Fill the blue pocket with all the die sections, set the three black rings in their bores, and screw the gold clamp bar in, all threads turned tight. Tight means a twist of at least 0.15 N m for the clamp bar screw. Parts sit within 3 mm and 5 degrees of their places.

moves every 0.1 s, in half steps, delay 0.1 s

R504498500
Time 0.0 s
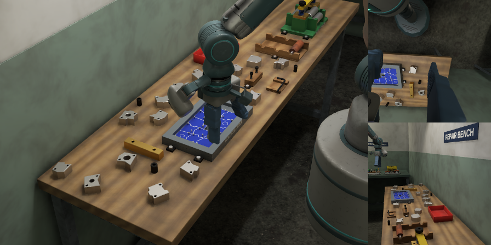C536 R518681487501600500431501428090e590557502

R504496500
Re502506500
Re508512501
Re512518503
Re514522502
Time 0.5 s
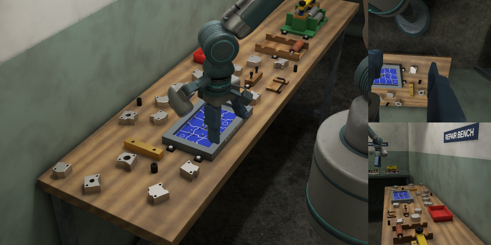C536 R518681487501600500431501428090e592559503

Re517526504
Re519530504
R502496500e519534504
Re521536504
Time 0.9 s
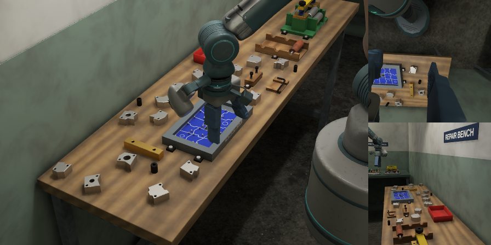C536 R518681487501600500431500428090e595564503

Re519536504
Re517536504
Re517534504
Re514532502
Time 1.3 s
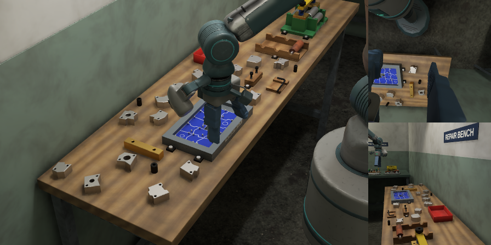C536 R517680487501600500431500428090e600573504

R504498500e512530503
Re508526501
Re506520501
R502500502
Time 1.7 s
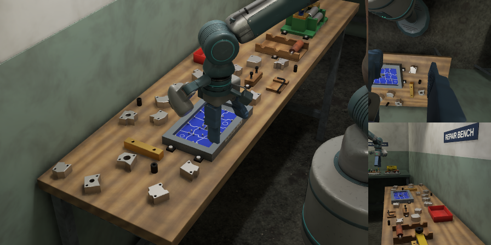C536 R518681487501600500431500428090e603579505

Re500508500
hold
R504498500
hold
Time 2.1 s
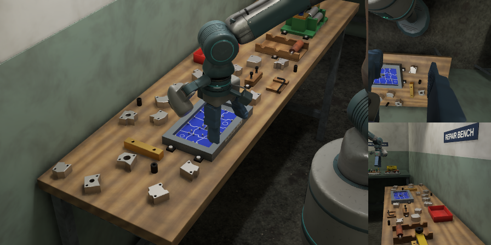C536 R517681487501600500431501428090e603580505

hold
hold
R502500504
R504500514
R502500532
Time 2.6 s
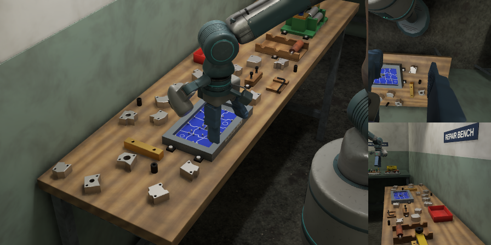C536 R518681488501600500431501428090e603580505

R500500552
R499502577
R500502599500498502500
R500504613
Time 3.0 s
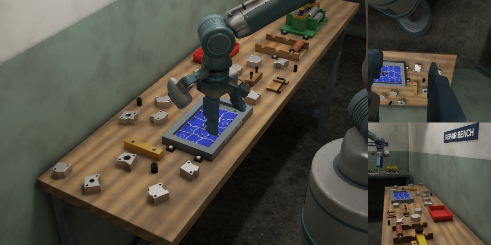C536 R517682501501600499431500428090e603580508

R498504619
R497506621
R499506623504498500500
R499506623
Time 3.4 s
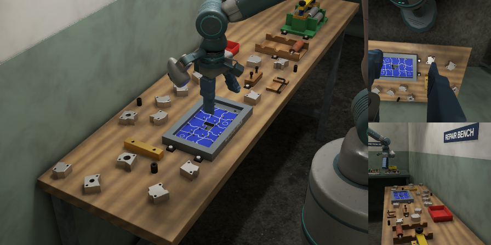C536 R515683527500600499431499427090e600581514

R499504623
R499504623
R499506623502498500500
R499506623
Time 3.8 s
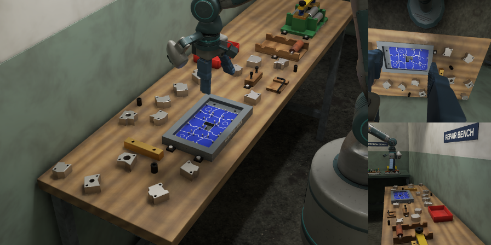C536 R514685553500600499432500427090e593583522

R499506621
R498504613504498502500
R498504603
R500502581
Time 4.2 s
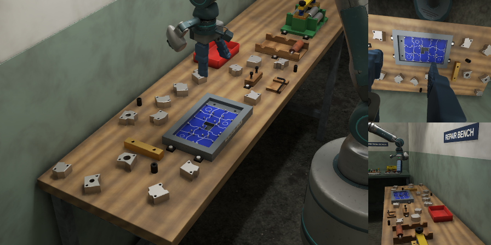C536 R513686579500600499433499426090e587587533

R499502557
R500500532
R500498514
R502498504
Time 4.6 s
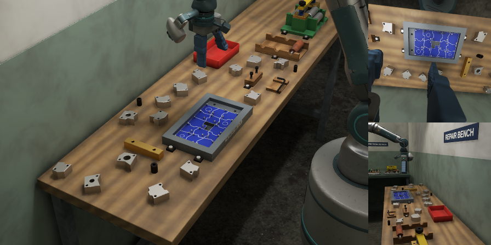C536 R512687590500600500433500426090e584590537

R502498500500500500500
hold
hold
hold
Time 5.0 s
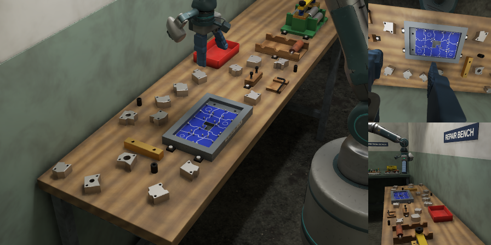C536 R512687590500600500433500426090e584590537

hold
R504496498
hold
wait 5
R506498503500504500500
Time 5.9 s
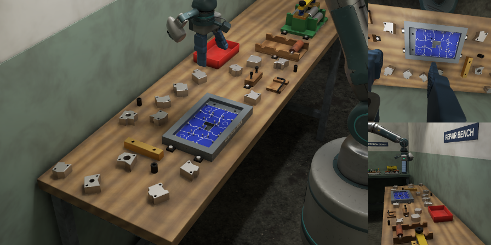C536 R512687590500600500433500426090e584590537

R511500509500510500500
R525506523500520500500
R539512540500534500495
R555520558500550500500
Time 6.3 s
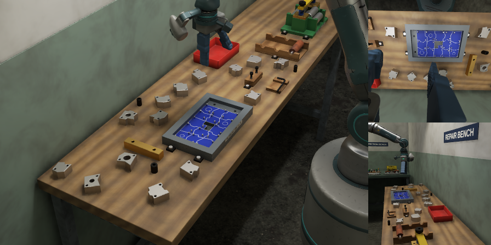C536 R517688595500600500422500437087e586590539

R569524572500564500494
R578526581500572500500
R581528587502576500496
R581530589502578500500
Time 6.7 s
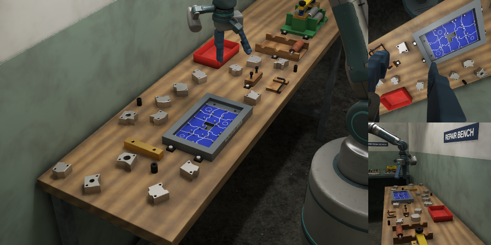C536 R530694610500600499403500477078e589591545

R581530589502578500497
R583528587502578500500
R583528587502578500496
R583528587502576498500
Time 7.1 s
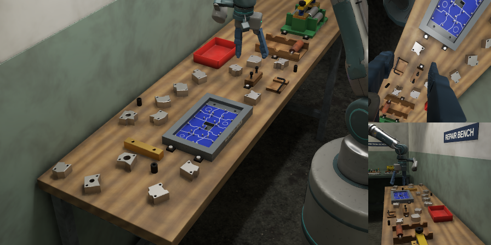C536 R550702633499600499410500543070e594596559

R581528587502576498497
R581530587502578500500
R581530587502578500496
R581528587502578498500
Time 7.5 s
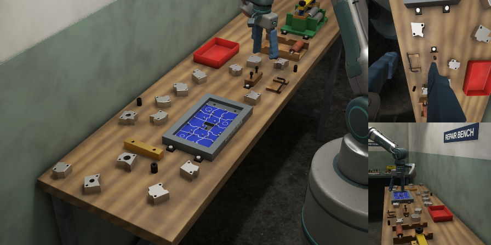C536 R565708650499600499443500582064e598601569

R581528587502576498497
R581528587502576500500
R579530585502576500497
R576532581502574498500
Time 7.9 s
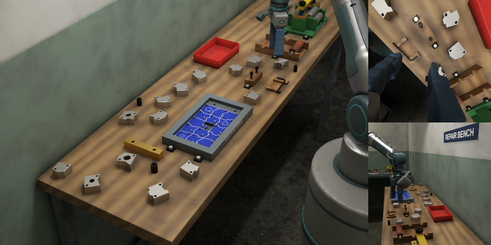C536 R585716672499600499506501600057e606616586

R569538574502568498500
R556544560502554500500
R539548542502540500500
R523542521502522500500
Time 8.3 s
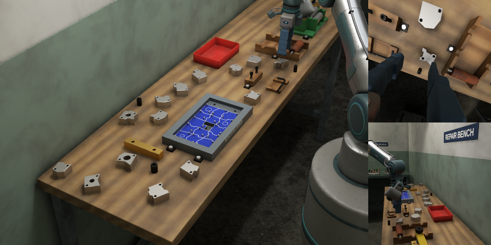C536 R597726686499600499547501588057e611631597

R509532507502508500497
R502518500
R500508498502500498500
hold
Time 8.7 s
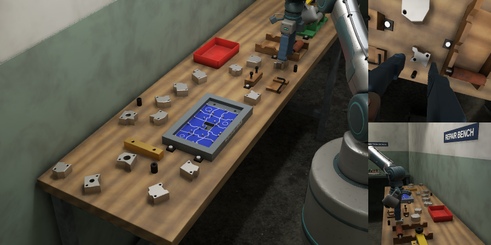C536 R599731688500600500550500586054e611634599

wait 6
R500496496
R498496496
hold
R500496496
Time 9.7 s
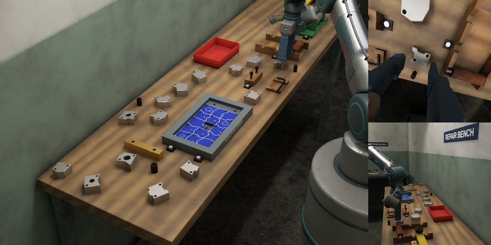C536 R598731688500600500550500587054e611634599

hold
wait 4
R498504496
R496514497
R496526497
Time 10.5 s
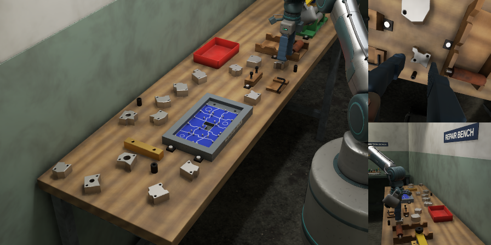C536 R598732687500600500550500587054e611634599

R498530496
R500526496
R500514496500500500477
R500504496
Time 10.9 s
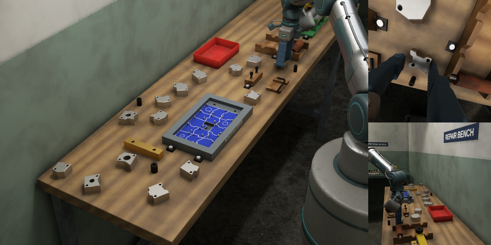C536 R597738687500600500550500587054e610637600

hold
hold
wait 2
R500492496
R500484496
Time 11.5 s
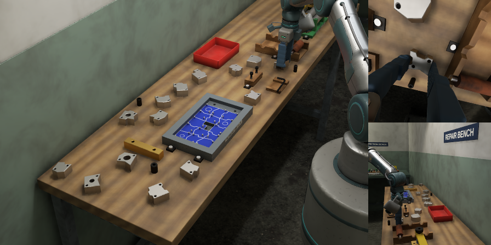C536 R597739687500600500550500587045e610637600

R497462494500498502500
R495442489500492502500
R489430475502480500500
R479430462500464500500
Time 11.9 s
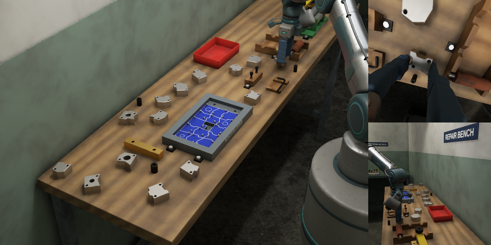C536 R597731686500600500546500589045e610630597

R469442445500446500500
R464464434500434500500
R459480428500428500500
R457490427498424500500
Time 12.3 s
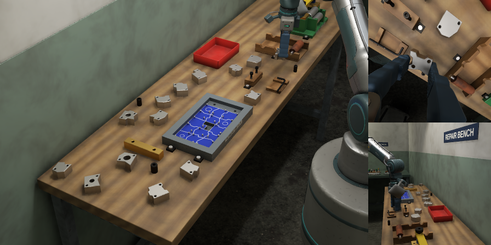C536 R591722676500600501512499599045e608619589

R457494427498424500500
R459496426498424500500
R459494424500424500500
R459494424500424500500
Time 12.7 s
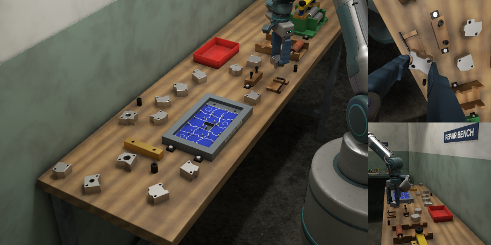C536 R581721658500600501449499586045e603607577

R457494425500426500500
R457496427498426498500
R457496427498424498500
R459496426498424500500
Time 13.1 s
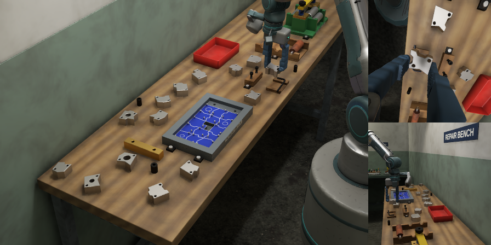C536 R573721644500600501414499551045e600602570

R459494426500424500500
R459494424500424500500
R457494425498424500500
R457496427498426500500
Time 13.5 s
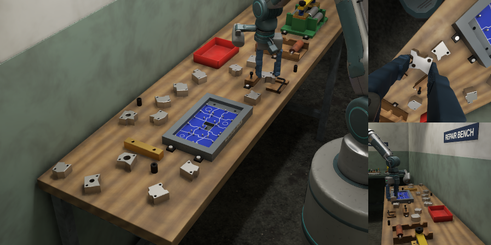C536 R563721626500600502401500487045e596595559

R459496426498426500500
R459496424500424500500
R459494426500424500500
R459496426500424498500
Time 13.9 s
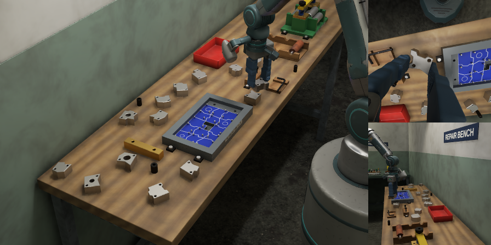C536 R553721610499600501424500435045e594592551

R457496427500424498500
R457496427498424500500
R459496426498426500500
R459496426500426500500
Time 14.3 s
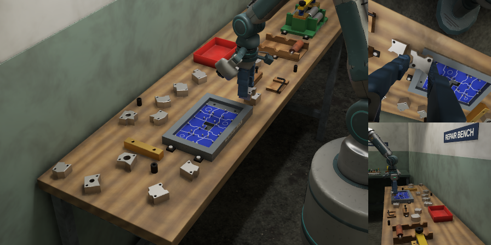C536 R544721594499600500472500404045e590589543

R459496426500424500500
R459496426498424500500
R459496426498426500500
R459496428500426500500
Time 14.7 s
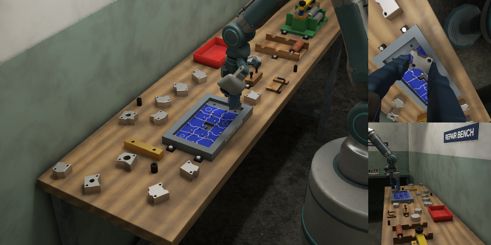C536 R535721578499600500529500404045e587588536

R461498428500426500500
R462502432500430500500
R467512444500442500500
R477522457498454500500
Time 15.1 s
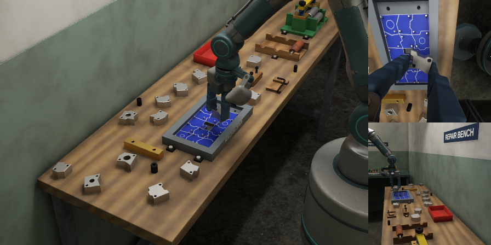C536 R527722563500600500574500433045e583589531

R487526475498472502500
R495524489500488502500
R500514496500496500500
R502504500
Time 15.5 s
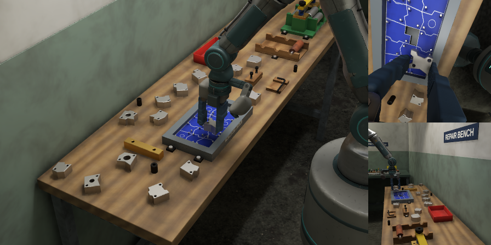C536 R524728558500600499585500448045e578591532

hold
R504498500
hold
R502496500
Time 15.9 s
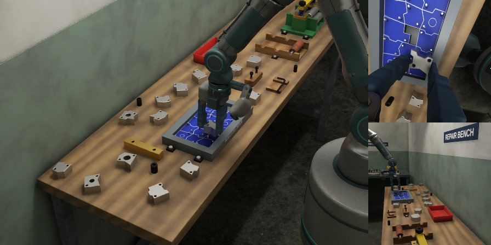C536 R524729558500600499586499448045e578591532

hold
hold
R502496502
R504496503
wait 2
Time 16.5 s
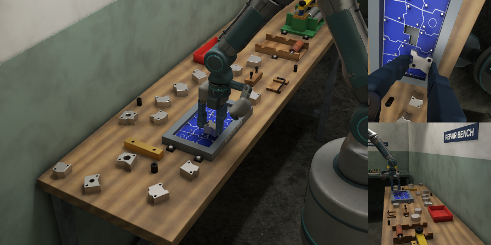C536 R524729559500600499586499448045e578591532

hold
hold
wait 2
R502500500508498497500
R502502500511498495500
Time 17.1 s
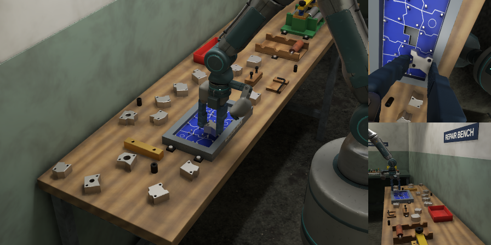C536 R524729559501600501586500449045e578591532

R502502498510500497500
R502500498504500500500
hold
hold
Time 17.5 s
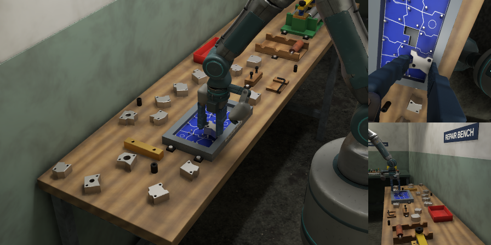C536 R524730559503600505586500449045e577591531

hold
R502496500
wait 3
R502498502500500500500
hold
R502500500
R502502500500500500500
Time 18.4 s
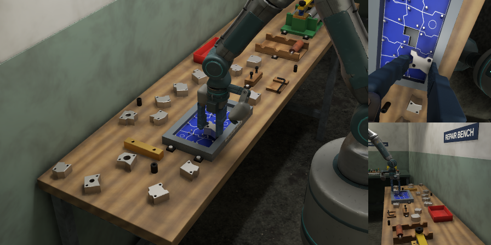C536 R524731559503600505586500449045e576592531

R504504500
R502504500
R502502498
R502504498
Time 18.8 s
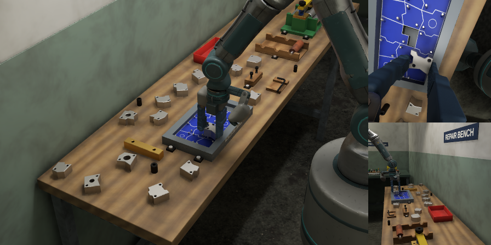C536 R524732559503600504586499449045e575593531

R502506500
R502506500
hold
hold
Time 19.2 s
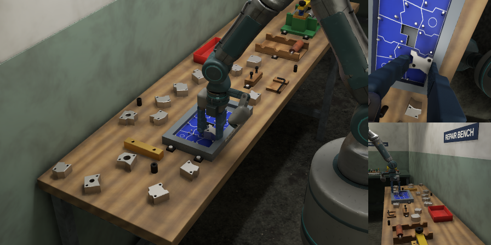C536 R524734559503600504586499449045e574593532

hold
R504496500500500500510
R504496500500500500504
hold
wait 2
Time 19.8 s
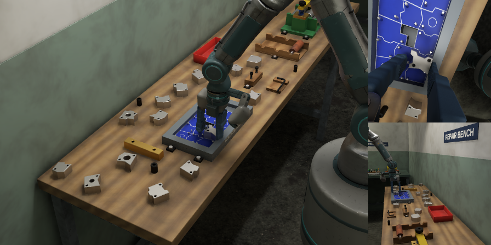C536 R524734559503600504586499449049e574593532

hold
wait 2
R502492498
R502482498
R502466500
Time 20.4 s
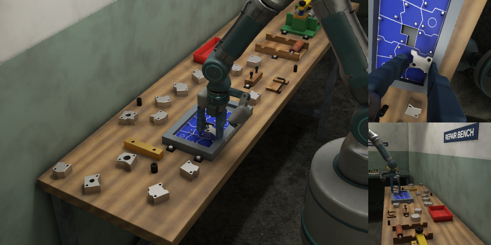C536 R524732559503600504586499449049e575593531

R502452500
R502446500
R502450500
R502464500
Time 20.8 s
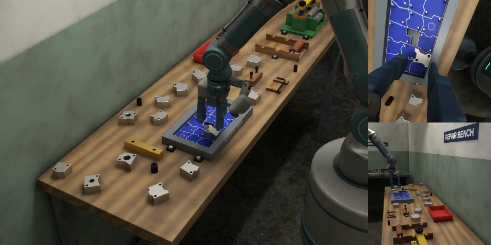C536 R524722559503600504586500449049e582589528

R502480500
hold
hold
hold
B501504500
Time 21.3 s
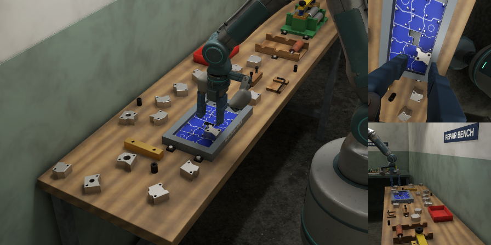C536 R524720559503600504586499449049e583588528

B506514500
B512527500
B516540500
B519548500
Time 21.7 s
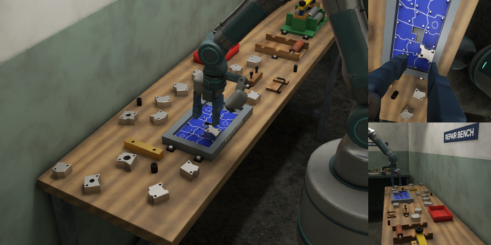C536 R516720556503600504586500449049e572588523

B521551499
B521550499
B518544500
B513533500
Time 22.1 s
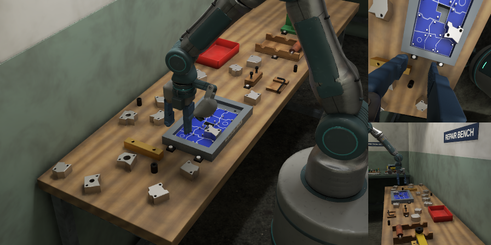C536 R494720546504600504586499449049e551588514

B507518500
hold
hold
hold
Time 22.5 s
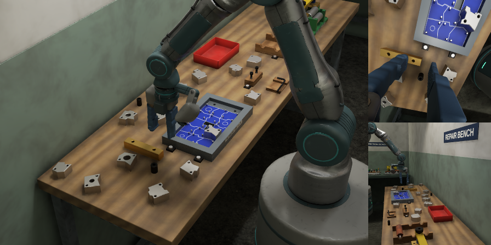C536 R488720543503600504586499449049e547588512

hold
hold
hold
hold
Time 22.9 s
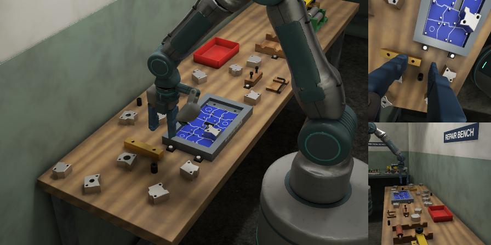C536 R488720543503600504586499449049e547588512

R498498496500498500500
R489498491500494500500
R471498479500488500500
R450498468498480502503
R426500453498470502503
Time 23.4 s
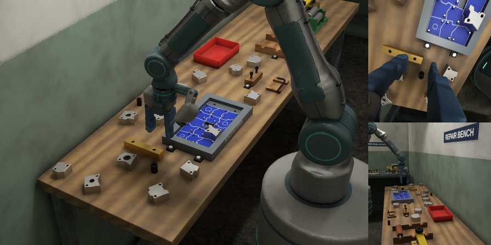C536 R485720541503600504588499453049e545589511

R408500441498464502500
R397502434496460502500
R393502432496458502500
R395504432496458502500
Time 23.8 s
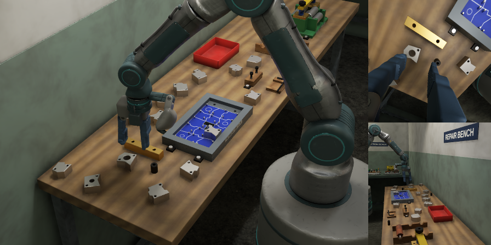C536 R463720527501600503598499481052e531596506

R401510435496460502500
R419522447496466502503
R439534461496474502500
R465536478498486502500
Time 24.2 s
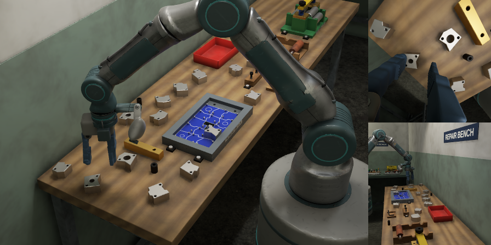C536 R443725514501600501600499509055e518605502

R487532492498494502500
R500520498
R502508502
hold
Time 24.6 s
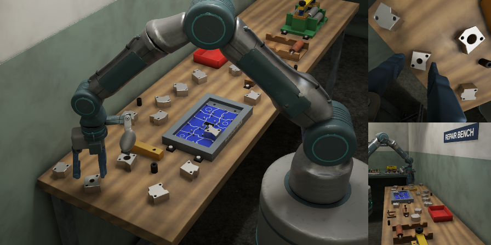C536 R439731512500600500599500514055e514609502

hold
hold
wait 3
R500506500
R498514502
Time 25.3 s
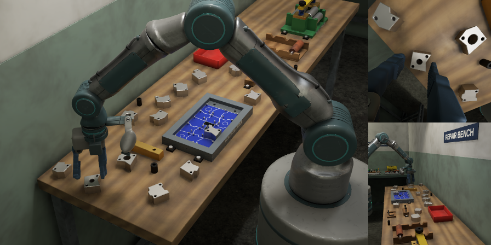C536 R439731512500600500599500514055e514609502

R498526502
R500530502
R502524502
R502514502500500500475
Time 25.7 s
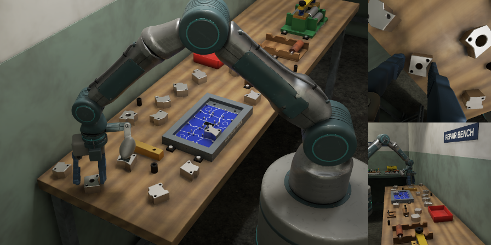C536 R438738512500600500599500514055e511612503

R502506500
R500500500
hold
R502496500
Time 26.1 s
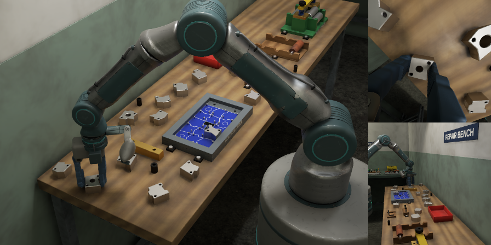C536 R438739512500600500599500514042e510613503

hold
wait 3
R502490500
R504482500
R506462501500502502500
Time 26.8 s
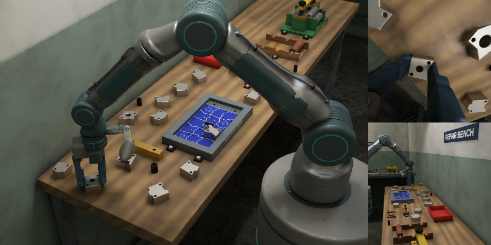C536 R438738512500600500599499514042e511612503

R511444505
R524428517500506500500
R542426533500514500500
R567442550500520500500
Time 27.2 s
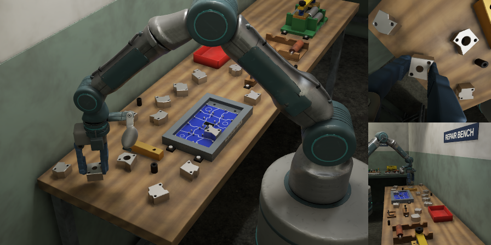C536 R443725516500600500600500508042e519604504

R582464565500524500500
R594482573500528500500
R598492575500530498500
R600494577500530498500
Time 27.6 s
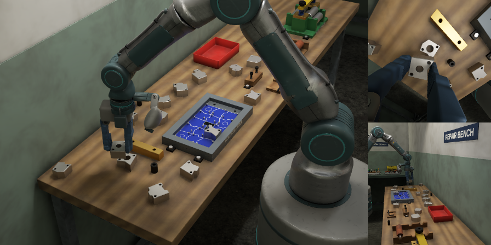C536 R462721531500600500599500487042e532595510

R600496577500530498500
R600496577502532500500
R600496577502532500500
R598500575502530498500
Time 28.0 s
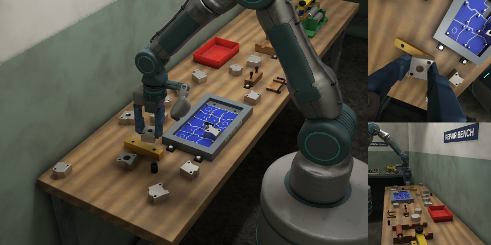C536 R480721546500600500594500467042e541591515

R591506572500528498500
R576516559500522498500
R558522543502516498500
R533526526502510500500
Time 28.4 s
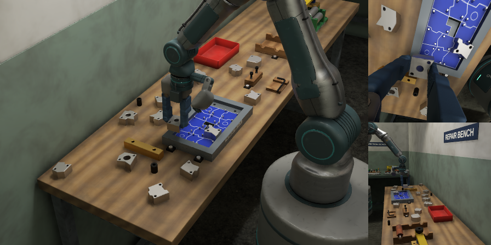C536 R498724560501600499587499450042e549589521

R515526510
R504518503
R502506500502500500500
hold
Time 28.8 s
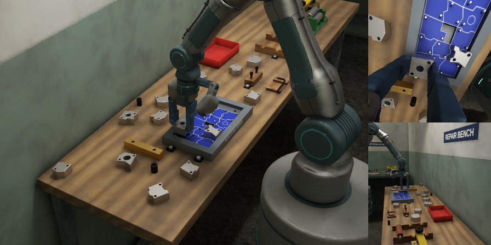C536 R501729563501600500585499447042e548591525

hold
hold
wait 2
R500496498
hold
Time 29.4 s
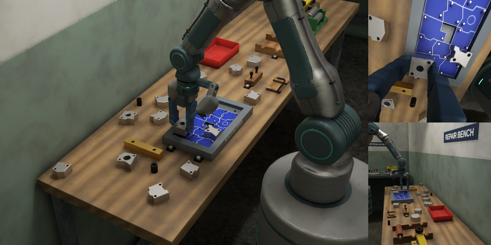C536 R501729563501600500585499447042e547591525

hold
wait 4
R502500500495502505500
R500502500491504507500
R500502500493502507500
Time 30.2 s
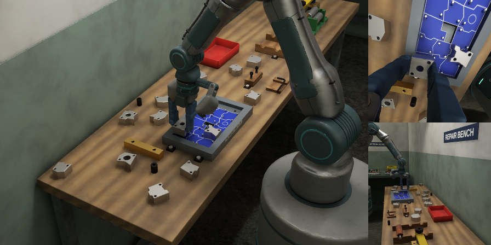C536 R501730563500600497585499447042e548592527

hold
R502496498
hold
R502496500
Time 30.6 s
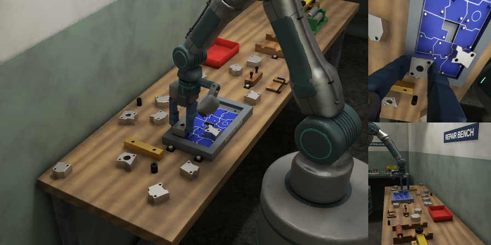C536 R501730563498600495584499446042e548592527

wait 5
R502496498500500500500
hold
R500496498
R500498500
R500502500
R500504498
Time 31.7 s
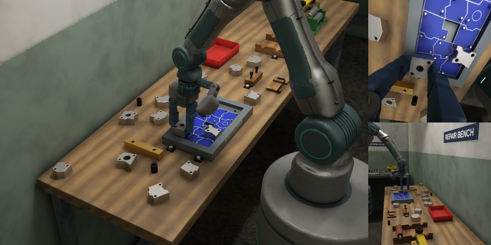C536 R500731563498600495584499446042e547593528

R502504498
R502502498
R502502500
R502504500
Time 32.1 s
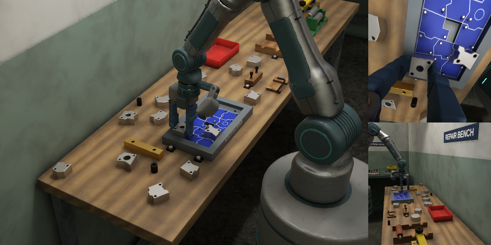C536 R500733563498600495584499446042e546593528

R502504500
R502504498
R502502498
hold
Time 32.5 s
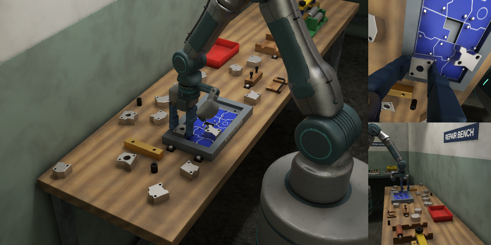C536 R500734563498600495584499446042e545594529

hold
R502498500500500500510
R502496498500500500504
hold
hold
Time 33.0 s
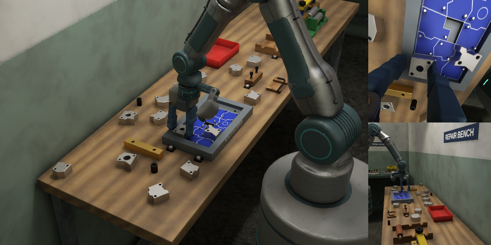C536 R500734563498600495584499446046e545594529

R502498500
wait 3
R502492498
R500484498
R493468495498504500500
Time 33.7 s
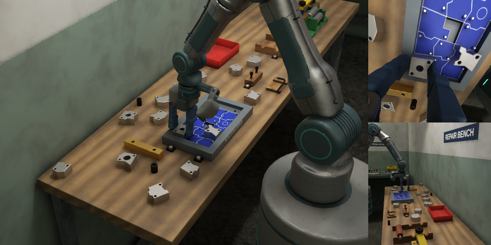C536 R501734563498600495584499446046e546594529

R483452490498510500500
R457446479497518504500
R431450466495528505504
R408468455493540507500
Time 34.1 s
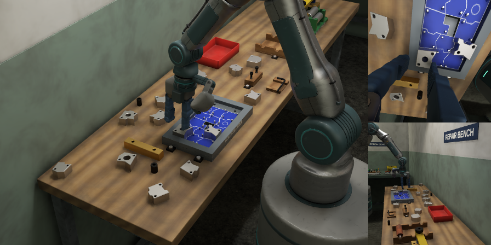C536 R494724559496600493578499438046e547591523

R391484447493548509505
R384494444491550511500
R382496444492550513500
R383498446494550515500
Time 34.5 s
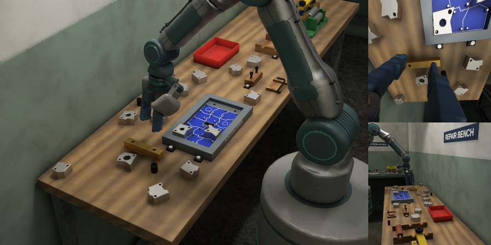C536 R470721548487599491552499414051e539594519

R383498446496550515504
R383498446498552514500
R383496448498552516500
R385496448500550516500
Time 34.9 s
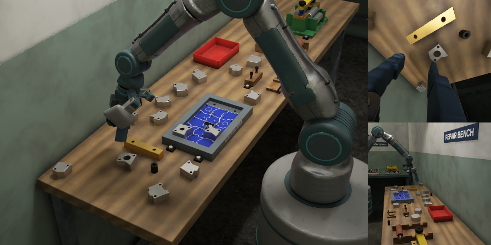C536 R444721536476597496515500401055e528599513

R385498449500550516504
R387502449502550516500
R393506453502546514500
R411516460501538512500
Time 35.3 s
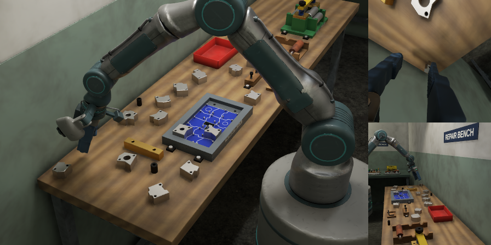C536 R419721525467594508478500402059e516607505

R434526472503530510500
R462530484503518508500
R483528494500508504500
R498518500500502502500
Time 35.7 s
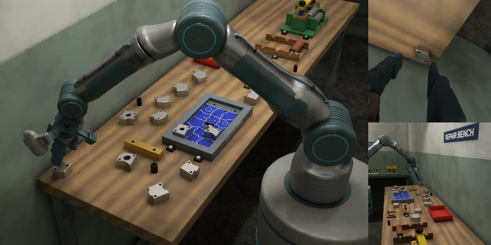C536 R406727519465592516460500409059e508615501

R502508500
R504502500
hold
R502498502
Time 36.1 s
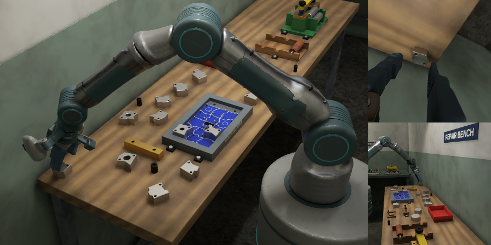C536 R406729519465592516459500409059e508616501

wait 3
R504496500
R504496502
hold
R504496500
hold
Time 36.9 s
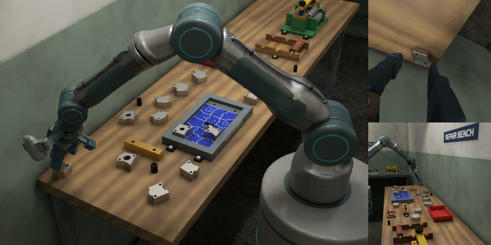C536 R406729519465592516459500409059e508616501

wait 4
R502506502
R500518502500498500500
R500532502
R500536502
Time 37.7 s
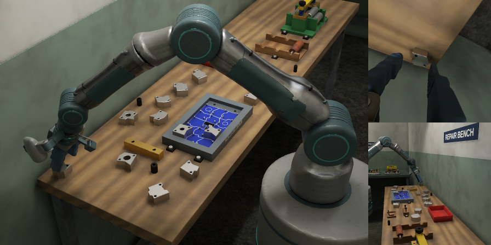C536 R406733519465592516460500408059e506618502

R502530500
R504518500500498502473
R504506500
R504500502500500500500
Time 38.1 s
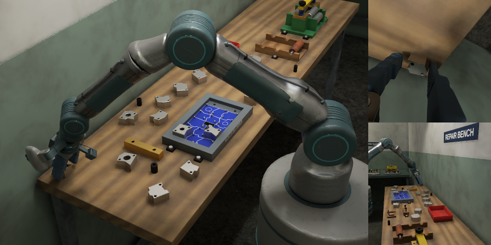C536 R406739519464592515461500408053e504621502

hold
hold
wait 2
R504494500
R510492497
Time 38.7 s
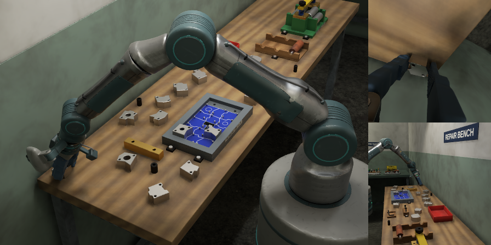C536 R406739519464592515461500408045e504621502

R521490489
R534490480
R547490472
R555492469
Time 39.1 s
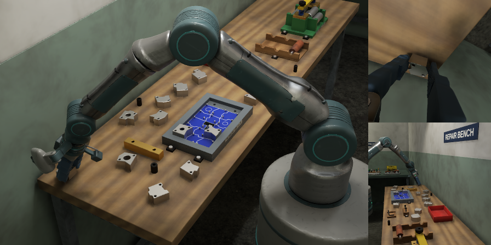C536 R413738516464592515461500408045e508616500

R547494472
R536500480
R521502489
R510500497
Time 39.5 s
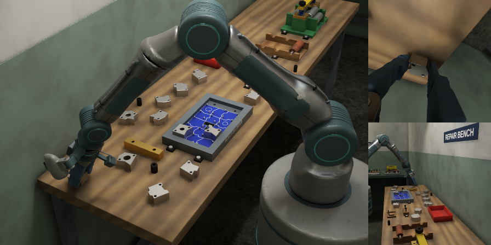C536 R420739511464592515461500408045e511612498

hold
R504496500
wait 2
R502498500500500500512
hold
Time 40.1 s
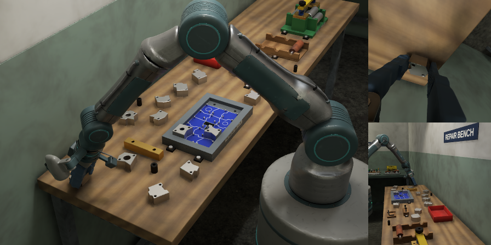C536 R420739511464592515461500408045e511612498

hold
hold
hold
R504496498
R502496496
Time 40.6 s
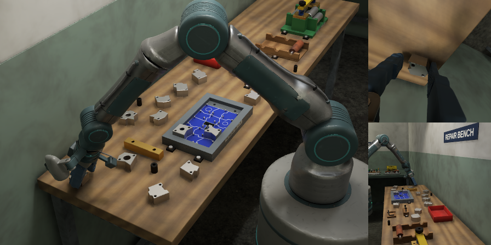C536 R420739511464592515461500408057e511612498

hold
hold
hold
R504492500
R504486500
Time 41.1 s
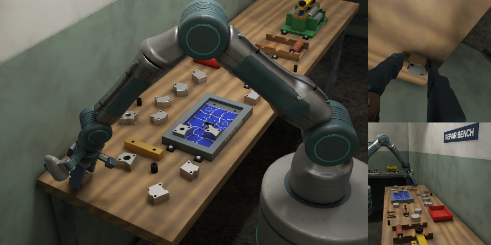C536 R420739511464592515461500408057e511612497

R504472500500498498500
R504460502497492492500
R504456502494482481500
R506462499490472471497
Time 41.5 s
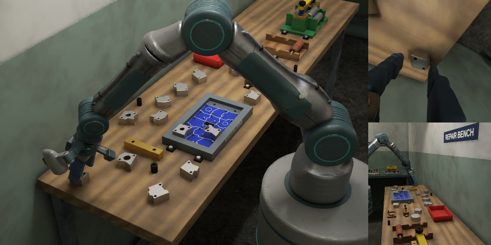C536 R421733511468594513465501406057e513610498

R506478497490464465500
R506492497491462463500
R508504499494468468500
R508508501497478476500
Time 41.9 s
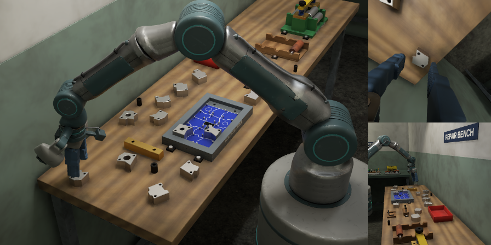C536 R421730510494600501493500400054e507617502

R506506501499488488500
R502504502500496496500
hold
hold
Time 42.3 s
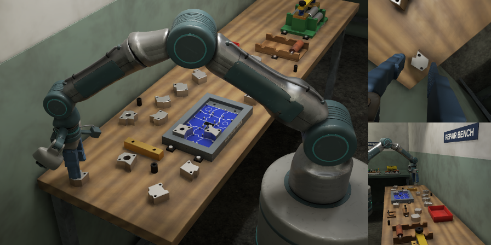C536 R422731511500600500498500400054e505620502

R504498500
hold
hold
R502496500
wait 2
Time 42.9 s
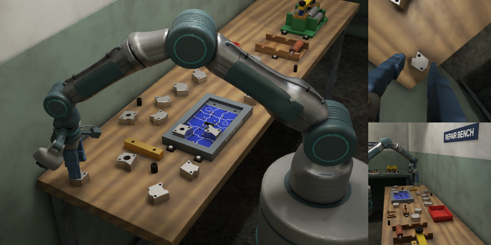C536 R422731511500600500498500400054e505620502

R502504500
R500514500
R500524500500502500500
R500530500
R502526500
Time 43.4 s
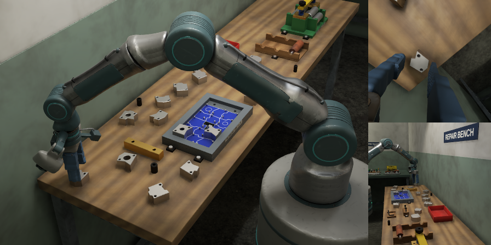C536 R421735511500600500497500400054e503623502

R502514500500500500476
R504504502
hold
hold
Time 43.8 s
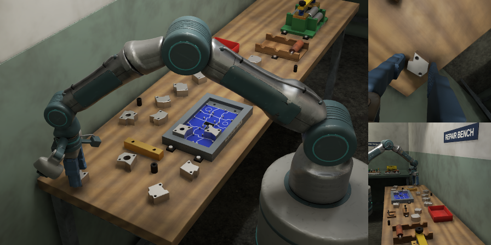C536 R421739511500600500497500400047e502624503

hold
hold
hold
R502492500
R504482502
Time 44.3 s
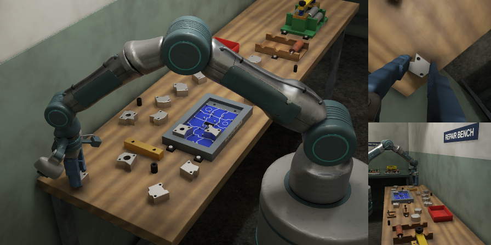C536 R421739511500600500497500400044e502624503

R506460503
R515438506500496502500
R532424518500488500500
R553426536500482500500
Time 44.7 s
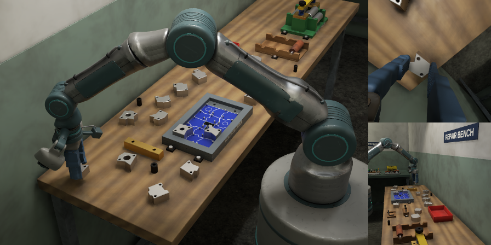C536 R424728513500600500501500400044e507617503

R575448553500474500500
R595470567502466500500
R605484572502462498500
R608490574502460498500
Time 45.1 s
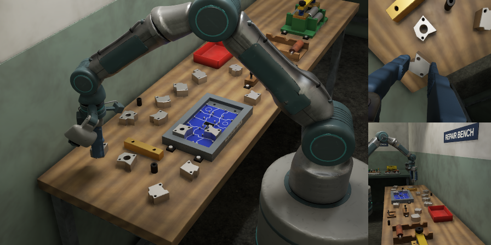C536 R443721526499600500525500403044e521604509

R608496574502460498500
R610496575502462498500
R610496575502462498500
R610496575502460500500
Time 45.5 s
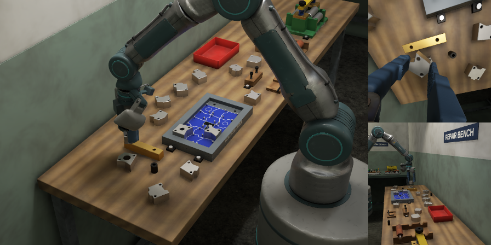C536 R466721543499600499552500415044e534595515

R610496573502460500500
R610496573502460498500
R608496576502462498500
R608496576502462498500
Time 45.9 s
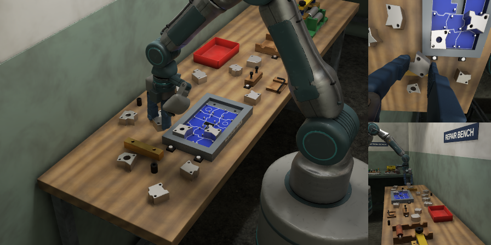C536 R489721559499600499576500434044e546590521

R610496575502460498500
R610496575502460498500
R606500574502462498500
R601504570502464498500
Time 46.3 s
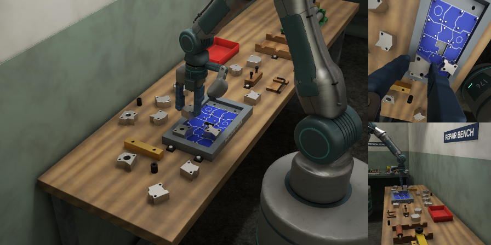C536 R509721574499600499590500456044e554589525

R586516558502470498500
R566526544502476500500
R538530528504486500500
R518528512504494500500
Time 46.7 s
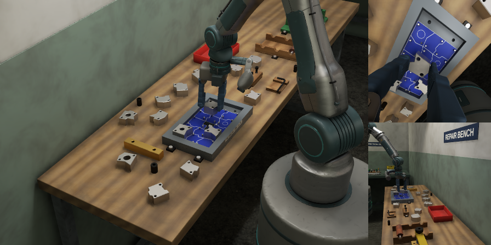C536 R526727586499600499597500477044e561590534

R504518502
R500508500
R500500498500500500500
hold
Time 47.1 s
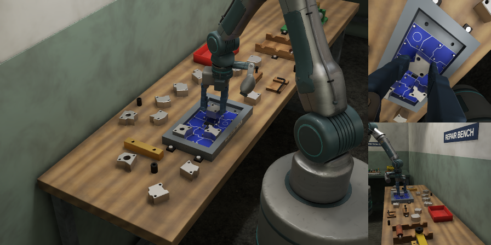C536 R527730586500600500598500478044e559591536

R500496498
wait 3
R500496498
R498496496
hold
hold
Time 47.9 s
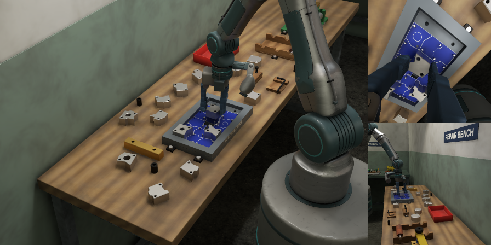C536 R527730586500600500598500478044e559592536

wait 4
R502498498
hold
R502500496
R502502496
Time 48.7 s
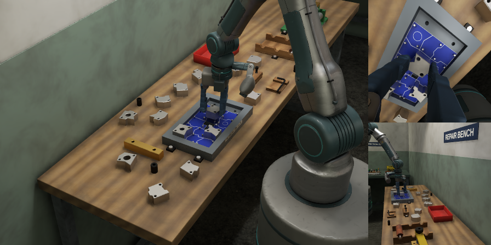C536 R527730586500600500598500478044e559592536

R502504498
R500502498
R500502498
R500502498
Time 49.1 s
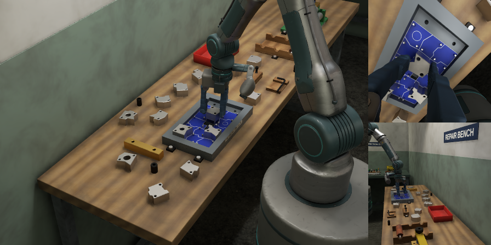C536 R527732586500600500598500478044e558592537

R502502498
R502504498
R502506498
R500504498
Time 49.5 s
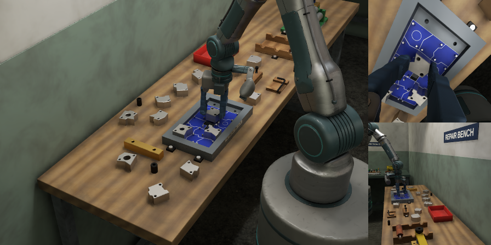C536 R527734586500600500598500478044e558593538

R500502498
hold
R502498498
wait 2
R502498498500498500510
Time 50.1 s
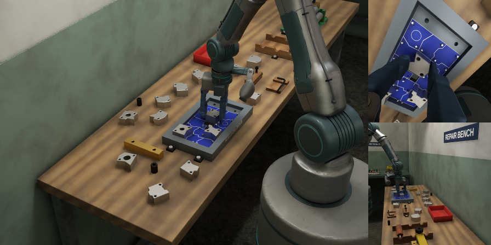C536 R527734586500600500597500478044e558593539

R502498498500498500504
hold
hold
hold
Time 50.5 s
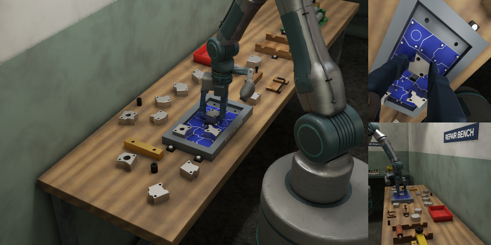C536 R527734586500600500598500479048e558593539

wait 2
R502492498
R502482498
R502464498
R500450498
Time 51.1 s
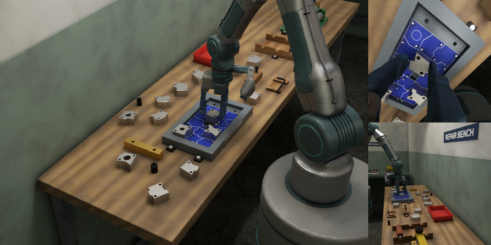C536 R527731586500600500598500479048e559592536

R500442498
R500446498
R500464498
R500480500
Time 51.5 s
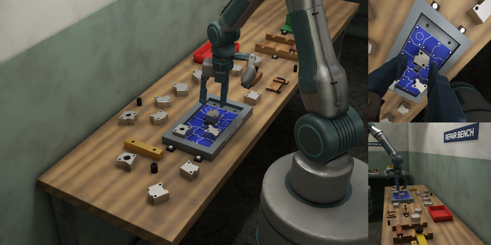C536 R527720586500600500598500479048e563588530

hold
hold
hold
B501498500
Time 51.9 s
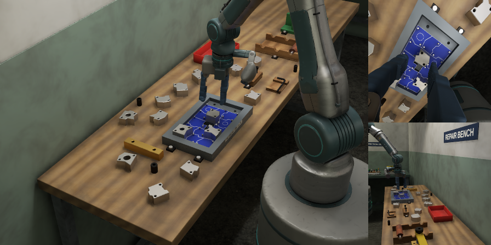C536 R527720586500600500598500479048e563588530

B502491500
B504480500
B507470500
B510461500
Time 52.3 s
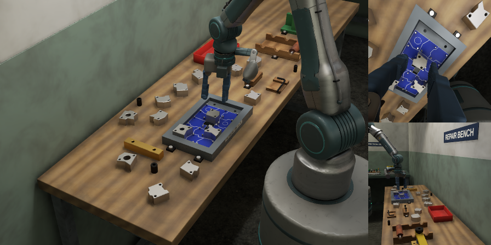C536 R530720590500600500598500479048e565588534

B512453500
B513446500
B514441500
B515438500
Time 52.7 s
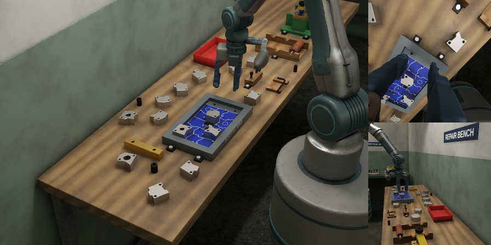C536 R541720610500600500598500479048e576588551

B516436500
R502498498 B516435500
B515436500
B515439500
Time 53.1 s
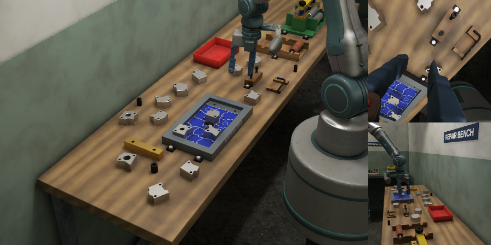C536 R558720638500600499598500479048e594588582

B514444500
B512451500
B510458500
B508466500
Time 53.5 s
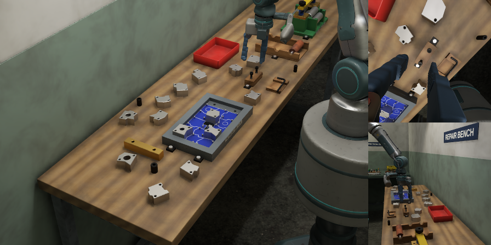C536 R569720658500600499598500479048e605588601

B506476500
B503487500
hold
hold
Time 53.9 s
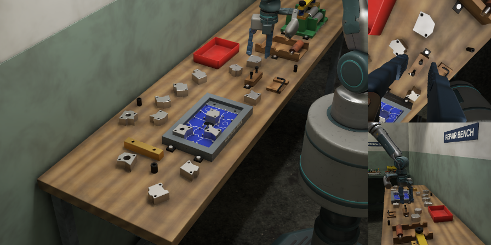C536 R573720664500600499598500479048e609588607

hold
hold
R500498500500504500500
R500498500500508500500
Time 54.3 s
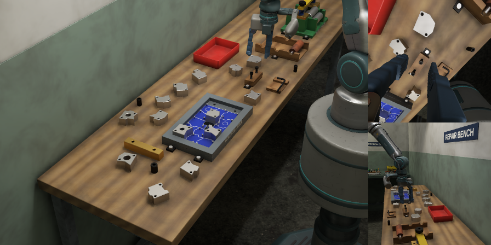C536 R572720663500600499597500477048e609588607

R498498504500520500500
R495498511500536500504
R492500517500552500500
R491500521500564500507
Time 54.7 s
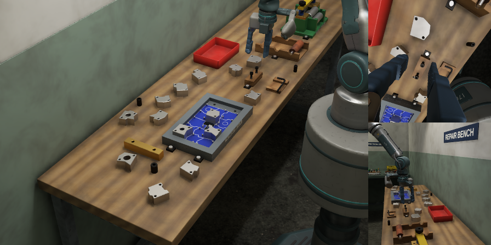C536 R571720666500600499588500453052e608589609

R491500523500572500500
R489498526500576500503
R489500526500576500500
R489500526500576502500
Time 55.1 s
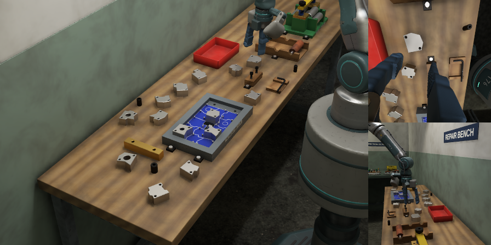C536 R569720672500600499550499413058e606591613

R489502526502576502500
R491504523502574500505
R489508524500570500500
R491516521500566500500
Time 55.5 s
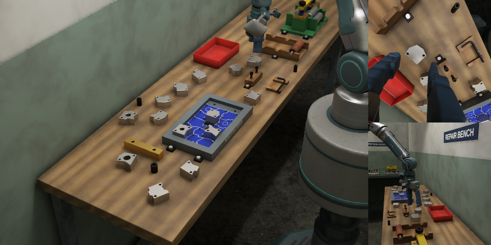C536 R566722678500600499496499400063e604594618

R492524517500556500500
R494530513500544502500
R497530508502528502500
R498526502502516500500
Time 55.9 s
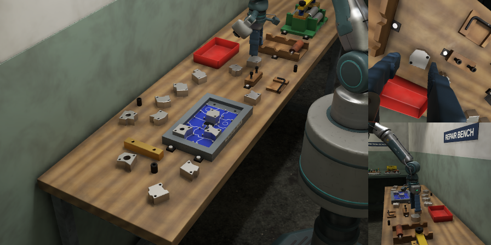C536 R565728681500600499462499407063e601598623

R500516498
R500508498
hold
hold
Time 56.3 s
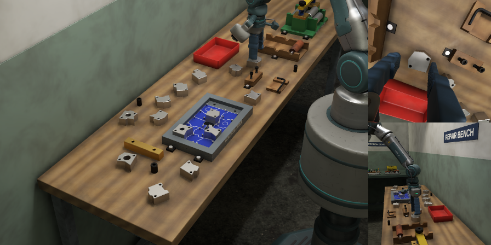C536 R565731681500600500460500408063e600599624

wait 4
R500506498500502500500
R498516496
R496526497
R498530498
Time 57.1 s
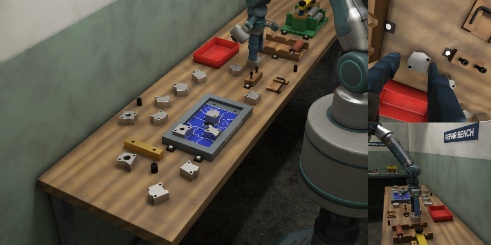C536 R564734681500600500459500409063e599601626

R500526498
R500516498500500500478
R502506498
hold
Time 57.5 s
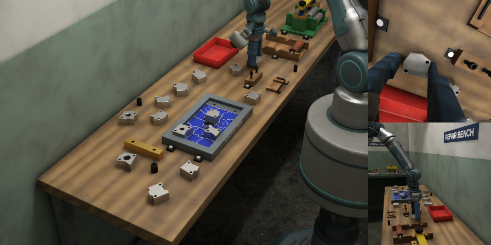C536 R564739681500600499459499409059e597603628

hold
hold
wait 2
R502492498
R500484498
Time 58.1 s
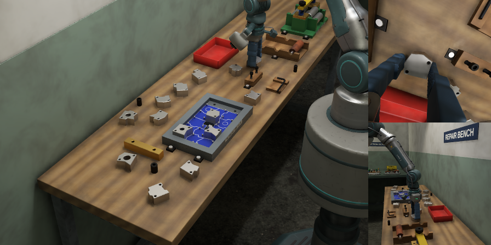C536 R564739681500600499459499409054e598603628

R500460498
R497436494502498500500
R493416477502494500500
R485414456502486500500
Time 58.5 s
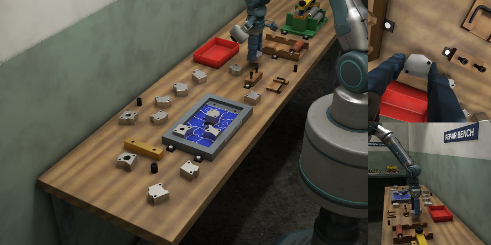C536 R563728679500600499461499408054e601597621

R475430428502478500500
R466454405500470500500
R460476388500464500500
R457488380500462500500
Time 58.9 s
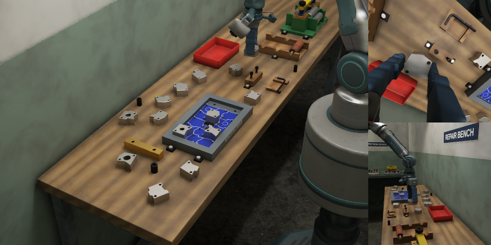C536 R557718660500600500482500402054e603589606

R457494378498462500500
R457496378498462500500
R457496378498462500500
R457496376498462500500
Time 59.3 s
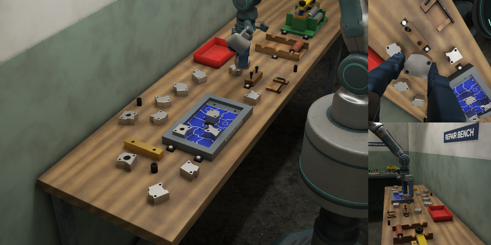C536 R548717634500600500510500401054e602586594

R457496376500460500500
R457496378500460502500
R457494378498462502500
R457494378498462500500
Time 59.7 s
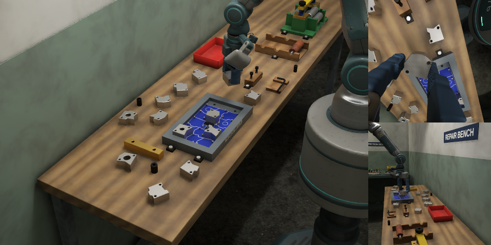C536 R539717607500600500539500408054e600584584

R457496378498462500500
R457496378498460502500
R457496378498460502500
R457496378498462500500
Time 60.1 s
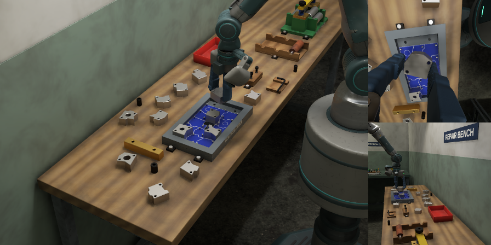C536 R530717581501600500565500424054e595585574

R457498380498462500500
R460500386498464502500
R468510405498470502500
R475518426498476502500
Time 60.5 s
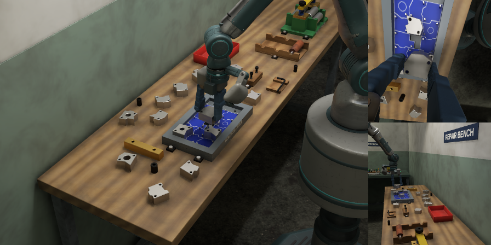C536 R522719557501600500582499443054e588588565

R485524456498486502500
R493524479498494500500
R499516492
R500506498500500502500
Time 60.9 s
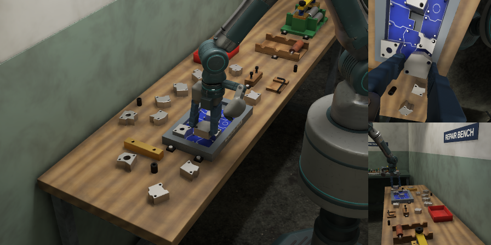C536 R519725551502600499586498449054e583591563

hold
hold
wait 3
R504494503
hold
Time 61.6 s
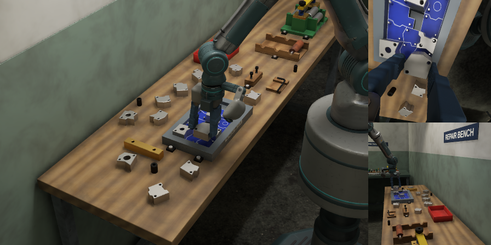C536 R519725551501600499586499449054e583591562

hold
hold
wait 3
R504496502502500502500
R506498503502498502500
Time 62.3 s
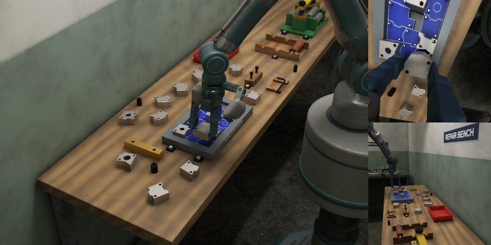C536 R519725551501600499586499449054e583591563

R506500503
R504502502
R502504500
R502504500
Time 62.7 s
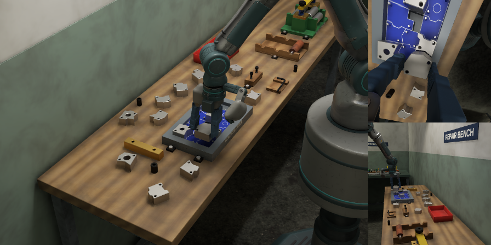C536 R520727552501600500586499450054e582591562

R502504500
R504504502
R502504500
R502504500
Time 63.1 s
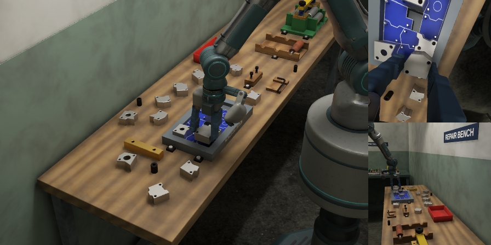C536 R520729552501600500586499450054e581592562

R502504500
R502504500
R502504502
R504504502
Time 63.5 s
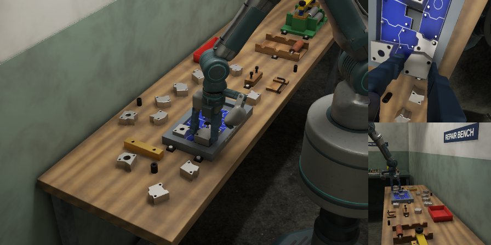C536 R520731552501600500586499450054e579593562

R504502502
R502502500
R502502500
R502502500
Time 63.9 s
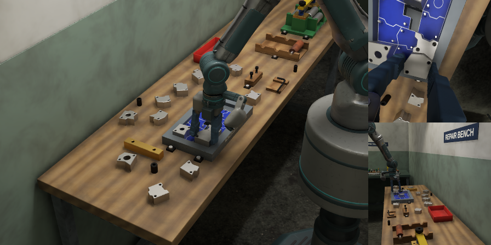C536 R520733552501600500586499450054e578594562

R502500500
hold
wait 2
R504496500500500500510
R504496500500500500504
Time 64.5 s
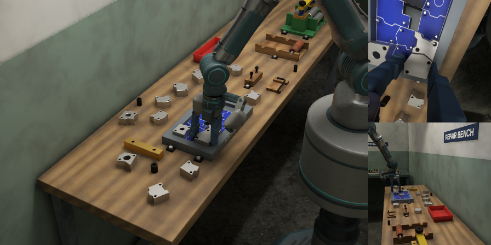C536 R520734552501600500586499450054e577595562

hold
hold
hold
hold
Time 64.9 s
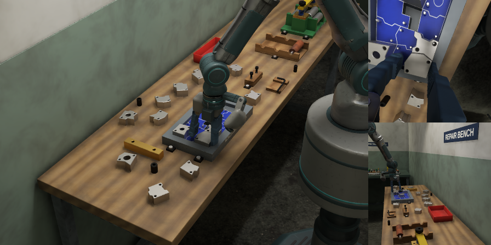C536 R520734552501600500586499450059e577594562

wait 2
R502492500
R502484502
R503468508500498500500
R504454520500494500500
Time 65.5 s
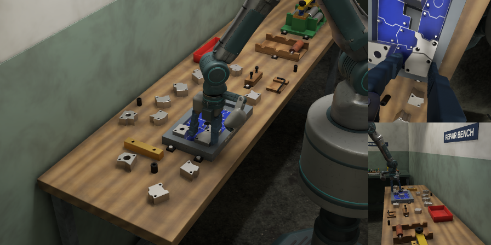C536 R520732552501600500587499450059e580593562

R503448544500488502500
R502452570500482502500
R501466595502474500500
R502482613502468500500
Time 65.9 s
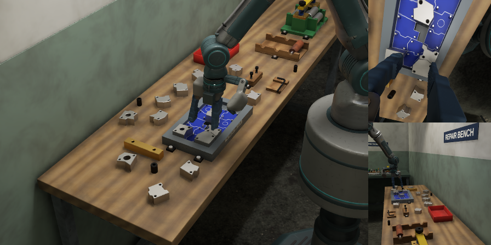C536 R520722563500600500592500460059e586589569

R501492621502464500500
R503496623502464500500
R503498625502466500500
R503500625502466500500
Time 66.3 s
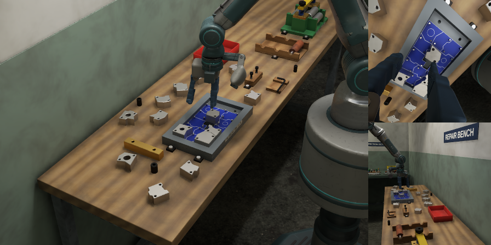C536 R520721589500600499599499485059e586590580

R503500625502464500500
R503498625504464502500
R503498625504464502500
R505498624502464500500
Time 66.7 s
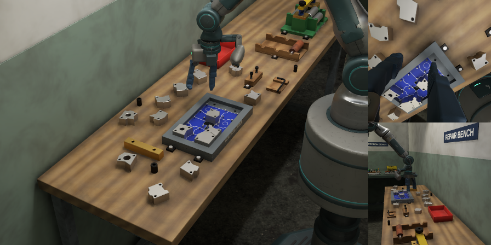C536 R519720616500600500599500512059e584592592

R503498625502464500500
R503500623502466500500
R502506617502468500500
R501514609504468502500
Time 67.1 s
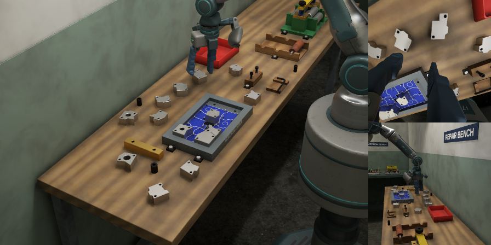C536 R519721643500600499593500538059e582598605

R502526586504474502500
R502534562502482500500
R500534534502490500500
R500530514
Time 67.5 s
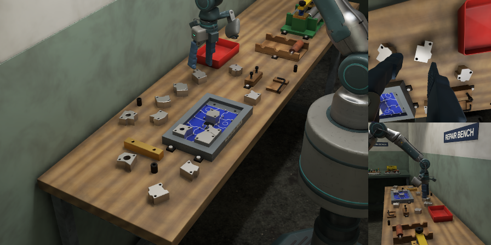C536 R519727660500600499585500553059e578605614

R502518500
R502508498
hold
hold
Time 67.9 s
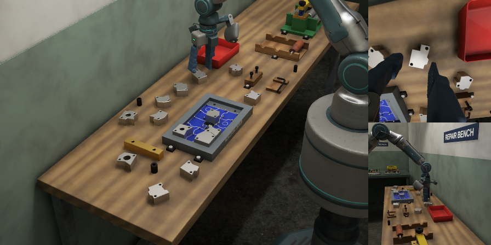C536 R519731661500600500584500554059e577606615

hold
hold
hold
R502498498
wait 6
R500506498
R498516498
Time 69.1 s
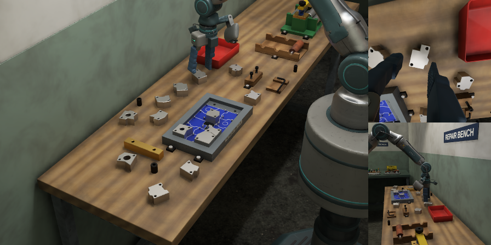C536 R519731661500600500584500554059e577607615

R498526498
R498530498
R500524498
R502516500500500500475
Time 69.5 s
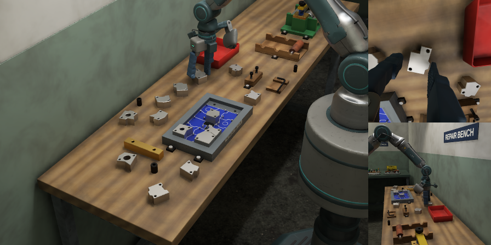C536 R518738661500600500584500554059e574610617

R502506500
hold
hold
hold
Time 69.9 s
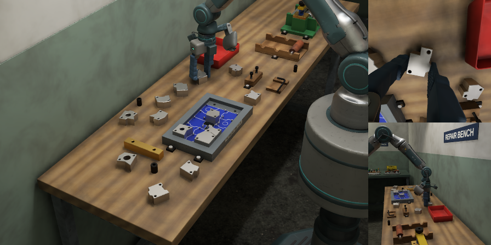C536 R518739661500600500584500554047e574611617

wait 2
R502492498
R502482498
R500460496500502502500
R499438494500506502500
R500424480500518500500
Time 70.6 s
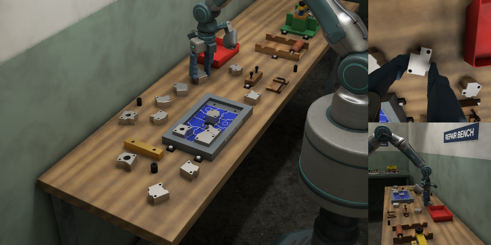C536 R518734660500600500585500553047e577607615

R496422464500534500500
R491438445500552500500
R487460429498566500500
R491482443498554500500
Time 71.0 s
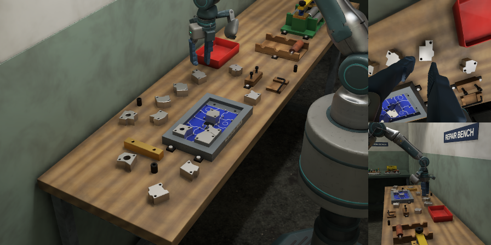C536 R516719651499600501597500524034e581599605

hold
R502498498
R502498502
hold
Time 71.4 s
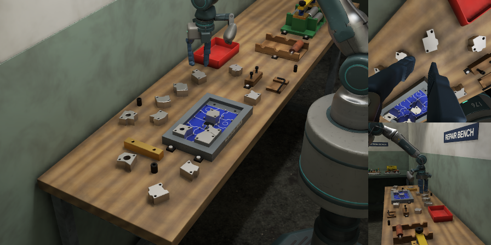C536 R515718646500600501600500507034e581598604

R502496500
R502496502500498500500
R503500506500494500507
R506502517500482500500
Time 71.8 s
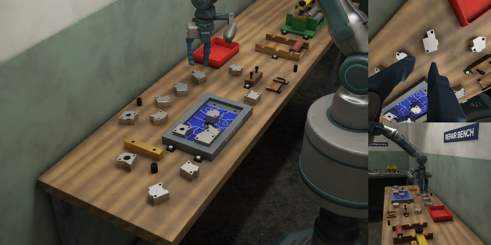C536 R515718646500600500600500508034e581598604

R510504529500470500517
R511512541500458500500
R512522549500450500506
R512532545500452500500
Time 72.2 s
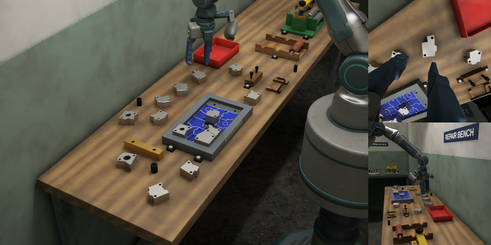C536 R517720654500600500594500533055e580602610

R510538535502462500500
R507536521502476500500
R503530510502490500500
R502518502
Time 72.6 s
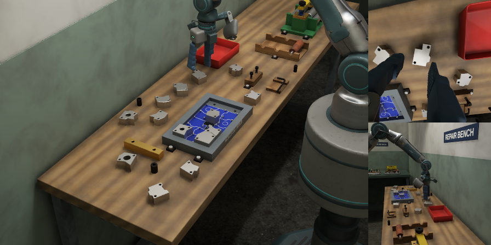C536 R518729660500600500583500556056e577606615

R502508500
R502502500500500502500
hold
R502496498500500500500
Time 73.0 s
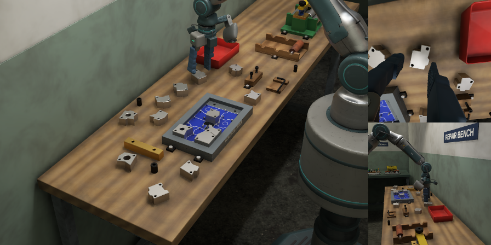C536 R518731661500600500583500556056e577607615

R502496498
hold
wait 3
R502506498
R502516496
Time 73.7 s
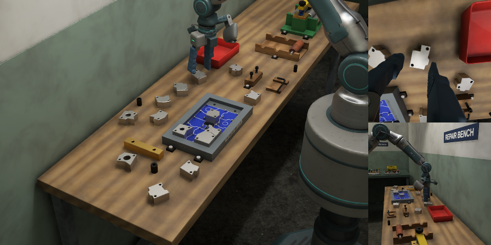C536 R518731661500600500583500556056e576607615

R502528496
R502532498
R502526500
R502514498500500500477
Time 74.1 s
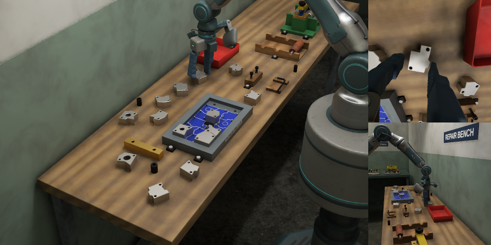C536 R518738660500600500583500556056e574610617

R500504498
hold
hold
hold
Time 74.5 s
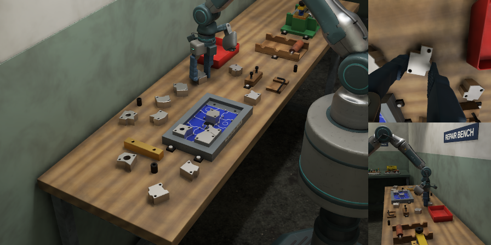C536 R518739660500600500583500556046e574611617

hold
R502492500
R502482498
R500460496
R499436492500506502500
R498418480500520502500
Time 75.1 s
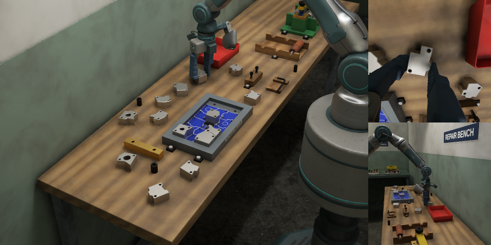C536 R518734660501600500583499555046e576607614

R496414464500536502500
R491434445500552500500
R488458431498566500500
R485478423498576500500
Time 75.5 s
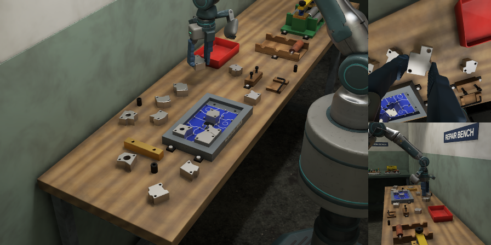C536 R516719650500600501596499526046e580599605

R484488421500580502500
R486494419500578502500
R486494419498578502500
R486494421498580502500
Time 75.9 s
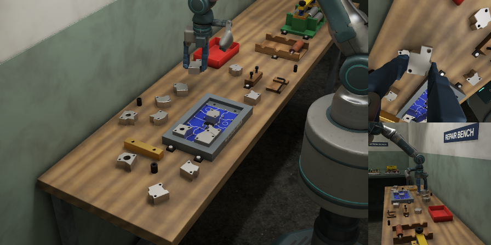C536 R513718633501600501595500468046e580596597

R486496421498580502500
R486494421498580502500
R488494421500580502500
R486494421500580502500
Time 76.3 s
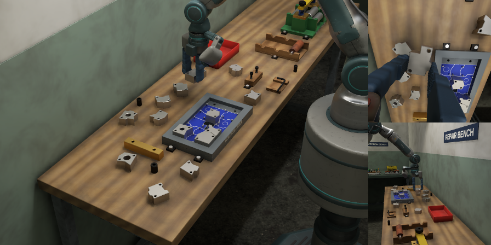C536 R510718616501600500559500419046e580595589

R486494421498578502500
R486496421498578502500
R487496423500580500500
R487496423500580500500
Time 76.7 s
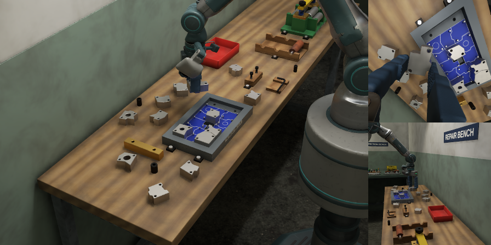C536 R506718598501600500503500400046e578594582

R487498425500576502500
R490508435500564502500
R494518448498552500500
R498524468498534500500
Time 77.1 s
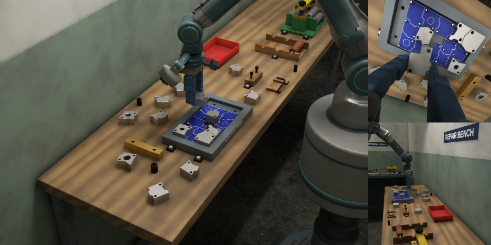C536 R503720583500600500452500412046e576595576

R500522484500518500500
R501512494
R502504500
R504498502
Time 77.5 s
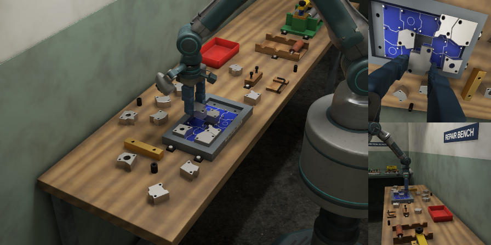C536 R503725580500600500441500419046e573597575

hold
hold
R502494500
hold
hold
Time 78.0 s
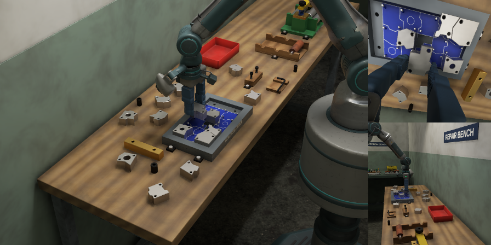C536 R503726580500600500442500419046e573597575

hold
hold
hold
hold
R504494502
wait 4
R506496501
R506500501
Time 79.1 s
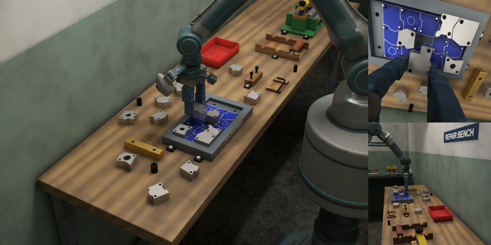C536 R503726580500600500442500419046e573597575

R504504502
R504506500
R504504500
R504504500
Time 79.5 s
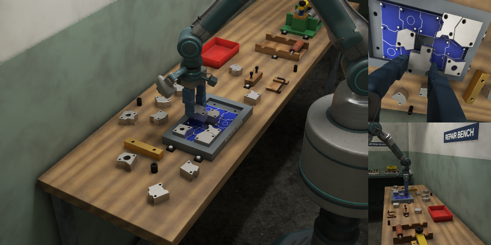C536 R503728580500600500442500419046e572598575

R502504500
R502506500
R502506500
R504506502
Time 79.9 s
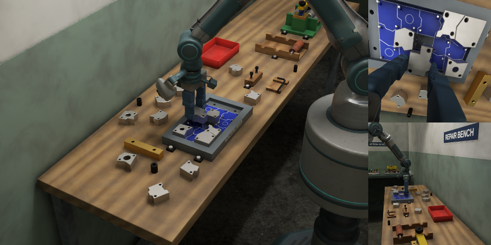C536 R503731580500600500442500419046e571599575

R504504502
R504502500
R502502500
R502502500
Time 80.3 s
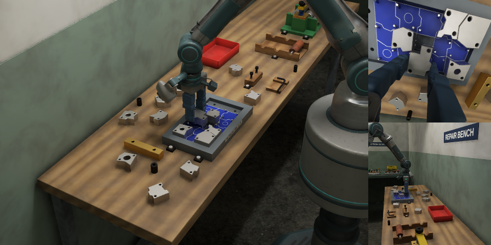C536 R503733580500600500442500419046e569600576

R502502502
R504502502
hold
hold
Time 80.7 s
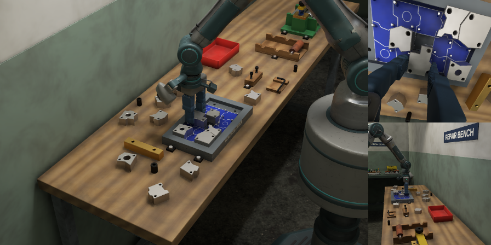C536 R503734580500600499442500419046e569600576

hold
R504496502502500500510
R504496500502500500504
R504494500
hold
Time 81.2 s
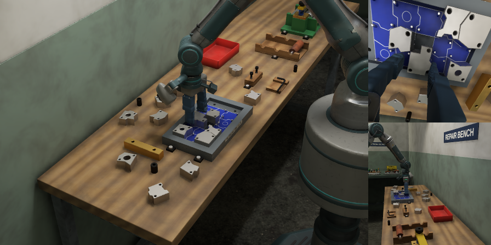C536 R503734580500600500442500419052e569600575

hold
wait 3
R502492502
R504484502
R513464506
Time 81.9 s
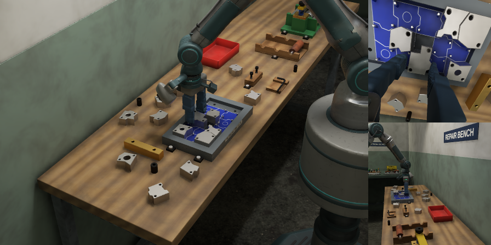C536 R503733580500600500442500419051e570600575

R524448515
R549444534500502500500
R571452550500502500503
R590472562500502500500
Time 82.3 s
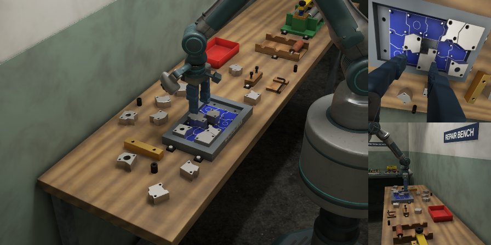C536 R510723585500600500441500419051e581592578

R603488570500502500504
R608494574500504498500
R608496576
R608502574502502498500
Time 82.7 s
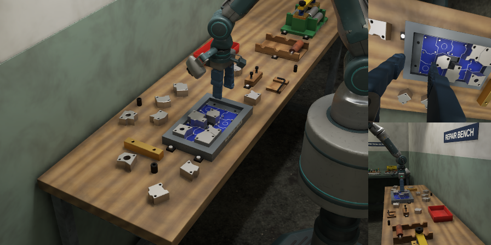C536 R532721601500600499439499421055e595586583

R603508570502502500503
R586522558502502500500
R564532545502502498500
R537536526
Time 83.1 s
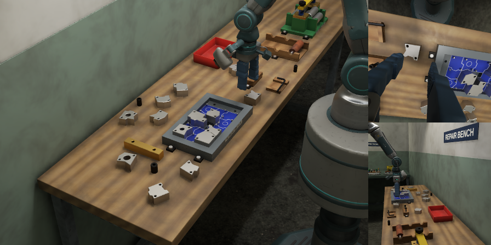C536 R552724614499600499438499421058e602584588

R518534512
R508522503
R502510500
hold
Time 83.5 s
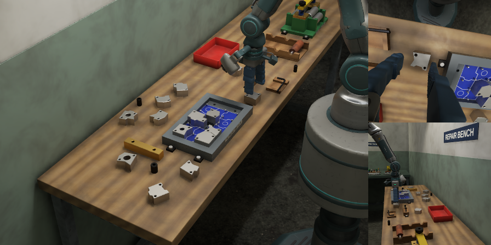C536 R555731617500600499438500422058e598586591

hold
hold
R502498500
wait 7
R500498498
hold
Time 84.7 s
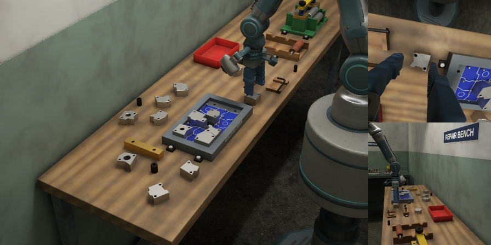C536 R555731617500600500438500422058e598586591

hold
hold
R502506500
R502516500
R502526500
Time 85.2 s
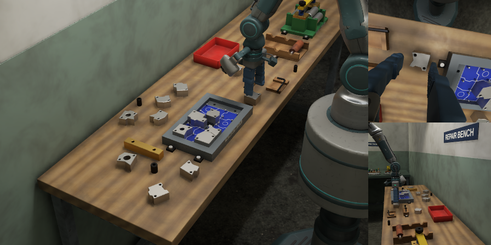C536 R555732617500600500438500422058e596587592

R502532498
R502526498
R502516500500502500476
hold
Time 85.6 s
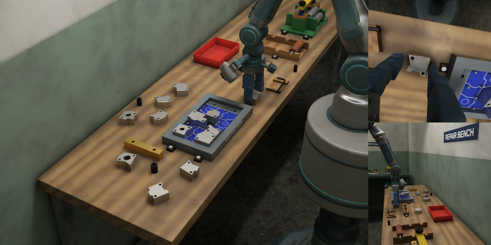C536 R555738617500600500438500422058e592590595

R502500502
hold
hold
hold
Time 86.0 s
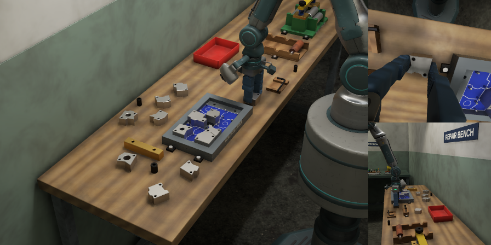C536 R555739617501600500437500422044e591590595

hold
R502492498
R502484498
R502462498
R498440496502504500500
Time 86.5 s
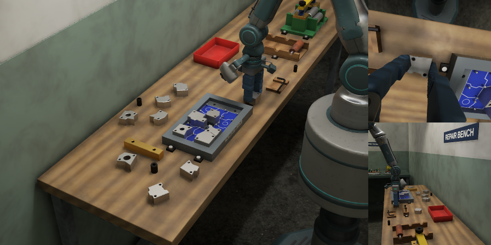C536 R555736617500600499437500422044e594588594

R482420486502514500500
R463416474500528500500
R439434459500546500500
R417458446500562500500
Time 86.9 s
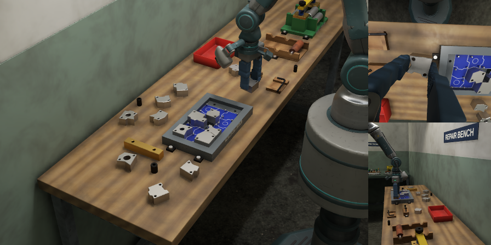C536 R549721613500600500426500433044e602584587

R401478435498572500500
R397490430498576502500
R395498428498578502500
R397498428498578502500
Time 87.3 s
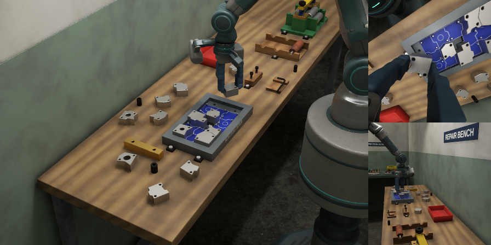C536 R525718597501600500401501489044e591587581

R397500430498578502500
R401502433498576502500
R419512443498564502500
R436522457500548502500
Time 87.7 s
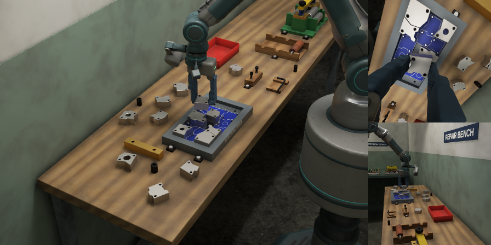C536 R504719583500600500409500543044e577594576

R463526474500530500500
R482524488498514500500
R496516497498506502500
R502506500
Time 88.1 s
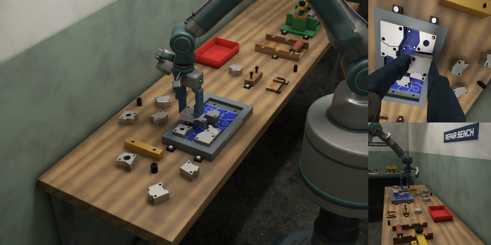C536 R498725579500600500417500555044e571599575

R504500500
hold
hold
hold
hold
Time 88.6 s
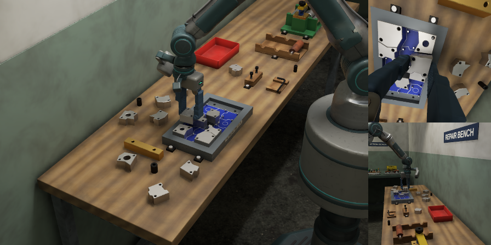C536 R498725579500600500417500556044e571599575

hold
hold
R504494502
hold
hold
R502496500
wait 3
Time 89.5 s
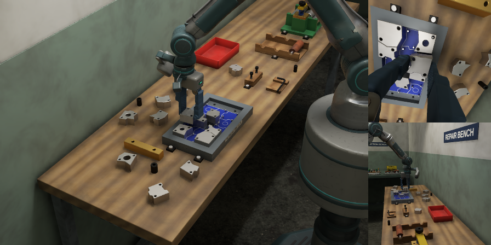C536 R498725579500600500417500556044e571599575

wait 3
R504498500
R504502500498498498500
R502504500
R502504500500500500500
R502506500
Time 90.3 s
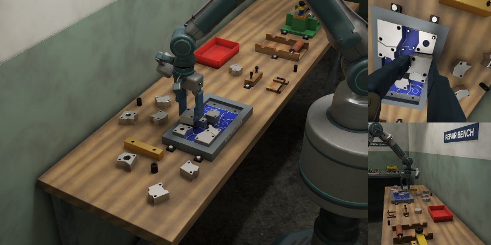C536 R498727579500600499416501555044e569600575

R504506500
R502506500
R502506500
R504506500
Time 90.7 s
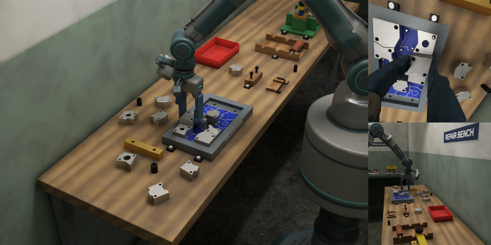C536 R498729579500600499417500555044e568601575

R504506500
R504506500
R502504500
R502502500
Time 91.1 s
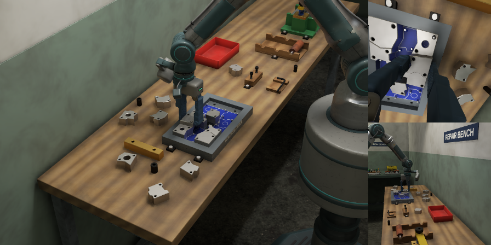C536 R498732579500600499417500555044e567602575

R502502500
R504504500
R504502500
hold
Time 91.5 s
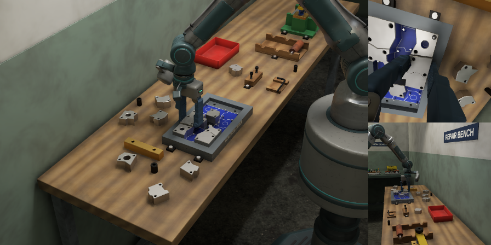C536 R498734579500600499417500555044e566602575

hold
R502496502500500500510
R502496502500500500504
hold
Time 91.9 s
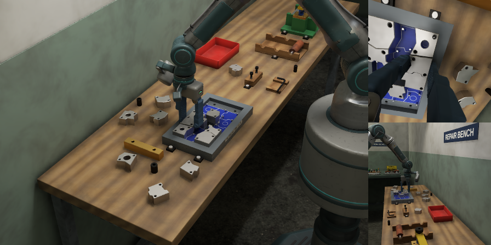C536 R498734579500600500417500555053e566602575

hold
hold
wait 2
R504492500
R502484500500498500500
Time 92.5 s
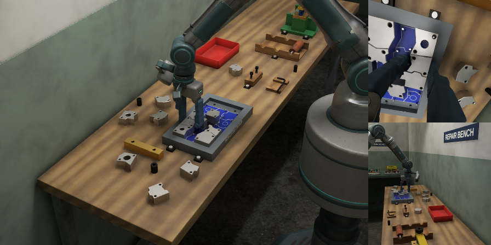C536 R498733579500600499417500555048e566602575

R498470500500492500500
R492458503500484500503
R485452506500468500500
R475454507500452500505
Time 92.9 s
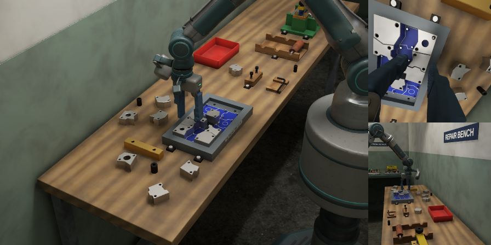C536 R496725580500600499410501543051e569600575

R465468508500438500500
R461482511500430500503
R459490511500426502500
R459494511500426502503
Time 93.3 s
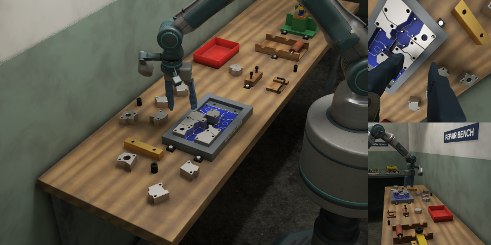C536 R487721582501600499400501493056e565603576

R461498511502426502500
R461500511500426502500
R463506511500430502500
R465514510500436502503
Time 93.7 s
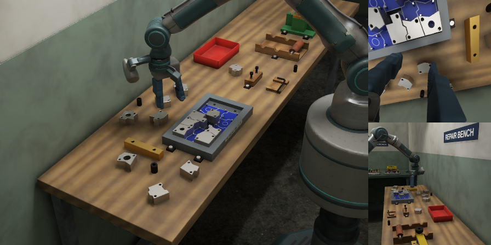C536 R478722584500600500419500442059e559609577

R471524508500448500500
R479530507500460500500
R489530505500474502500
R496524502500488502500
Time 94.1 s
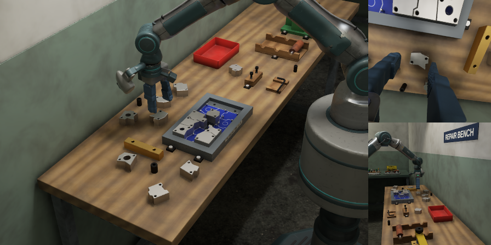C536 R472729585501600500441500419062e554615578

R502514500
R502508500
hold
hold
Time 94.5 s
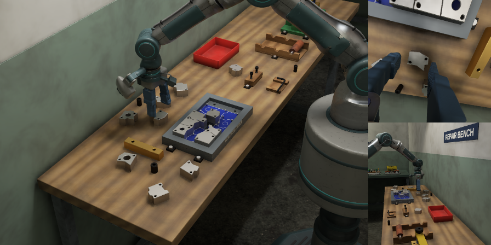C536 R472731585500600500442500418062e553617578

hold
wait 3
R502504502
R502514502
R502526502
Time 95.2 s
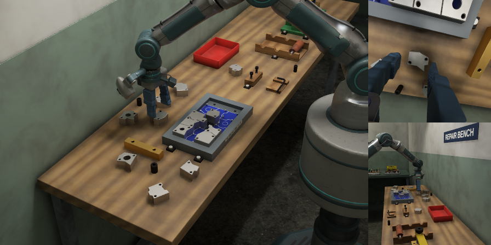C536 R472732586500600500442500418062e553617578

R504530502
R504524500
R504514500500500500477
hold
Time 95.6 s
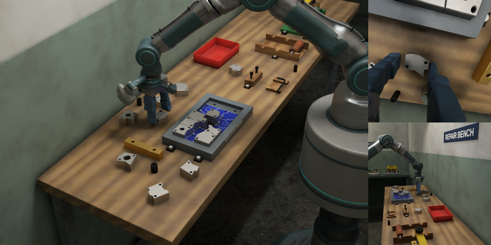C536 R472739586501600500442500418062e550620579

R502498502
hold
hold
hold
hold
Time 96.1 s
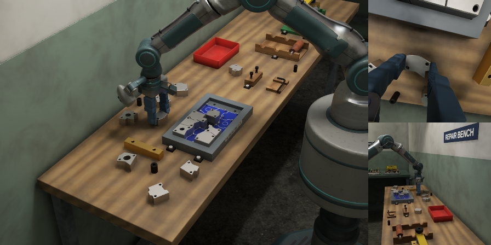C536 R472739586500600500442500418053e550620579

R502492502
R504484502
R504462500500498502500
R506442497500494500500
R511426495500480500500
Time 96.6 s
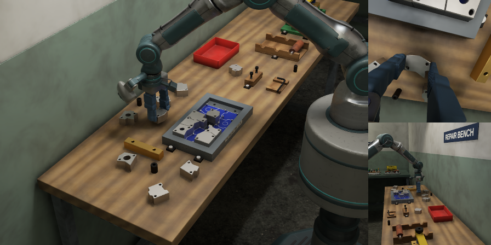C536 R472733586500600500444500417053e553617579

R515422492502466500500
R525434489502448500500
R531452486500434498500
R532470484500428498500
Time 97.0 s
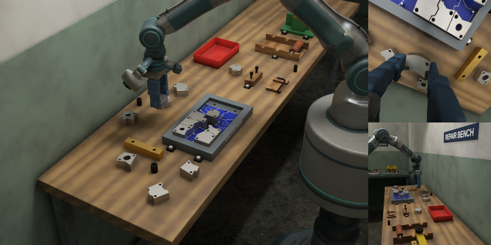C536 R477720584500600500478500402053e560608577

R532482484502426498500
R532490484502424500500
R532492484500424500500
R532492484500426498500
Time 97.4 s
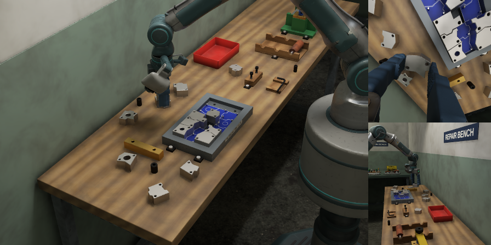C536 R483718580499600500535500406053e565603575

R532494484502426498500
R534496484502424500500
R534496484502424500500
R532494484502426500500
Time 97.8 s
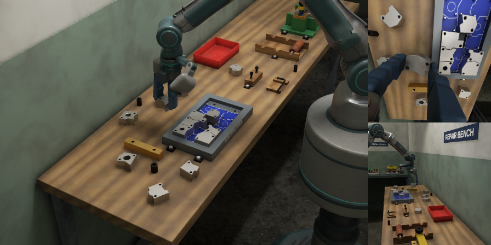C536 R490718577500600501580500440053e569600573

R532494484500426500500
R532494484500424500500
R534494484502424500500
R532494484502424500500
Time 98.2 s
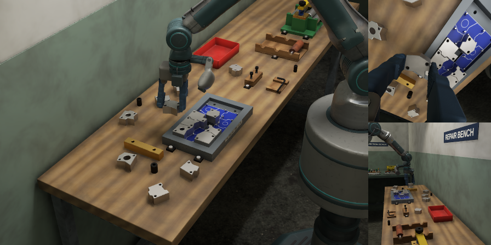C536 R497718573500600501600500494053e574596572

R532494484500424500500
R532496484500426500500
R532496484500426500500
R530500484500428500500
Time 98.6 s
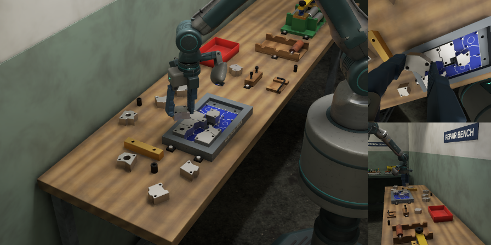C536 R503718570500600500587500549053e578594570

R529504486500432502500
R527512489500442502500
R521518489500454500500
R513520492500470500500
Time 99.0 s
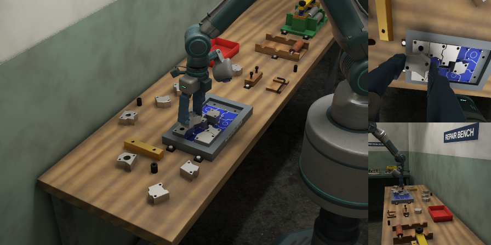C536 R509721567500600500557500582053e579593569

R510520497500484502500
R506512499498494502500
R504504500
hold
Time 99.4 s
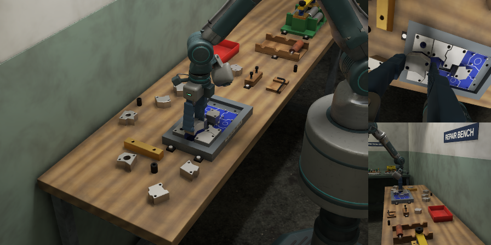C536 R509725567499600500551501586053e578594569

R502496500500500500500
R502494500
hold
hold
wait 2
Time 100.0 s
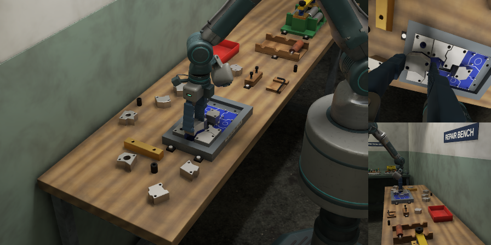C536 R509725567500600500551500586053e577594569

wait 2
R502498502498498500500
R502500502
R502504500
R504504500
R504504500
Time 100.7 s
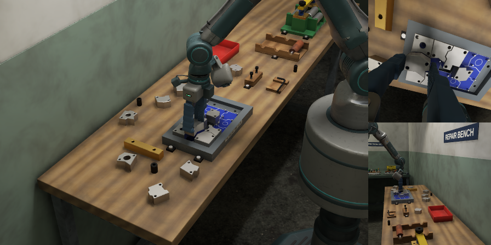C536 R509727567500600499550501586053e576595569

R502504500
R502506500
R504504500
R504504502
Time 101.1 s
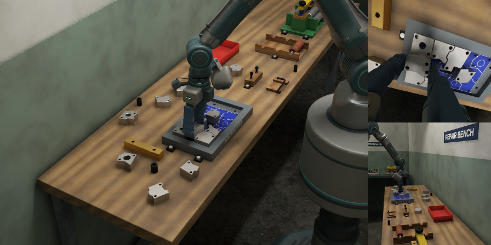C536 R509729567500600499550501586053e575595569

R502504502
R502504500
R502504500
R502504500
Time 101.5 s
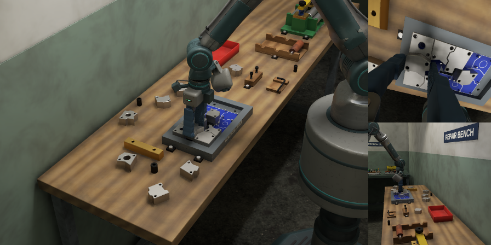C536 R509731567500600499550501586053e574596569

R502504500
R504504500
R504502500
R502502500
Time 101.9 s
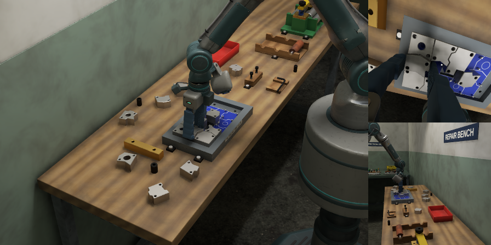C536 R509733567500600499550501586053e573597569

R502504502
R502504502
R502502500
hold
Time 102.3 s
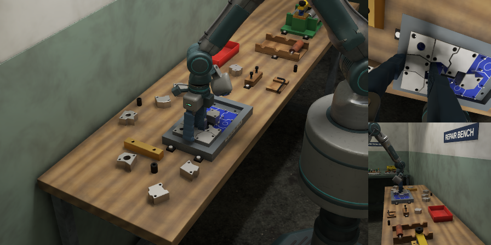C536 R509734567500600499550501586053e572598569

hold
R504498502500500502510
R504498502500500502504
hold
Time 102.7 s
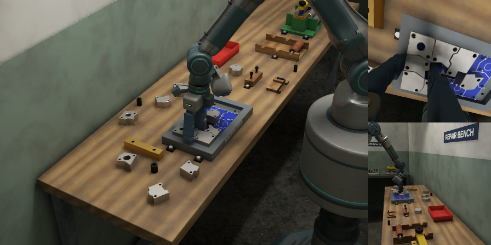C536 R509734567499600500550501586053e572598569

hold
R502496500
hold
hold
hold
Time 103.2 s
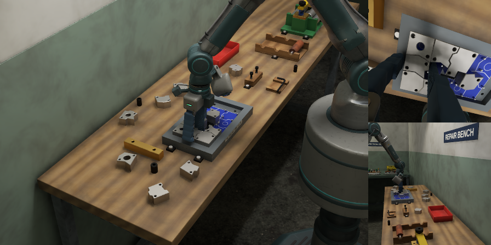C536 R509734567499600499550501586057e572598569

R504492500
R502484502
R500468504500506500500
R495454511500516500500
R488448520500534500500
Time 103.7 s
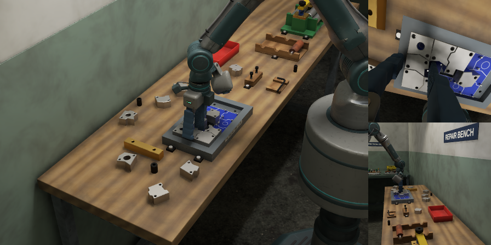C536 R509730568499600500553501585057e575595570

R482452530500550500500
R477466539500564500500
R473480546500572500500
R471490546500576500500
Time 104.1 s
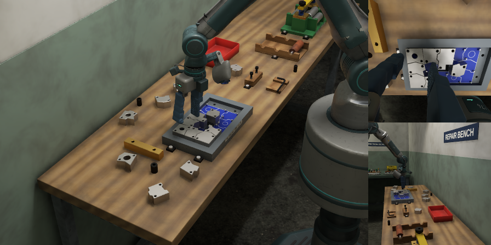C536 R504721575499600500583501556057e576595573

R471496546500576500497
R471498546500576500497
R472498548500576500500
R472496548500576502500
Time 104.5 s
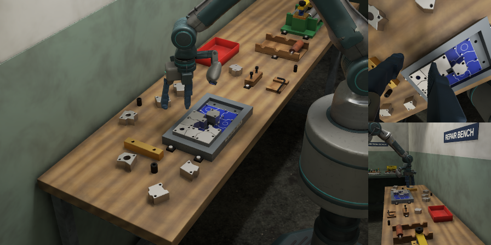C536 R497721585500600500600500501057e571599578

R471496546500576502500
R471496546500576502500
R471498546500576500500
R471498546500576500500
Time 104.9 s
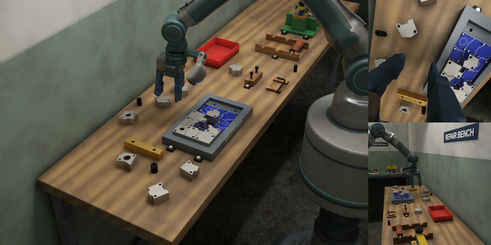C536 R490721595500600500584500446054e567603583

R473500546500576502500
R473504544500574502500
R475512541500568502500
R478522535500556502500
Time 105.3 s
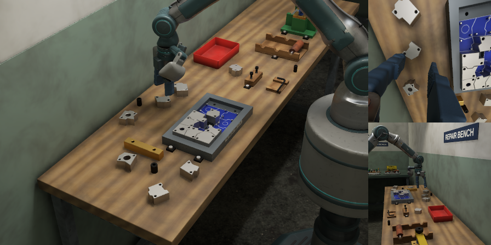C536 R483722605500600500542500409054e562608587

R485530526500544502500
R492532515500528500500
R499528508500512500500
R500516502500504502500
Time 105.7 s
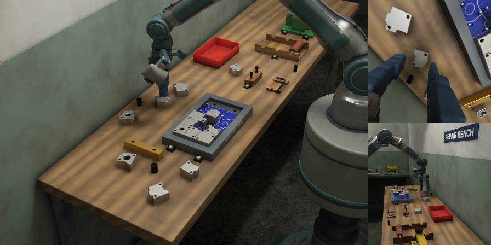C536 R480729609501600500514500401054e557614590

R502506500
R504502500
hold
hold
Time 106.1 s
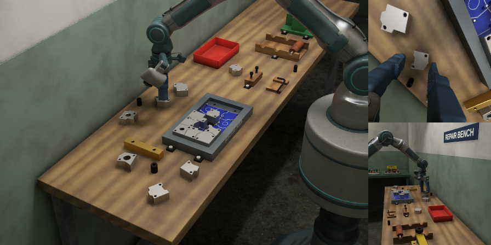C536 R480731610500600500513500401054e557614590

R502496500
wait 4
R502504502
R500514502
R500526502
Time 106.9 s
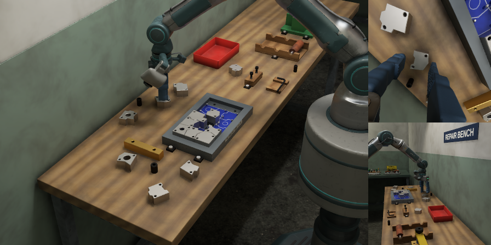C536 R479732610500600500514500401054e556615591

R500530500500502500500
R502524500
R502514500500500500475
R504504502
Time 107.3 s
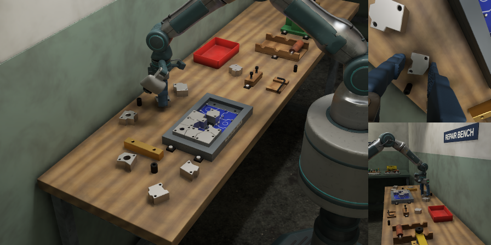C536 R479738610500600500513500401054e554618591

hold
hold
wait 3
R502492502
R502484500
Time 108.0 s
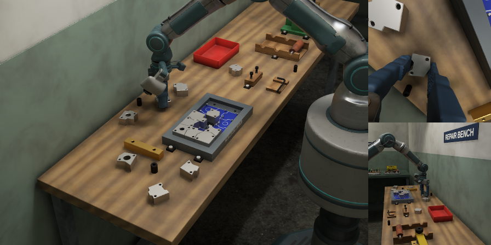C536 R479739610501600500513500401042e554618591

R504462500500502502500
R508440497500506502500
R516420498502518500500
R526418495502534500500
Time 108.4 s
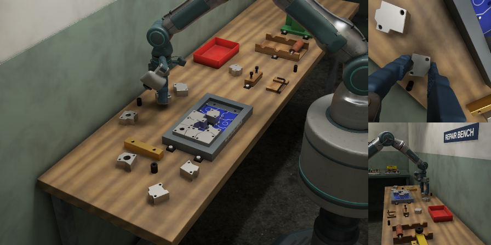C536 R480730610500600500509500400042e559612590

R535432494500552500500
R543452493500566500500
R547472492500574500500
R549484490500576500500
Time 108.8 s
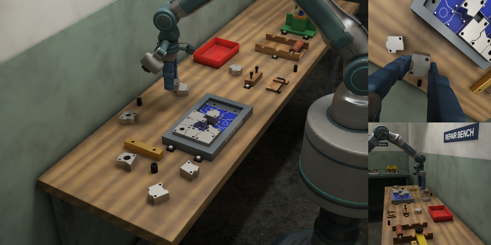C536 R488718609500600500467500406042e568603588

R551492490500576500500
R551494492500576500500
R553496492500578500500
R551494490500578500500
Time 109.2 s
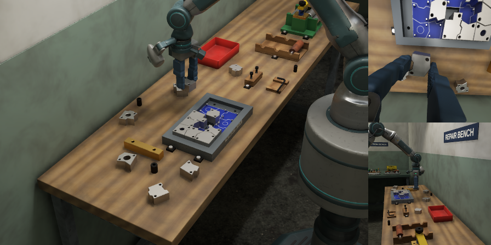C536 R498717607499600500420499440042e575597587

R551494490500576498500
R553494490500576498500
R553496490500578500500
R551496490500578500500
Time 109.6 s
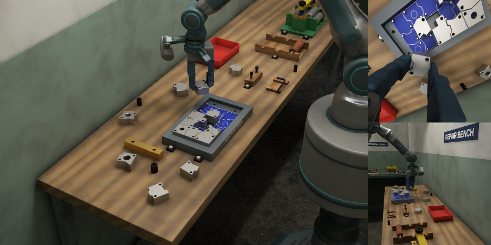C536 R509717605499600500400499494042e582592585

R551498492500576498500
R549502492500572498500
R541510493500562500500
R534518494500548498500
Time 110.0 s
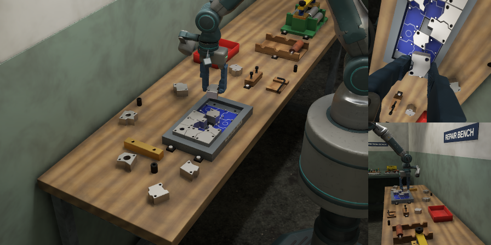C536 R520719603499600501412499548042e587589584

R522522495498532498500
R514522498498516500500
R508514499500506500500
R504504500
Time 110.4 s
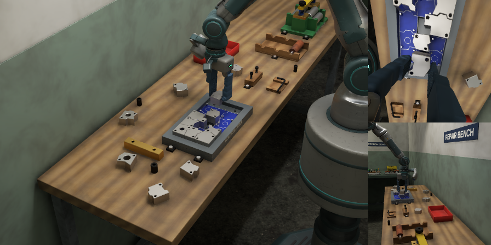C536 R524724602500600500424500565042e586590584

R502498500
hold
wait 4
R504496500
R506498497498500500500
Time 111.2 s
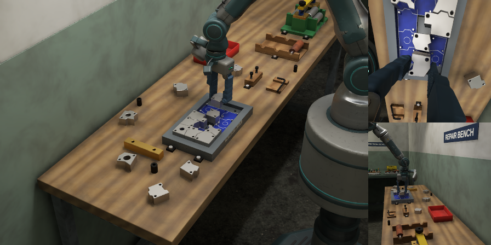C536 R524725602500600500424500565042e586590584

R506502497
R504504500
R502504500
R502504500
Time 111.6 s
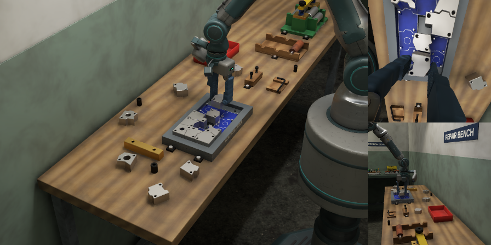C536 R524726602500600500424500565042e585591585

R504506500
R504506500
R502506500
R502506500
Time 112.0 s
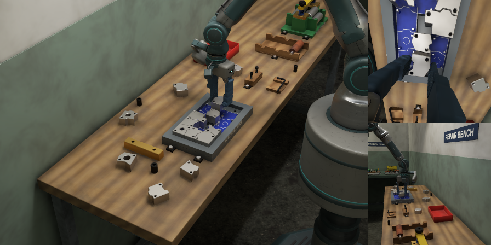C536 R524729602500600500424500565042e583592585

R504504500
R504504500
R502504500
R502506500
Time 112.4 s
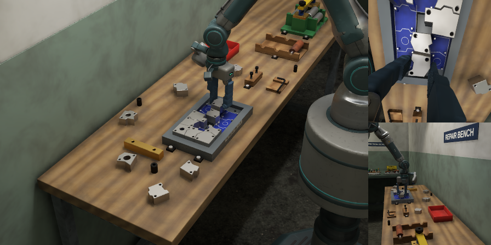C536 R524731602500600500424500565042e582593586

R502504500
R504504500
R504502500
R502502500
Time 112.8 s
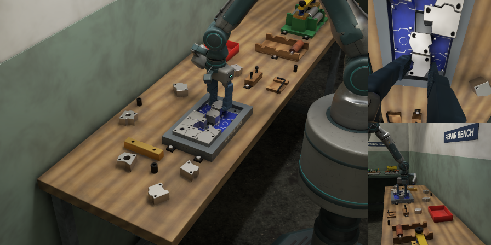C536 R524733602500600500424500565042e580593586

R502504500
R502504500
R502502500
hold
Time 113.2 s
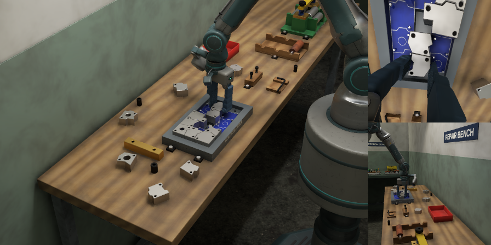C536 R524734602500600500424500565042e579594586

hold
R502498500500500502510
R502498500500500502504
hold
hold
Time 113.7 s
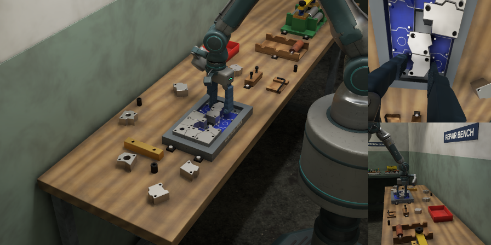C536 R524735602499600500424499565049e579594586

hold
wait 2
R502492500
R502482500
R496464498500494500500
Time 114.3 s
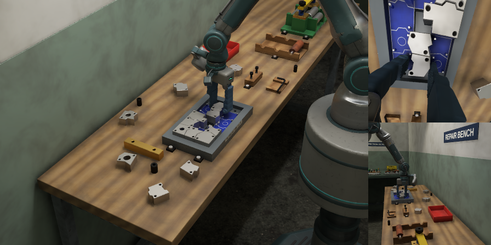C536 R524734602499600500424500565046e580593586

R483450496500486500503
R461446491500468500500
R436450486500450500503
R415468480500436500500
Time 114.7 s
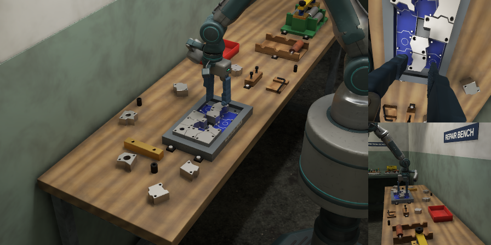C536 R517724600499600500414499551051e582592583

R403484478500426500503
R398494476500422500500
R398498476500420500503
R400498476500420502500
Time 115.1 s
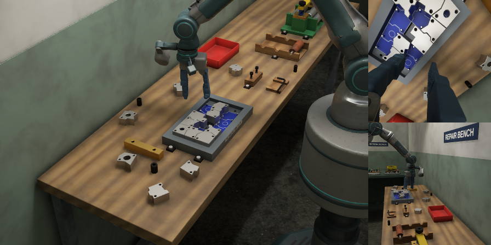C536 R495721595501600500400501497056e568601582

R398498476500420502503
R399496478500422502500
R399498478498422502500
R401502478498422502500
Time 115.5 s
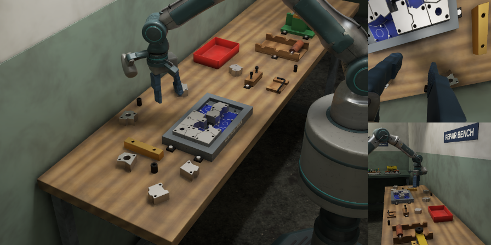C536 R472721590501600500419501441060e554615580

R407510479500426504504
R423522481500440504500
R442530487500454502500
R467534492498472502500
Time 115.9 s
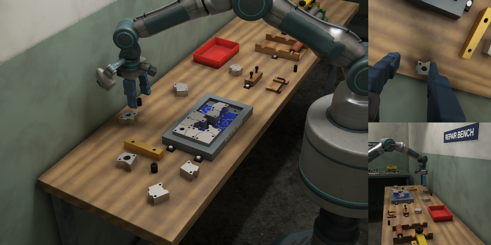C536 R453725585501600500458501409064e542633578

R486532498498488502500
R498518500
R502508500500500502500
hold
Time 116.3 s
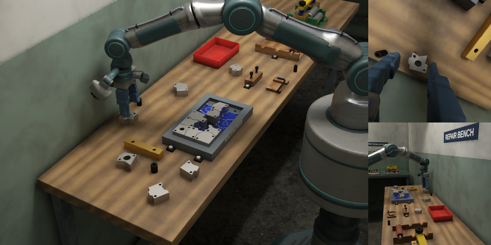C536 R450731584500600500467500406064e540637578

hold
hold
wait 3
R502506500
R500514500
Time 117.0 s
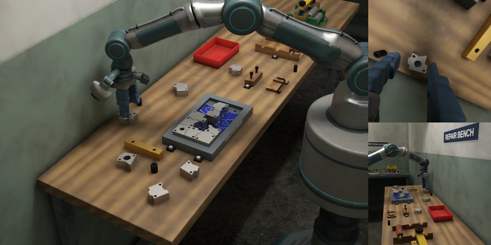C536 R450731584500600500467500406064e540637578

R500526502
R502530502
R504526500
R504514500500500500476
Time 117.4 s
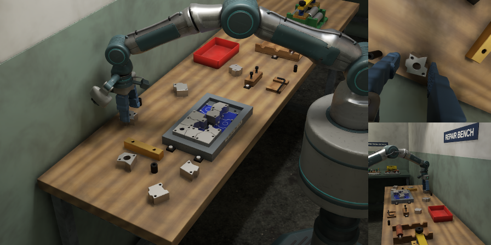C536 R449737585500600500467500406064e539640578

hold
R504500502
hold
hold
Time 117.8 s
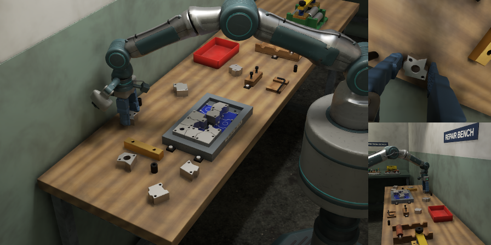C536 R449739585500600500467500406053e538641578

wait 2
R502492500
R502484500
R504462502
R510438501500496502500
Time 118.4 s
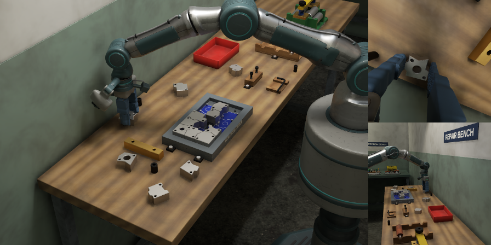C536 R449738585500600500467500406053e539641578

R522418499502482502500
R536416500502468500500
R553430502500452498500
R565452504500438498500
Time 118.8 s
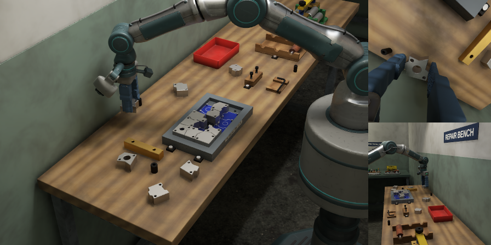C536 R455722585499600500484500401053e547625578

R573472503502428500500
R579486503502424500500
R581492502502424498500
R579494504502424498500
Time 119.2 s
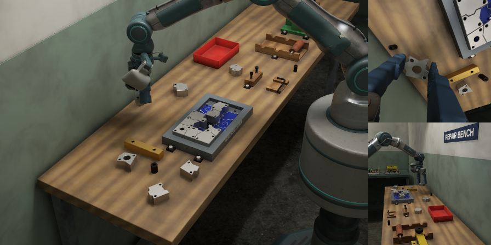C536 R471718585499600500538500408053e558611578

R579494504502424498500
R579494503502424500500
R579494503500424500500
R579494503500424498500
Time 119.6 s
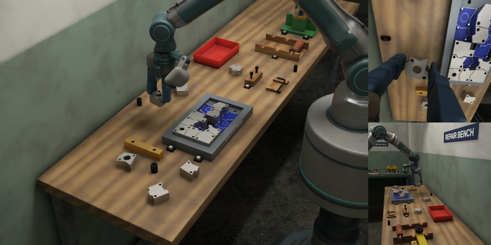C536 R485718586499600500579501438053e566603578

R579494503502424498500
R579496503502422500500
R579496503502422500500
R579494503500424500500
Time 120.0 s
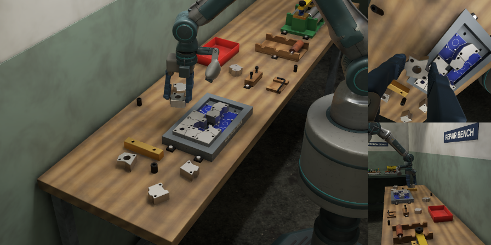C536 R504718587500600500600500500053e579593578

R579494503500424500500
R579494503502424500500
R577498503502426500500
R573502501500428500500
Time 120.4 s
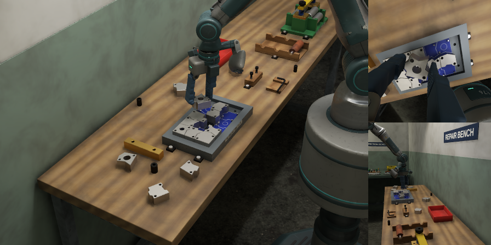C536 R521718588499600501584500555053e591587577

R563510502500438498500
R551518502500452500500
R530524500500470500500
R516522500500486500500
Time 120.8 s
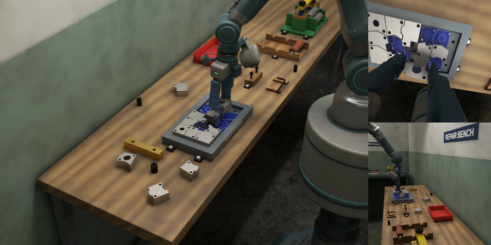C536 R533722588499600500554500584053e594586578

R508514499
R504504500
R504498500
hold
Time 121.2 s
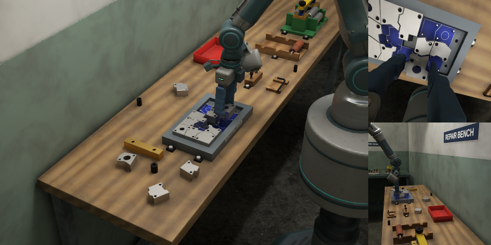C536 R534725588500600500551500586053e593586578

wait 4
R502496500498498500500
R502498500
R502500500
R502504500
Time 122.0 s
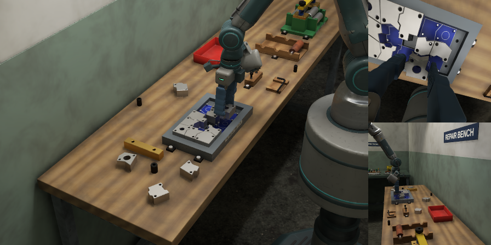C536 R534726588500600500550500586053e592587578

R502506500
R502504500
R504504500
R504504500
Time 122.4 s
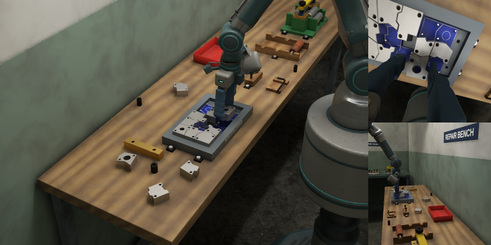C536 R534728588500600500550500586053e590587579

R504506500
R502504500
R502504500
R502504500
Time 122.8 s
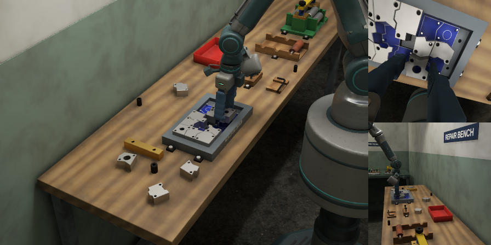C536 R534730588500600500550500586053e589588579

R502506500
R502506502
R502504502
R502502500
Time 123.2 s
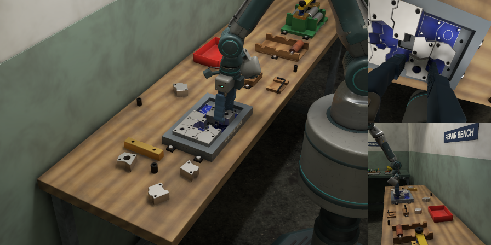C536 R534732589500600500550500586053e587589579

R502502500500500500500
R502502500
R502504500
R502504500
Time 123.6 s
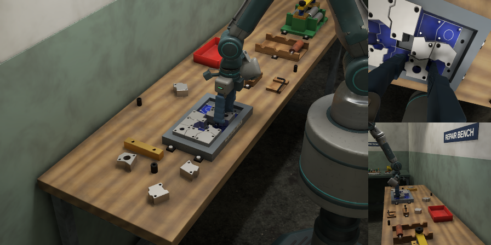C536 R534734589500600500550500586053e585590579

R502502500
hold
hold
R504500500500500500510
R504498500500500500504
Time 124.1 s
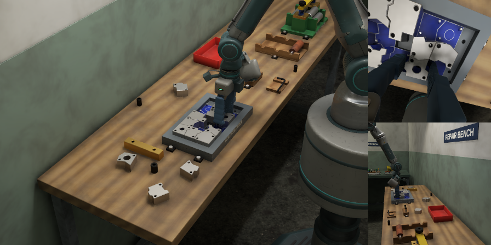C536 R534734589500600500550500586053e585590580

hold
hold
hold
hold
hold
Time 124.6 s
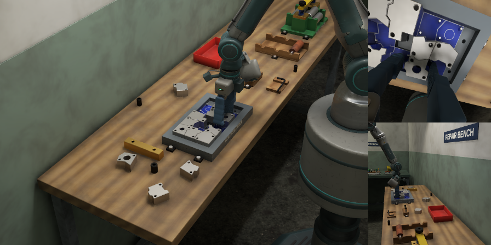C536 R534735589500600500550500587057e585590580

R502492502
R502484502
R498468504500508500500
R493454509500518500500
R484446520500534500500
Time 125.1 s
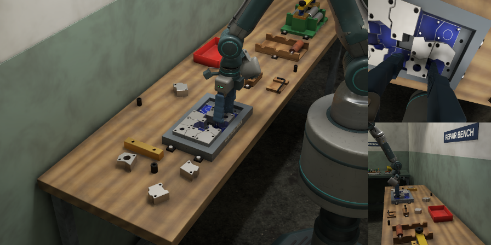C536 R533730589500600500554500584057e589588579

R475450529500550500500
R466466536500564500500
R463482541500574500503
R461492545500576500500
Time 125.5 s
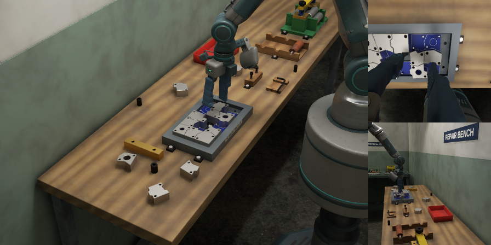C536 R527721596500600500583500556057e589588582

R461496545500576502500
R461498545500578502500
R461498543500578500500
R461498543500578500500
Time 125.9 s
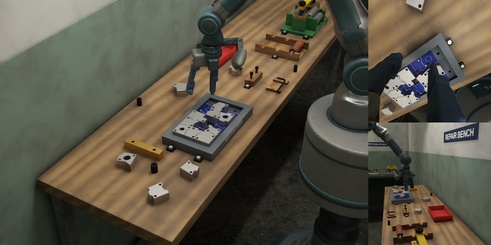C536 R517721606500600500600500500060e583592586

R461498543500578502503
R461496545500578502500
R461496543500576502500
R461498543500576502500
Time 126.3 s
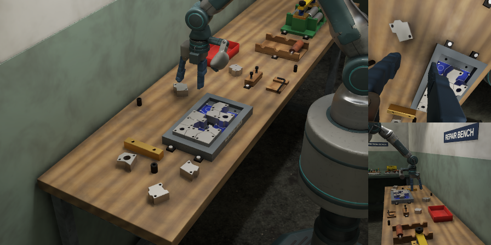C536 R508721615500600499583500444063e577597591

R463500543500576500500
R463504543500576500500
R465510541502570502500
R472522534502558502500
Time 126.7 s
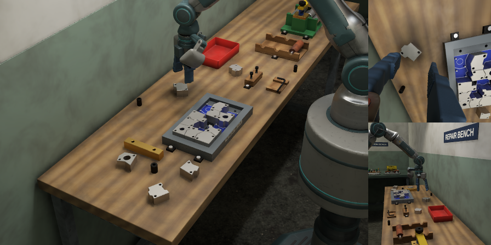C536 R499722624501600499539499408063e570603596

R479530525500546502500
R488532516500528502500
R495528507500514502500
R500518502
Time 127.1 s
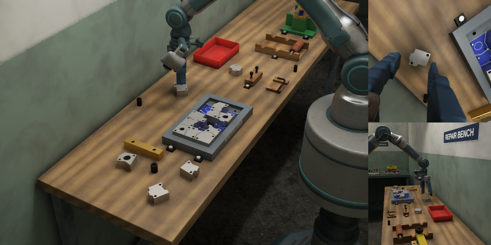C536 R494729629500600500510500401063e565609600

R502508500
hold
hold
hold
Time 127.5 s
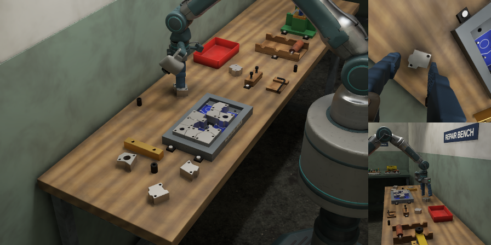C536 R494731629500600500509500400063e565609600

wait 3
R502506500
R502516502
R502526502
R502530500
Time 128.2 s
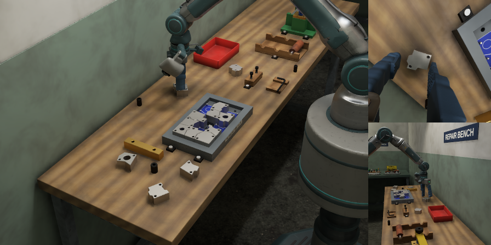C536 R494735629500600500509500400063e563611600

R502526500
R502516500500500500477
hold
R502498502
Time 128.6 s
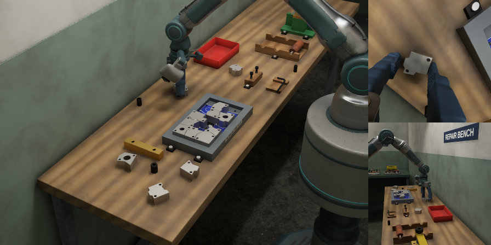C536 R494739629500600500509500400060e561613601

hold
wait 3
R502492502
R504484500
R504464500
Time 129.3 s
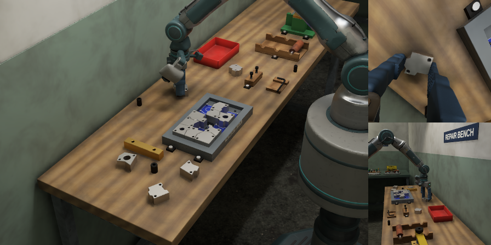C536 R494739630500600499509499400054e562613601

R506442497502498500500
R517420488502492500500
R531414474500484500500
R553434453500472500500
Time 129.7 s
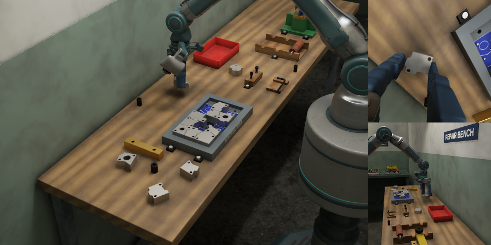C536 R496726628500600500513500401055e570604597

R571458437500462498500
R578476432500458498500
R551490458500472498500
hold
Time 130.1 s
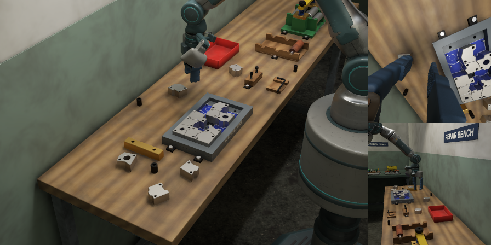C536 R511718615499600501539501408040e581594589

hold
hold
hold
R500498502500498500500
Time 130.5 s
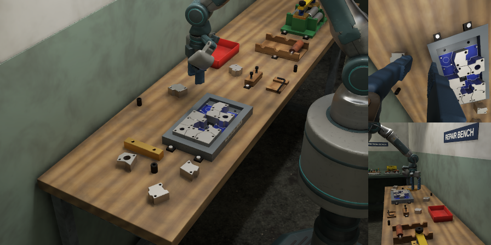C536 R511718615500600500541500409040e581594590

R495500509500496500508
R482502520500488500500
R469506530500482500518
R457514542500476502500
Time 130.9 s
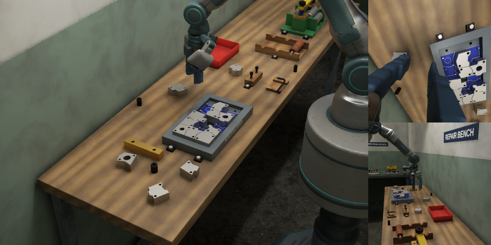C536 R508719618501600500547500412052e577597592

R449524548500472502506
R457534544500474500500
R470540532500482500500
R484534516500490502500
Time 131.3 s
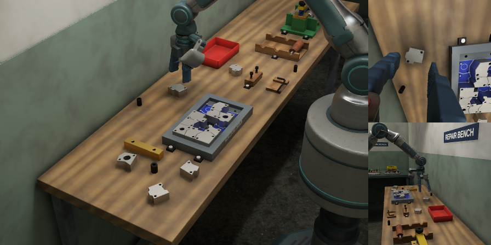C536 R497725627501600500562499422064e568606598

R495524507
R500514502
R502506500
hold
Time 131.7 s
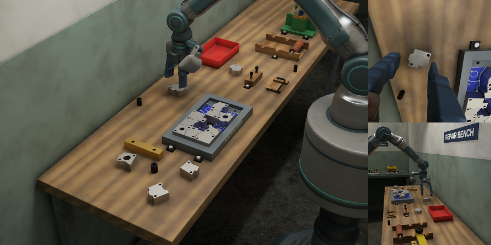C536 R495731629500600500565500424064e565609599

hold
hold
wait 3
R502506502
R502518502
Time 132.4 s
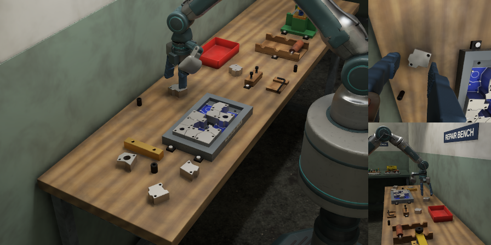C536 R495731629500600500564500424064e565609600

R502528502
R502532500
R502526500
R504516500500500500477
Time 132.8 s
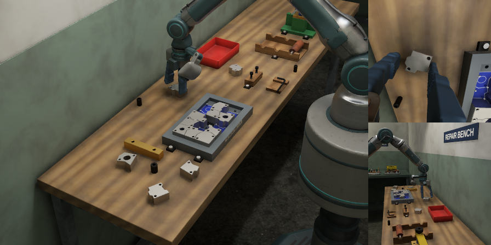C536 R495738629500600500564500424064e562612601

R502506502
hold
hold
hold
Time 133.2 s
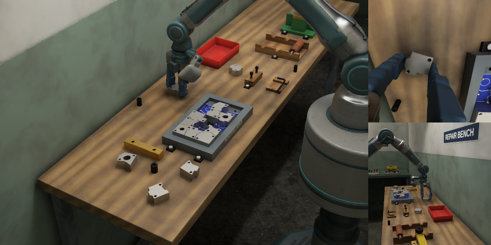C536 R495739629500600500564500424054e562613601

hold
R502492502
R502484502
R502464500
R505442495502498502500
R516422486502496502500
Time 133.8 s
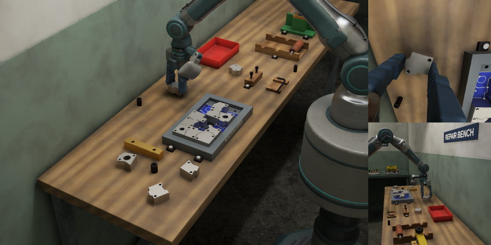C536 R495733629500600500565500424054e565609600

R529414476500494502500
R551428458500490500500
R567448439500488498500
R580470426500486498500
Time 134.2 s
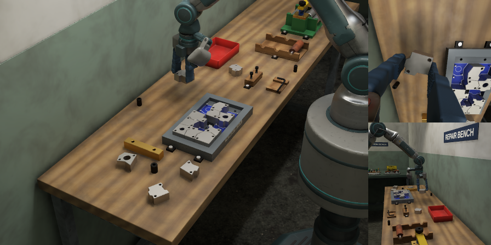C536 R505719620500600500570500428054e577597593

R589486421500482500500
R593496418500482500500
R593496420500482498500
R589498421500482498500
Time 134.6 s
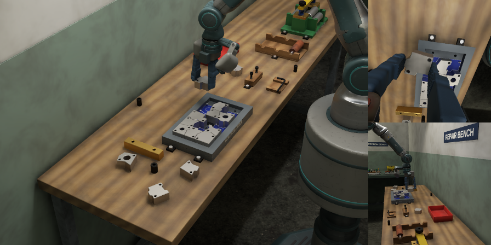C536 R525718603500600500579500438054e591588583

R584504425500484498500
R571512439500488498500
R553520455500490500500
R531524474500494500500
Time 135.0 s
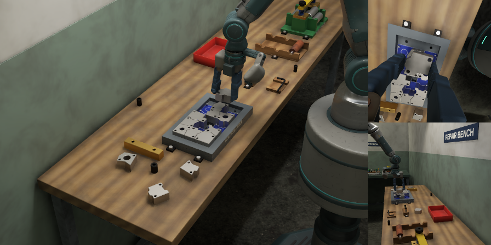C536 R539720591501600501584500446054e599584578

R514522486
R505514495
R504504500
hold
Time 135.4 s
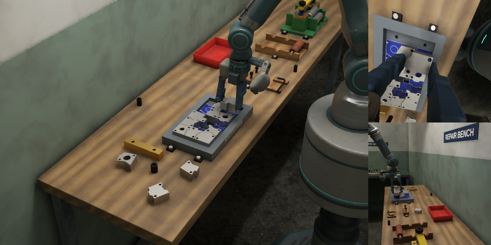C536 R542726588501600501585499447054e597585577

hold
hold
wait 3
R504498500507496495500
R504500502513494488500
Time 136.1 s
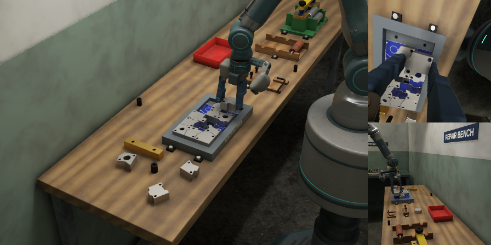C536 R542726588503600502586499448054e596585577

R502502500
R500500500
hold
hold
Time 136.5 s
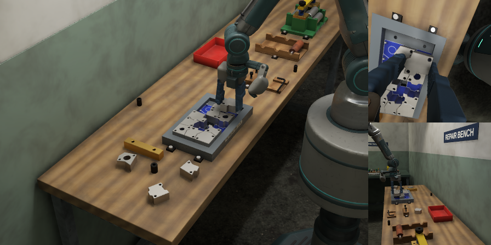C536 R542727588506600506586497450054e593586576

hold
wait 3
R504496500502500500500
hold
R502498500502502500500
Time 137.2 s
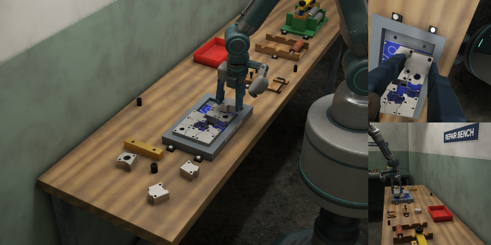C536 R542727588507600507586497449054e593586576

R502502502
R502504502
R504504500
R504504500
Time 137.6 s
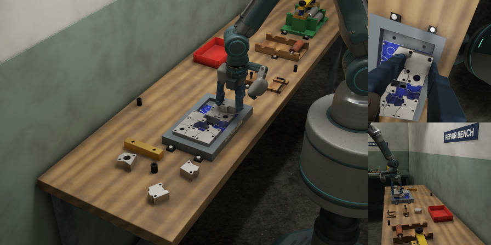C536 R542728588507599507586497449054e591587576

R502504500
R502504500
R502504500
R502502500
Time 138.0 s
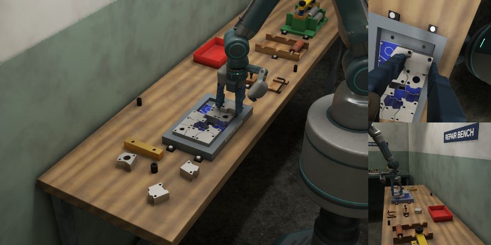C536 R542731588507599507586497449054e589588577

hold
R502496500
hold
hold
R502498500500500500510
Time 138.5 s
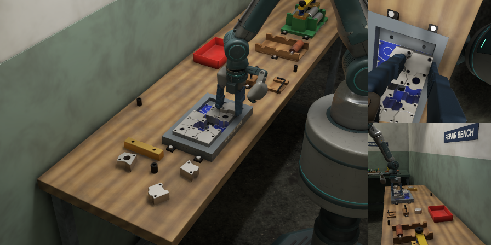C536 R542731588507599507586497449054e589588577

R502498500500500500504
hold
hold
hold
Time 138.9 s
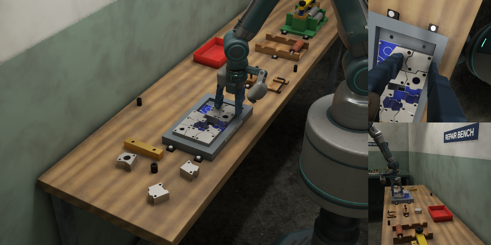C536 R542731588507599507586497449058e589588577

hold
hold
R504496500
hold
R504498500
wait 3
R504492500
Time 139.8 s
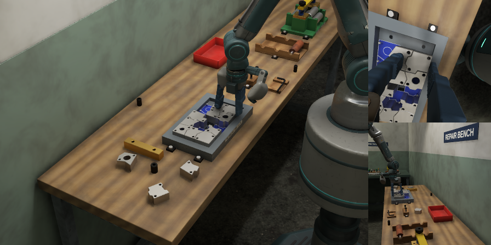C536 R542731588507599507586497449058e589588577

R502484500
R502472500
R504460500
R504454500
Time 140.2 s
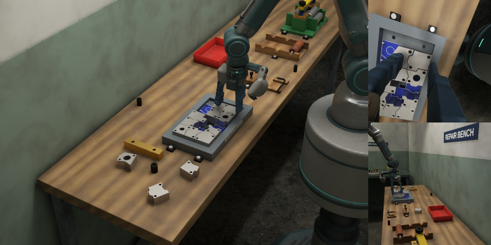C536 R542726588507600507586497449058e594586576

R502456500
R502470502
R502484502
hold
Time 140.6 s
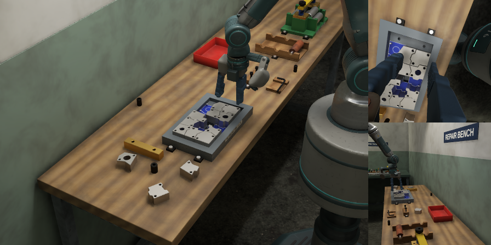C536 R542720588507599507586497449058e599584575

hold
hold
B499502500
B498509500
B496520500
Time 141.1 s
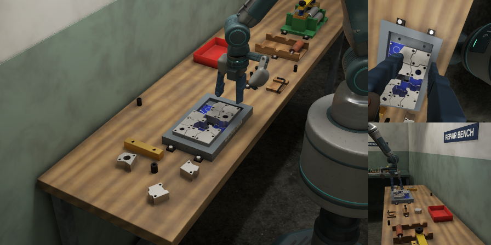C536 R542720588507599507586497449058e598584574

B493530500
R499498494 B490539500
B488547500
B487554500
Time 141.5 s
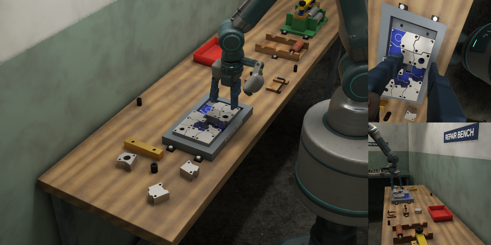C536 R535719575507600507586497449058e590584559

B486559500
B485563500
B484565500
B484565501
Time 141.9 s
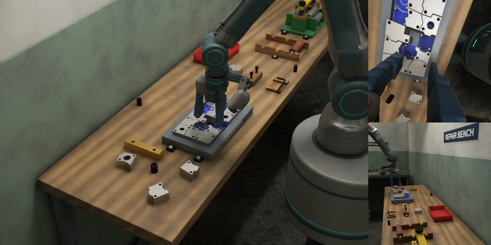C536 R521719552507599507586497449058e576584536

B485564501
B485561500
B486556500
B488550500
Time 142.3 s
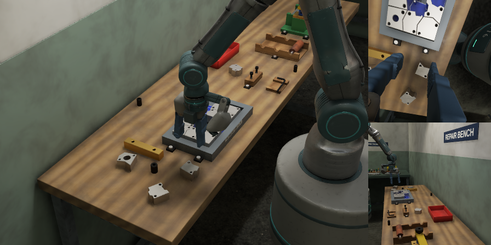C536 R506720527507599507586497449058e562584512

B490543500
B492534500
B494525500
B496515500
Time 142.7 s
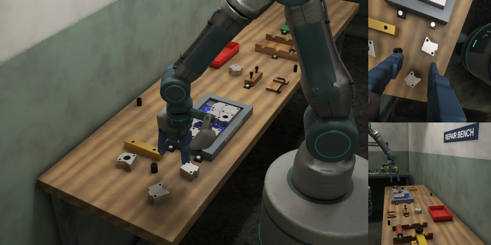C536 R497720512507599507586497449058e554584498

hold
hold
hold
hold
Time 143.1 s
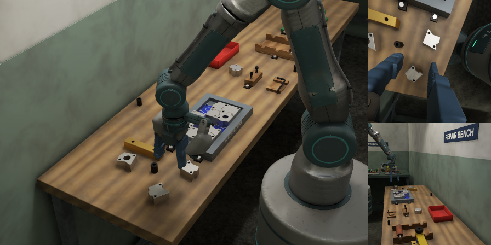C536 R496719510507599507586497449058e553584497

R502498498500504500500
R502498500500508500500
R498498500500520500500
R496498498500534502500
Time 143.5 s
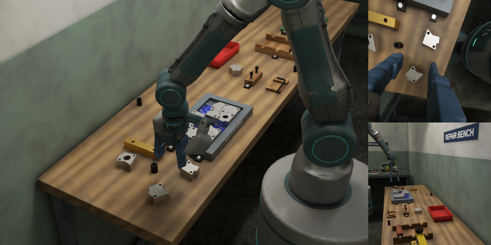C536 R496720510508599507583497445058e552584497

R494498497498550502500
R494498497498562502500
R490498497498570502500
R488498497500574502500
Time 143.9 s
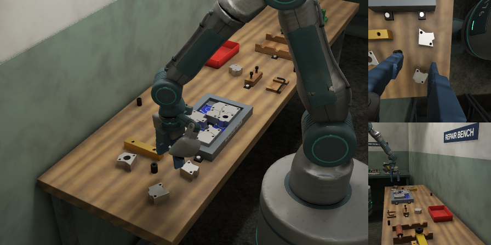C536 R494720509509600503555498416058e550585498

R488500497500576502500
R490500497500576504500
R490498497500576504500
R488498497500576504500
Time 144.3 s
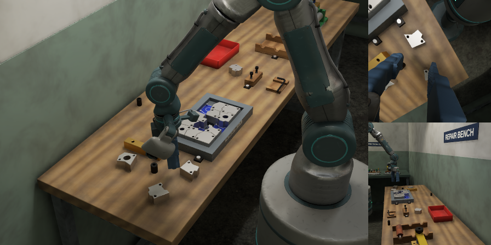C536 R491720508508600499507498400058e549585499

R488498497500576502500
R488498497500576502500
R488498497502576502500
R488500497502576502500
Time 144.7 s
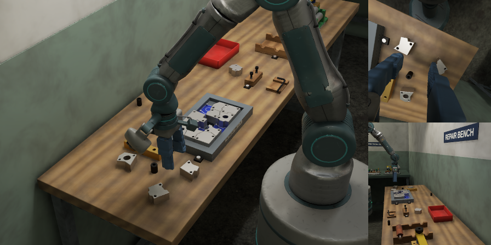C536 R487720508504600496445499417058e548586499

R487500495502576502500
R488498497502576502500
R488498497502574502500
R490500497502574502500
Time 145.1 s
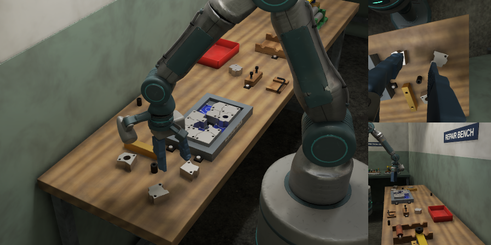C536 R484720507501600496408500461058e546586499

R490500499502574502500
R490500499502572500500
R490502499502568500500
R490504499502566500500
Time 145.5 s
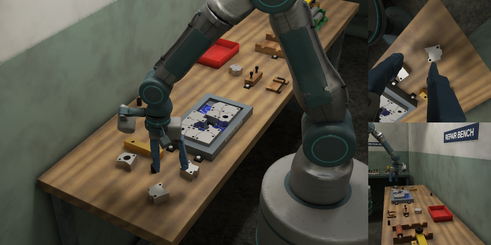C536 R481721507500600498401500515058e545587499

R490506499502566500500
R492506497502564500500
R492510497500560500500
R492512499500558500500
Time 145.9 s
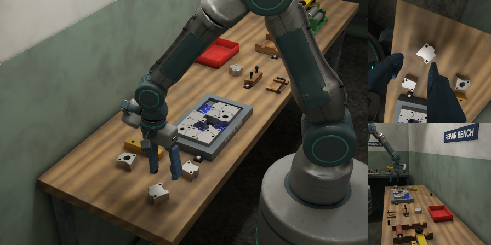C536 R478723506499600500420500560058e542588498

R494520501500550498500
R496524498500540498500
R498524498500528500500
R500520500502516502500
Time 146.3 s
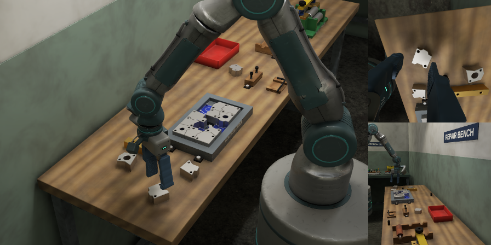C536 R476728506501600499445501584058e536591499

R502514500500508500500
R502508500500502500500
hold
hold
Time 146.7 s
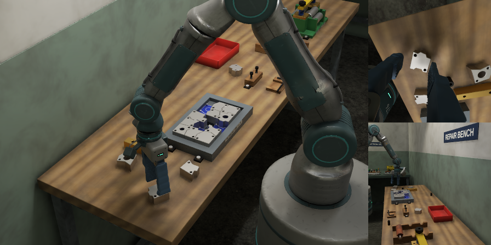C536 R476731506500600500450500586058e535592499

hold
hold
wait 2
R504506500
R504514502
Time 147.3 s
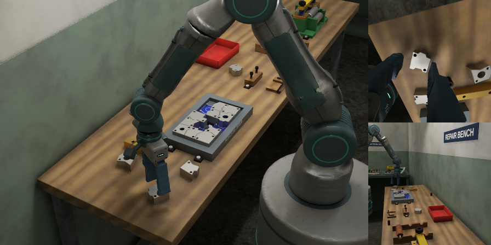C536 R476731506500600500450500586058e534592499

R502524502
R502530502
R502526500
R504516500500500500475
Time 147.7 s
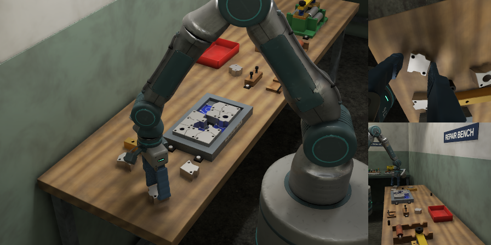C536 R476737506501600500450500586058e530595500

hold
R504498498
hold
hold
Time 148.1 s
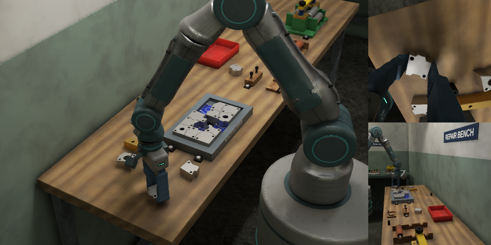C536 R477739506501600500450500586047e529596500

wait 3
R502492500
R502482502
R504460502
R507440505
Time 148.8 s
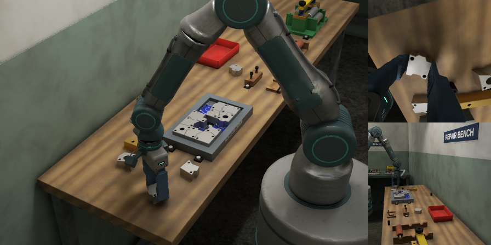C536 R477735506501600500450500586047e532594499

R517422520500496500500
R527416539500492500500
R544432563498486500500
R557456584500482500500
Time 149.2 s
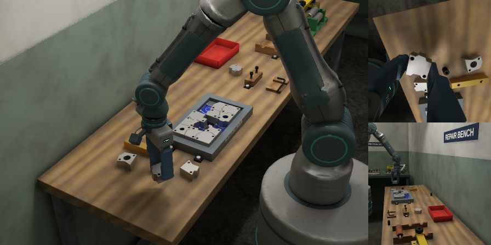C536 R482720514500600500444500583047e546587501

R564478599500480500500
R571490604500478498500
R572496608502478498500
R574498608502478498500
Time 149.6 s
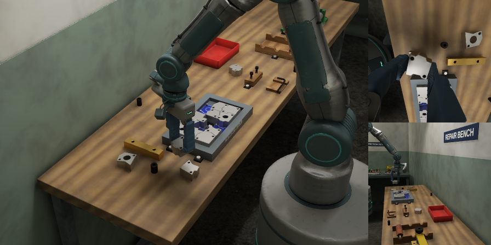C536 R496718537500600499431501573047e554584508

R574496608502478498500
R574496608502478498500
R571498606502478498500
R567502601502478498500
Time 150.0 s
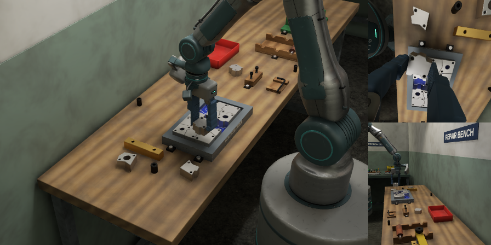C536 R511718560500600499420501560047e559585517

R557512584502482498500
R544522565502488500500
R527526539502492500500
R512524519
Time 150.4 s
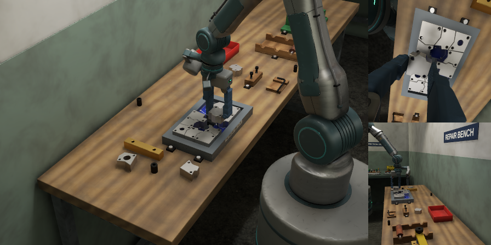C536 R520722575500600499414500552047e560587525

R504516503502498498500
R502506500
R502500498
hold
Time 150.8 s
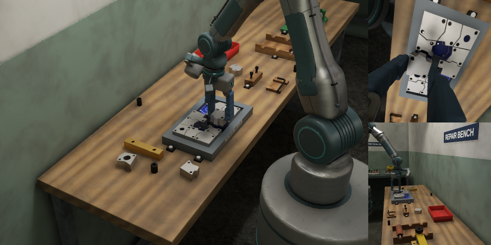C536 R521725576501600500414500551047e559588527

R500496498
hold
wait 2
R500496496
hold
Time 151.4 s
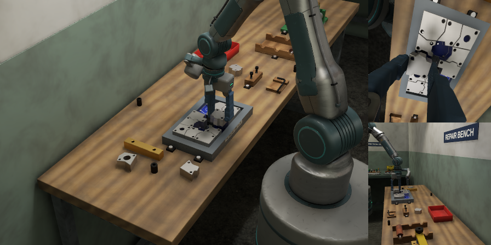C536 R520725576501600500414500551047e558588528

hold
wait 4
R500496498
R500498496
R500500496
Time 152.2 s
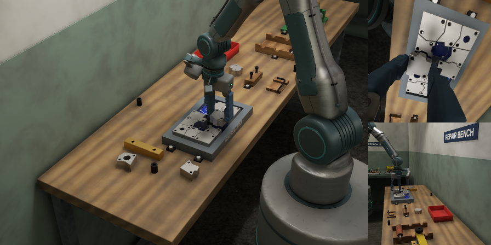C536 R520726575501600500414500551047e558588528

R500504498
R500506498
R502506498
R502506498
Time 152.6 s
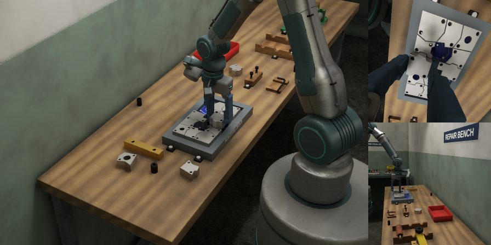C536 R520728575501600500414501551047e557589529

R502506498
R502506498
R502506498
R502508500
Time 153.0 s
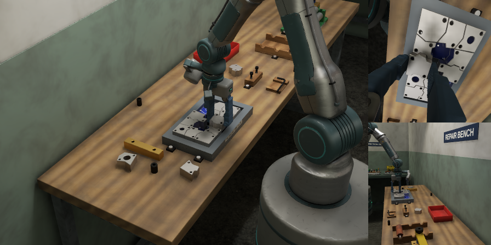C536 R520730575501600500414500551047e556590530

R500508500
R500504498
R502504498
R502502498
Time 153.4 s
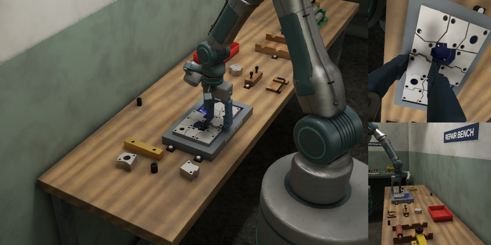C536 R520733575501600500414500551047e555591532

R502502498
R502504498
R502504498
R502502498
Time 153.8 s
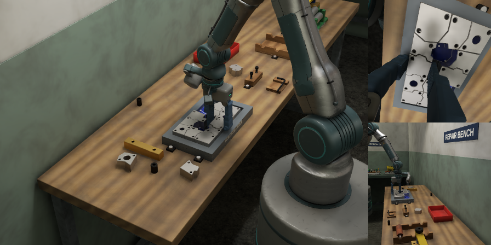C536 R520734575501600500414500551047e554592533

hold
hold
R502500498500500500510
R500498498500500500504
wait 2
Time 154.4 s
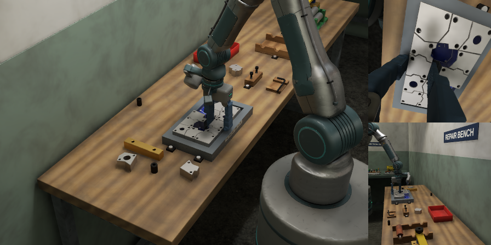C536 R520735575501600500414500551051e554592533

hold
hold
R502492500
R502484500
R503466506
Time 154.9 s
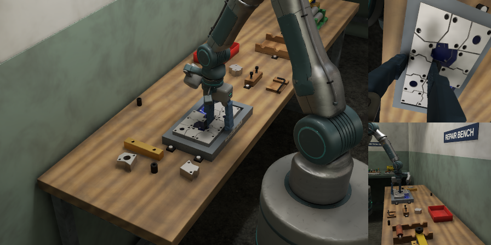C536 R520733575501600500414500551051e555591532

R506452517
R512446545
R519452572500502500503
R524468598500502500503
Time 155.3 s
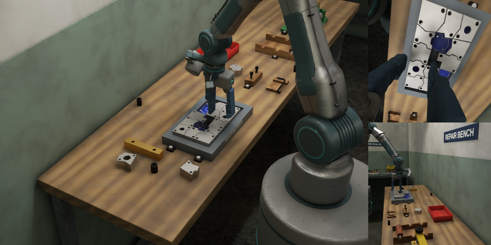C536 R522723585500600500414500551051e559590531

R530484613500502500500
R531494621500504500500
R531498623
R531498621502502500500
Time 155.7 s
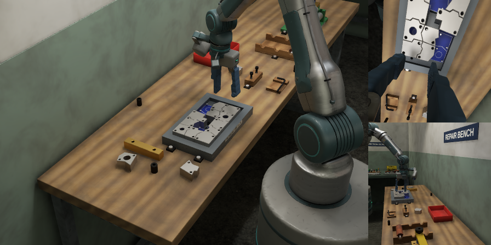C536 R528721611500600499415501553054e561597545

R531498621502502500500
R531498621502502500500
R529500623502504500504
R529500623
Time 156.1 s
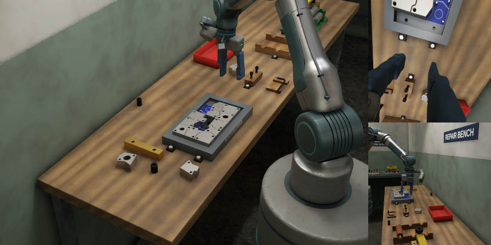C536 R534721639500600498416501555055e562609562

R529500621504502500504
R528502617504502500500
R525510610
R521524588502502500500
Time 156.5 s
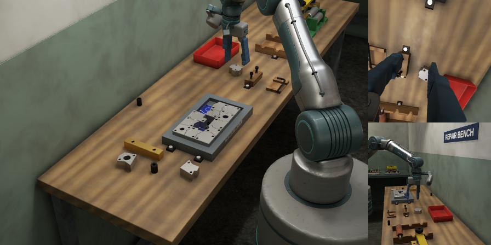C536 R540722665500600499417501556059e564629578

R514534565502502500500
R508534535
R504530514
R500518502
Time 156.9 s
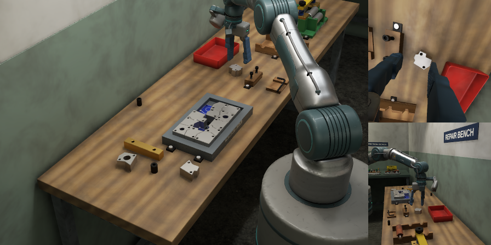C536 R542730675500600499417501556059e564644585

R500508498
R500502496
hold
hold
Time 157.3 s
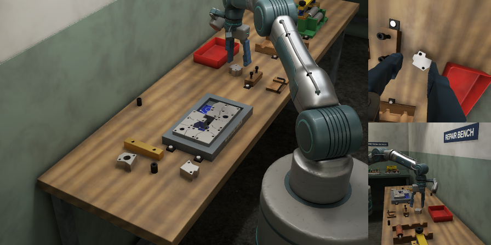C536 R542731675500600499417500556059e564645585

hold
hold
hold
R498496496
hold
R500496496
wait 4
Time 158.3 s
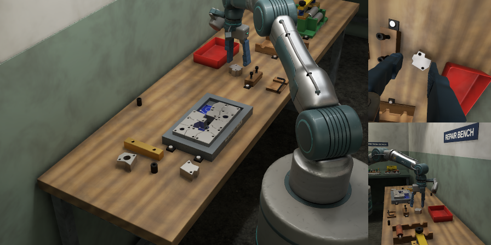C536 R542731675500600500417500556059e564645585

hold
R498504496500502500500
R495512495
R494524497500502500500
R496528497
R500524496
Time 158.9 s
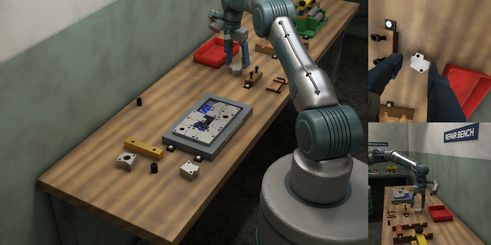C536 R541735675500600499418500558059e563648586

R502514496502500500477
R502504496
hold
hold
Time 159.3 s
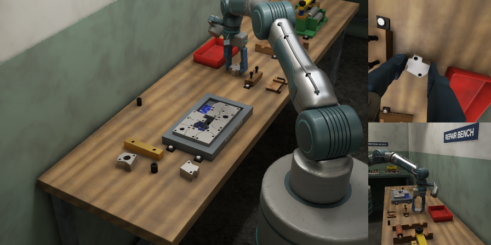C536 R541739675500600500418500558049e563648586

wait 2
R502492496
R502482496
R501460494
R499436490
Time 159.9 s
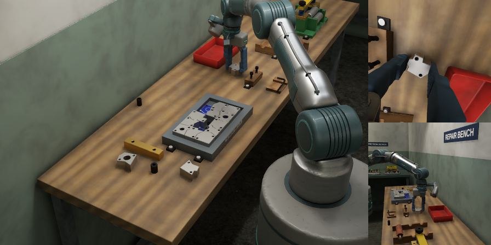C536 R541737675500600500418500558049e564645585

R491418475500498500500
R484414454500496500500
R475430424500492500500
R466454401498490498500
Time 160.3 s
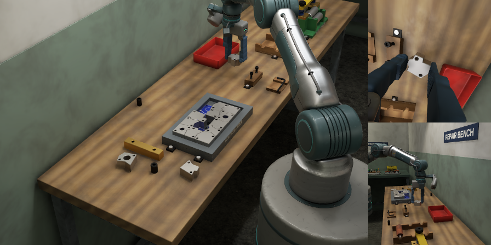C536 R539721668500600501417499556049e563628577

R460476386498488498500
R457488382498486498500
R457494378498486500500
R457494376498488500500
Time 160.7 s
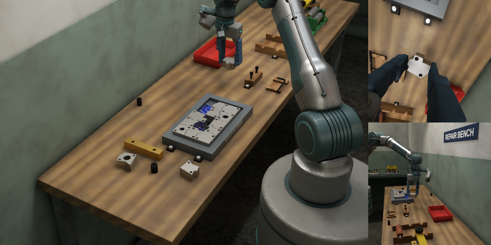C536 R530718644500600501412500548049e560609561

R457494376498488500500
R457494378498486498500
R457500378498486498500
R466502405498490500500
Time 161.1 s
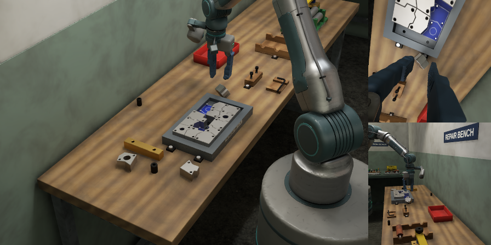C536 R521717617501600501408500539036e557598545

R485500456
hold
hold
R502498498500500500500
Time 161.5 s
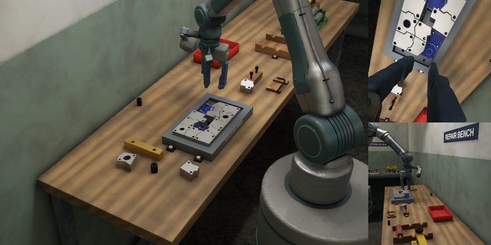C536 R518718608500600500407500536036e557596543

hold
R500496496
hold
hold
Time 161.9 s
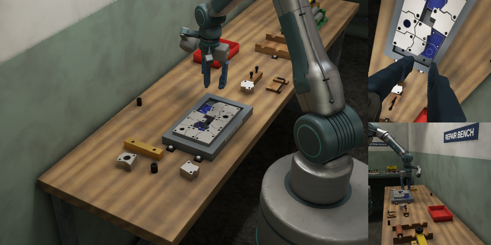C536 R518717608500600500407500536036e557596542

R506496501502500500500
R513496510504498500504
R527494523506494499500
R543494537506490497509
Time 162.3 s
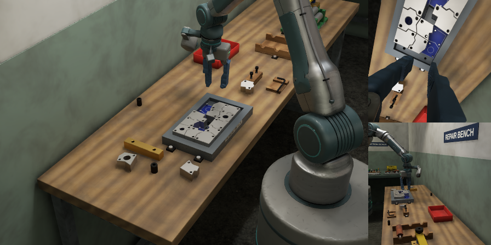C536 R521717611501600503406500534040e558596543

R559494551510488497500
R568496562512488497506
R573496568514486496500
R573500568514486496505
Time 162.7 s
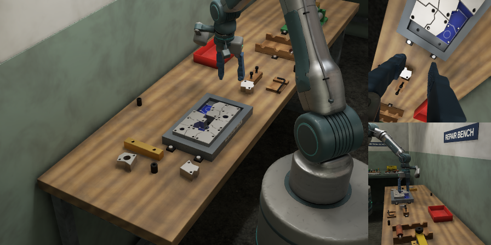C536 R535717625502599510403499524053e564597547

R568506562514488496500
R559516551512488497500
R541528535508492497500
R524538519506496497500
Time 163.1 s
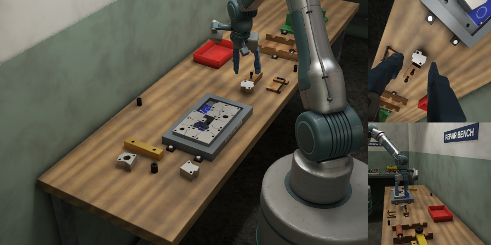C536 R547721636502598518401500516058e568600553

R509538507
R502530500502500500503
R500516498
R502506496
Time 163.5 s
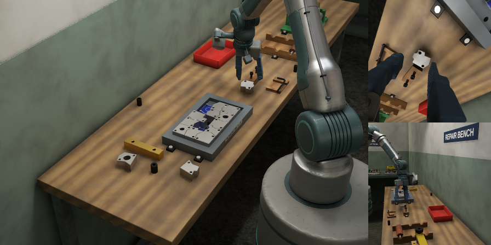C536 R548728638503598519401500515058e568603556

hold
R500498498
hold
hold
hold
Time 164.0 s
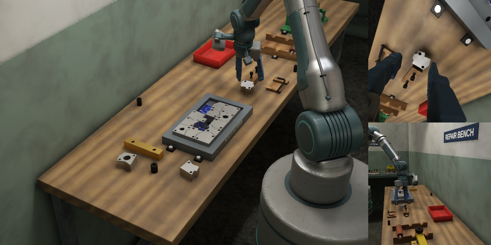C536 R548728638503598519401500515061e568603556

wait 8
R500500498
R500504498
R500508500
R498508500
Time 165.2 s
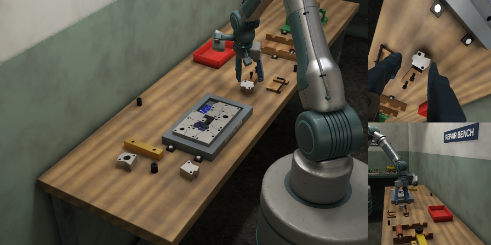C536 R548730638503598519401500515061e567604557

R498508498
R500508498
R500508498
R500508500
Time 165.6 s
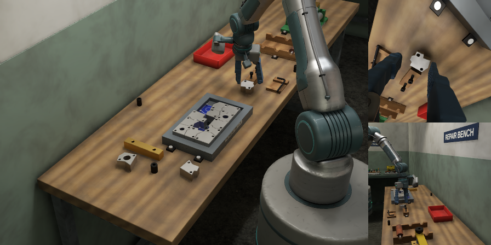C536 R548732638503598519401500515061e567605558

R500508500
R500508500
R500508500
R500508500
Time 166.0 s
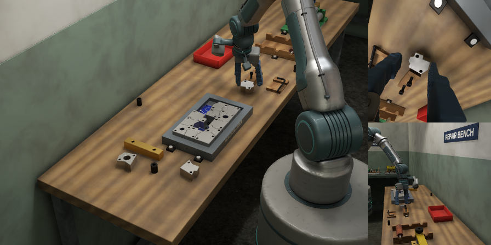C536 R548734639503598519401500515061e567606560

R500508500
R500508498
R502508498
R502508500
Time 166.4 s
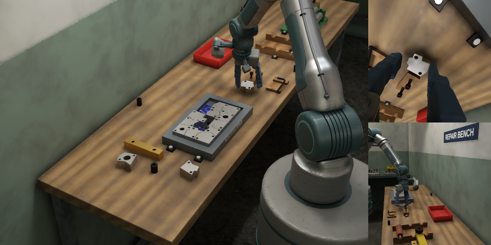C536 R548737639503598519401500515061e566608561

R500504500
hold
hold
R502498498500498500475
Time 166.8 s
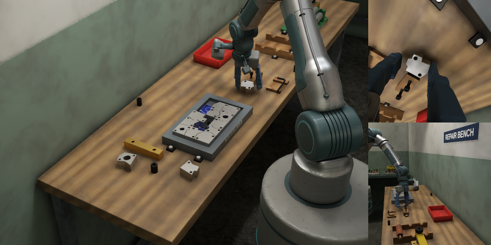C536 R548738640503598519401500515061e566608562

R502498498
hold
R502496496
hold
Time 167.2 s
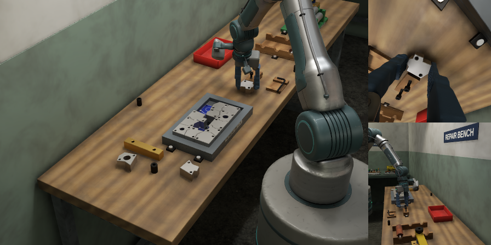C536 R548738640503598519401500515049e566608562

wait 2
R502492498
R502482498
R500462496
R495440491
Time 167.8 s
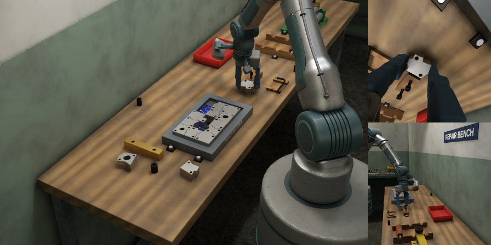C536 R549736640502598519401500515049e567606560

R487424477500502498500
R475418461498502498500
R458434435494502501500
R445456412492502501500
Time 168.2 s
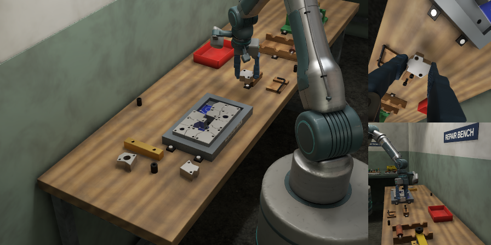C536 R545721634503598518401500516049e567598549

R437478399492502501500
R433492393490502501500
R430498392488502503500
R430498392488504503500
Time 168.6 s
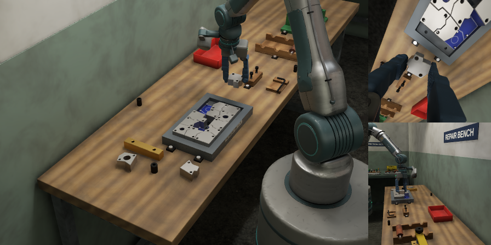C536 R533717615503599513402500518049e563593540

R430496390490504501500
R430498390490502501500
R432500391490502503500
R435504397490504503500
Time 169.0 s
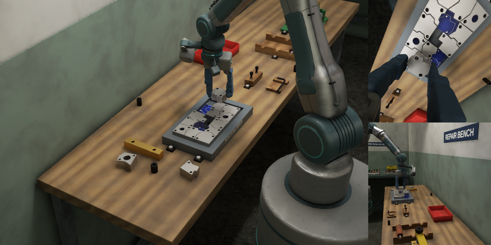C536 R516718589501600505402500520049e558589528

R445512414490504503500
R460522434
R477526460496500500500
R489524479496500500500
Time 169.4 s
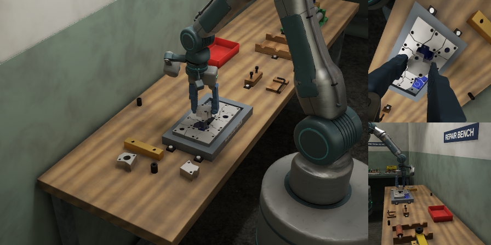C536 R506722572500600501402500522049e553589525

R497516492
R500508498
hold
hold
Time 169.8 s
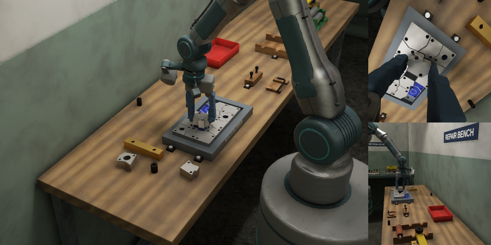C536 R505725571500600499403500522049e551590527

hold
hold
hold
R504496500
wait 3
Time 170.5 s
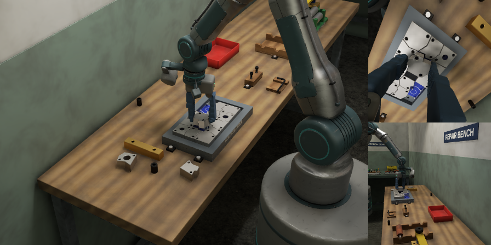C536 R505725571500600499403500522049e552590527

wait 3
R500498500498500504500
R500502502499500506500
R502504502498500504500
R502502500
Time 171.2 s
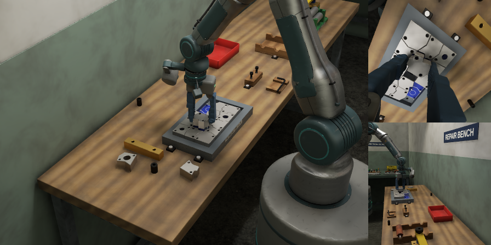C536 R505726571496600498403497522049e552591528

hold
hold
hold
R502496498
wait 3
R502498498500500502500
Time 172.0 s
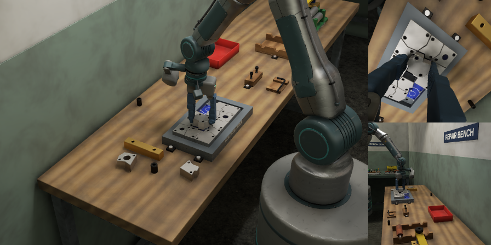C536 R505727571496600498403497522049e552591528

R502500496
R502502498
R500504498
R500506500
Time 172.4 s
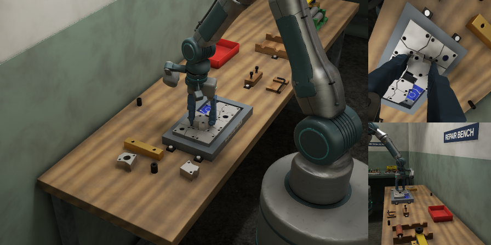C536 R505728571495600498403496522049e551591528

R502506498
R502506498
R502502498
hold
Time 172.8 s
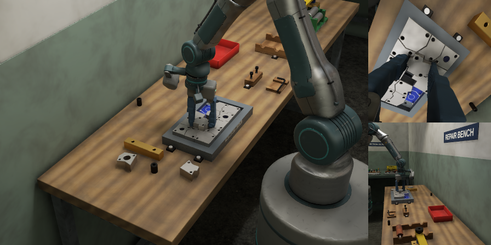C536 R505730571495600498403496522049e550592529

R502496498
hold
hold
R500498498500500500510
R500498498500500500504
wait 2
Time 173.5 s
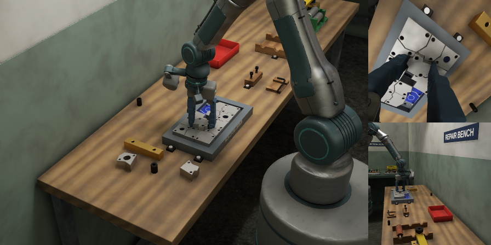C536 R505731571495600498403496522058e550592529

hold
R500498500
hold
hold
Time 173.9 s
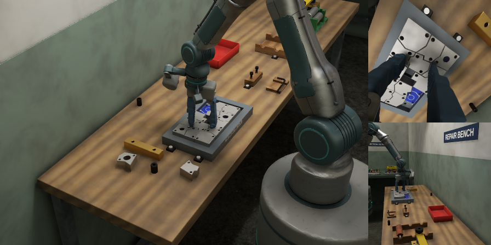C536 R505730571495600498403496522053e550592529

hold
R502492498
R500484496
R489470491
R472460483500502500500
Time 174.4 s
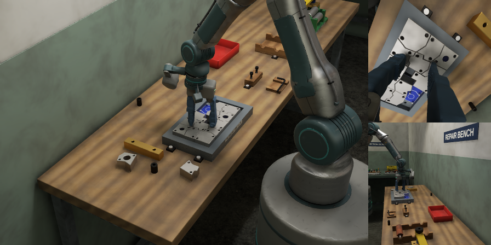C536 R505728570495600498403496522053e551591528

R446460468
R420468453500502498503
R400482442502504496500
R392494437502504498505
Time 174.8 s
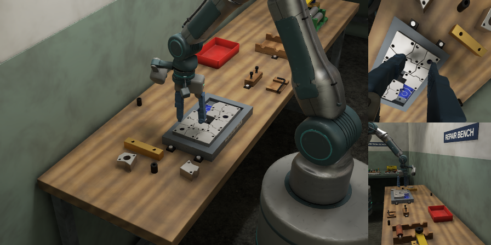C536 R491721563497600499403497524053e546591522

R387498433500504500500
R387500435500504500500
R392504437500504498500
R398508440
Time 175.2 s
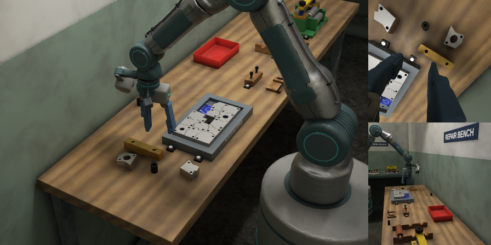C536 R466721549499600500404499527058e532597517

R415520450500502500500
R437532463500502502503
R463536478498502502503
R485532492498502502503
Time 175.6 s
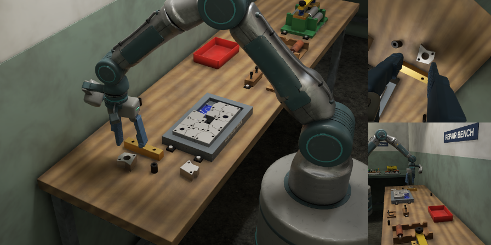C536 R449727538501600501404500529060e520605514

R498522498
R502510500
hold
hold
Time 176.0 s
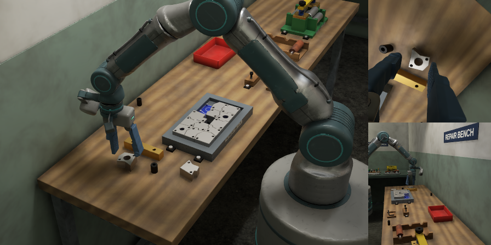C536 R448731538500600500404500529061e519607515

hold
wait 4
R504498502
hold
hold
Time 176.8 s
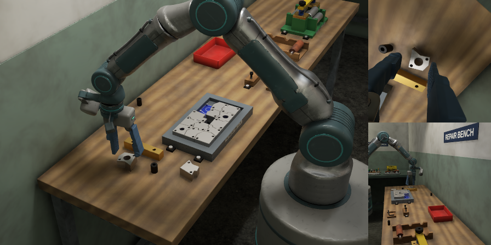C536 R448731538500600500404500529061e519607515

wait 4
R502504500
R500514500
R500524500
R502528500
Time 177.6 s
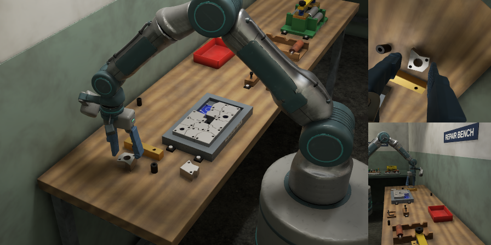C536 R448735538500600500404500529061e517609515

R502524500
R504514500500498500475
R504504500
hold
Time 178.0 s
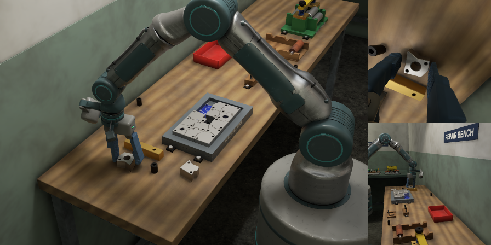C536 R448739538500600500404500528061e515611516

hold
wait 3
R502492500
R504484500
R504464500
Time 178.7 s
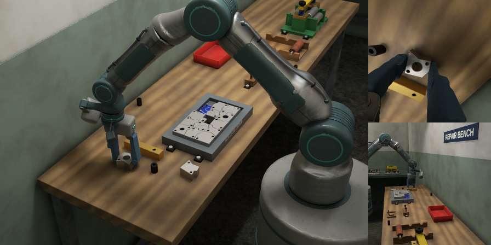C536 R448738538500600500404500528050e516610516

R506444503500498500500
R518424512500492500500
R531418524500484500500
R554430544500472500500
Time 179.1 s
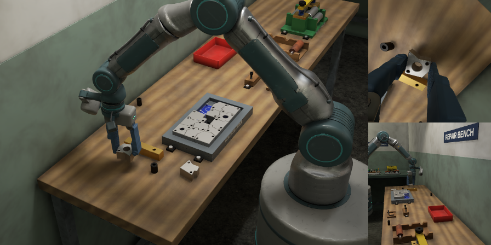C536 R450726540499600500403499524050e524602515

R572450560500462498500
R585472570500456498500
R592488577500450498500
R594494579502448498500
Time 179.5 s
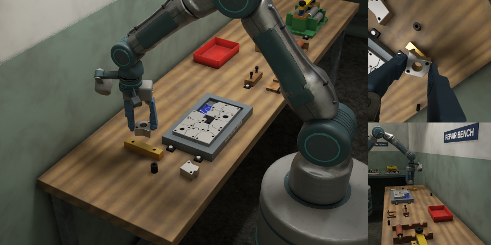C536 R465718553499600500400499494050e536596520

R596496579502448498500
R596496579502448498500
R596496581502448498500
R596496581502448498500
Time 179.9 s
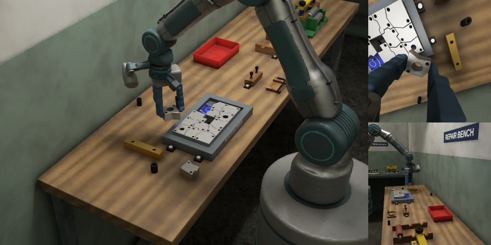C536 R485717571499600500410499456050e546593526

R596498579502450498500
R592500577502450498500
R587504572502452498500
R572512560502462498500
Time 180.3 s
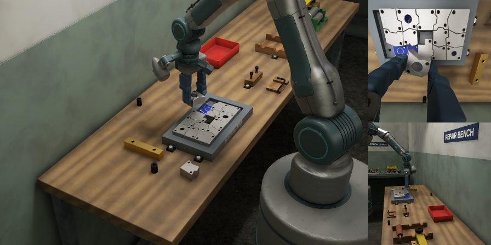C536 R503718586499600500430499428050e552592532

R554520544502472498500
R531524524502482498500
R513524510502492498500
R504516502
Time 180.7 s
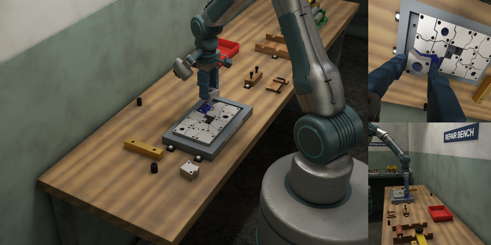C536 R515723597499600500449499414050e555595539

R502506498
R500498498
hold
hold
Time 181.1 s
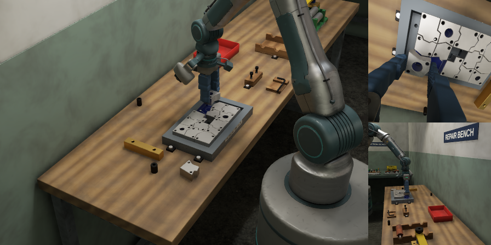C536 R515725597500600500449500414050e554595540

hold
hold
hold
R500496496
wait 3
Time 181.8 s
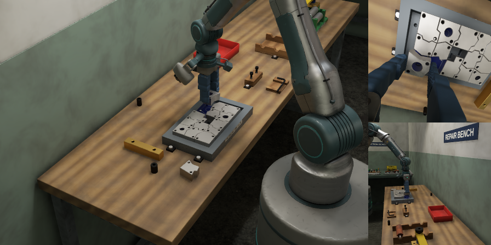C536 R515725597500600500449500414050e554595540

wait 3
R500496498500498500500
R500498498
R500500498
R500502498
R500504498
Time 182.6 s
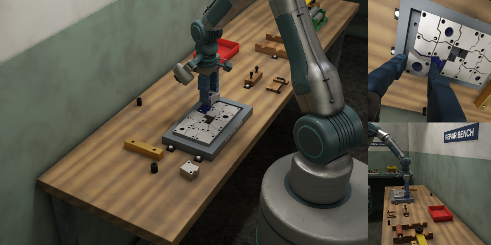C536 R515726597500600500450500414050e554596540

R500506498
R500506498
R502506498
R502504498
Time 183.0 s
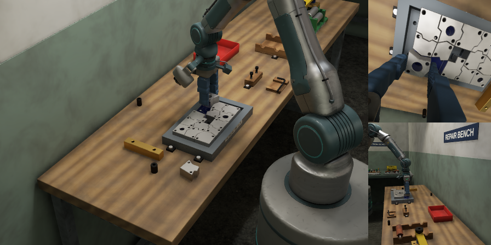C536 R514728597500600500450500414050e553597541

R502504498
R500504498
R500506498
R502504498
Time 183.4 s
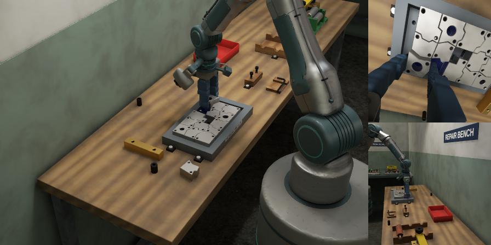C536 R514730597500600500450500414050e552598542

R502504498
R502504498
R502504498
R502504498
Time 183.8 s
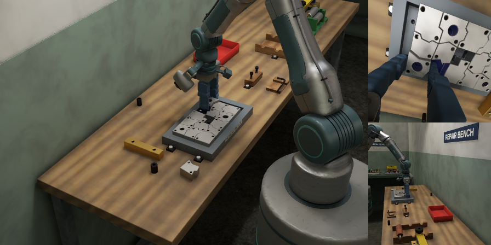C536 R515732597500600500450500414050e552599543

R500504498
R500504498
R500502498
R500500498
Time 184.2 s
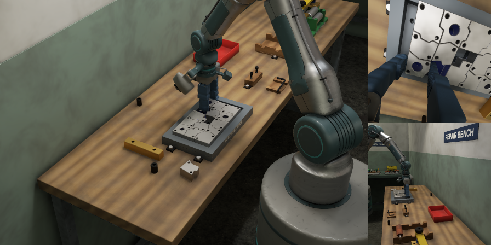C536 R515734597500600500450500414050e551599544

hold
R502498498
hold
hold
R500498498500500500510
R500498498500500500504
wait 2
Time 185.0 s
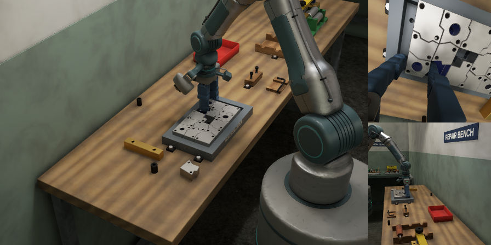C536 R515734597500600500450500414059e551599544

hold
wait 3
R502492498
R502486496
R499470490500504502500
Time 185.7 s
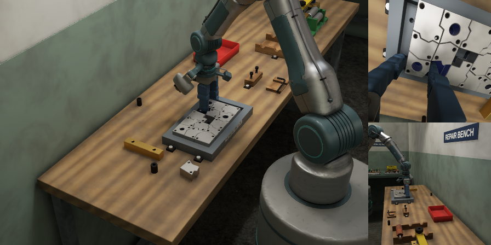C536 R515734597500600500450500414054e552599544

R496456482500510500500
R491448463500524500500
R485450443500538500500
R480464420500554500500
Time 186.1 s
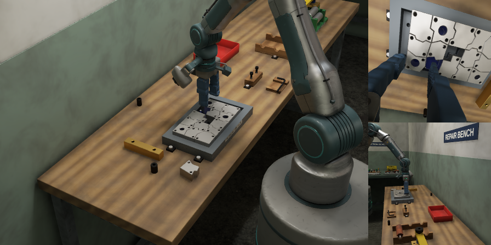C536 R513725591499600500438499421054e555593535

R476480404500566500503
R473490396498572500500
R471496395498574500500
R471498395498574500500
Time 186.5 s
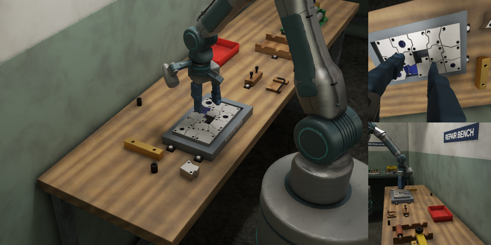C536 R508721571500600500408500460057e555588522

R473498394498572502500
R473498396498574502500
R473500396498574500500
R474508400498570500500
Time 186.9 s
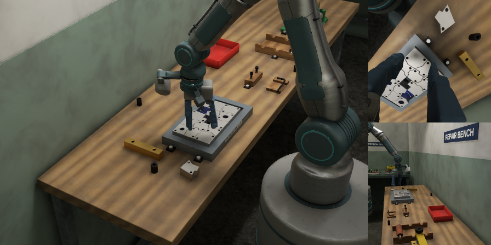C536 R502721548500600501401500515057e555585512

R477516408498564502500
R481526428498550502500
R488532449498536500500
R493534473498520500500
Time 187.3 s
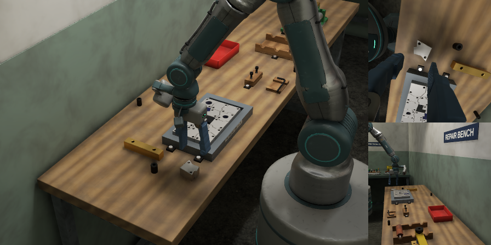C536 R498725530500600501417500555057e550586507

R499528488498508500500
R502516496
R502506500
R502500500
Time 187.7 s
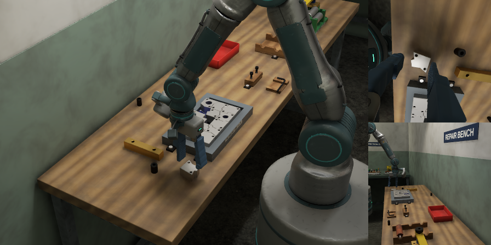C536 R497731528501600500420500560057e546588508

hold
R502498500
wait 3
R502498502
R504498502
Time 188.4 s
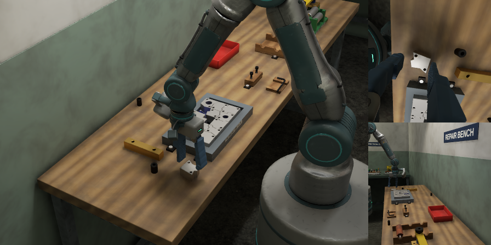C536 R497731528500600500420500560057e546588509

hold
hold
hold
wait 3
R500506500
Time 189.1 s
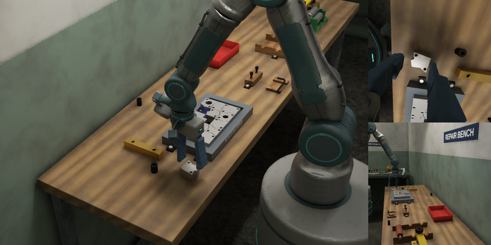C536 R497731528500600500420500560057e546588509

R500516502
R500526502
R502530500
R502524500
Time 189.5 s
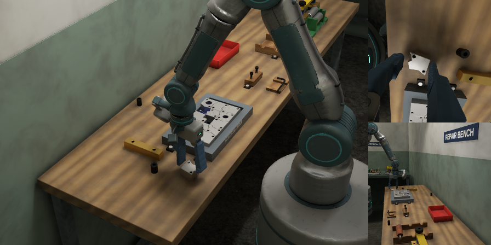C536 R497737528500600500420500560057e541590511

R504516500500500502478
hold
R504500498
hold
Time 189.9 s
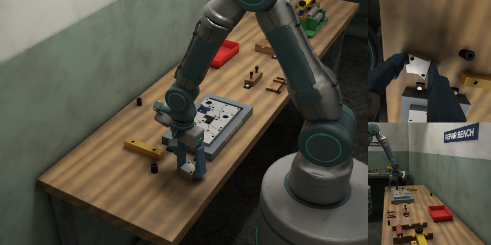C536 R497739528500600500420500560048e540591511

hold
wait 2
R502492500
R502484500
R504462502
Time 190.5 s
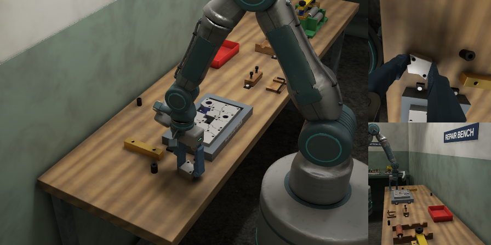C536 R497738528500600500420500560048e541591511

R505438505
R507420523
R510416545500498500500
R513434575500496498500
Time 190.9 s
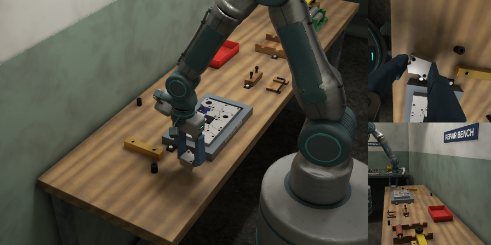C536 R498727530499600500420499560048e549586508

R518458601500496498500
R522480618500496500500
R525490624502494500500
R525496626502494500500
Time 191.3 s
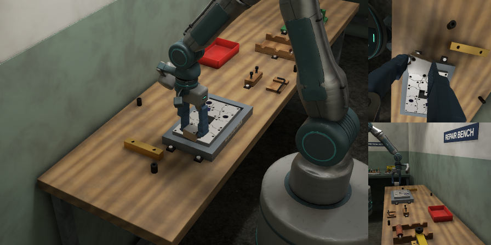C536 R501718554499600499418500557048e555586517

R523498626502494500500
R523500626502494500500
R523502620502494498500
R520512600
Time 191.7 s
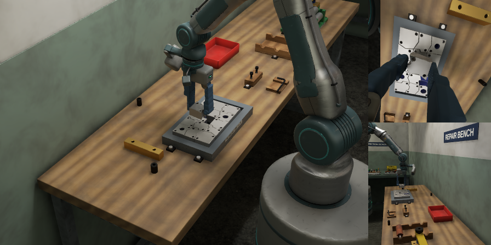C536 R505718581499600499415500553048e553591531

R515522577502496500500
R510526547
R505524522
R501516506
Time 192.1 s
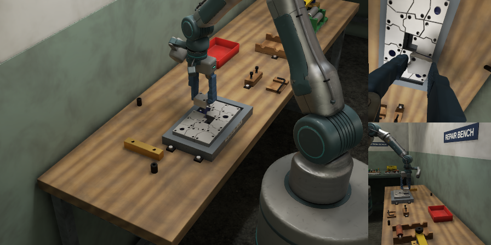C536 R508723596499600499414500551048e551596539

R500508500
hold
hold
hold
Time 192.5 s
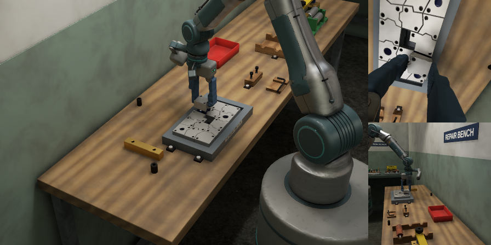C536 R508725596499600500414500551048e551597540

hold
hold
R500496496
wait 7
R502498498
R502500498500500498500
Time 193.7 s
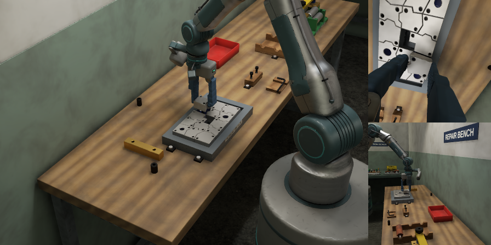C536 R508726596499600500414500551048e551597540

R502504498
R500506498
R500506498
R502506498
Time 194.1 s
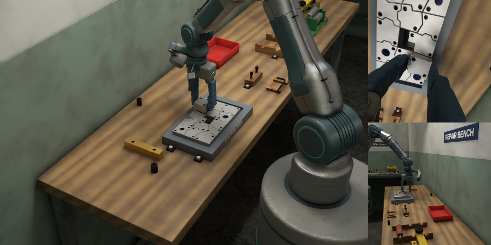C536 R507728596500600499414500551048e550598541

R502506498
R502506498
R500506498
R500506498
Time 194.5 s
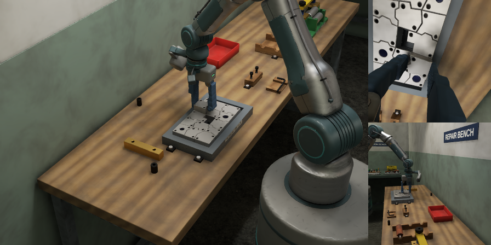C536 R508730596500600499414500551048e549599542

R502504498
R502502498
hold
hold
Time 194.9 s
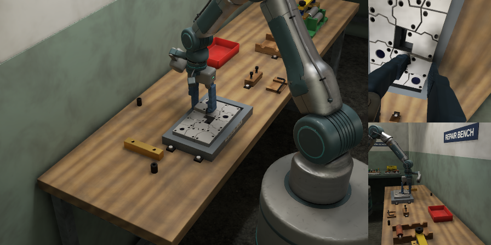C536 R508732596500600499414500551048e549600543

hold
R502498496500500500510
R502498498500500500504
hold
hold
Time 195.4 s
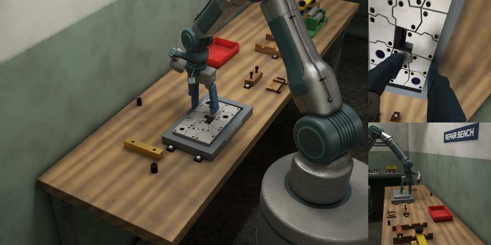C536 R508731596500600499414500551052e549600543

hold
hold
hold
R500498498
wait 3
R500492498
R502484500
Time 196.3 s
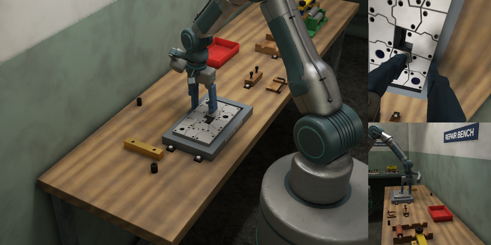C536 R507731596500600499414501551052e548600543

R508470503
R518458512500500500497
R538456530
R560462547500498500496
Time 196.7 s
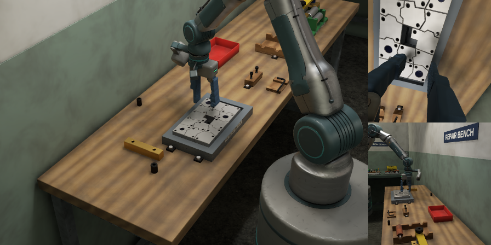C536 R512724600500600499414500551052e553597541

R580476561
R593488569500500500497
R597496573
R598498575
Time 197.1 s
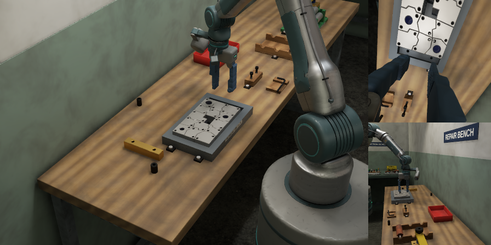C536 R530721615499600499414500550045e562598547

R596498575
R596498573504498498495
R597496573
R597496573
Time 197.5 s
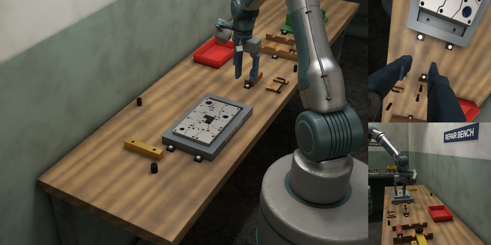C536 R551721632500600499413500550040e571602556

R596498575
R596498573502500498496
R596498573
R596498573502500500497
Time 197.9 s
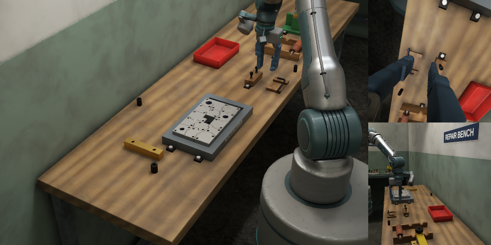C536 R572721649500600499413500550036e580610566

R596498573
R596498573
R591504570502498498500
R584512562502498498497
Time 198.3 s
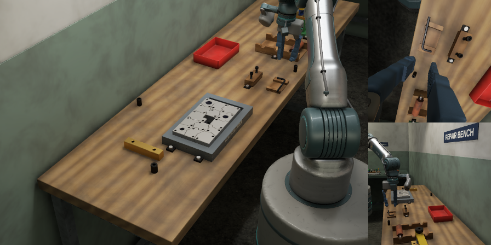C536 R592721666500600499413500549033e590623577

R566524548
R547532535
R524534519
R511528505
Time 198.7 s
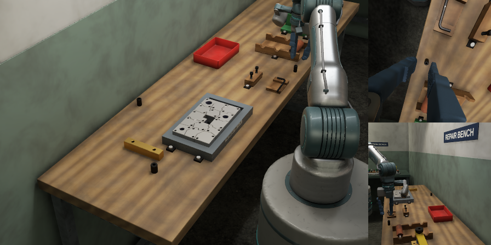C536 R603728675500600499413500549030e595636584

R502516498
R500506498
hold
hold
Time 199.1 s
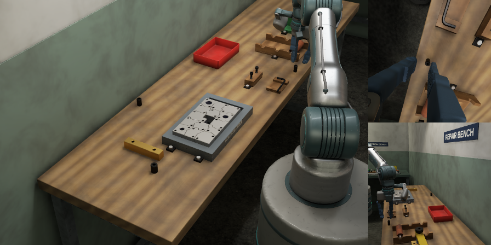C536 R604731675500600500413500549030e596638584

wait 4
R499496494
hold
hold
hold
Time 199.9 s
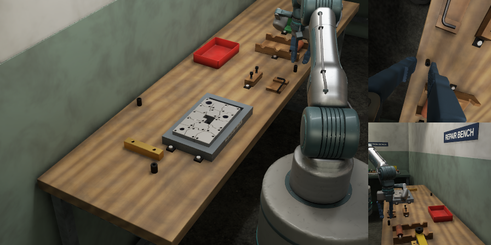C536 R604731675500600500413500549030e596637584

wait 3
R498506498
R496518500
R496530500
R496534498
R498526498
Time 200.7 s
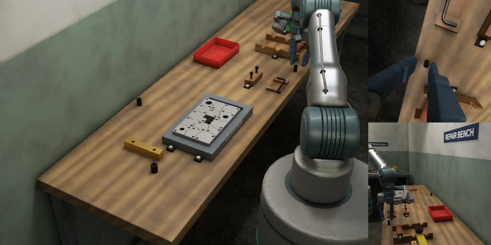C536 R603736675500600500413500549030e595641586

R500516496500500500470
R502506496
R502500496
hold
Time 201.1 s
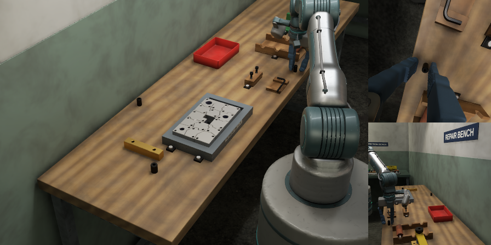C536 R603740675500600500413500549013e595642586

hold
hold
hold
R500492498
R500482498
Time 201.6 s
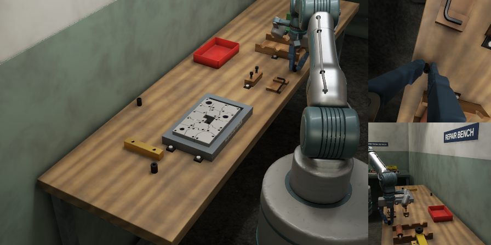C536 R603740675500600500413500549013e595642586

R500460496
R495438491
R483422478500498500500
R468418466500496502500
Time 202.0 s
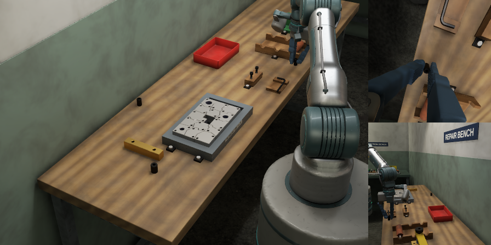C536 R601728674500600500412500548013e594634583

R445432444500492502500
R427456426500490502500
R415478414500490500500
R410490408498490502500
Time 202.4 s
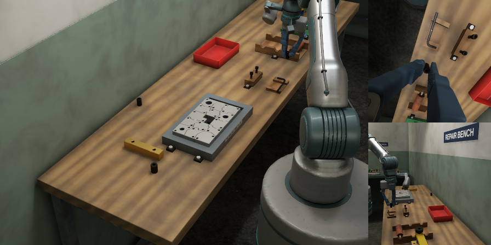C536 R587718659499600501409499542013e587615571

R408496406498490502500
R408496406498490502500
R406496407500488502500
R406496409500488502500
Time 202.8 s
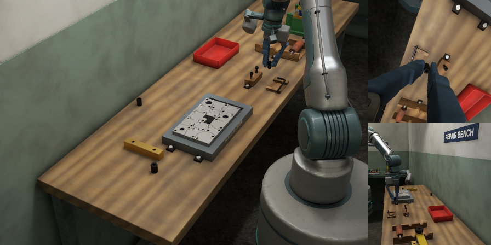C536 R567718639498600501406498535013e578602558

R408498408498488502500
R408498408498488504500
R408498408498490504500
R406496407500490502500
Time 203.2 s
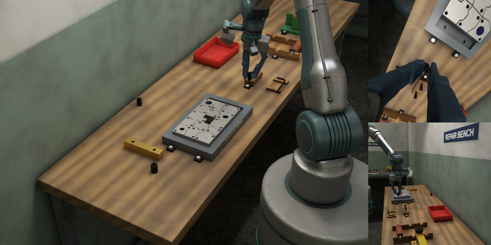C536 R547718619497600501404497527013e571595546

R406496407500490502500
R406496409498488504500
R406498409498488504500
R406498409498488502500
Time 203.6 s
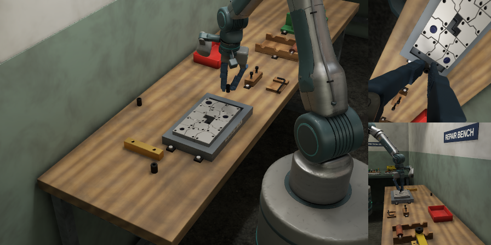C536 R527718599496600501402496518013e563590535

R406496407498490502500
R406498407498490504500
R407498411498488504500
R411502414498488504500
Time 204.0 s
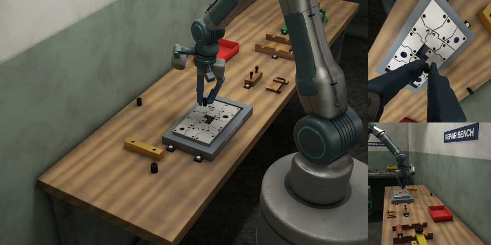C536 R507718578495600501401495510013e557588526

R425512427498492502500
R443522442498494502500
R464526466
R482526484498498502500
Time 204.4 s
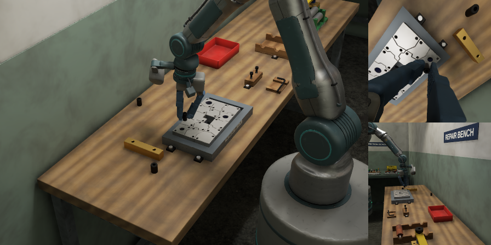C536 R495723566494600501400494505013e550590523

R493518495
R500508498
hold
hold
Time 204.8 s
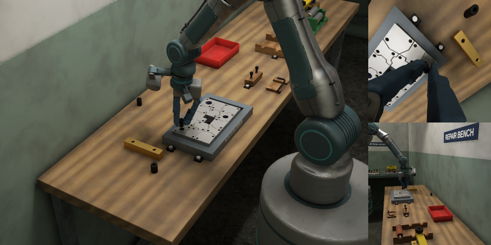C536 R494726565493600500400493504013e548591524

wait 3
R502498502
R502500502
hold
R502498500
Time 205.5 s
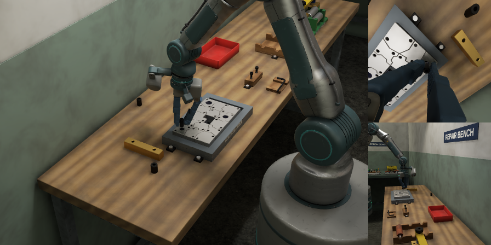C536 R494726565493600500400493504013e548591525

hold
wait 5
R502500498502498502500
R502504498
R502504498
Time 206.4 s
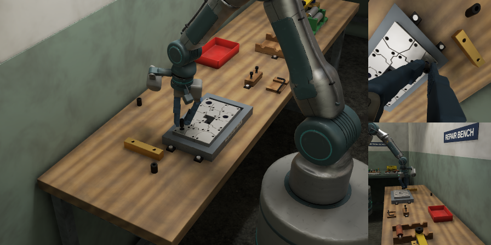C536 R494727565493600501400493503013e548591525

R502506500
R502506500
R502506500
R502506498
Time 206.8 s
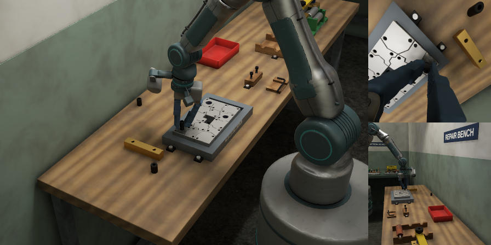C536 R494728565493600501400493503013e547592525

R502506498
R502506500
R502504500
hold
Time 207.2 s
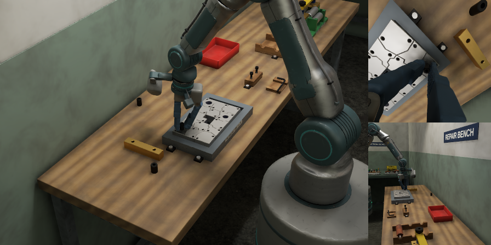C536 R494730565493600501400493503013e546593526

hold
R502498498
hold
R502498498500500500510
R502498500500500500508
hold
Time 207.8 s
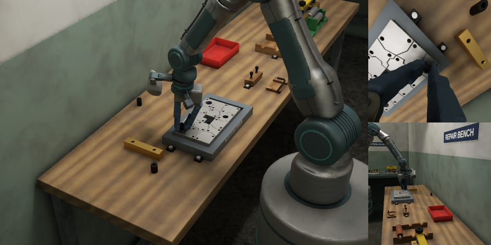C536 R494730565493600501400493503019e546593526

hold
R500498498
R498498498
hold
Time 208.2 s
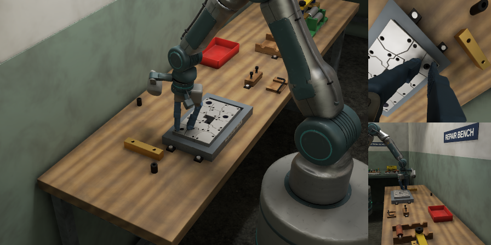C536 R494730565493600501400493503021e545593526

hold
hold
R502492500
R500484500
R493470509502492500500
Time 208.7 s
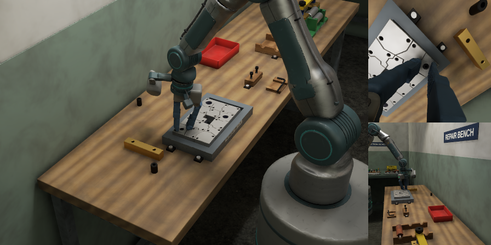C536 R494730565493600501400493503021e546592526

R485460522506482499503
R469462546510466499500
R452468568514452498505
R438482586518438500500
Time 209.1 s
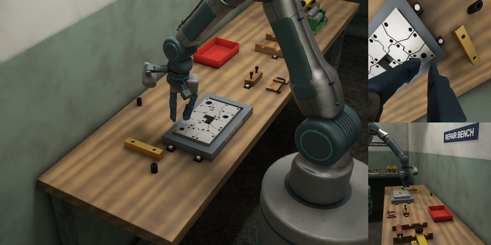C536 R488722573493600505401494484026e545593527

R431492595521430504500
R427496597521426508500
R425496598522426511504
R427500596520428514500
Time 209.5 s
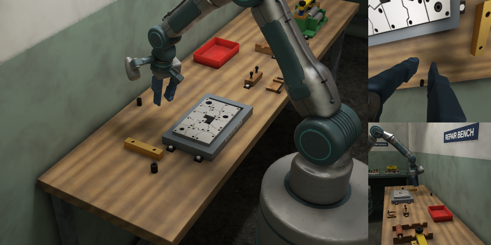C536 R472721593485598513424497436029e538601536

R430508589516432514500
R444520573514444512500
R458530553509458511500
R476532531505476509500
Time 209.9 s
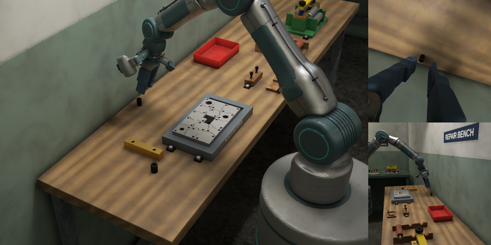C536 R458724611471595512461500408030e533612547

R490528513503490506500
R498518502
R500508498
hold
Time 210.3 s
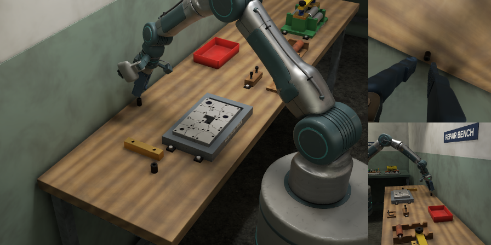C536 R455730614467594511469500405030e532616550

hold
hold
hold
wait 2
R502508498
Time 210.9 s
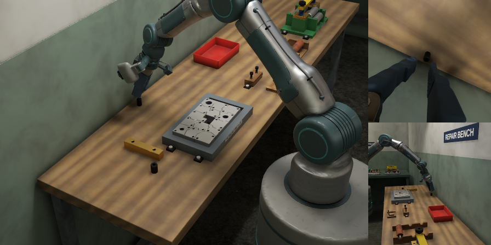C536 R455730614467594511468500405030e532616550

R500520500
R500532500500498500500
R500536498
R502530498
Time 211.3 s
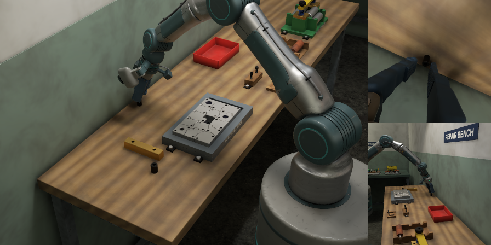C536 R455737614467594511469500405030e530619552

R502520498500500500477
R502508500
hold
hold
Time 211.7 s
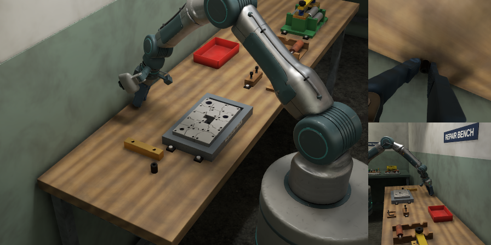C536 R455740614467594510469500405016e529621553

hold
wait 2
R504494498
R509492495
R523492487
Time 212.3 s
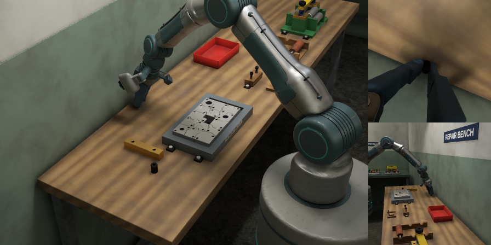C536 R455740614467594511469500405016e530620553

R534494480
R538496477
R534500478
R522502485
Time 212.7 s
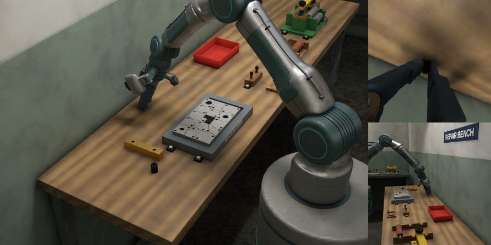C536 R462739610466594511469500405016e533615551

R509502493
R504500498
hold
hold
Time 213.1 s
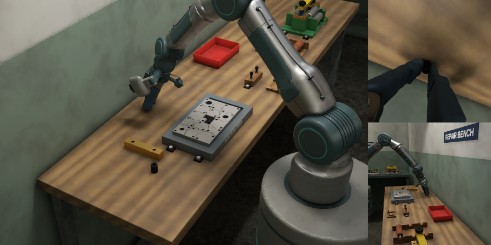C536 R464740609467594511469500405016e534615551

R502498498502500500512
hold
hold
hold
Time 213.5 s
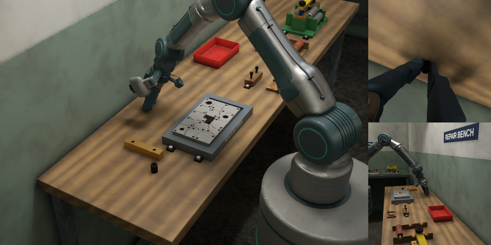C536 R464740609467594511469500405028e534615550

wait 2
R500496498
R500496496
R499498494
hold
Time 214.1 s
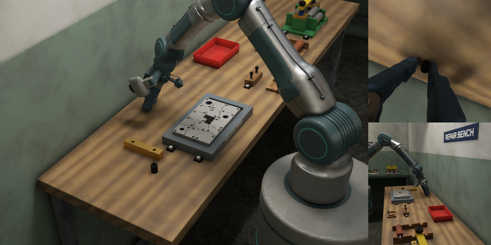C536 R464740609467594511469500405028e534615550

hold
hold
R502492500
R502486500
R502474498
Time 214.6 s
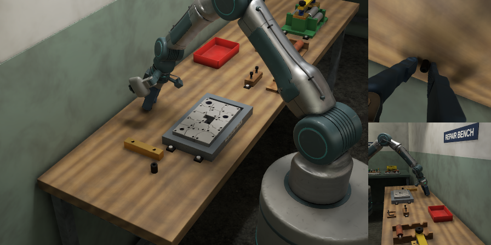C536 R464739609467594511469500405028e534614550

R502464496498500496500
R502456496494498487500
R502456498491498477504
R504470498490498467500
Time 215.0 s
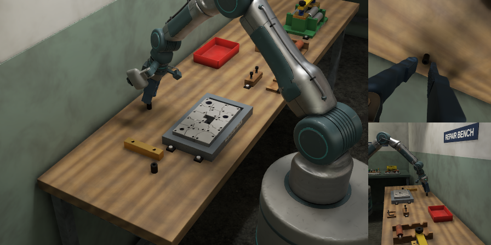C536 R464732608473596508470500405028e535612548

R506486497489496463505
R506498497490496469500
R506506497493498479500
R504506498497498488500
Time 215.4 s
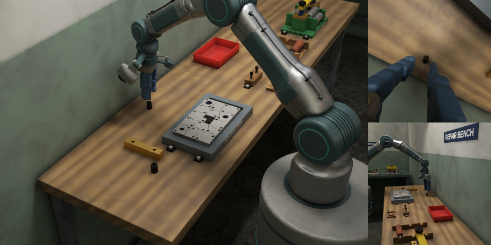C536 R465730608498600501472500404033e527620550

R502504496
hold
hold
hold
hold
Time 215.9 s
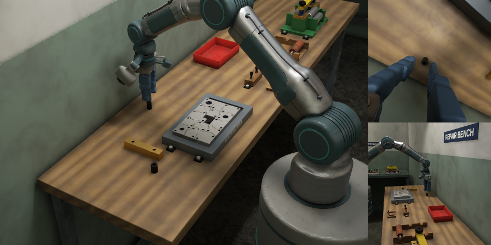C536 R465731608500600500473500404033e527621550

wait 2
R502508500
R502518502
R502530502
R502534500
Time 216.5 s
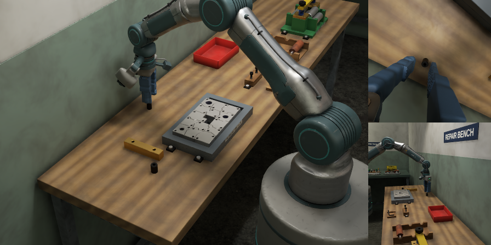C536 R465735608500600500473500404033e526623551

R502528498
R502518498500500500474
R502508500
R500500502
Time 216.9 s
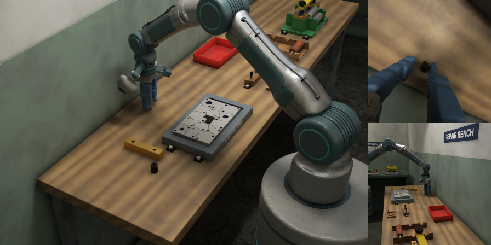C536 R465740608500600500473500404026e524625552

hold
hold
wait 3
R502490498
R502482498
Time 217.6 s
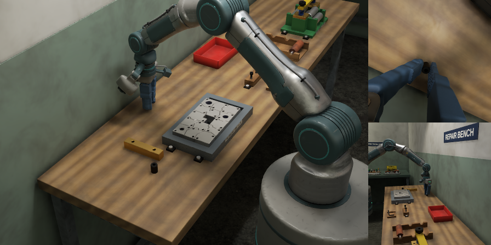C536 R465740609500600500473500404016e525625552

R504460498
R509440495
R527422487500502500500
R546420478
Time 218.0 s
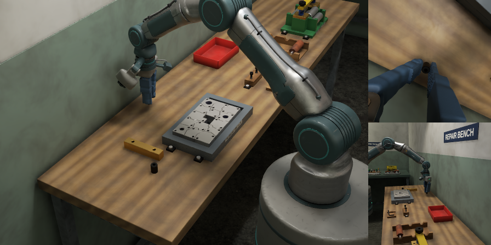C536 R467730608500600500473500404017e529618549

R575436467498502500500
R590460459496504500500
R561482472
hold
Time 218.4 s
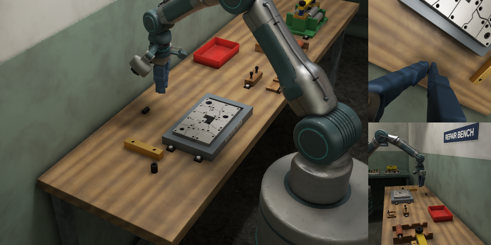C536 R482718601498600499470499405004e540604542

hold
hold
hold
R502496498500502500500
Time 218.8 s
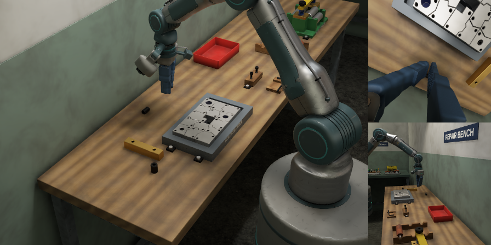C536 R482719601499600499470498405004e539605543

R498498498498508500500
R494500499496520502500
R490500499494532503504
R486498498493546505500
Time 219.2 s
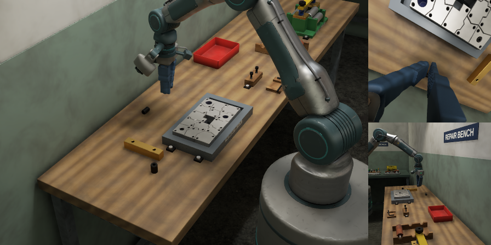C536 R481719601498600497460496408004e539606544

R481498496493558507506
R481500496491566509500
R485500492491570509503
R491502489491572511500
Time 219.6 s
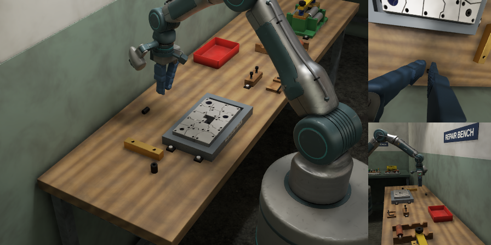C536 R477719601491599493425488435013e539606545

R493500489494572513503
R491502493495570513500
R485504496497568512500
R476508503499566512500
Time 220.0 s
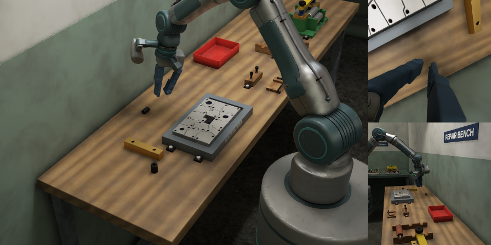C536 R475720599479598496404479484016e542603543

R469510508501562512504
R463516511503560512500
R461522513503556512500
R467528512503546510500
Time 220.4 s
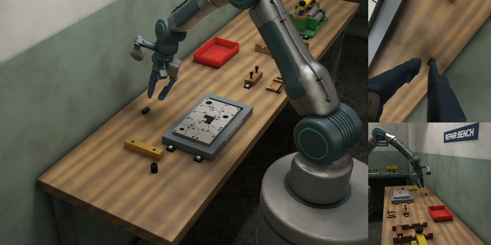C536 R468724601472595509409470529020e538604541

R475534509503536508500
R487532506502524504500
R494526501502512502500
R500514500
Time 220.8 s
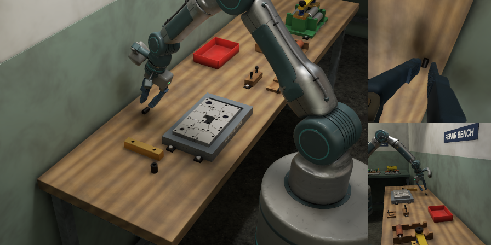C536 R463731603471594517420466549020e534608543

R502506500
hold
hold
hold
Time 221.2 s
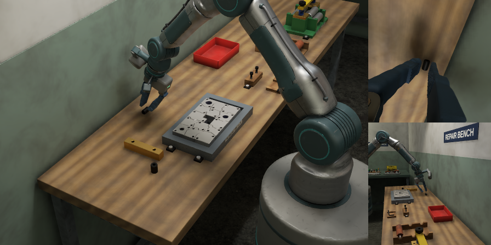C536 R463733603471594518420466550020e534609543

R502498498
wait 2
R500500498
R498504496
R496508498
R496510500
R496512502
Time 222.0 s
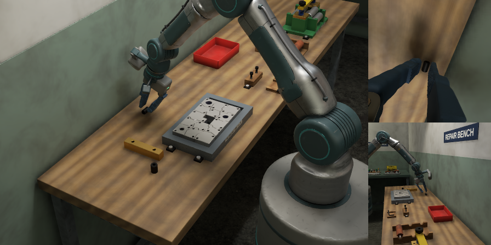C536 R462735603471594518420466550020e532610544

R496512502
R496514502
R496514502
R496514502
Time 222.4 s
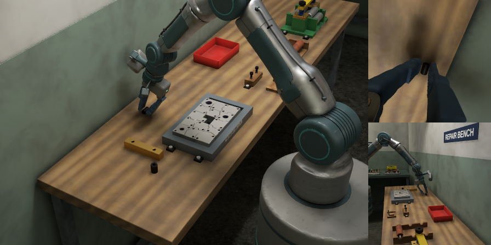C536 R461739604471594518420466550020e530613545

R498512500
R498510500
R498506500
R500504500
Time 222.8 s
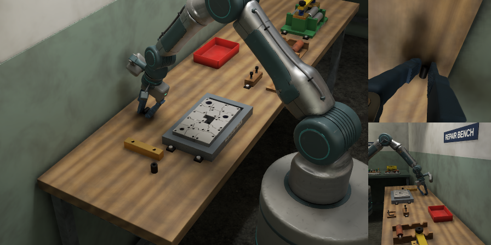C536 R460741604471594518420466550020e529615546

R500506500
hold
R498508500502498500489
hold
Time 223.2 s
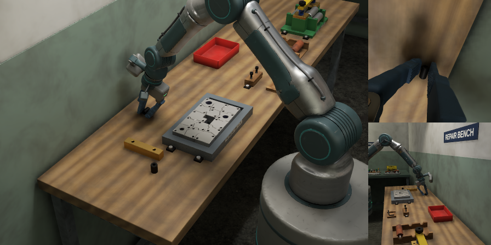C536 R460741604471594518420466549020e529615546

R498508502500500502500
hold
R502506500
hold
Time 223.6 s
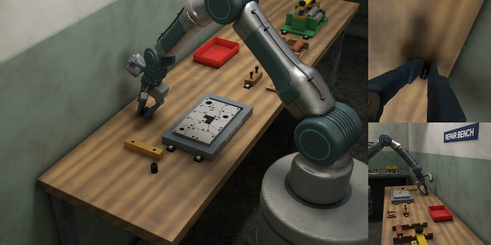C536 R460742604471594518420466549015e529615546

R502506500500500502504
hold
R502506500500500500500
hold
hold
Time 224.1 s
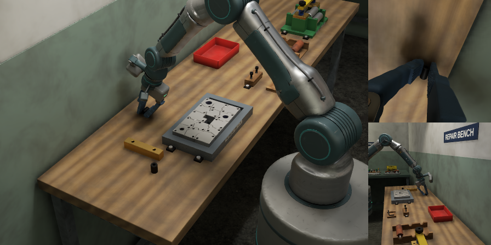C536 R460742604471594518420466549015e529615546

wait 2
R502500500
R502492500
R504470498
R505442495
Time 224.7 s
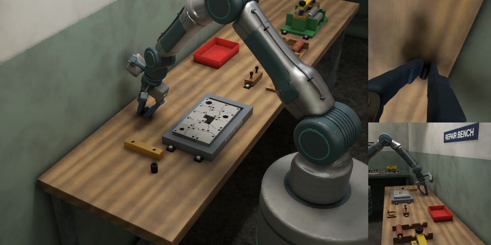C536 R460740604471594518420466549016e530614545

R511416493
R517398490
R523394491494502501500
R529402492488504503500
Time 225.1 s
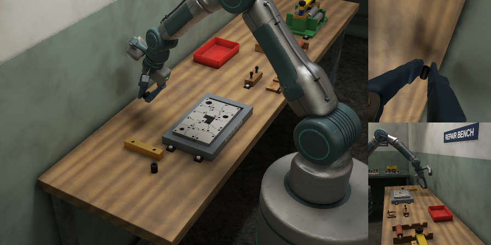C536 R463720603470594517420466550016e538603539

R537426493479508507500
R549452492471512512500
R562476493464514516500
R573490489462516519500
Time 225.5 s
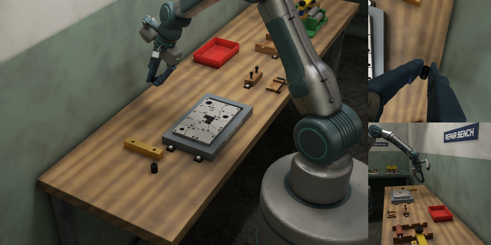C536 R473708601464593501428471563016e548597539

R579496484462518523500
R580496482463520525500
R580496482463520527500
R581494484465520528500
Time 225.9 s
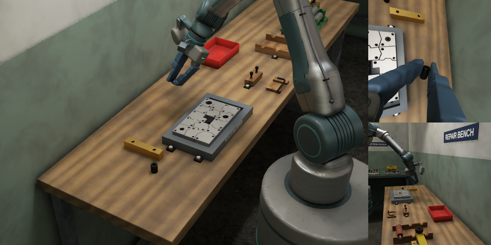C536 R491708598446582482443480580016e560596544

R581494484467522530500
R579494484470522532500
R579494484472524534500
R579492486474524535500
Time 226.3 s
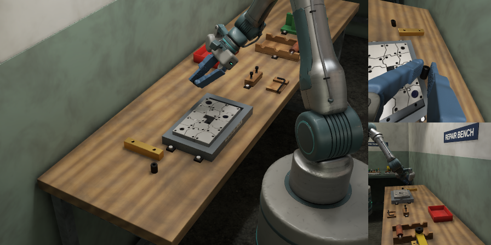C536 R508707596424561477463488592016e573596549

R579492486476524537500
R577496489479524539500
R569504490482524536500
R559514491486522530500
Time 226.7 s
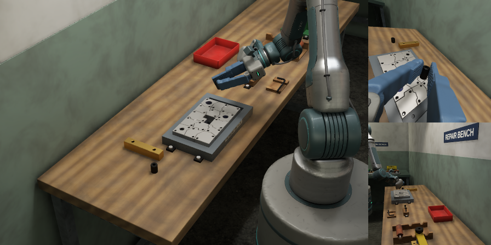C536 R525706594407534486483496599016e586601557

R541526493491514521500
R526536495496508515500
R511542495497504506500
R503542496
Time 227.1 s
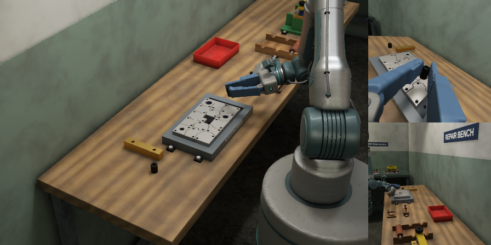C536 R531714594403522492492500600016e593611567

R502538496
R500536496
R500528498
R500520498
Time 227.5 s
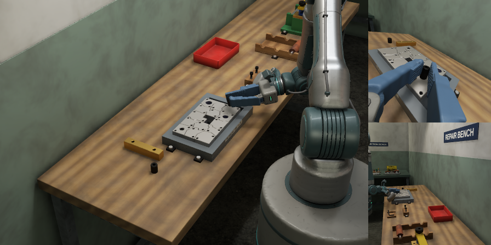C536 R531722594403522492492500600016e593617572

R500512496
R500504496
hold
hold
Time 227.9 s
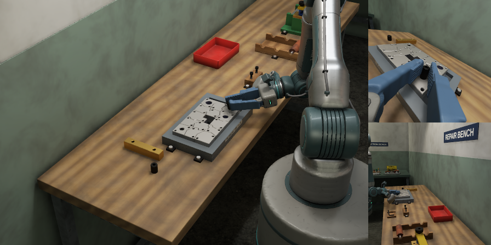C536 R531724594403522492492500600016e593618573

hold
hold
R500498496
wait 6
R498496496
R496494497
hold
R500500498
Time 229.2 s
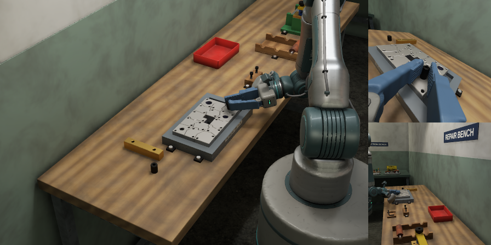C536 R531724593403522492492500600016e593618573

R500504498
R500506498
R500506498
R500504496
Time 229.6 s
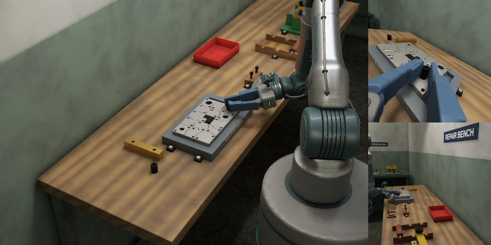C536 R531725593403522492492500600016e593619574

R500498496
hold
hold
hold
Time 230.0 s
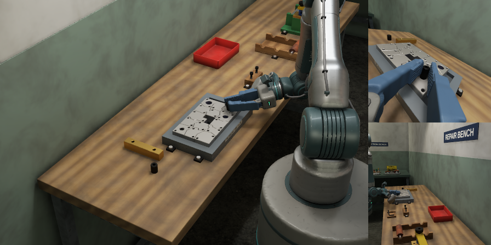C536 R531725593403522492492500600016e593619574

hold
hold
R500498498500500500510
R500498498502500500504
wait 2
R500496498500500500512
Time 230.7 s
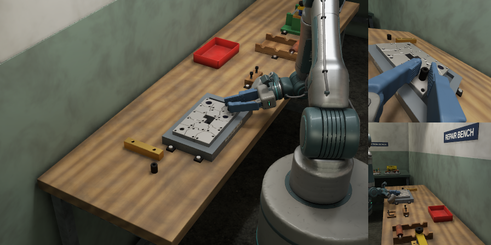C536 R531725593403522492492500600020e593619574

hold
hold
hold
hold
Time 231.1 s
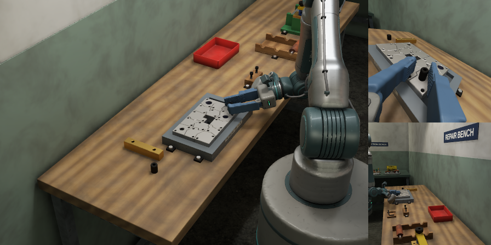C536 R531725594403522492492500600032e592619574

R502498498
R500498500
R500498502
R504496500
R510492499
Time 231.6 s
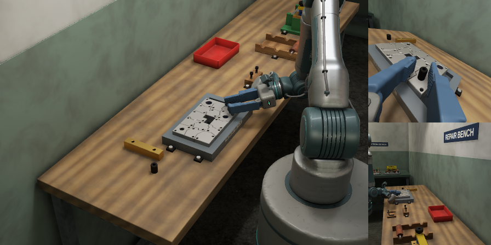C536 R531725594403522492492500600032e593619574

R520486500
R528484499
R526486499
R512490499
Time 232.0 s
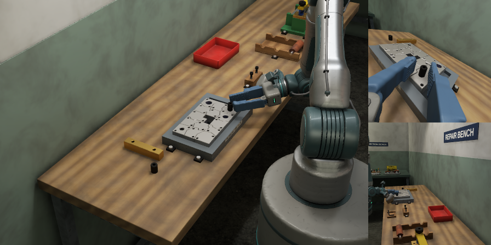C536 R535722595403522492492500600032e595618572

hold
hold
hold
R500492496
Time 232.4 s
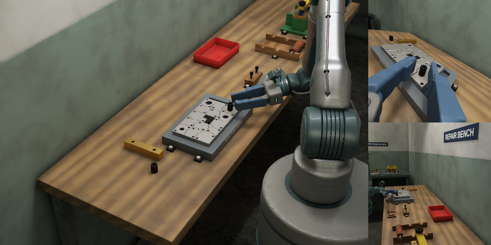C536 R536722595403522492492500600032e596617572

R500486496
R500476498501500494500
R498468498500500484500
R496468497502498468500
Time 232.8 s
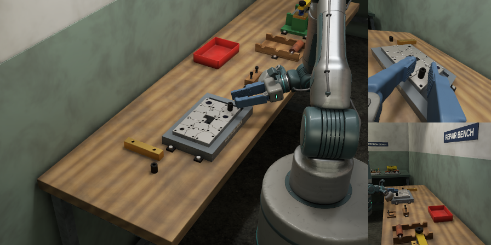C536 R536717595404528492492500600032e595611567

R494478497504498451500
R494490497504498437500
R496498497505496429500
R498502498507496425500
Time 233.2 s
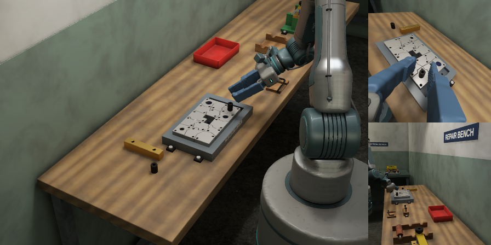C536 R535715594425566491489501599032e585594547

R500502500509496424500
R500502500509498428500
R500502500508498435503
R500502500507498445500
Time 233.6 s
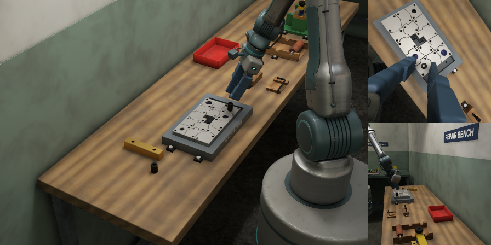C536 R535717594470595496487500599032e574587533

R502504500506498453500
R504508500504500463500
R504510500503500475500
R504508498502500486500
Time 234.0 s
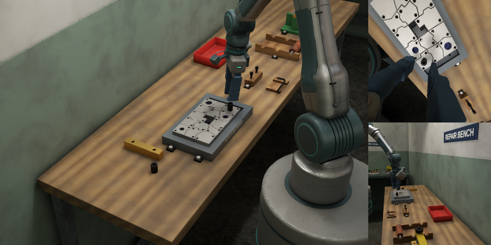C536 R535718595497600500486500599035e567588533

R502504496
R502500496500500498500
hold
R500498498
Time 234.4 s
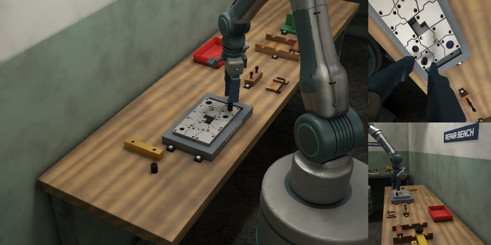C536 R535719595500600500486500599035e566589533

hold
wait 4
R500508496
R499518492
R499528492
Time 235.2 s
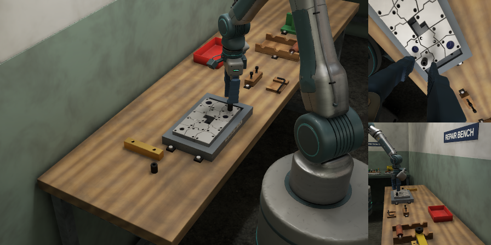C536 R535721594500600500486500599035e565590535

R501534494
R502530496
R502518498500500500472
R502506496
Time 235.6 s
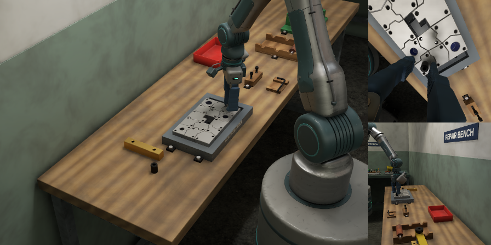C536 R535728594500600500486500599035e563592538

R500500496
R500498496
hold
hold
hold
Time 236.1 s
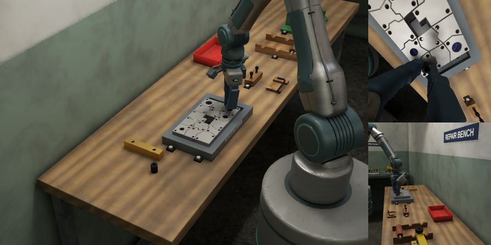C536 R535728594500600500486500599016e563592538

hold
R500492498
R500482496
R496468486502496500500
R491462475504490500500
R484470464506486501500
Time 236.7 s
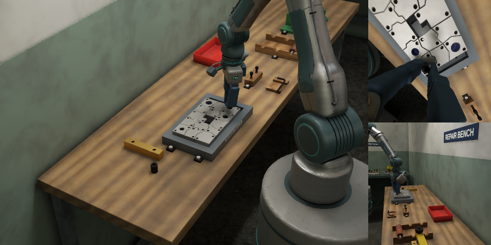C536 R534724592500600501484499599016e565589533

R481490456506484501500
R486510465506488501500
R489522479504494502500
R497518490
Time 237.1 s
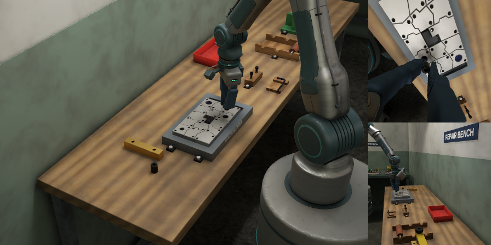C536 R531723585499600506474494596016e564587529

R500510496
hold
R502498498500498500500
hold
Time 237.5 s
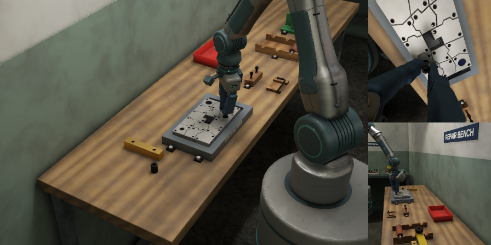C536 R531726584499600506474494596016e563588530

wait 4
R500498498
R498500498502500502500
R498504498502500504500
R500506498
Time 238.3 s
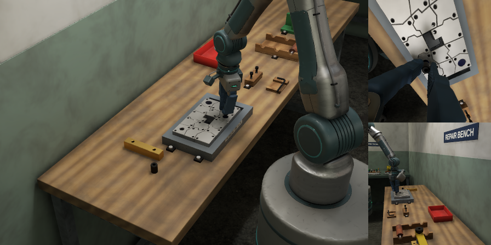C536 R530726584498600506473493596016e563588530

R502506498
R502506498
R500508498
R500508498
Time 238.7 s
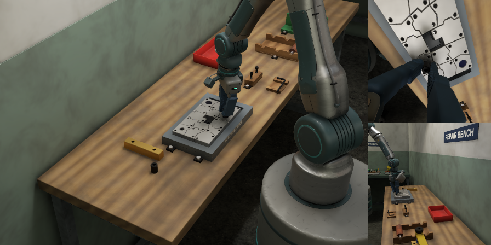C536 R530728584497600507473493596016e563589531

R500508498
R502506498
R502504498
hold
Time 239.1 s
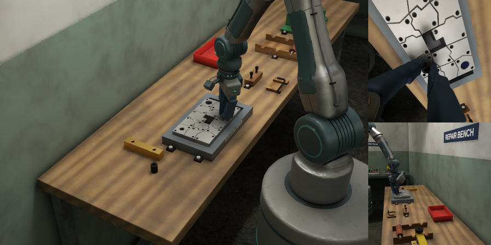C536 R530730584497600507473493596016e562589532

hold
R500498498
hold
R500498498500500500510
R500498498500500500508
hold
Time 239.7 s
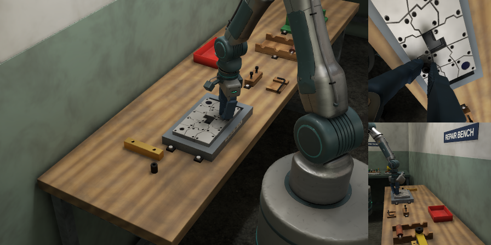C536 R530731584497600506473493596025e562589532

hold
hold
R500496500
hold
hold
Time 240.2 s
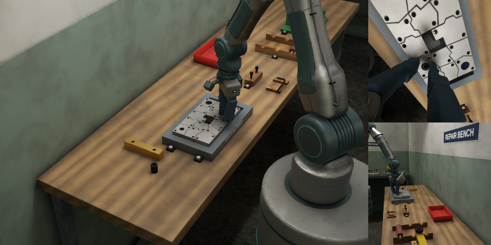C536 R530730584497600506473493596024e562589533

R502498500
hold
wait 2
R500492498
R498484496
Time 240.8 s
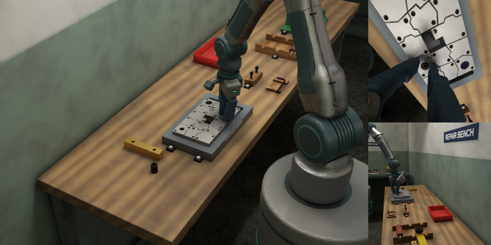C536 R530730585497600506473493596024e562589532

R490470487
R479460476500498500503
R456460457500494498503
R436468437498490498504
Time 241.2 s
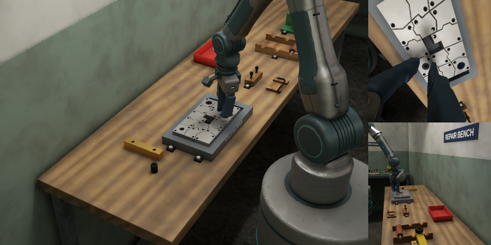C536 R527724581497600507472493596024e563586525

R418482421496488498500
R409492414496488500504
R405498411496488500500
R406500409496488500500
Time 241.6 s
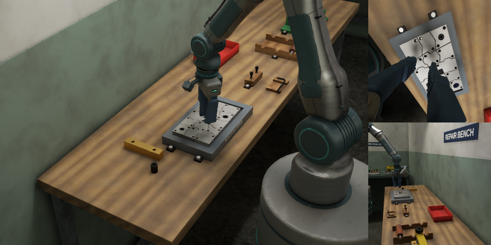C536 R509721564498600505464495593031e556586518

R406500409496488498500
R406500409494488499504
R409504410494488501500
R413510418496488500500
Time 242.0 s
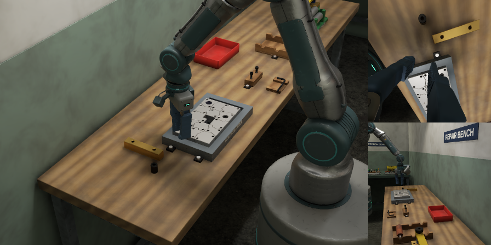C536 R489721545500600502455498589035e546588512

R429520432496490500500
R447530448496494500500
R470534469496496502500
R488532485
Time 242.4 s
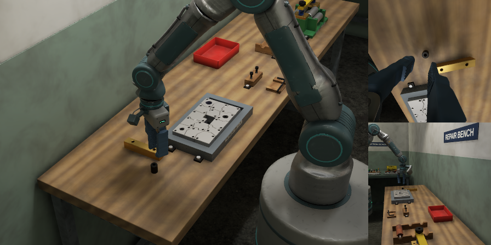C536 R475726531501600501450500587035e535593510

R498520496
R500508500
R502502500
hold
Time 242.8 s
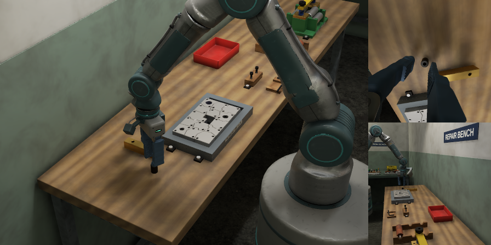C536 R473730530500600500449500586035e533595510

hold
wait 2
R504498502
R504498503
hold
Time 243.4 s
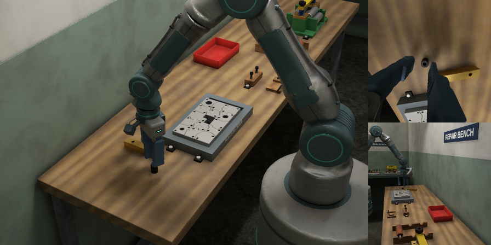C536 R474731530500600500449500586035e533595511

hold
R504496500
hold
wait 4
R502508500
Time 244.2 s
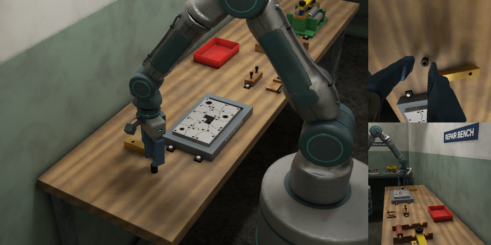C536 R474731531500600500449500586035e533595511

R504518502
R504530502
R504534500
R502528500
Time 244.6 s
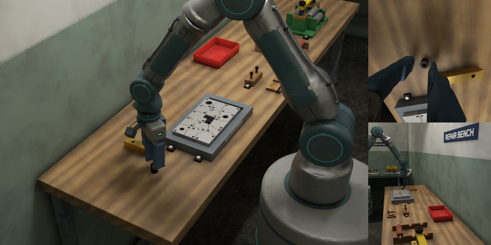C536 R474736531500600500449500586035e530597512

R504516500500500500473
R504506500
hold
R504498498
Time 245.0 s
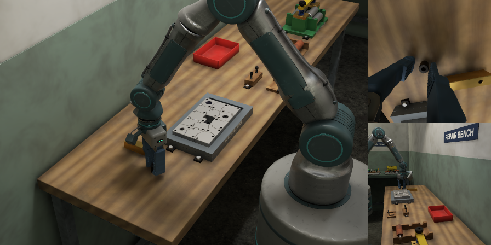C536 R474739531500600500449500586028e528599513

hold
hold
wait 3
R502492500
R502484500
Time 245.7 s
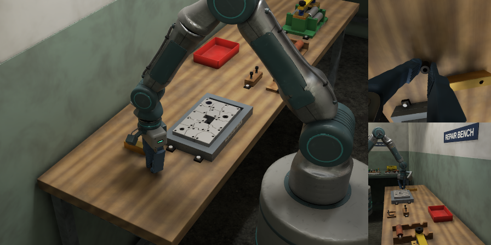C536 R474739530500600500449500586019e528598512

R502466502
R504450503
R512430515500502500500
R520422530500504500500
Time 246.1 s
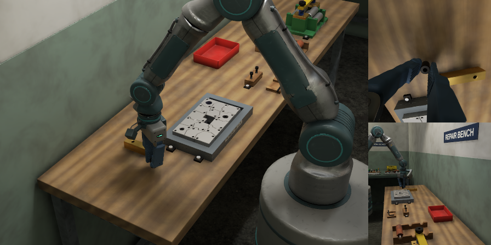C536 R475732531500600500449500586019e535594511

R535432552502506500500
R547450573502510500500
R555470590502512500500
R561488601502512500500
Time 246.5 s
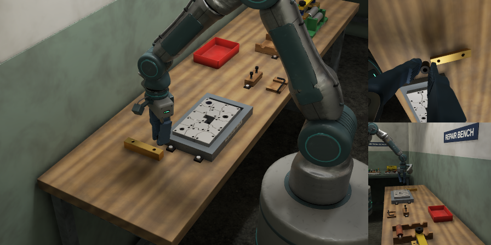C536 R482719544499600500455499589019e546589514

R565496603502514500500
R565498603504514500500
R565498603504514500500
R565498603504514500500
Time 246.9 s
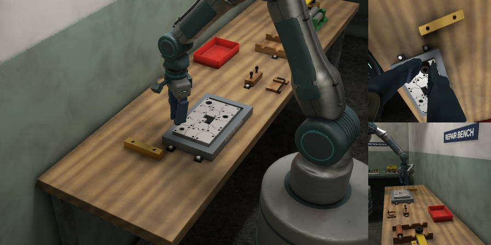C536 R495718566499600501464499593019e551589523

R563498605504514500500
R563500603504512500500
R562502599504512500500
R557506592504512500500
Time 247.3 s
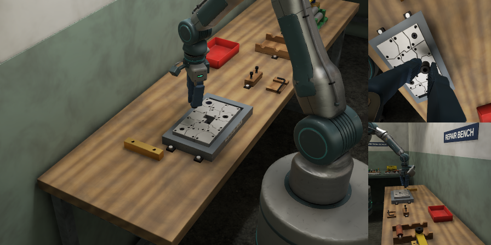C536 R508718589499600502473497596019e555592533

R547516575504510500500
R535524556504508500500
R520526532
R508522513
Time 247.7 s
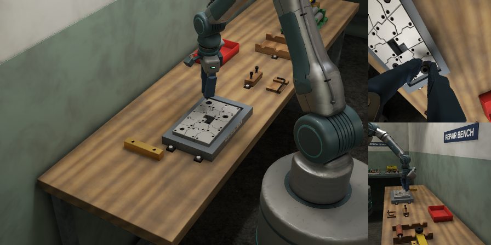C536 R517722604499600504480496598019e556596541

R502514502
R500508498
hold
hold
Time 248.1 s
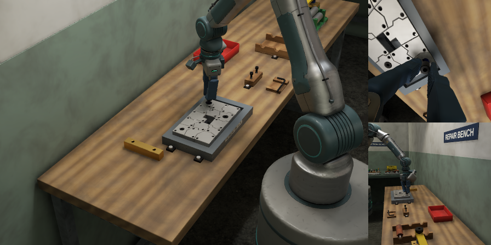C536 R518726606499600505480495598019e556597543

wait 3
R500496496
hold
R500498496
R500498496
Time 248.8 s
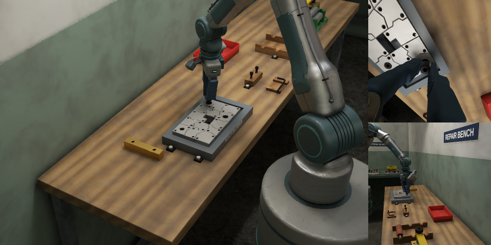C536 R518725605499600505480495598019e555597543

hold
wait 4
R500498498
R500500498496502500500
R500504498
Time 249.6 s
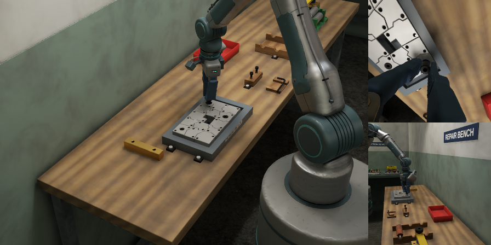C536 R517726605499600505480495598019e555597543

R502506500
R502506498
R502506498
R500506498
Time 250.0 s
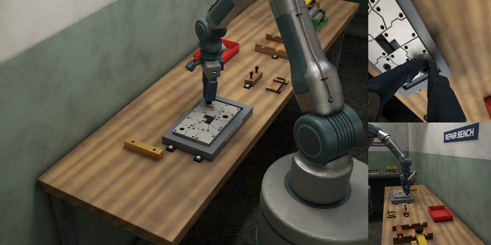C536 R518728605499600503481497598019e555598544

R500506498
R500508498
R500508498
R500504498
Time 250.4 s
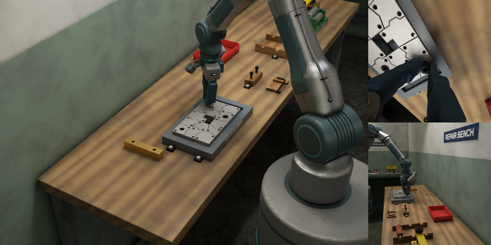C536 R517730605499600503481497598019e554599546

R500500498
hold
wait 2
R502498498500500500510
R502498498500500500508
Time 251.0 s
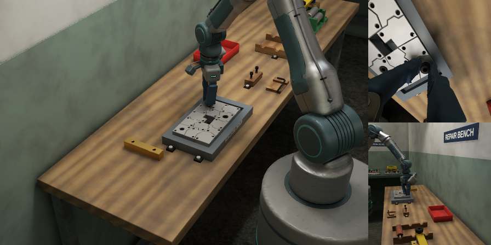C536 R517731605499600503481497598019e554599546

hold
R500496496
R500496498
R500496500
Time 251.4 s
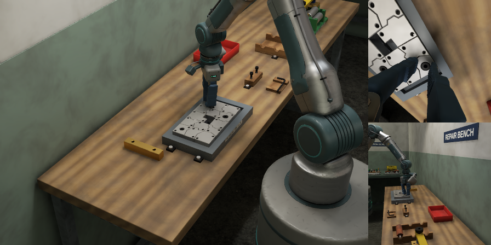C536 R517730605499600503481497598028e554599546

R500498502
hold
hold
hold
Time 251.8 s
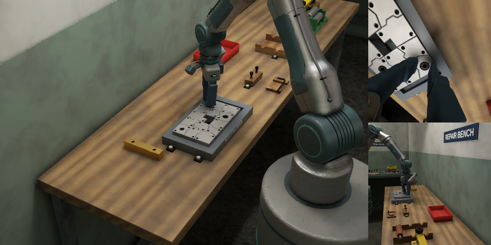C536 R517731606499600502481497598028e554600546

R500492498
R500486496500498500500
R495472491500492500500
R486462484500482500500
R472460467500466498500
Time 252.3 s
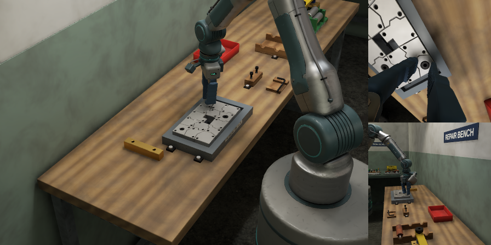C536 R517727605499600502477497597028e555597543

R460466454500450498503
R451480444500438500500
R444490438500430500500
R442496435498426500500
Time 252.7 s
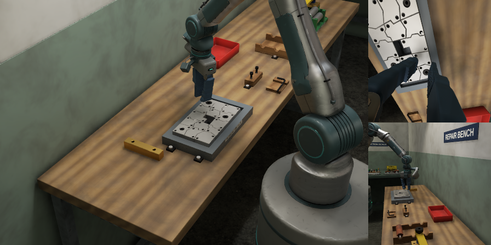C536 R507721595499600502440498580030e552594536

R442498435498426500500
R442498435500426500500
R442496435500426500500
R442496435498426500500
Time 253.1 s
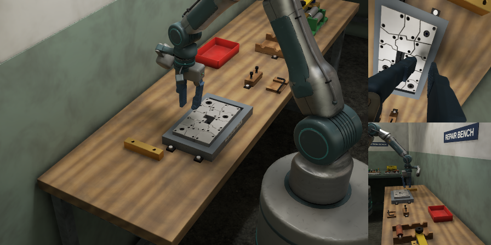C536 R494721581499600501406499535031e546594530

R442498435498426500503
R442500435500426500500
R442498437500426500500
R444498436498426500500
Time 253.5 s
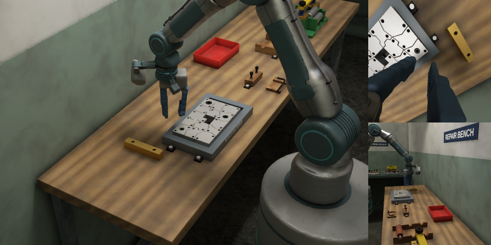C536 R482721566500600501402500479034e540594524

R444500436498426500500
R446506438500428500500
R449512444500434500500
R460524454500448500503
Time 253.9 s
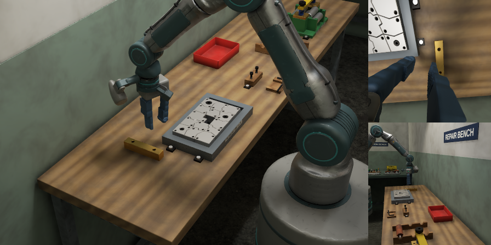C536 R469722553500600501428501431034e533597519

R472534467498462500503
R486534482498478502503
R495528493500490502500
R502516498
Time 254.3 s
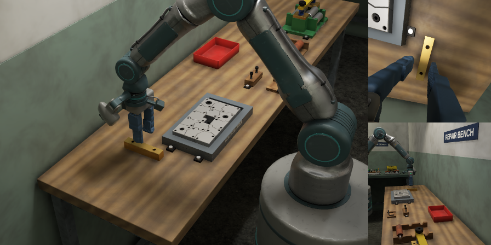C536 R464729547500600500448500415037e527601518

R504506498
R502500500
hold
hold
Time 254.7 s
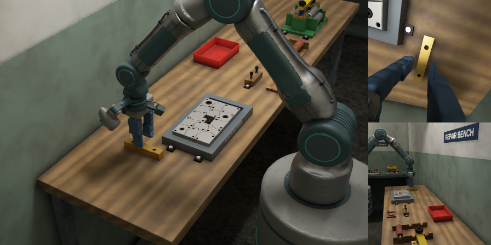C536 R463731546500600500448501414037e527601519

hold
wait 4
R506496501
R506496503
hold
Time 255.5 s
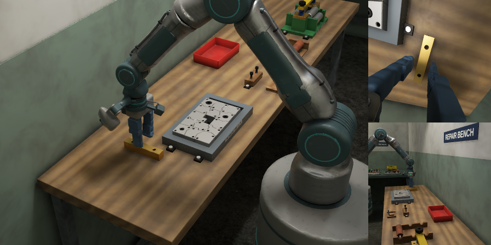C536 R464731547500600500448500415037e527601519

R502498500
hold
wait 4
R502506502500498500500
R504516502
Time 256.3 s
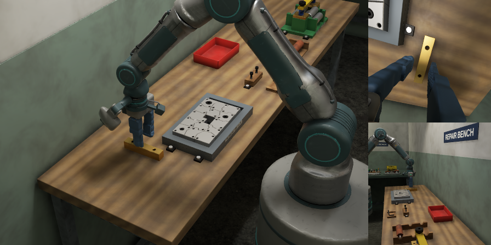C536 R464731547500600500448500414037e527601519

R504526502500498500500
R504530502
R504524502
R502514500500500500475
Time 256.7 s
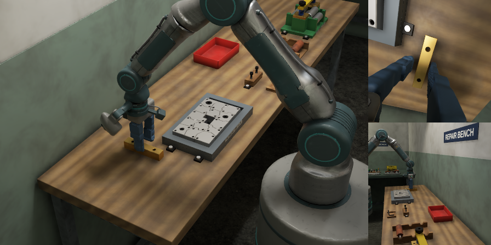C536 R464738547500600500449501414037e524604520

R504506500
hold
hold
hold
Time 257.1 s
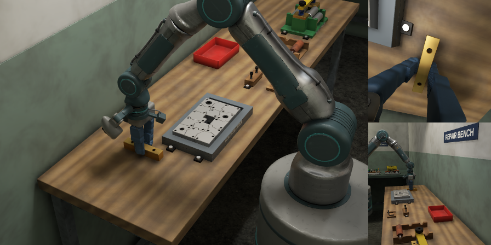C536 R464739547501600500449501414025e523605521

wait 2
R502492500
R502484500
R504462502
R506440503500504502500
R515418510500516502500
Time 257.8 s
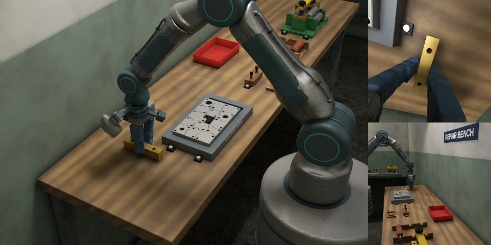C536 R464735547500600500449500414025e527602520

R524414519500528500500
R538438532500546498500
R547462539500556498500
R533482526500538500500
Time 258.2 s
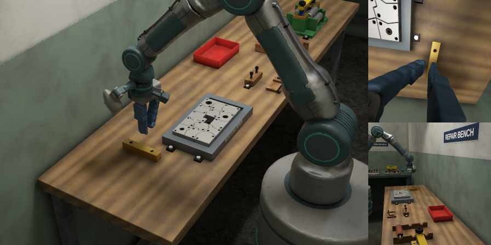C536 R470720553500600500428500431012e537595519

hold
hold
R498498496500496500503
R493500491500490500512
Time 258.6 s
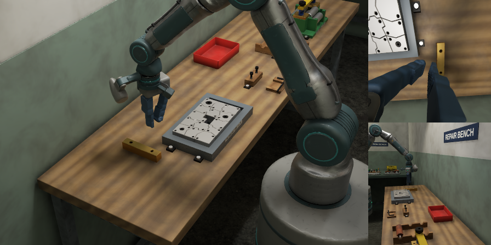C536 R473719555500600500421500439012e538594519

R481506480500478500500
R470516467500466500516
R463530462500462500500
R466540466500462500500
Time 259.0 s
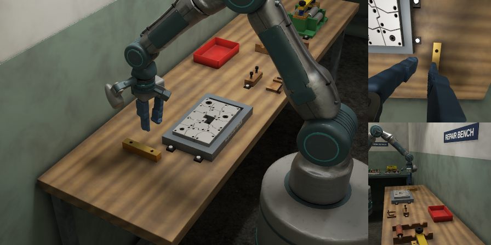C536 R468722550500600500434500425033e533597518

R477542477500474500500
R491536489500488500500
R500522496500496502500
R502510500500498502503
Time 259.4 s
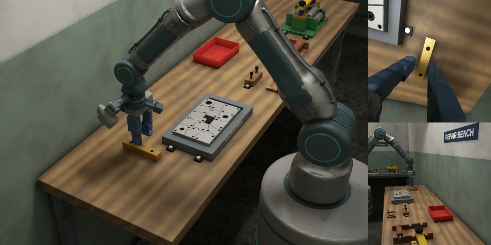C536 R463731545501600500447501415033e527601518

R502500500498500502503
R502498500498500500503
R502498502500500500503
R502498500500500500503
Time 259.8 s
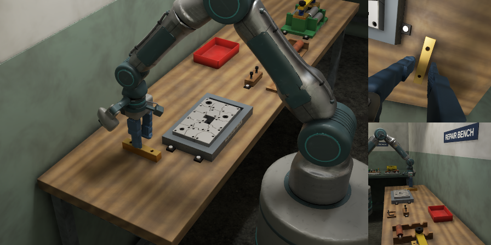C536 R463731545500600500448500415033e526602518

R504496500500500500503
R504496500500500500503
hold
hold
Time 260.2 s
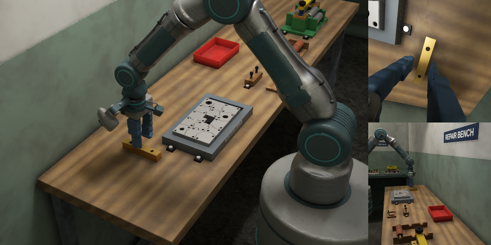C536 R463731545500600500448500415036e526601518

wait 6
R500506502
R500514502500502502500
R500526502
R502530502
R502526502
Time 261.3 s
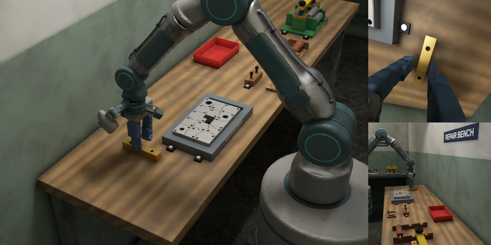C536 R463736546500600500447500415036e524604520

R502514500500500500475
R504506500
hold
hold
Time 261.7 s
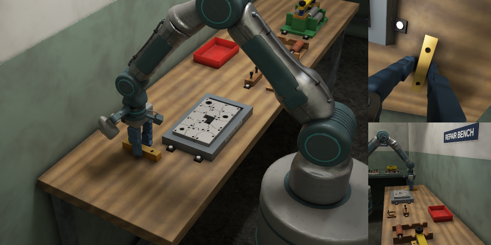C536 R463739546500600500447500415025e523605520

hold
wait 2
R502490502
R504482502
R504458502502502500500
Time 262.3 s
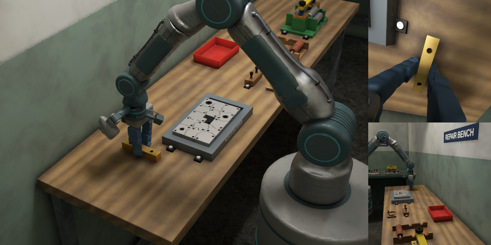C536 R463739546500600499447500415025e523605520

R508434503502506500500
R518412512500520500500
R531410524500536500500
R545430539500554502500
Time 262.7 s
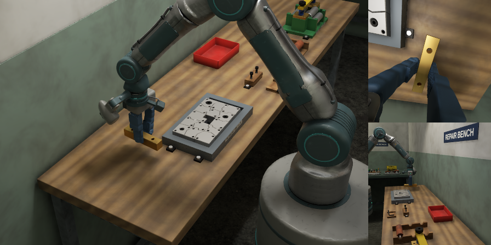C536 R466723549500600500434500425025e532597518

R558456547500568500500
R565476553500576500500
R565488555500578500500
R567494554500578500500
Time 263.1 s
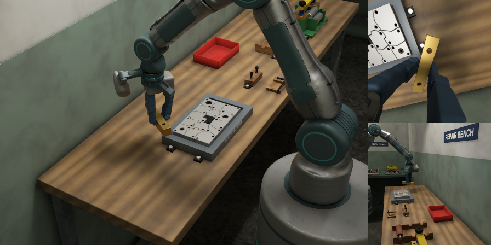C536 R479718560499600499404499471025e542593521

R567494554500578500500
R567492554502578500500
R567492554502580500500
R567494552500580500500
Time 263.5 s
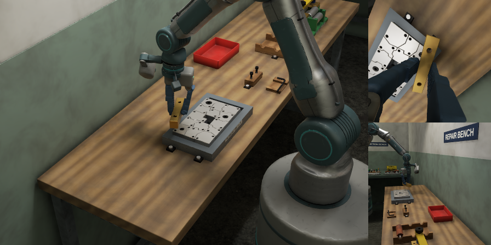C536 R493718572498600500405498531025e549591525

R565494555500578500500
R565494555500578498500
R567494552500580498500
R567492552502580500500
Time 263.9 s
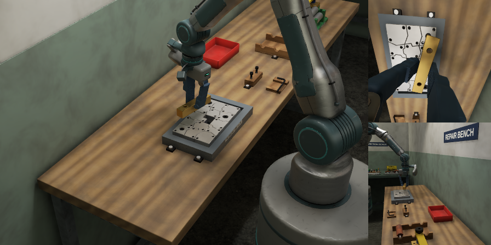C536 R507718584498600501440498580025e555590530

R567492552502578500500
R565492553500578500500
R565494553500578498500
R565496551500578498500
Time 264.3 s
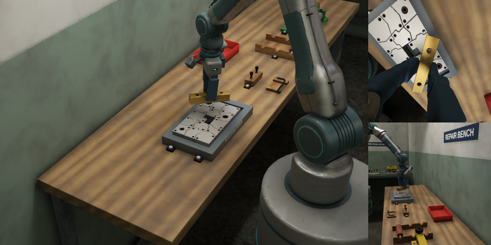C536 R521718597499600502496498600025e560591534

R562498549502576500500
R553506542502566500500
R542516533500552498500
R527522521500534498500
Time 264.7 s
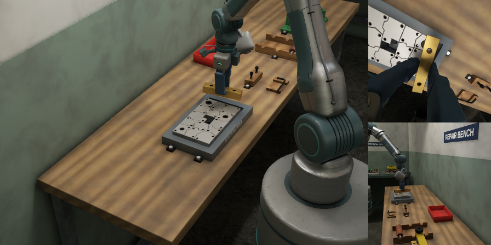C536 R533721606501600503545497590025e563593541

R513522508500516500500
R504512500500506500500
R500502498
hold
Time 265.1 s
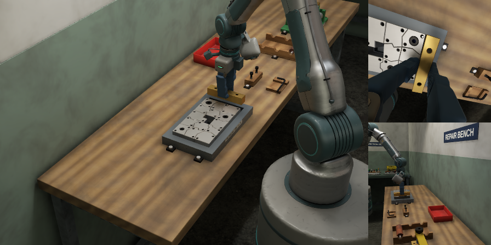C536 R534725608501600503552497586025e563595543

R500494496
hold
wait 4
R497494494
hold
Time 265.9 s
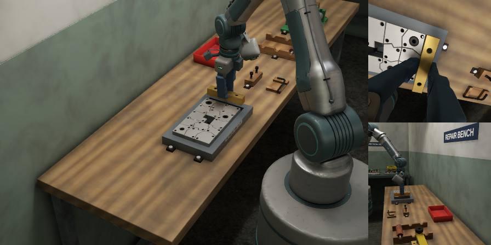C536 R534726608501600503551497586025e563595544

hold
hold
hold
R500492498
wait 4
R500496498
R500498500
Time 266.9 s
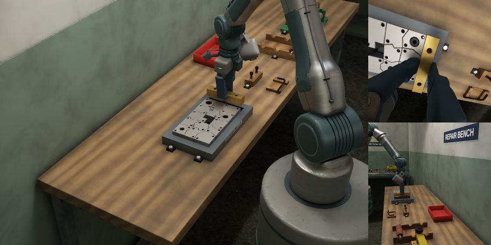C536 R534726608501600503551497586025e562595544

R500500498
R500502498
R500502496
R500502498
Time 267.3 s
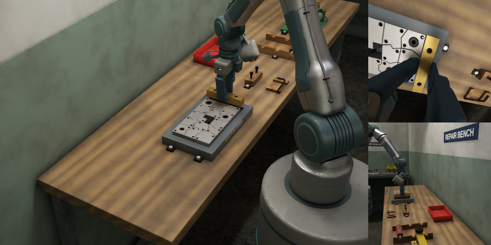C536 R534727608501600503551497586025e562596545

R500502496
R502504496
R502504496
R500502498
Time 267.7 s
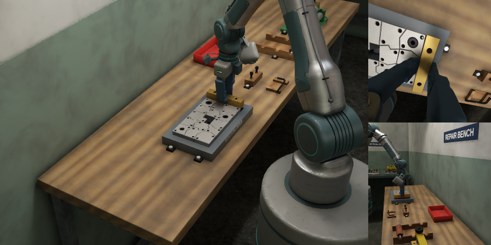C536 R534730608501600503551497586025e561597546

R500502498
R500500496
hold
hold
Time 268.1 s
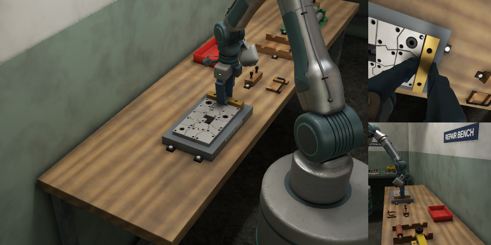C536 R534732608501600503551497586025e561598547

hold
R500498498500498500510
R500498498500498500504
hold
hold
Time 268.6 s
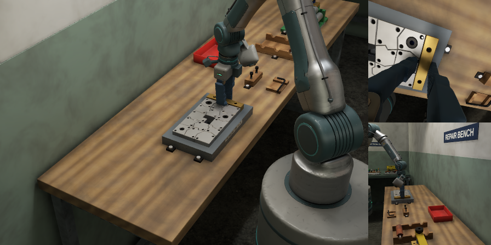C536 R534731608501600503551497586035e561598547

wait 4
R502496498
hold
hold
R500498498
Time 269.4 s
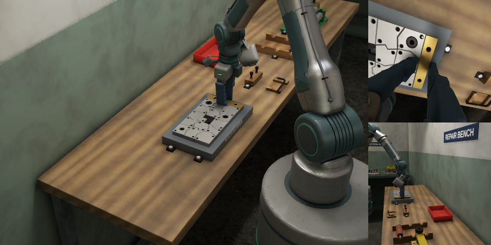C536 R534732608501600503551497586029e561598547

hold
R500494498
R500490498
R502478500
R505462505
R514450518
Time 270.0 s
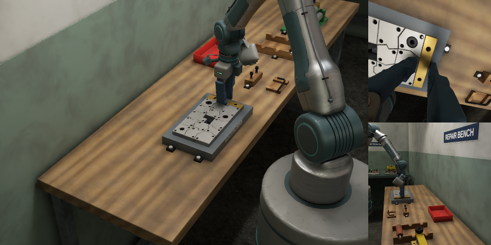C536 R534729609501600503551497586029e562596545

R527448539
R542456561498498500500
R554472582498496500500
R560486593498496500497
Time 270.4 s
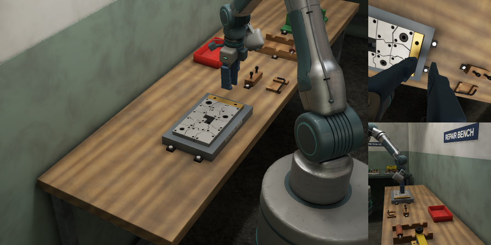C536 R541719619501600502550498587029e567597549

R564494597498496500500
R564500595500496500500
R561504591
R552510578502498500500
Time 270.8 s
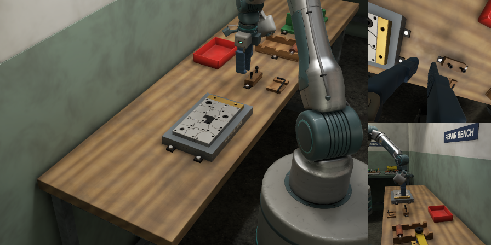C536 R554718641500600500547500588026e573607562

R540518562502496500500
R525524539
R512524519502500500500
R505518505
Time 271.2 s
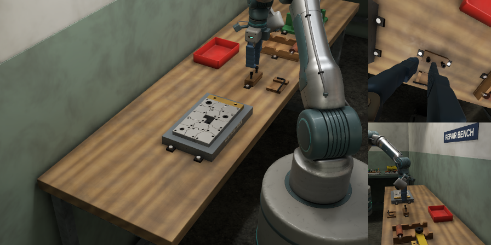C536 R562723654500600500545500589026e575615570

R502510500
hold
R500500496500500500500
hold
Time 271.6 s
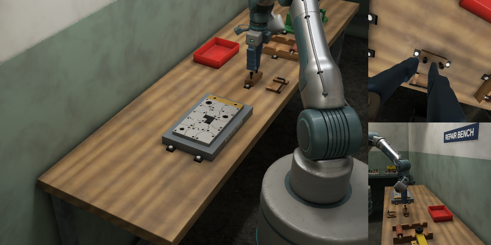C536 R562726654500600500546500589026e575616571

hold
hold
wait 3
R494506497
R489518495
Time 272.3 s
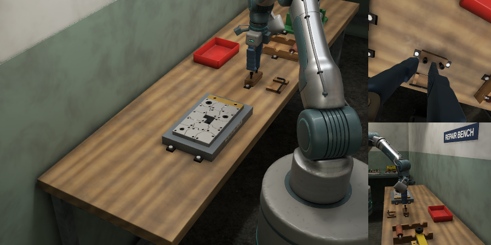C536 R562726654500600500546500589026e575617571

R491530493
R495534495
R495526495
R497514494
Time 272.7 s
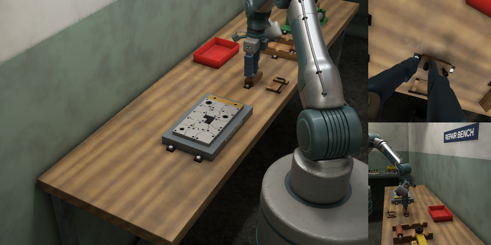C536 R560734654500600500546500589026e574619573

hold
R500498496
R500496496500500500474
hold
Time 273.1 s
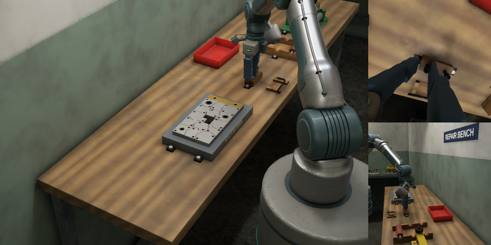C536 R560734653500600500546500589026e573619573

hold
hold
hold
hold
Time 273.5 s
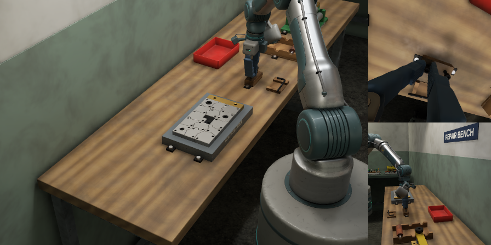C536 R560734653500600500546500589011e573619573

R500494498
R500486498
R500474496
R500462496500498500500
R497450494500492500500
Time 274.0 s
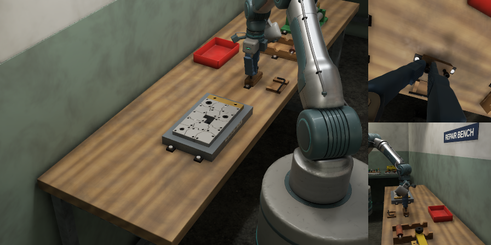C536 R560731653500600500546500589011e574617572

R495442491500484500500
R488444481502468500500
R481454474502452500500
R474472467500438500500
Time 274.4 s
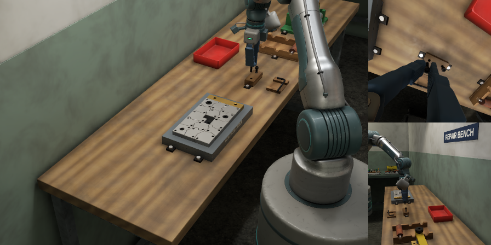C536 R558720651500600501528499596011e573611566

R470486465500428500500
R469494463502424500500
R469496461502424500500
R469496461500424500500
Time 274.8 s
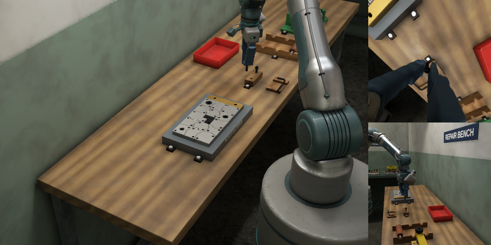C536 R551717643500600502474498597011e570606561

R469498459500424500500
R469498461500424502500
R471498461500424502500
R469496461500422502500
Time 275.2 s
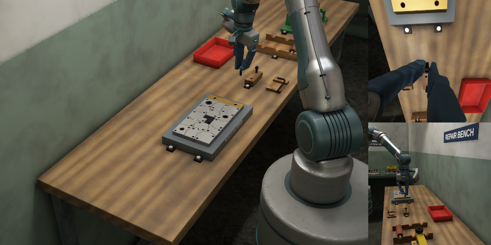C536 R545718635498600501425498567011e568602556

R469496461502422502500
R469496461500424502500
R469496461500424500500
R469498461500424500500
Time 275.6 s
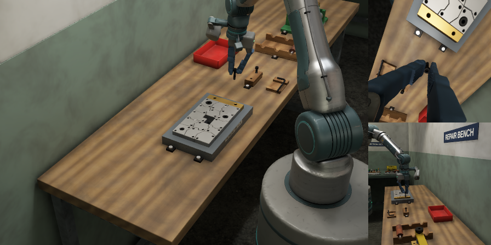C536 R538717627497600500401497514011e566600552

R469498461500422502500
R469496459498422502500
R469496459498424500500
R469498461500424500500
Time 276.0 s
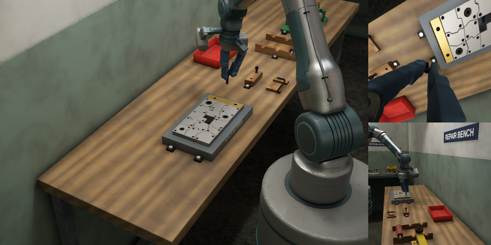C536 R531717619496600498410496456011e563598548

R469498461500424502500
R473500463498428502500
R476506467498436500500
R481512474498450500500
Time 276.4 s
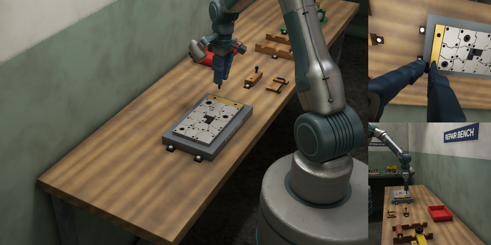C536 R525718611497600496447495416011e560597545

R485514480500466500500
R493510489500482500500
R497506494500492500500
R500502498
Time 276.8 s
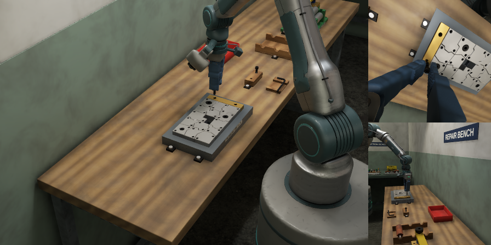C536 R523721608498600495467495406011e559598546

hold
hold
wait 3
R502498498504500500500
R504500500507498495500
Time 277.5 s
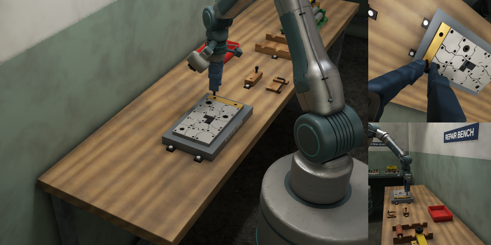C536 R523721608498600495467495406011e559597545

R504502500507498495500
R500506498
R500508496
R502508496
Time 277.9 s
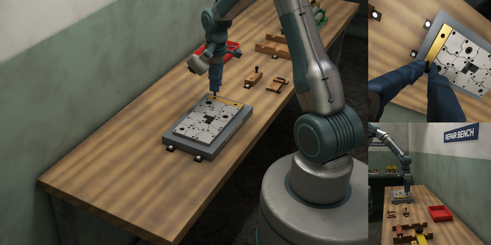C536 R523723609501600499468499405011e558597545

R502506498
R500506498
R500506498
R500508498
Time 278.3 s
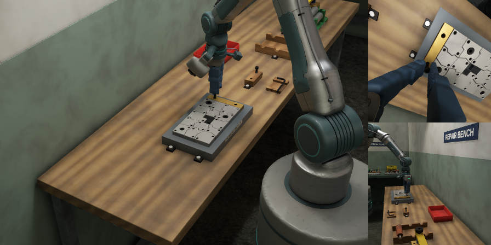C536 R523725609501600499468499405011e557598546

R500508498
R502506498
R502506496
R500506496
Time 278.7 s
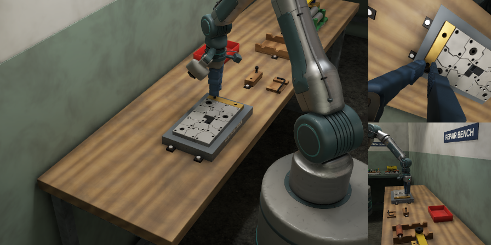C536 R523727609501600499468499405011e557599547

R500506498
R500506498
R500508498
R500508498
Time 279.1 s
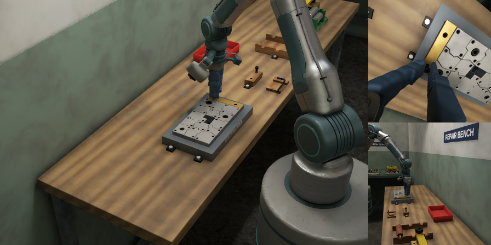C536 R523729609501600499468499405011e556600548

R502504498
hold
hold
hold
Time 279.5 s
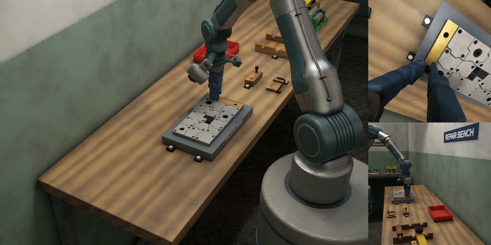C536 R523730609500600499468499405011e556600548

R500498496500500500516
hold
R500498498
hold
hold
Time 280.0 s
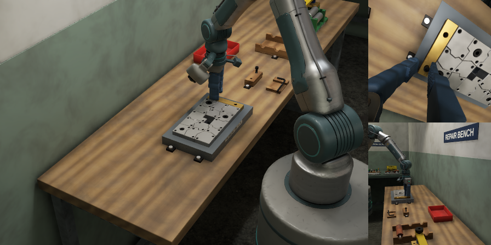C536 R523730609500600499468499405027e556600549

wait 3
R505496491502500500500
R510496485
R518496486
R524496495
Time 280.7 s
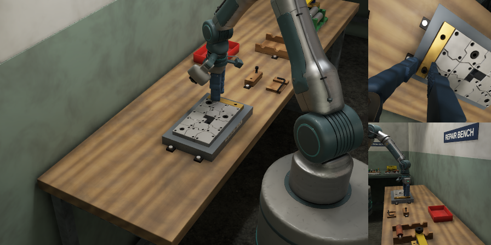C536 R525730607501600500468500405027e557599547

R511498507
R492498515
R472498518
R458498521
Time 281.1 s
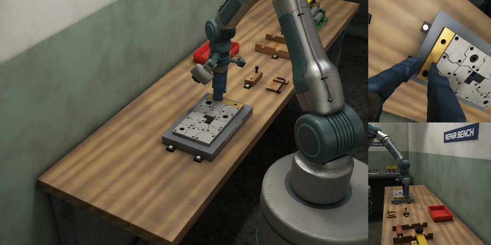C536 R524730608501600499469499405027e557600549

R461498515
R474496503
R500496486
R525496473502500502500
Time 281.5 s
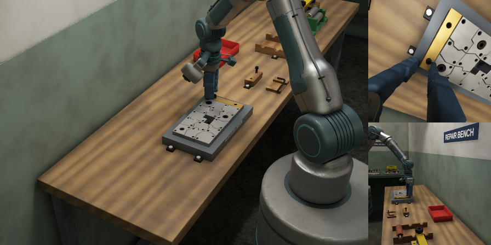C536 R519730610501600499468500405027e554602549

R542496481
R544498495
R521498508
R494498515
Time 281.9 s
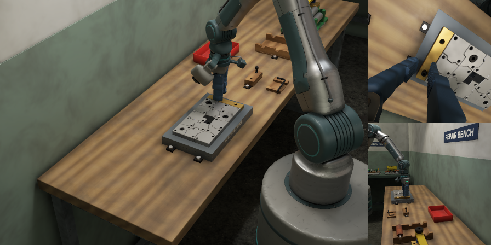C536 R527730607500600500468500405027e558599547

R472498518
R458496521
R461496515
R474496503
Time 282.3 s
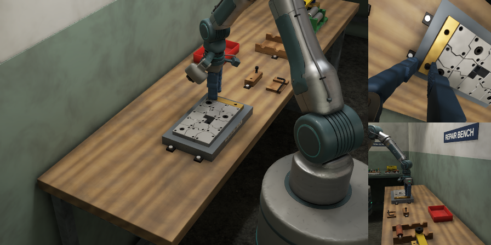C536 R520730610501600499468499405027e554602549

R500496486
R525496473
R542496479
R544498495
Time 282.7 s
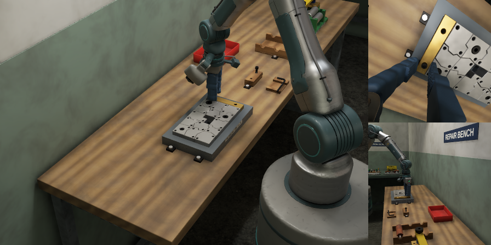C536 R523730607500600500468500405027e556600547

R521498509
R494498515
R472498518
R458498521
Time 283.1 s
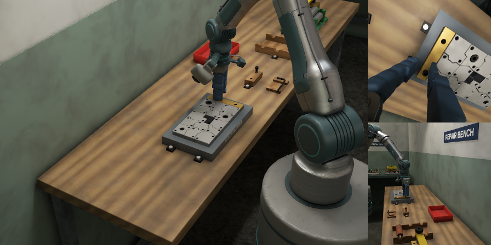C536 R524730608500600499468499405027e557600549

R461496515
R474496503
R501496488
R525496473
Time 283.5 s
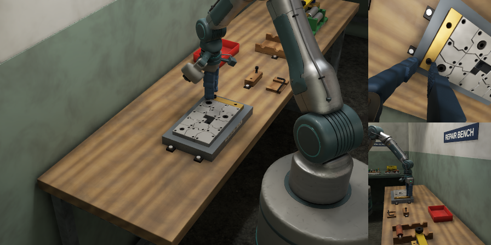C536 R520730609500600500468500405027e554601548

R542496479
R543498493
R521498508
R494498515
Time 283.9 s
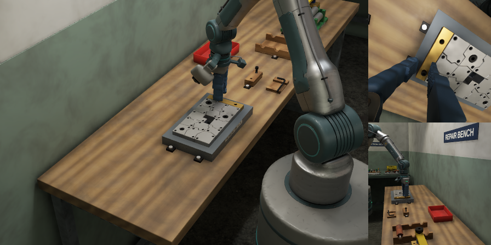C536 R527730607500600500468500405027e558599547

R472498518
R458498521
R461498515
R474496503
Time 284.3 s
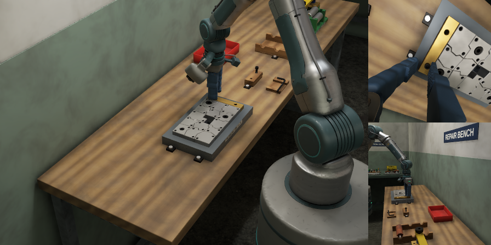C536 R520730610501600499468499405027e555602549

R500496486
R525496473
R542496479
R544498495
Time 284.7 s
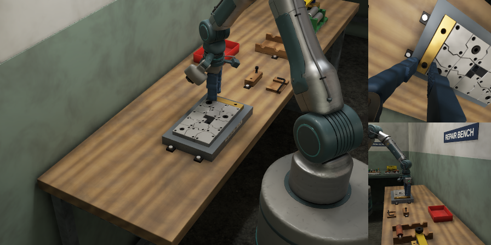C536 R523730607500600500468500405027e556600547

R521498509
R494498515
R474498517
R462498523
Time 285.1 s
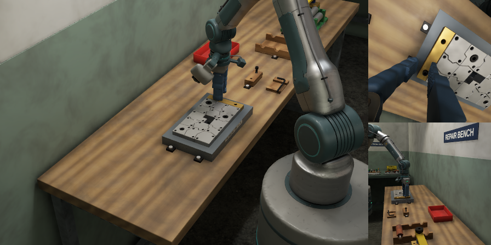C536 R525730608500600499468499405027e557600549

R474496519
hold
R499496510
hold
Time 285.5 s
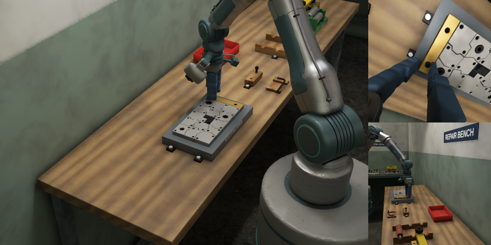C536 R521730609501600499468499405027e555601549

hold
R489496505
R482496500
R499496488
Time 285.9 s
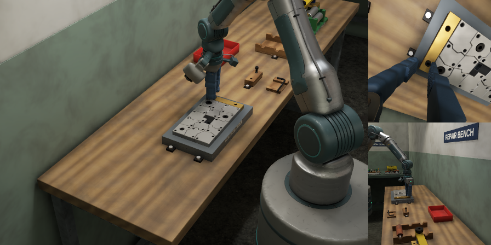C536 R520730610500600499468499405027e555602549

R525496475
R542496479
R543498493
R521498508
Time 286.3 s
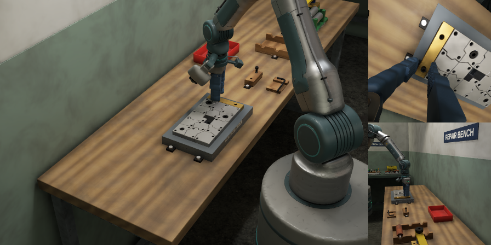C536 R526730607500600500468500405027e558599547

R494498515
R470498518
R458498521
R461496515
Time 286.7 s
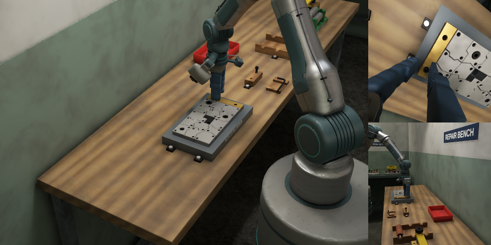C536 R522730609501600499468499405027e555601549

R474496503
R499496488
R525498473
R542496479
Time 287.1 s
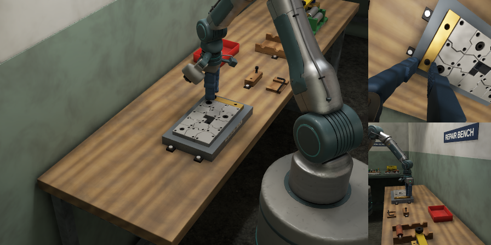C536 R522730607500600500468500405027e556600547

R543496493
R521498509
R494500515
R472498518
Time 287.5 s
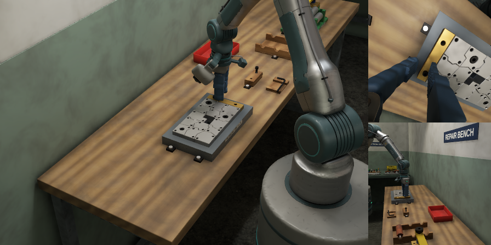C536 R527730608500600499468499405027e558599548

R460500523
R468500522
R486498516
hold
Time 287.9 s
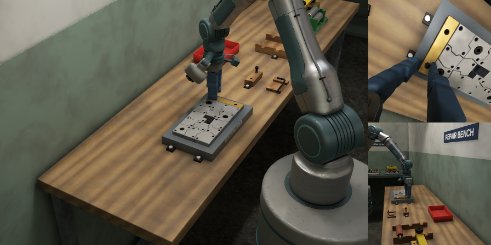C536 R521730609501600498468499405027e555602550

hold
R500496504
R502496498504498502500
R505494493504488502500
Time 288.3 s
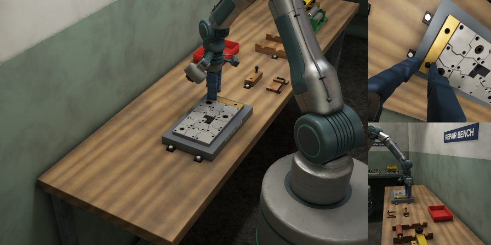C536 R521730609500600499469499405027e555601549

R509492491502476500500
R513492492502470500500
R511496495502472500500
R508498497500484500500
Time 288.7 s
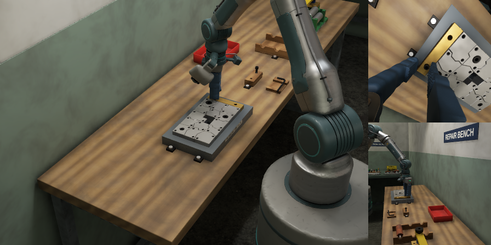C536 R524730608500600501488501401027e557599547

hold
hold
hold
R500496502
R501496510
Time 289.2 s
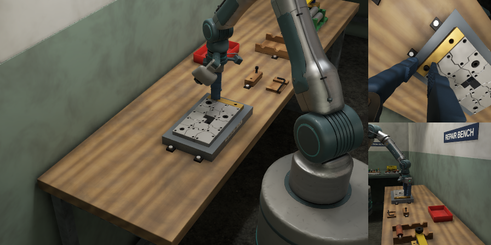C536 R524730608500600500490500401027e557600548

R500498516
R497498525
R494498531
R490498535
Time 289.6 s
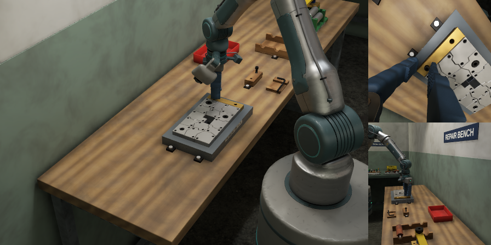C536 R524730609501600498490498401027e556601550

R488498538
R487498540508502503500
R487498542510506503500
R487498542510508503500
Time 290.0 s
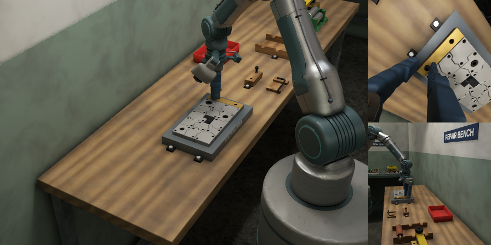C536 R524729609502600495489496401027e556602551

R487498544512510503500
R485498546513512505500
R485498546513512505500
R486498548513510505500
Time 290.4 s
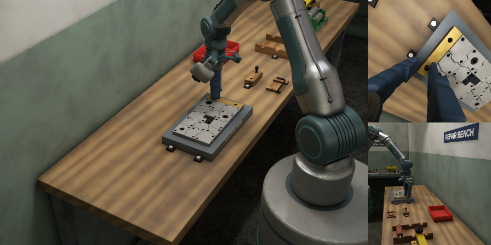C536 R524729609502600494483495402027e555603552

R486498548515510504500
R486498548515510504500
R486498548515508504500
R486498548515508504500
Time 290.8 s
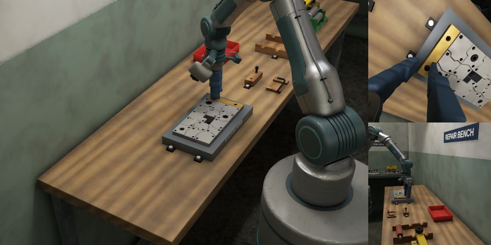C536 R524730609502600494477495403027e555603552

hold
R488498548515506504500
hold
hold
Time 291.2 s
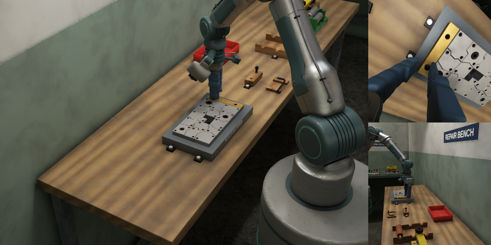C536 R523730609502600494474495404027e555603552

hold
R490496537
R491496529
R492496521
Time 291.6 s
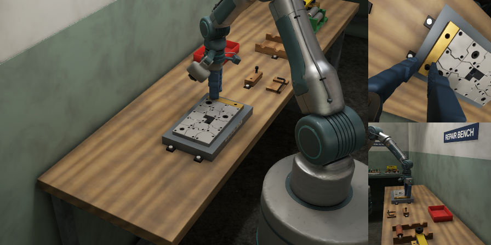C536 R523730609502600495474496404027e555603552

R495494511
R497490504
R496484500
R498478498
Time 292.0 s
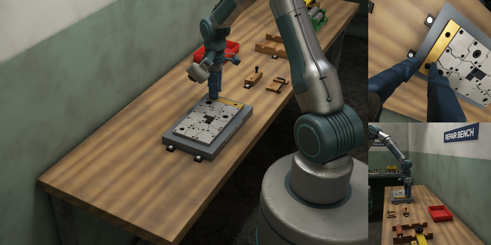C536 R522729609501600499473499404027e556600548

R502476496
hold
hold
R500498498
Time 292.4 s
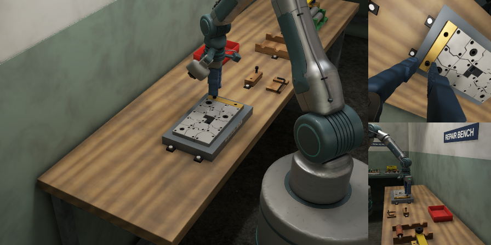C536 R522726609500600500473500404027e557599546

hold
R500496498
R502492498
R504484500
R511472509
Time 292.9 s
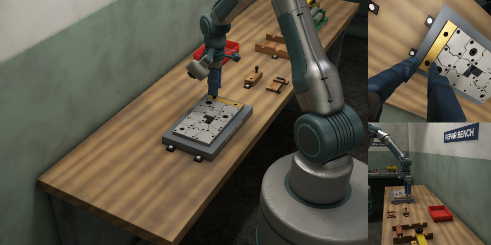C536 R522725609500600500473500404027e557598546

R523464523
R544466549
R563474569
R579486583
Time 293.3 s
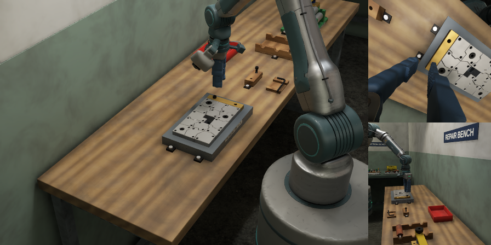C536 R529719617500600500473500404027e562598548

R584494593500498500500
R586498596
R586500594
R586500592
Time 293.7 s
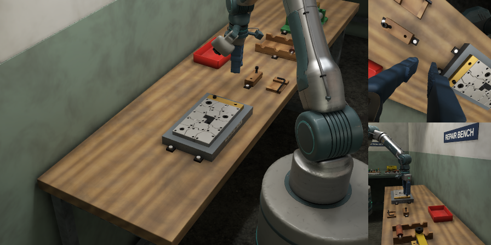C536 R547718638499600499474499403027e570606561

R581502589
R569510574
R553520558
R532526534
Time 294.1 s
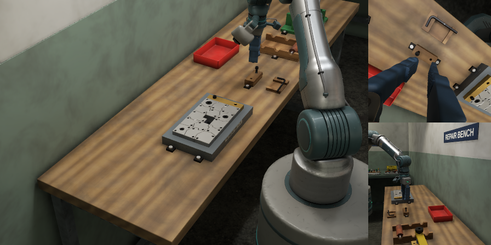C536 R562719655499600499474499403027e575615570

R516526516
R504518503
R500508498
hold
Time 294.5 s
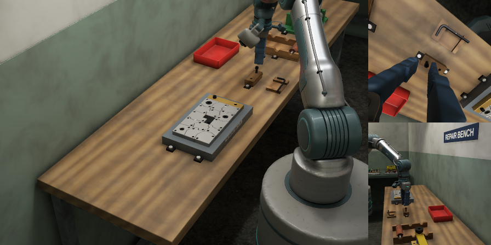C536 R566725660500600500474500403027e577620574

hold
hold
hold
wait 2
R496508497
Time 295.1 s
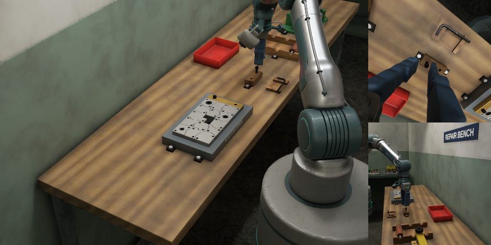C536 R566725660500600500474500403027e577620574

R491520495
R490532497
R494536499
R498528498
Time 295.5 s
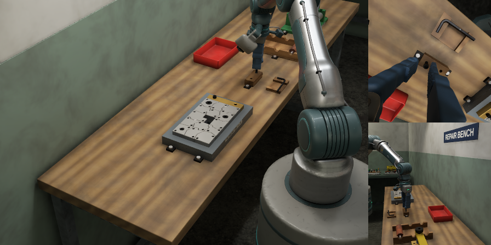C536 R565732660500600500474500403027e576623576

R500514500
R502504500
hold
hold
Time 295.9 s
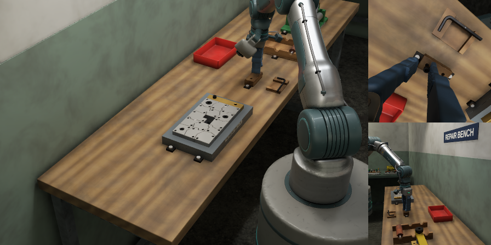C536 R565735661500600500474500403027e576625577

R500496496500500500473
hold
hold
hold
hold
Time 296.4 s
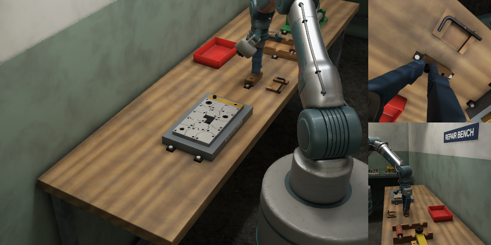C536 R565735660500600500474500403012e576625577

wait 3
R500492498
R500486498
R500476498
R500464496
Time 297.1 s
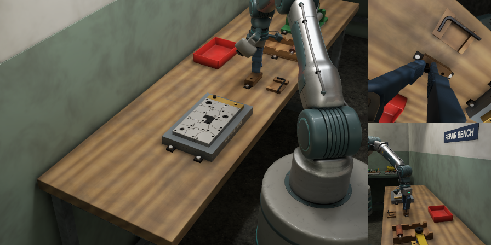C536 R565733661500600500474500403012e576624577

R497448490
R494438481
R485442458
R474454433498502500500
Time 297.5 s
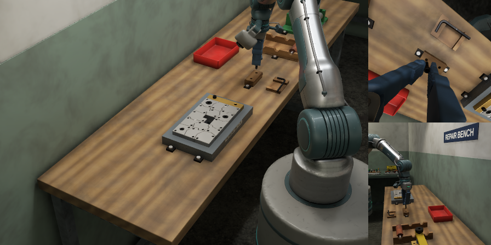C536 R564722658500600500474500403012e576616571

R463470408496504500500
R455486393
R452494385496502502500
R452496383496504502500
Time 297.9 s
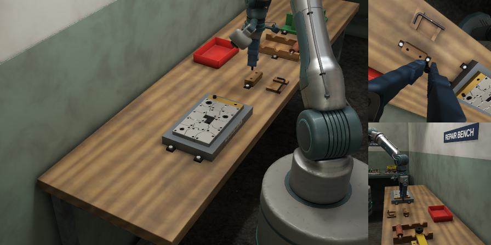C536 R555717638500600499472499404012e572602557

R454498383496504502500
R454498385496504500500
R457502392494504501500
R460506404
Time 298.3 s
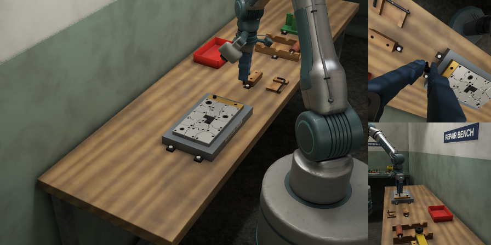C536 R546717613499600497469497405012e569593543

R471512427496502502500
R480514452
R491512475
R497506490
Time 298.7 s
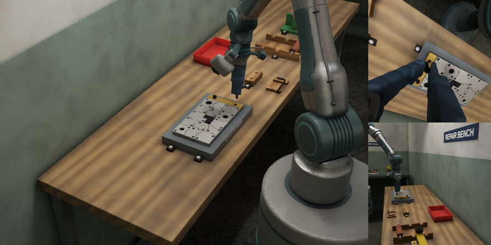C536 R540721599498600495468495405012e568591538

R500502496
hold
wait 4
R500498498
R500500498502500498500
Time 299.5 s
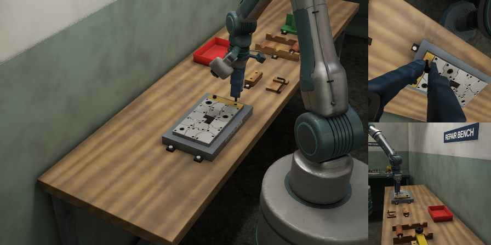C536 R540721598498600495468495405012e567591539

R500504498
R500506498
R500508498
R500508498
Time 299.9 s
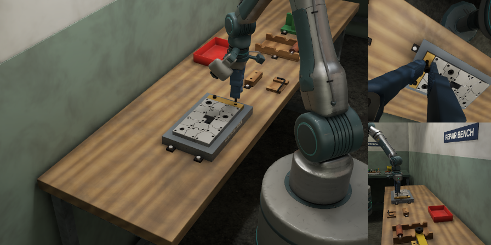C536 R540723599499600496468496405012e567592539

R500508496
R500508496502500500500
R500508498
R500508498
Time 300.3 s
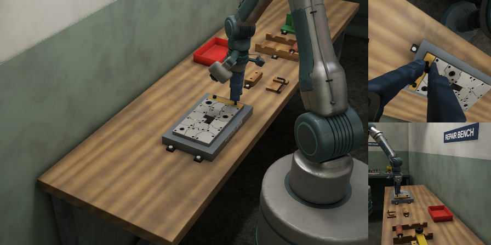C536 R540725598499600496468496405012e566592541

R502508498
R502508498
R500508498
R500508496
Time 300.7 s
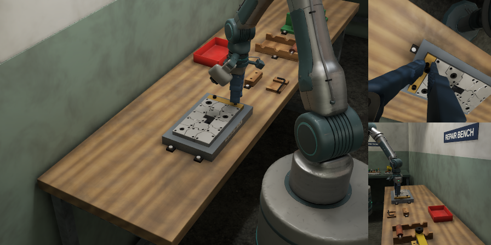C536 R540728599499600496468496405012e566593542

R500508496
R500508498
R500506498
hold
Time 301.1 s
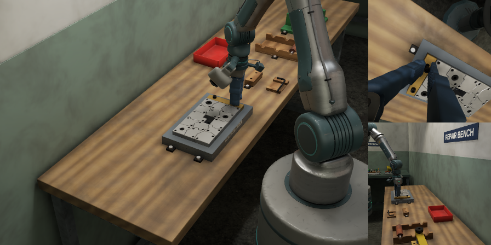C536 R540730599499600496468496405012e565594543

hold
hold
R502496498500500500516
hold
hold
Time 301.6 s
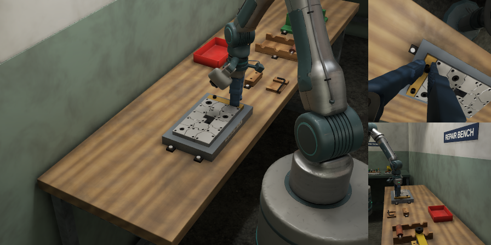C536 R540730599499600496468496405014e565594543

R500498498
hold
hold
hold
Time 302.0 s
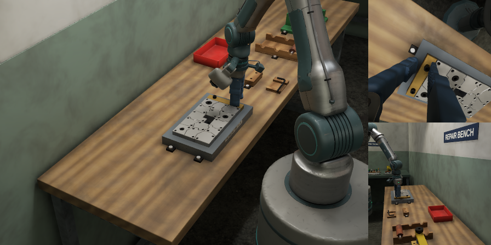C536 R540730598499600496468496405028e565594543

hold
R505496491504500500500
R512496484508500499500
R520496485
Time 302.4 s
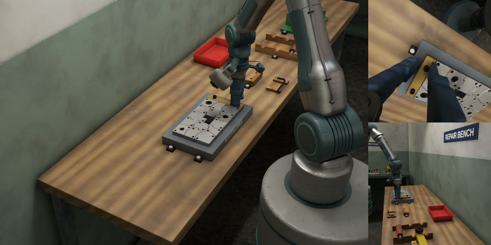C536 R541730597499600499468499405028e566593541

R526496495
R511498507
R492498513
R470498518
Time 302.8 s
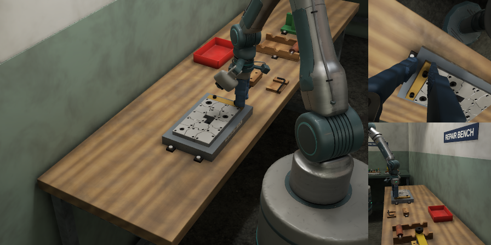C536 R544730597500600499468499405028e567592541

R458498523
R461496515504500500500
R474496505
R501496488
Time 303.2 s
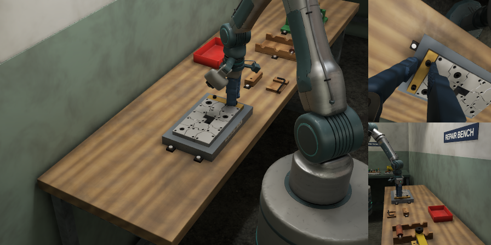C536 R536730600500600500468500405028e563594543

R527496473
R542496479
R541498493
R521498508
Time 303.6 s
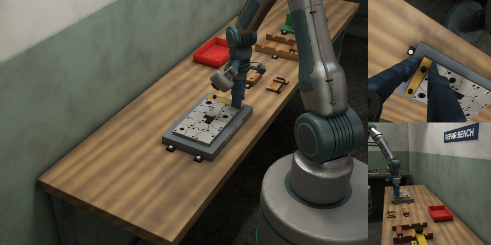C536 R543730597500600500468500405028e567592541

R494498515
R472498518
R458498521
R461498515
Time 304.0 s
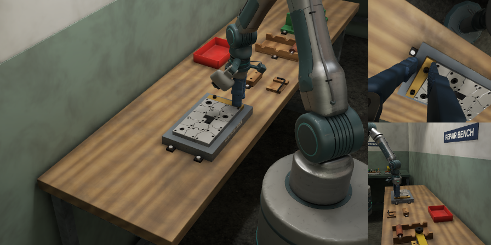C536 R539730599500600499469499405028e564594543

R474496505
R501496488
R525496473
R542496479
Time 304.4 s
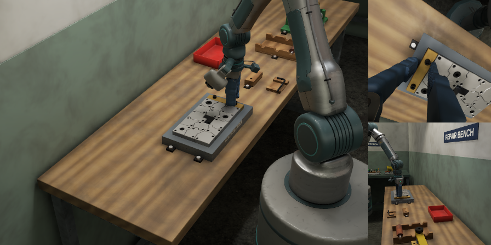C536 R539730597500600500468500405028e564593541

R543498493
R521500508
R494498515
R470498518
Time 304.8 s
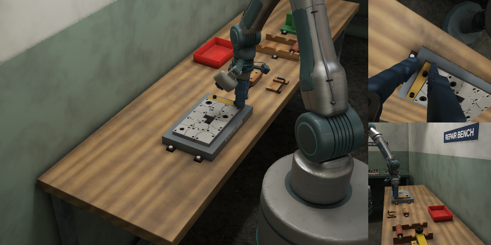C536 R544730597500600500468500405028e567592541

R458496521
R461496515
R474496505
R501496488
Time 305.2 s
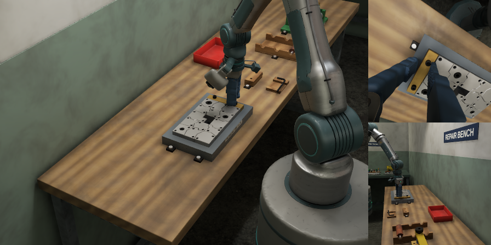C536 R536730600500600500468500405028e563594543

R525496473
R542496479
R543498493
R521498508
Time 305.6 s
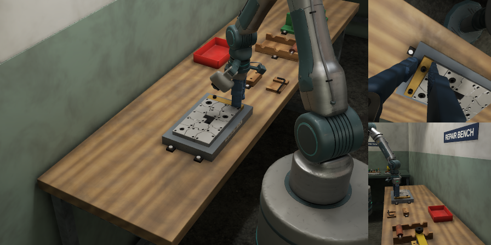C536 R544730597500600500468500405028e567592541

R494498515
R470498518
R458498521
R461498515
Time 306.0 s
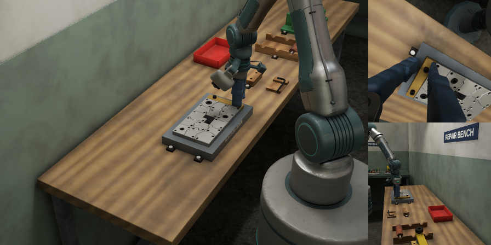C536 R539730599500600499469499405028e564594543

R474496505
R501496488
R525496475
R542496479
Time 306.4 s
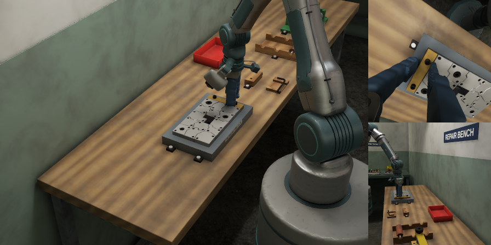C536 R539730597500600500468500405028e565593541

R541498493
R521500508
R494498515
R472498520
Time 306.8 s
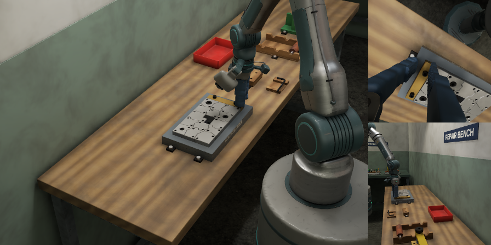C536 R543730597500600499469499405028e567593542

R463496525
R474496521
hold
hold
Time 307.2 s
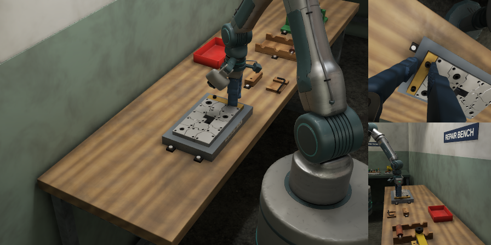C536 R538730599500600499468499405028e564594543

hold
R501496510
R491496505
R486496500
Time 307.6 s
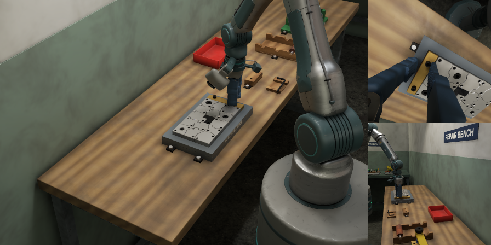C536 R537730599500600499468499405028e564594543

R499496488
R523496475
R542496479
R543496493
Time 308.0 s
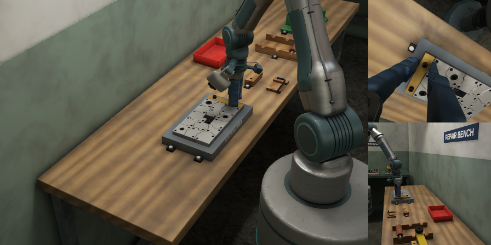C536 R540730597500600500468500405028e565593541

R521498508
R494498515
R472498518
R462498523
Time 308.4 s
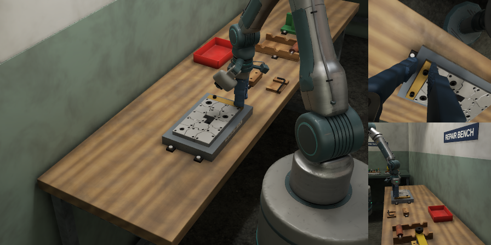C536 R542730598500600499469499405028e566593542

R472498521
hold
hold
hold
R498498504
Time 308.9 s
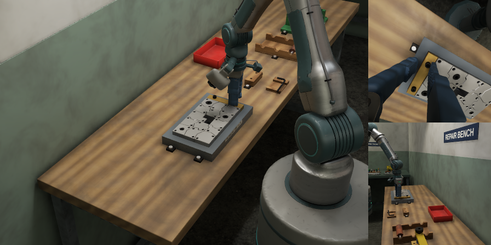C536 R539730599501600499468499405028e564594543

R500498498
R503496494502506502500
R507494489502510500500
R509494491502512500500
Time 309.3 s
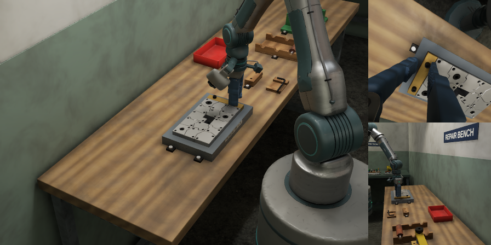C536 R539730598500600500464500407028e565593542

R509496495500510500500
R506498497500506500500
hold
hold
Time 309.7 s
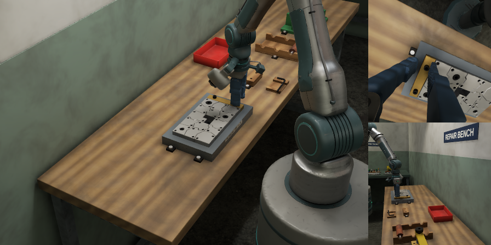C536 R540730598500600500460500408028e565593541

hold
R502498498
R505498505
R506496513
R506496519
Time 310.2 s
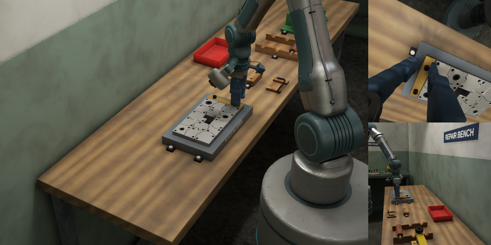C536 R541730598500600499460500408028e565593542

R505496528
R502496532
R500496536
R499496538506502501500
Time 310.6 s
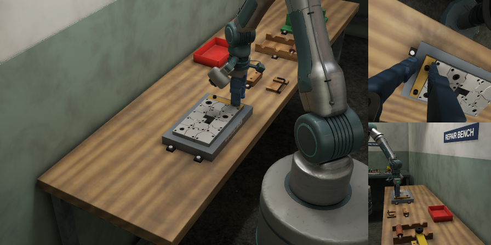C536 R541730598500600497460497408028e565595544

R499496542508506501500
R499496542510508501500
R499496544512510501500
R500496546512510501500
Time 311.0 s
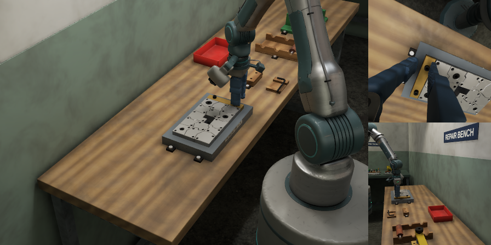C536 R541730598500600495457495410028e565595545

R500496546512510501500
R500496546512510501500
R500496548514510500500
R500496548514510498500
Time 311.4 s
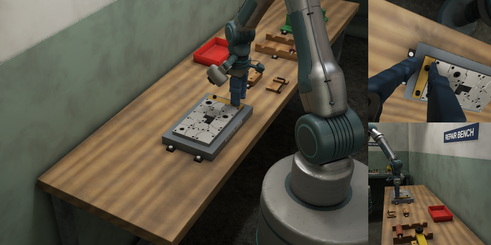C536 R541730598500600494451495413028e565595545

R500496548514510498500
R500496548514508500500
R500496550514506502500
R500496548514506500500
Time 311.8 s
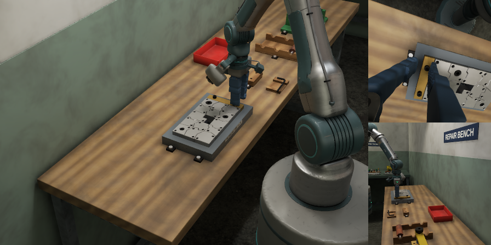C536 R540729598500600494447495415028e565596545

hold
hold
hold
R500496550514506502500
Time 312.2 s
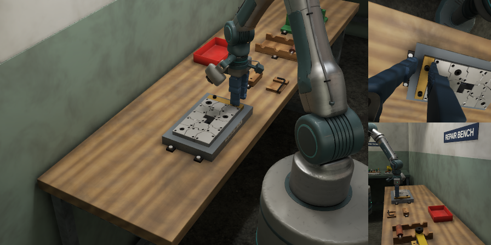C536 R540729598501600494446495416028e565596545

R500496550514508502500
R498496551514510500500
R498496551516510500500
R498496553516510500500
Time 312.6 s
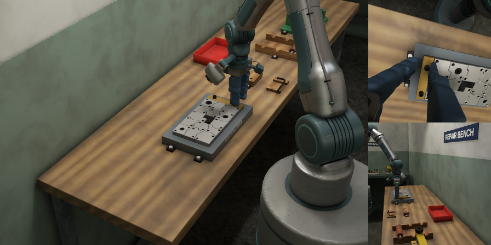C536 R540730599500600494441495419028e565596546

R500496550514510500500
R502496550514510500500
R504496550514510500500
hold
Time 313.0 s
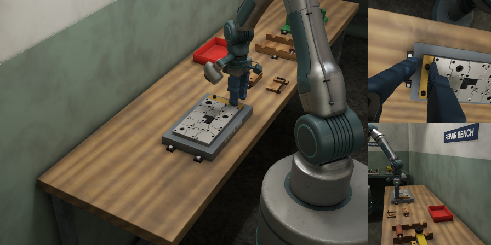C536 R540730599499600493436495423028e565596546

R502496548514504500500
hold
R504496548
hold
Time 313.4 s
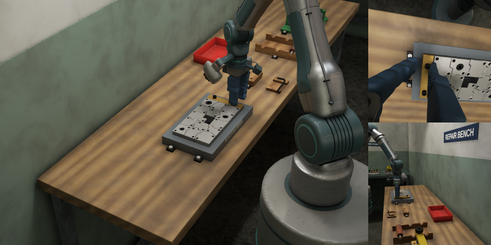C536 R539730599499600494435494424028e565596546

hold
R503496538
R500496530
R497494523
R495492513
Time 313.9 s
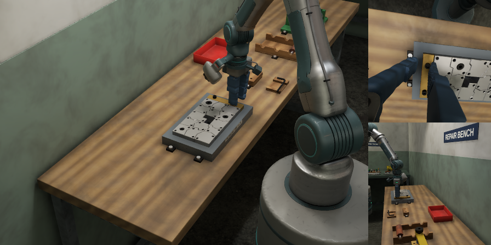C536 R539730600499600495435496424028e565595545

R495488507
R496484498
R498480496
R499478494
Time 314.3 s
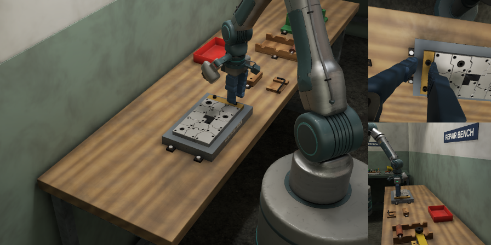C536 R538728600499600499435499424028e565594542

R500486496502500500500
R500494496
hold
hold
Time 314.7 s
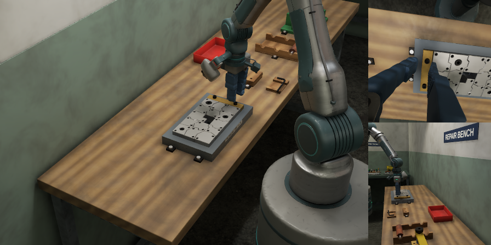C536 R537726600499600500435499424028e565592540

R502494498
R500488498500500500508
R491474495500498500500
R481462492500496500528
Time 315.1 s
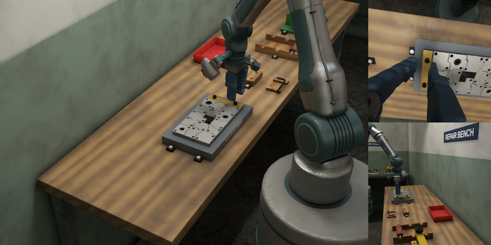C536 R537723599499600500435499424032e565591539

R465448490502490500500
R452438488500486500524
R444434485500484500500
R442440487500484500519
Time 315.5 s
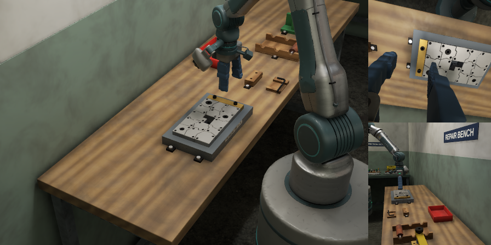C536 R527711597499600500443500418077e564588532

R452454488500486500500
R465468490500490500500
R481480494
R494490497498498500500
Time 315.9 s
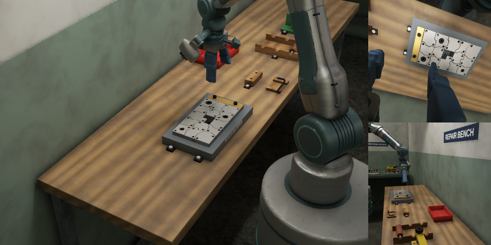C536 R519704595500600501449500414089e563587528

R498494498
R500498498500500500500
hold
hold
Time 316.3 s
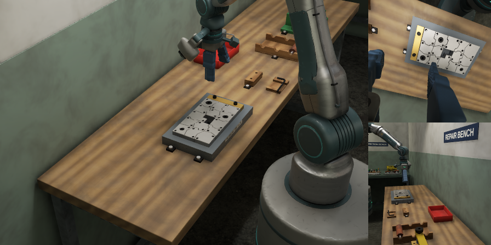C536 R519704595500600500449500414089e563588529

R500496498
hold
hold
hold
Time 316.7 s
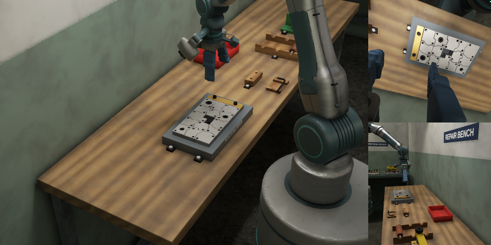C536 R519703595500600500449500414089e563588529

hold
hold
hold
hold
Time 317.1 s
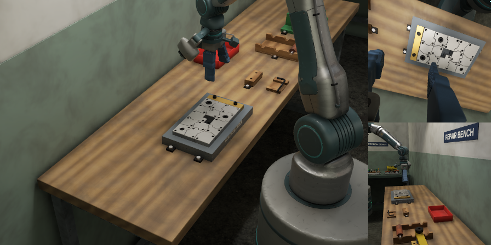C536 R519703595500600500449500414089e563588529

done
